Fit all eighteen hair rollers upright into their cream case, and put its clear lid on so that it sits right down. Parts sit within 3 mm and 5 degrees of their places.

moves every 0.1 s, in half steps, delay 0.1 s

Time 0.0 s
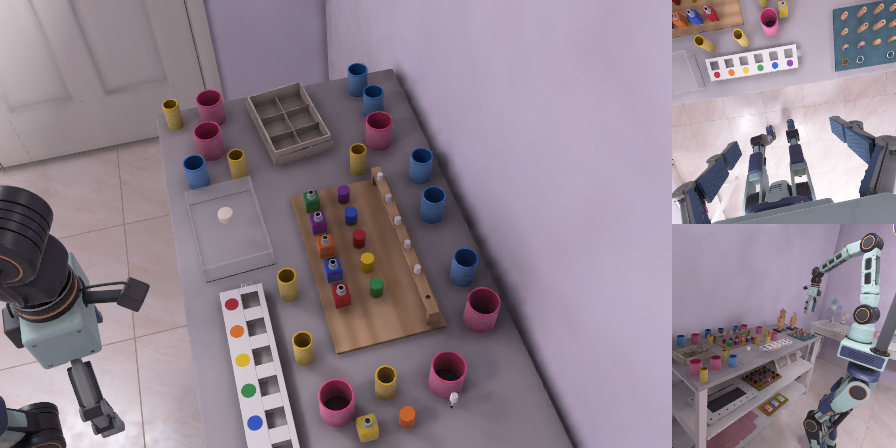C554 R422688334501600500535500406138e344578333

hold
B501501500
B503504499
B506508498
B509513497
B512517496
B514521495
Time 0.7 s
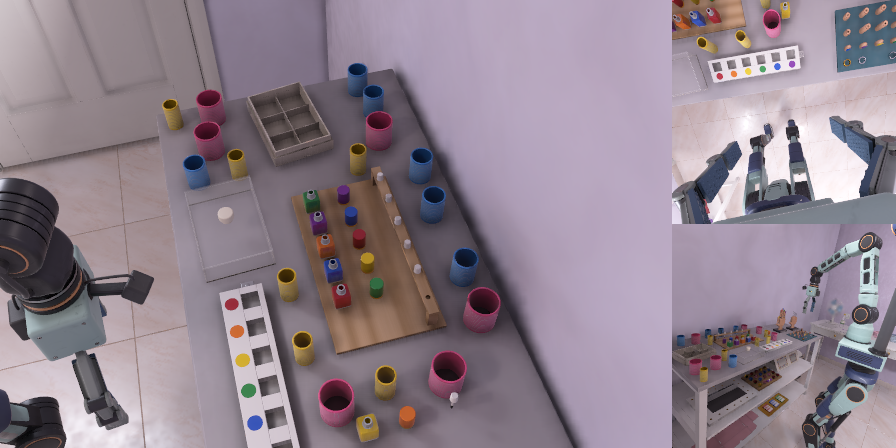C554 R423688337501600500535500406138e345578337

B517524495
B519528494
B521530493
B523532493
B525534492
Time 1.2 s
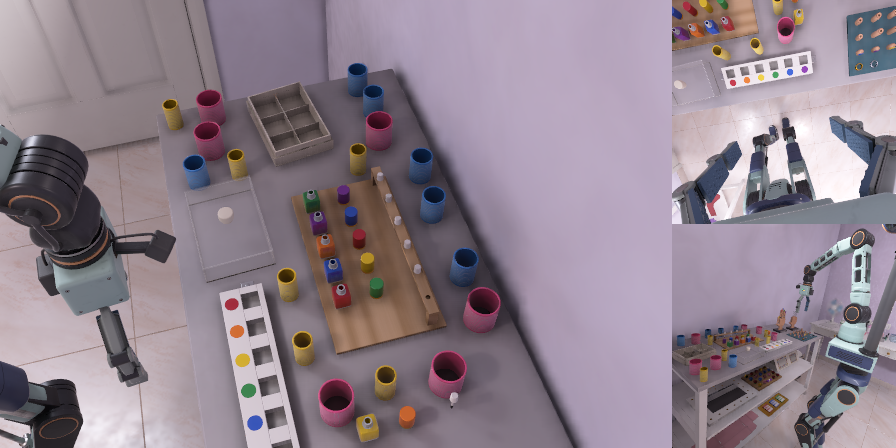C554 R427688351501600500533500406138e349578352

B525536492
B526537491
B527537491
B527538492
B527538492
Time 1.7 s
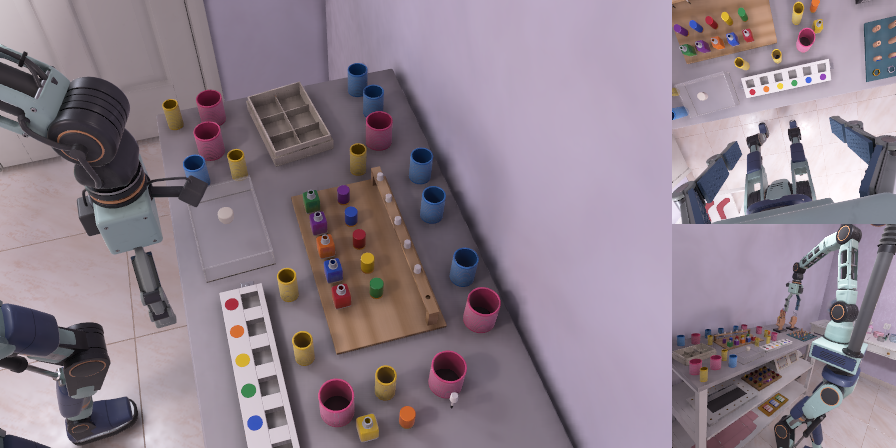C554 R433688371501600500530500405138e356578374

B526538491
B526536491
B524534492
B523533493
B521529494
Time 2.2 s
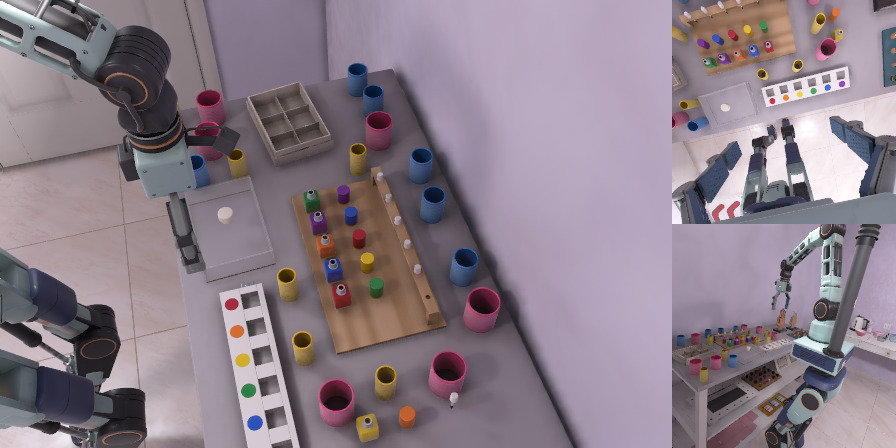C554 R441688390501600500527500404138e363578397

B519526494
B517524494
B514520495
B512517496
B509513498
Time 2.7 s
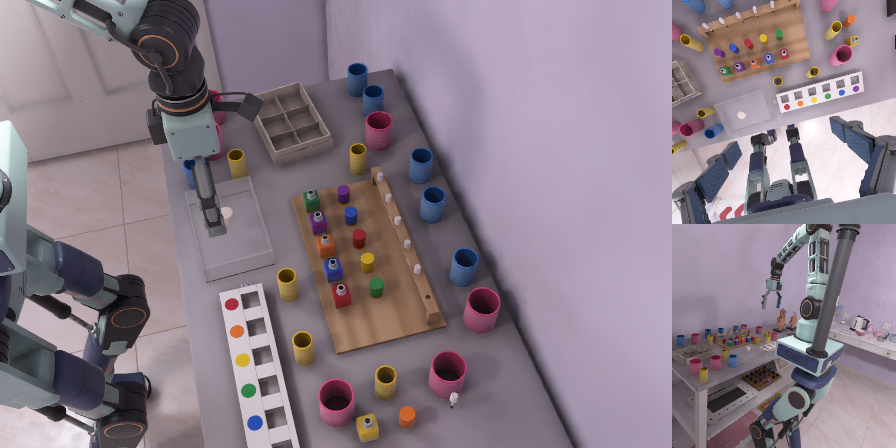C554 R447688404501600500525500403138e369578412

B506508499
B503504499
hold
hold
hold
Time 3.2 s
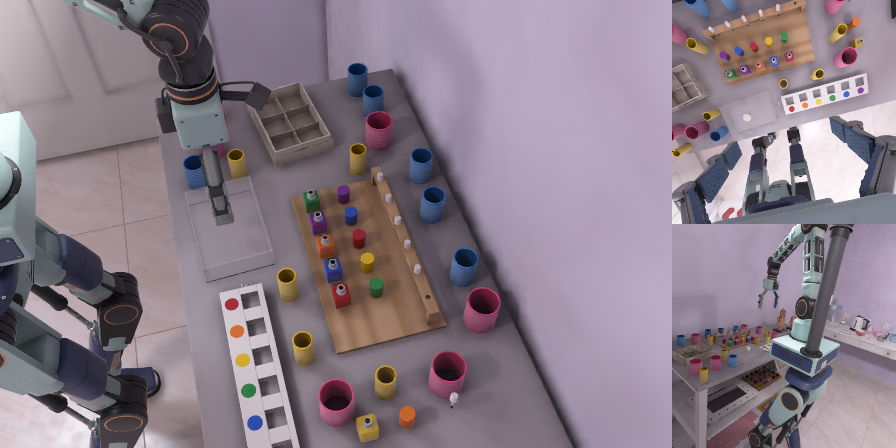C554 R448688408501600500524500403138e371578417

hold
R528508499500500500460
R555518499500500500460
R571546498499498502460
R568572499499498502460
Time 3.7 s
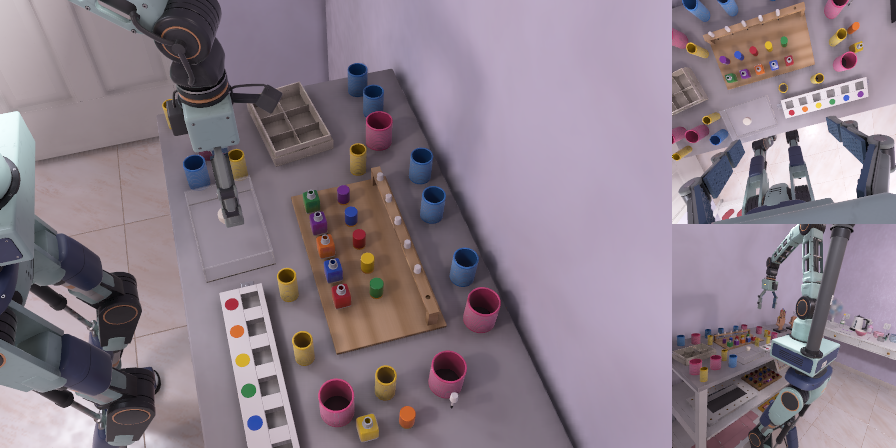C554 R454690408501600500524500403126e377580416

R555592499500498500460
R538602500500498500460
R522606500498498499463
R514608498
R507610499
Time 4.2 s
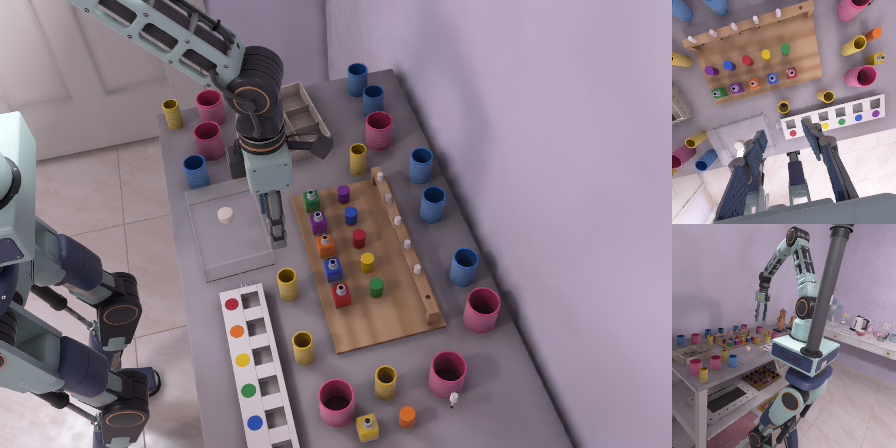C554 R467714408498600499526500403054e399591414

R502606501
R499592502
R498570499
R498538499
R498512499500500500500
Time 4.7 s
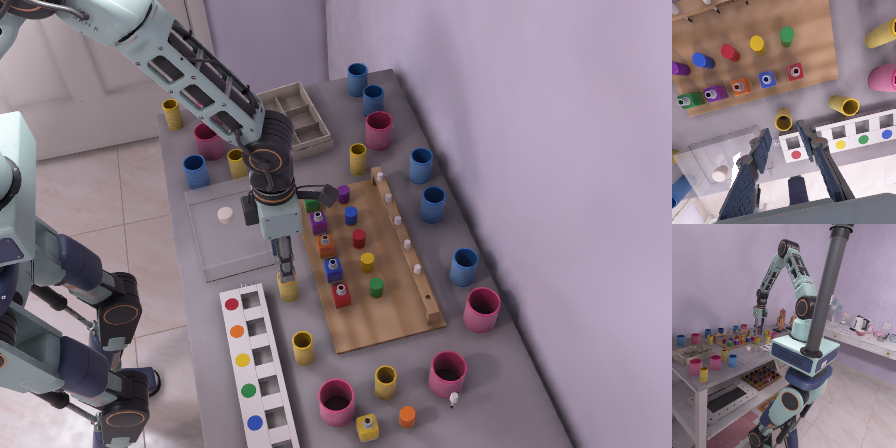C554 R468739408499600499526499403047e413603413

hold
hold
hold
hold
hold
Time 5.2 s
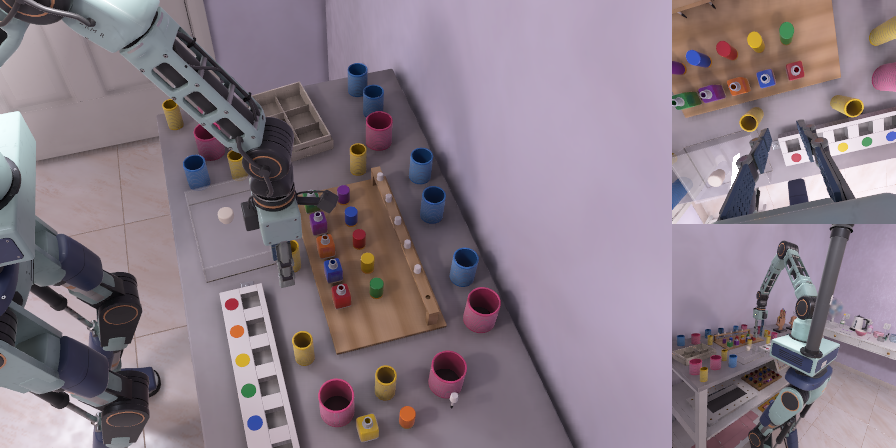C554 R468741408499600499526499403047e414604413

R500500504
R503496520
R504490540
R506488562
R506490575
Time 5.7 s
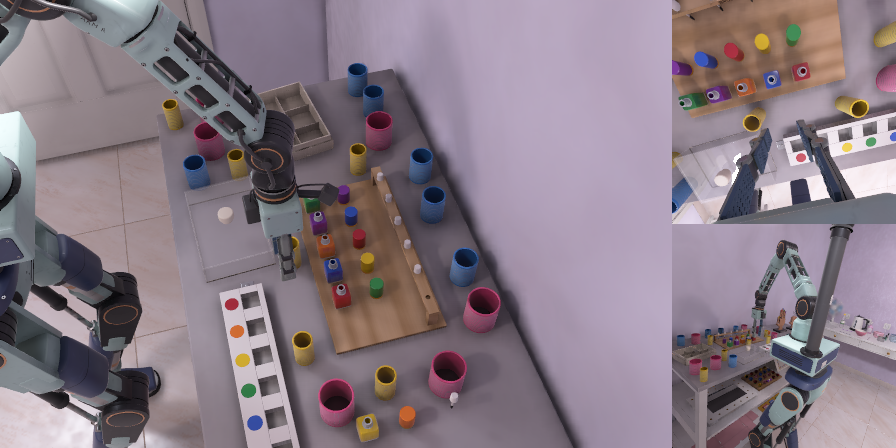C554 R468740412499600499526499403047e414603415

R505502559
R502514535
R502514514
hold
R500500500
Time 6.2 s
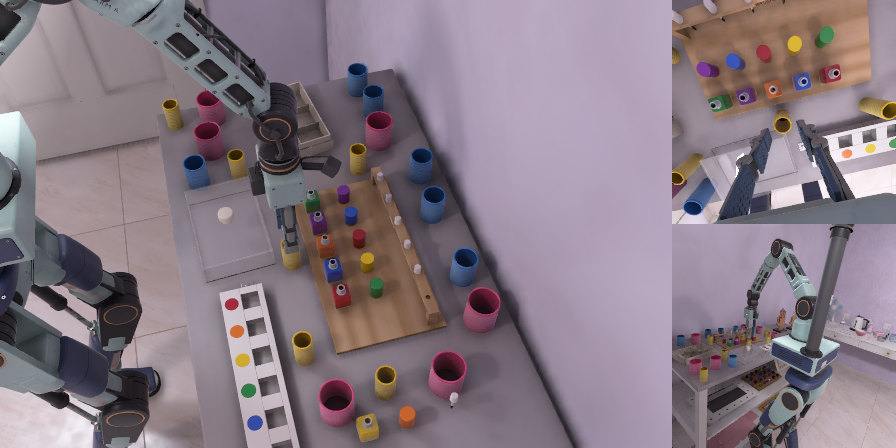C554 R469741425499600499526499403047e414604422

hold
R500502500
R499520502
R496540503503500499500
R497542501
R498532499
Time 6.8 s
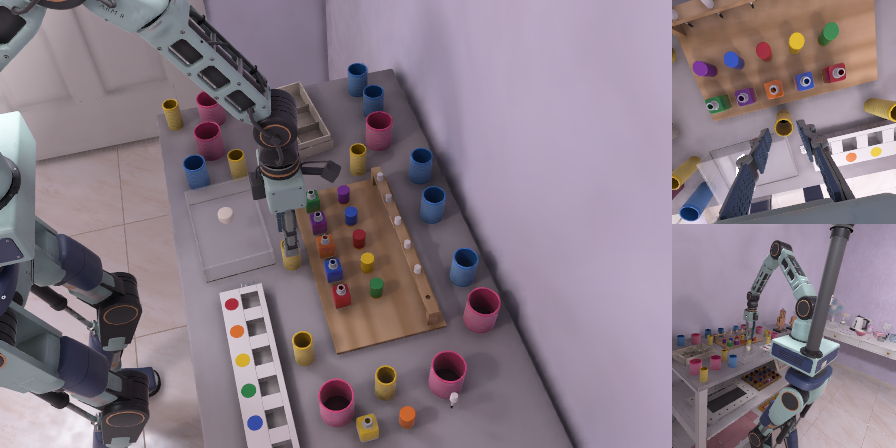C554 R469745425499600500526500403047e417607422

R500518500
hold
hold
hold
R500500500500500500484
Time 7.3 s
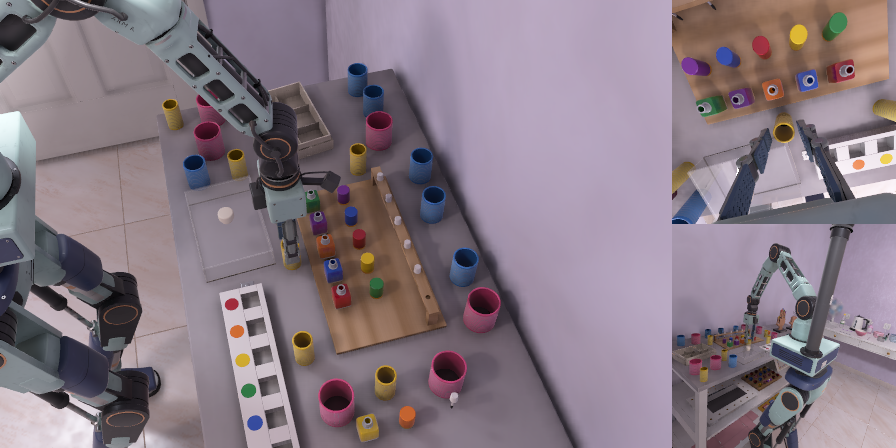C554 R469750425499600500526500403047e419609422

hold
hold
hold
R500484500
R500460500
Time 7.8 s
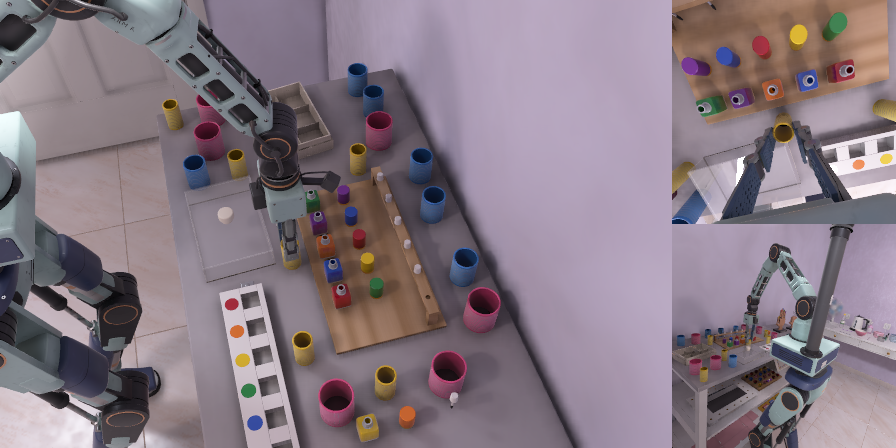C554 R469749425499600500526500403033e419609422

R502430501
R500410504
R501408525
R499424558
R500448586
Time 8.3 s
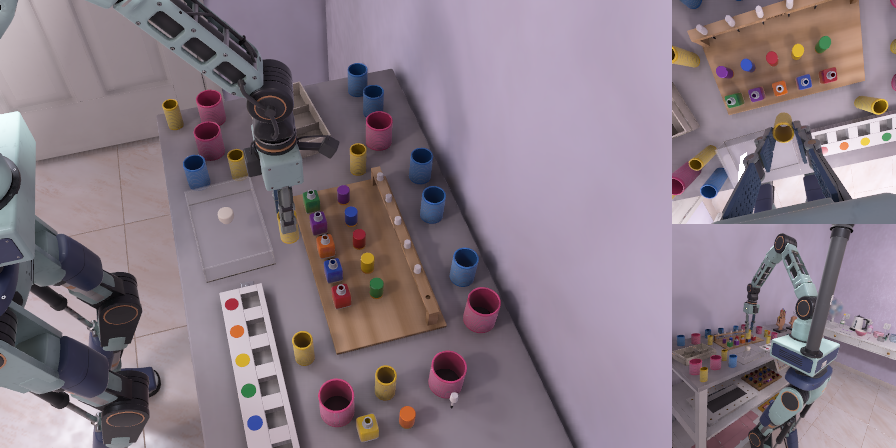C554 R469729429500600500526500403033e409599422

R499472598
R499488601498500499500
R498496607
R498500607500502500500
R498500607
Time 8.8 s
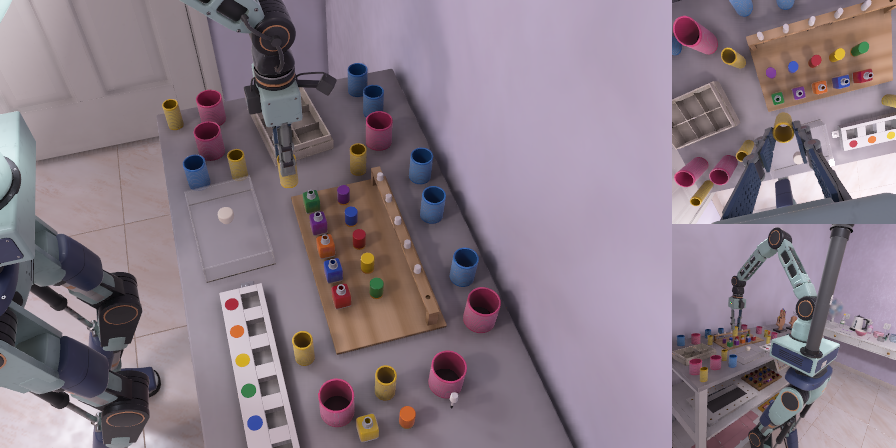C554 R468723456500600499526499403033e405597434

R498500607
R499500606
R499502606
R498502603
R498500607501502498500
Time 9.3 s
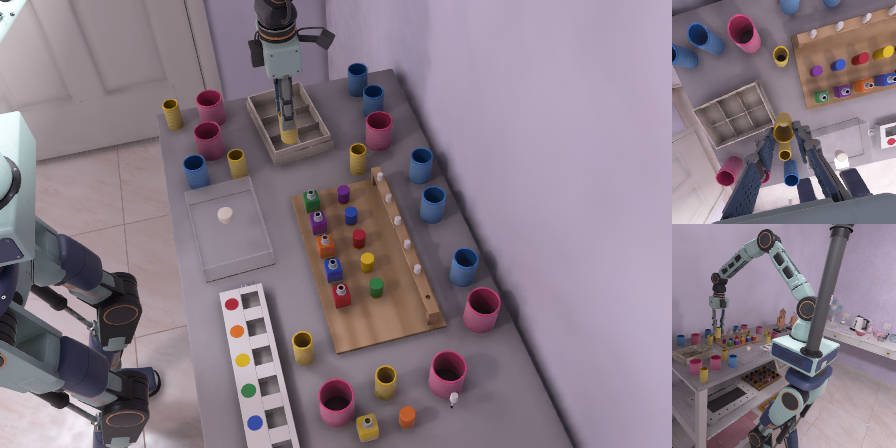C554 R467723485499600499525499403033e406603448

R498500607
R498502603
R498502603500500500500
R498504607
R499510606
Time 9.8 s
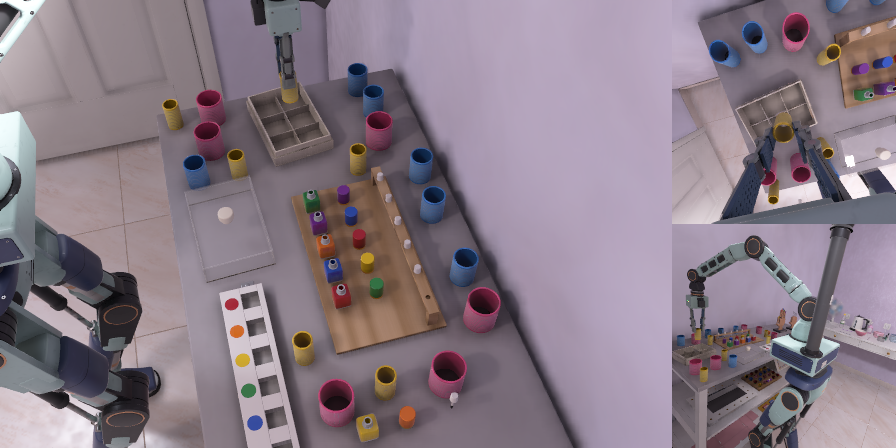C554 R466723514499600499524499403033e407613463

R499520585501502498500
R498534560
R500532531
hold
hold
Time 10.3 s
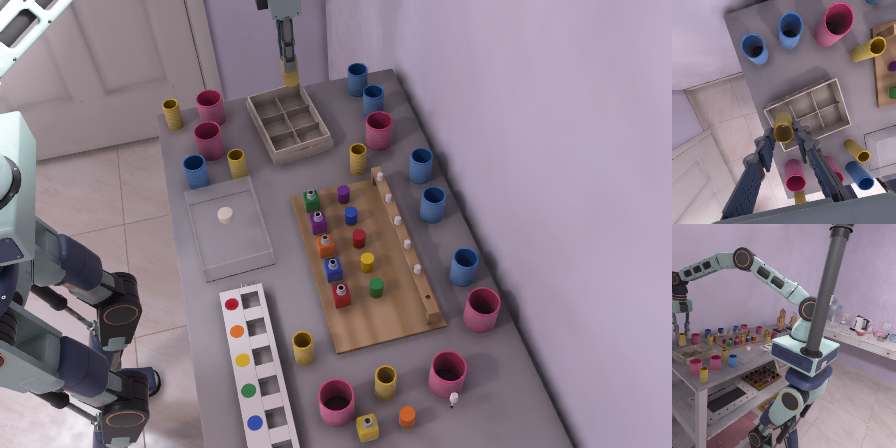C554 R466730531500600498523498403033e408627475

hold
R500500500
R499510502502500501500
R495524502
R495544502502500501500
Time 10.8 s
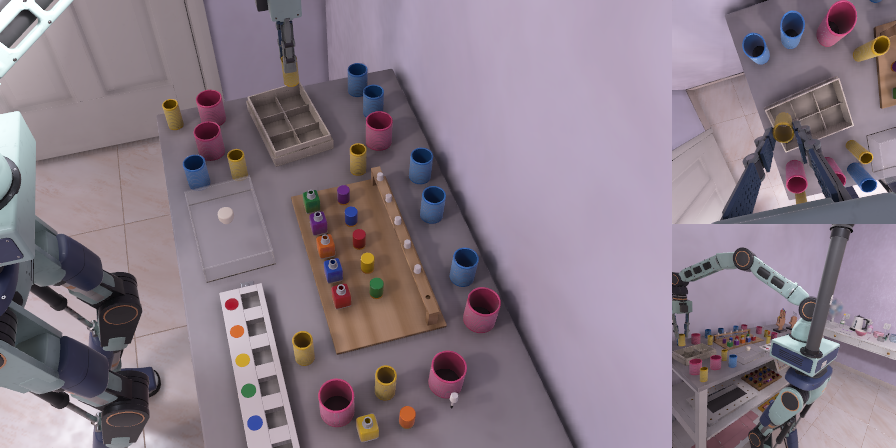C554 R465731531500600499524499403033e408627475

R496560503
R499566502
R500558500
R500544500
R500526500
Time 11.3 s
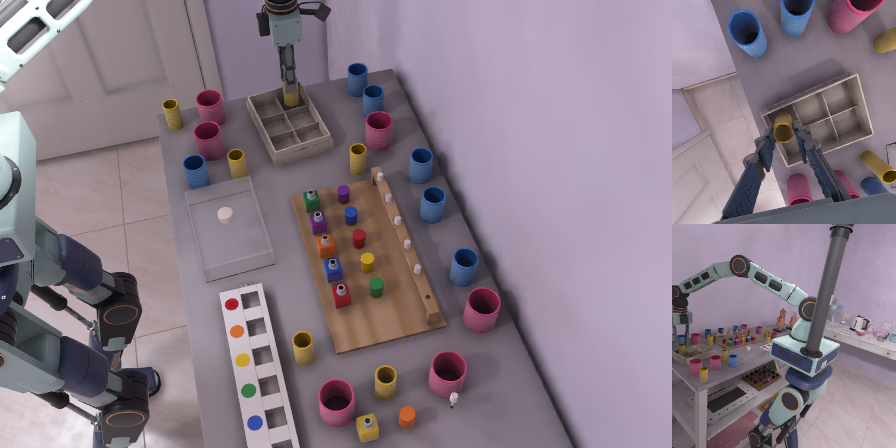C554 R465746531499600500524500403033e411634477

R500512500
hold
hold
R500502500500500500525
hold
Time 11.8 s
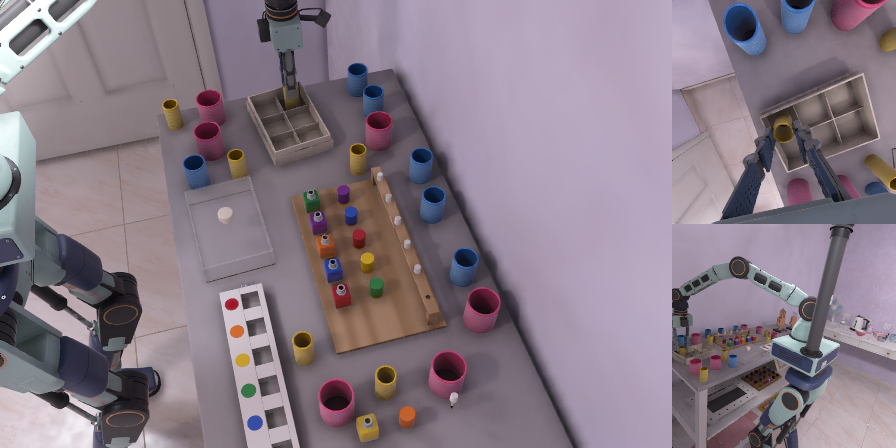C554 R465748531500600500524500403033e411636477

R500502500
hold
hold
hold
R500486500
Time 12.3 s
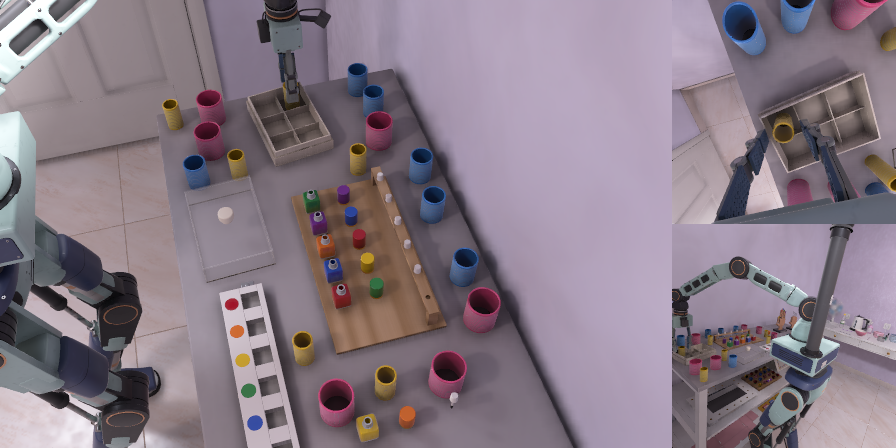C554 R465749531500600500524500403058e411636477

R498458499
R485444485
R464446461
R446464438
R438478425
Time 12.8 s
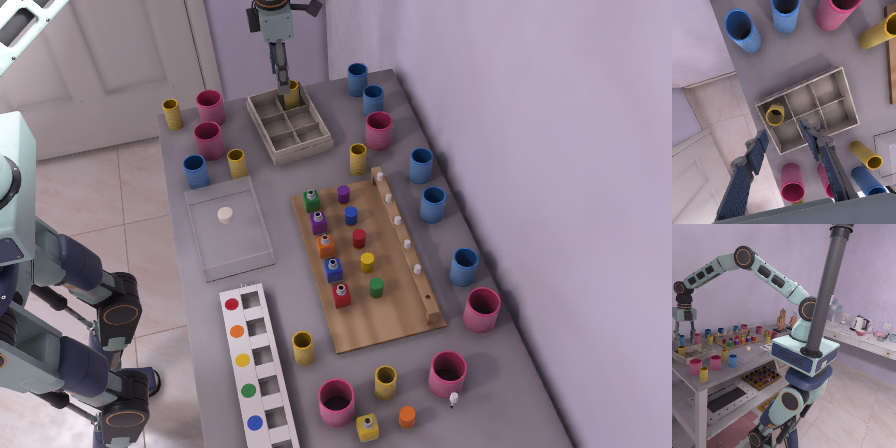C554 R460738525500600501524500403058e408625474

R433492420499498502500
R430498418
R430500418
R428500417497500501500
R428500417
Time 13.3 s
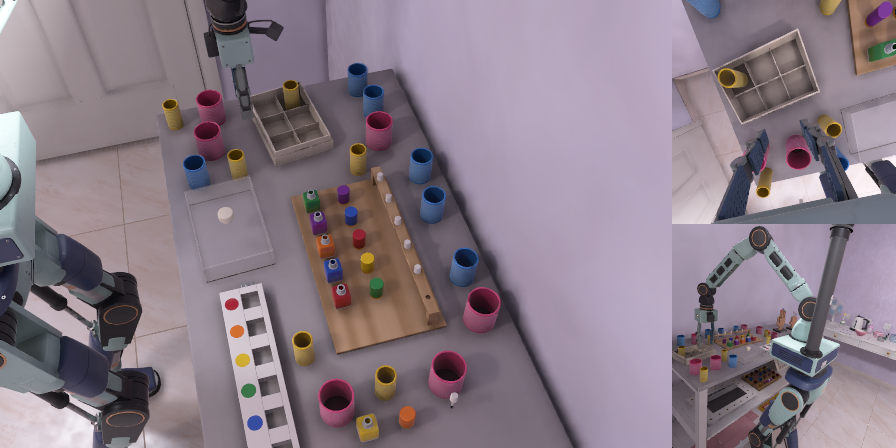C554 R442736503500600501524501403058e399605463

R428500417
R431502419
R431506417
R439514430
R458524451
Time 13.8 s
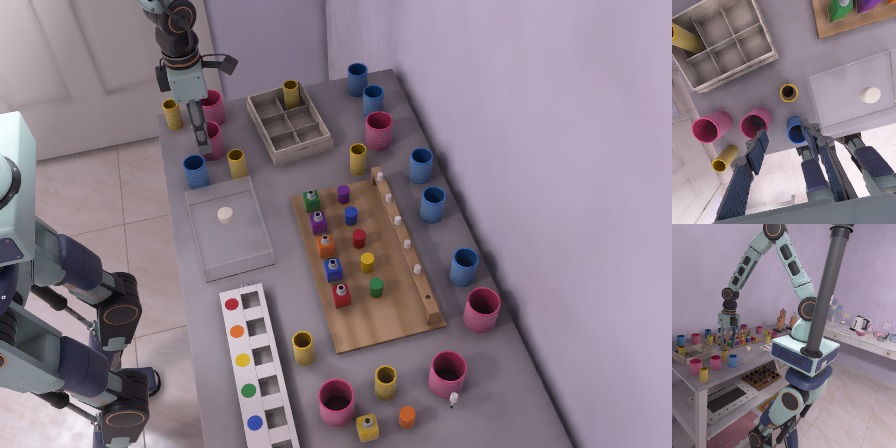C554 R423737481501600501524500403058e390593452

R476524472
R490514488
hold
hold
hold
R500520500
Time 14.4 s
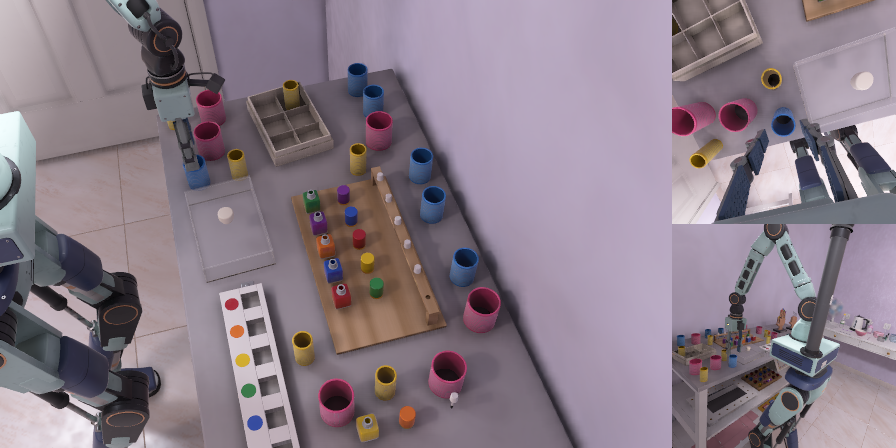C554 R419741476500600500524500403058e390593451

R498540499
R500542500
R501530503
R500516500
R500506500
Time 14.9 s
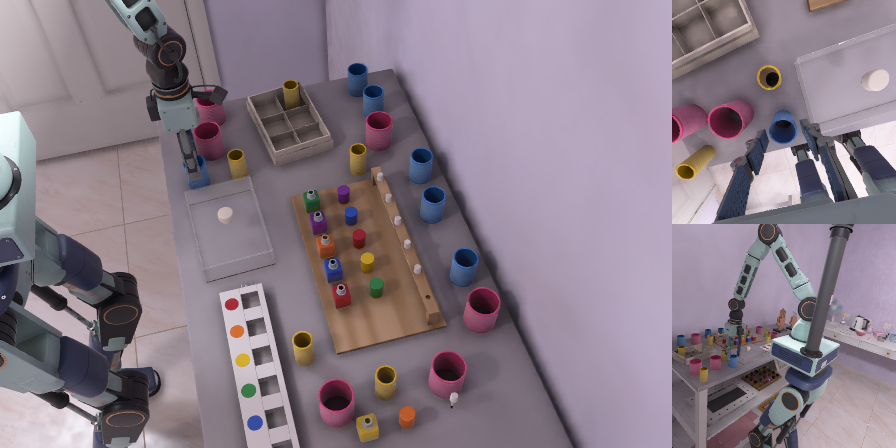C554 R419749476500600500524500403058e395598456

hold
hold
R500500500500500500484
hold
hold
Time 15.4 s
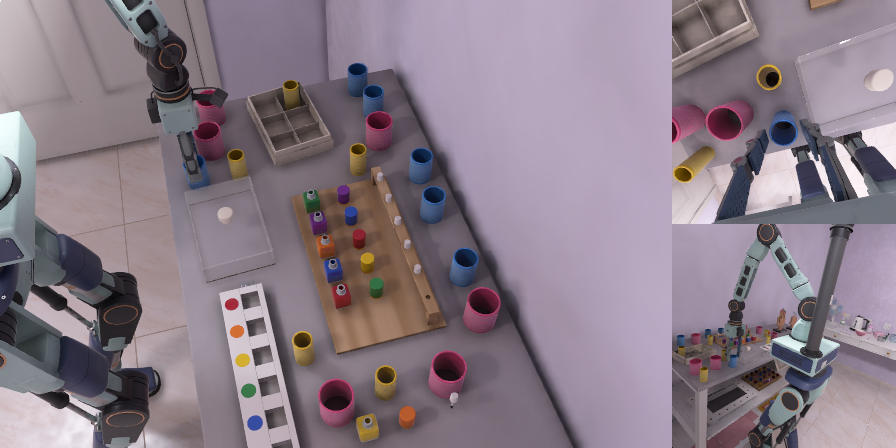C554 R419750476500600500524500403055e396598456

hold
hold
hold
R500486500
R500458500
R502430501
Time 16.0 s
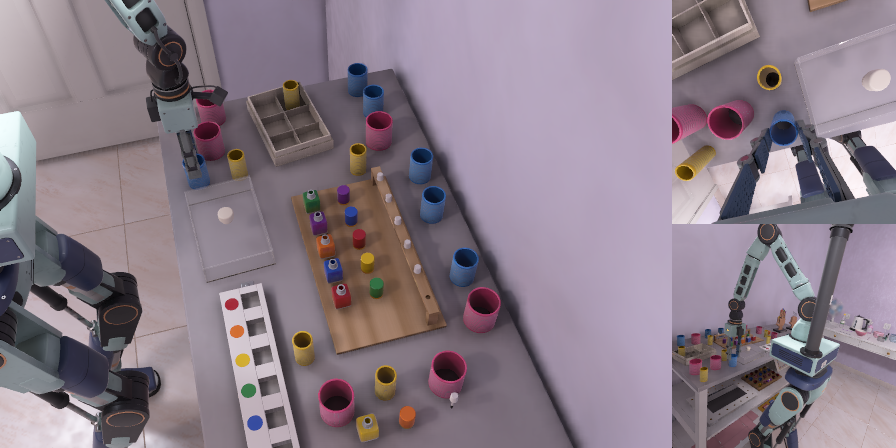C554 R419747476500600500524500403045e395597455

R504408505
R517410520
R538426544500498500500
R558450566
R566472577
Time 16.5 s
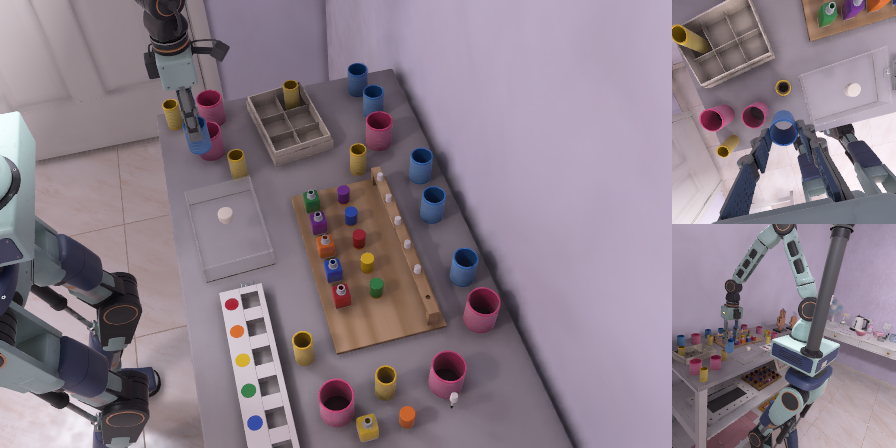C554 R424726482500600500525500403045e384587447

R569488579
R570496582
R572500583
R569502583
R570502582501498498500
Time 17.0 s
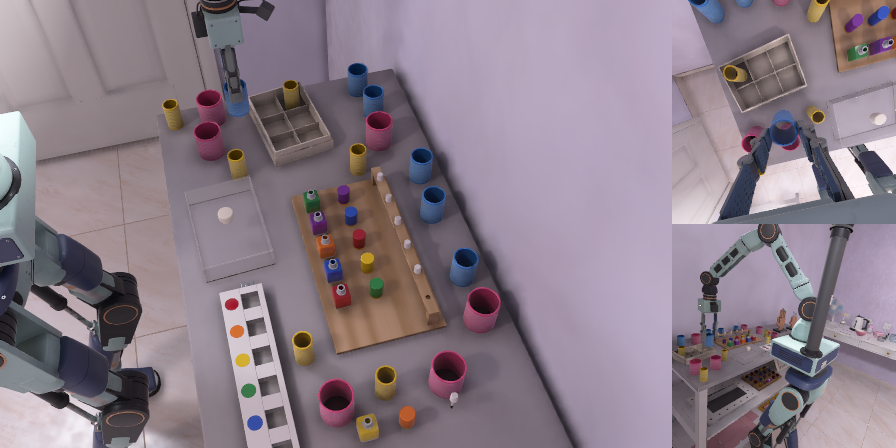C554 R443723504499600499525499403045e393597457

R570502582
R570504582
R570510582
R562520568
R543534547
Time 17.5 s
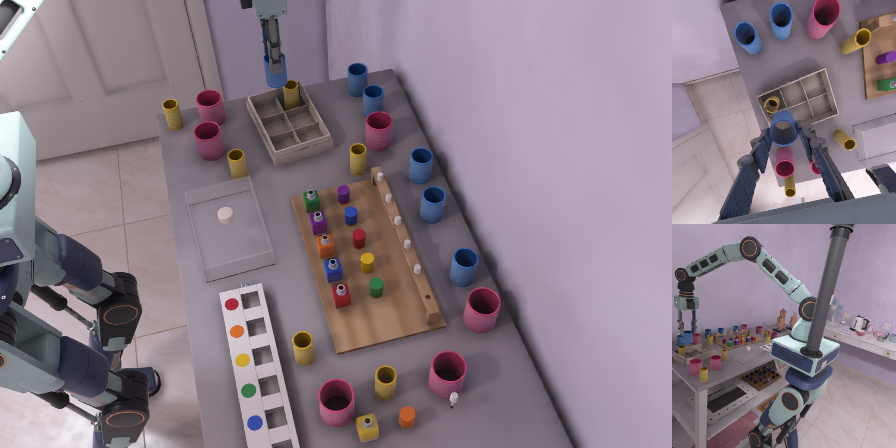C554 R461725526499600499526499403045e404616470

R521530524
R508514511
hold
hold
hold
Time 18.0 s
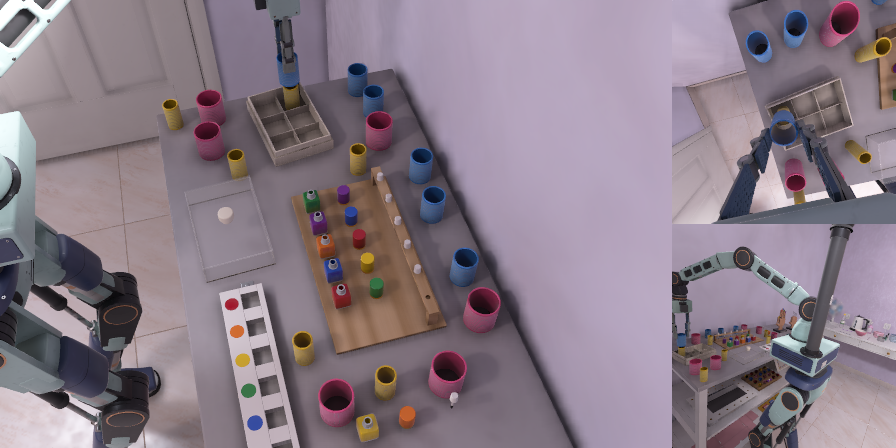C554 R465729531500600499526499403045e408626475

R503510499
R503518499
R503528499499500502500
R500532500
R500544500
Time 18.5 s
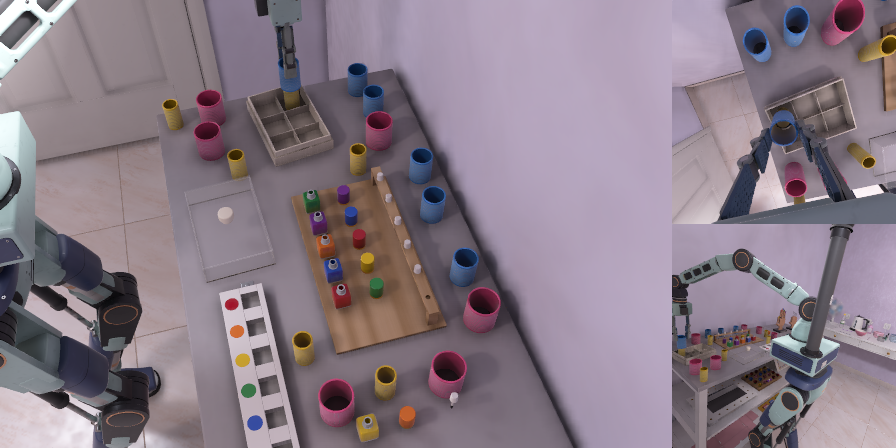C554 R465734531500600499526499403045e409628475

R500552500
R500552500
R500550500
R500536500
R500520500
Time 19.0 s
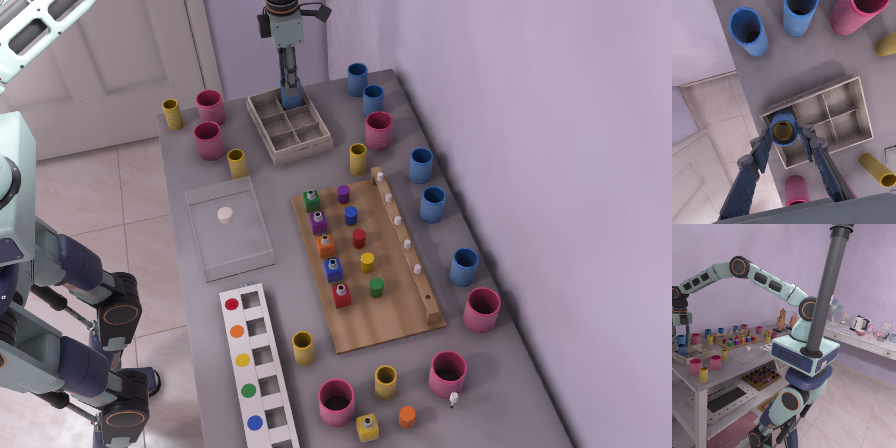C554 R465747531499600499526499403045e411636477

R500508500
hold
hold
R500502500500500500524
hold
hold
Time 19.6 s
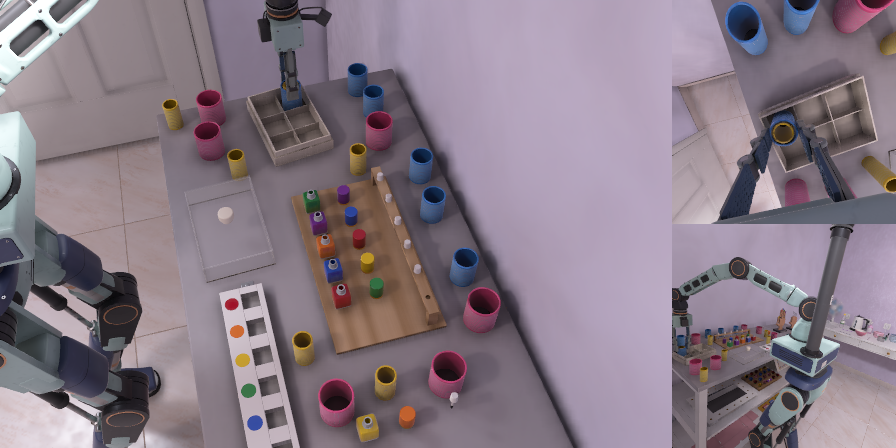C554 R465748531500600499526499404045e411637477

hold
hold
hold
R500486500
R498462499
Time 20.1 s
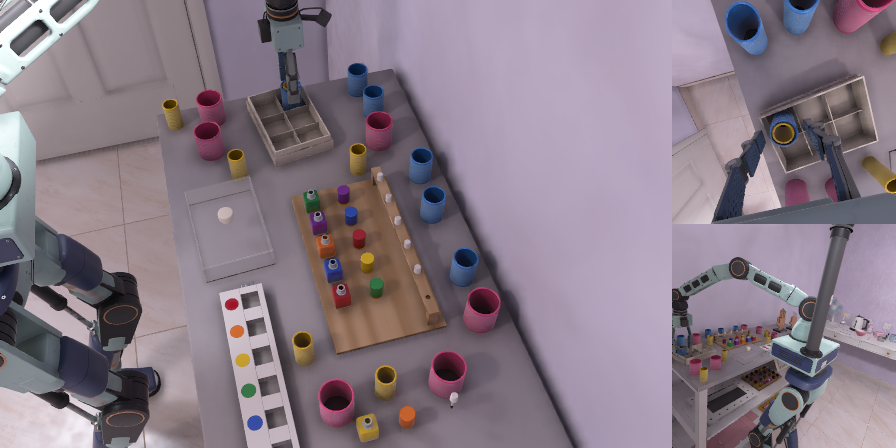C554 R465749531500600499526499404069e411637477

R481446497
R452448493
R425462488
R411480485
R403492483500502500500
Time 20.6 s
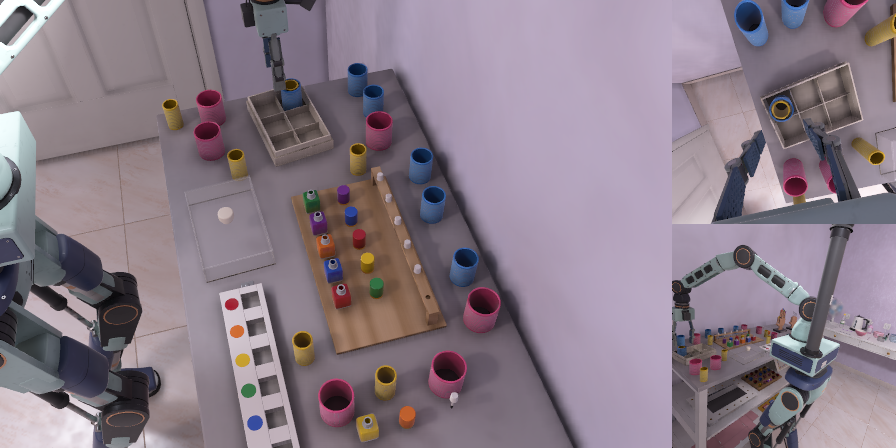C554 R456737529500600500526500403069e405623475

R400496484
R400500484
R403506483
R415516485
R440524489
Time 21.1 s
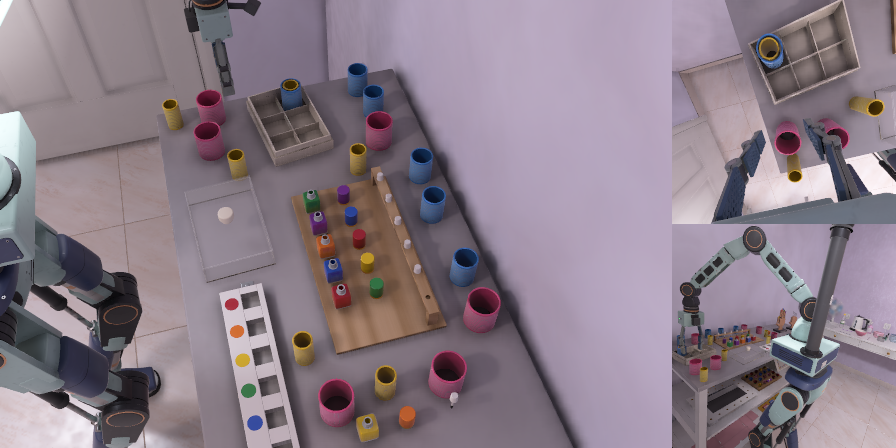C554 R430737524501600500525500403069e392608473

R467524494
R488512498500502500500
hold
hold
hold
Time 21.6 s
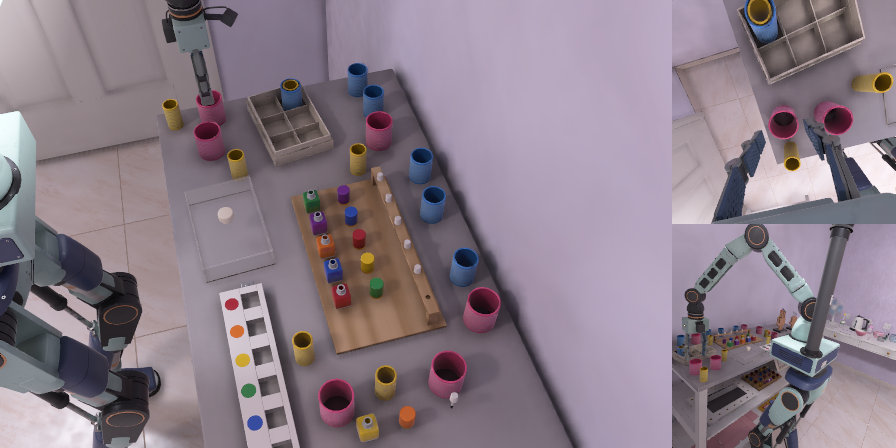C554 R421741523501600500524500403069e388606474

R500522500
R500540500
R500544500
R502532501
R500516500
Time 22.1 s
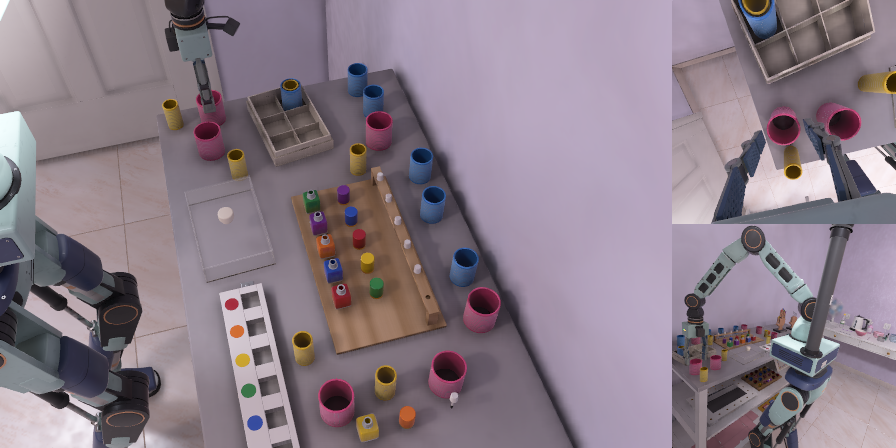C554 R421747523500600500524500403069e390610477

hold
hold
hold
R498500499500500500484
hold
R500500500
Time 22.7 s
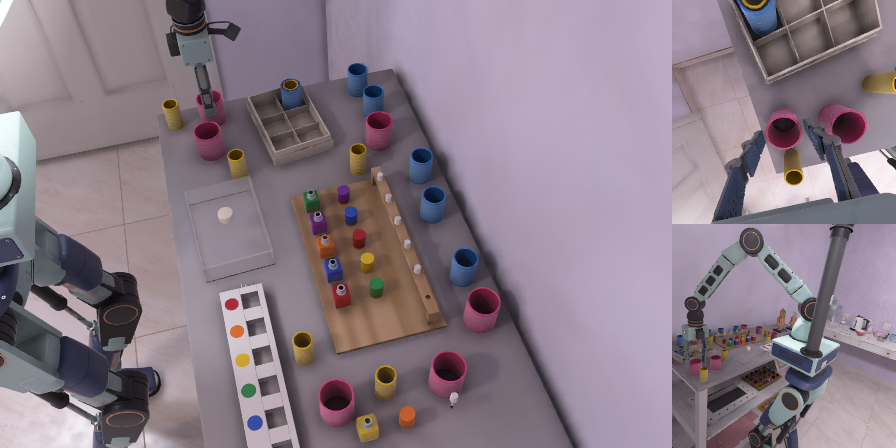C554 R421749523501600500524500403069e391611478

hold
hold
hold
R500486500
R500462500
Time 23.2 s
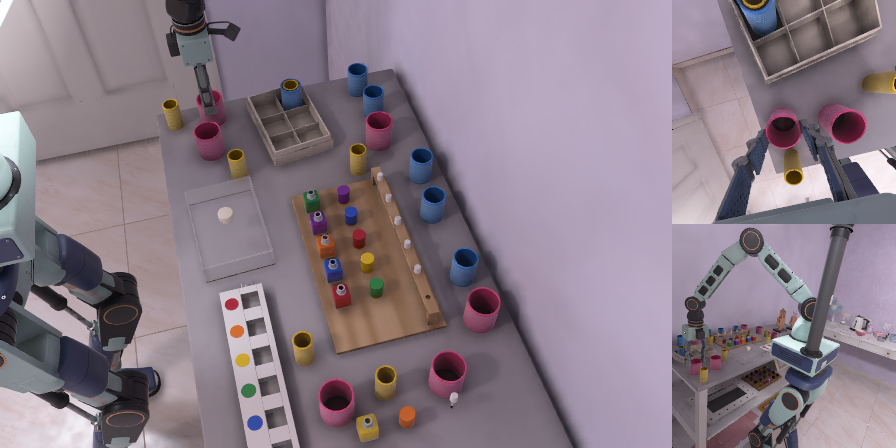C554 R421749523501600500524500403055e391611478

R502432501
R504412502
R521410504
R548422507
R577444513499498502500
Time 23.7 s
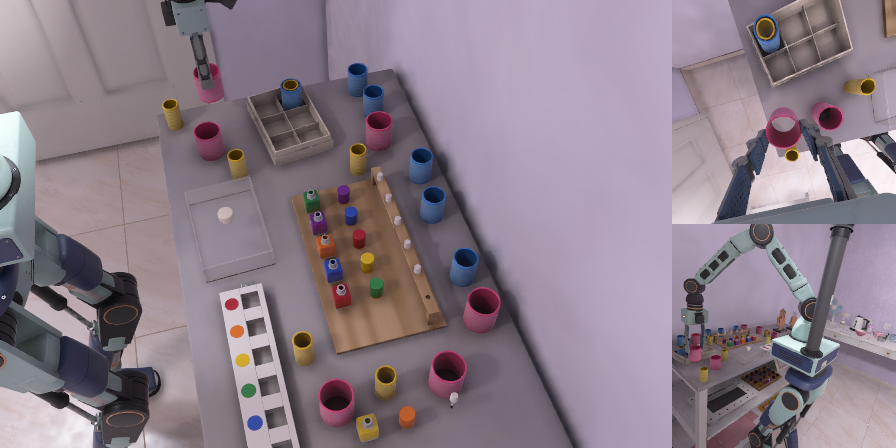C554 R424730523501600500524500403055e386602471

R593468517
R599488518
R602498517
R601506514
R603512515501498498500
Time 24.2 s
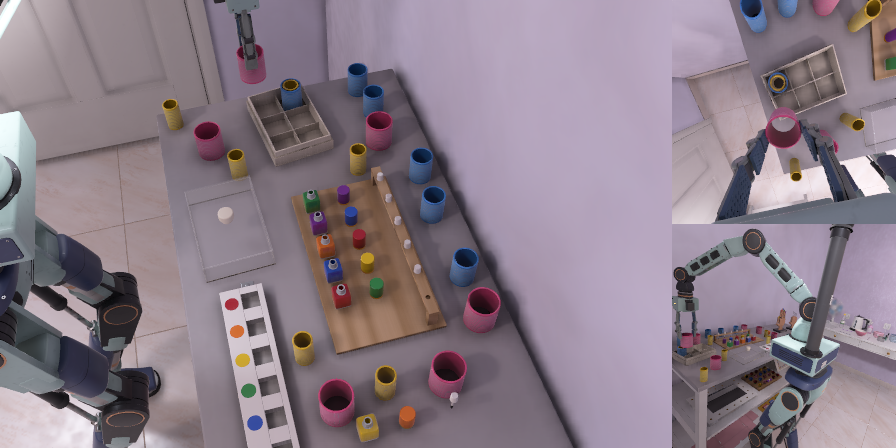C554 R449723528500600500525500403055e397610471

R583522514
R555532511
R529530506
R510516503
hold
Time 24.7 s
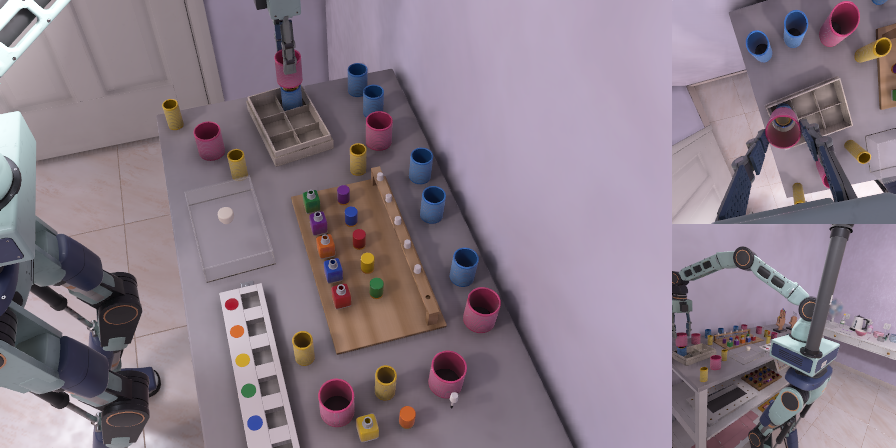C554 R465729531500600500526500404055e408626475

hold
hold
R500516500501500498500
R498534499
R496546498
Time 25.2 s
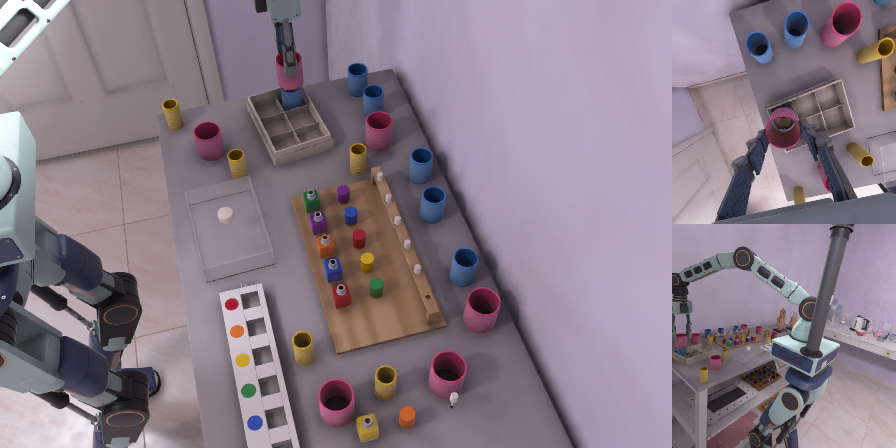C554 R465732531501600500526500404055e408626475

R498548499
R500540500
R501530503
R501522503
R500520500
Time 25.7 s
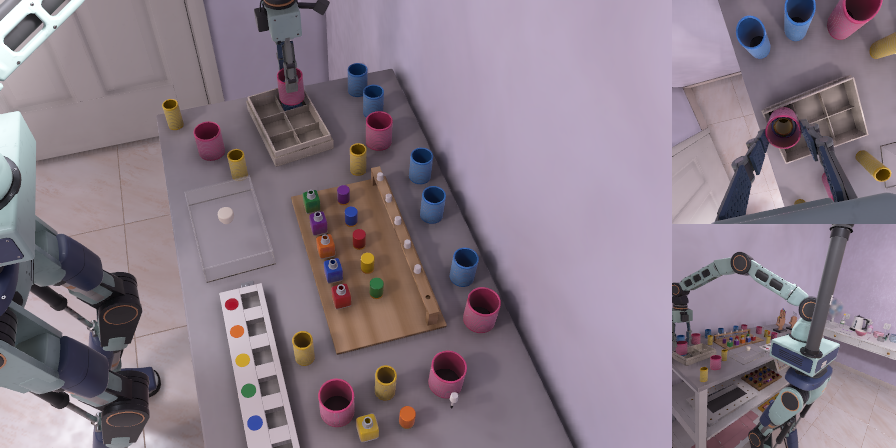C554 R465742531501600500526500404055e410632476

R500512500
hold
hold
R500516500
R500528500
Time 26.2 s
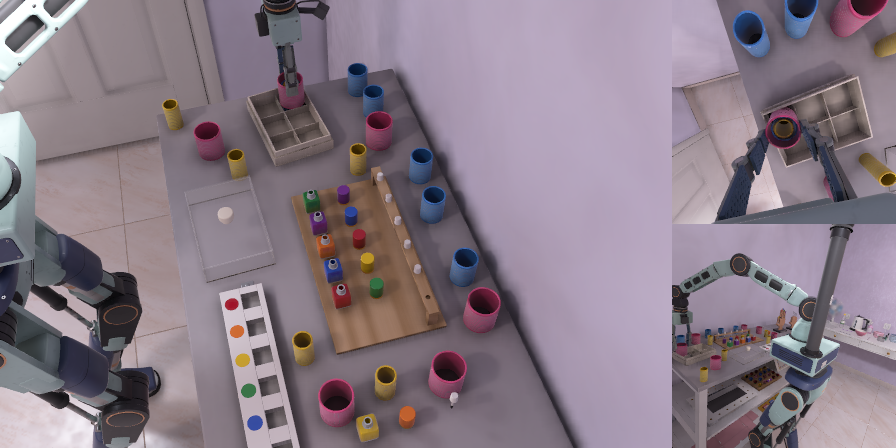C554 R465745531501600500526500404055e410633477

R501524498
hold
hold
R500500500
R500500500500500500510
hold
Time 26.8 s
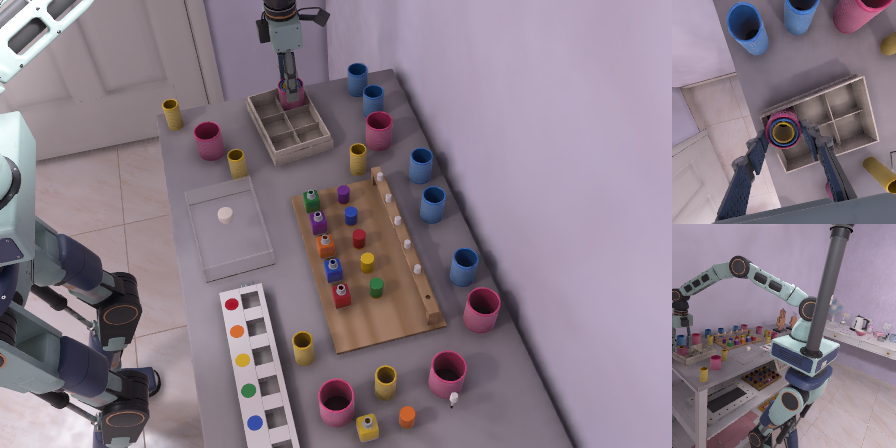C554 R465748531501600500526500404055e411635477

hold
hold
R500496500
R500474500
R497450494500498500500
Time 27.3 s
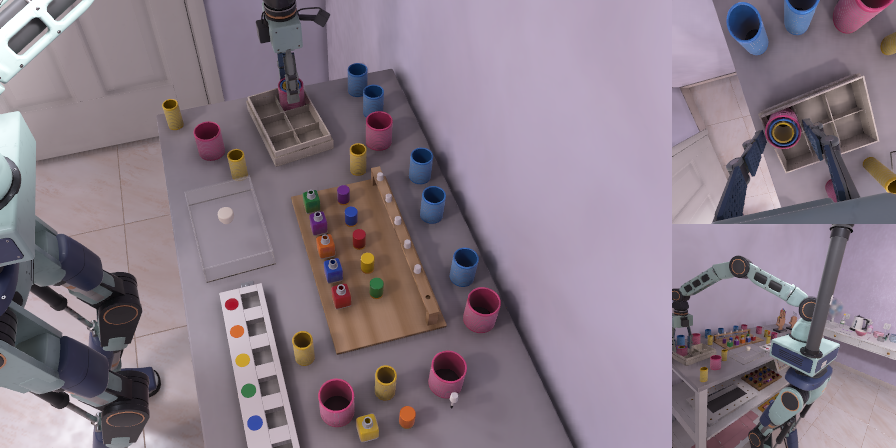C554 R465748531501600500526500404066e411635477

R483444468500488500500
R468456440500478500500
R459472422500468500500
R457486414499464502500
R454496411499462502500
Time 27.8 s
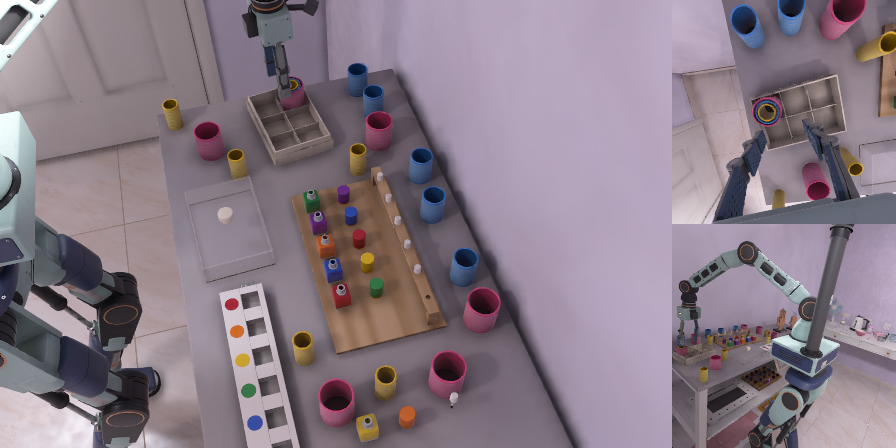C554 R459737520502600501540500408066e407618469

R455500413499464502500
R453500413497464501500
R455500413497464501500
R454504411498462504500
R458510413498464504500
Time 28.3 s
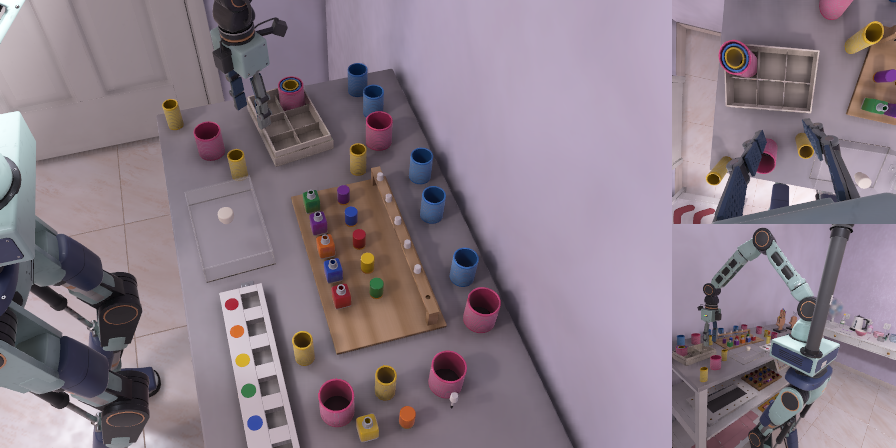C554 R447737496502600501569499428066e403603455

R467520433499472502500
R476526456499480502500
R488518480499490502500
hold
hold
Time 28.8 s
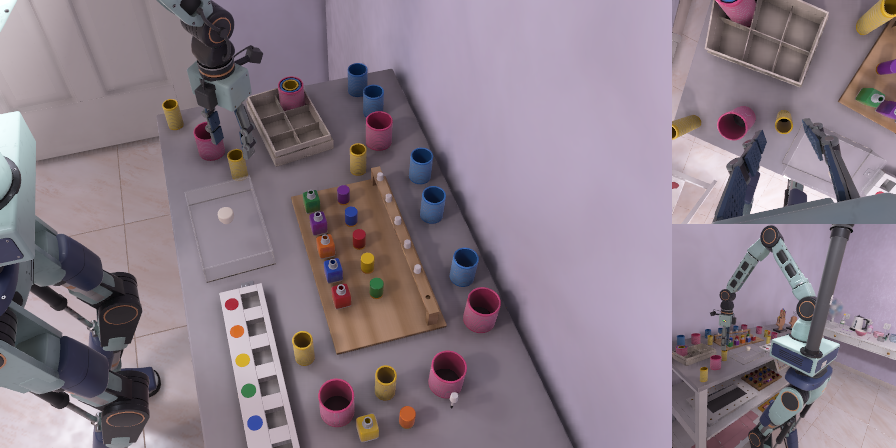C554 R440741480500600500584500446066e403599446

R500500500498500499500
hold
hold
R502520501500500500481
R502540501
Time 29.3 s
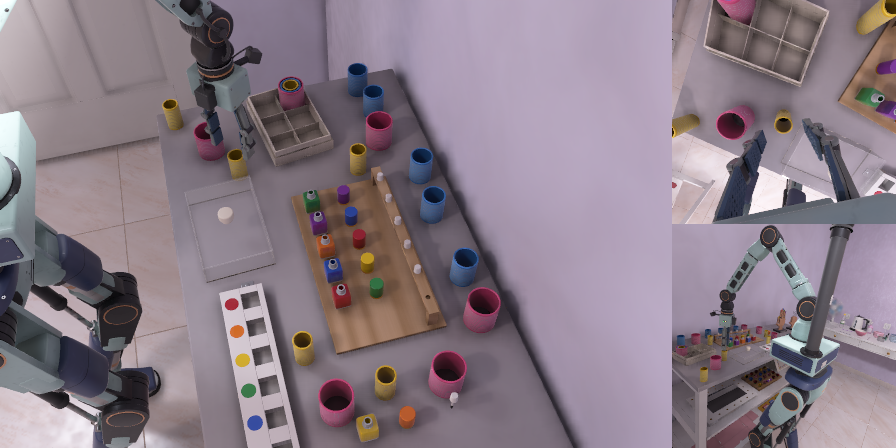C554 R440741480500600500584499446066e403599447

R500542500
R500530500
R498516499
R500506500
hold
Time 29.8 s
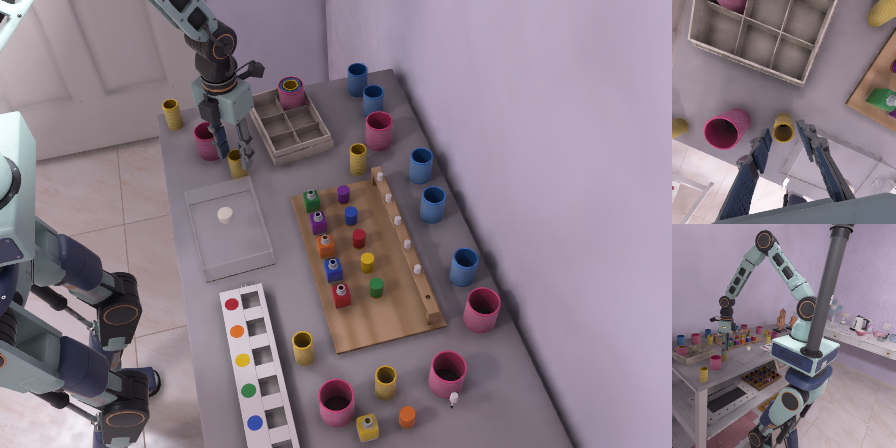C554 R440749480500600500584499446047e407605450

hold
R500500500500500500484
hold
hold
hold
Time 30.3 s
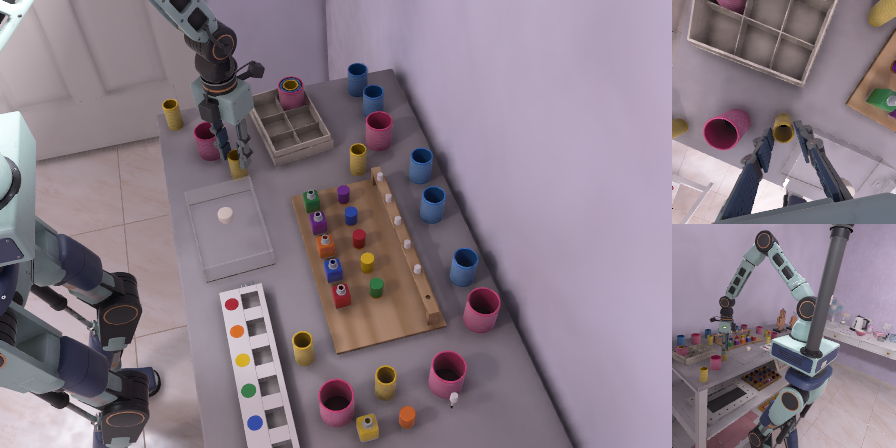C554 R440750480501600500584499446033e407605450

hold
hold
R500484500
R500458500
R504430502
R504408505
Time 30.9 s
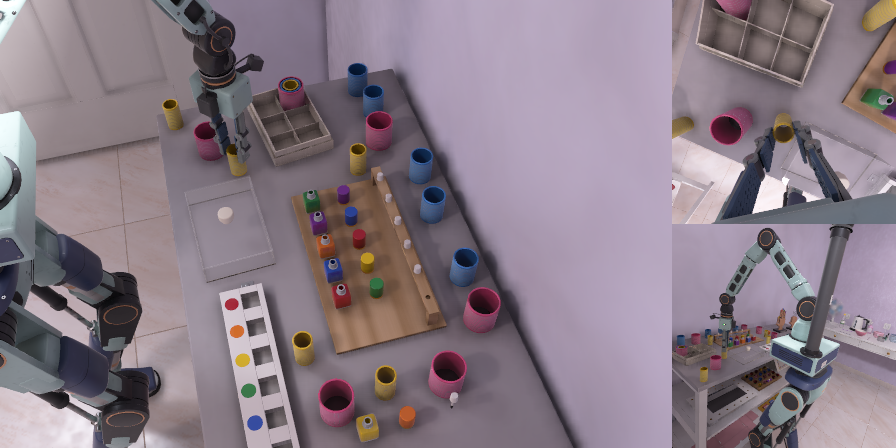C554 R440744480501600500584499446033e405602449

R517406520500494500500
R539426543499486502500
R557450563499480502500
R566474573499478502500
R569488579500478500500
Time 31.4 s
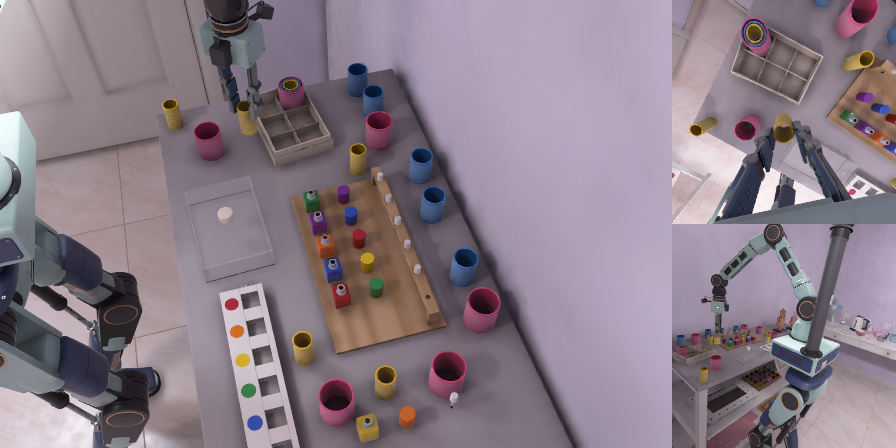C554 R449724491500600499590500456033e400596445

R572498583501480498500
R569506579501480498500
R570510577501478498500
R558522566503482499500
R541534546503488499500
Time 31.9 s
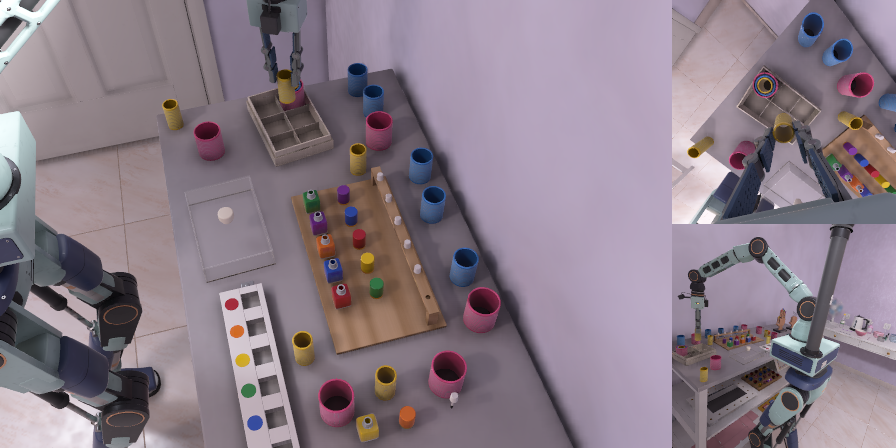C554 R467724512500600499597500475033e412613456

R523532525501492498500
hold
R502504501
hold
hold
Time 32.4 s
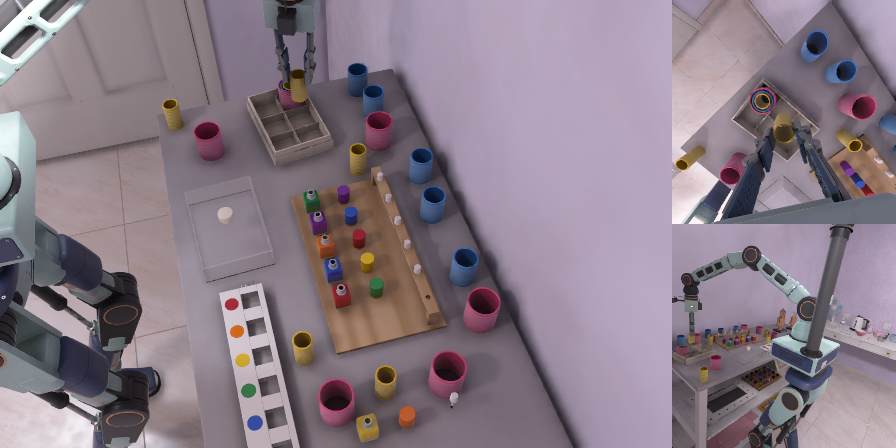C554 R471729517500600499598500480033e416623461

R500516500
R501534498
R501556498
R500566500
R500564500
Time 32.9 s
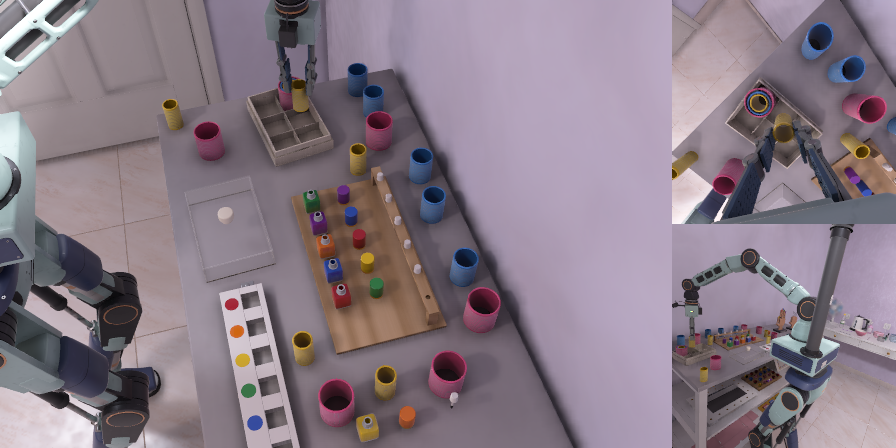C554 R471738517500600499598500479033e418626461

R500552500
R500534500
R500520500
hold
R500502500
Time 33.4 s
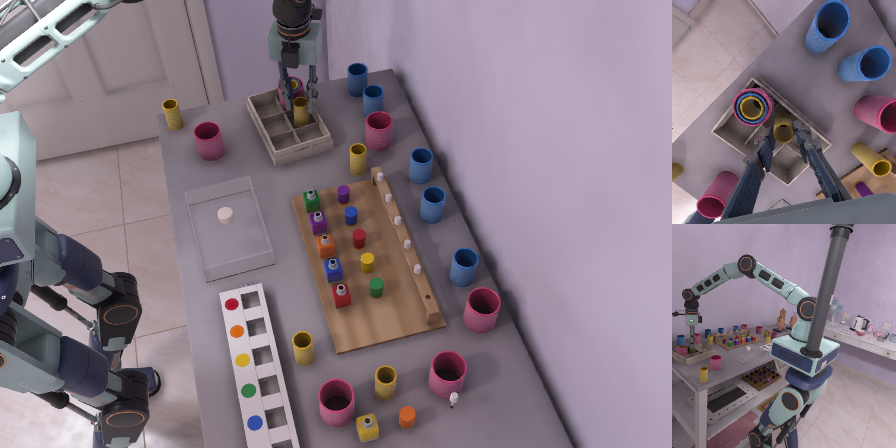C554 R471748517500600499598500479033e420633463

hold
hold
R500500500500500500524
hold
hold
hold
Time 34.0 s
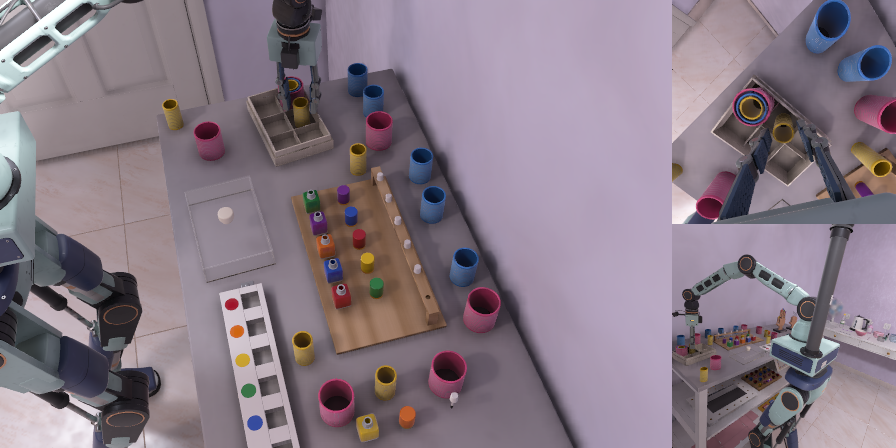C554 R472748517500600500598499479053e420633463

hold
hold
R502486501
R502460501
R519444503505504498500
R545450505513512498500
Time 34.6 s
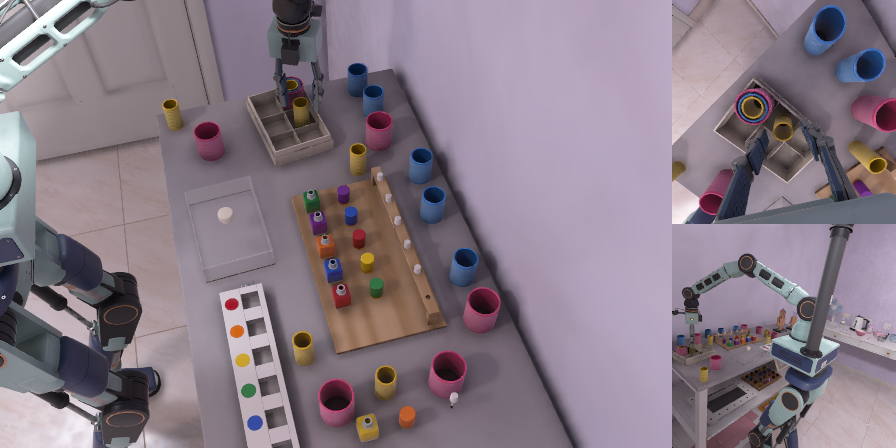C554 R472745517501600500598499479057e419630463

R568468508518520496500
R578484511522526493500
R579494512525528491500
R581498513526528489500
R581504513524528488500
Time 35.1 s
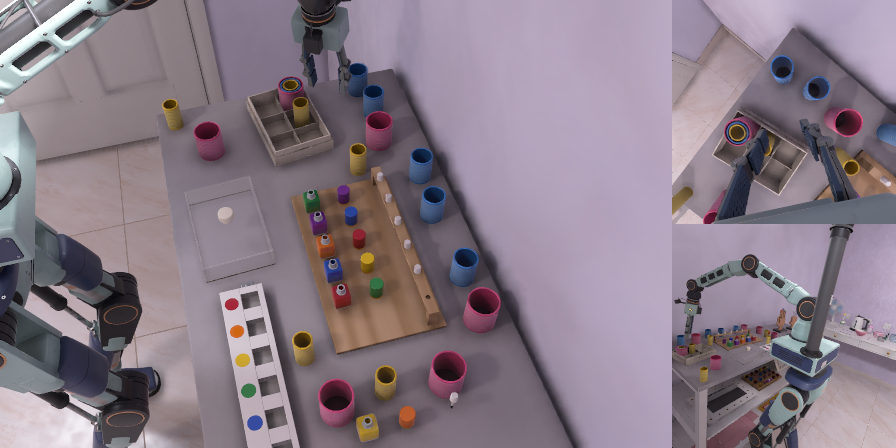C554 R489736520507598516592500462057e423632457

R580506515523528487500
R569512511521524486500
R554520510515520488500
R533520506511512492500
hold
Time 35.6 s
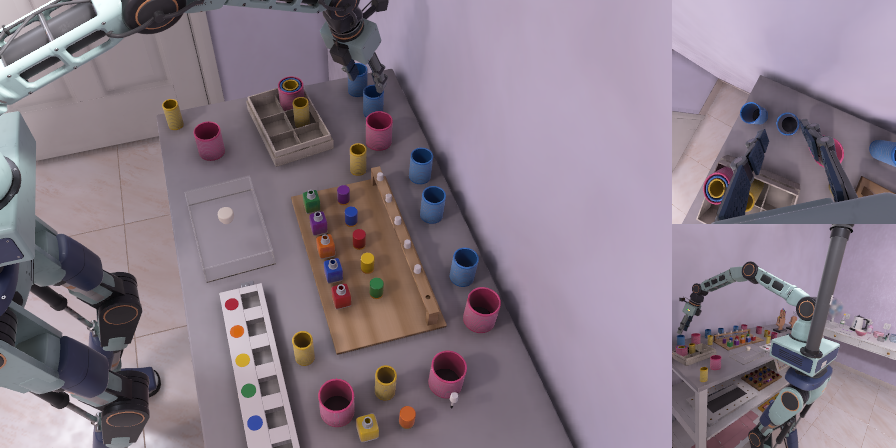C554 R508739523522592531581500441057e428640454

hold
hold
R500500500
R500514500
R500534500
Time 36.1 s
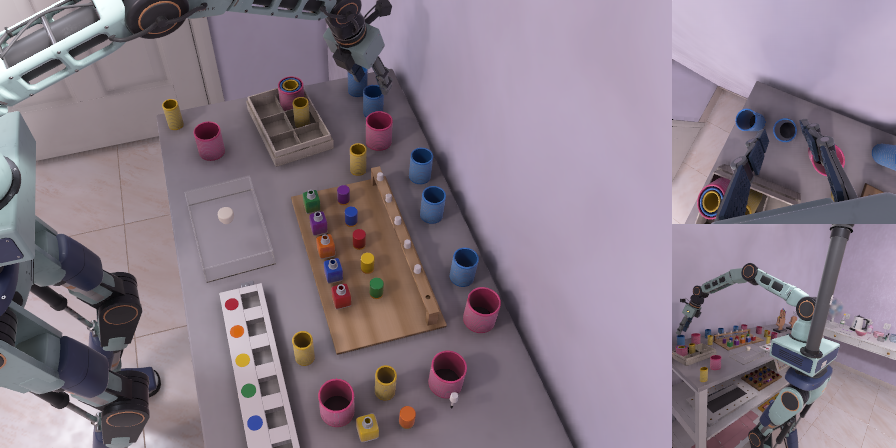C554 R509740524524591533580500440057e428641453

R499546502
R499542502
R498530499
hold
hold
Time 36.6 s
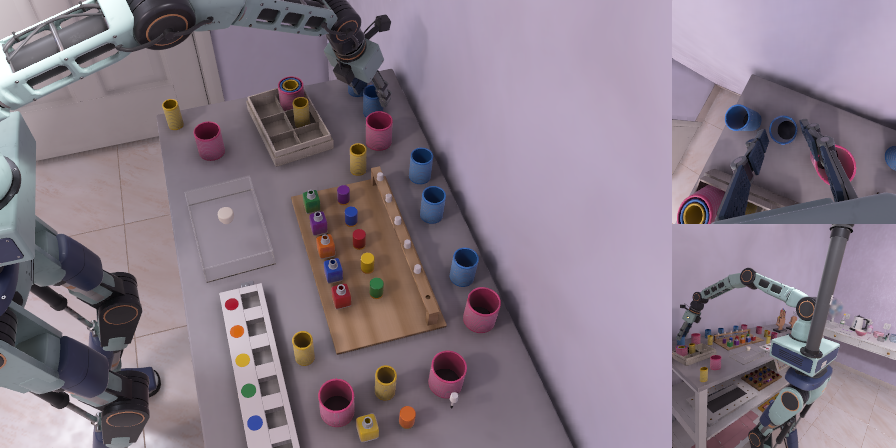C554 R509750524524591533580500440057e429647454

hold
R500500500498502499500
hold
R499500502500500500500
hold
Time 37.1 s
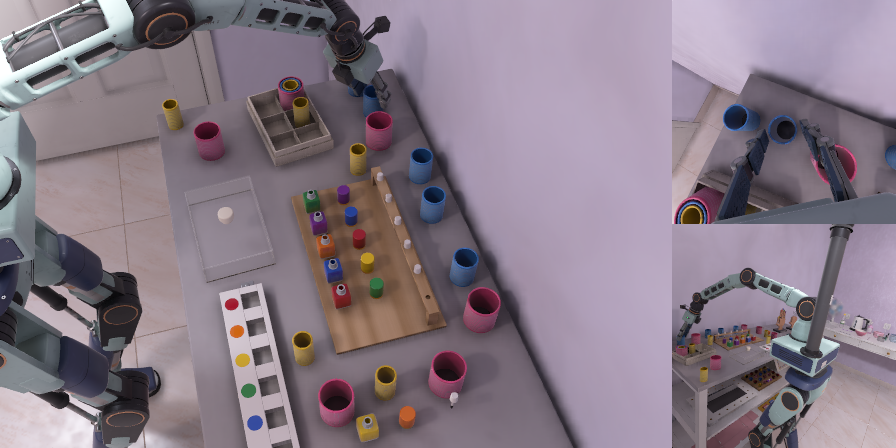C554 R509750524525591532579500439057e429646455

R501500498500500500484
R500500500
hold
hold
R500496500
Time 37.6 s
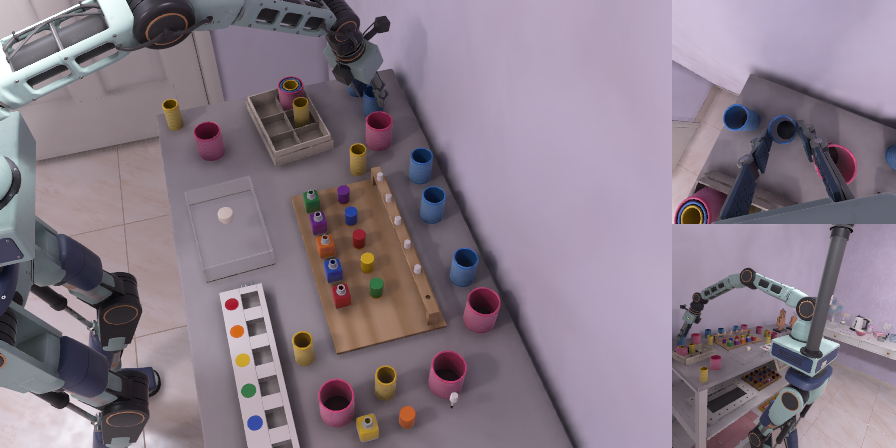C554 R509750524525591532580500439044e429646455

R500470500
R500440500
R496412498500498500500
R484400496500496500500
R454412489499486502500e478416464
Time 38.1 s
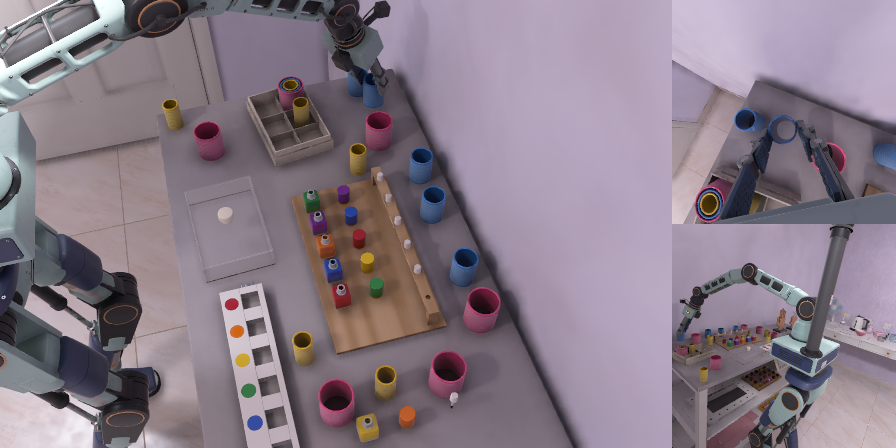C554 R509739524525591532580500440044e427639454

R422438484499476502500e477414450
R405464480500472500500
R394486479499472502500
R391504480499472502500
R394514479501472503500
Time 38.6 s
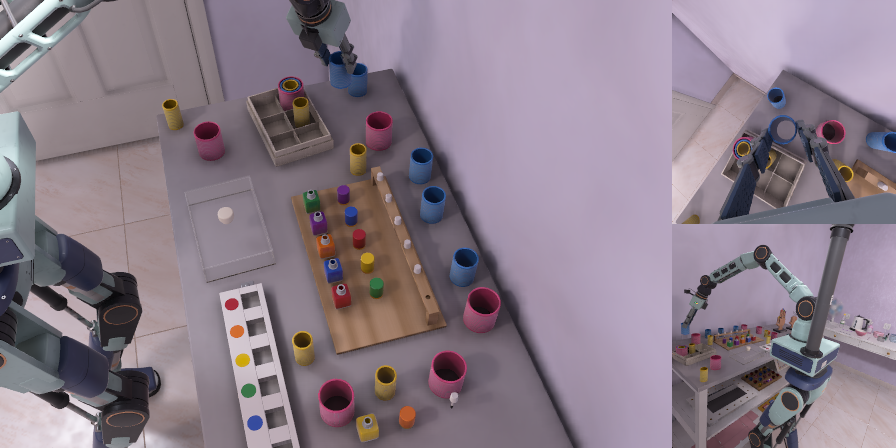C554 R489724519519591536590499456044e420616442

R421526484501476503500
R451536490499484502500
R477528497499492502500
R492510498
hold
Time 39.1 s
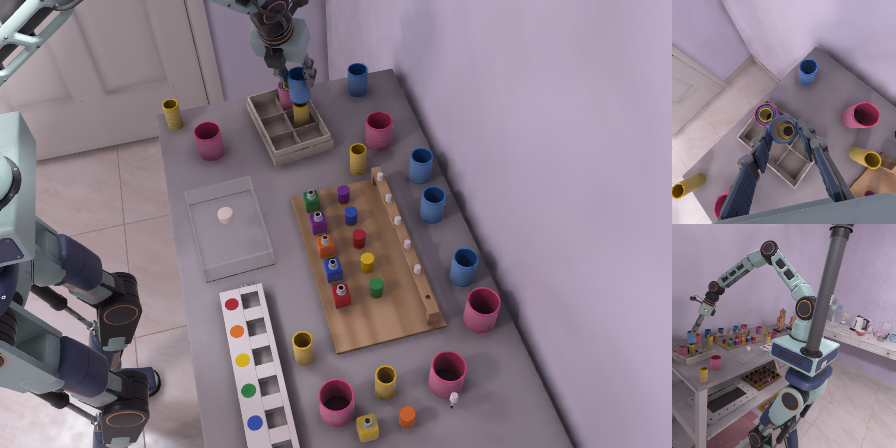C554 R471730515512591539596499472044e419611435

hold
R502518501
R501536498503500499500
R501554498
R500562500
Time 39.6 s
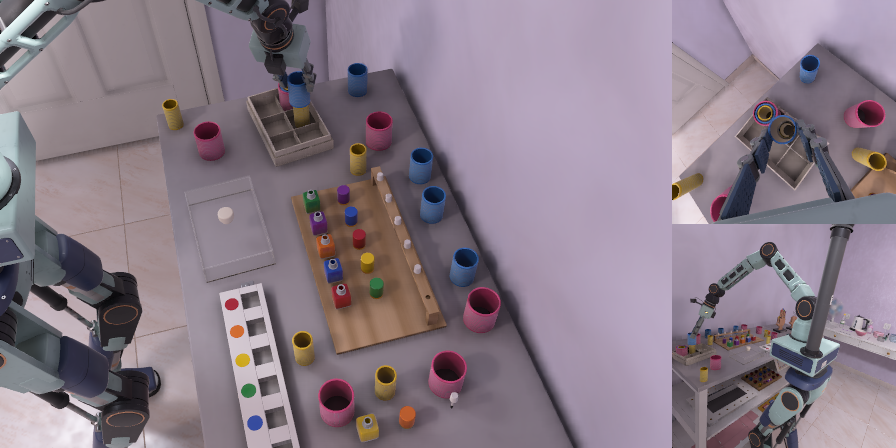C554 R470734514512591539596500473044e420613435

R501562503
R500554500
R498536499
R500520500
hold
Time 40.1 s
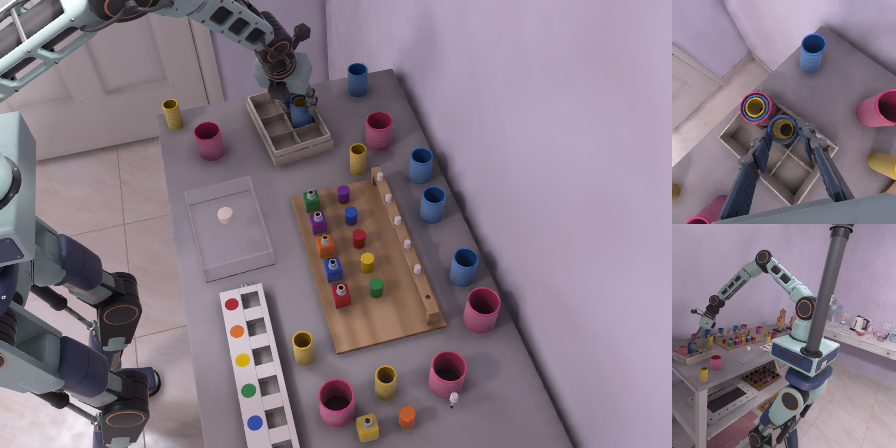C554 R471748514512591540596500473044e425622438

R500502500
hold
hold
R500500500500500500523
hold
R500500500
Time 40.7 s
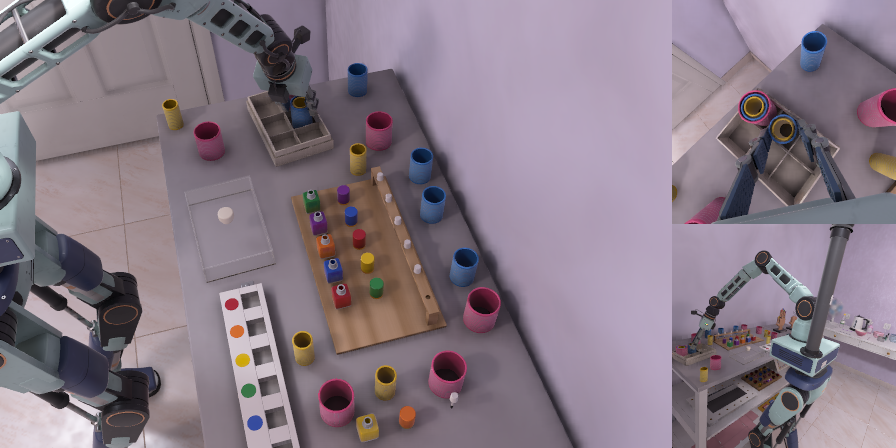C554 R471749514512591540596499473052e426623438

hold
hold
hold
R500486500
R500458500
R479442493495500502500
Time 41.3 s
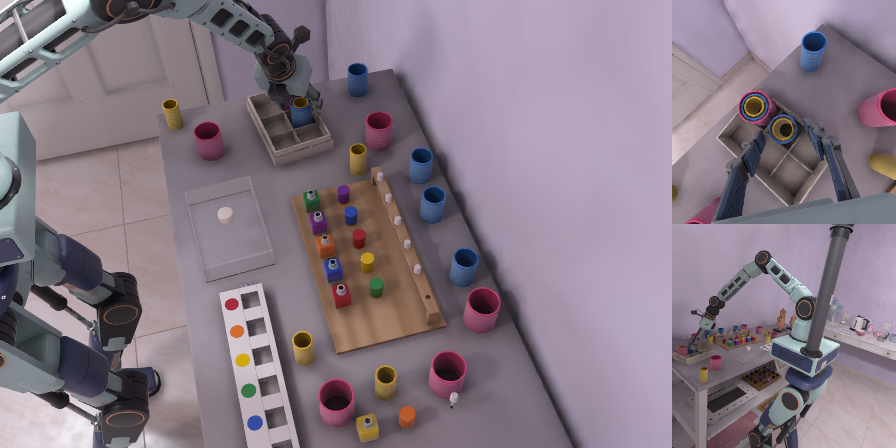C554 R471748514512591540596499473068e425622438

R444448482487498504500
R417464473481496506500
R405482466477496506500
R397492464473496509500
R394498465473494509500
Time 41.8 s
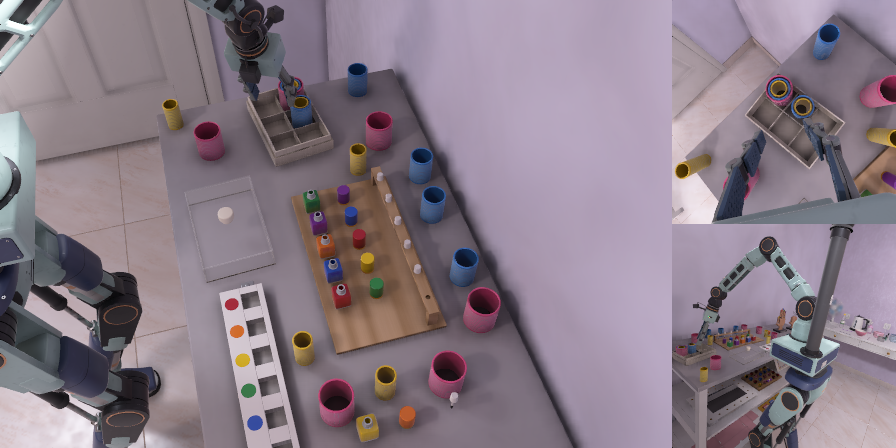C554 R455737509509595529597499474068e413607441

R397502464473496509500
R395508463471496508500
R412516470474496507500
R434528479481496506500
R462528487489498503500
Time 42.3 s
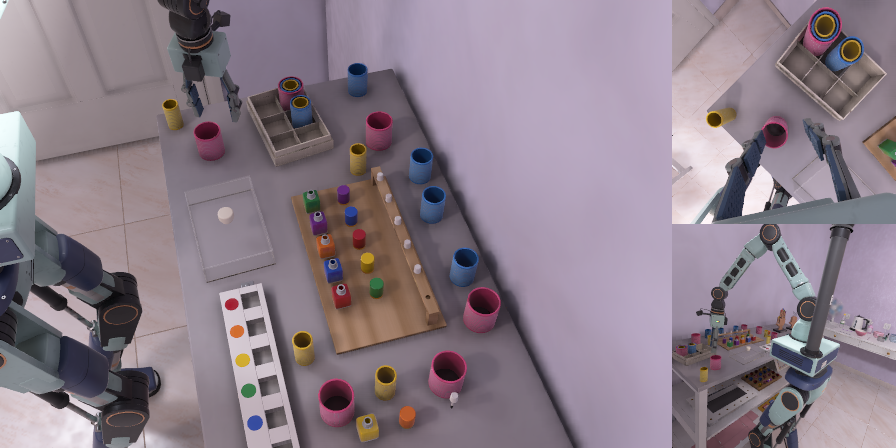C554 R428738499502600505598499478068e399598452

R485516494495500502500
R496504498497500501500
hold
hold
R501518503
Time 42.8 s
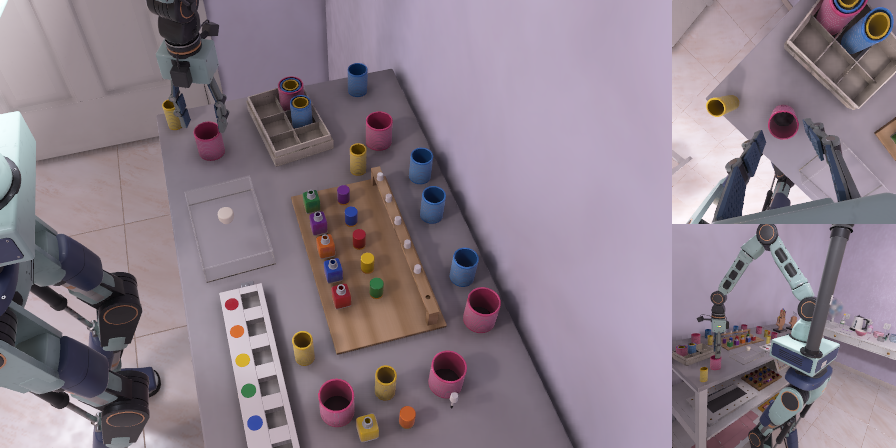C554 R423742497501600500598499479068e398599456

R499536502
R500538500
R500528500
R500516500
hold
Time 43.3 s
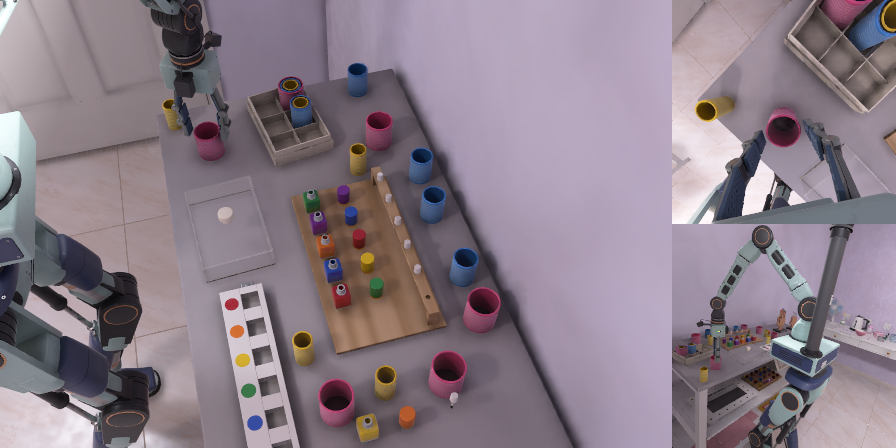C554 R423749497500600500598500479068e400604460

hold
hold
R500500500500500500485
hold
hold
hold
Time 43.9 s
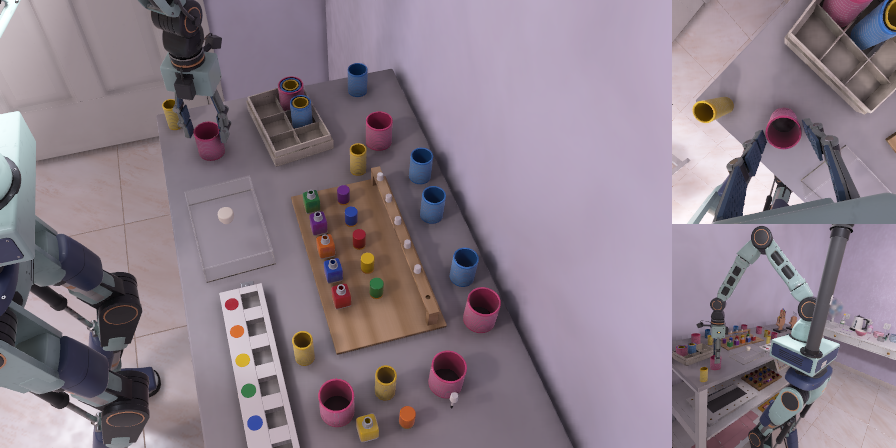C554 R423750497501600500598499479061e401604460

hold
hold
R500484500
R500456500
R504426502
R509404505
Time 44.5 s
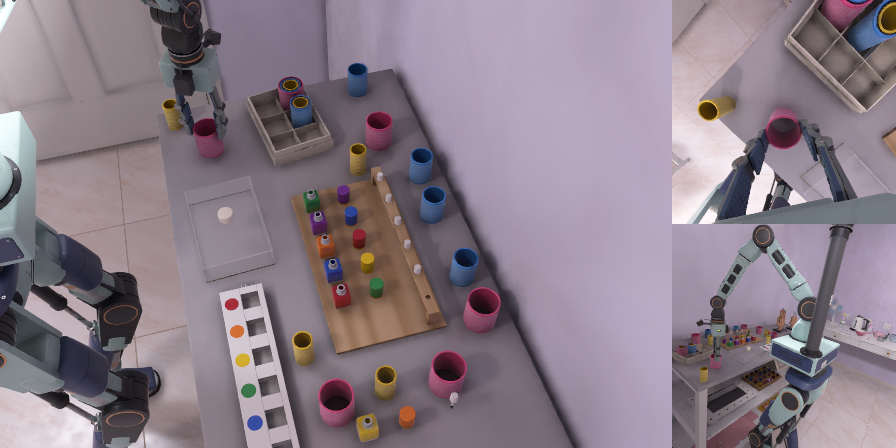C554 R423746497501600500598499479055e399602458

R529408513
R560426522
R587456532
R601476539
R601492539
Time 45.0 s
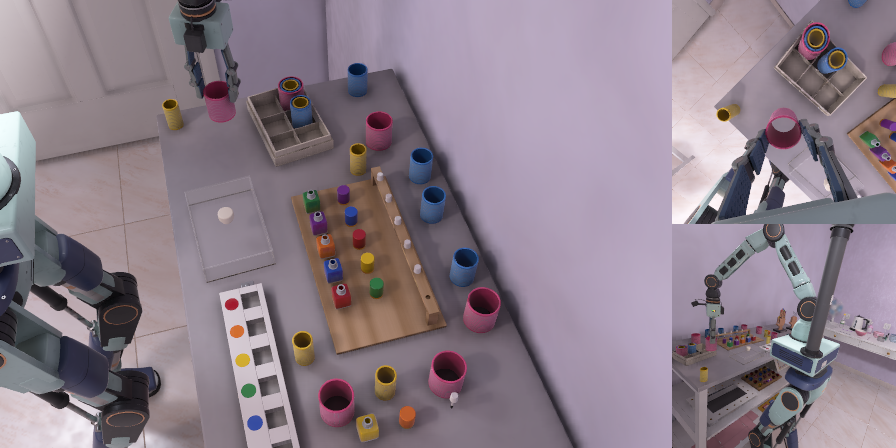C554 R435725502501600500598499479055e396596450

R603498540
R606504539
R602510537
R589522533
R562536523
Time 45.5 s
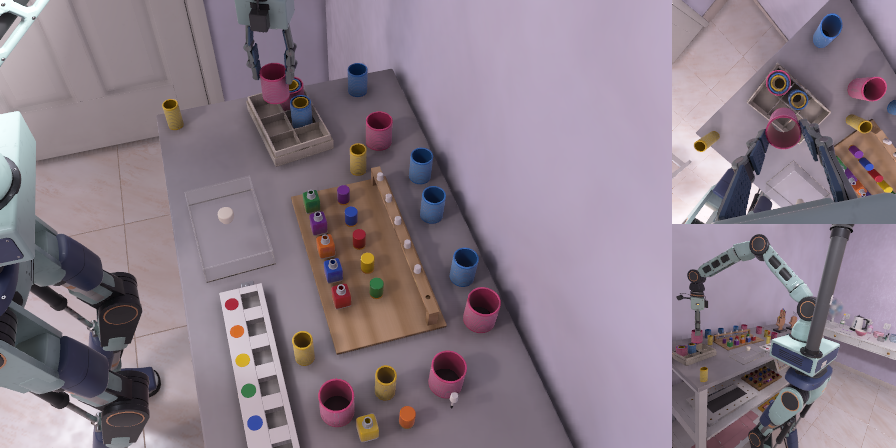C554 R462724513500600499598500479055e411613457

R534532513
R513516505
hold
hold
hold
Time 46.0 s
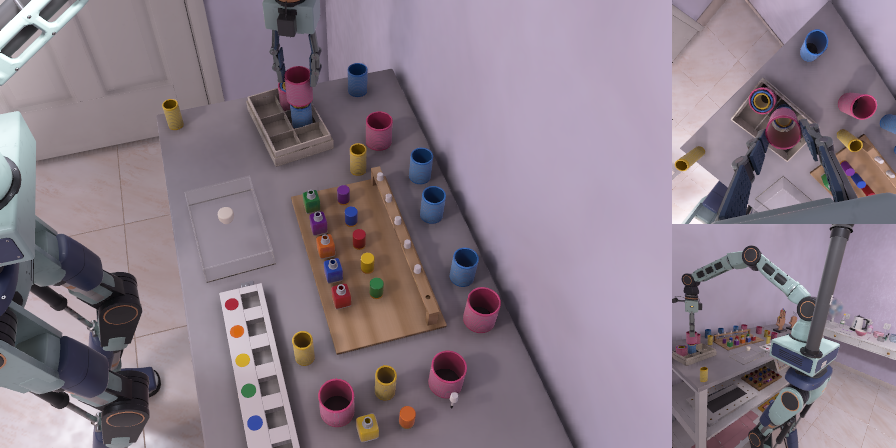C554 R471730517500600500598500479055e416622461

R500516500
R502534501
R499546502
R499548502
R500540500
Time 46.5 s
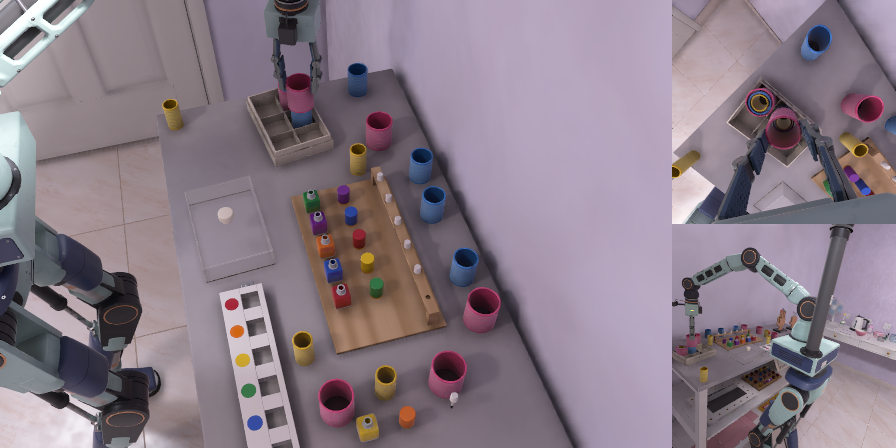C554 R471736517500600500598500479055e417625462

R500532500
R500522500
R500520500
R500512500
R500504500
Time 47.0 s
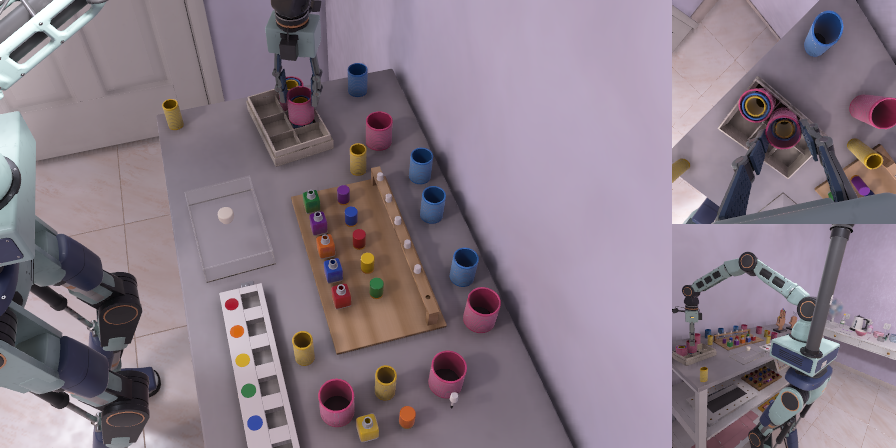C554 R471744517501600500598499479055e419630463

hold
hold
R500516500
R500528500
R500524500498500499500
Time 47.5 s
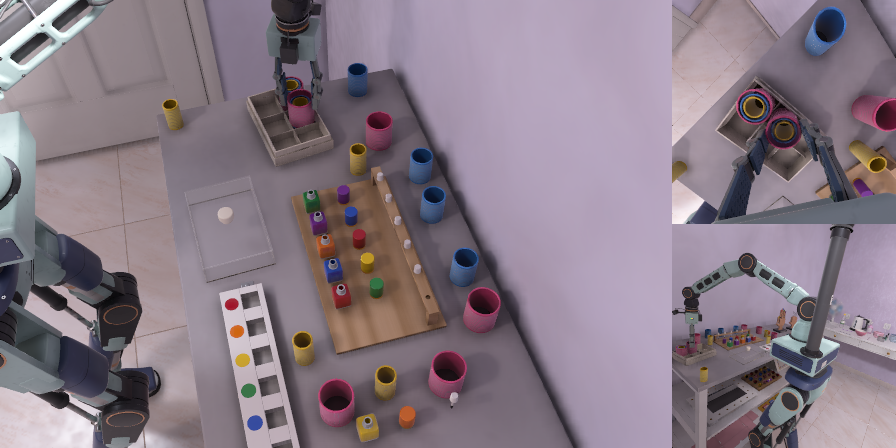C554 R471747517501600500598499479055e419631463

hold
hold
hold
R500502500500500500510
hold
hold
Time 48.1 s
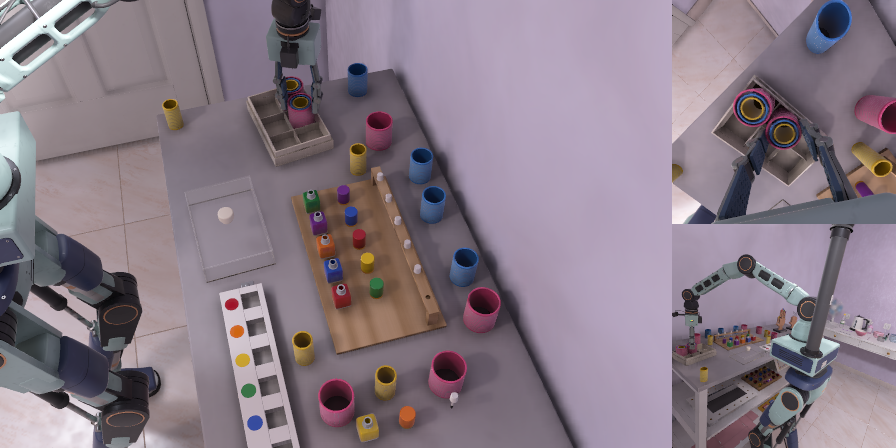C554 R471749517501600499598499479055e419633464

hold
R500484500
R500460500
R481444502
R447448502
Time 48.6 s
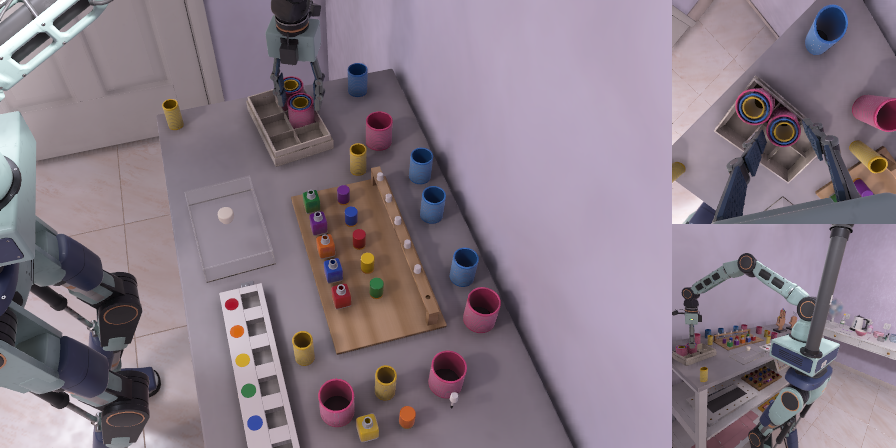C554 R471745517501600499598499479065e419630464

R419462503
R402480503
R394492504
R392498505
R396500505
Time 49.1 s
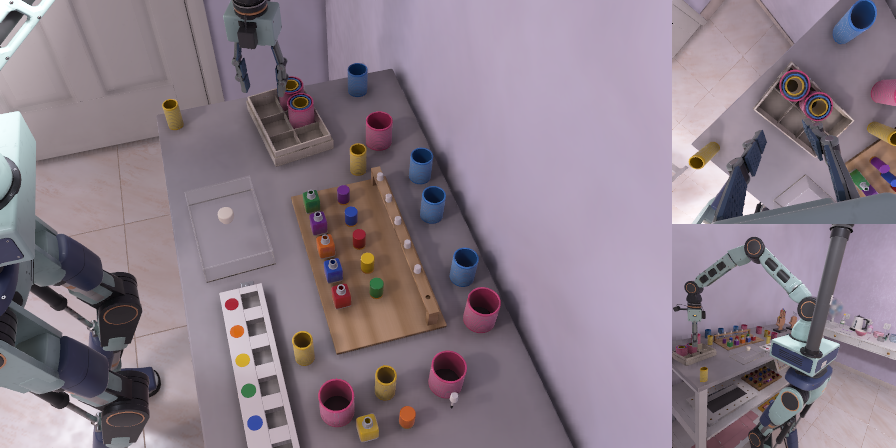C554 R450737517501600499598498479065e408613463

R397500503501500503500
R393500503
R393500503
R393502503
R394506504
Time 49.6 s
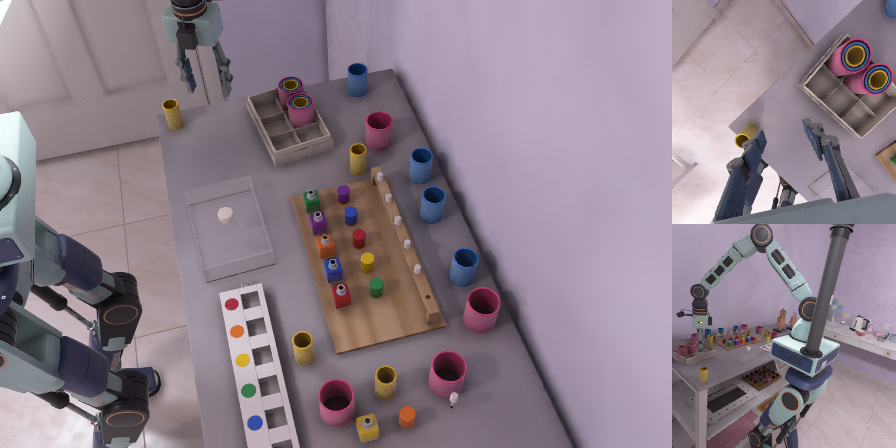C554 R422737518501600500598499479065e395603464

R410516503
R436528503
R466526500
R485516499
hold
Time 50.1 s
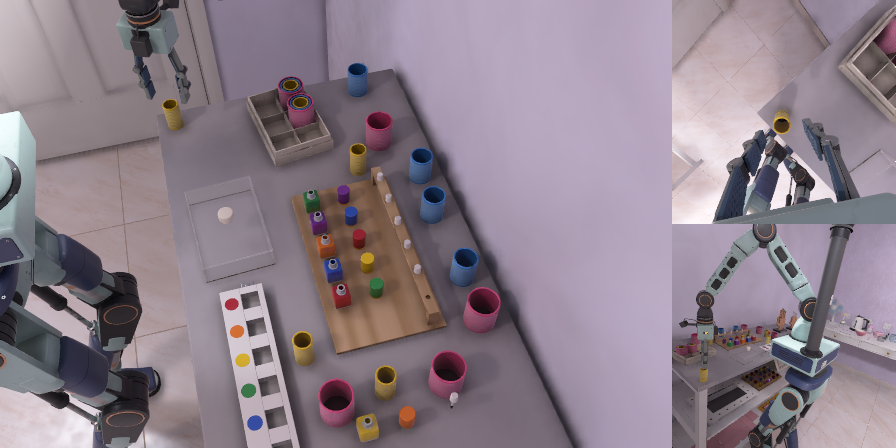C554 R401741518501600500598499479065e386601469

hold
hold
R502518501500502500480
R502536501
R501538503
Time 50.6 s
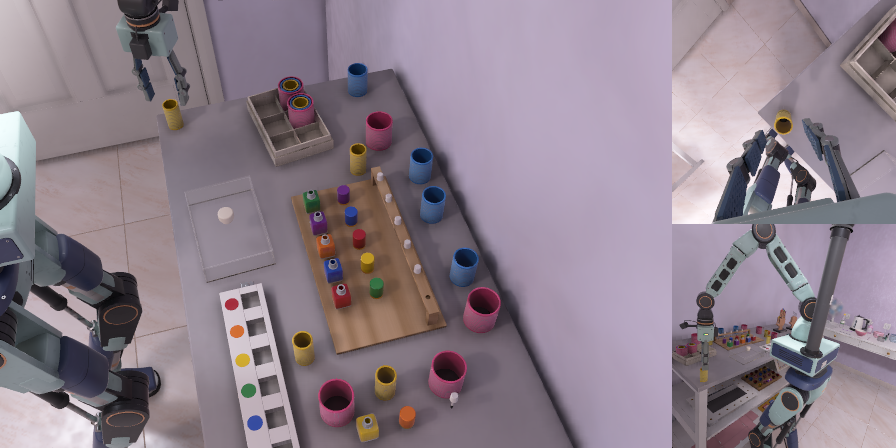C554 R401743518501600500598499478063e387602470

R500528500
R500514500
hold
R500500500
hold
R500500500500500500485
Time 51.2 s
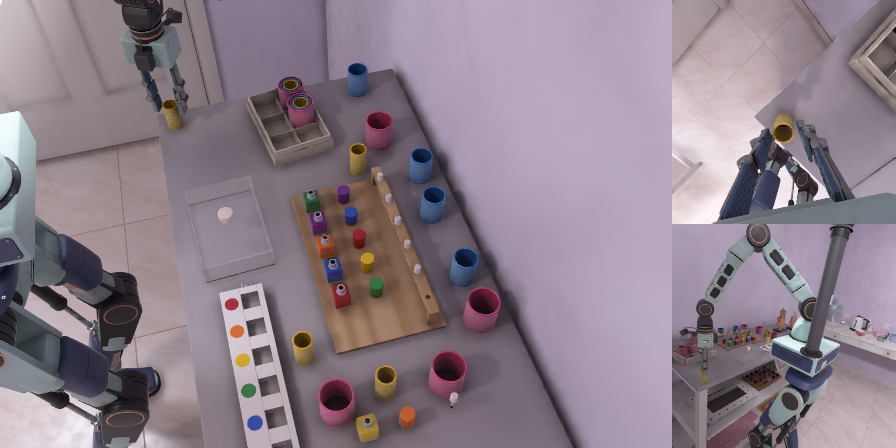C554 R401750518501600500598499478045e388606474

hold
hold
hold
R500496500
R500470500
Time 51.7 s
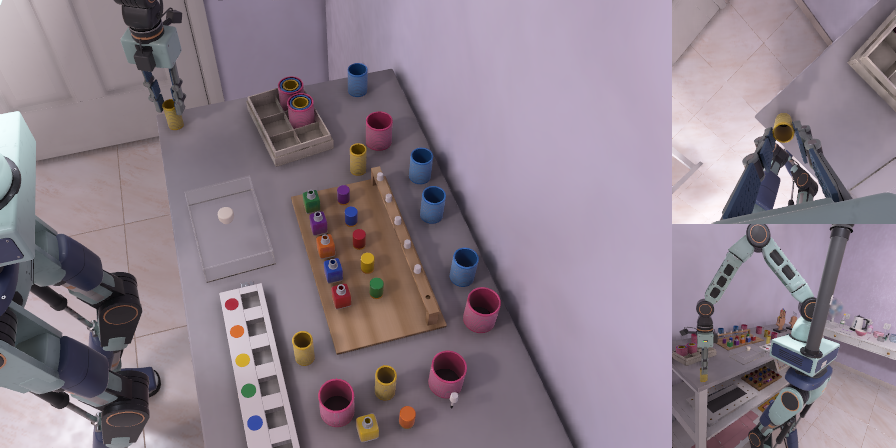C554 R401750518501600500598499478033e388606474

R502438501
R507410499
R518400496
R550414490499498502500
R581442483
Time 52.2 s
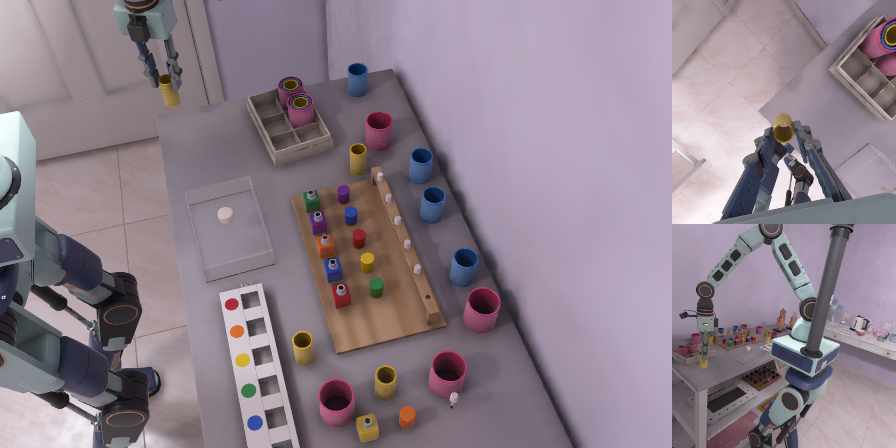C554 R404730517501600500598499478033e384596464

R601468478499498502500
R611484477
R611496477500498500500
R612500475
R612502475501498498500
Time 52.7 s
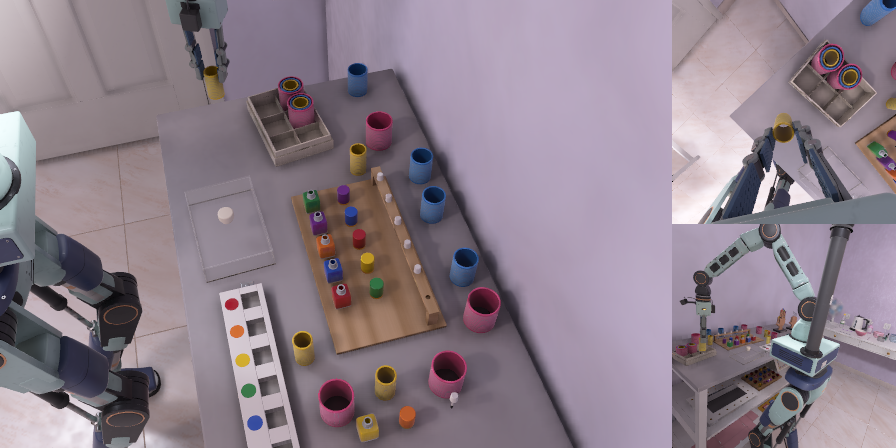C554 R432723512499600500598501480033e394597456

R610502476501498498500
R610502476499496497500
R609502478
R611506477501498498500
R605514476
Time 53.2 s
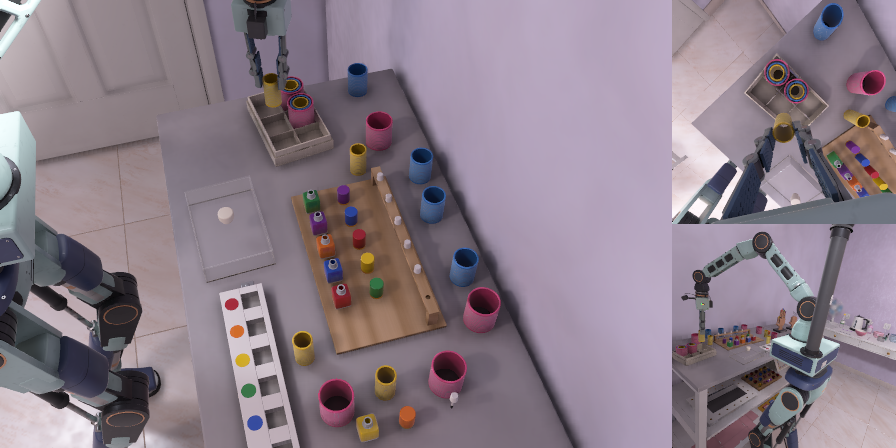C554 R462723506500600499598500483033e408607454

R579528482
R550536490499498497500
R522524498
R505508498
hold
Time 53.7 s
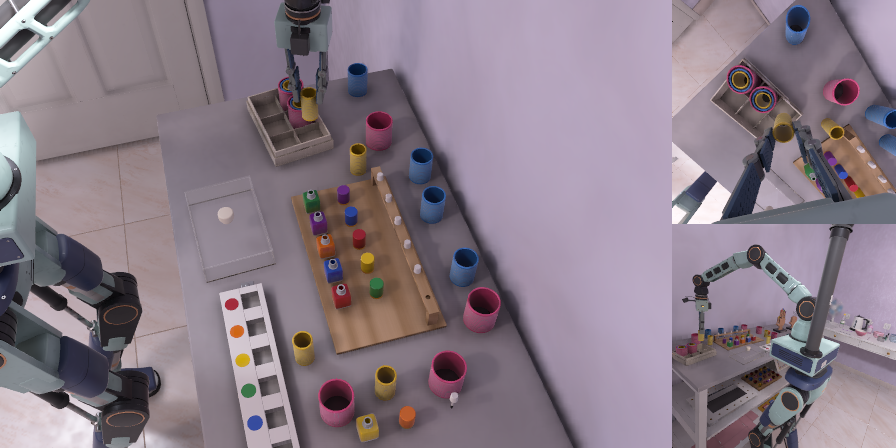C554 R477730503500600499599500484033e418620453

hold
R499516502
R499534502502500501500
R500554500
R500564500
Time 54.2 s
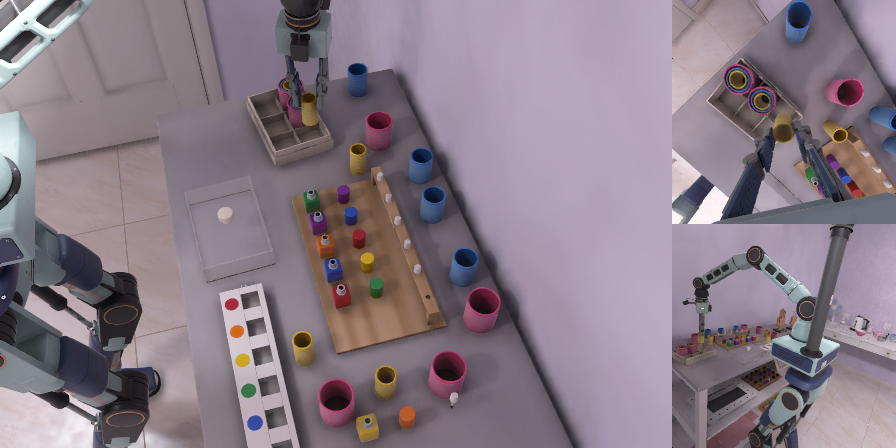C554 R477734503500600500599500484033e419621454

R500562500
R500554500
R500536500
R500520500
R500508500
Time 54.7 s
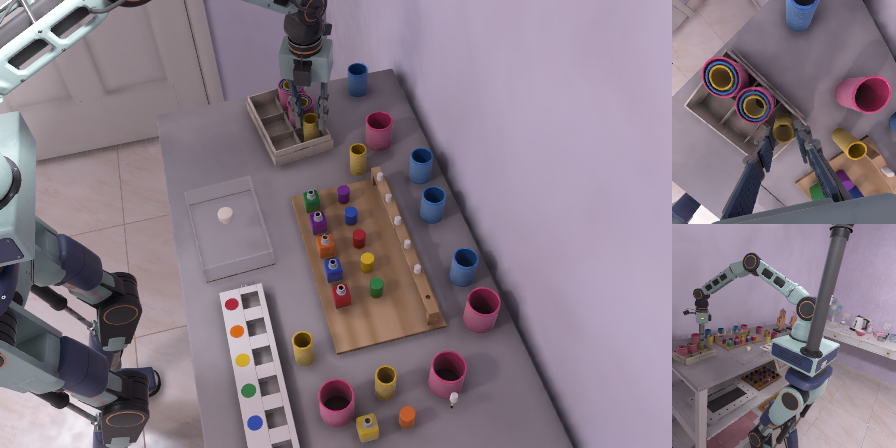C554 R477748503500600500599500484033e422629456

hold
hold
R500502500500500500523
hold
hold
hold
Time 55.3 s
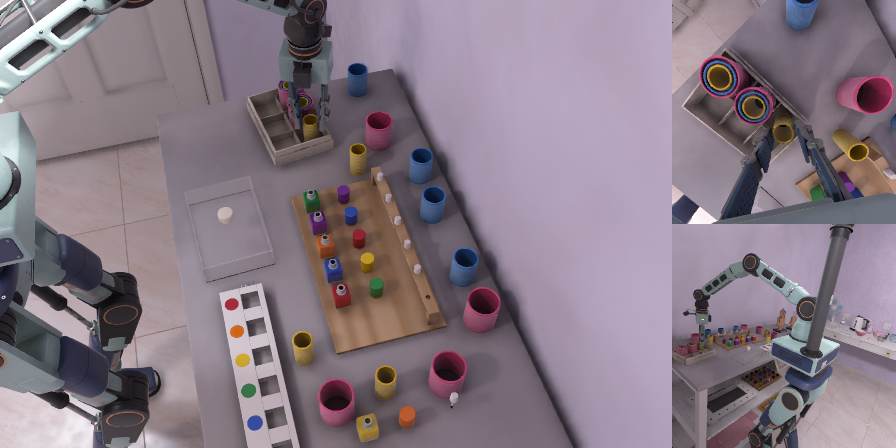C554 R477749503500600500599500484044e423630456

hold
hold
R500486500
R500462500
R509448514504504500500
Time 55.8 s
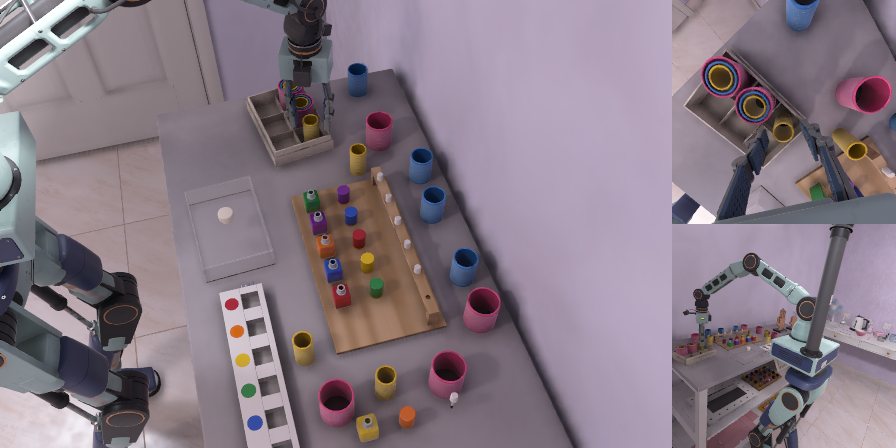C554 R477747503500600500599500484057e422629456

R523450534510510498500
R535464550515516497500
R540480561521520495500
R543492565524522492500
R545498566525524491500
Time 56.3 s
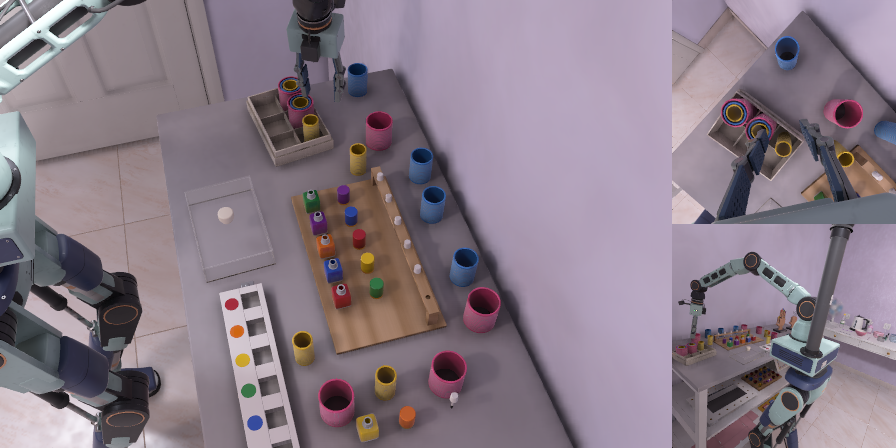C554 R485737515504599513596500472057e422628455

R544502568525526491500
R543502570524524488500
R543504570523524487500
R541508569523524487500
R538516561521522486500
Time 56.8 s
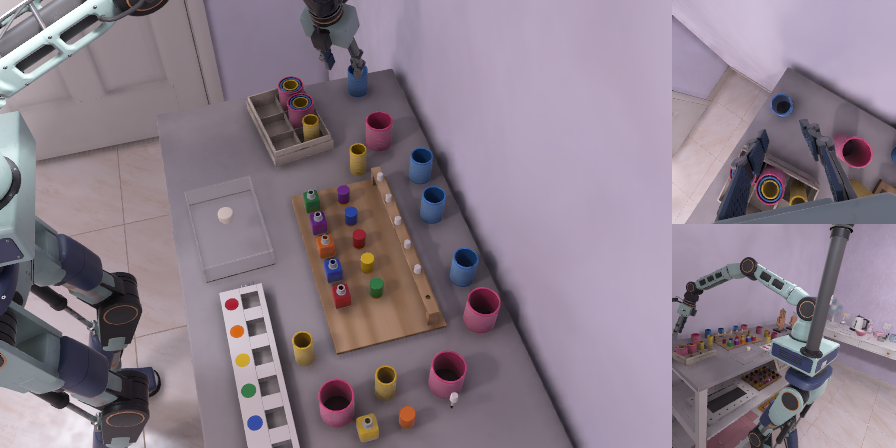C554 R496737533518593532587500451057e424635458

R527522543515516488500
R516520526510510494500
hold
hold
R498498499501500498500
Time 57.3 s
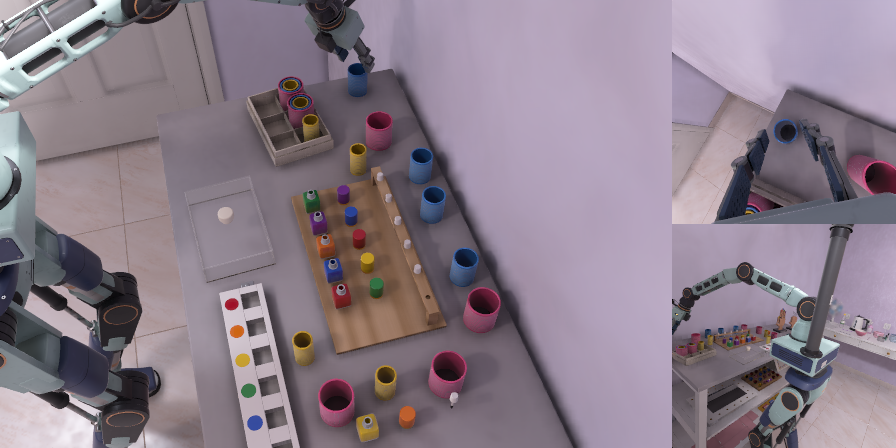C554 R501741542526588538582501442057e424641463

R500500500
hold
R500512500
R500532500
R500546500
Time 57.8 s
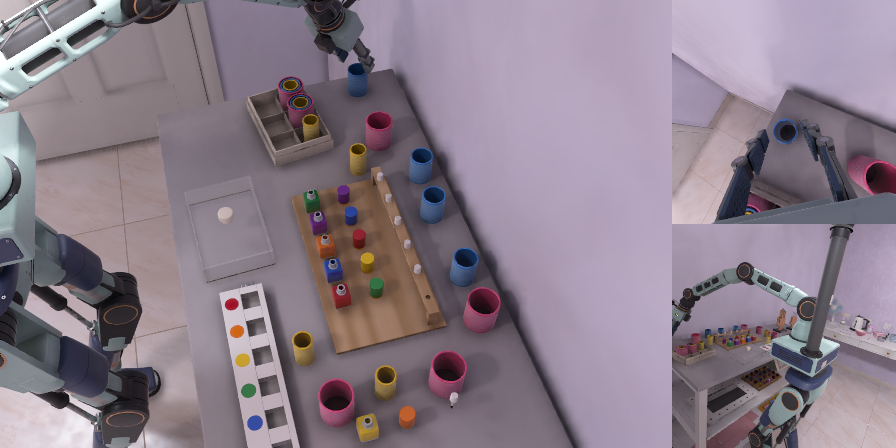C554 R501743542527588539581500442057e424641463

R500542500
R500526500
hold
R500502500
hold
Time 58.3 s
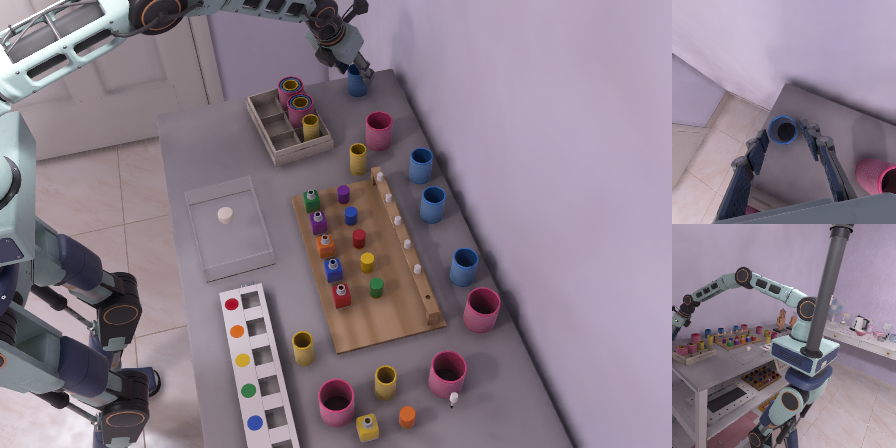C554 R501750542527588539582500442057e425647463

hold
R500500500500500500485
hold
hold
hold
hold
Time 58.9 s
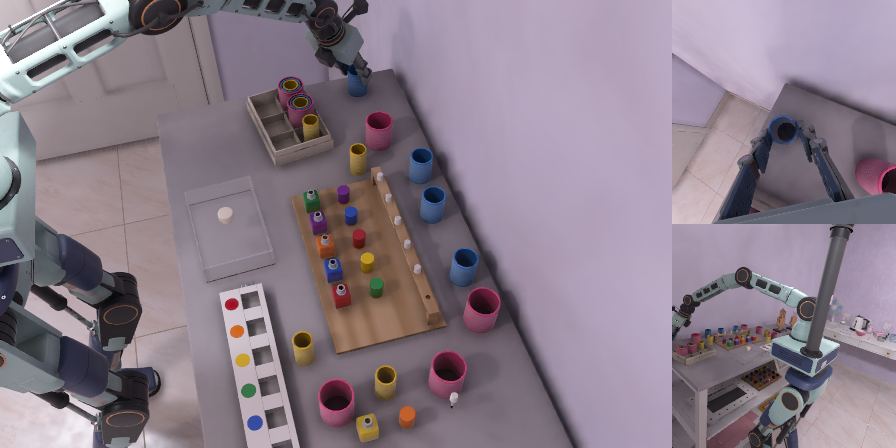C554 R501750542527588539582500442044e425647463

hold
R500486500
R500460500
R499428497
R497408496
R488408480500494500500
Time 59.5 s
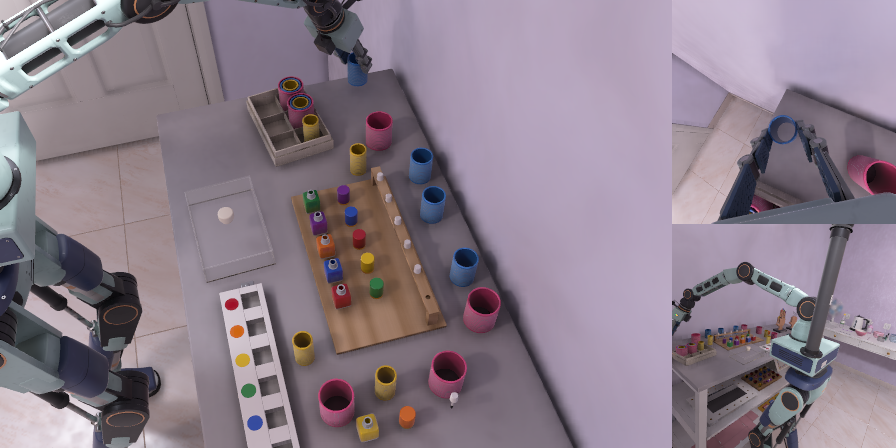C554 R501739542527588539581500442044e424641462

R472424454499482502500
R458448429499474502500
R449470415500472500500
R446488413500472500500
R445496411499470502500
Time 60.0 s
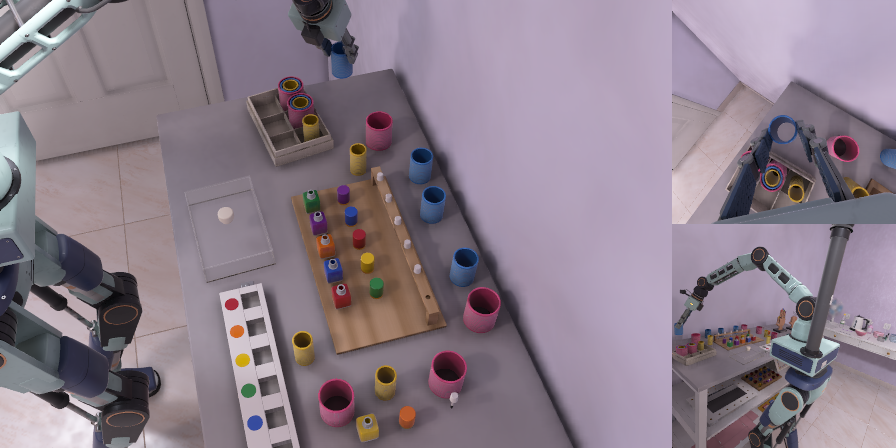C554 R491724525520588543591499458044e422620446

R446504409499470502500
R445510411501472503500
R454520424501476503500
R469534448499482502500
R483534473499488502500
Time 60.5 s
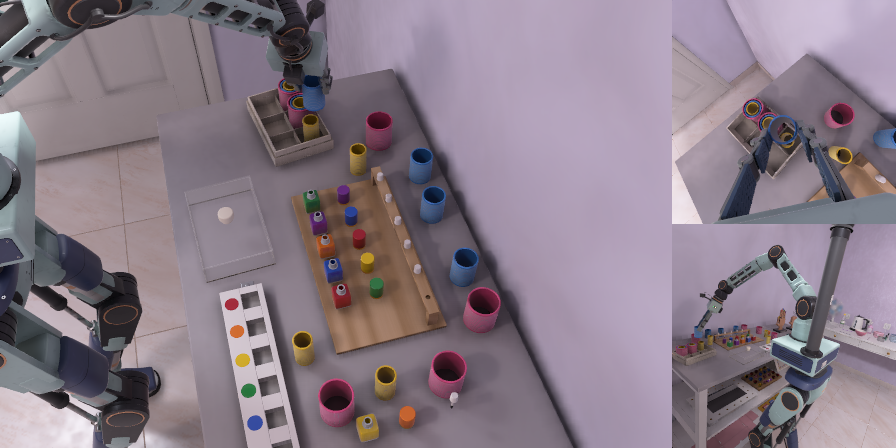C554 R478727503509588546598500481044e422613422

R493518492
hold
hold
hold
R501518498
R501536498503500499500
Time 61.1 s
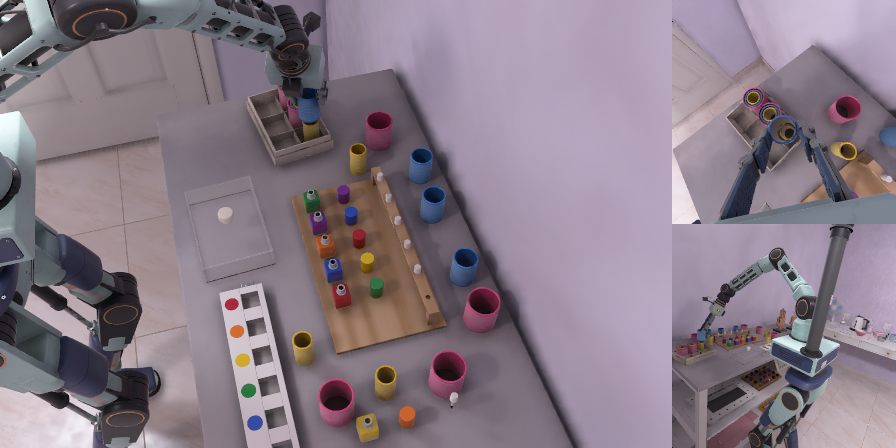C554 R476731501507589546599500484044e423615419

R500554500
R500564500
R500562500
R500554500
R500536500
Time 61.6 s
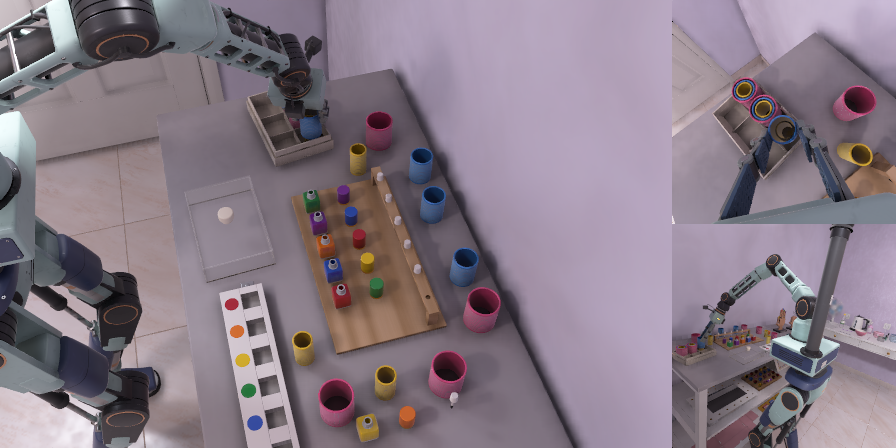C554 R476745500507588547599500484044e429624419

R500520500
R500506500
R500502500
hold
hold
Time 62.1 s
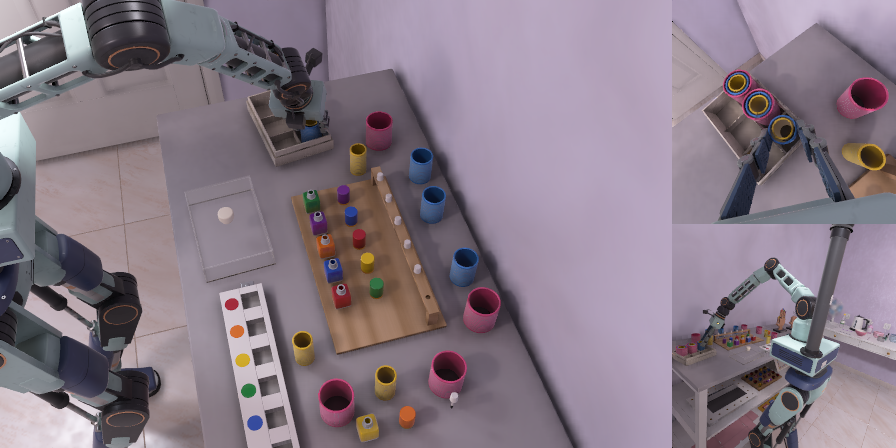C554 R476750500507588547599500484044e430628419

R500500500500500500523
hold
hold
hold
hold
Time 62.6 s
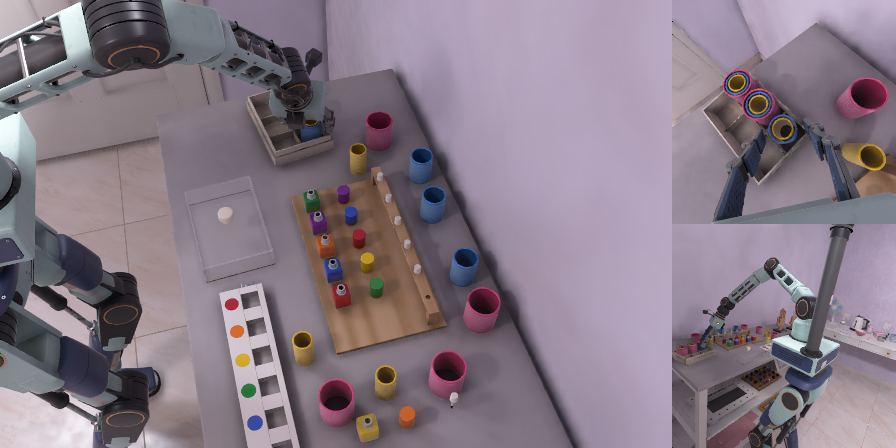C554 R476750500507588547599500484067e430628420

hold
R500486500
R502462501
R518446500498504499500
R549446501495514502500
R577462499491524504500
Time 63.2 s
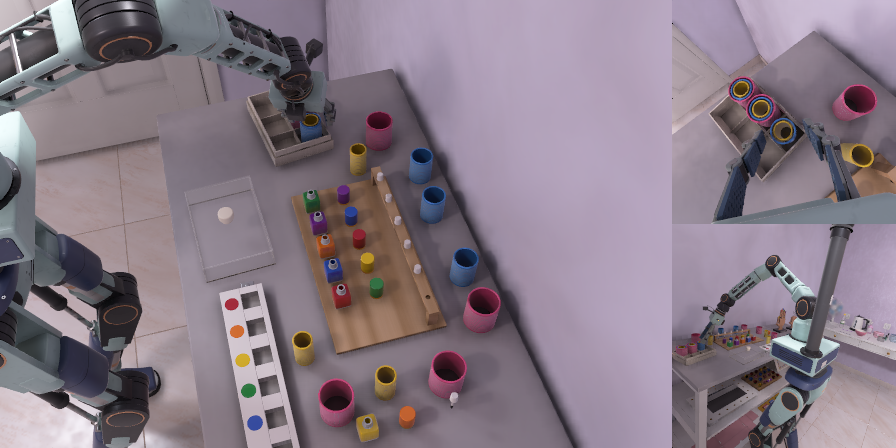C554 R478743500508588547599500483067e428623420

R595480500489530503500
R601496501487532502500
R603504502487532504500
R589512501489530503500
R565524500492522503500
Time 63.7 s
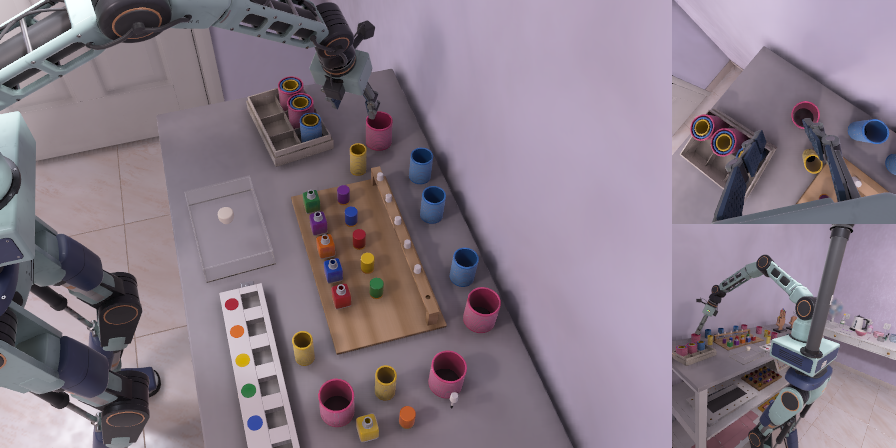C554 R502737501515593534591501458067e429628435

R537524499496514500500
hold
hold
hold
R500500500500500500500
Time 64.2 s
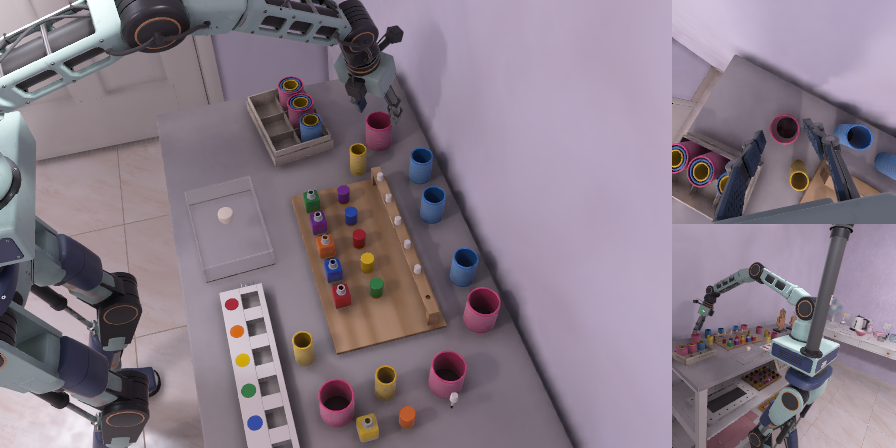C554 R512741502518594529585500448067e431637441

R500504500
R500522500
R500540500
R500544500
R500534500
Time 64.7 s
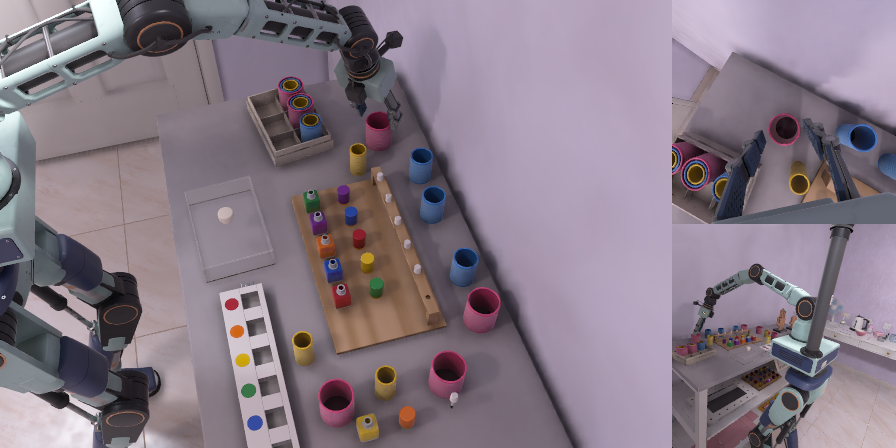C554 R512745502518594529585500448067e432640442

R500516500
R500506500
hold
hold
R500500500500500500485
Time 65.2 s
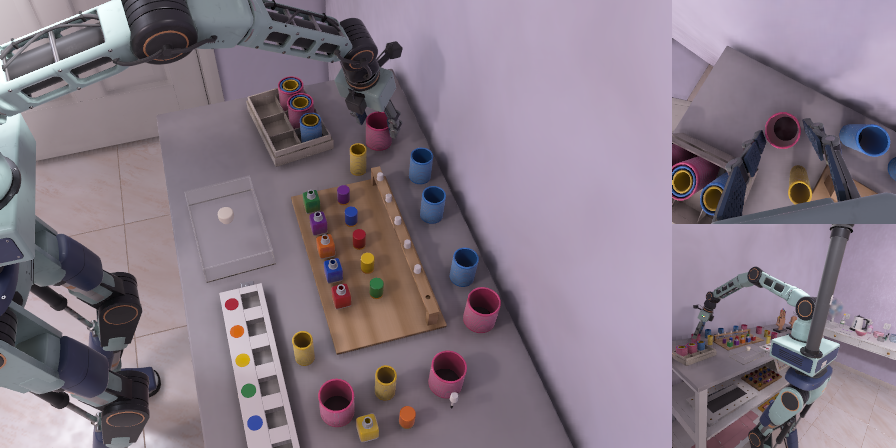C554 R512750502518594529585500448067e433643442

hold
hold
hold
R500496500
R500474500
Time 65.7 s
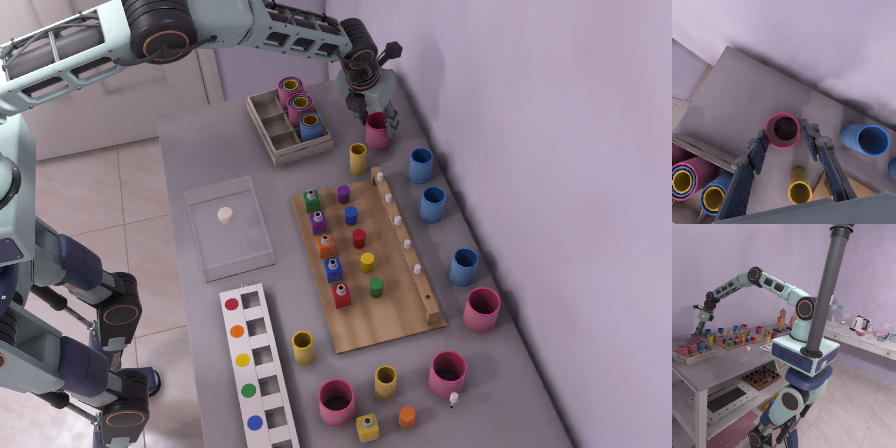C554 R512750502518594529585500448055e433643442

R500444500
R498418499
R491404500500498500500
R464412499499490502500
R434432502499480502500
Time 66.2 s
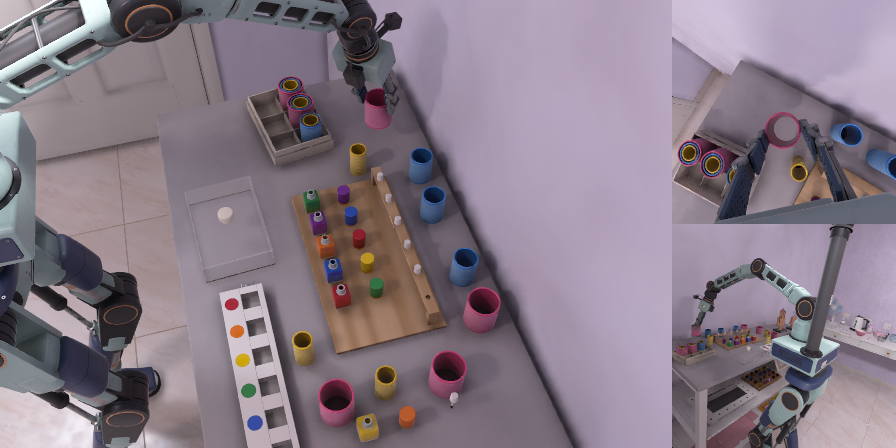C554 R510731501518594530586499449055e430632441

R411460501500476500500
R400482502500474500500
R397502503501474503500
R402512503501476503500
R425526502499482502500
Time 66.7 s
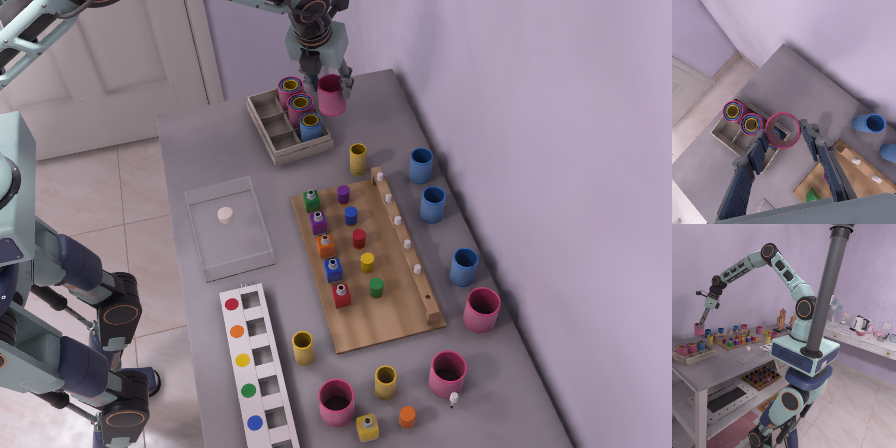C554 R485725501511594533595500469055e420613433

R453534500499488502500
R478528502
hold
R500500500500498500500
hold
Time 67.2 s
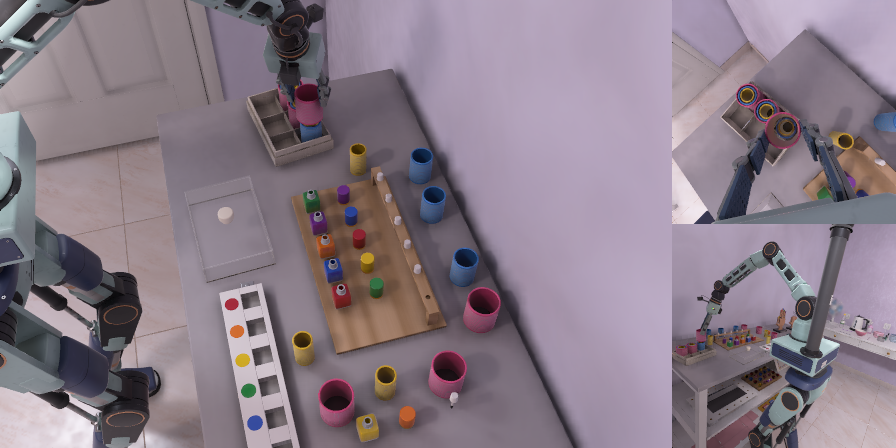C554 R476730501508594533597500476055e419611432

hold
R502516501
R502534501502500501500
R500548500
R498548499
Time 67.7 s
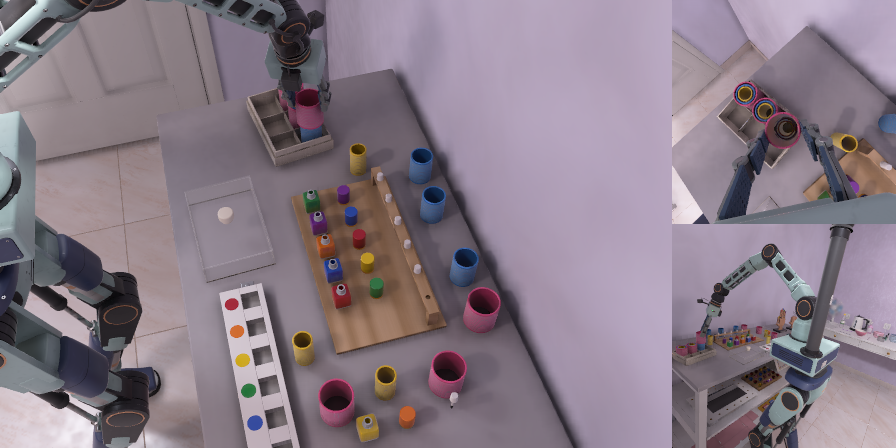C554 R477735501507594534597500477055e421614432

R500540500
R503530499
R503524499
R500520500
hold
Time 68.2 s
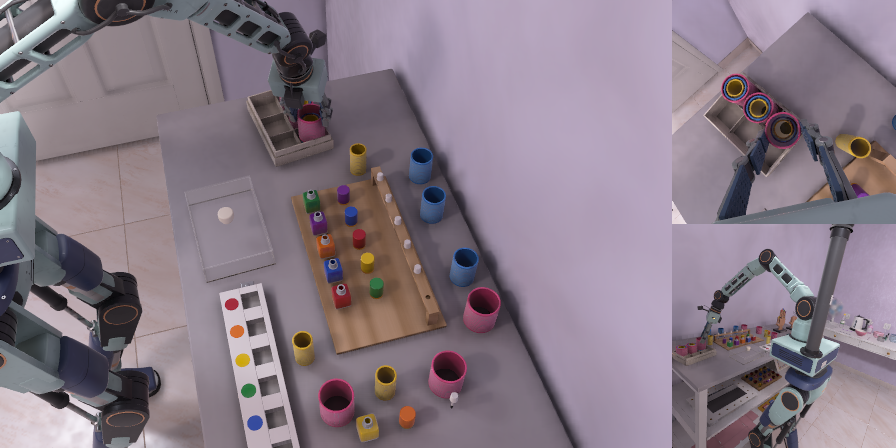C554 R477745501507594534597501477055e425620433

R498504499
hold
R500500500
R500502500
R500516500
R500528500
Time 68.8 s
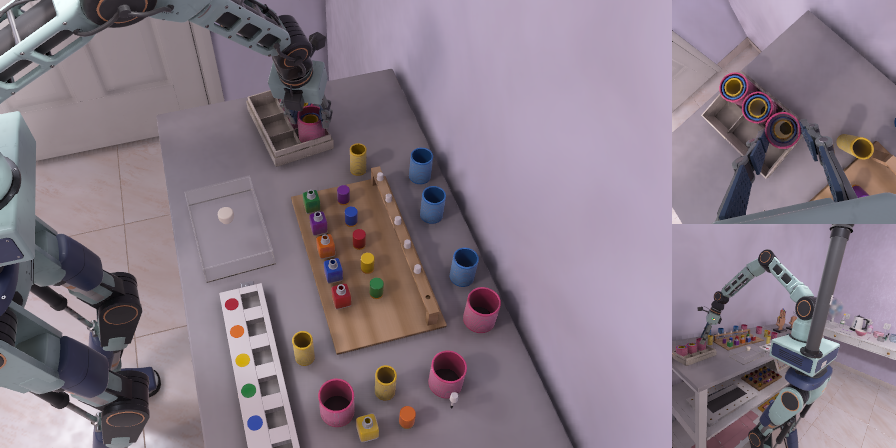C554 R477746501508594534597500477055e425621433

R500520500
R500506500
hold
hold
R500500500500500500510
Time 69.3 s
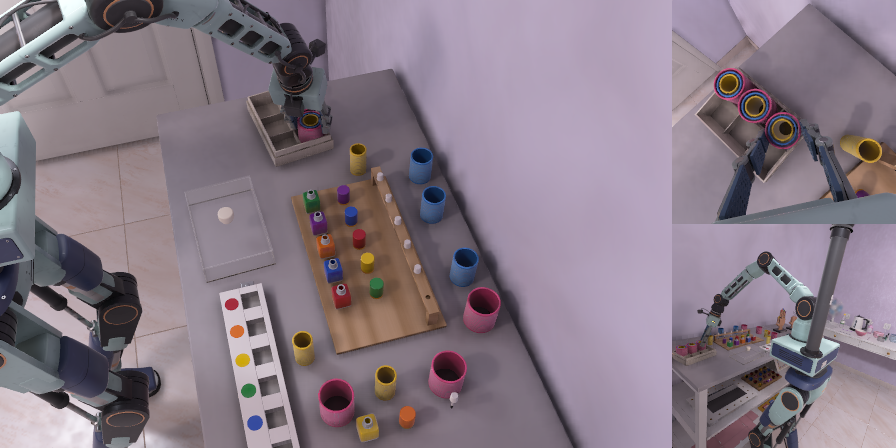C554 R477749501508594534597500477055e427623434

hold
hold
hold
R500484500
R503454499
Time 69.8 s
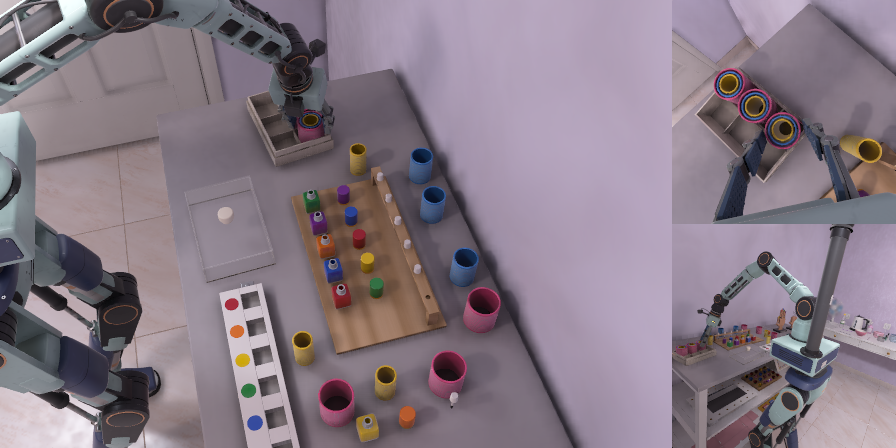C554 R477749501507594534597500477065e427623433

R514436489495504502500
R535440471485514503500
R555458459478522507500
R566478451475524509500
R570496444472526510500
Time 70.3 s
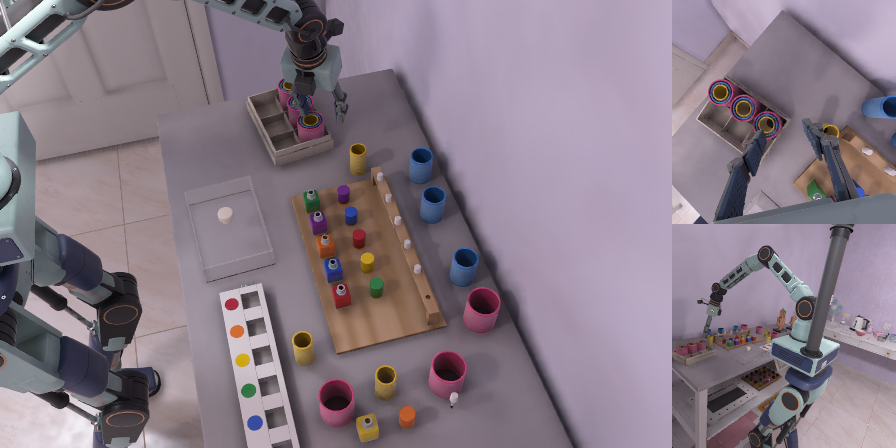C554 R486735495508597522594500466065e422617437

R572508445474526511500
R561522453477522510500
R542538468482516509500
R523536485488512505500
R510520494
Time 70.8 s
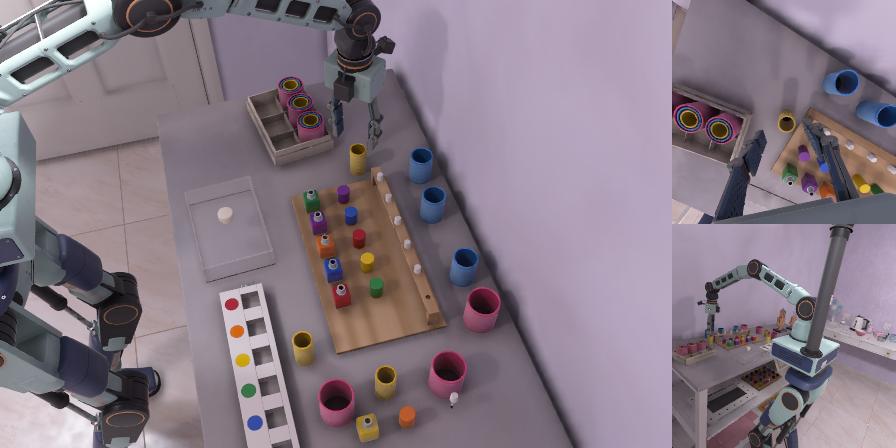C554 R501740483500600501586501448065e429634446

hold
hold
hold
R500518500501500498480
R500536500
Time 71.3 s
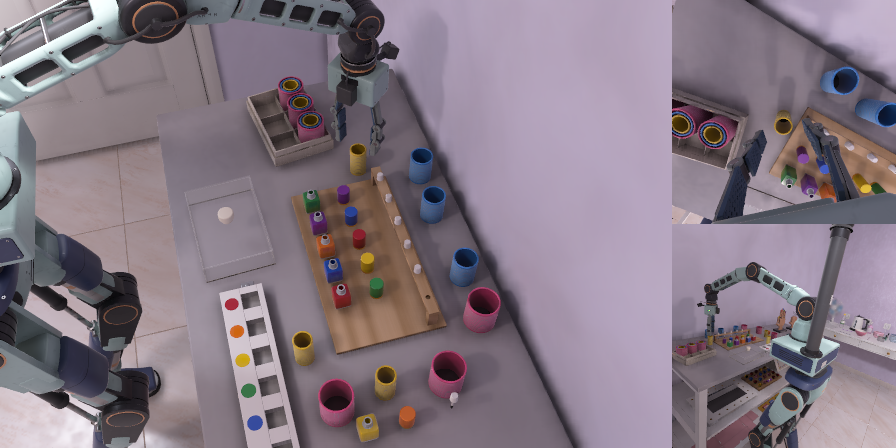C554 R502742483500600500585500447065e430638447

R498540499
R500530500
R500514500
hold
hold
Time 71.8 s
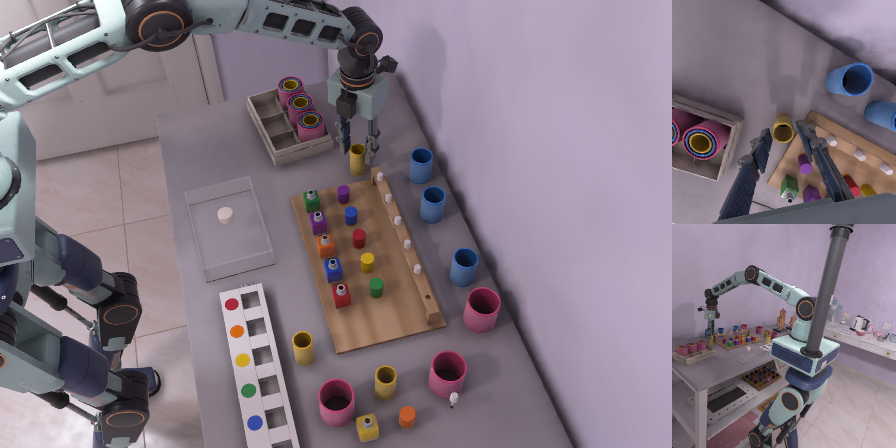C554 R502749483501600500585500447045e431642447

hold
R500500500500500500486
hold
hold
hold
R500484500
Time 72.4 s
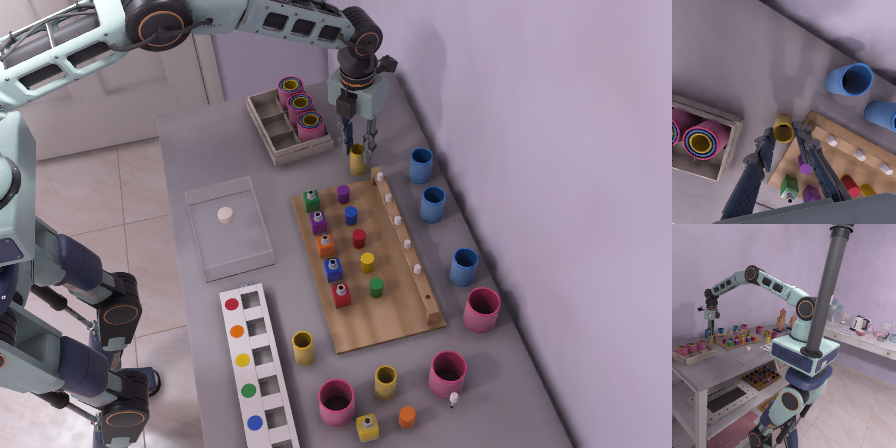C554 R502749483501600500585500447033e431641447

R500456500
R497424501
R492400503
R471402512
R438424524
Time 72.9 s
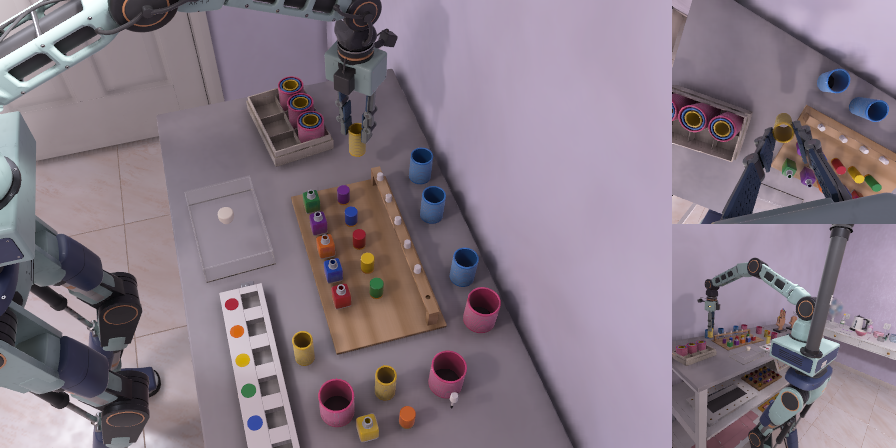C554 R500732483501600500585499447033e428632446

R412456535
R400478541
R394494544
R396504540
R412518535
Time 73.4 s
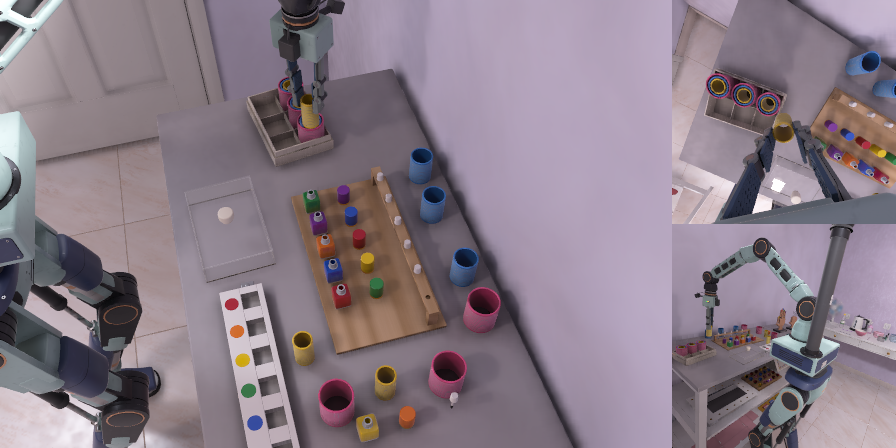C554 R475724493501600500585499447033e414611448

R437534526
R463534515
R487518504
hold
hold
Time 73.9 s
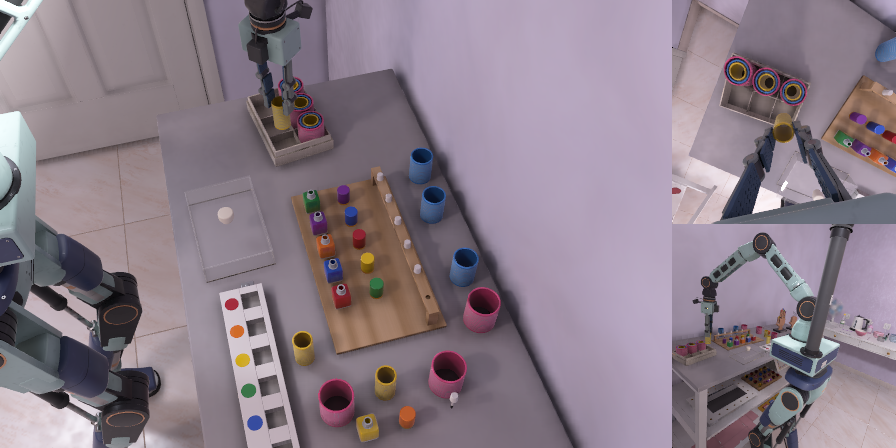C554 R463730497501600500585499447033e409607452

hold
R500516500
R500536500501500498500
R500556500
R500564500
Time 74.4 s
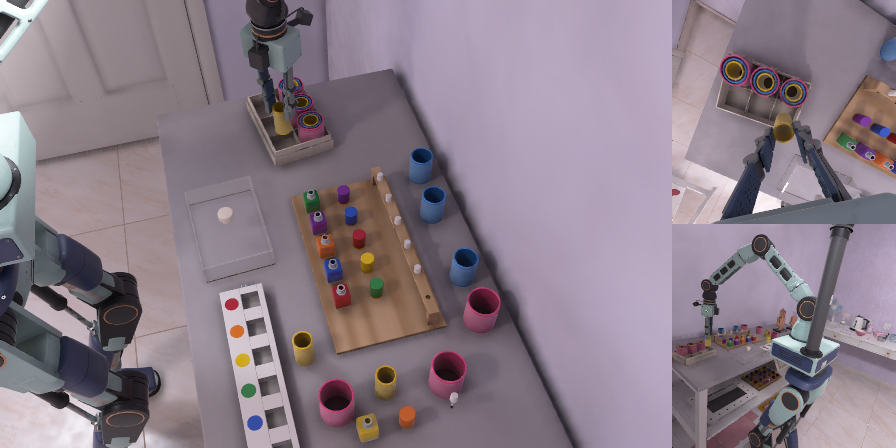C554 R463735497501600501585499447033e410609453

R500562500
R500552500
R500534500
R500520500
R500508500
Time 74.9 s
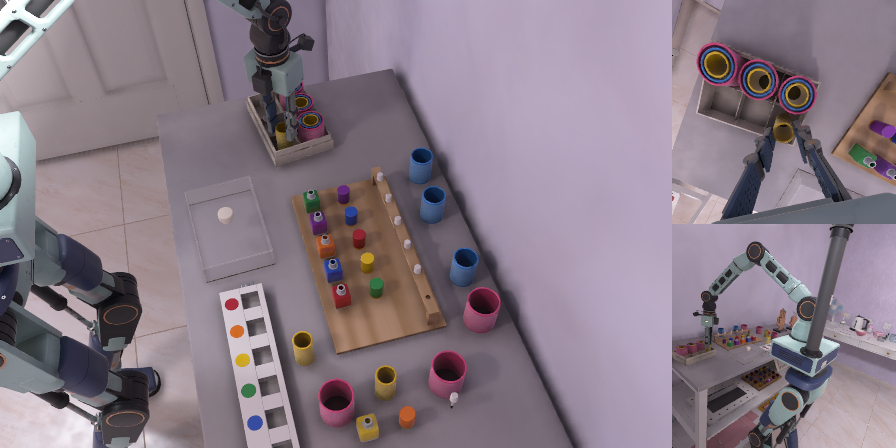C554 R463748497501600501585499447033e415617456

hold
hold
R500500500502500501523
hold
R500500500500500500500
hold
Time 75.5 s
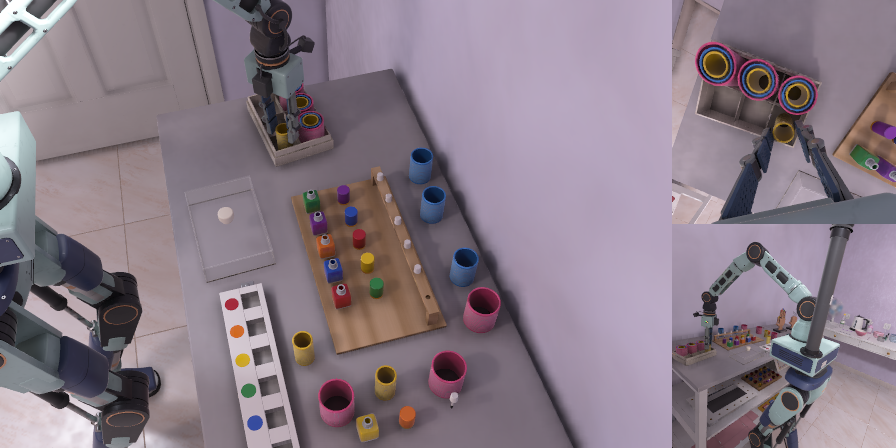C554 R463749497501600501585500447046e415617456

hold
hold
R503484499
R503458499
R519442494501504498500
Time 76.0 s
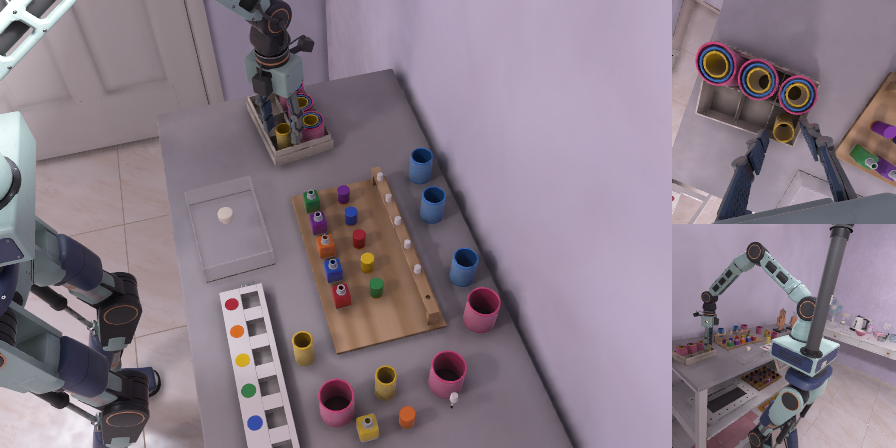C554 R463747497501600501585499447056e415617455

R551442484507512495500
R581456474511518492500
R594476470514522491500
R600492468513524489500
R602500468513524489500
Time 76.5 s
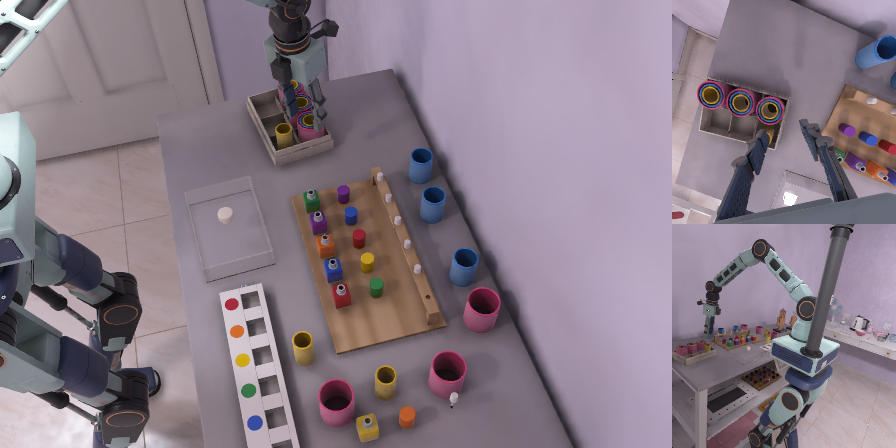C554 R478735492507599508577499437056e416613448

R601502467513524489500
R602502468512526486500
R600502468511524483500
R602502468511524483500
R602504468510524485500
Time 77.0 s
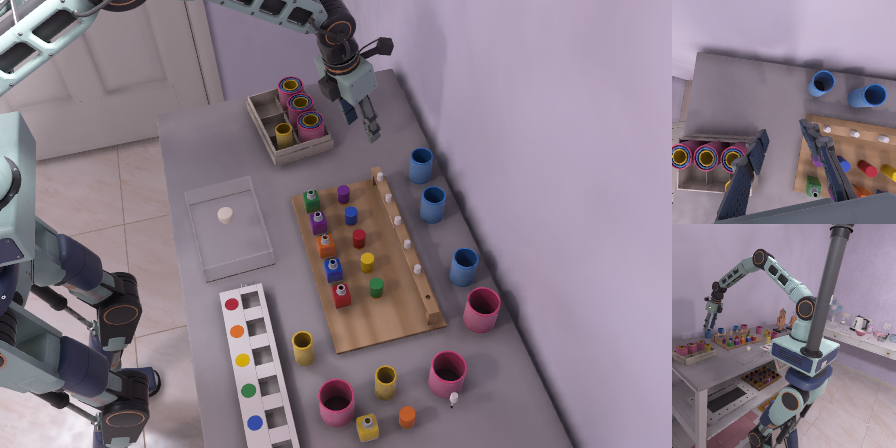C554 R506735484521597516561500421056e424622442

R600510468510524485500
R585520474507522486500
R558532483504516488500
R531530492503510490500
R513516498
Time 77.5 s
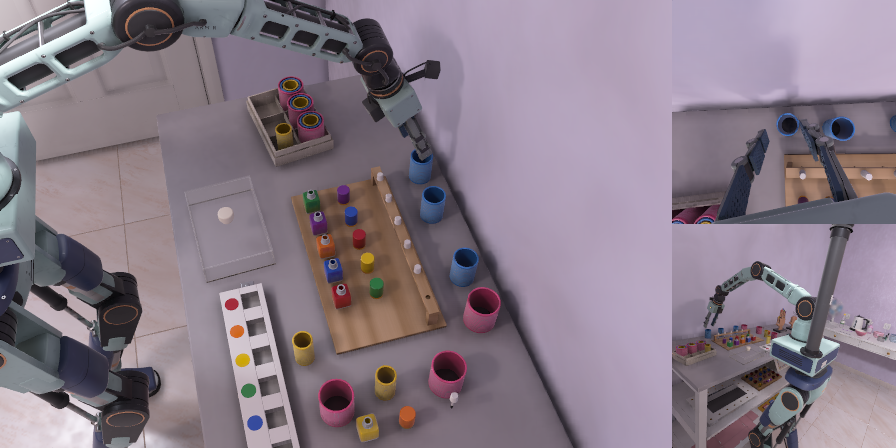C554 R530739477535592517544500410056e431636440

hold
hold
hold
R499522502
R497542501
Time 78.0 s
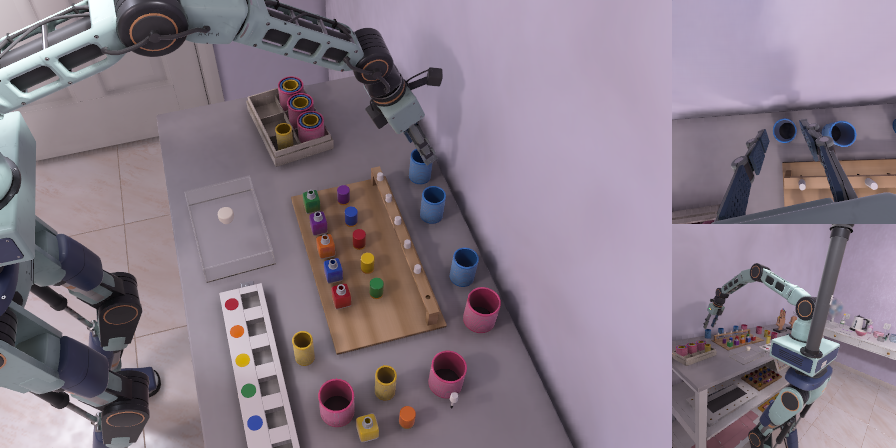C554 R531741477537591517543500410056e432637440

R498546499
R500534500
R500516500
hold
R500500500
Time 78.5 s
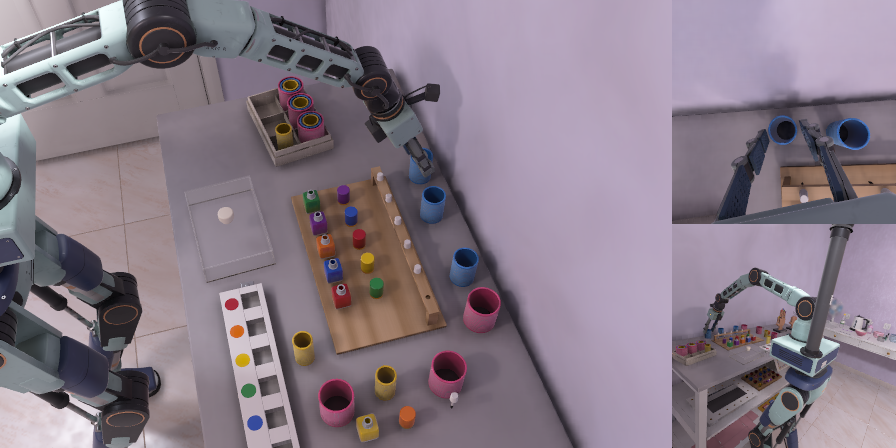C554 R531750477537591517543500410056e433643440

hold
R500502500499500502485
hold
hold
hold
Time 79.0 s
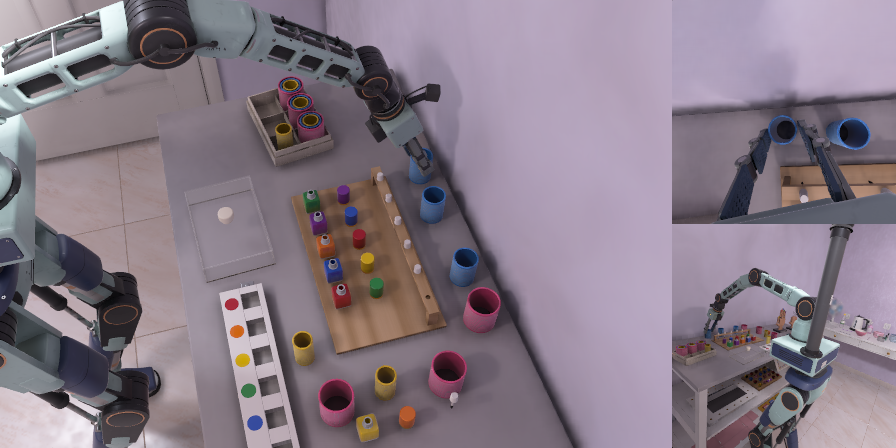C554 R531750477537591517543500410045e433643440

R500494500
R500470500501500498500
R500442500
R497414501
R487406504
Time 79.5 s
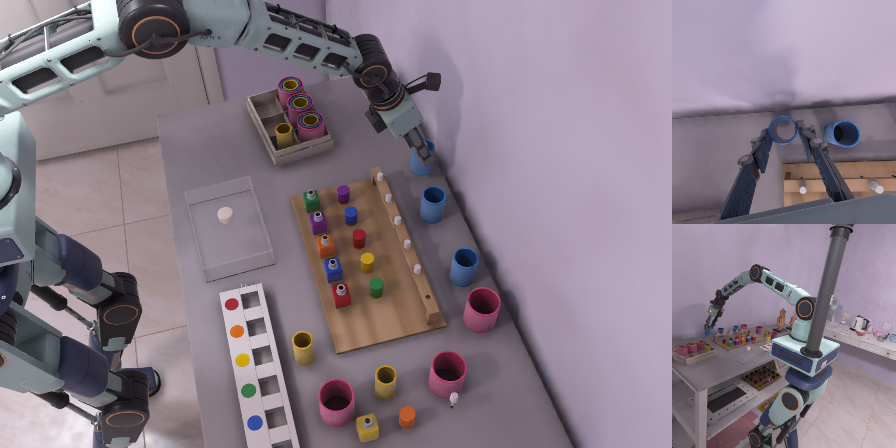C554 R531741477538591518543500410044e432639440

R460414513
R428438521
R408462529
R398480531
R398494532
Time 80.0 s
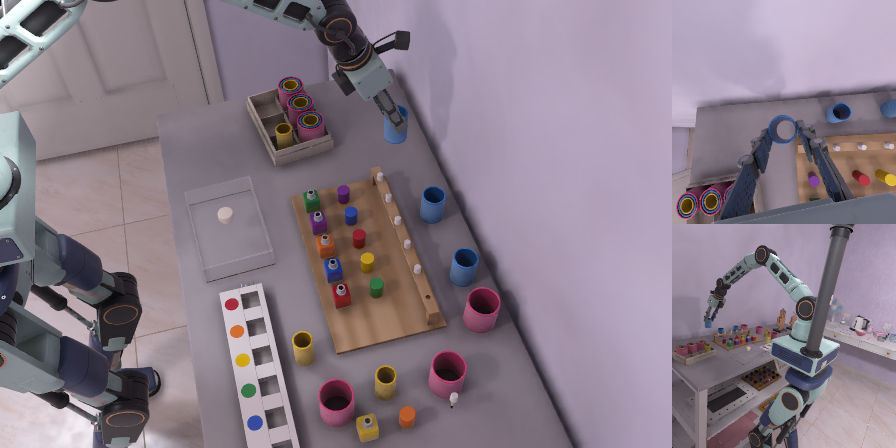C554 R515724482538591518542500409044e421616441

R396498531
R397500530499498502500
R396500531
R398500531
R398502531
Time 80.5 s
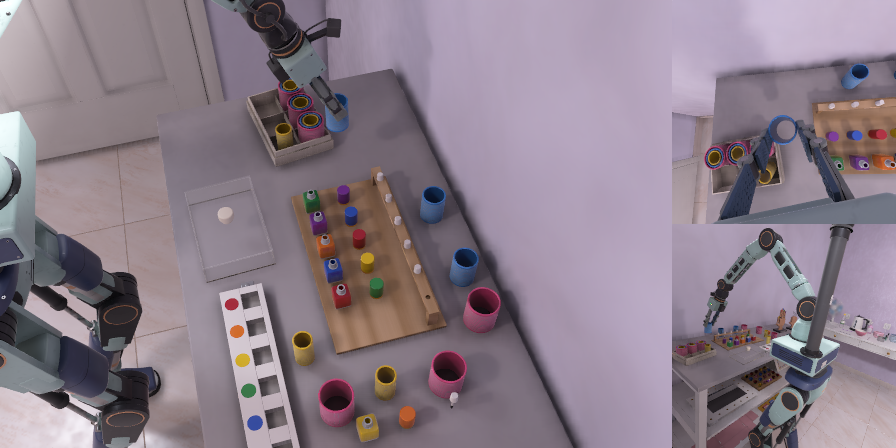C554 R486723489538591518543500410044e405601447

R398506531
R401514530
R425526522
R453536512
R479526505
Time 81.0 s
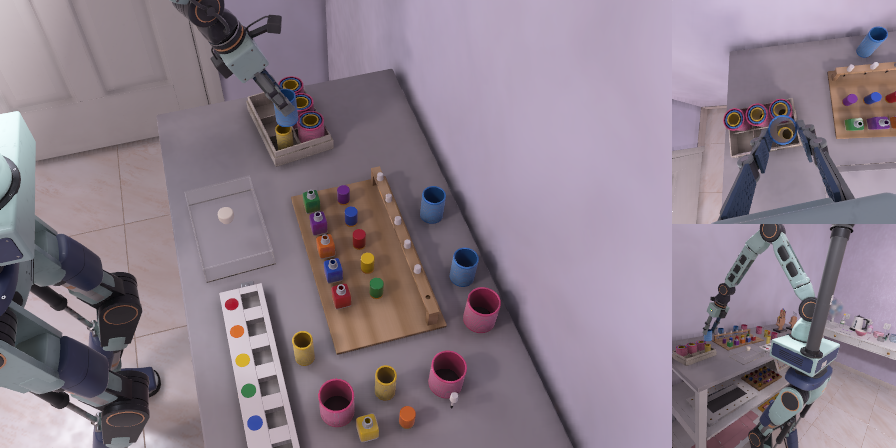C554 R462728496538591518543500410044e391595456

hold
R500500500
hold
R500504500
R500518500
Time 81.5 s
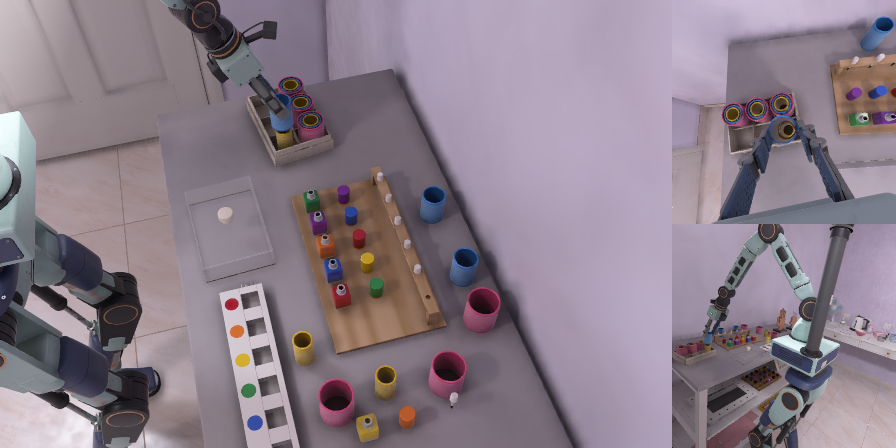C554 R461730496537591518543500410044e391596458

R500534500
R502552501
R499564502
R499564502
R498552499
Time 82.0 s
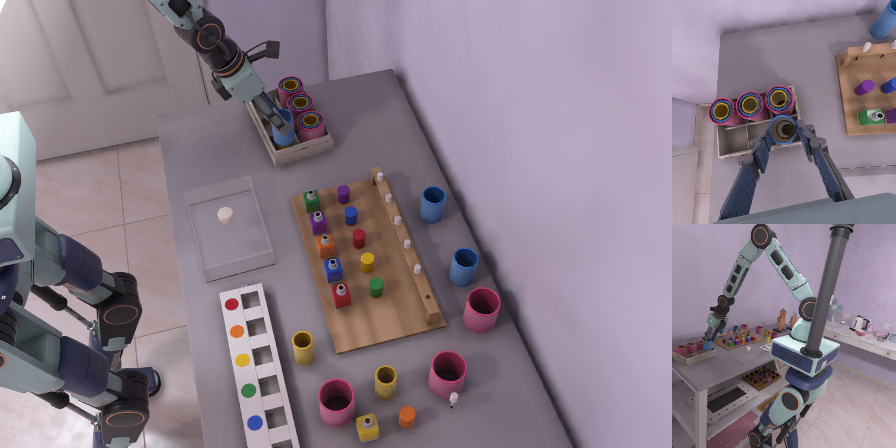C554 R461742496537591518543500410044e396602462

R498534499
R500518500
R500508500
hold
hold
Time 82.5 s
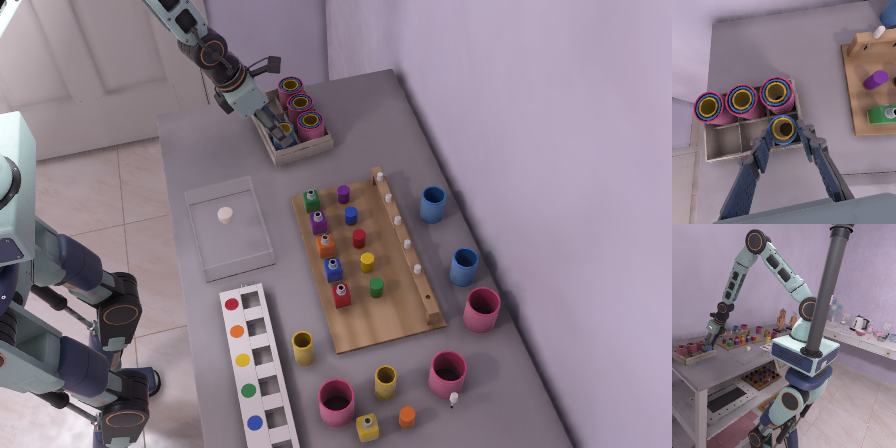C554 R461749496537591518543500410044e400608466

hold
R500500500500500500523
hold
hold
hold
hold
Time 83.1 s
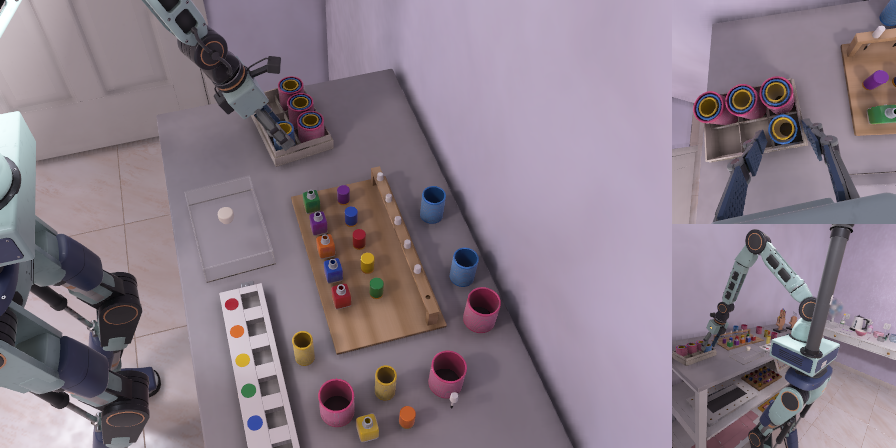C554 R461749496537591518543500410067e400608466

hold
R500484500
R501458498
R504444479499500502500
R511448445498502504500
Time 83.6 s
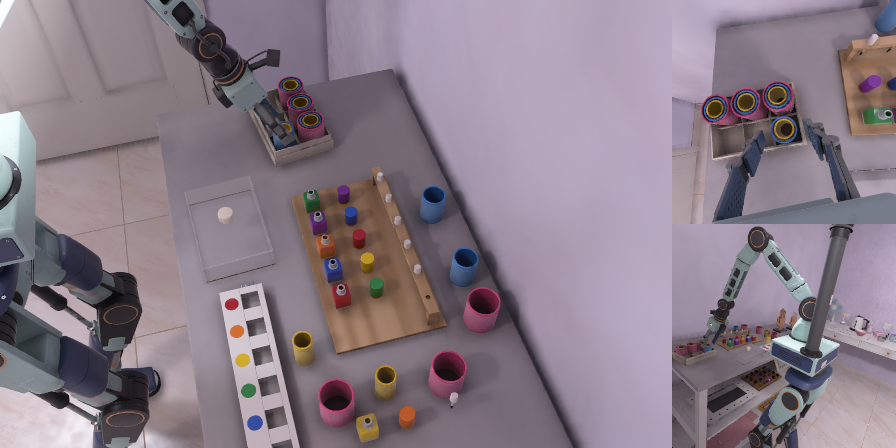C554 R461743496537591518543500410067e398605464

R517464414496504507500
R521480398498506508500
R522492392497506510500
R521498389497506510500
R520500391495506509500
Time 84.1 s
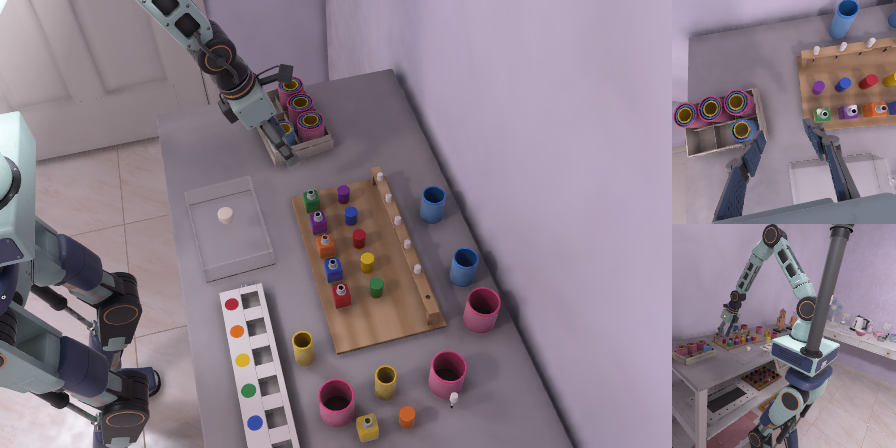C554 R466737471532594514539500408067e401597444

R520500391495506509500
R520498391498506508500
R521500389498506508500
R520500391495506509500
R520500391495506509500
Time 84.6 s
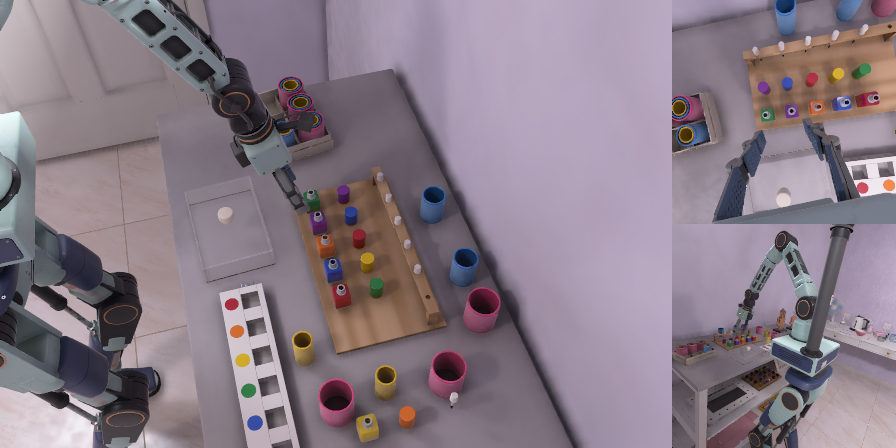C554 R472736442525596509534500406067e407597423

R520500391497506510500
R521500389497506510500
R520500391498506508500
R520500391496506507500
R520500391495506509500
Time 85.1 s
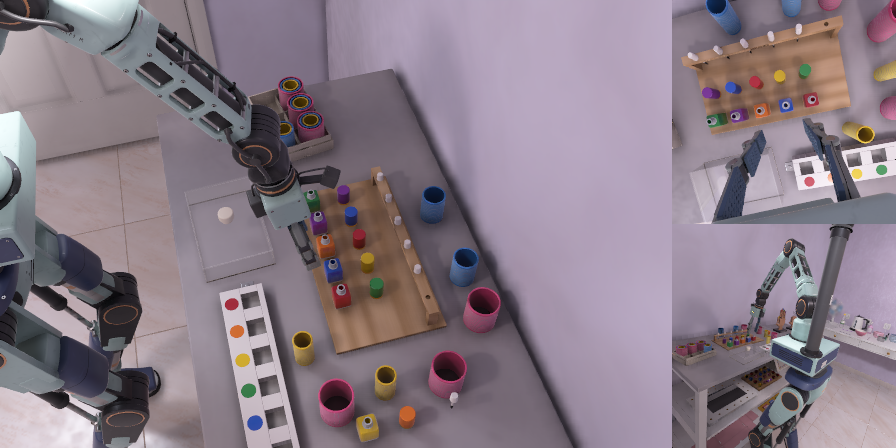C554 R478736413517598506529501404067e410601406

R521500389495506509500
R520502388498506508500
R520502391498506508500
R521500389495506509500
R521500389495506509500
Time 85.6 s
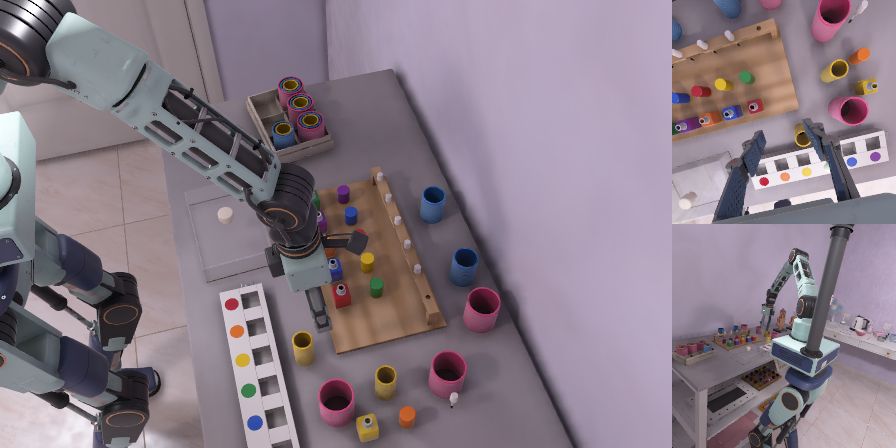C554 R484736383509600503524500403067e413608393

R519504390498506508500
R519508390498506508500
R517516407496506507500
R513528432497504505500
R506528463
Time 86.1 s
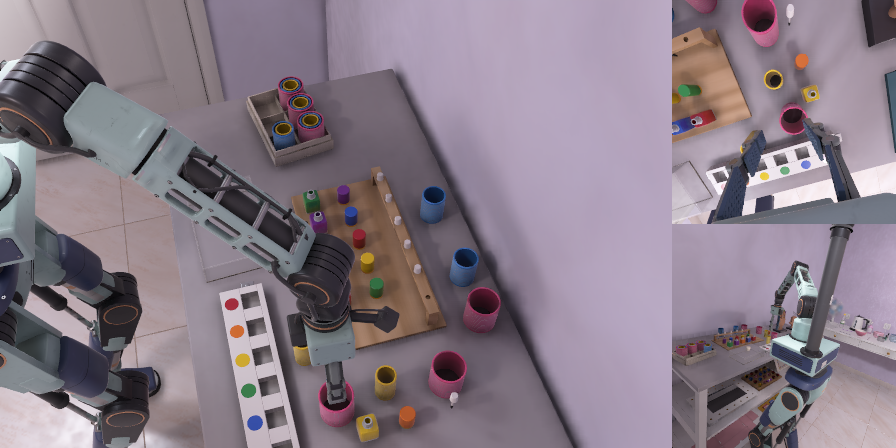C554 R489739356500600500519500402067e418622382

R503516486
hold
hold
hold
R500518500
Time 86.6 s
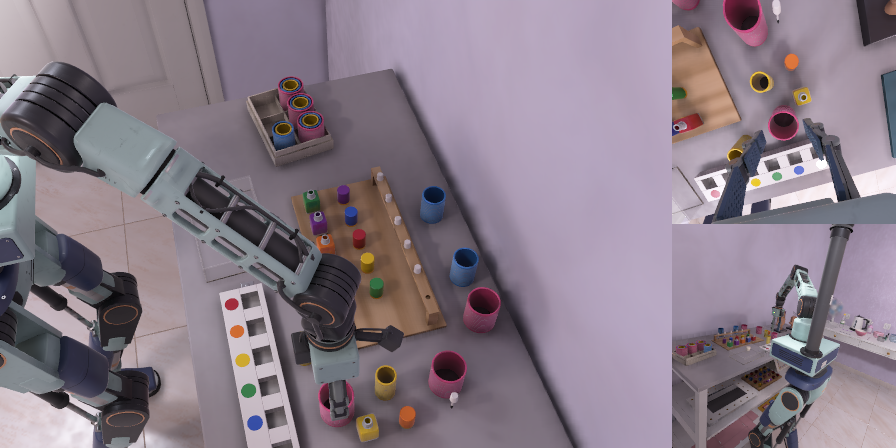C554 R490742353500600500519500402067e420628379

R499536502
R499540502
R502528501
hold
R500504500
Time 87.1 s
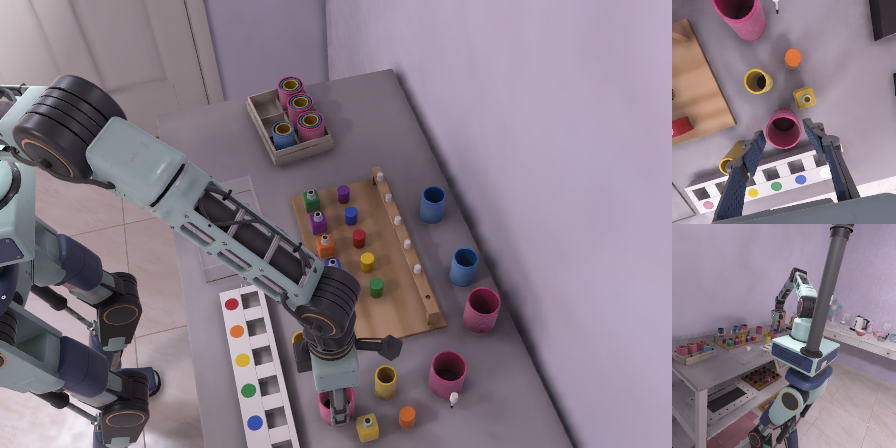C554 R490749353500600500519500402067e422632379

hold
hold
R500500500500502500485
hold
hold
hold
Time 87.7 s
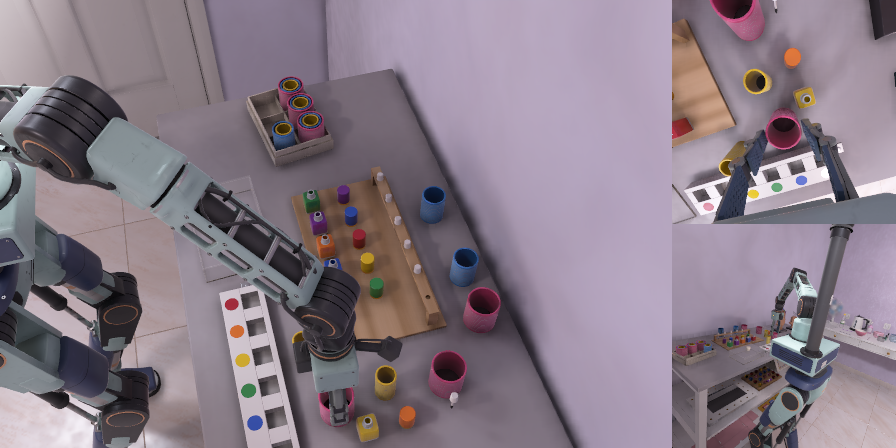C554 R490749353500600500518500402056e422632379

R500496500
R500472500500498500500e490484497
R500442500e482466500
R500412504
R499400515
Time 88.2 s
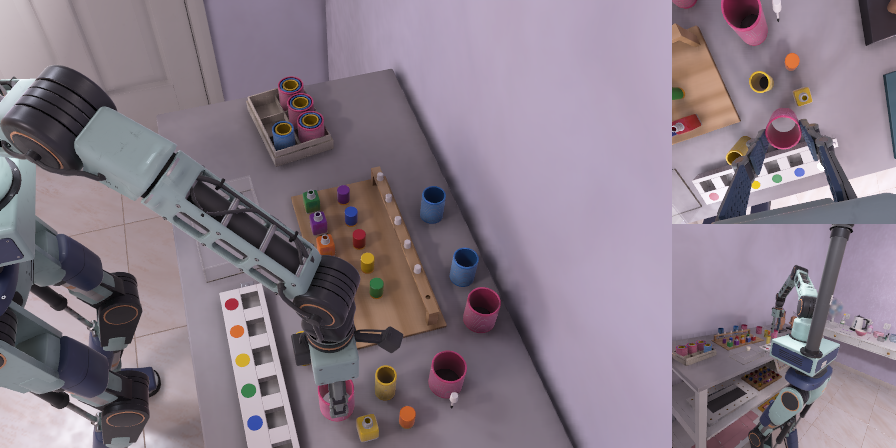C554 R490741353501600500519500402055e420628379

R491416547
R488438579
R484466600
R483482606
R482492608
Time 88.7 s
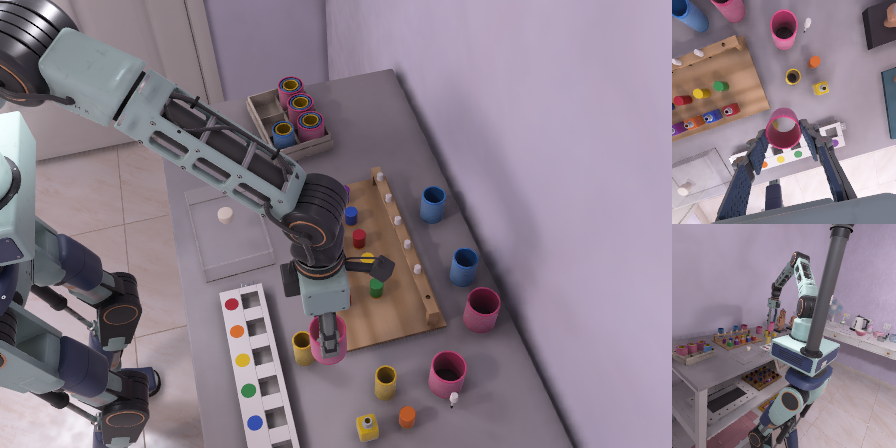C554 R487724371501600500518499402055e414611388

R482498608
R482500608
R481500610
R481500610
R481500610500502500500
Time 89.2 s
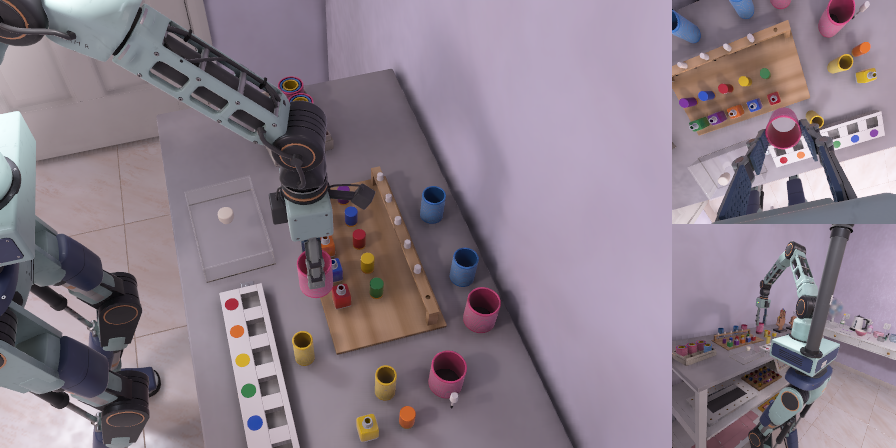C554 R481723400501600500518500402055e411603402

R482500608
R482500608
R482498608
R480500612e497496541
R482500608
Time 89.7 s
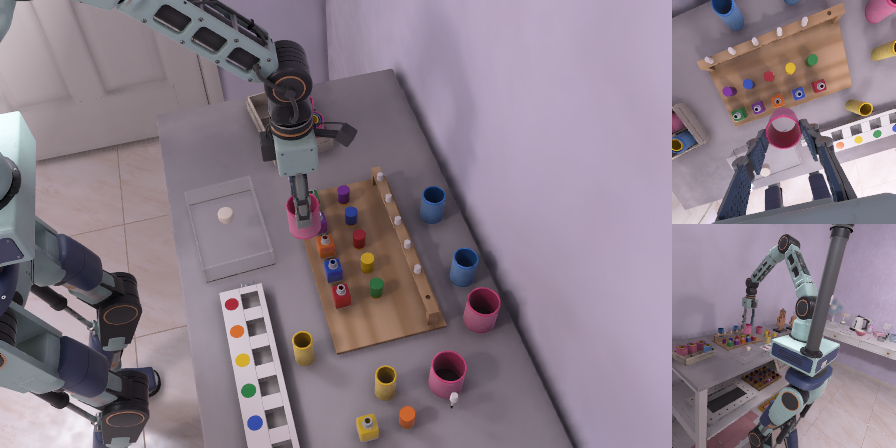C554 R476723430501600499517499402055e409599417

R481500610
R481500610
R481500610
R481500610
R481500610
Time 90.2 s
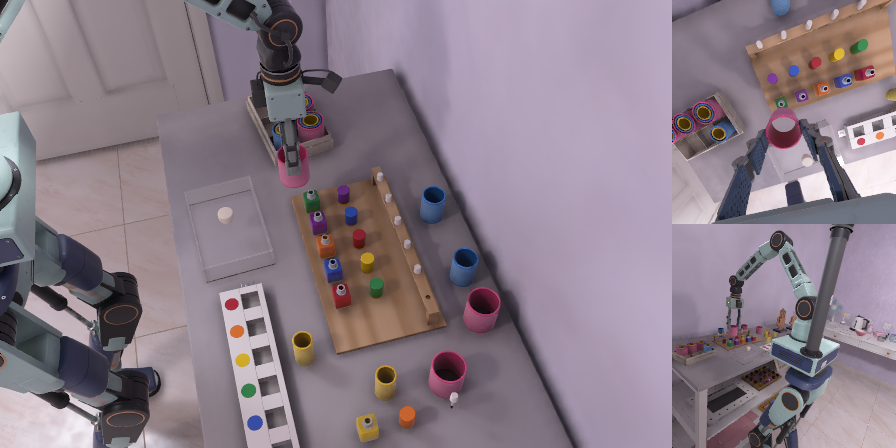C554 R470723459501600500517499402055e408599429

R481502610
R481502610
R482506608
R481512605502502501500
R487526577
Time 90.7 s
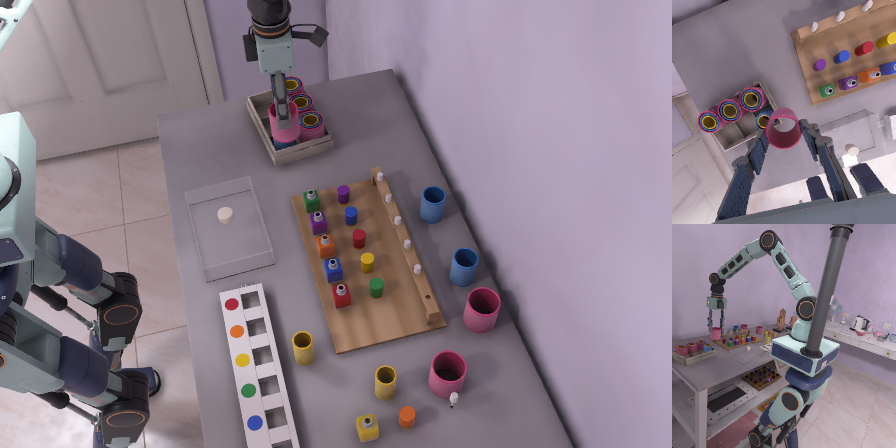C554 R465724488500600500517499402055e408603444

R492536550
R498526521
R499510506
hold
hold
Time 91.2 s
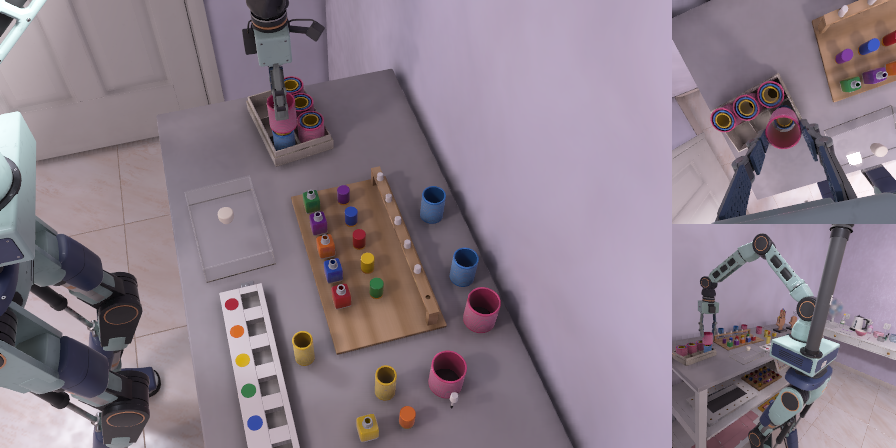C554 R463730498500600500517500401055e410608452

R500508500
R498518499
R500526500
R500532500
R500536500
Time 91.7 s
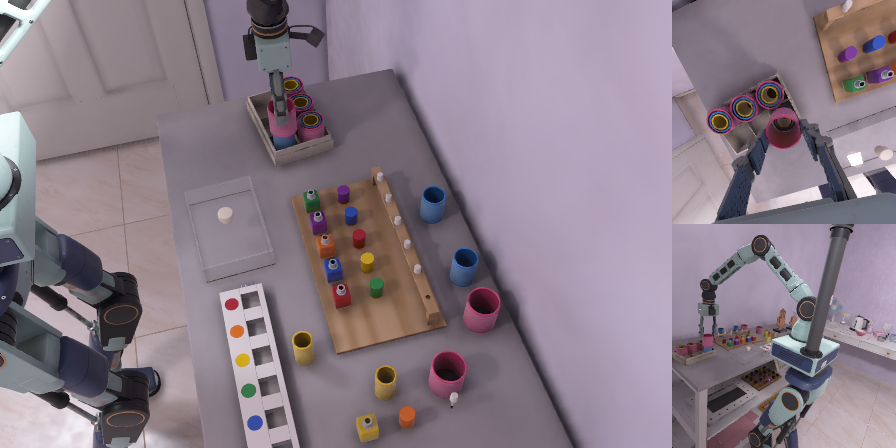C554 R463734498500600500517500401055e411610453

R502536501
R501532498
R499526497
R498522499
R498520499
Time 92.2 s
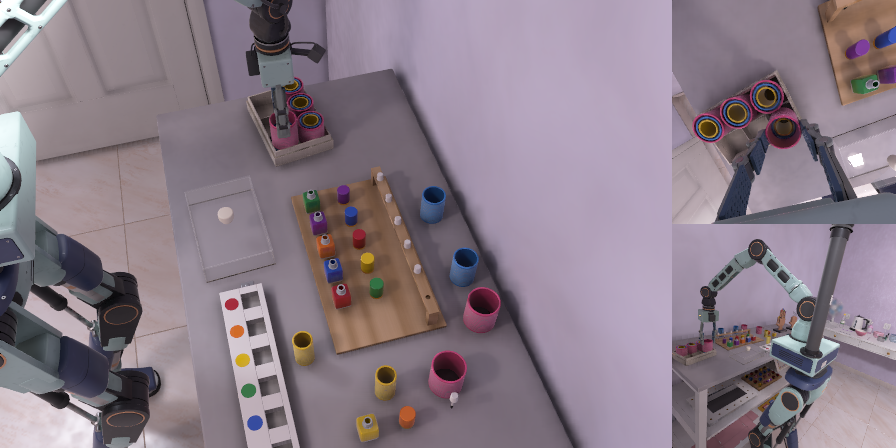C554 R463742497500600500517500401055e414614454

R500512500
hold
hold
R500516500
R500530500
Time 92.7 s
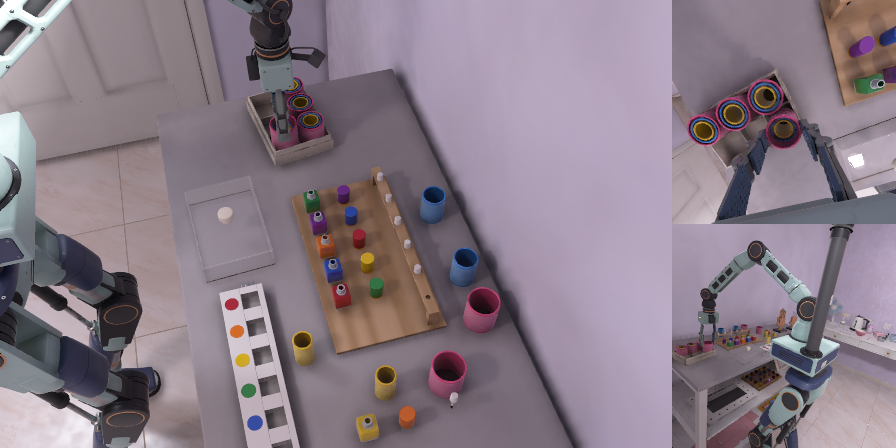C554 R463745498500600500517500401055e414616455

R500524500
R502506501498500499500
hold
hold
R500500500500500500510
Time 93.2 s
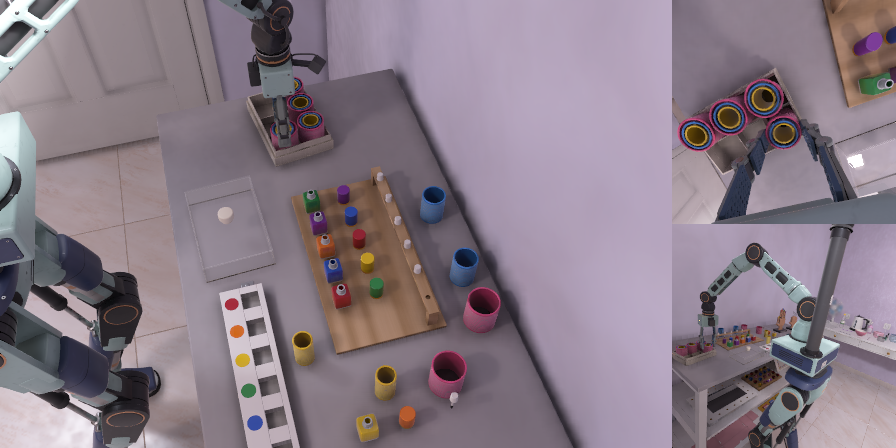C554 R463749498500600499517499401055e415618457

hold
hold
hold
R500496500
R500474500
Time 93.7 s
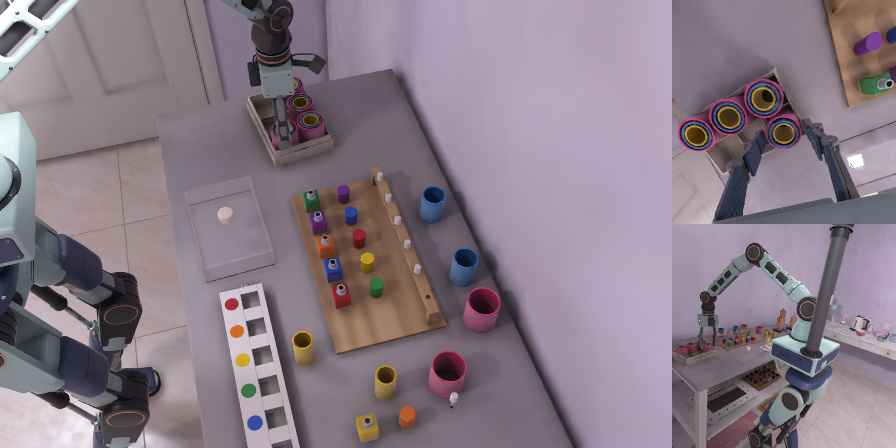C554 R463749498500600499517499401065e415618457

R502450492
R504444462500504500500
R506454427500508500500
R510472404500512500500e497464440
R511488396499512502500
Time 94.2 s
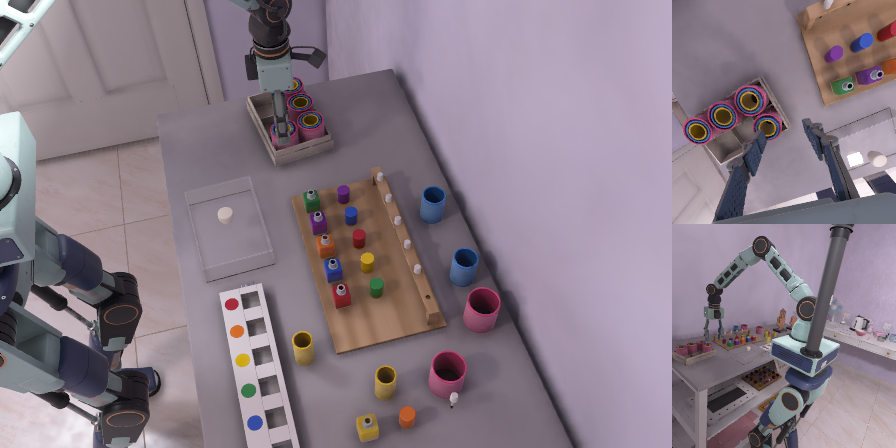C554 R464737487501600500513499401065e412610450

R511498393499512502500
R509500392500512500500
R511498388500514500500
R511500388499514502500
R512500389500512500500
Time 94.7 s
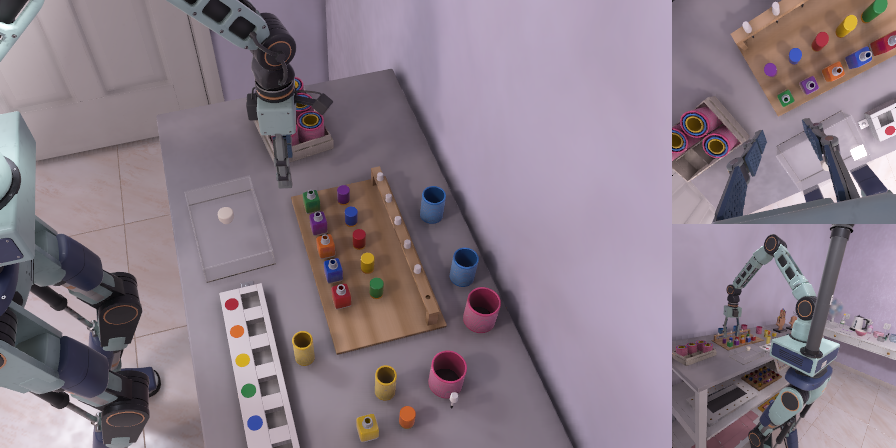C554 R467736457500600500500500400065e412604434

R511500393500512500500
R508500389500514500500
R510500390498514499500
R510500390498512499500
R512500391499512502500
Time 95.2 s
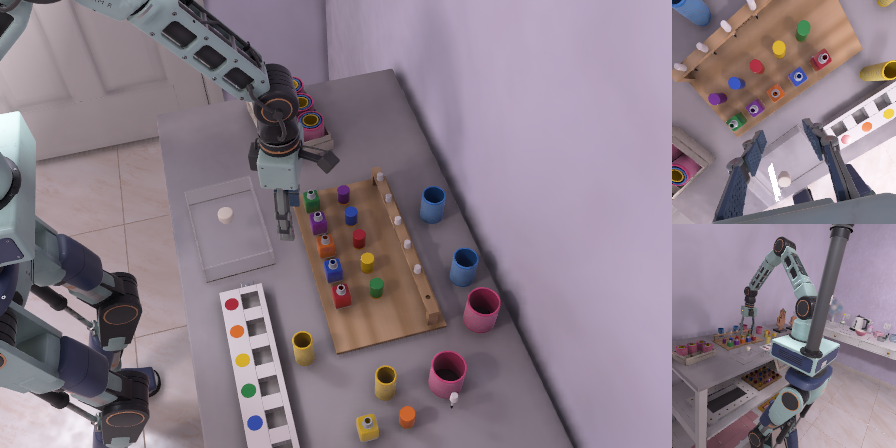C554 R471736428501600500488500401065e412602420

R511500388499514502500
R511500393500514500500
R509500392498512499500
R509502392498512499500
R511506393500514500500
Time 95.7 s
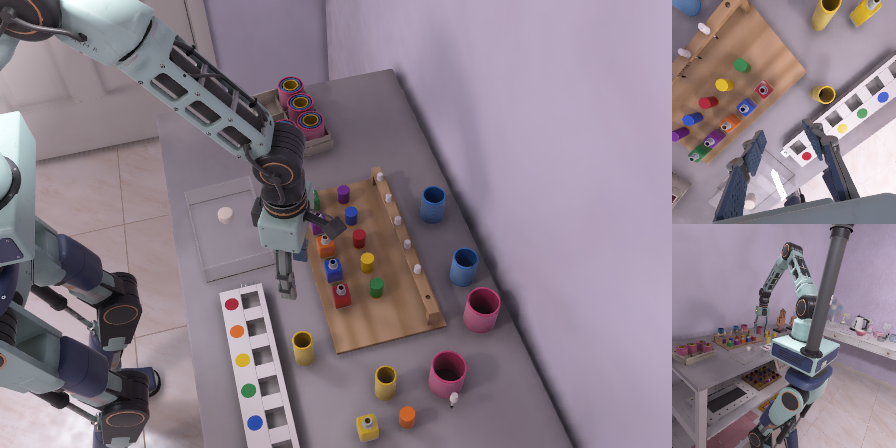C554 R474736399500600499477499403065e413604406

R510510395500514500500
R507522418500510500500
R502530449498506499500
R503522477
hold
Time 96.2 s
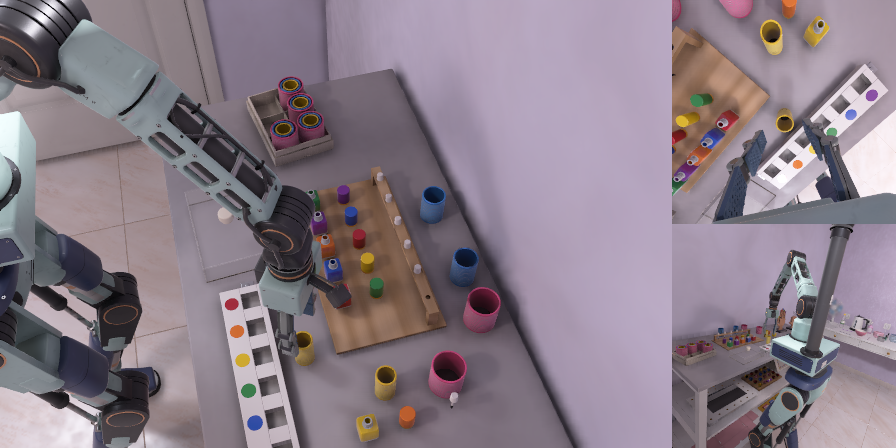C554 R476741377500600500468500405065e415610394

hold
hold
R500518500500500500480
R500536500
R500538500
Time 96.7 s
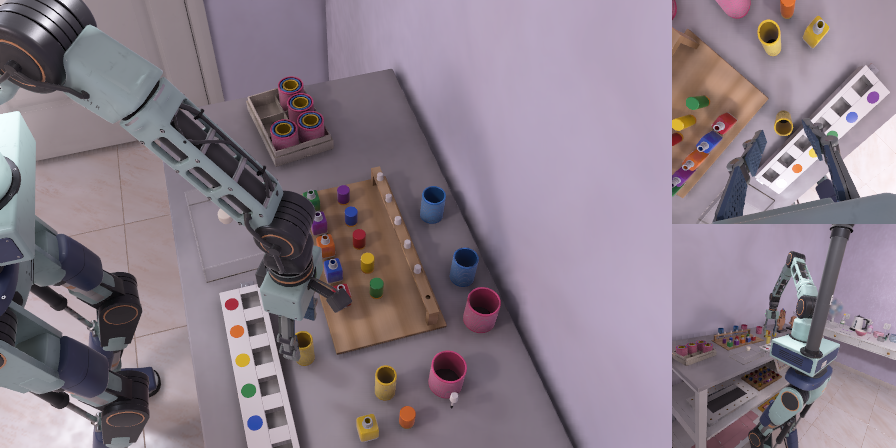C554 R476744377500600499468499405062e416612394

R499528502
R497516501
hold
hold
hold
R500500500500500500485
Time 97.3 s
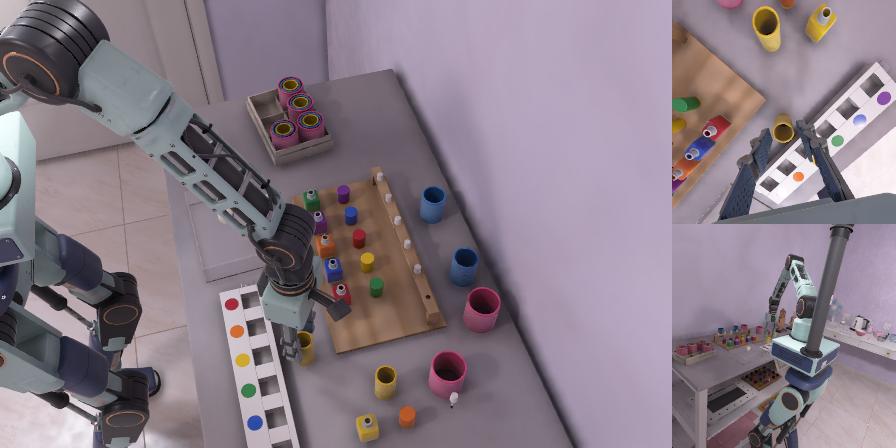C554 R476749377500600499468499405045e419616393

hold
hold
hold
R500496500
R500470500
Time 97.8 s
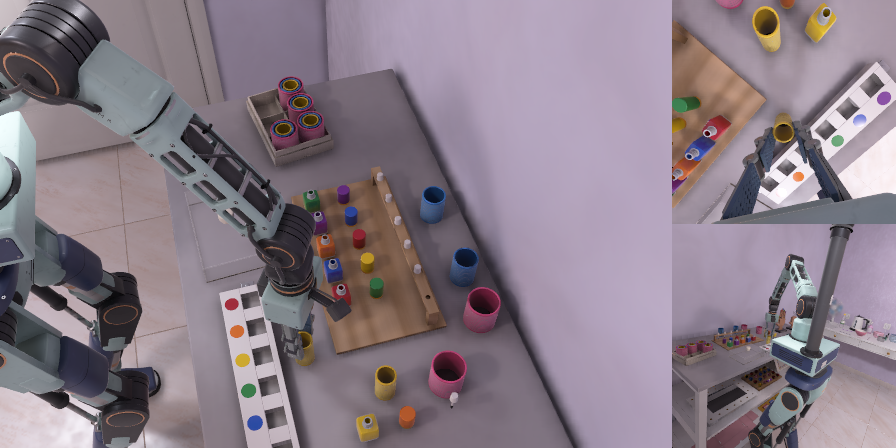C554 R476749377500600499468499405033e419616393

R500440500
R500412504e462452507
R499402515e459446515
R496416547e464450531
R492440581
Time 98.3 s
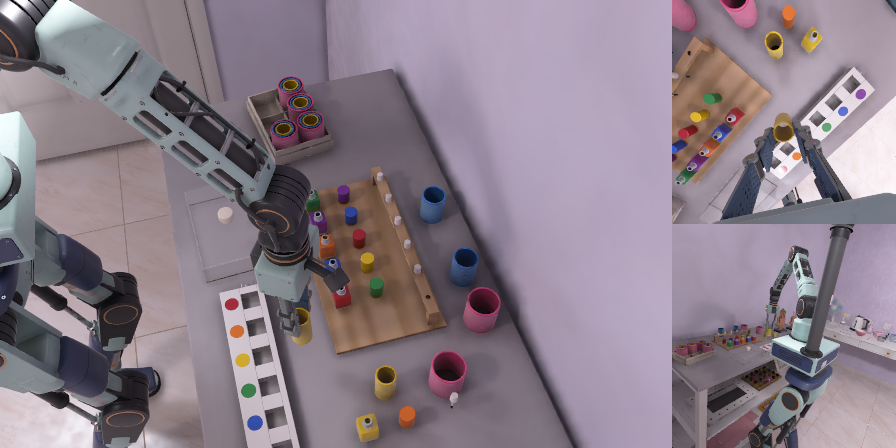C554 R476730379501600499468500405033e411605395

R488466602
R486482610
R486494610
R488498611502502501500
R488500611
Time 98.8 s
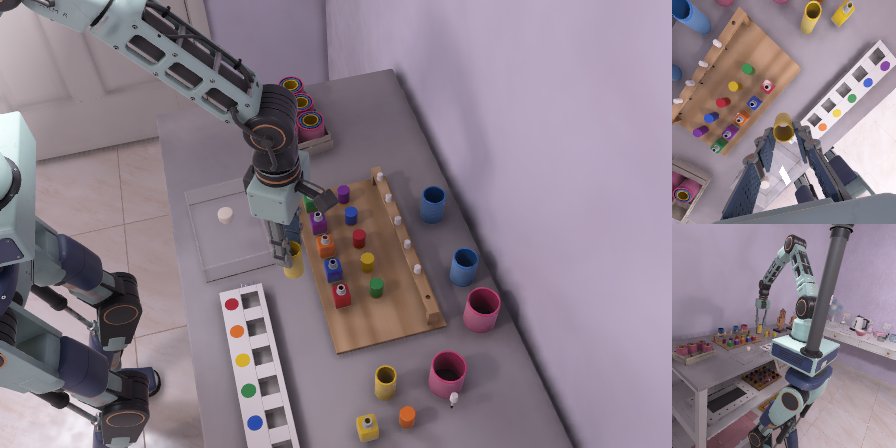C554 R472723407500600499467499405033e406597409

R488500611
R486500610
R486500610500500500500
R485500612
R487500608
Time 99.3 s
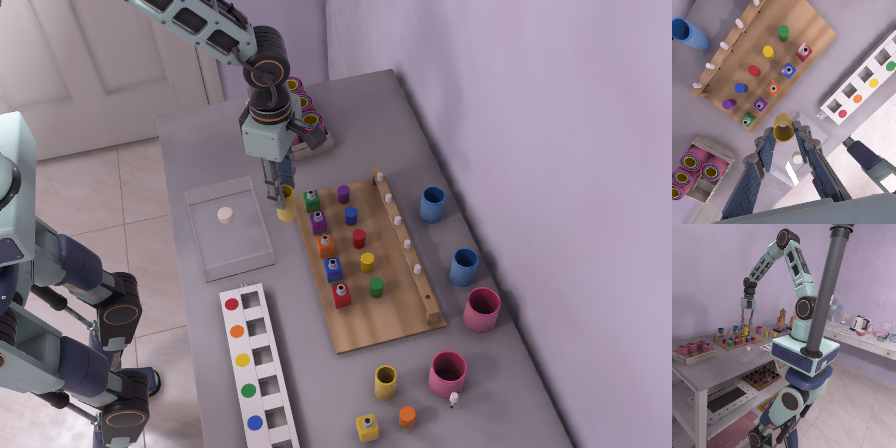C554 R467723437501600499467499406033e404595423

R488500611
R487502608502502501500
R486502610
R486500610
R487500613e503514547
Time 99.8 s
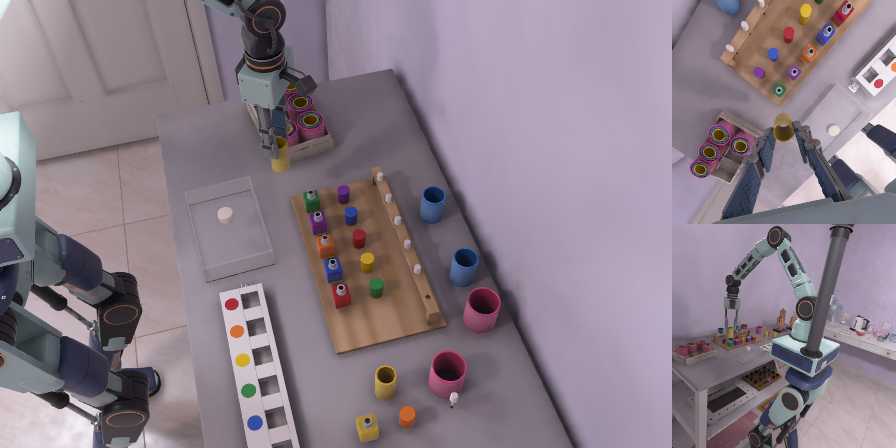C554 R463723467500600499466499406033e404597437

R486500610e504518545
R486500610e502520548
R485502607
R487506613501502498500
R487514604
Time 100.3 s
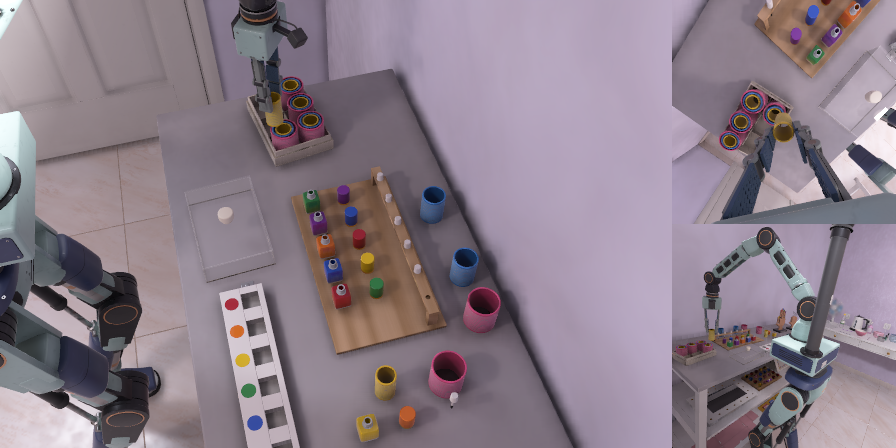C554 R459723497500600499466499406033e404602451

R490526576
R494536546
R500526522
R501510507
hold
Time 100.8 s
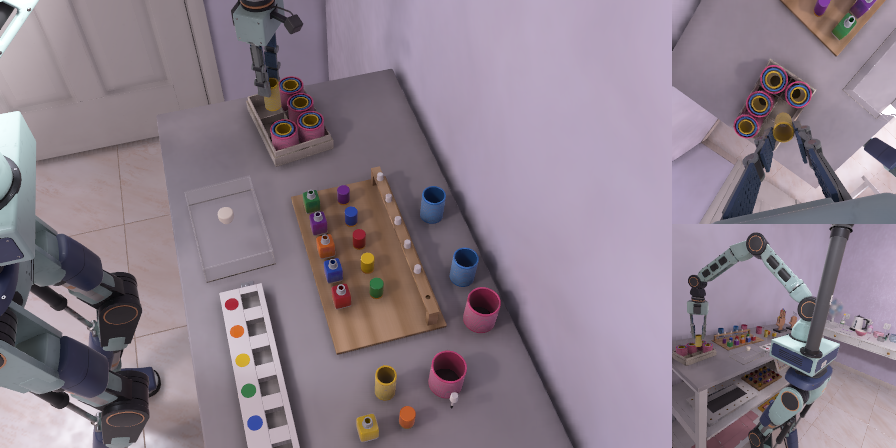C554 R457730512501600499465500406033e405610462

hold
hold
R500516500
R500534500
R500554500
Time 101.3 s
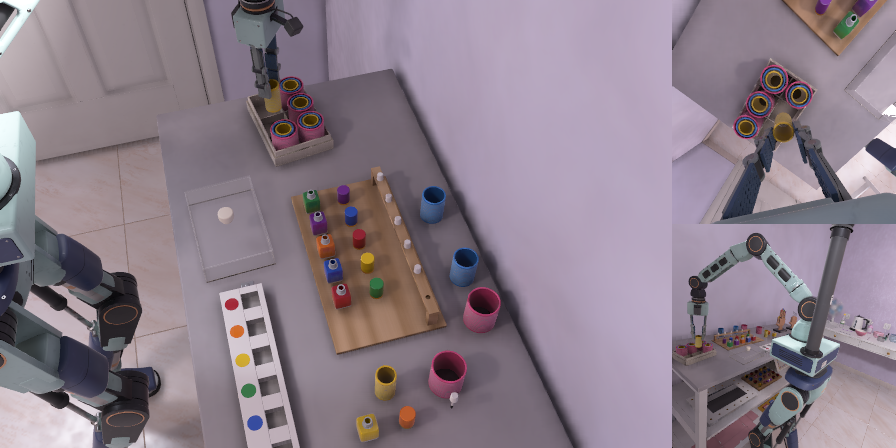C554 R457732512501600500465500406033e406611462

R500566500
R500562500
R500550500
R500536500
R500520500
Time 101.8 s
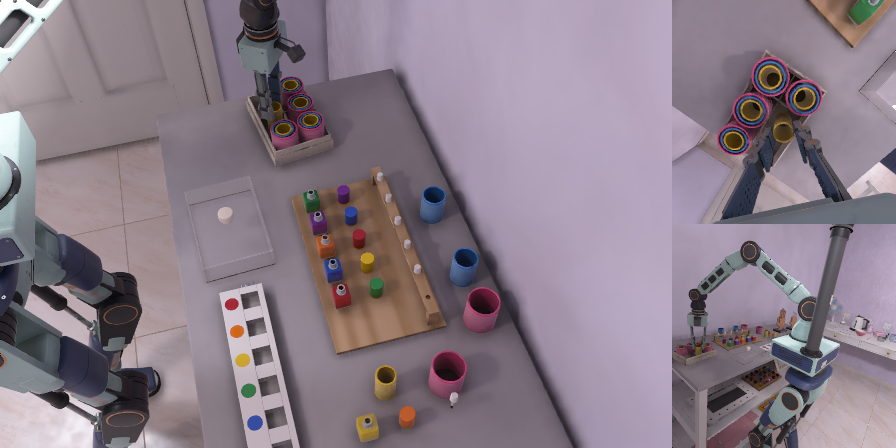C554 R457747512501600500465500406033e410619466

R500508500
hold
hold
R500502500500500500523
hold
hold
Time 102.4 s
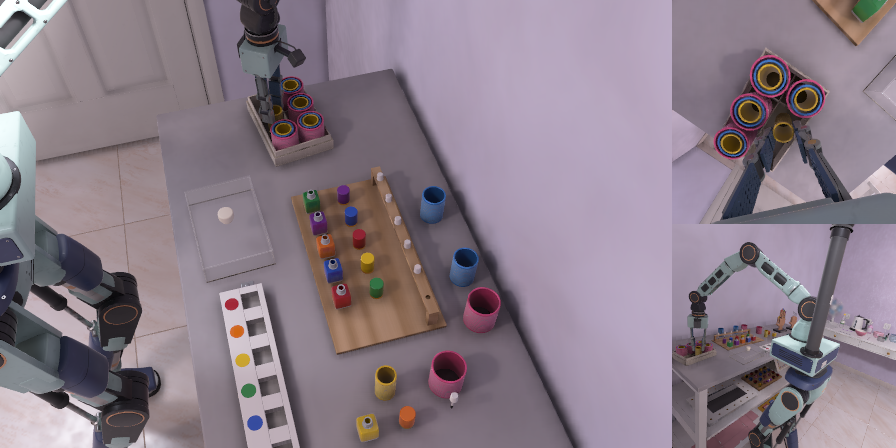C554 R457748512501600500465500406033e411620467

hold
hold
hold
R500484500
R503454499
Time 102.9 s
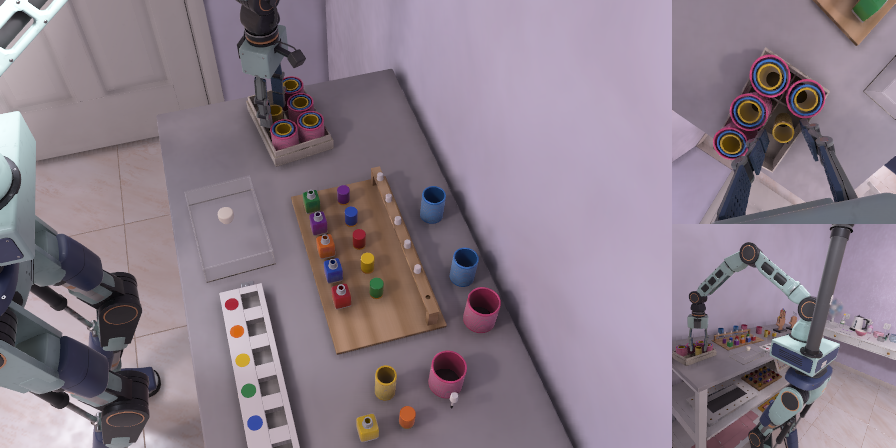C554 R457749512501600500465500406056e411620467

R520438488499500497500
R545442465497498494500
R569458446496496491500
R582476437497494489500
R587492432495494488500
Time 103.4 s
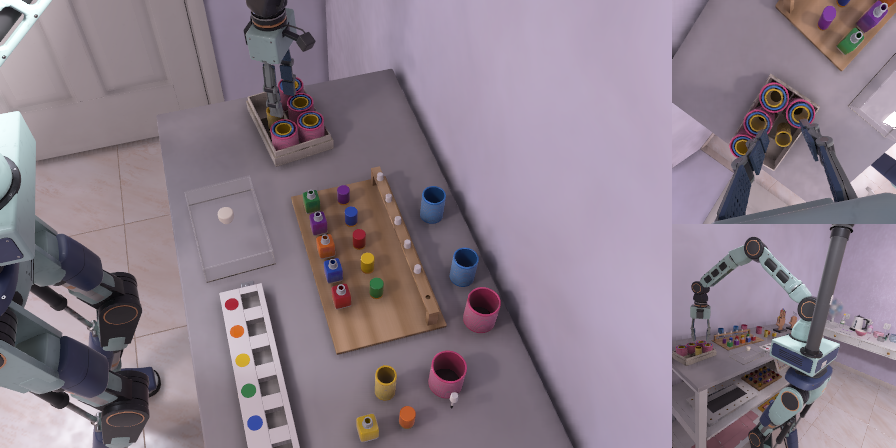C554 R466736506505600498467500406056e409614462

R584500433495494488500
R587502432496494487500e526514471
R587500432497494485500e527514469
R587500432496494487500
R588500431496494487500
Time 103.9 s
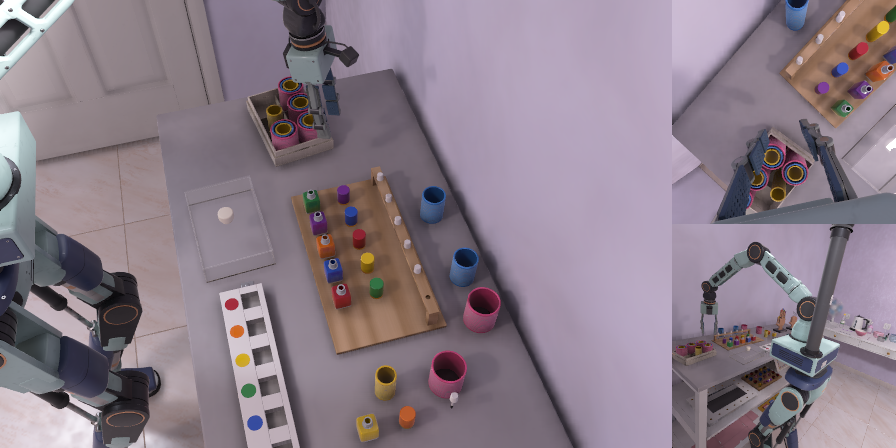C554 R489735488516599495472500404056e416617454

R587502432497496485500
R584502433497496485500
R584500433496494487500
R586502430496494487500
R585504432498494486500
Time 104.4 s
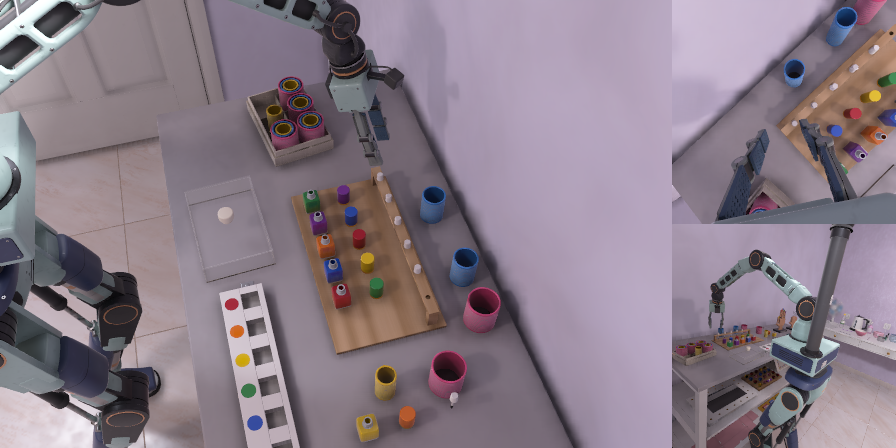C554 R513735470529596493477500403056e424624447

R584508433498494486500
R575518442498496487500
R553532460498498490500
R529530479499498493500
hold
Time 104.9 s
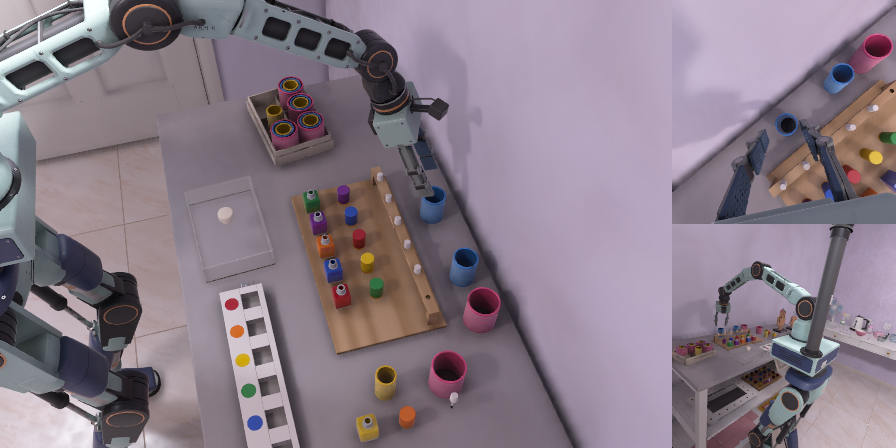C554 R534739454539592493481500402056e431635439

hold
hold
hold
R500522500
R498542499
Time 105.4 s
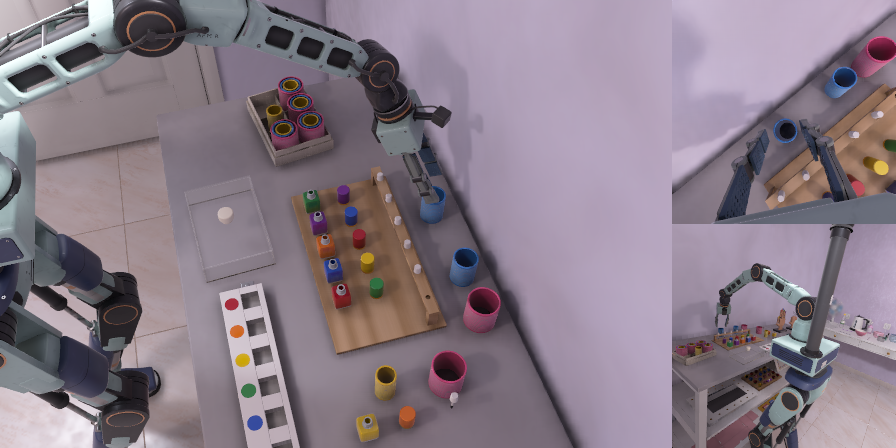C554 R535740453540591493482500402056e432637439

R497548501
R499534502
R500518500
R500506500
hold
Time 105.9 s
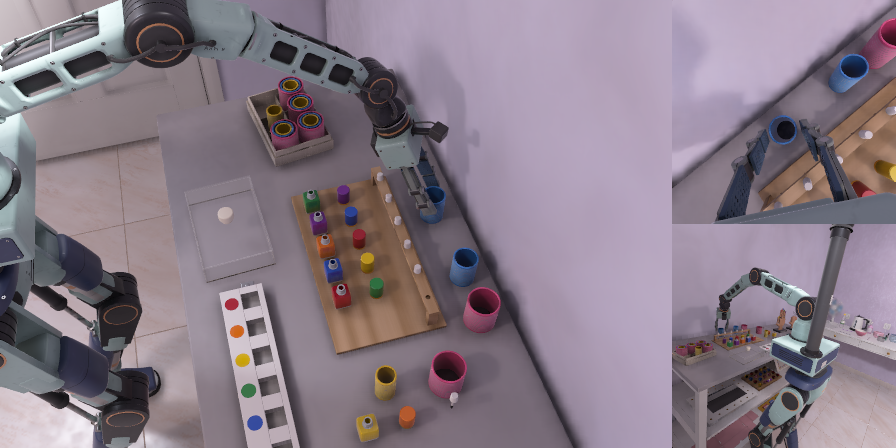C554 R535749453540591493482500402056e433642439

hold
R500500500500500500485
hold
hold
hold
hold
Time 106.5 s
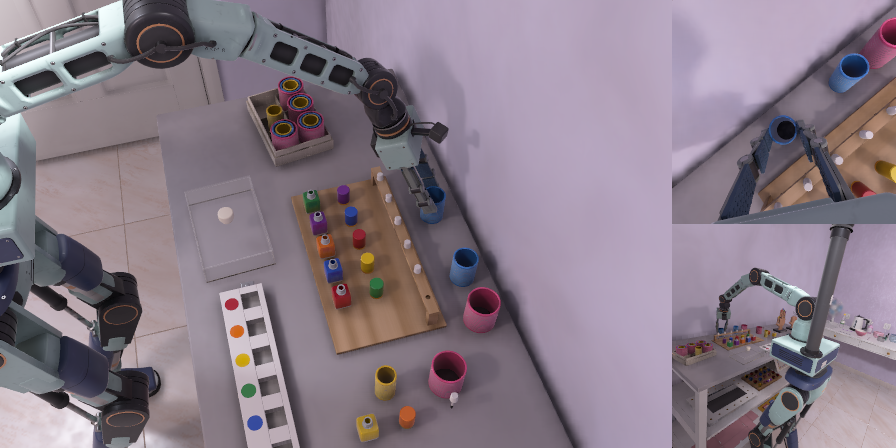C554 R535750453540591493482500402045e433642439

hold
R500484500
R500456500
R499426502
R495404504
R477406518500502500500
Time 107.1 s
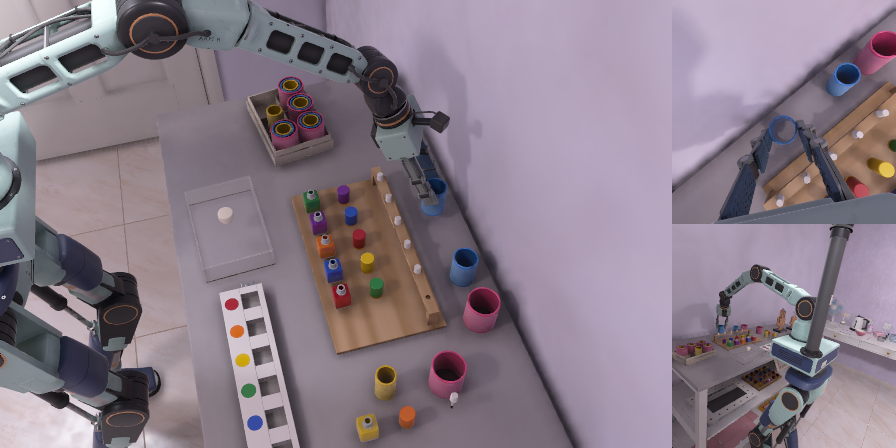C554 R535741454541591493482500402044e432637439

R449426541500504500500
R428454557499504502500
R417472565497506501500
R413488568499506502500e449450546
R413496568499506502500e452460545
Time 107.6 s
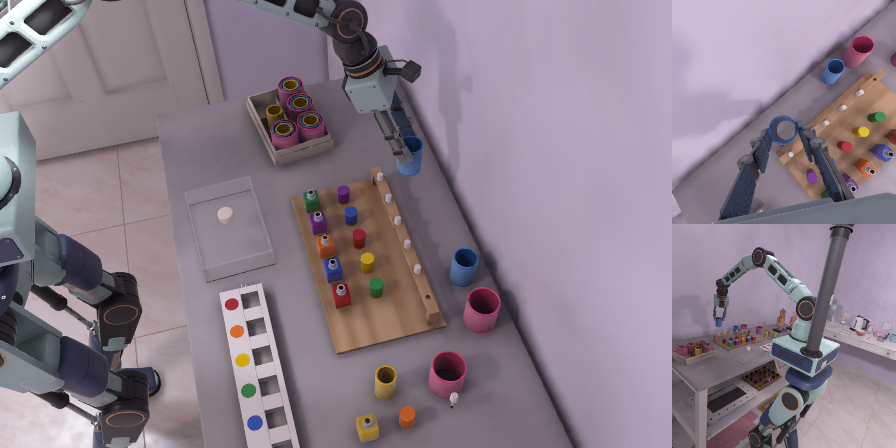C554 R520724464541591492478501402044e420617446

R413500568499506502500e451466547
R412500569499506502500
R412502569499504502500
R410502568500504500500
R411500567500506500500
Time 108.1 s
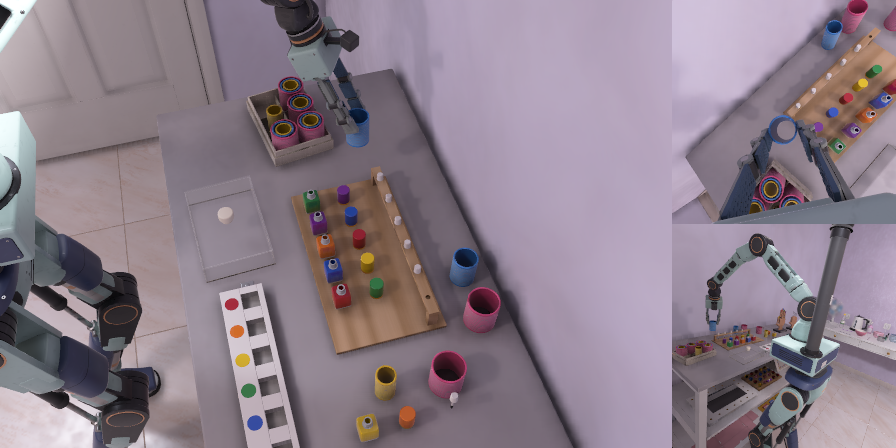C554 R496723482540591490474501404044e406608458

R410500568499506502500
R413500568499506502500
R414500566500506500500
R412504569500506500500
R414508566
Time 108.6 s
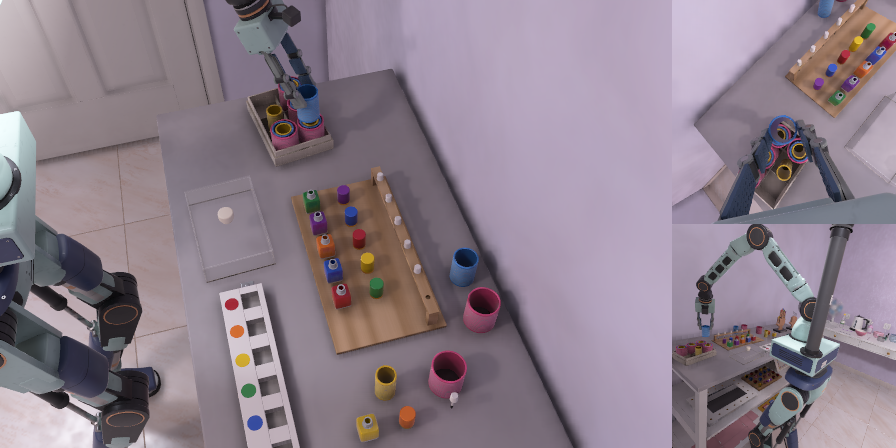C554 R472724500539591488468501405044e390604470

R425520558499504502500
R448534539
R474534520502502501500
R492518507
hold
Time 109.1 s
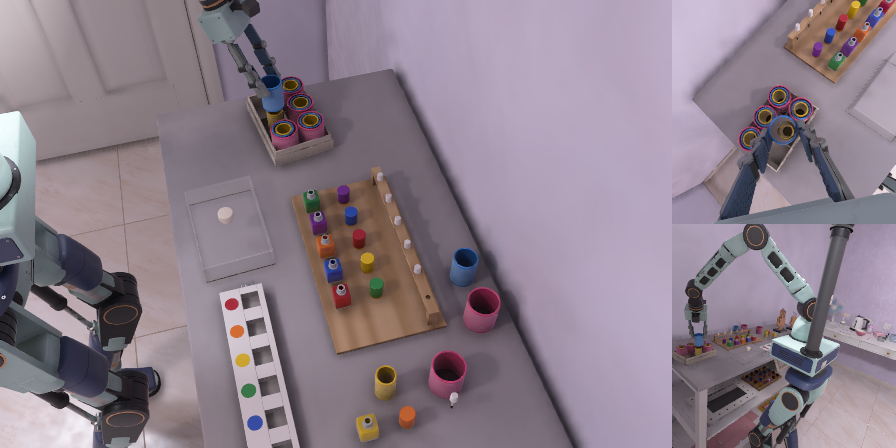C554 R455730512539591486465501406044e381607479

R500500500
hold
R500508500498500499500
R502524501
R501544503
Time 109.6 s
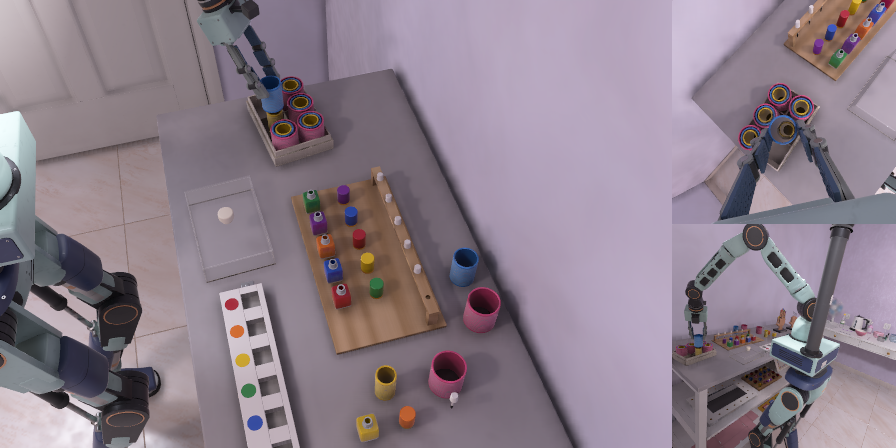C554 R455731512539591486465501406044e381607480

R501560503499500497500
R500564500
R498558499500500500500
R500542500
R501528498
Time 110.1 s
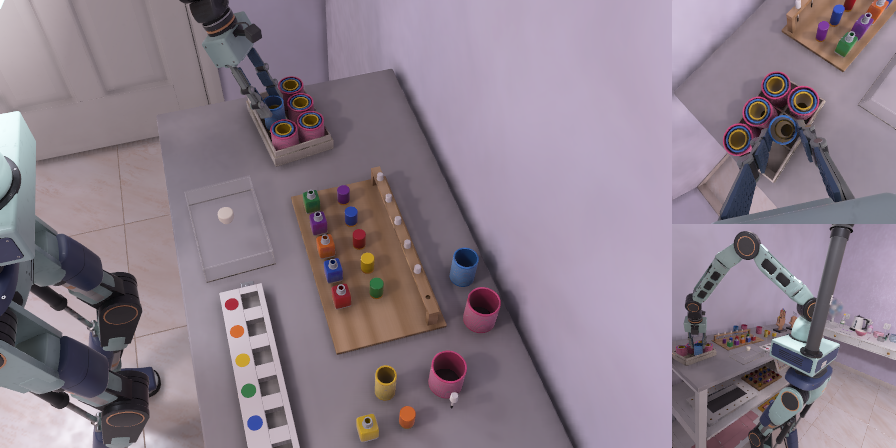C554 R455745513540591485465500406044e383617487

R500514500
hold
hold
hold
hold
R500500500500500500523
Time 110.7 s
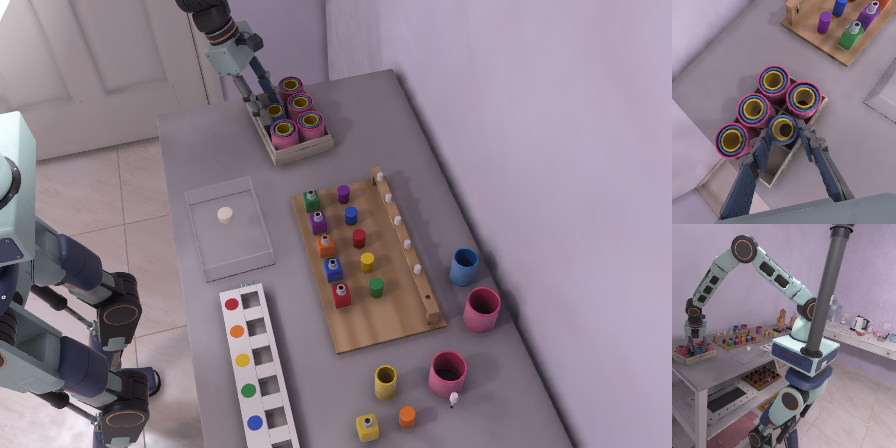C554 R455749513540591486465500406044e384619488

hold
hold
hold
R500500500
hold
R500486500
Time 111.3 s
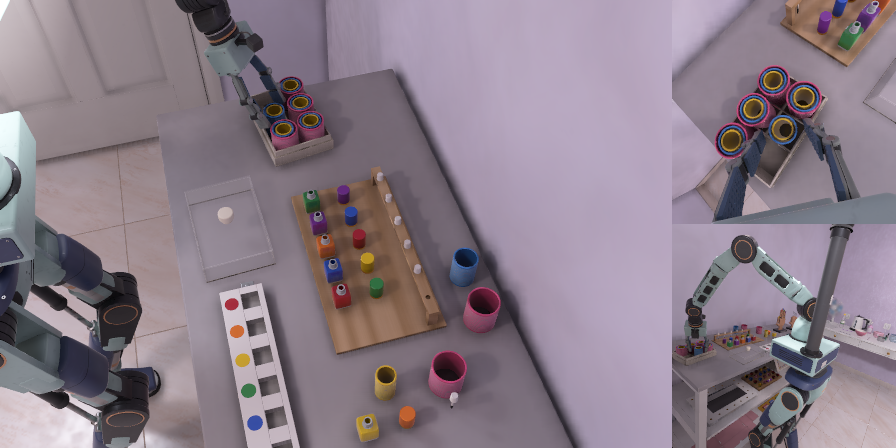C554 R455749513540591486465500406068e384619488

R501458498
R510440480
R527440453500502500500e511452454
R540456426498504499500e520460452
R546476411498504499500
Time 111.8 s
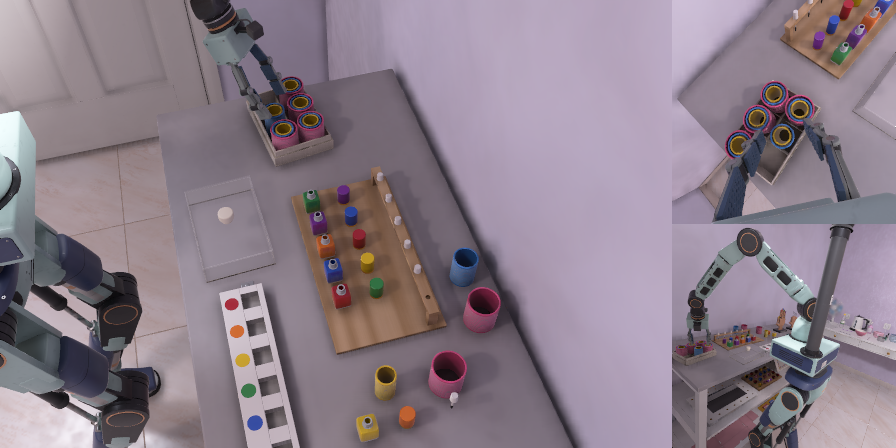C554 R458738508540591486465501407068e384611482

R550490404498504499500
R550496404500504500500
R551500402500504500500
R547500405498504499500
R547500405499504497500
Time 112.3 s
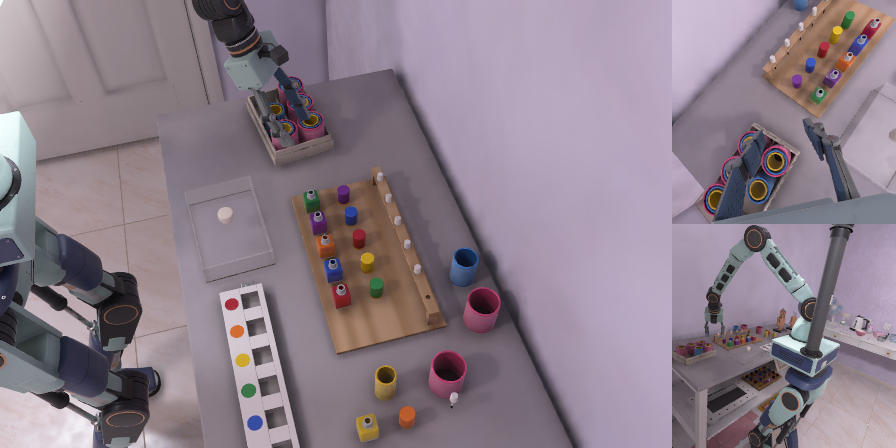C554 R471735483539590484461500408068e392606471

R551500402499504497500
R551500402500504500500
R549500406500504500500
R550498404499506497500
R550500404
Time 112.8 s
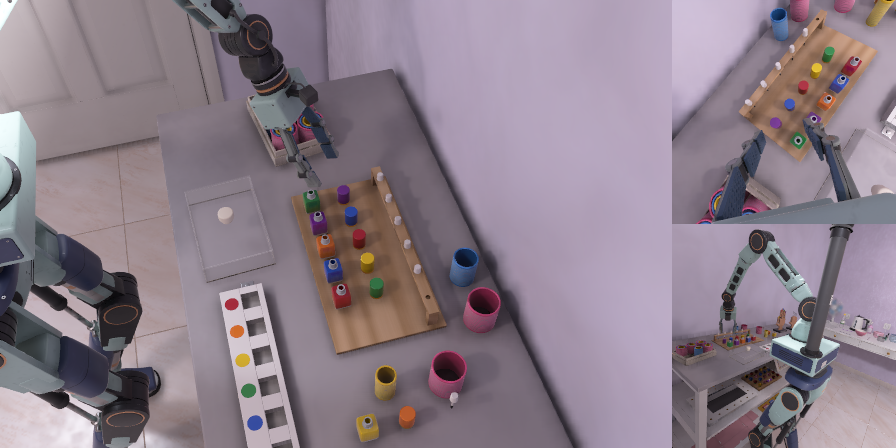C554 R485735457540590482458500409068e402606459

R548500403500504500500
R549500401500504500500
R550500404499504497500
R550500404499504497500
R551500402499504497500e534514425
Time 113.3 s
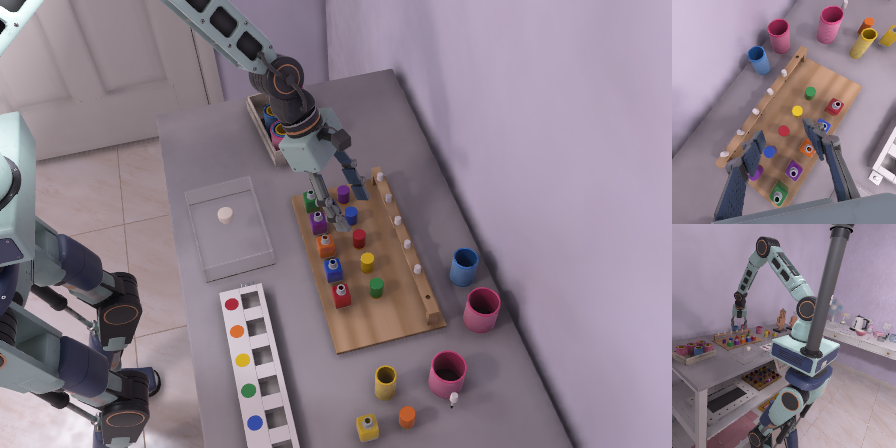C554 R498735432540589480454500411068e413608444

R548500403501504498500e532516424
R549500401500504500500e528522429
R549500406498504499500e526526432
R550500404499504497500e525528430
R548500403499504497500
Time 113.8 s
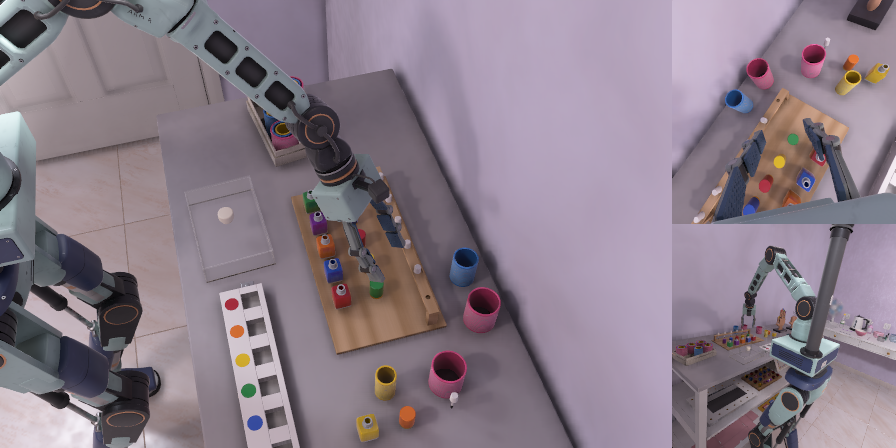C554 R512735406539589477451500413068e422613425

R549500401499504497500
R548500403501504498500
R548502403501504498500
R547508405499504497500
R543518417499504497500
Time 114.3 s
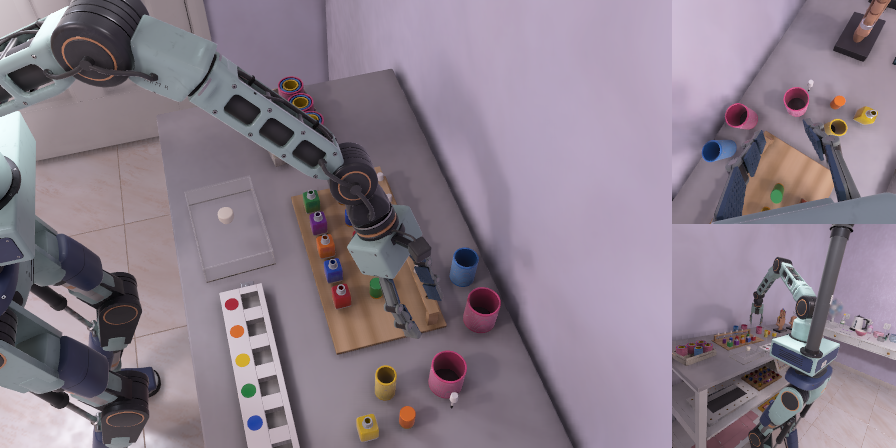C554 R526735380539589476448500415068e427624406

R529530443
R517528468
R506514488
hold
hold
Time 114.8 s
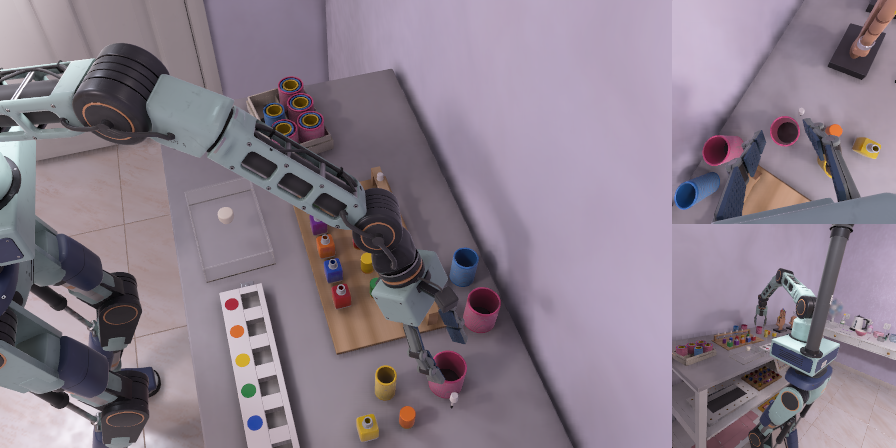C554 R533741366540588475446500416068e431636398

hold
R499522502
R499542502
R500548500
R500534500
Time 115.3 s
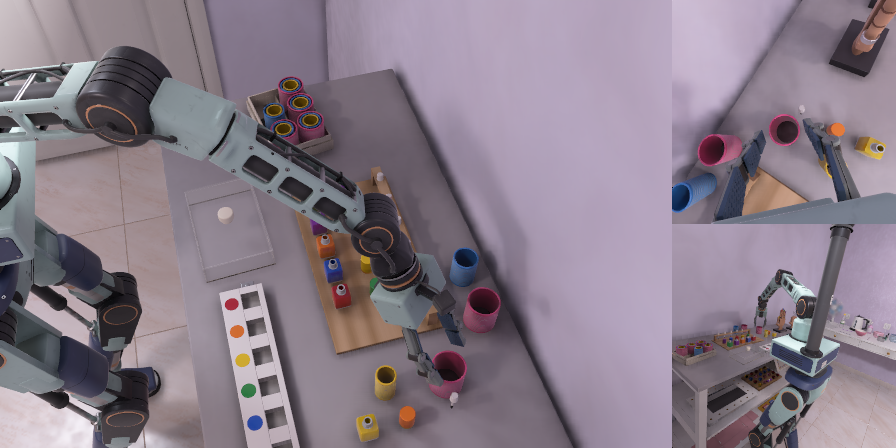C554 R533745367540588475446500416068e432638398

R500518500
hold
hold
hold
R499500502500500500485
hold
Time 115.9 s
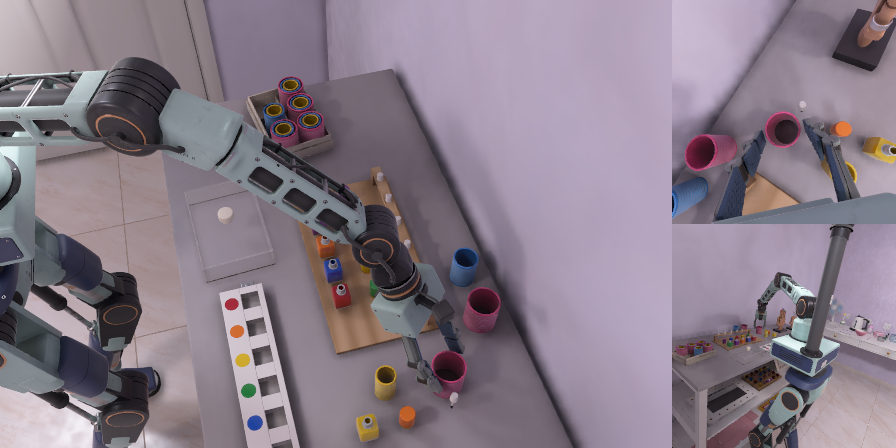C554 R533750366540588475446500416068e433642398

R500500500
hold
hold
hold
R500484500
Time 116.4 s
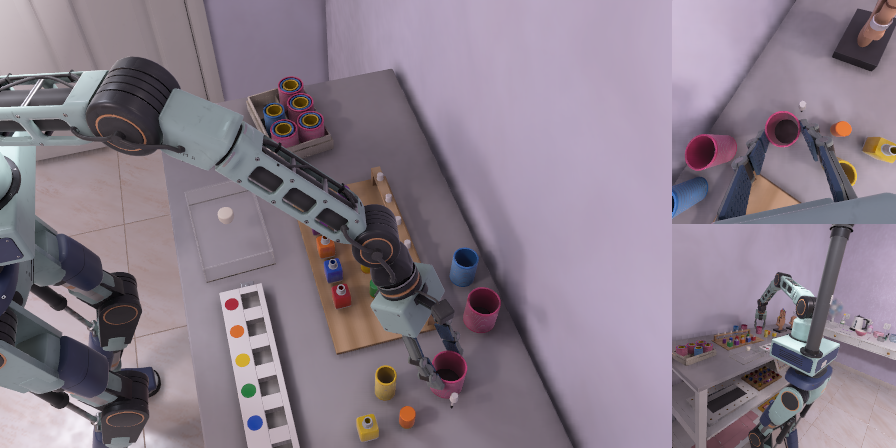C554 R533750366540588475446500416055e433642398

R500458500
R499428502
R497408505
R490408524
R474426554500498500500e471426525
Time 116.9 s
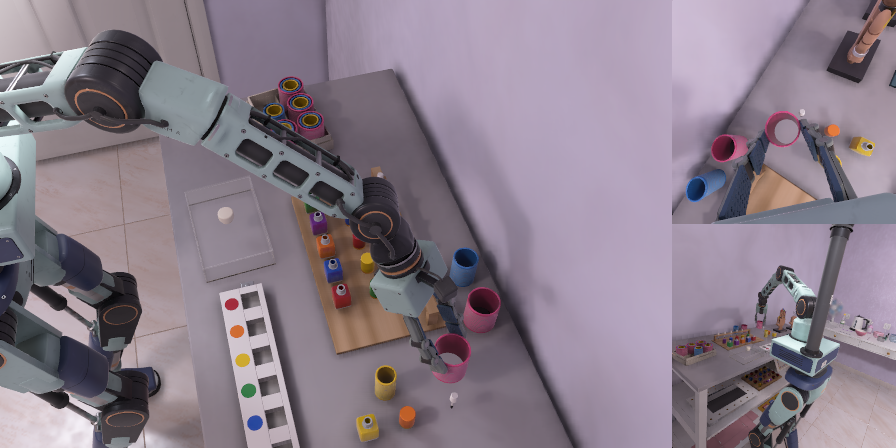C554 R533733367540588475446501416055e430632399

R461448579500496500500
R455470591499496502500
R454488593499496502500
R453498595499496502500
R450498596500496500500
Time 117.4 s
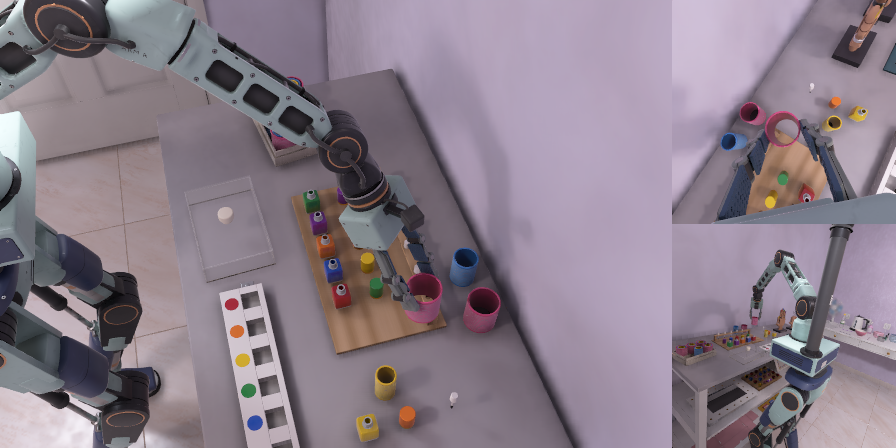C554 R521724389541588476449500414055e422614411

R451500599502496501500
R451500599501496503500
R451500594499496502500
R451500594
R450502596499496502500
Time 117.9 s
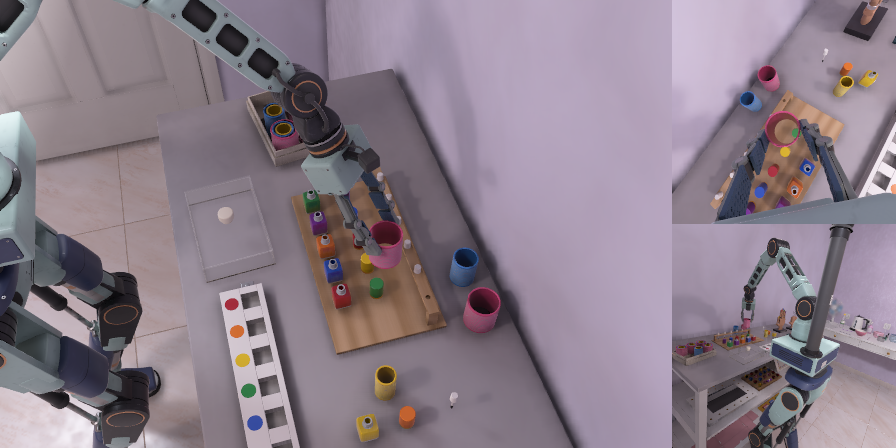C554 R507724415542588478452501412055e414604429

R451502599e470482554
R452502597500496500500e469484551
R452500597502496501500e464488556
R450500596501496503500e462490555
R451500594499496502500e464492551
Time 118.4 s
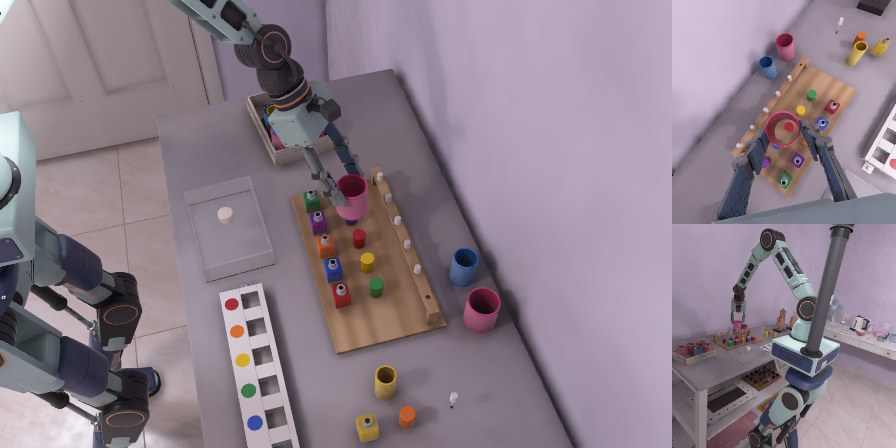C554 R493724441543588480455501410055e405600445

R451500594500496500500e463494549
R450500596500496500500e464496547
R449500598500496500500
R451500594500496500500
R450502596
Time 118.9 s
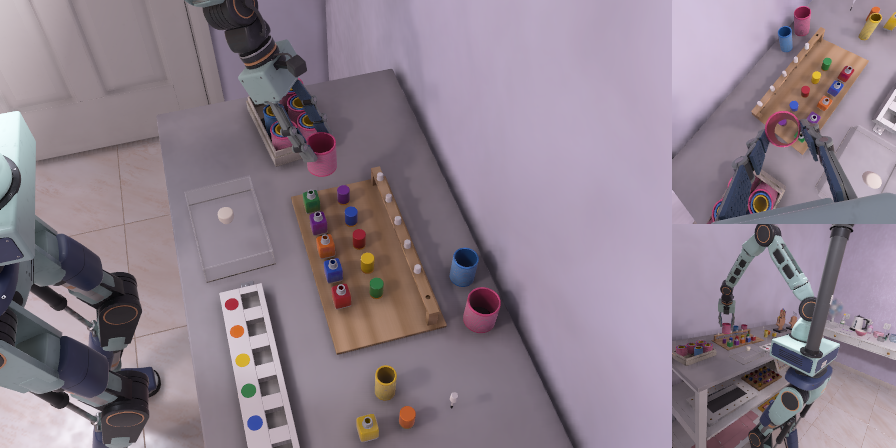C554 R480724466543588481459501409055e395599458

R451502599500496500500
R451502594500496500500
R450500596502496501500
R450500596502496501500
R452504597500496500500
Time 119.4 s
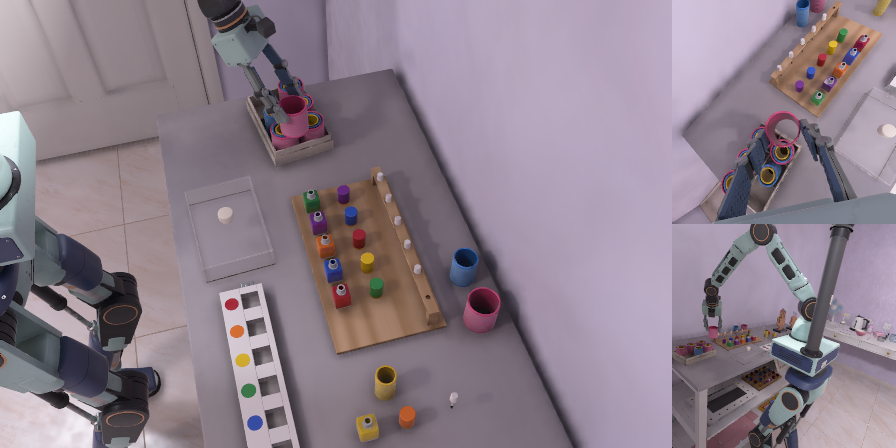C554 R466724492544588483462501408055e385600469

R451512594500496500500
R458522582502496501500e488524532
R470534554e499526529
R485530528500498500500
R494516511
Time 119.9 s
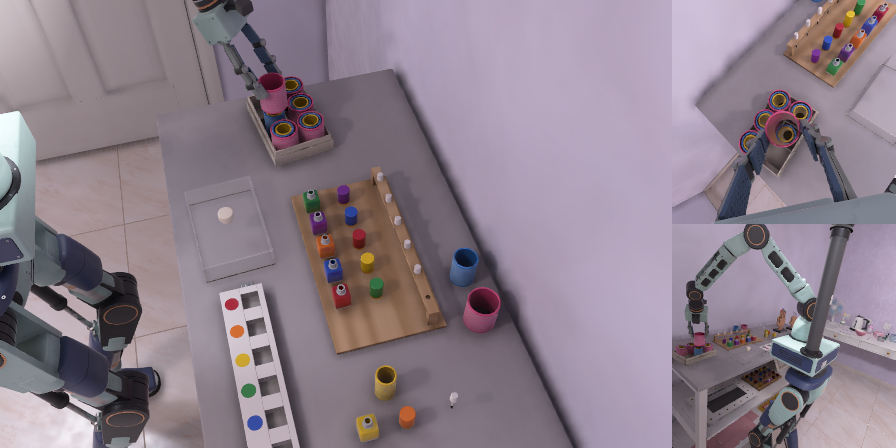C554 R455729512544588484464501407055e380606479

hold
hold
hold
R502516501
R502534501501500498500
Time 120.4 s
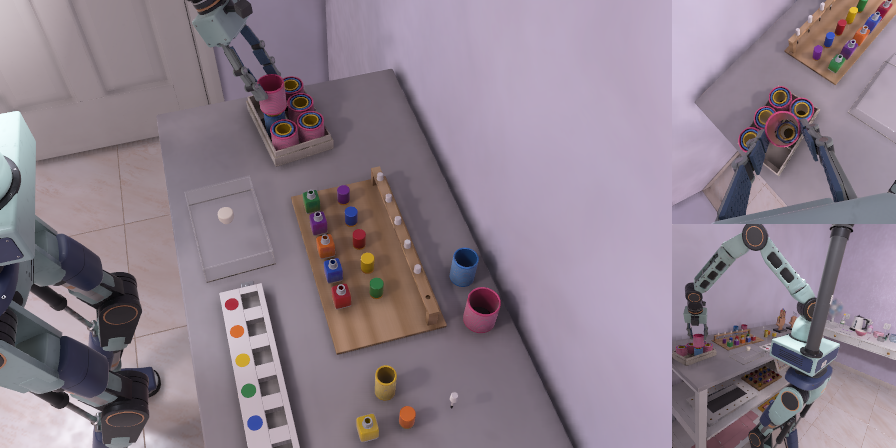C554 R455731513544588484465501406055e380607481

R502546501
R497548501
R498542499
R498530499
R498522499
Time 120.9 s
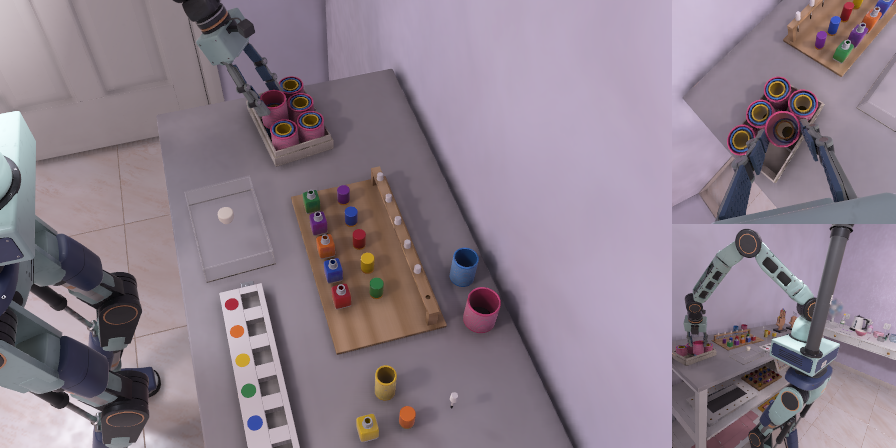C554 R455742513545588484465501406055e381614486

R500518500
R500512500
hold
R500500500
hold
R500502500
R500516500
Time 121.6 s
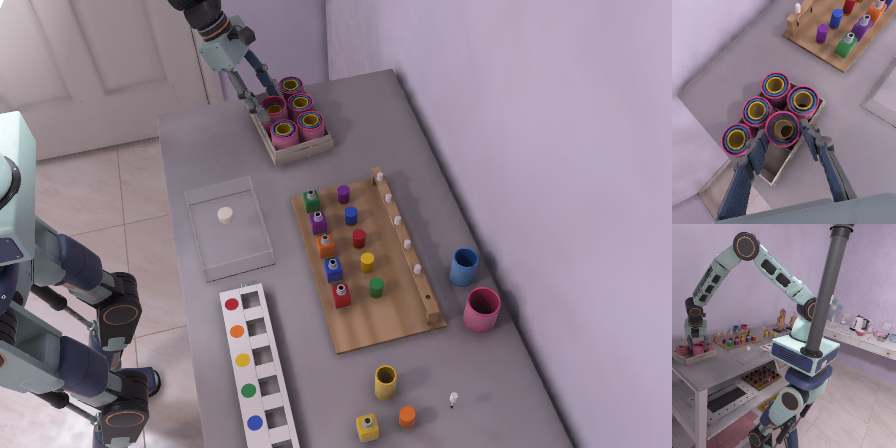C554 R455745513545588484465501406055e381617488

R500528500
R500522500
hold
hold
R502502501500500500510
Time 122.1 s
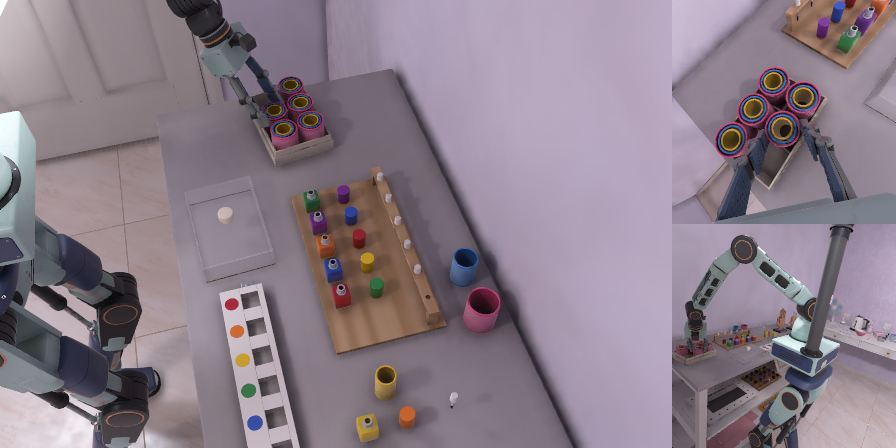C554 R455749513545588484465501406055e382620490

hold
R500500500
hold
R500484500
R503460499
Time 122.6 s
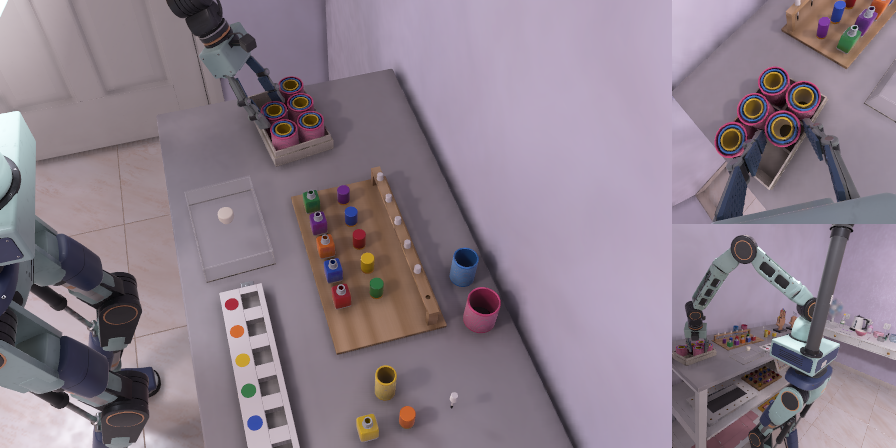C554 R455749513545588484465501406065e382620490

R508444480
R518448444500502504500
R530462416501502507500
R536480399501502507500
R536492395502500505500
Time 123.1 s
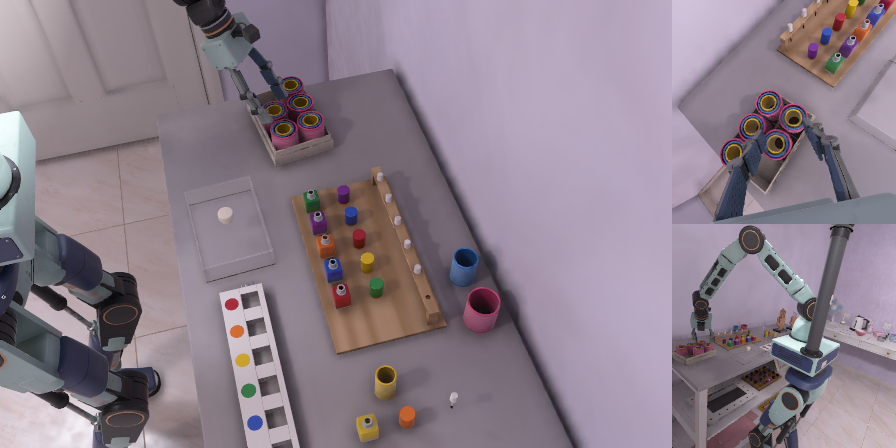C554 R458738503543589484464501407065e384609480

R536498395503500506500
R537500391503502508500e550480429
R537500393503502508500e551484427
R536498395501502507500e547486427
R536500395502502505500
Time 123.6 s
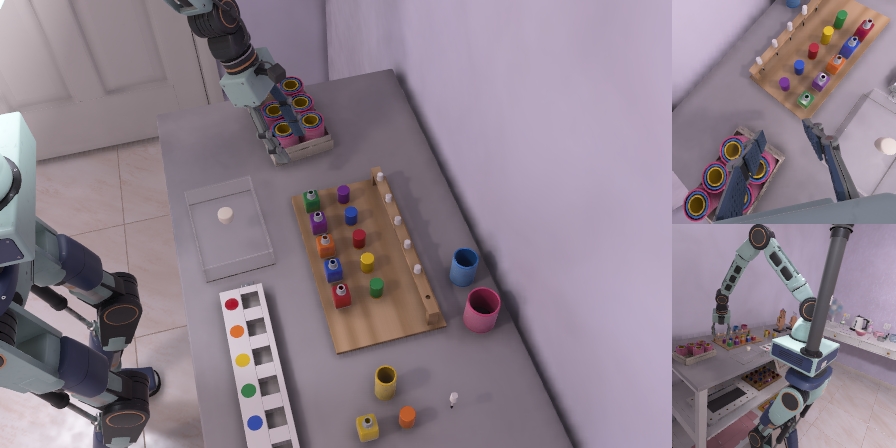C554 R469737474537592486463501407066e396603463

R536500395503502506500
R537498393503502508500
R537498393503502508500
R536500395503502506500
R535500394503500506500
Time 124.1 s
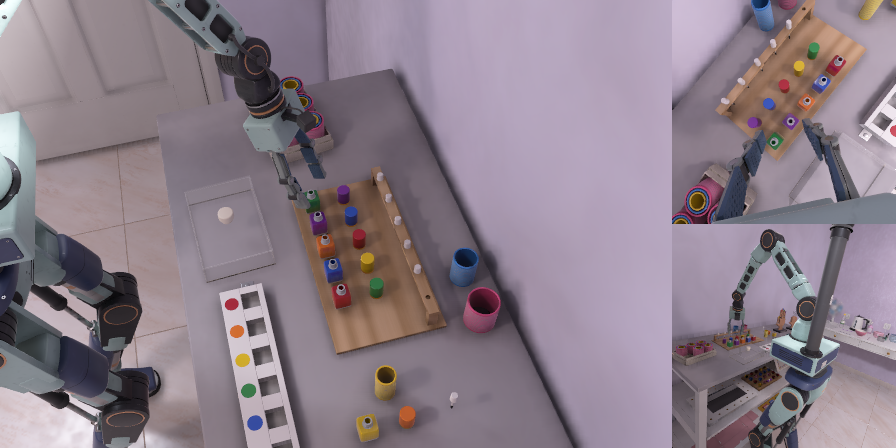C554 R479737446531594487462500408065e407601441

R536500392503500506500
R537500393503502506500
R536500395503502506500
R535500394502502505500e516524409
R536498392502502505500e514528413
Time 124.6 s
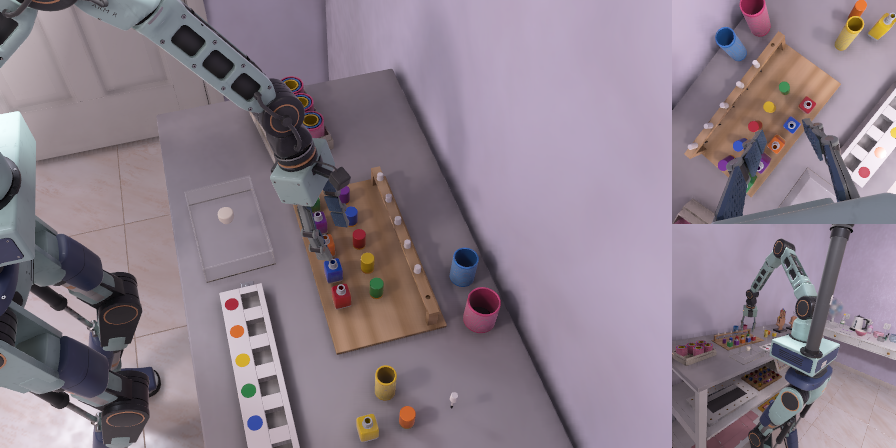C554 R489737417525596490461500408065e415604417

R537500391503502506500
R536500397503502506500
R536500395502502505500
R537500393502502505500
R536502392502500505500
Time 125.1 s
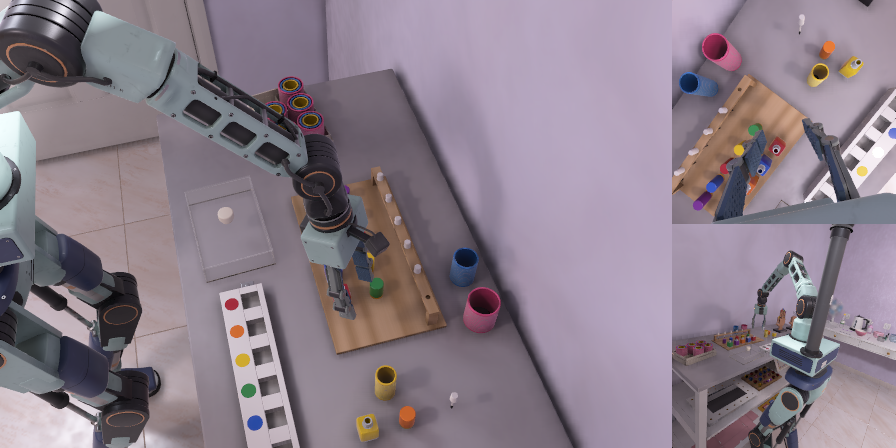C554 R500736389518598492460500408065e418614395

R536506392502500505500
R529516409503502504500
R522528432501502503500
R513526462
R506512485500500500500
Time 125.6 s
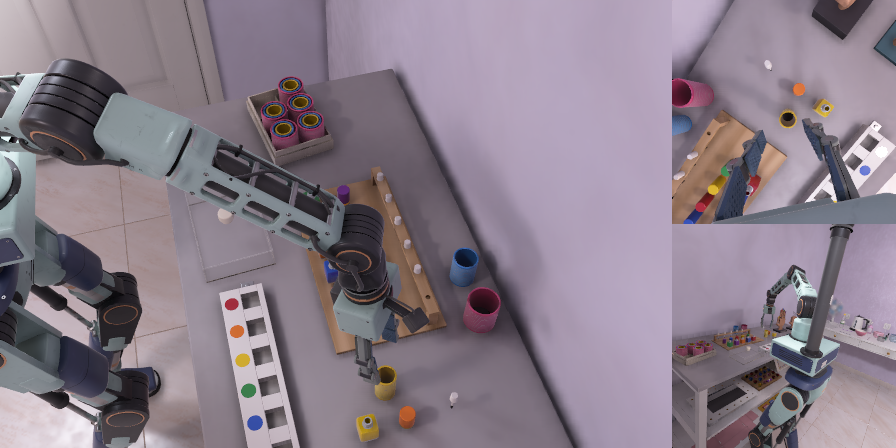C554 R508740364513599494459500409065e423631382

R502500496
hold
hold
R500520500498500499480
R500538500
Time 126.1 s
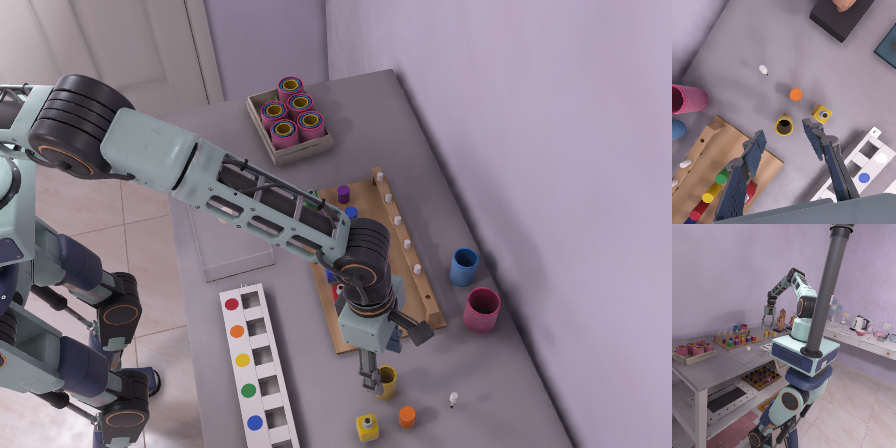C554 R509741362513599494459500409065e424633381

R499542502
R502530501
R499516502
hold
hold
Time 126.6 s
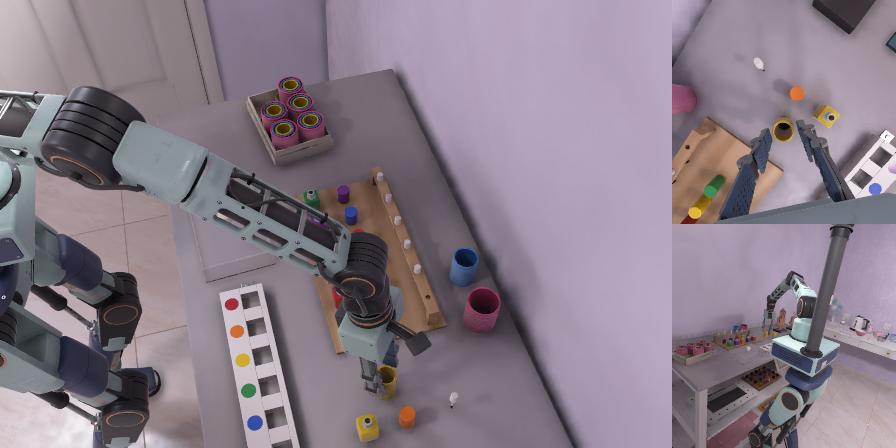C554 R509750362513599494459499409046e426638381

hold
R501500498500500500485
hold
R500500500
hold
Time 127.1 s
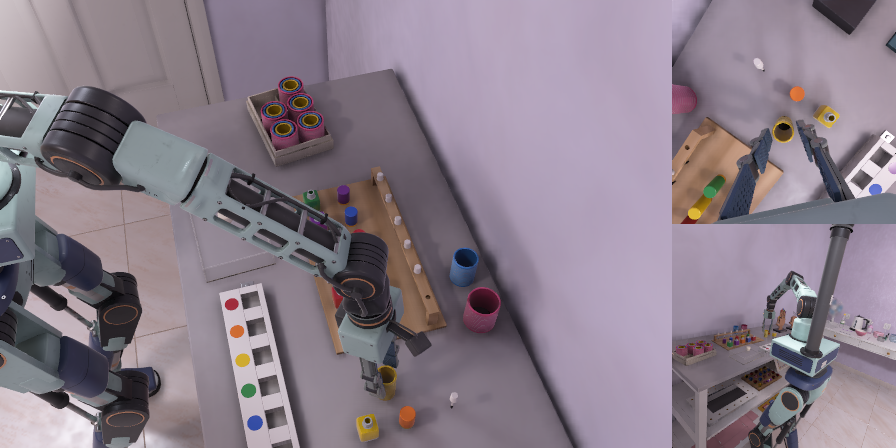C554 R509749362513599494459499409045e425638381

hold
hold
hold
hold
R500494500
R500470500
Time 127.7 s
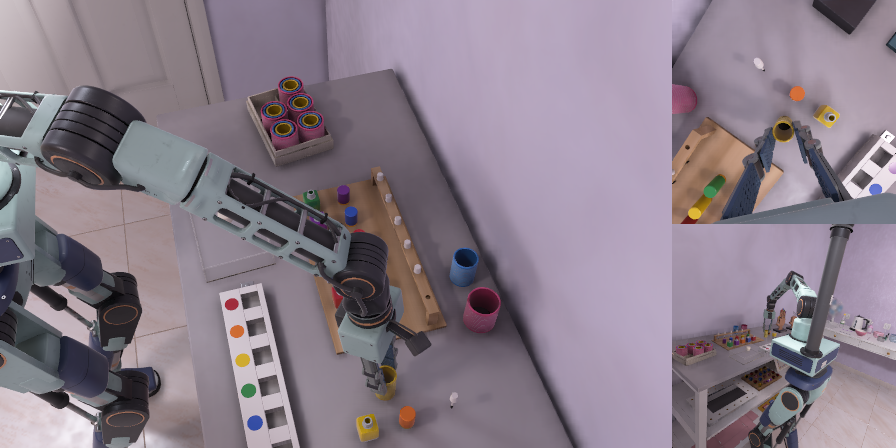C554 R509749362513599494459499409033e425638382

R499440502e484466496
R497414505
R494404515
R486414549
R474442581
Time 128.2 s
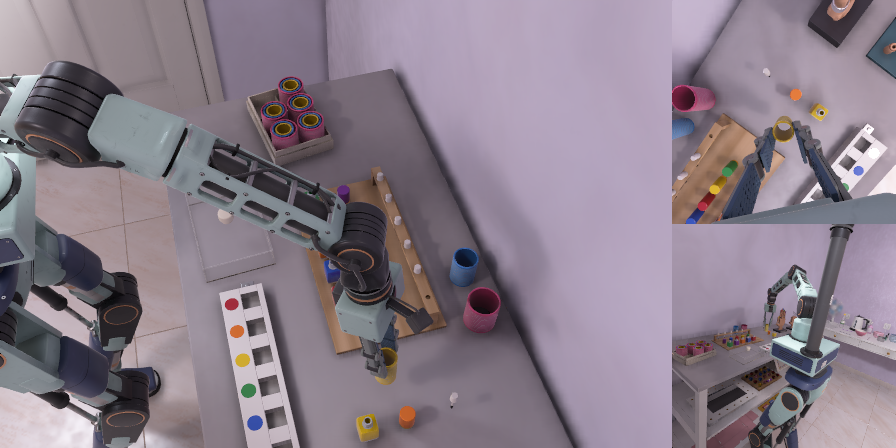C554 R509732363514599493459500409033e421627382

R469464599
R467482602
R464494608
R464498605
R464500605502498501500e487468543
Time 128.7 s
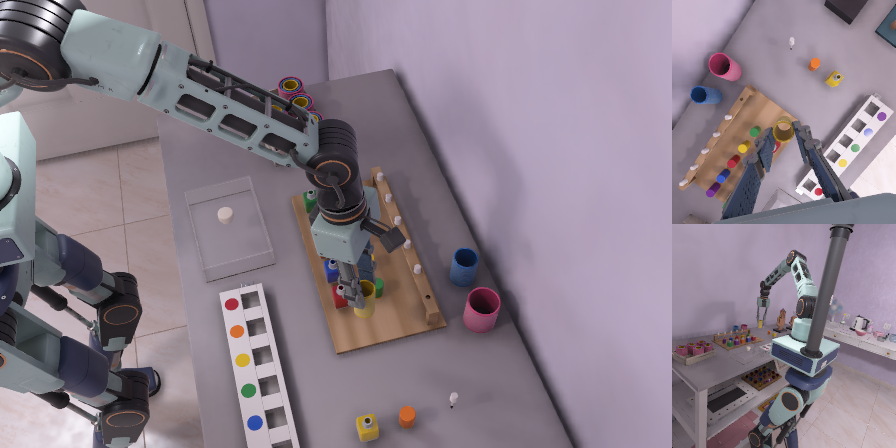C554 R500723389514599493459499409033e415610395

R465500606e487472543
R464500608e489474548
R464500608e489478551
R464500605e489480551
R463502607e491484552
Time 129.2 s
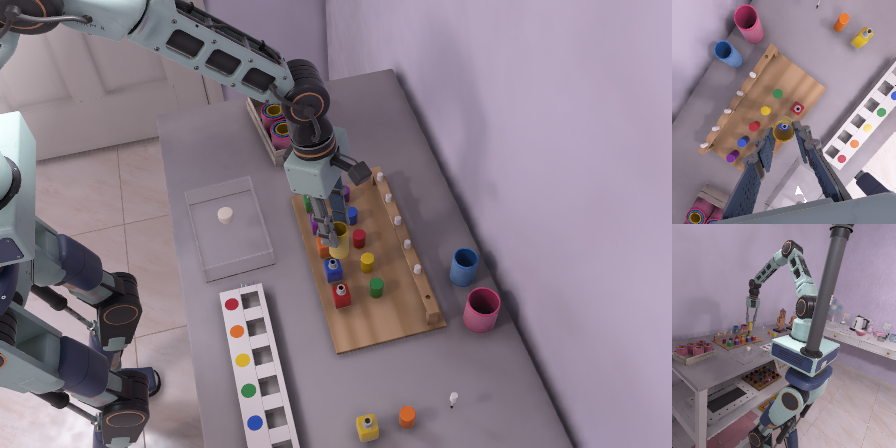C554 R490723417514599494460500409033e411602408

R464500605e492488550
R464500608e491490552
R464500608500498500500e490492554
R464500605e493496553
R463500607e493498553
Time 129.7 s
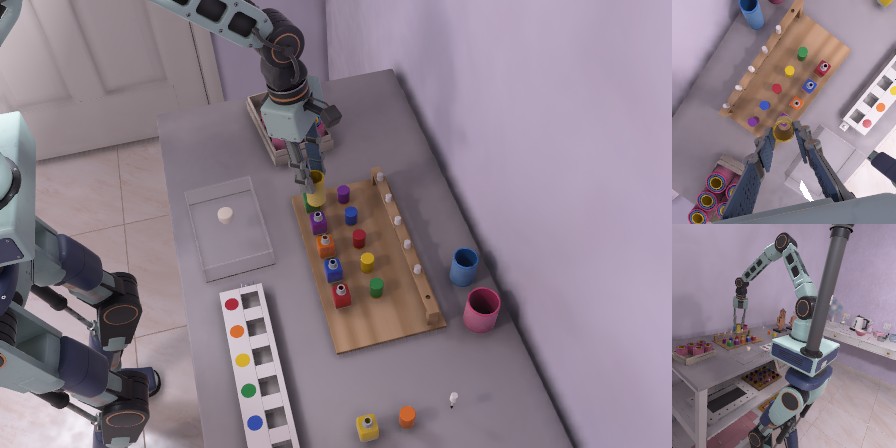C554 R479723446514599494460500408033e409599423

R464500608e493500553
R464500608e495504554
R464500603e494506551
R464502605e494510551
R464502608
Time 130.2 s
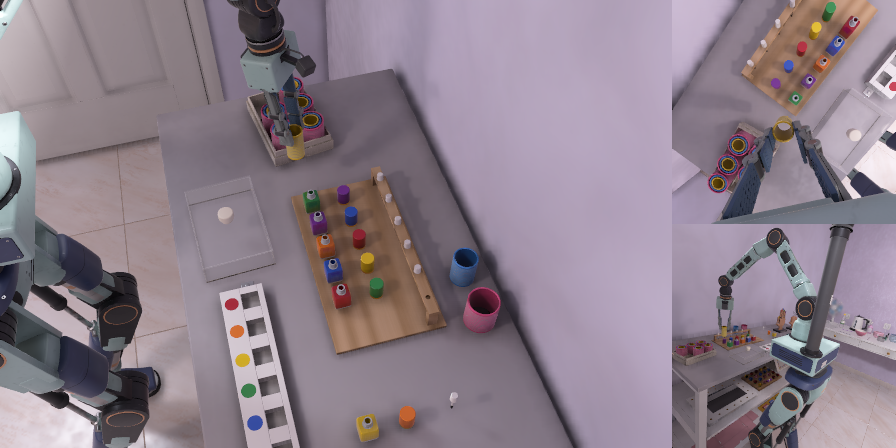C554 R469723474514599494460500408033e406599437

R465500606502498501500
R463500607
R462502604
R463502607
R464506605
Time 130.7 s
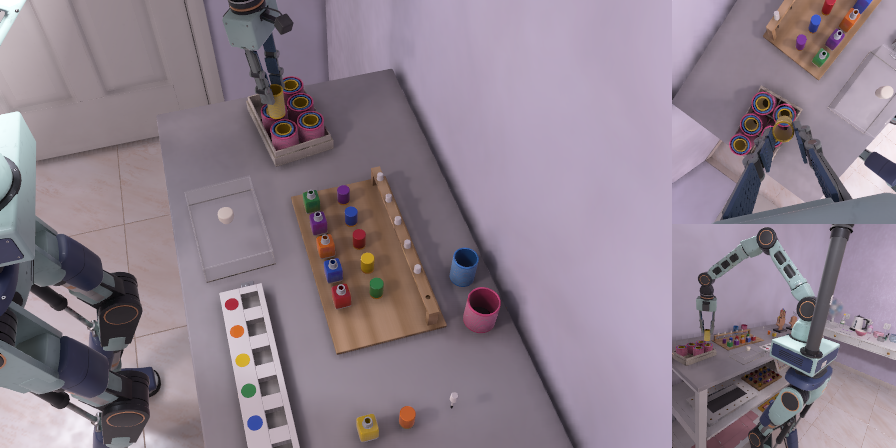C554 R459724503513599495461500408033e404603453

R467512598
R475526575e503536547
R484536548e508534533
R493526521e507520517
R499508506e503504504
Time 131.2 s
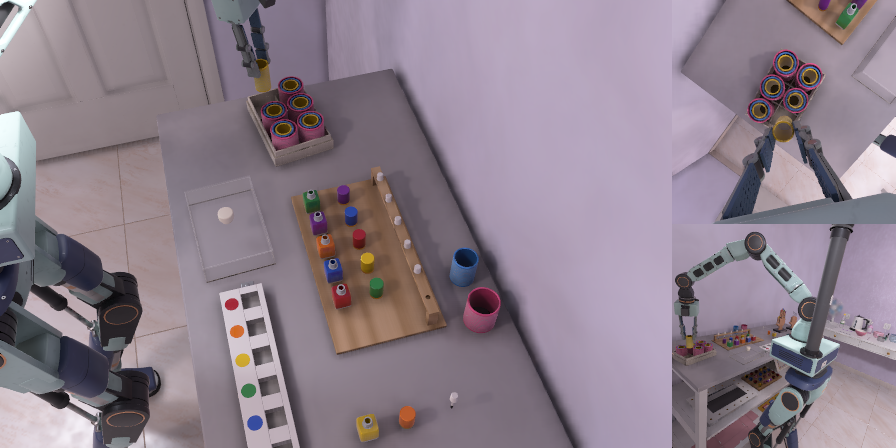C554 R450729525513599494461500408033e404612467

hold
hold
R501518498498500499500
R501536498
R502554501
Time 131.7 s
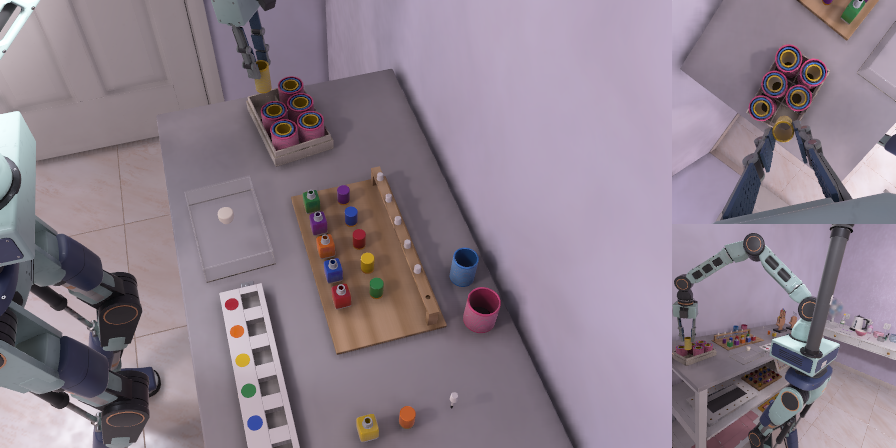C554 R450731526513599495461500408033e404613468

R502564501
R500564500
R500554500501500498500
R501532498
R499520497
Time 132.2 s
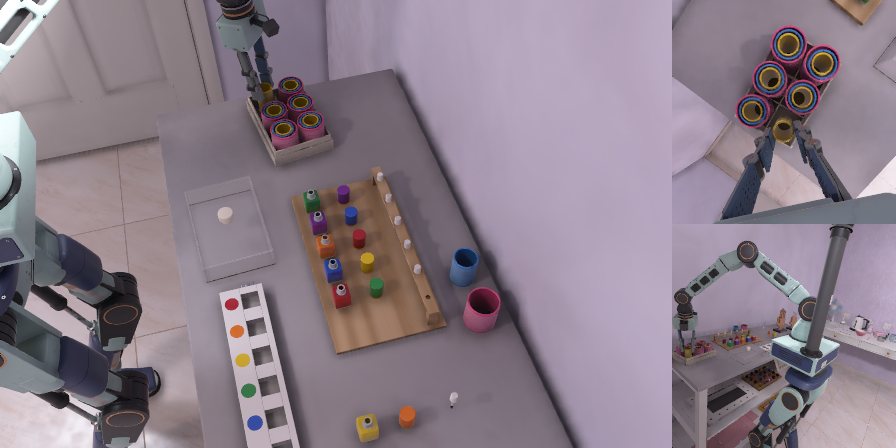C554 R451746526514599494461500408033e407622473

hold
hold
R499502502500500500523
hold
hold
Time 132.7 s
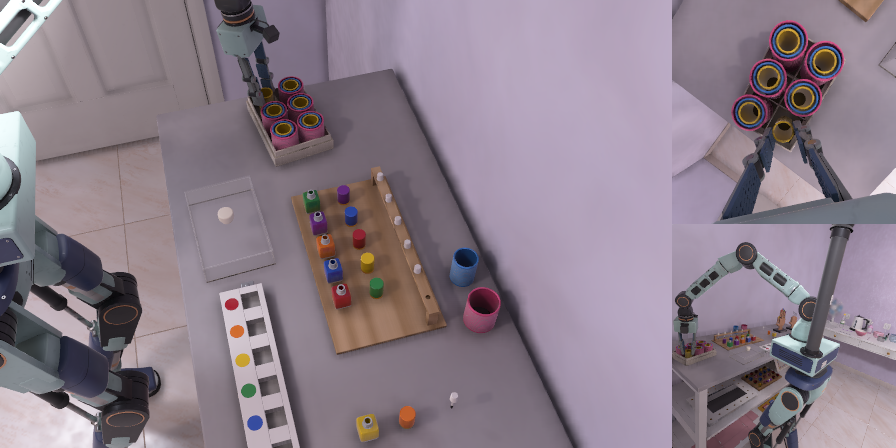C554 R451749526514599494461500408035e407623473

hold
hold
R500500500
R500496500
R501472498
R505446494
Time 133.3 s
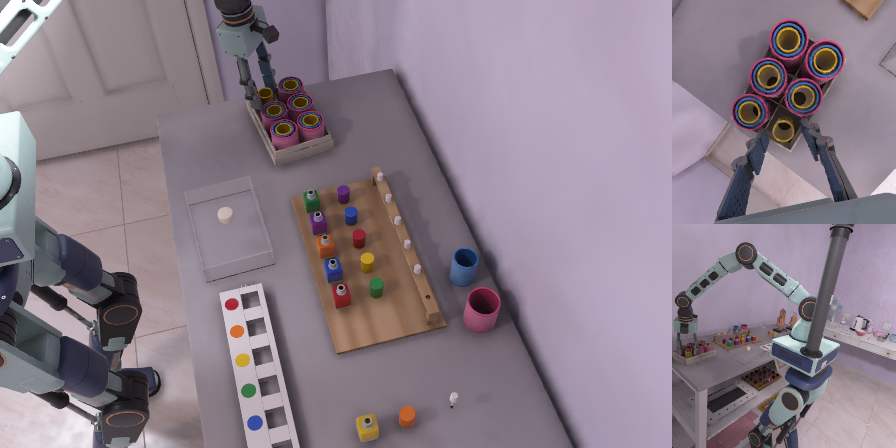C554 R451749526514599494461500408057e407623473

R525436473499500497500e500462466
R546446445497500494500e506464458
R563468427497500494500
R569484419497498494500
R569496419495498493500
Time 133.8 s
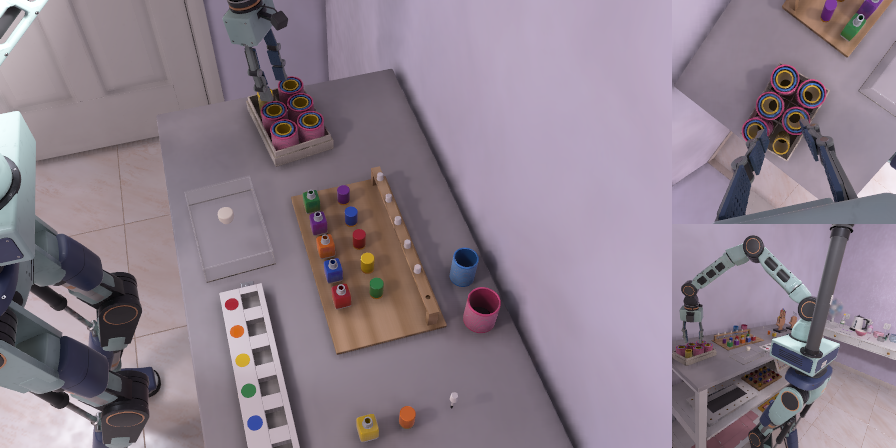C554 R460736516518598493461501408057e407614464

R571500415496500491500
R570500417496500491500
R571500415496500491500
R572500418497500492500
R571500415496500491500
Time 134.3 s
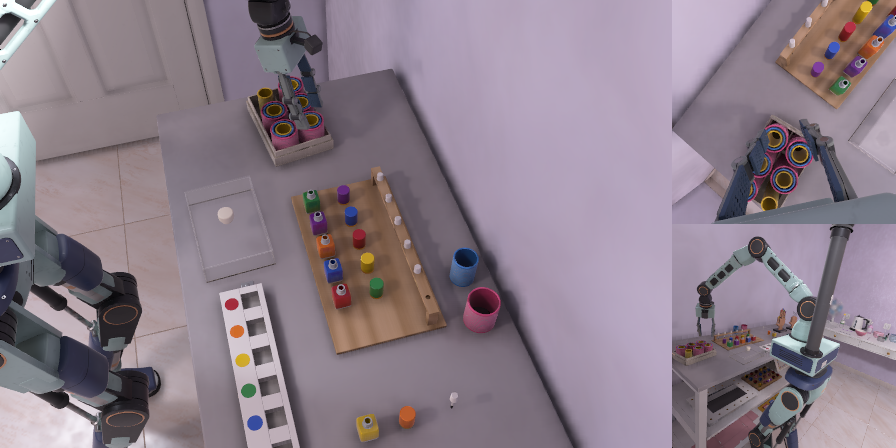C554 R479735494525596490462500407057e412612456

R570500417496500491500
R570500417496500491500e525510461
R570500417497498492500e526512459
R571500415497498492500e524514463
R573500416496500491500e522516466
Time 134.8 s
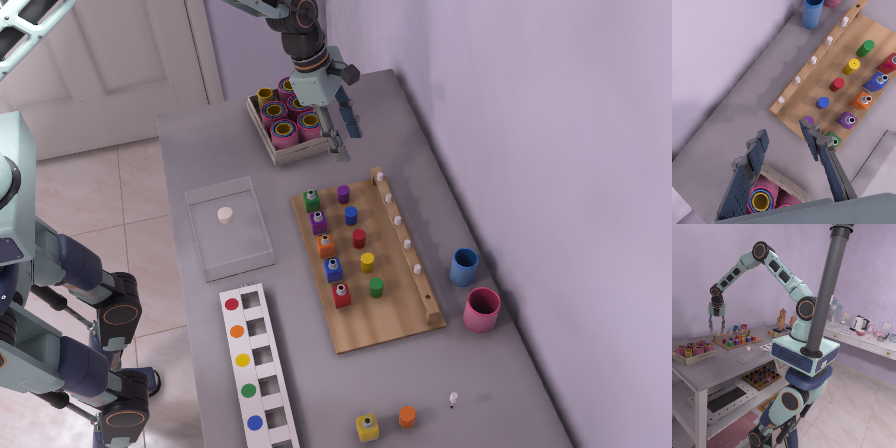C554 R498735472532594487462500407057e418614446

R569500419496500491500
R569502419496500491500
R571500415497500489500
R567500418498498490500
R570500417496498491500
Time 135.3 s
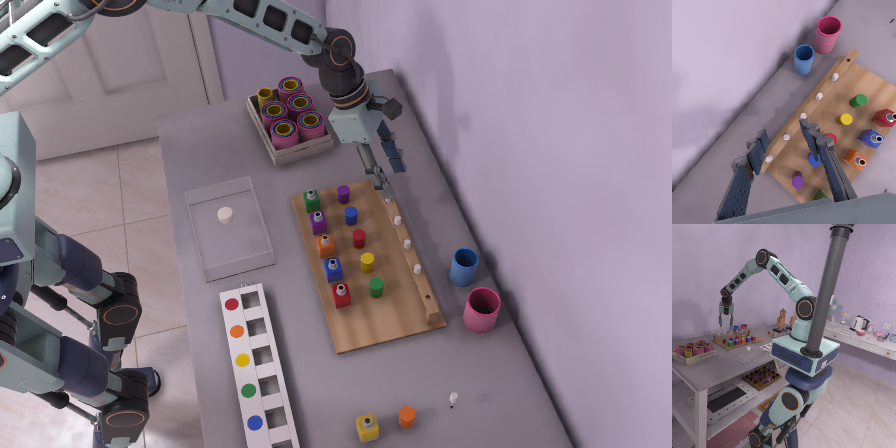C554 R518735450539591484463500407057e424620437

R570502417496500491500
R570502417496500491500
R568504416498500490500
R567510420498500490500
R549524440497500492500
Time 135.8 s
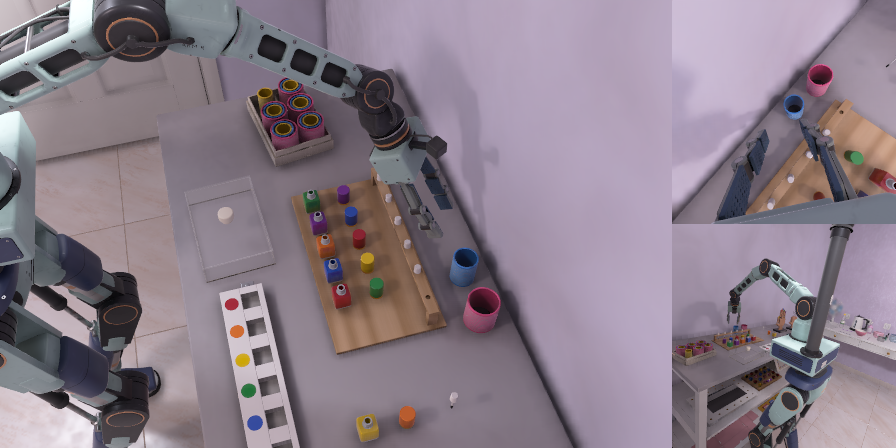C554 R537736427546587482463500407057e431630425

R533532463
R515522483497498496500
R505506494e501506494
hold
hold
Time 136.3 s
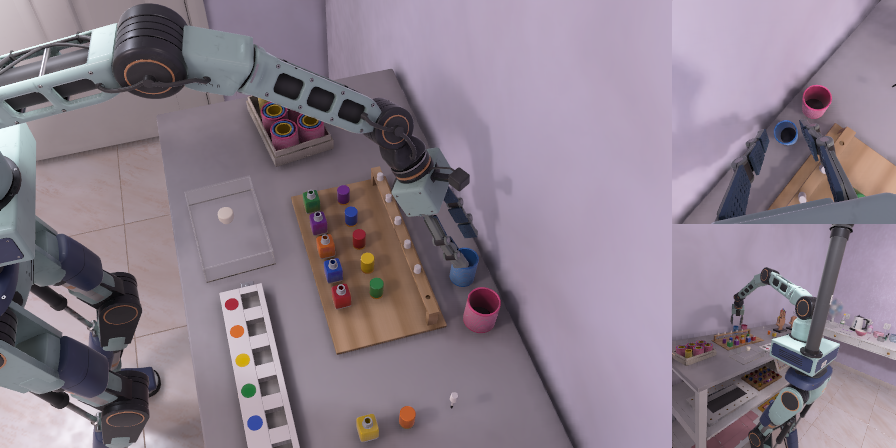C554 R545741418550585481464500407057e435639421

R499524502
R499544502
R500550500
R501534498
R500518500
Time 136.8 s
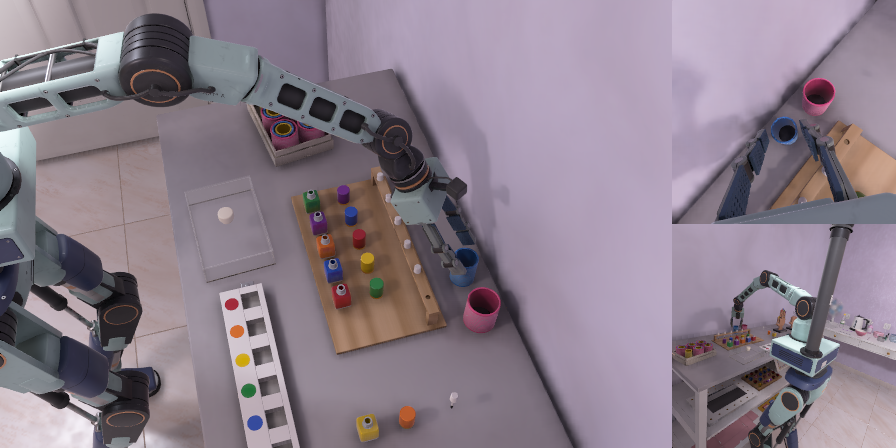C554 R545748418550585481464500407057e436644421

hold
R500500500
hold
hold
hold
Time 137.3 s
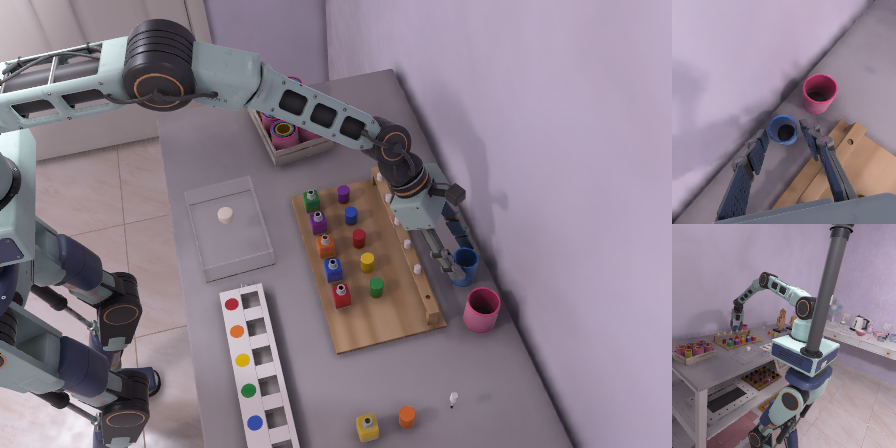C554 R545750418550584481464500407057e436646422

R500500500500500500485
hold
hold
hold
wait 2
R500484500
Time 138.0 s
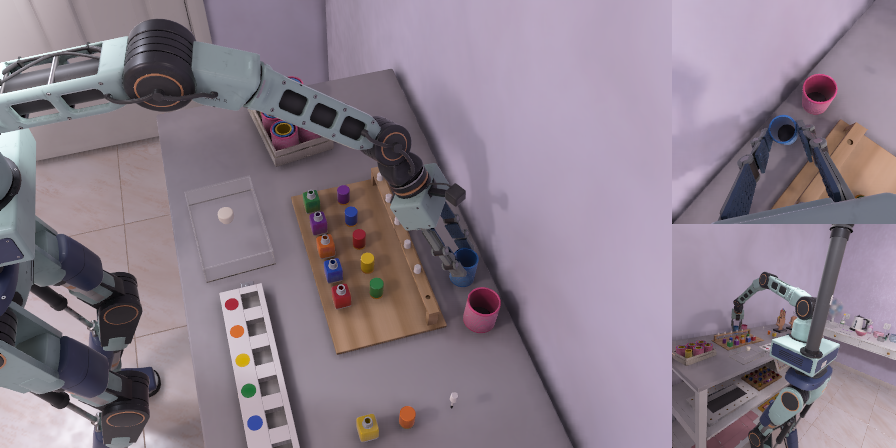C554 R545750418550584481464500407044e436646422

R500456500
R499426502
R497406505
R482408522
R459426549
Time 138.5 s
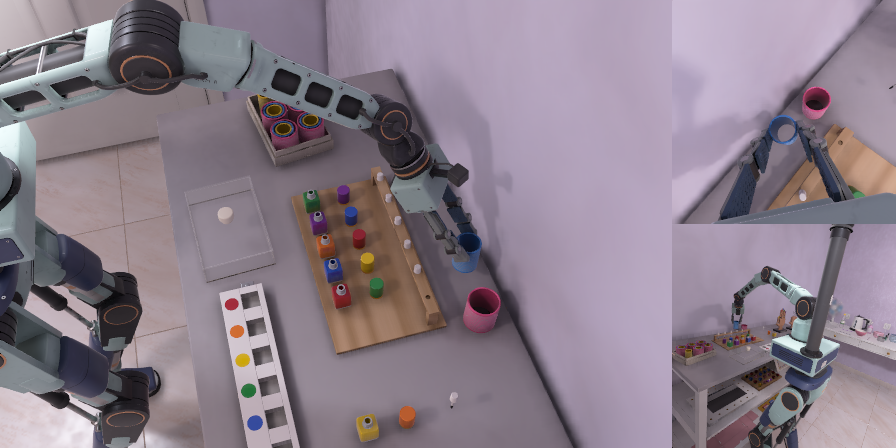C554 R545736418550584481464500407044e434636421

R443452572
R435474581e463438549
R430488583e463448553
R427496584e462456559
R429500585499502502500e463466562
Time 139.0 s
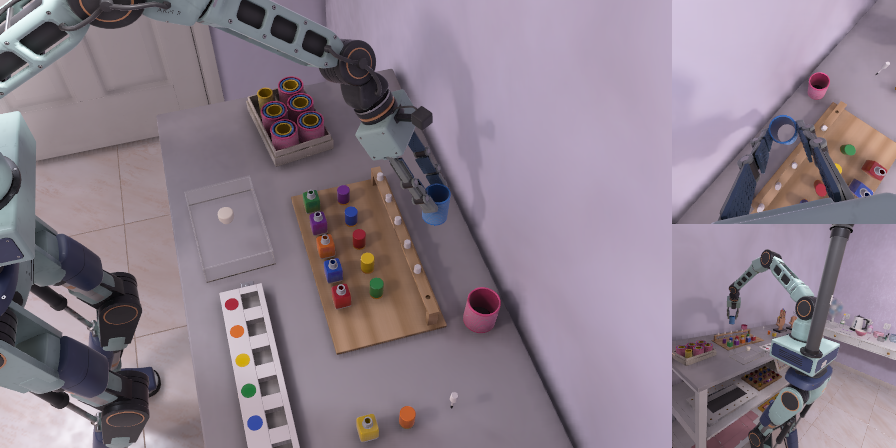C554 R530724436550584481464500407044e424617432

R432502584e462472559
R429500585e461474558
R427500584e460476556
R430500583500502500500e460480551
R430502583
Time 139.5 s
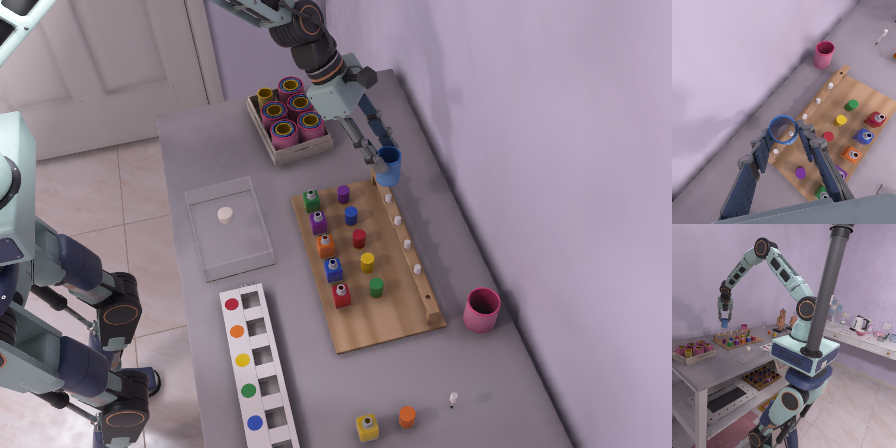C554 R510724458550584480463500407044e412609448

R430500583
R430500583
R429500585
R427500584
R427500584
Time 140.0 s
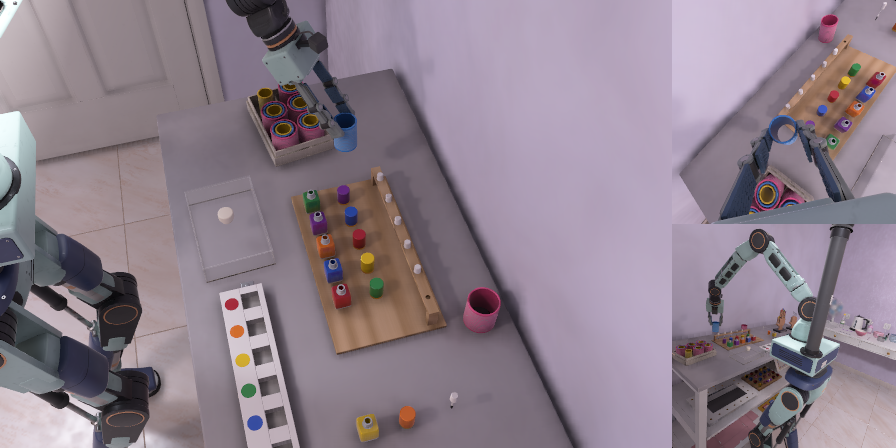C554 R490724480550584480463500407044e401605461

R428502582
R430502583500502500500
R431502581e473506531
R429500585e473506531
R430500583
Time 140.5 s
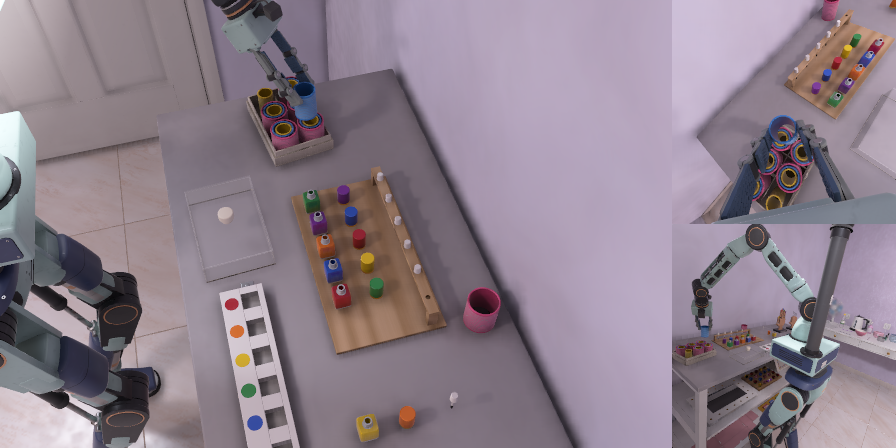C554 R470724502550584480462500408044e391606472

R427504584
R430510583502502501500
R440520568
R459534549
R478532525
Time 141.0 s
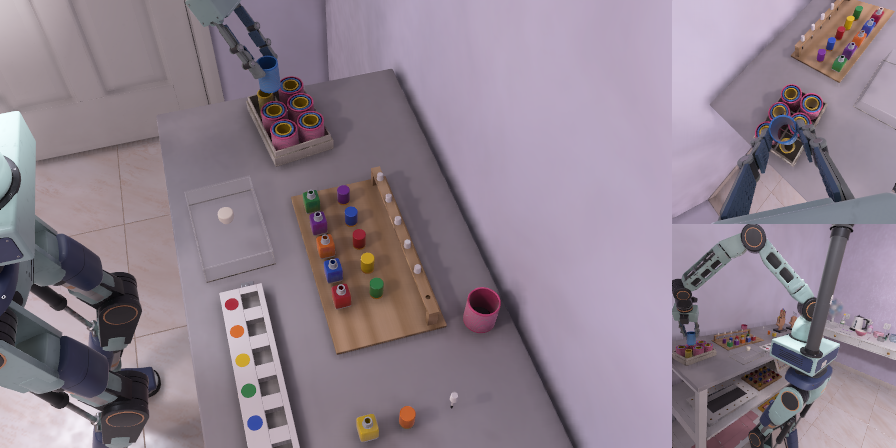C554 R452726523549585480461501408044e383610482

R493518510
hold
hold
R500516500498500499500
R502534501
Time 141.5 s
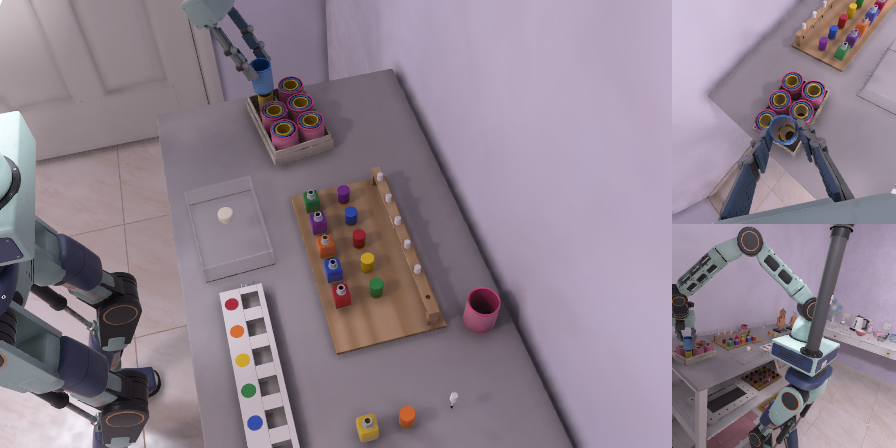C554 R449730527549585480461501408044e382613485

R502554501
R502564501500500500500
R500562500
R500552500
R499536497
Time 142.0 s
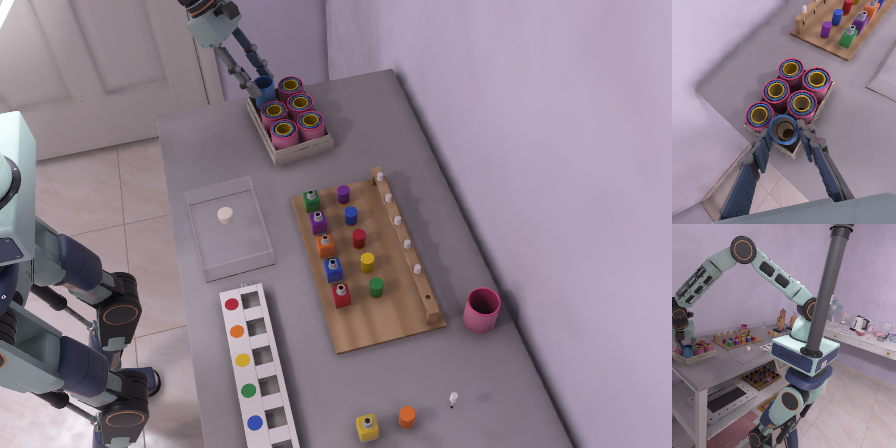C554 R449744527550584479461500408044e383622491

R500520500
R499508502500500500500
R500502500
hold
hold
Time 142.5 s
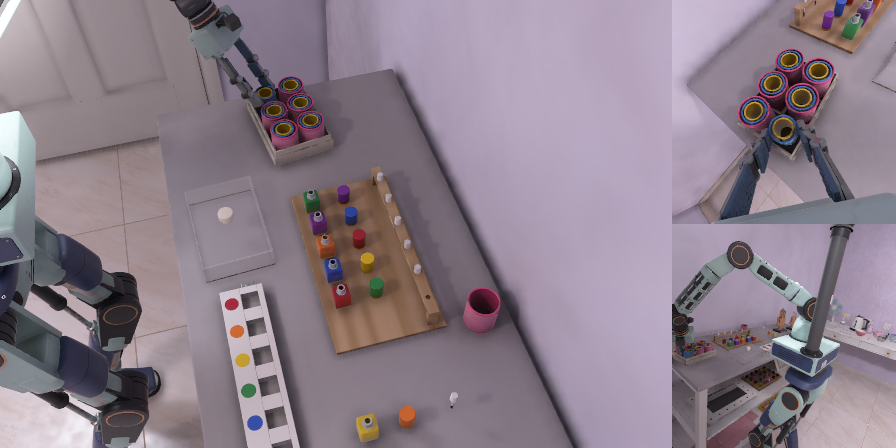C554 R449749527550584478461500408044e384626493

R500502500500500500523
hold
hold
hold
hold
hold
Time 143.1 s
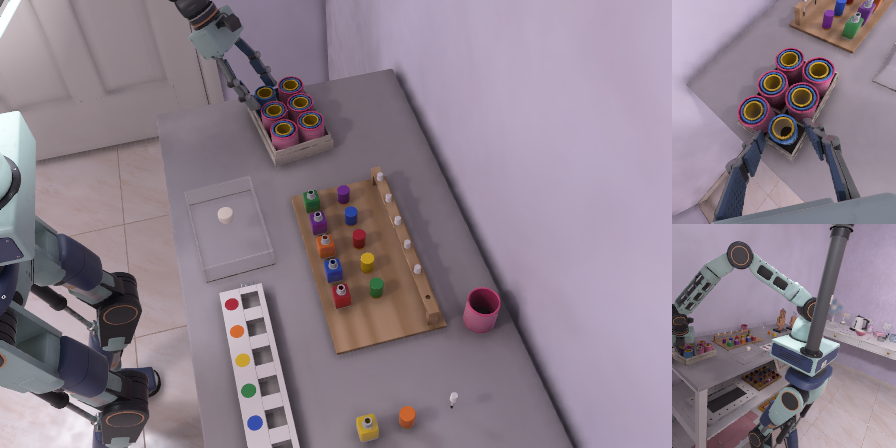C554 R449749527550584478461500408067e383626493

R500484500e506488489
R502458501
R515440485
R533440458
R550456434498498499500
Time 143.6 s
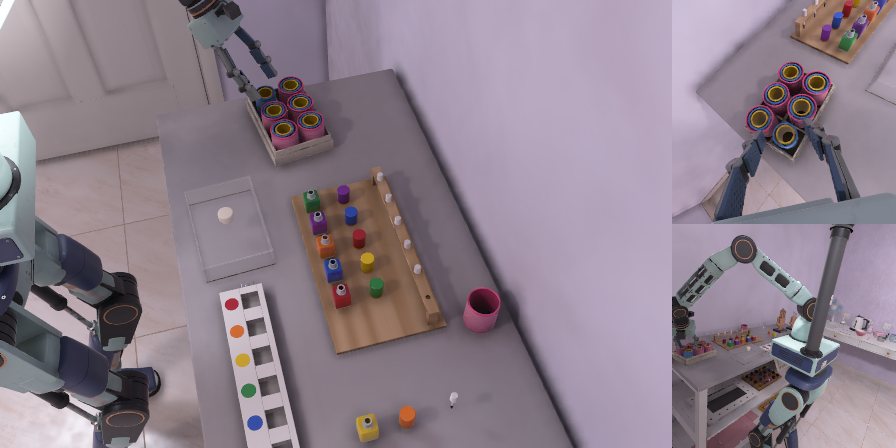C554 R451740525550584479461500408067e384621489

R560476419
R562492415500498500500
R565498414500498500500
R565500414498496499500
R566500412
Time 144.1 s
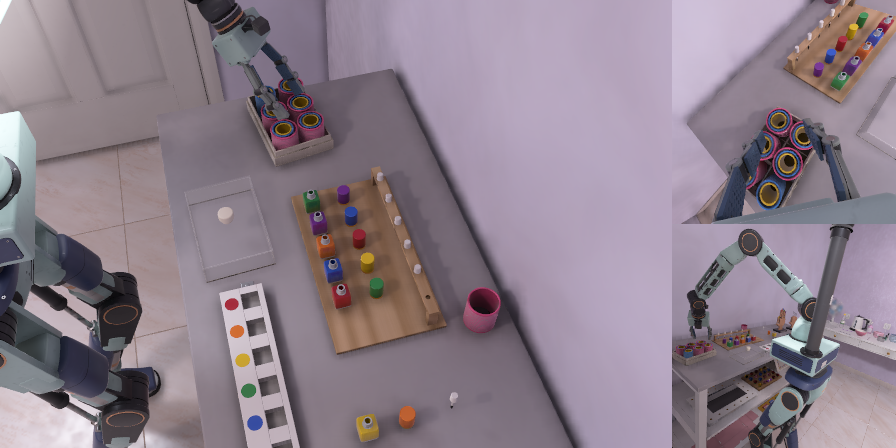C554 R468736503551584480463500407067e390612479

R563500413499498497500e534492466
R563500413501498498500e535494464
R563500413e534498466
R565498414498498499500e535500464
R566500412499496497500
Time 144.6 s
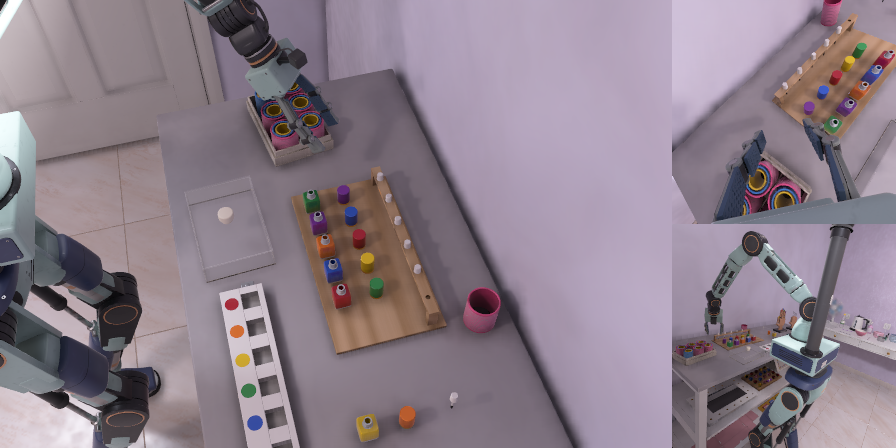C554 R486736480552583480465500406067e399610470

R565500414
R564500412
R566500412500498500500
R563500413501496498500
R563500413499496497500
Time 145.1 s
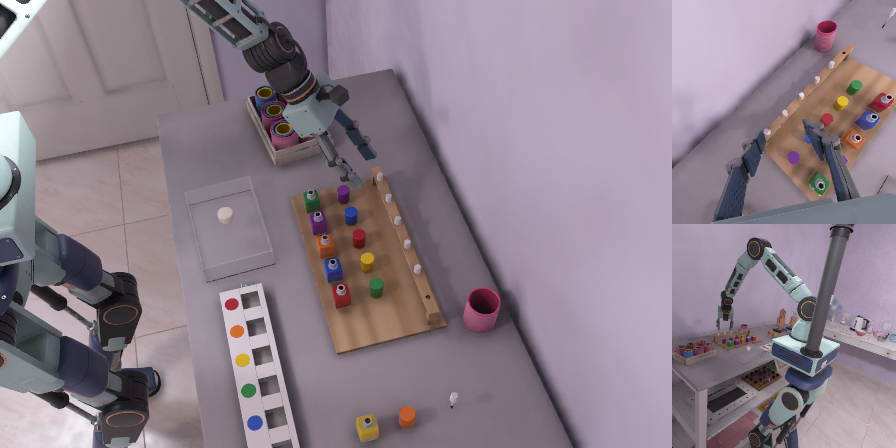C554 R504736456553583482467500405067e410612458

R564500416
R564500416501498498500
R563500413501498498500e539518417
R565498410
R565500410501498498500
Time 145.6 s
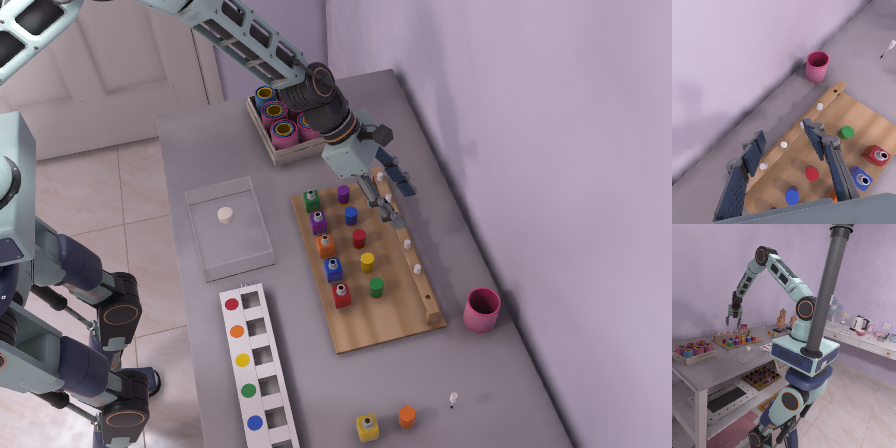C554 R521736434555582482470500405067e421616440

R565500414501496498500
R563500413
R564498412499498497500
R563502413499496497500
R565506414
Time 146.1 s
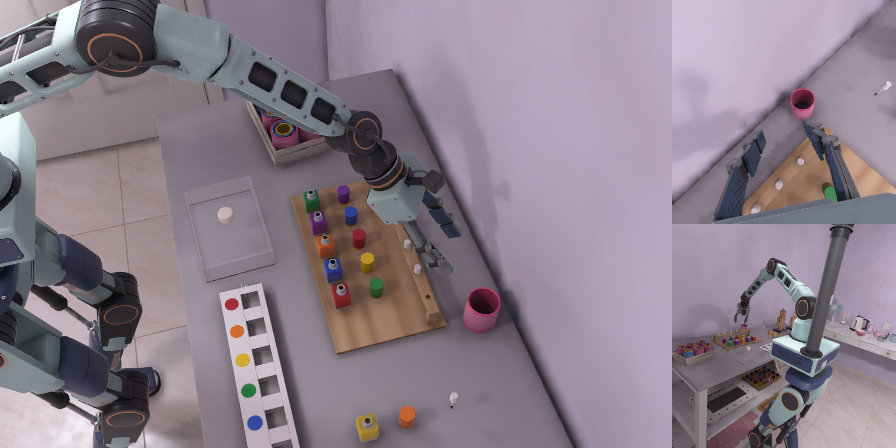C554 R539736410556581483472500404067e429626416

R556516423501498498500
R537528447
R521526473
R510514489499498497500
hold
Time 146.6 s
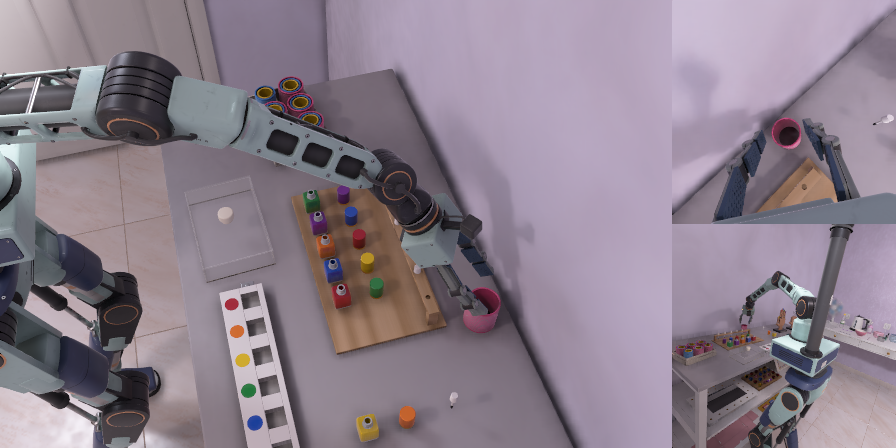C554 R550741396556581485474500404067e434642402

hold
R499500502
R499514502
R499534502
R500546500
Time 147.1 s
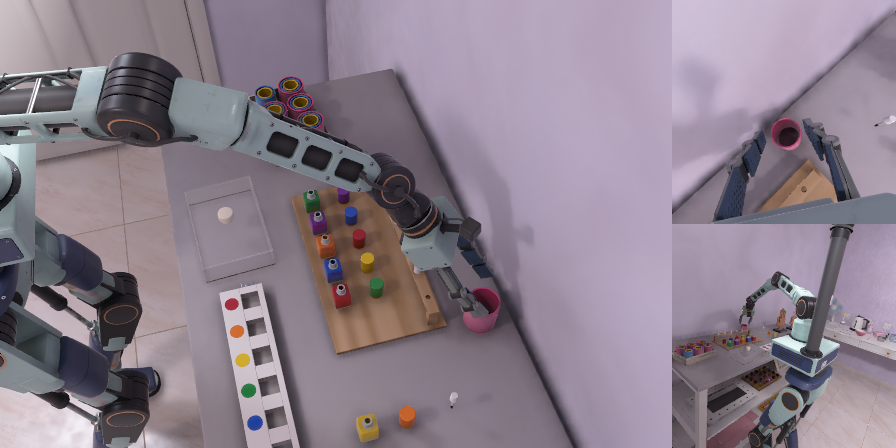C554 R550743396557581485474500403067e434643402

R500540500e507528499
R500526500e504520497
R500512500
hold
hold
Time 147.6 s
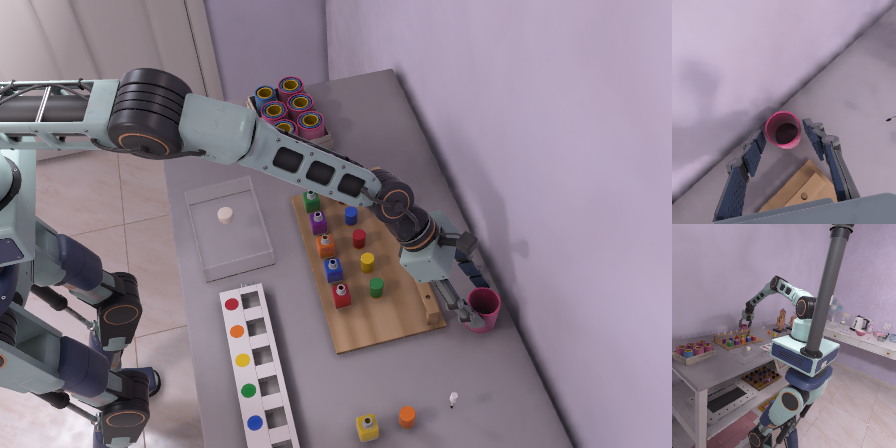C554 R550750396557581485474500403067e435649402

hold
R500500500500500500485
hold
hold
hold
hold
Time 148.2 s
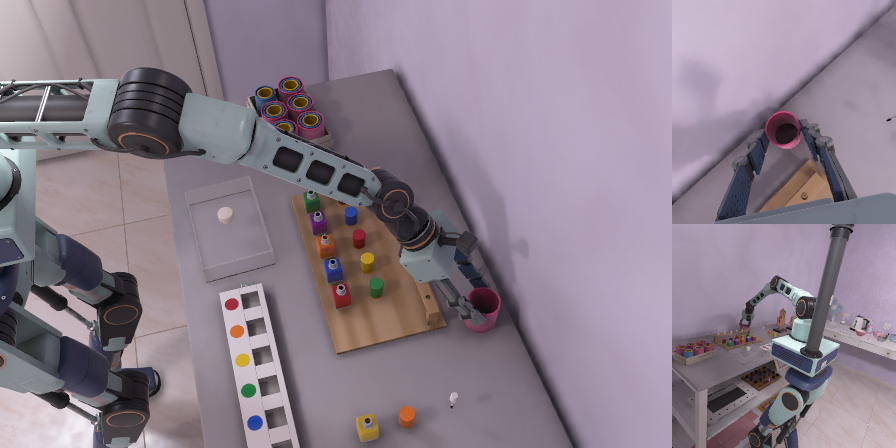C554 R550750396557581485474500403055e435649402

hold
R500482500
R500454500
R498424504
R494402511
R480406530
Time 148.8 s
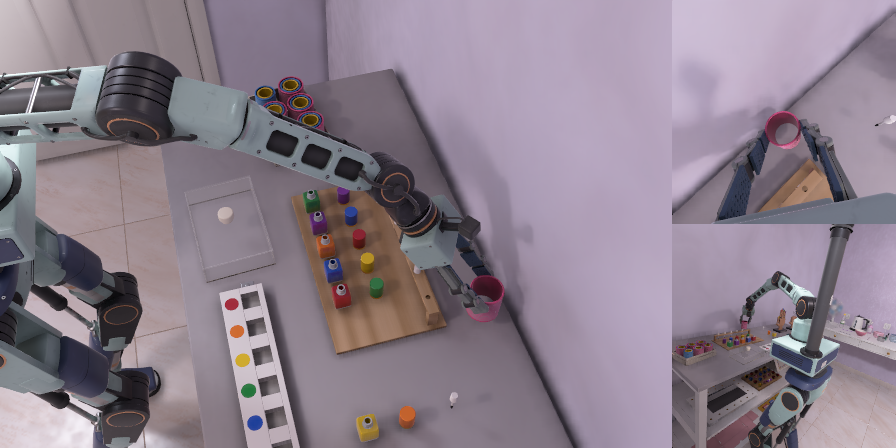C554 R550739396557580485474500403055e434642402

R459428558500502500500
R442456581e470414554
R436478588499504502500
R432490591
R431498593
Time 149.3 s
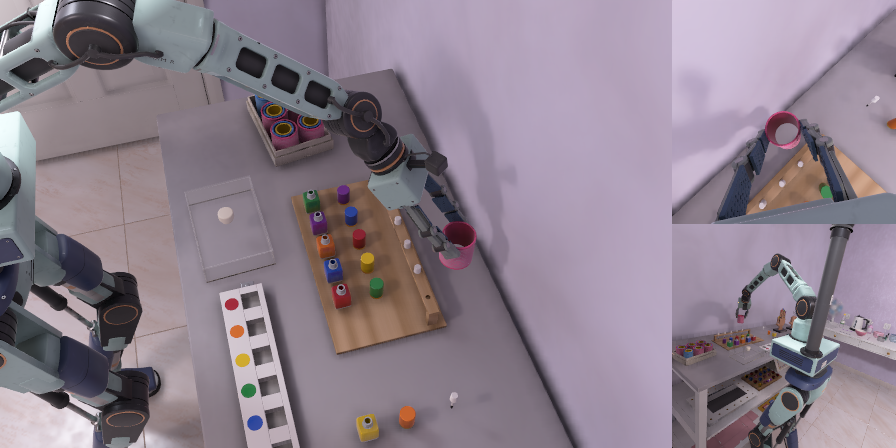C554 R536724414557580484472500404055e426620413

R431500593499502502500
R432502591499504502500
R431502593e465470576
R432500591500504500500e464476569
R432500591e462480568
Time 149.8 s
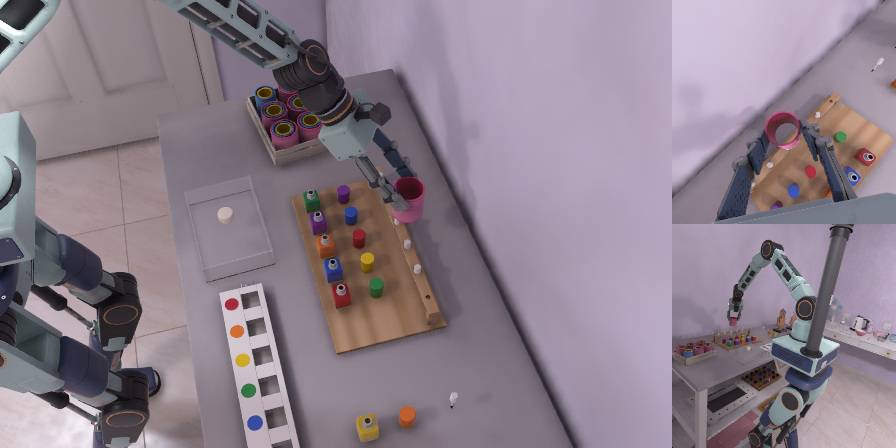C554 R517724439557580483470500405055e417609436

R432500591499502502500
R431502595499502502500
R433500589500504500500
R431502593
R431500593500502500500
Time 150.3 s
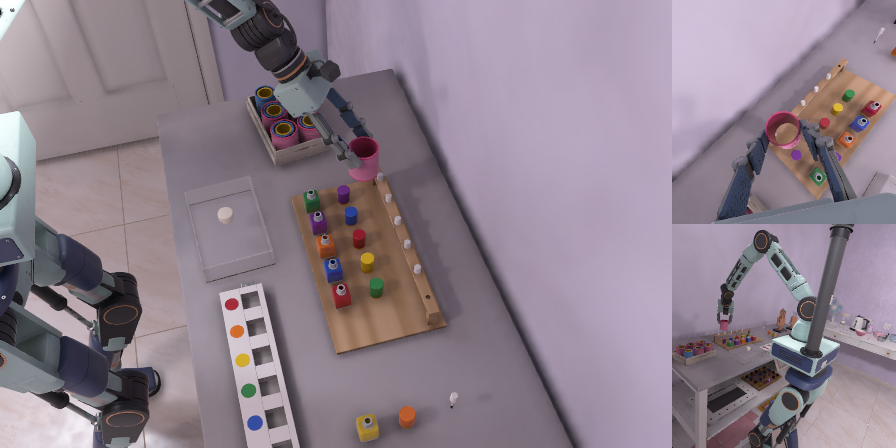C554 R498724463556580481467501406055e405604453

R431500593499502502500
R432500591499504502500e472498533
R433502589e474500532
R432502591502502501500e471504534
R430502592502502501500e470506536
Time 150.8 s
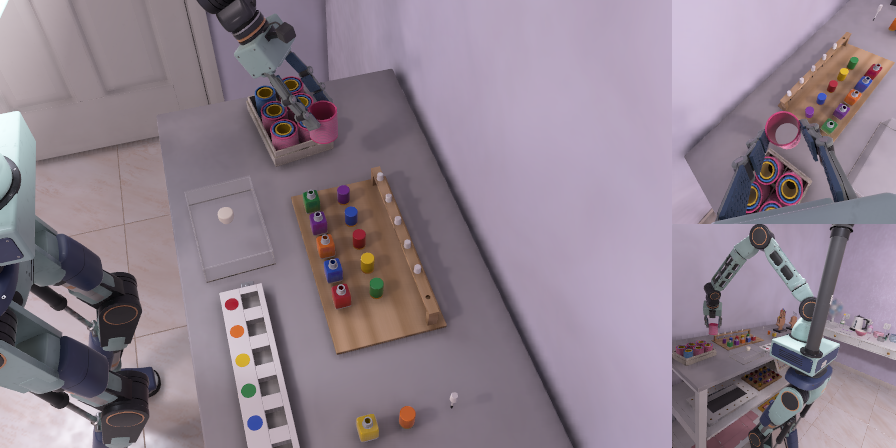C554 R479724487555581480465500406055e396603464

R431500590500502500500e472510537
R433500589500502500500e473512538
R431500595500502500500e474516541
R432504591500502500500e476522542
R432510591500504500500e477528544
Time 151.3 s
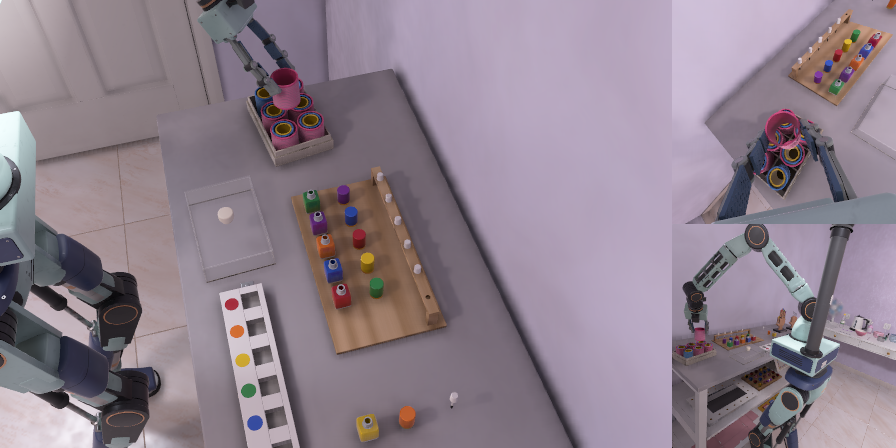C554 R460724512555581479463501407055e388606474

R442520578
R461532554
R478532529502500501500
R492518512
R499504502
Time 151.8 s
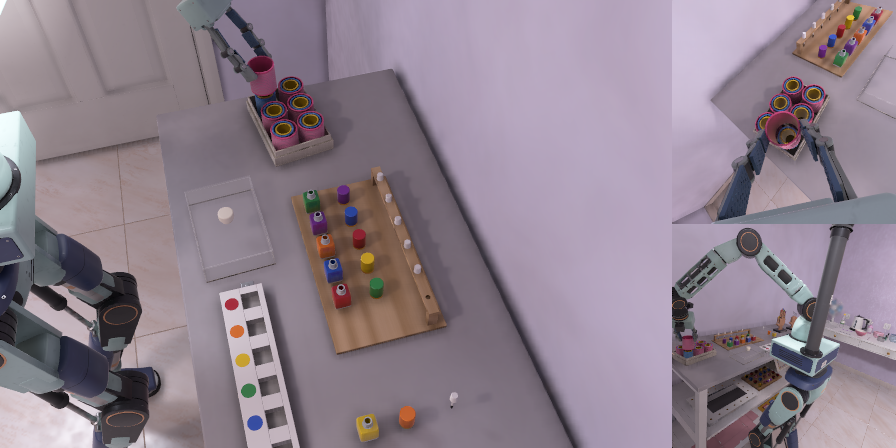C554 R448731527555581477461500408055e384614485

hold
hold
R502508501
R503518499498500499500
R503528499
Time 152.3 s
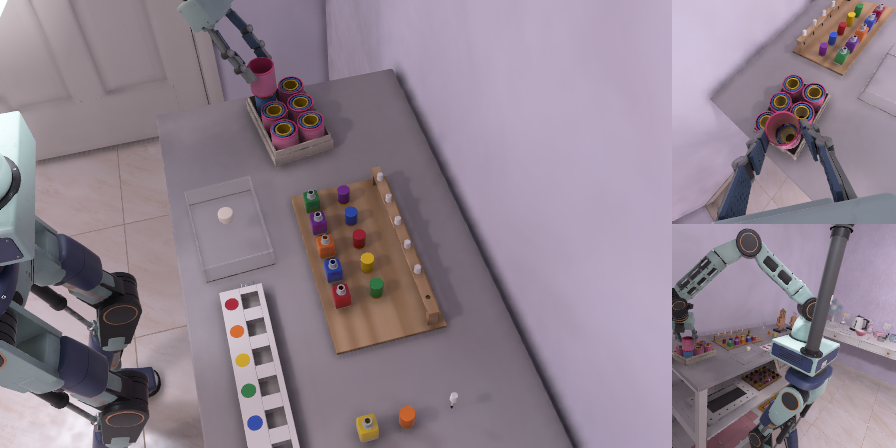C554 R449732527554581478461500408055e384615485

R500534500
R500536500
R501534498
R500530500
R497528501
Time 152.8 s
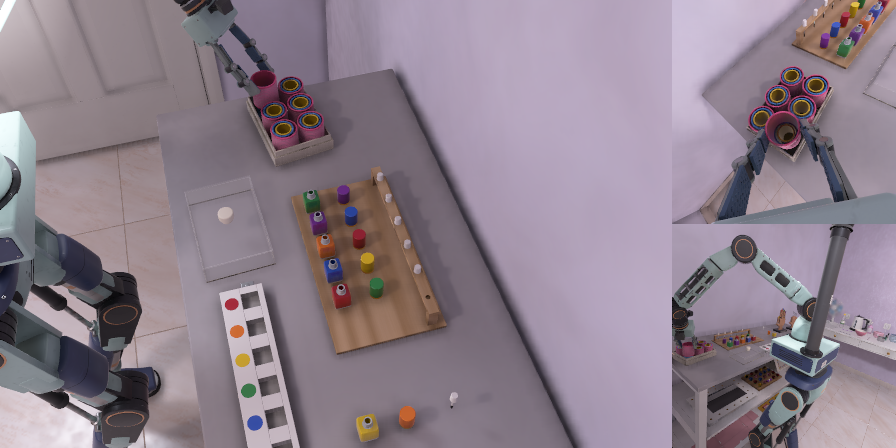C554 R449741527555580477461500408055e385621489

R497524501
R499520502
R500512500
hold
hold
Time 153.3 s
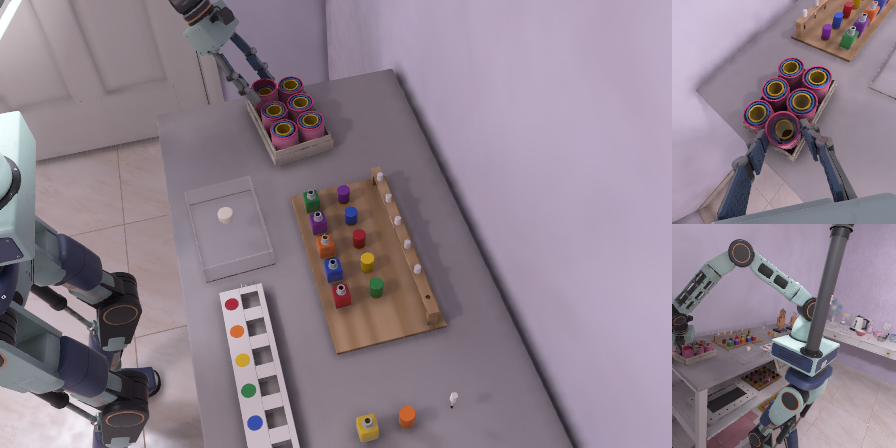C554 R449746527555580477461500408055e385625491

hold
R500516500
R500528500
R500524500
hold
hold
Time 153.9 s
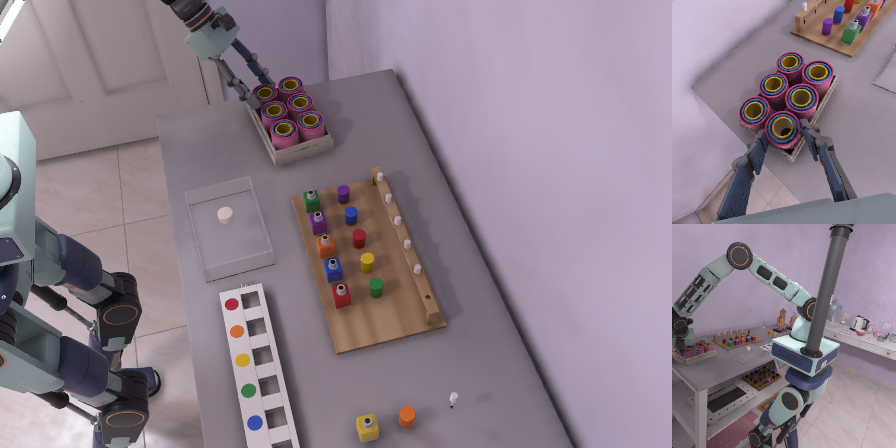C554 R449749527555580477461500408056e385627492

R502502501500500500510
hold
hold
hold
R500484500
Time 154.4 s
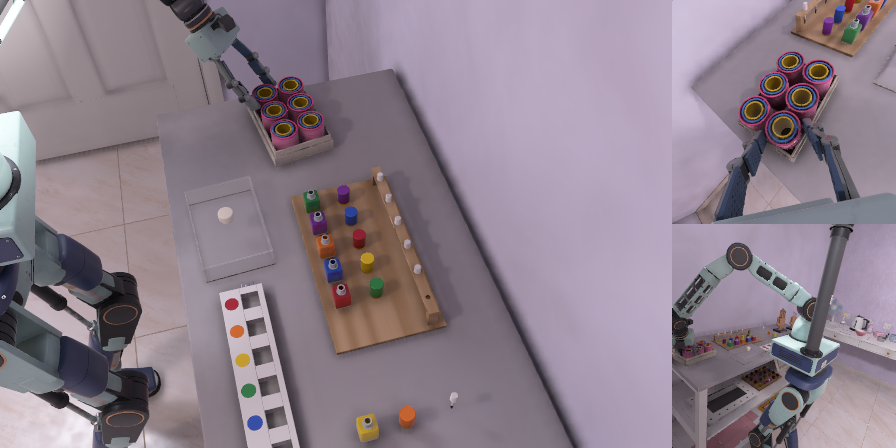C554 R449750527555580477461500408066e385628493

R500458500
R497444480501500503500e504448466
R492448446503500511500
R489462418505498516500
R486478400508498520500
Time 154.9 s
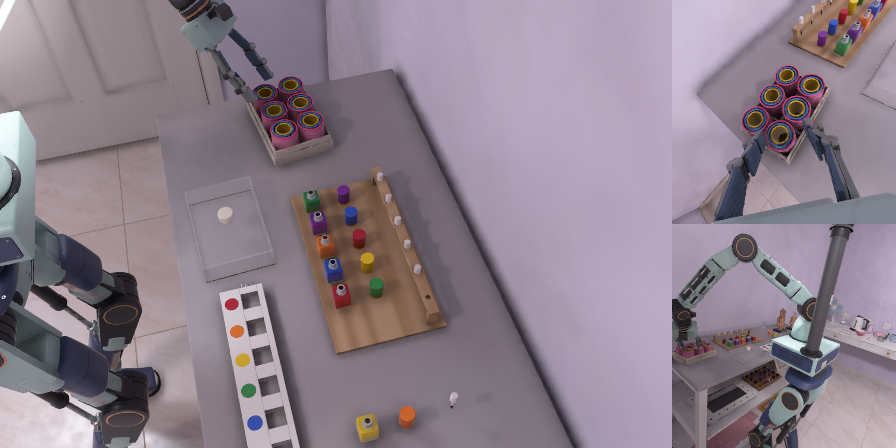C554 R448740522552582478462500408066e386617486

R485490395509498522500
R485496391509498522500
R484498392509498522500
R484500392509498522500
R486500392508498524500
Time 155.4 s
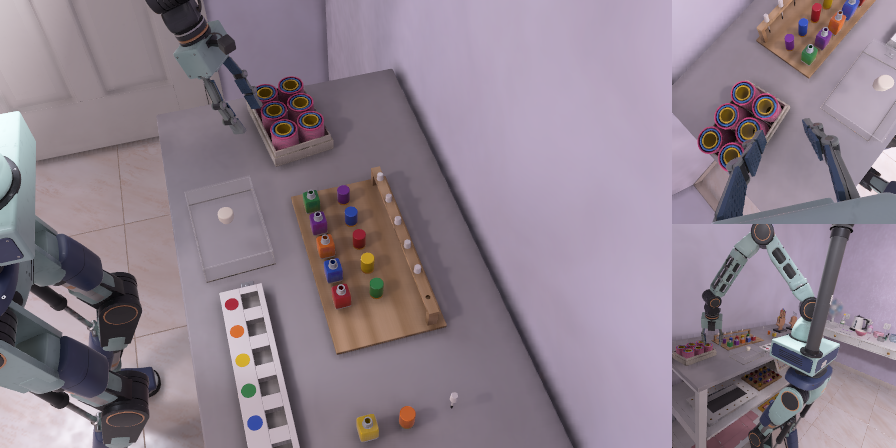C554 R444737494536592486464501407066e390600465

R487500390508498524500
R486498392508498524500
R486498393509498522500
R486502392509498522500e530492382
R486504392508498524500e529502380
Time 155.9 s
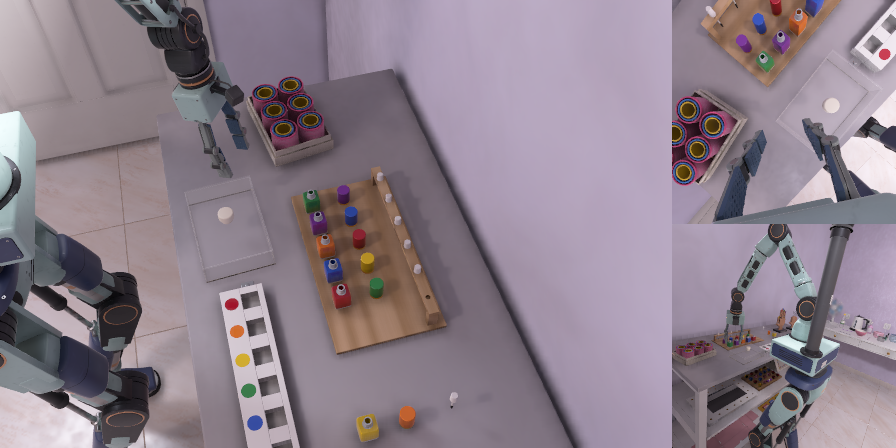C554 R441737465517598494466500406066e397592439

R489512404507498522500e524510397
R490520427505498516500e524516427
R494520459502498510500
R498512481500500504500
hold
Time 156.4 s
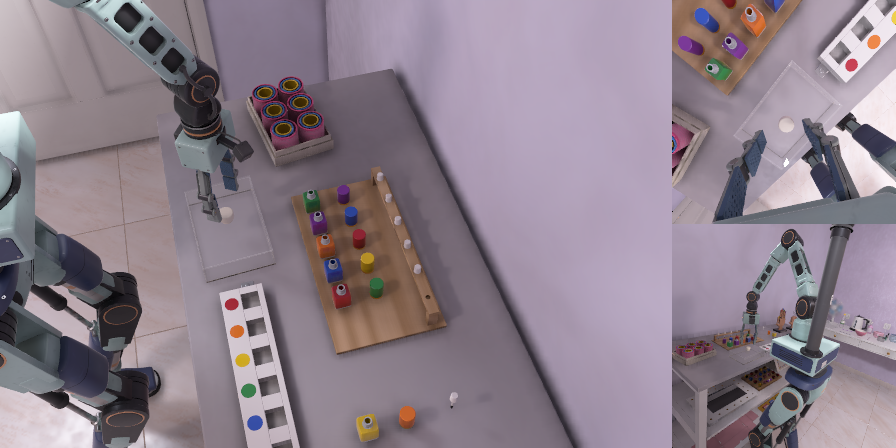C554 R438740443501600500468500405066e404595416

hold
hold
R500518500500500500481
R500534500
R500534500
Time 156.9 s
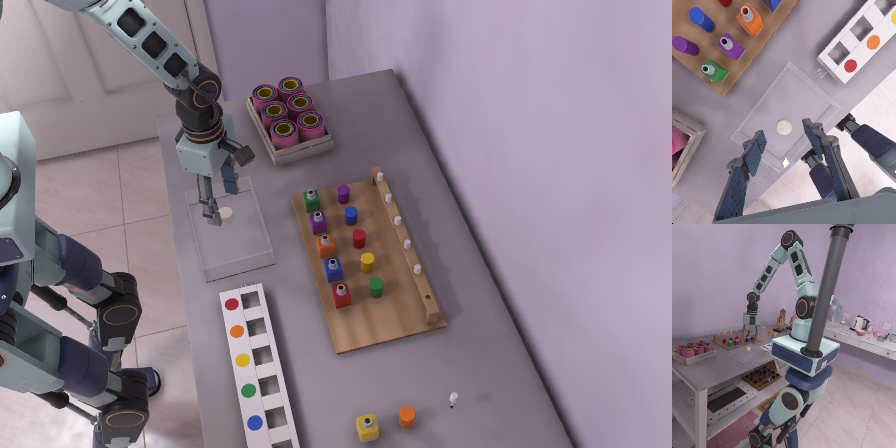C554 R438742442500600500468500405065e405596416

R500524500
R500512500
hold
R500500500
hold
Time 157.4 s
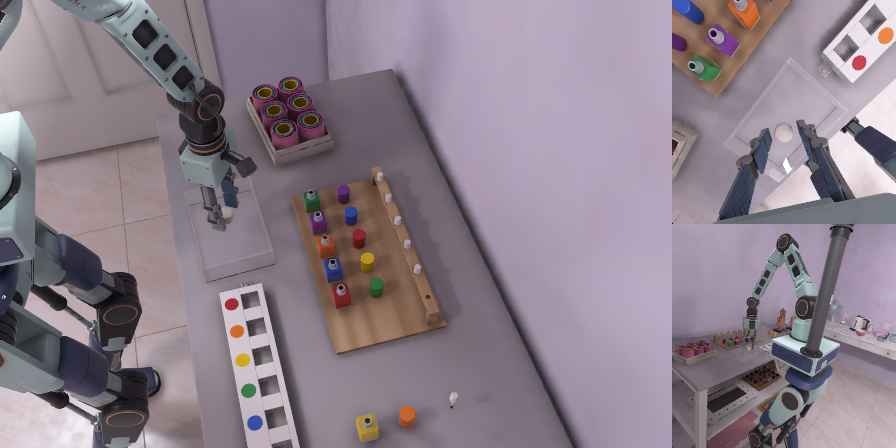C554 R438748442500600500468500405047e409599418

R500500500500500500478
hold
hold
hold
hold
hold
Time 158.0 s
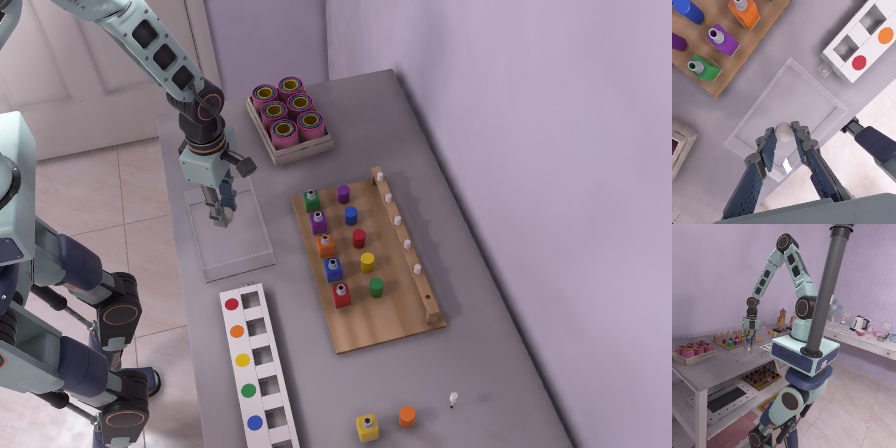C554 R438748442500600500468500405029e409599418

R500496500
R502472501
R501442503
R502416505
R504406513
R518422543500498500500
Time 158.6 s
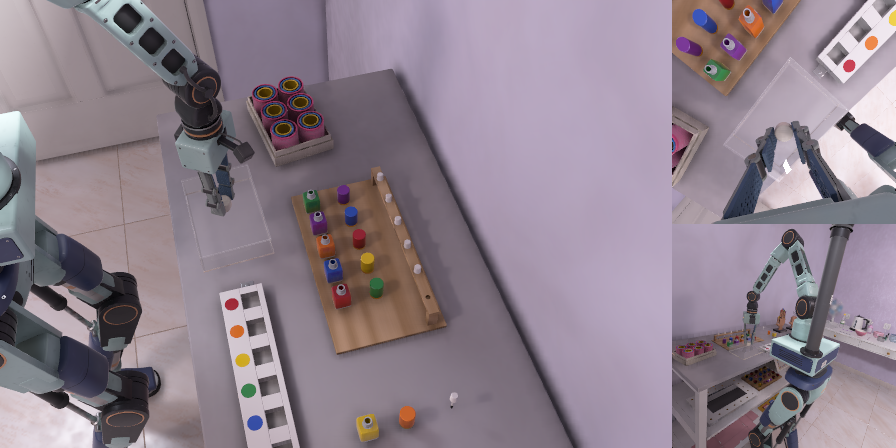C554 R438737443501600500468500405029e401593415

R530446576500496500500e496498516
R537474598
R540490602500496500500
R539496603
R539498603503496499500
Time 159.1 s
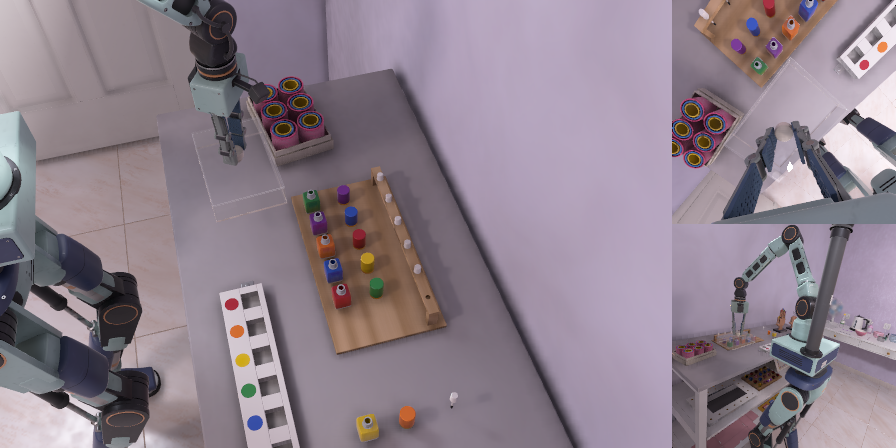C554 R446724463500600499471499404029e401592421

R539500603503496499500
R539500603501496498500
R539502599501496498500e537546551
R539500599501496498500e537550551
R538502601501496498500
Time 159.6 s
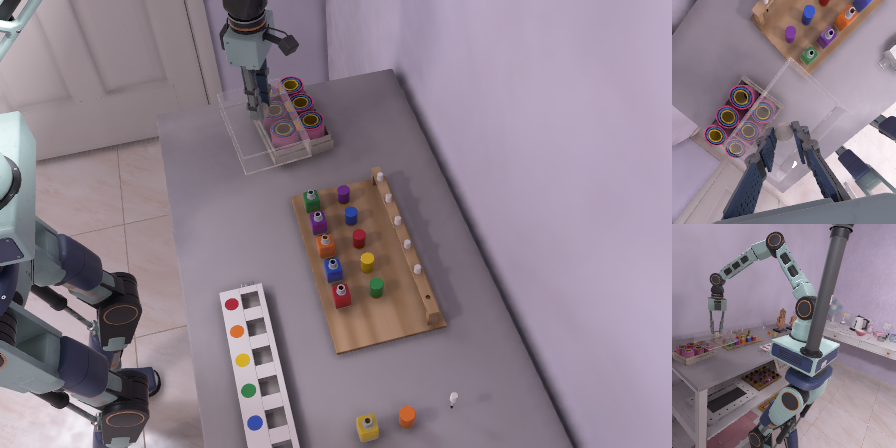C554 R456724491500600499474499403029e412603436

R535506597501496498500
R529516578
R522520554503498499500
R511514526
hold
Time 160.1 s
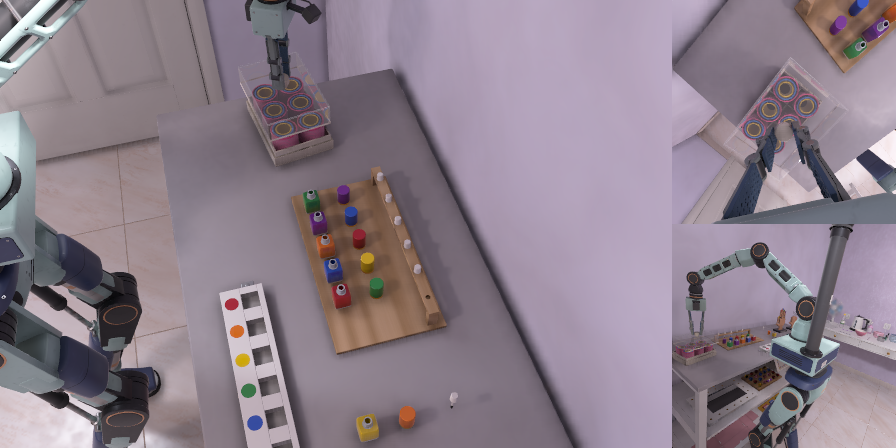C554 R464727514500600499477499403029e419618450

hold
hold
R500516500
R502534501
R502542501
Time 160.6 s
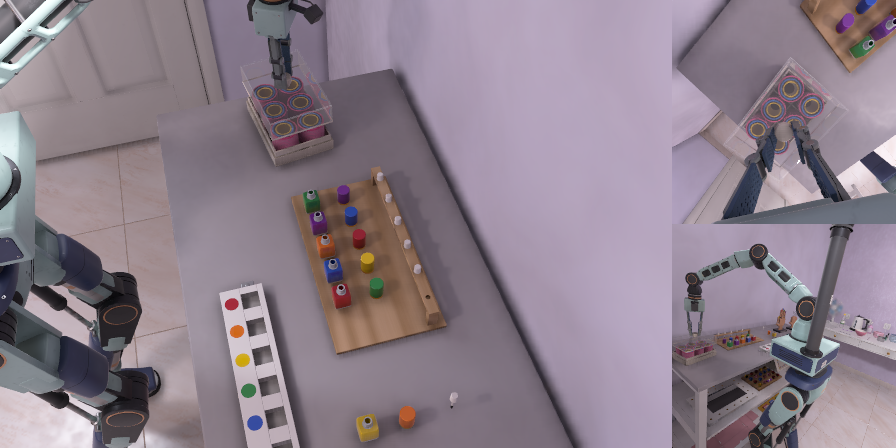C554 R464729515500600500477500403029e419619451

R500538500
R501528498
R499522497
R498520499
R499518502
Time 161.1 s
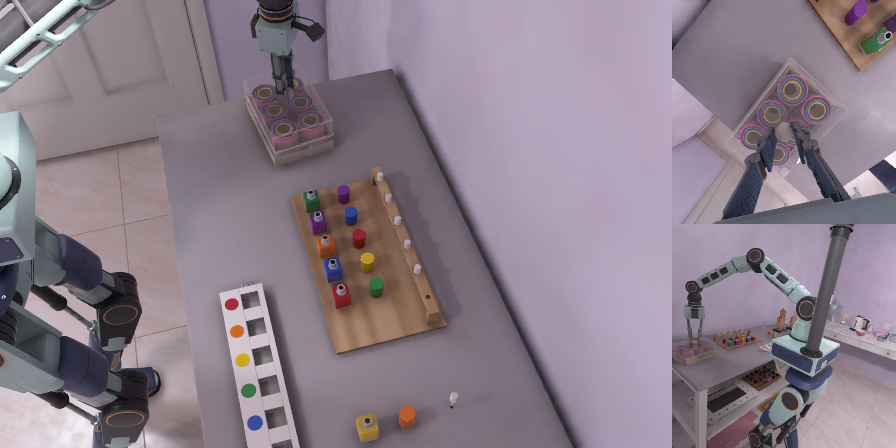C554 R464738515500600500478500403029e421624453

R500512500
R501508498
hold
hold
R500504500498500499517
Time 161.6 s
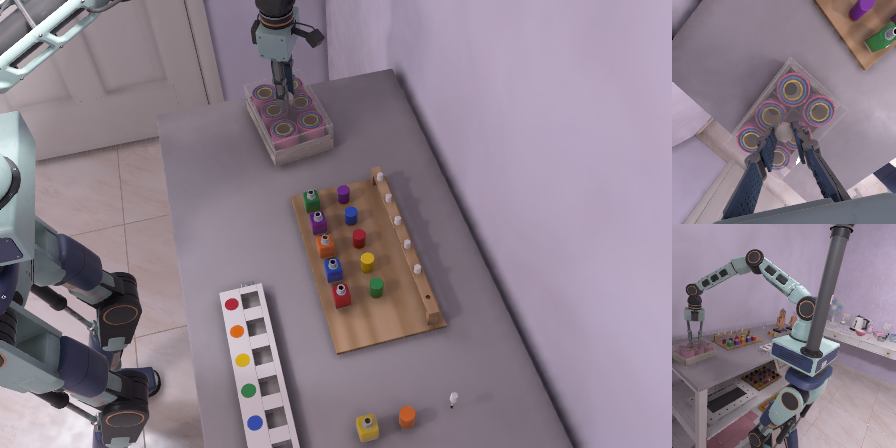C554 R464741515500600500477500403029e422625454

hold
hold
hold
R500494500
R500468500
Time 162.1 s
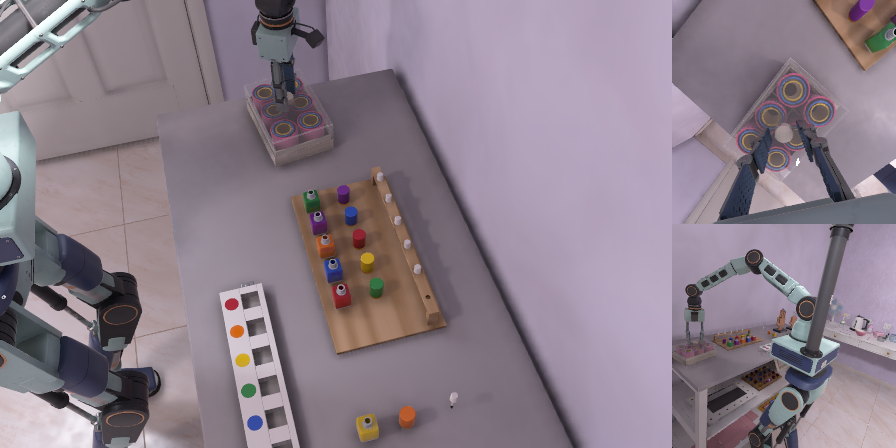C554 R464741515501600499477500403046e421625454

R496436498502500501500e489466478
R481412485e477442466
R466406471e465426459
R460418468e461430462
R465440473e468448470
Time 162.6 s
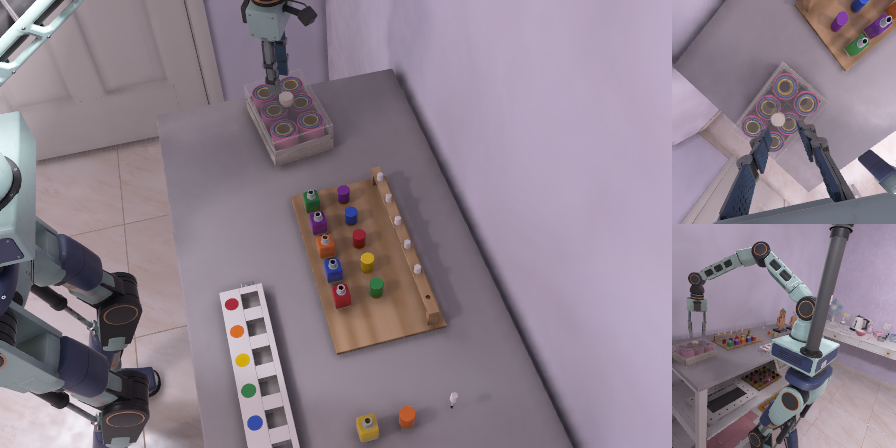C554 R460724511501600500477501403046e416613447

R479468484
R491488495
hold
hold
hold
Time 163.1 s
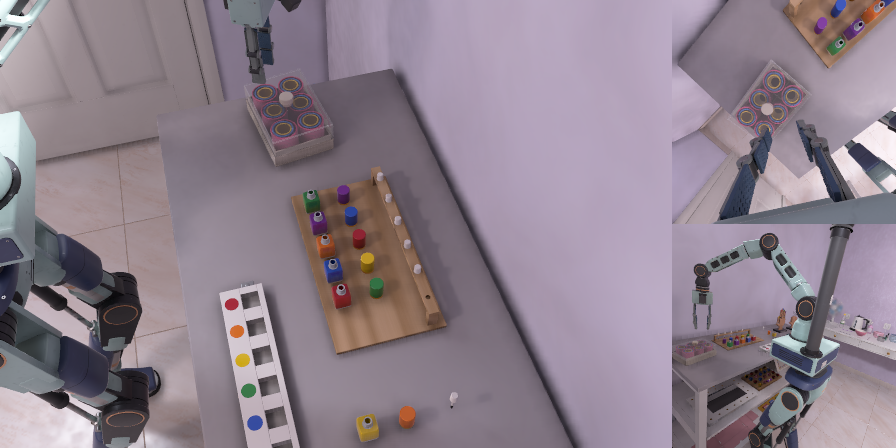C554 R455716508500600500477500403046e412606443

hold
hold
hold
hold
hold
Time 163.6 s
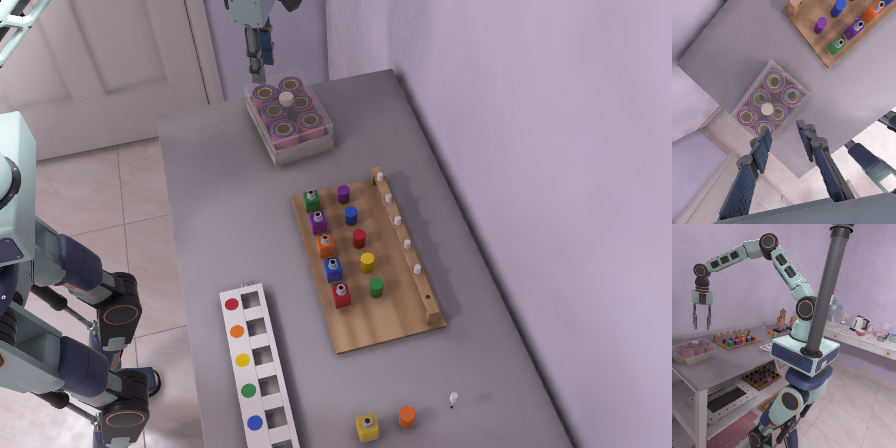C554 R456716508500600500477500403046e412606443

hold
hold
hold
hold
hold
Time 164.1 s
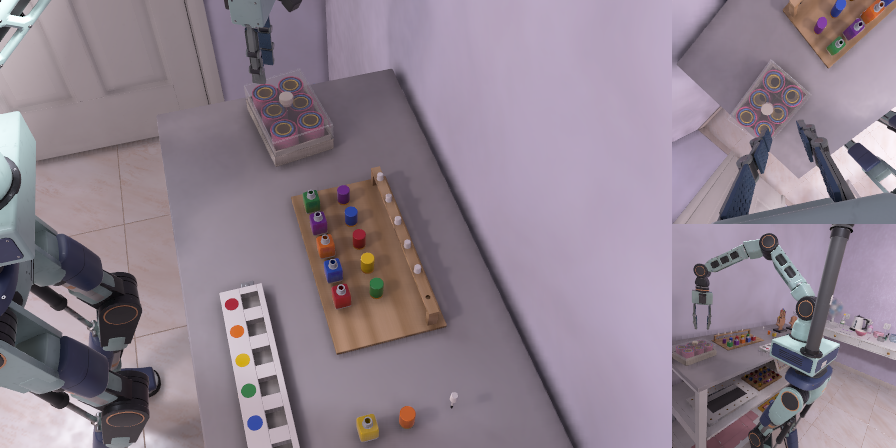C554 R456716508500600500477500403046e412606443

done
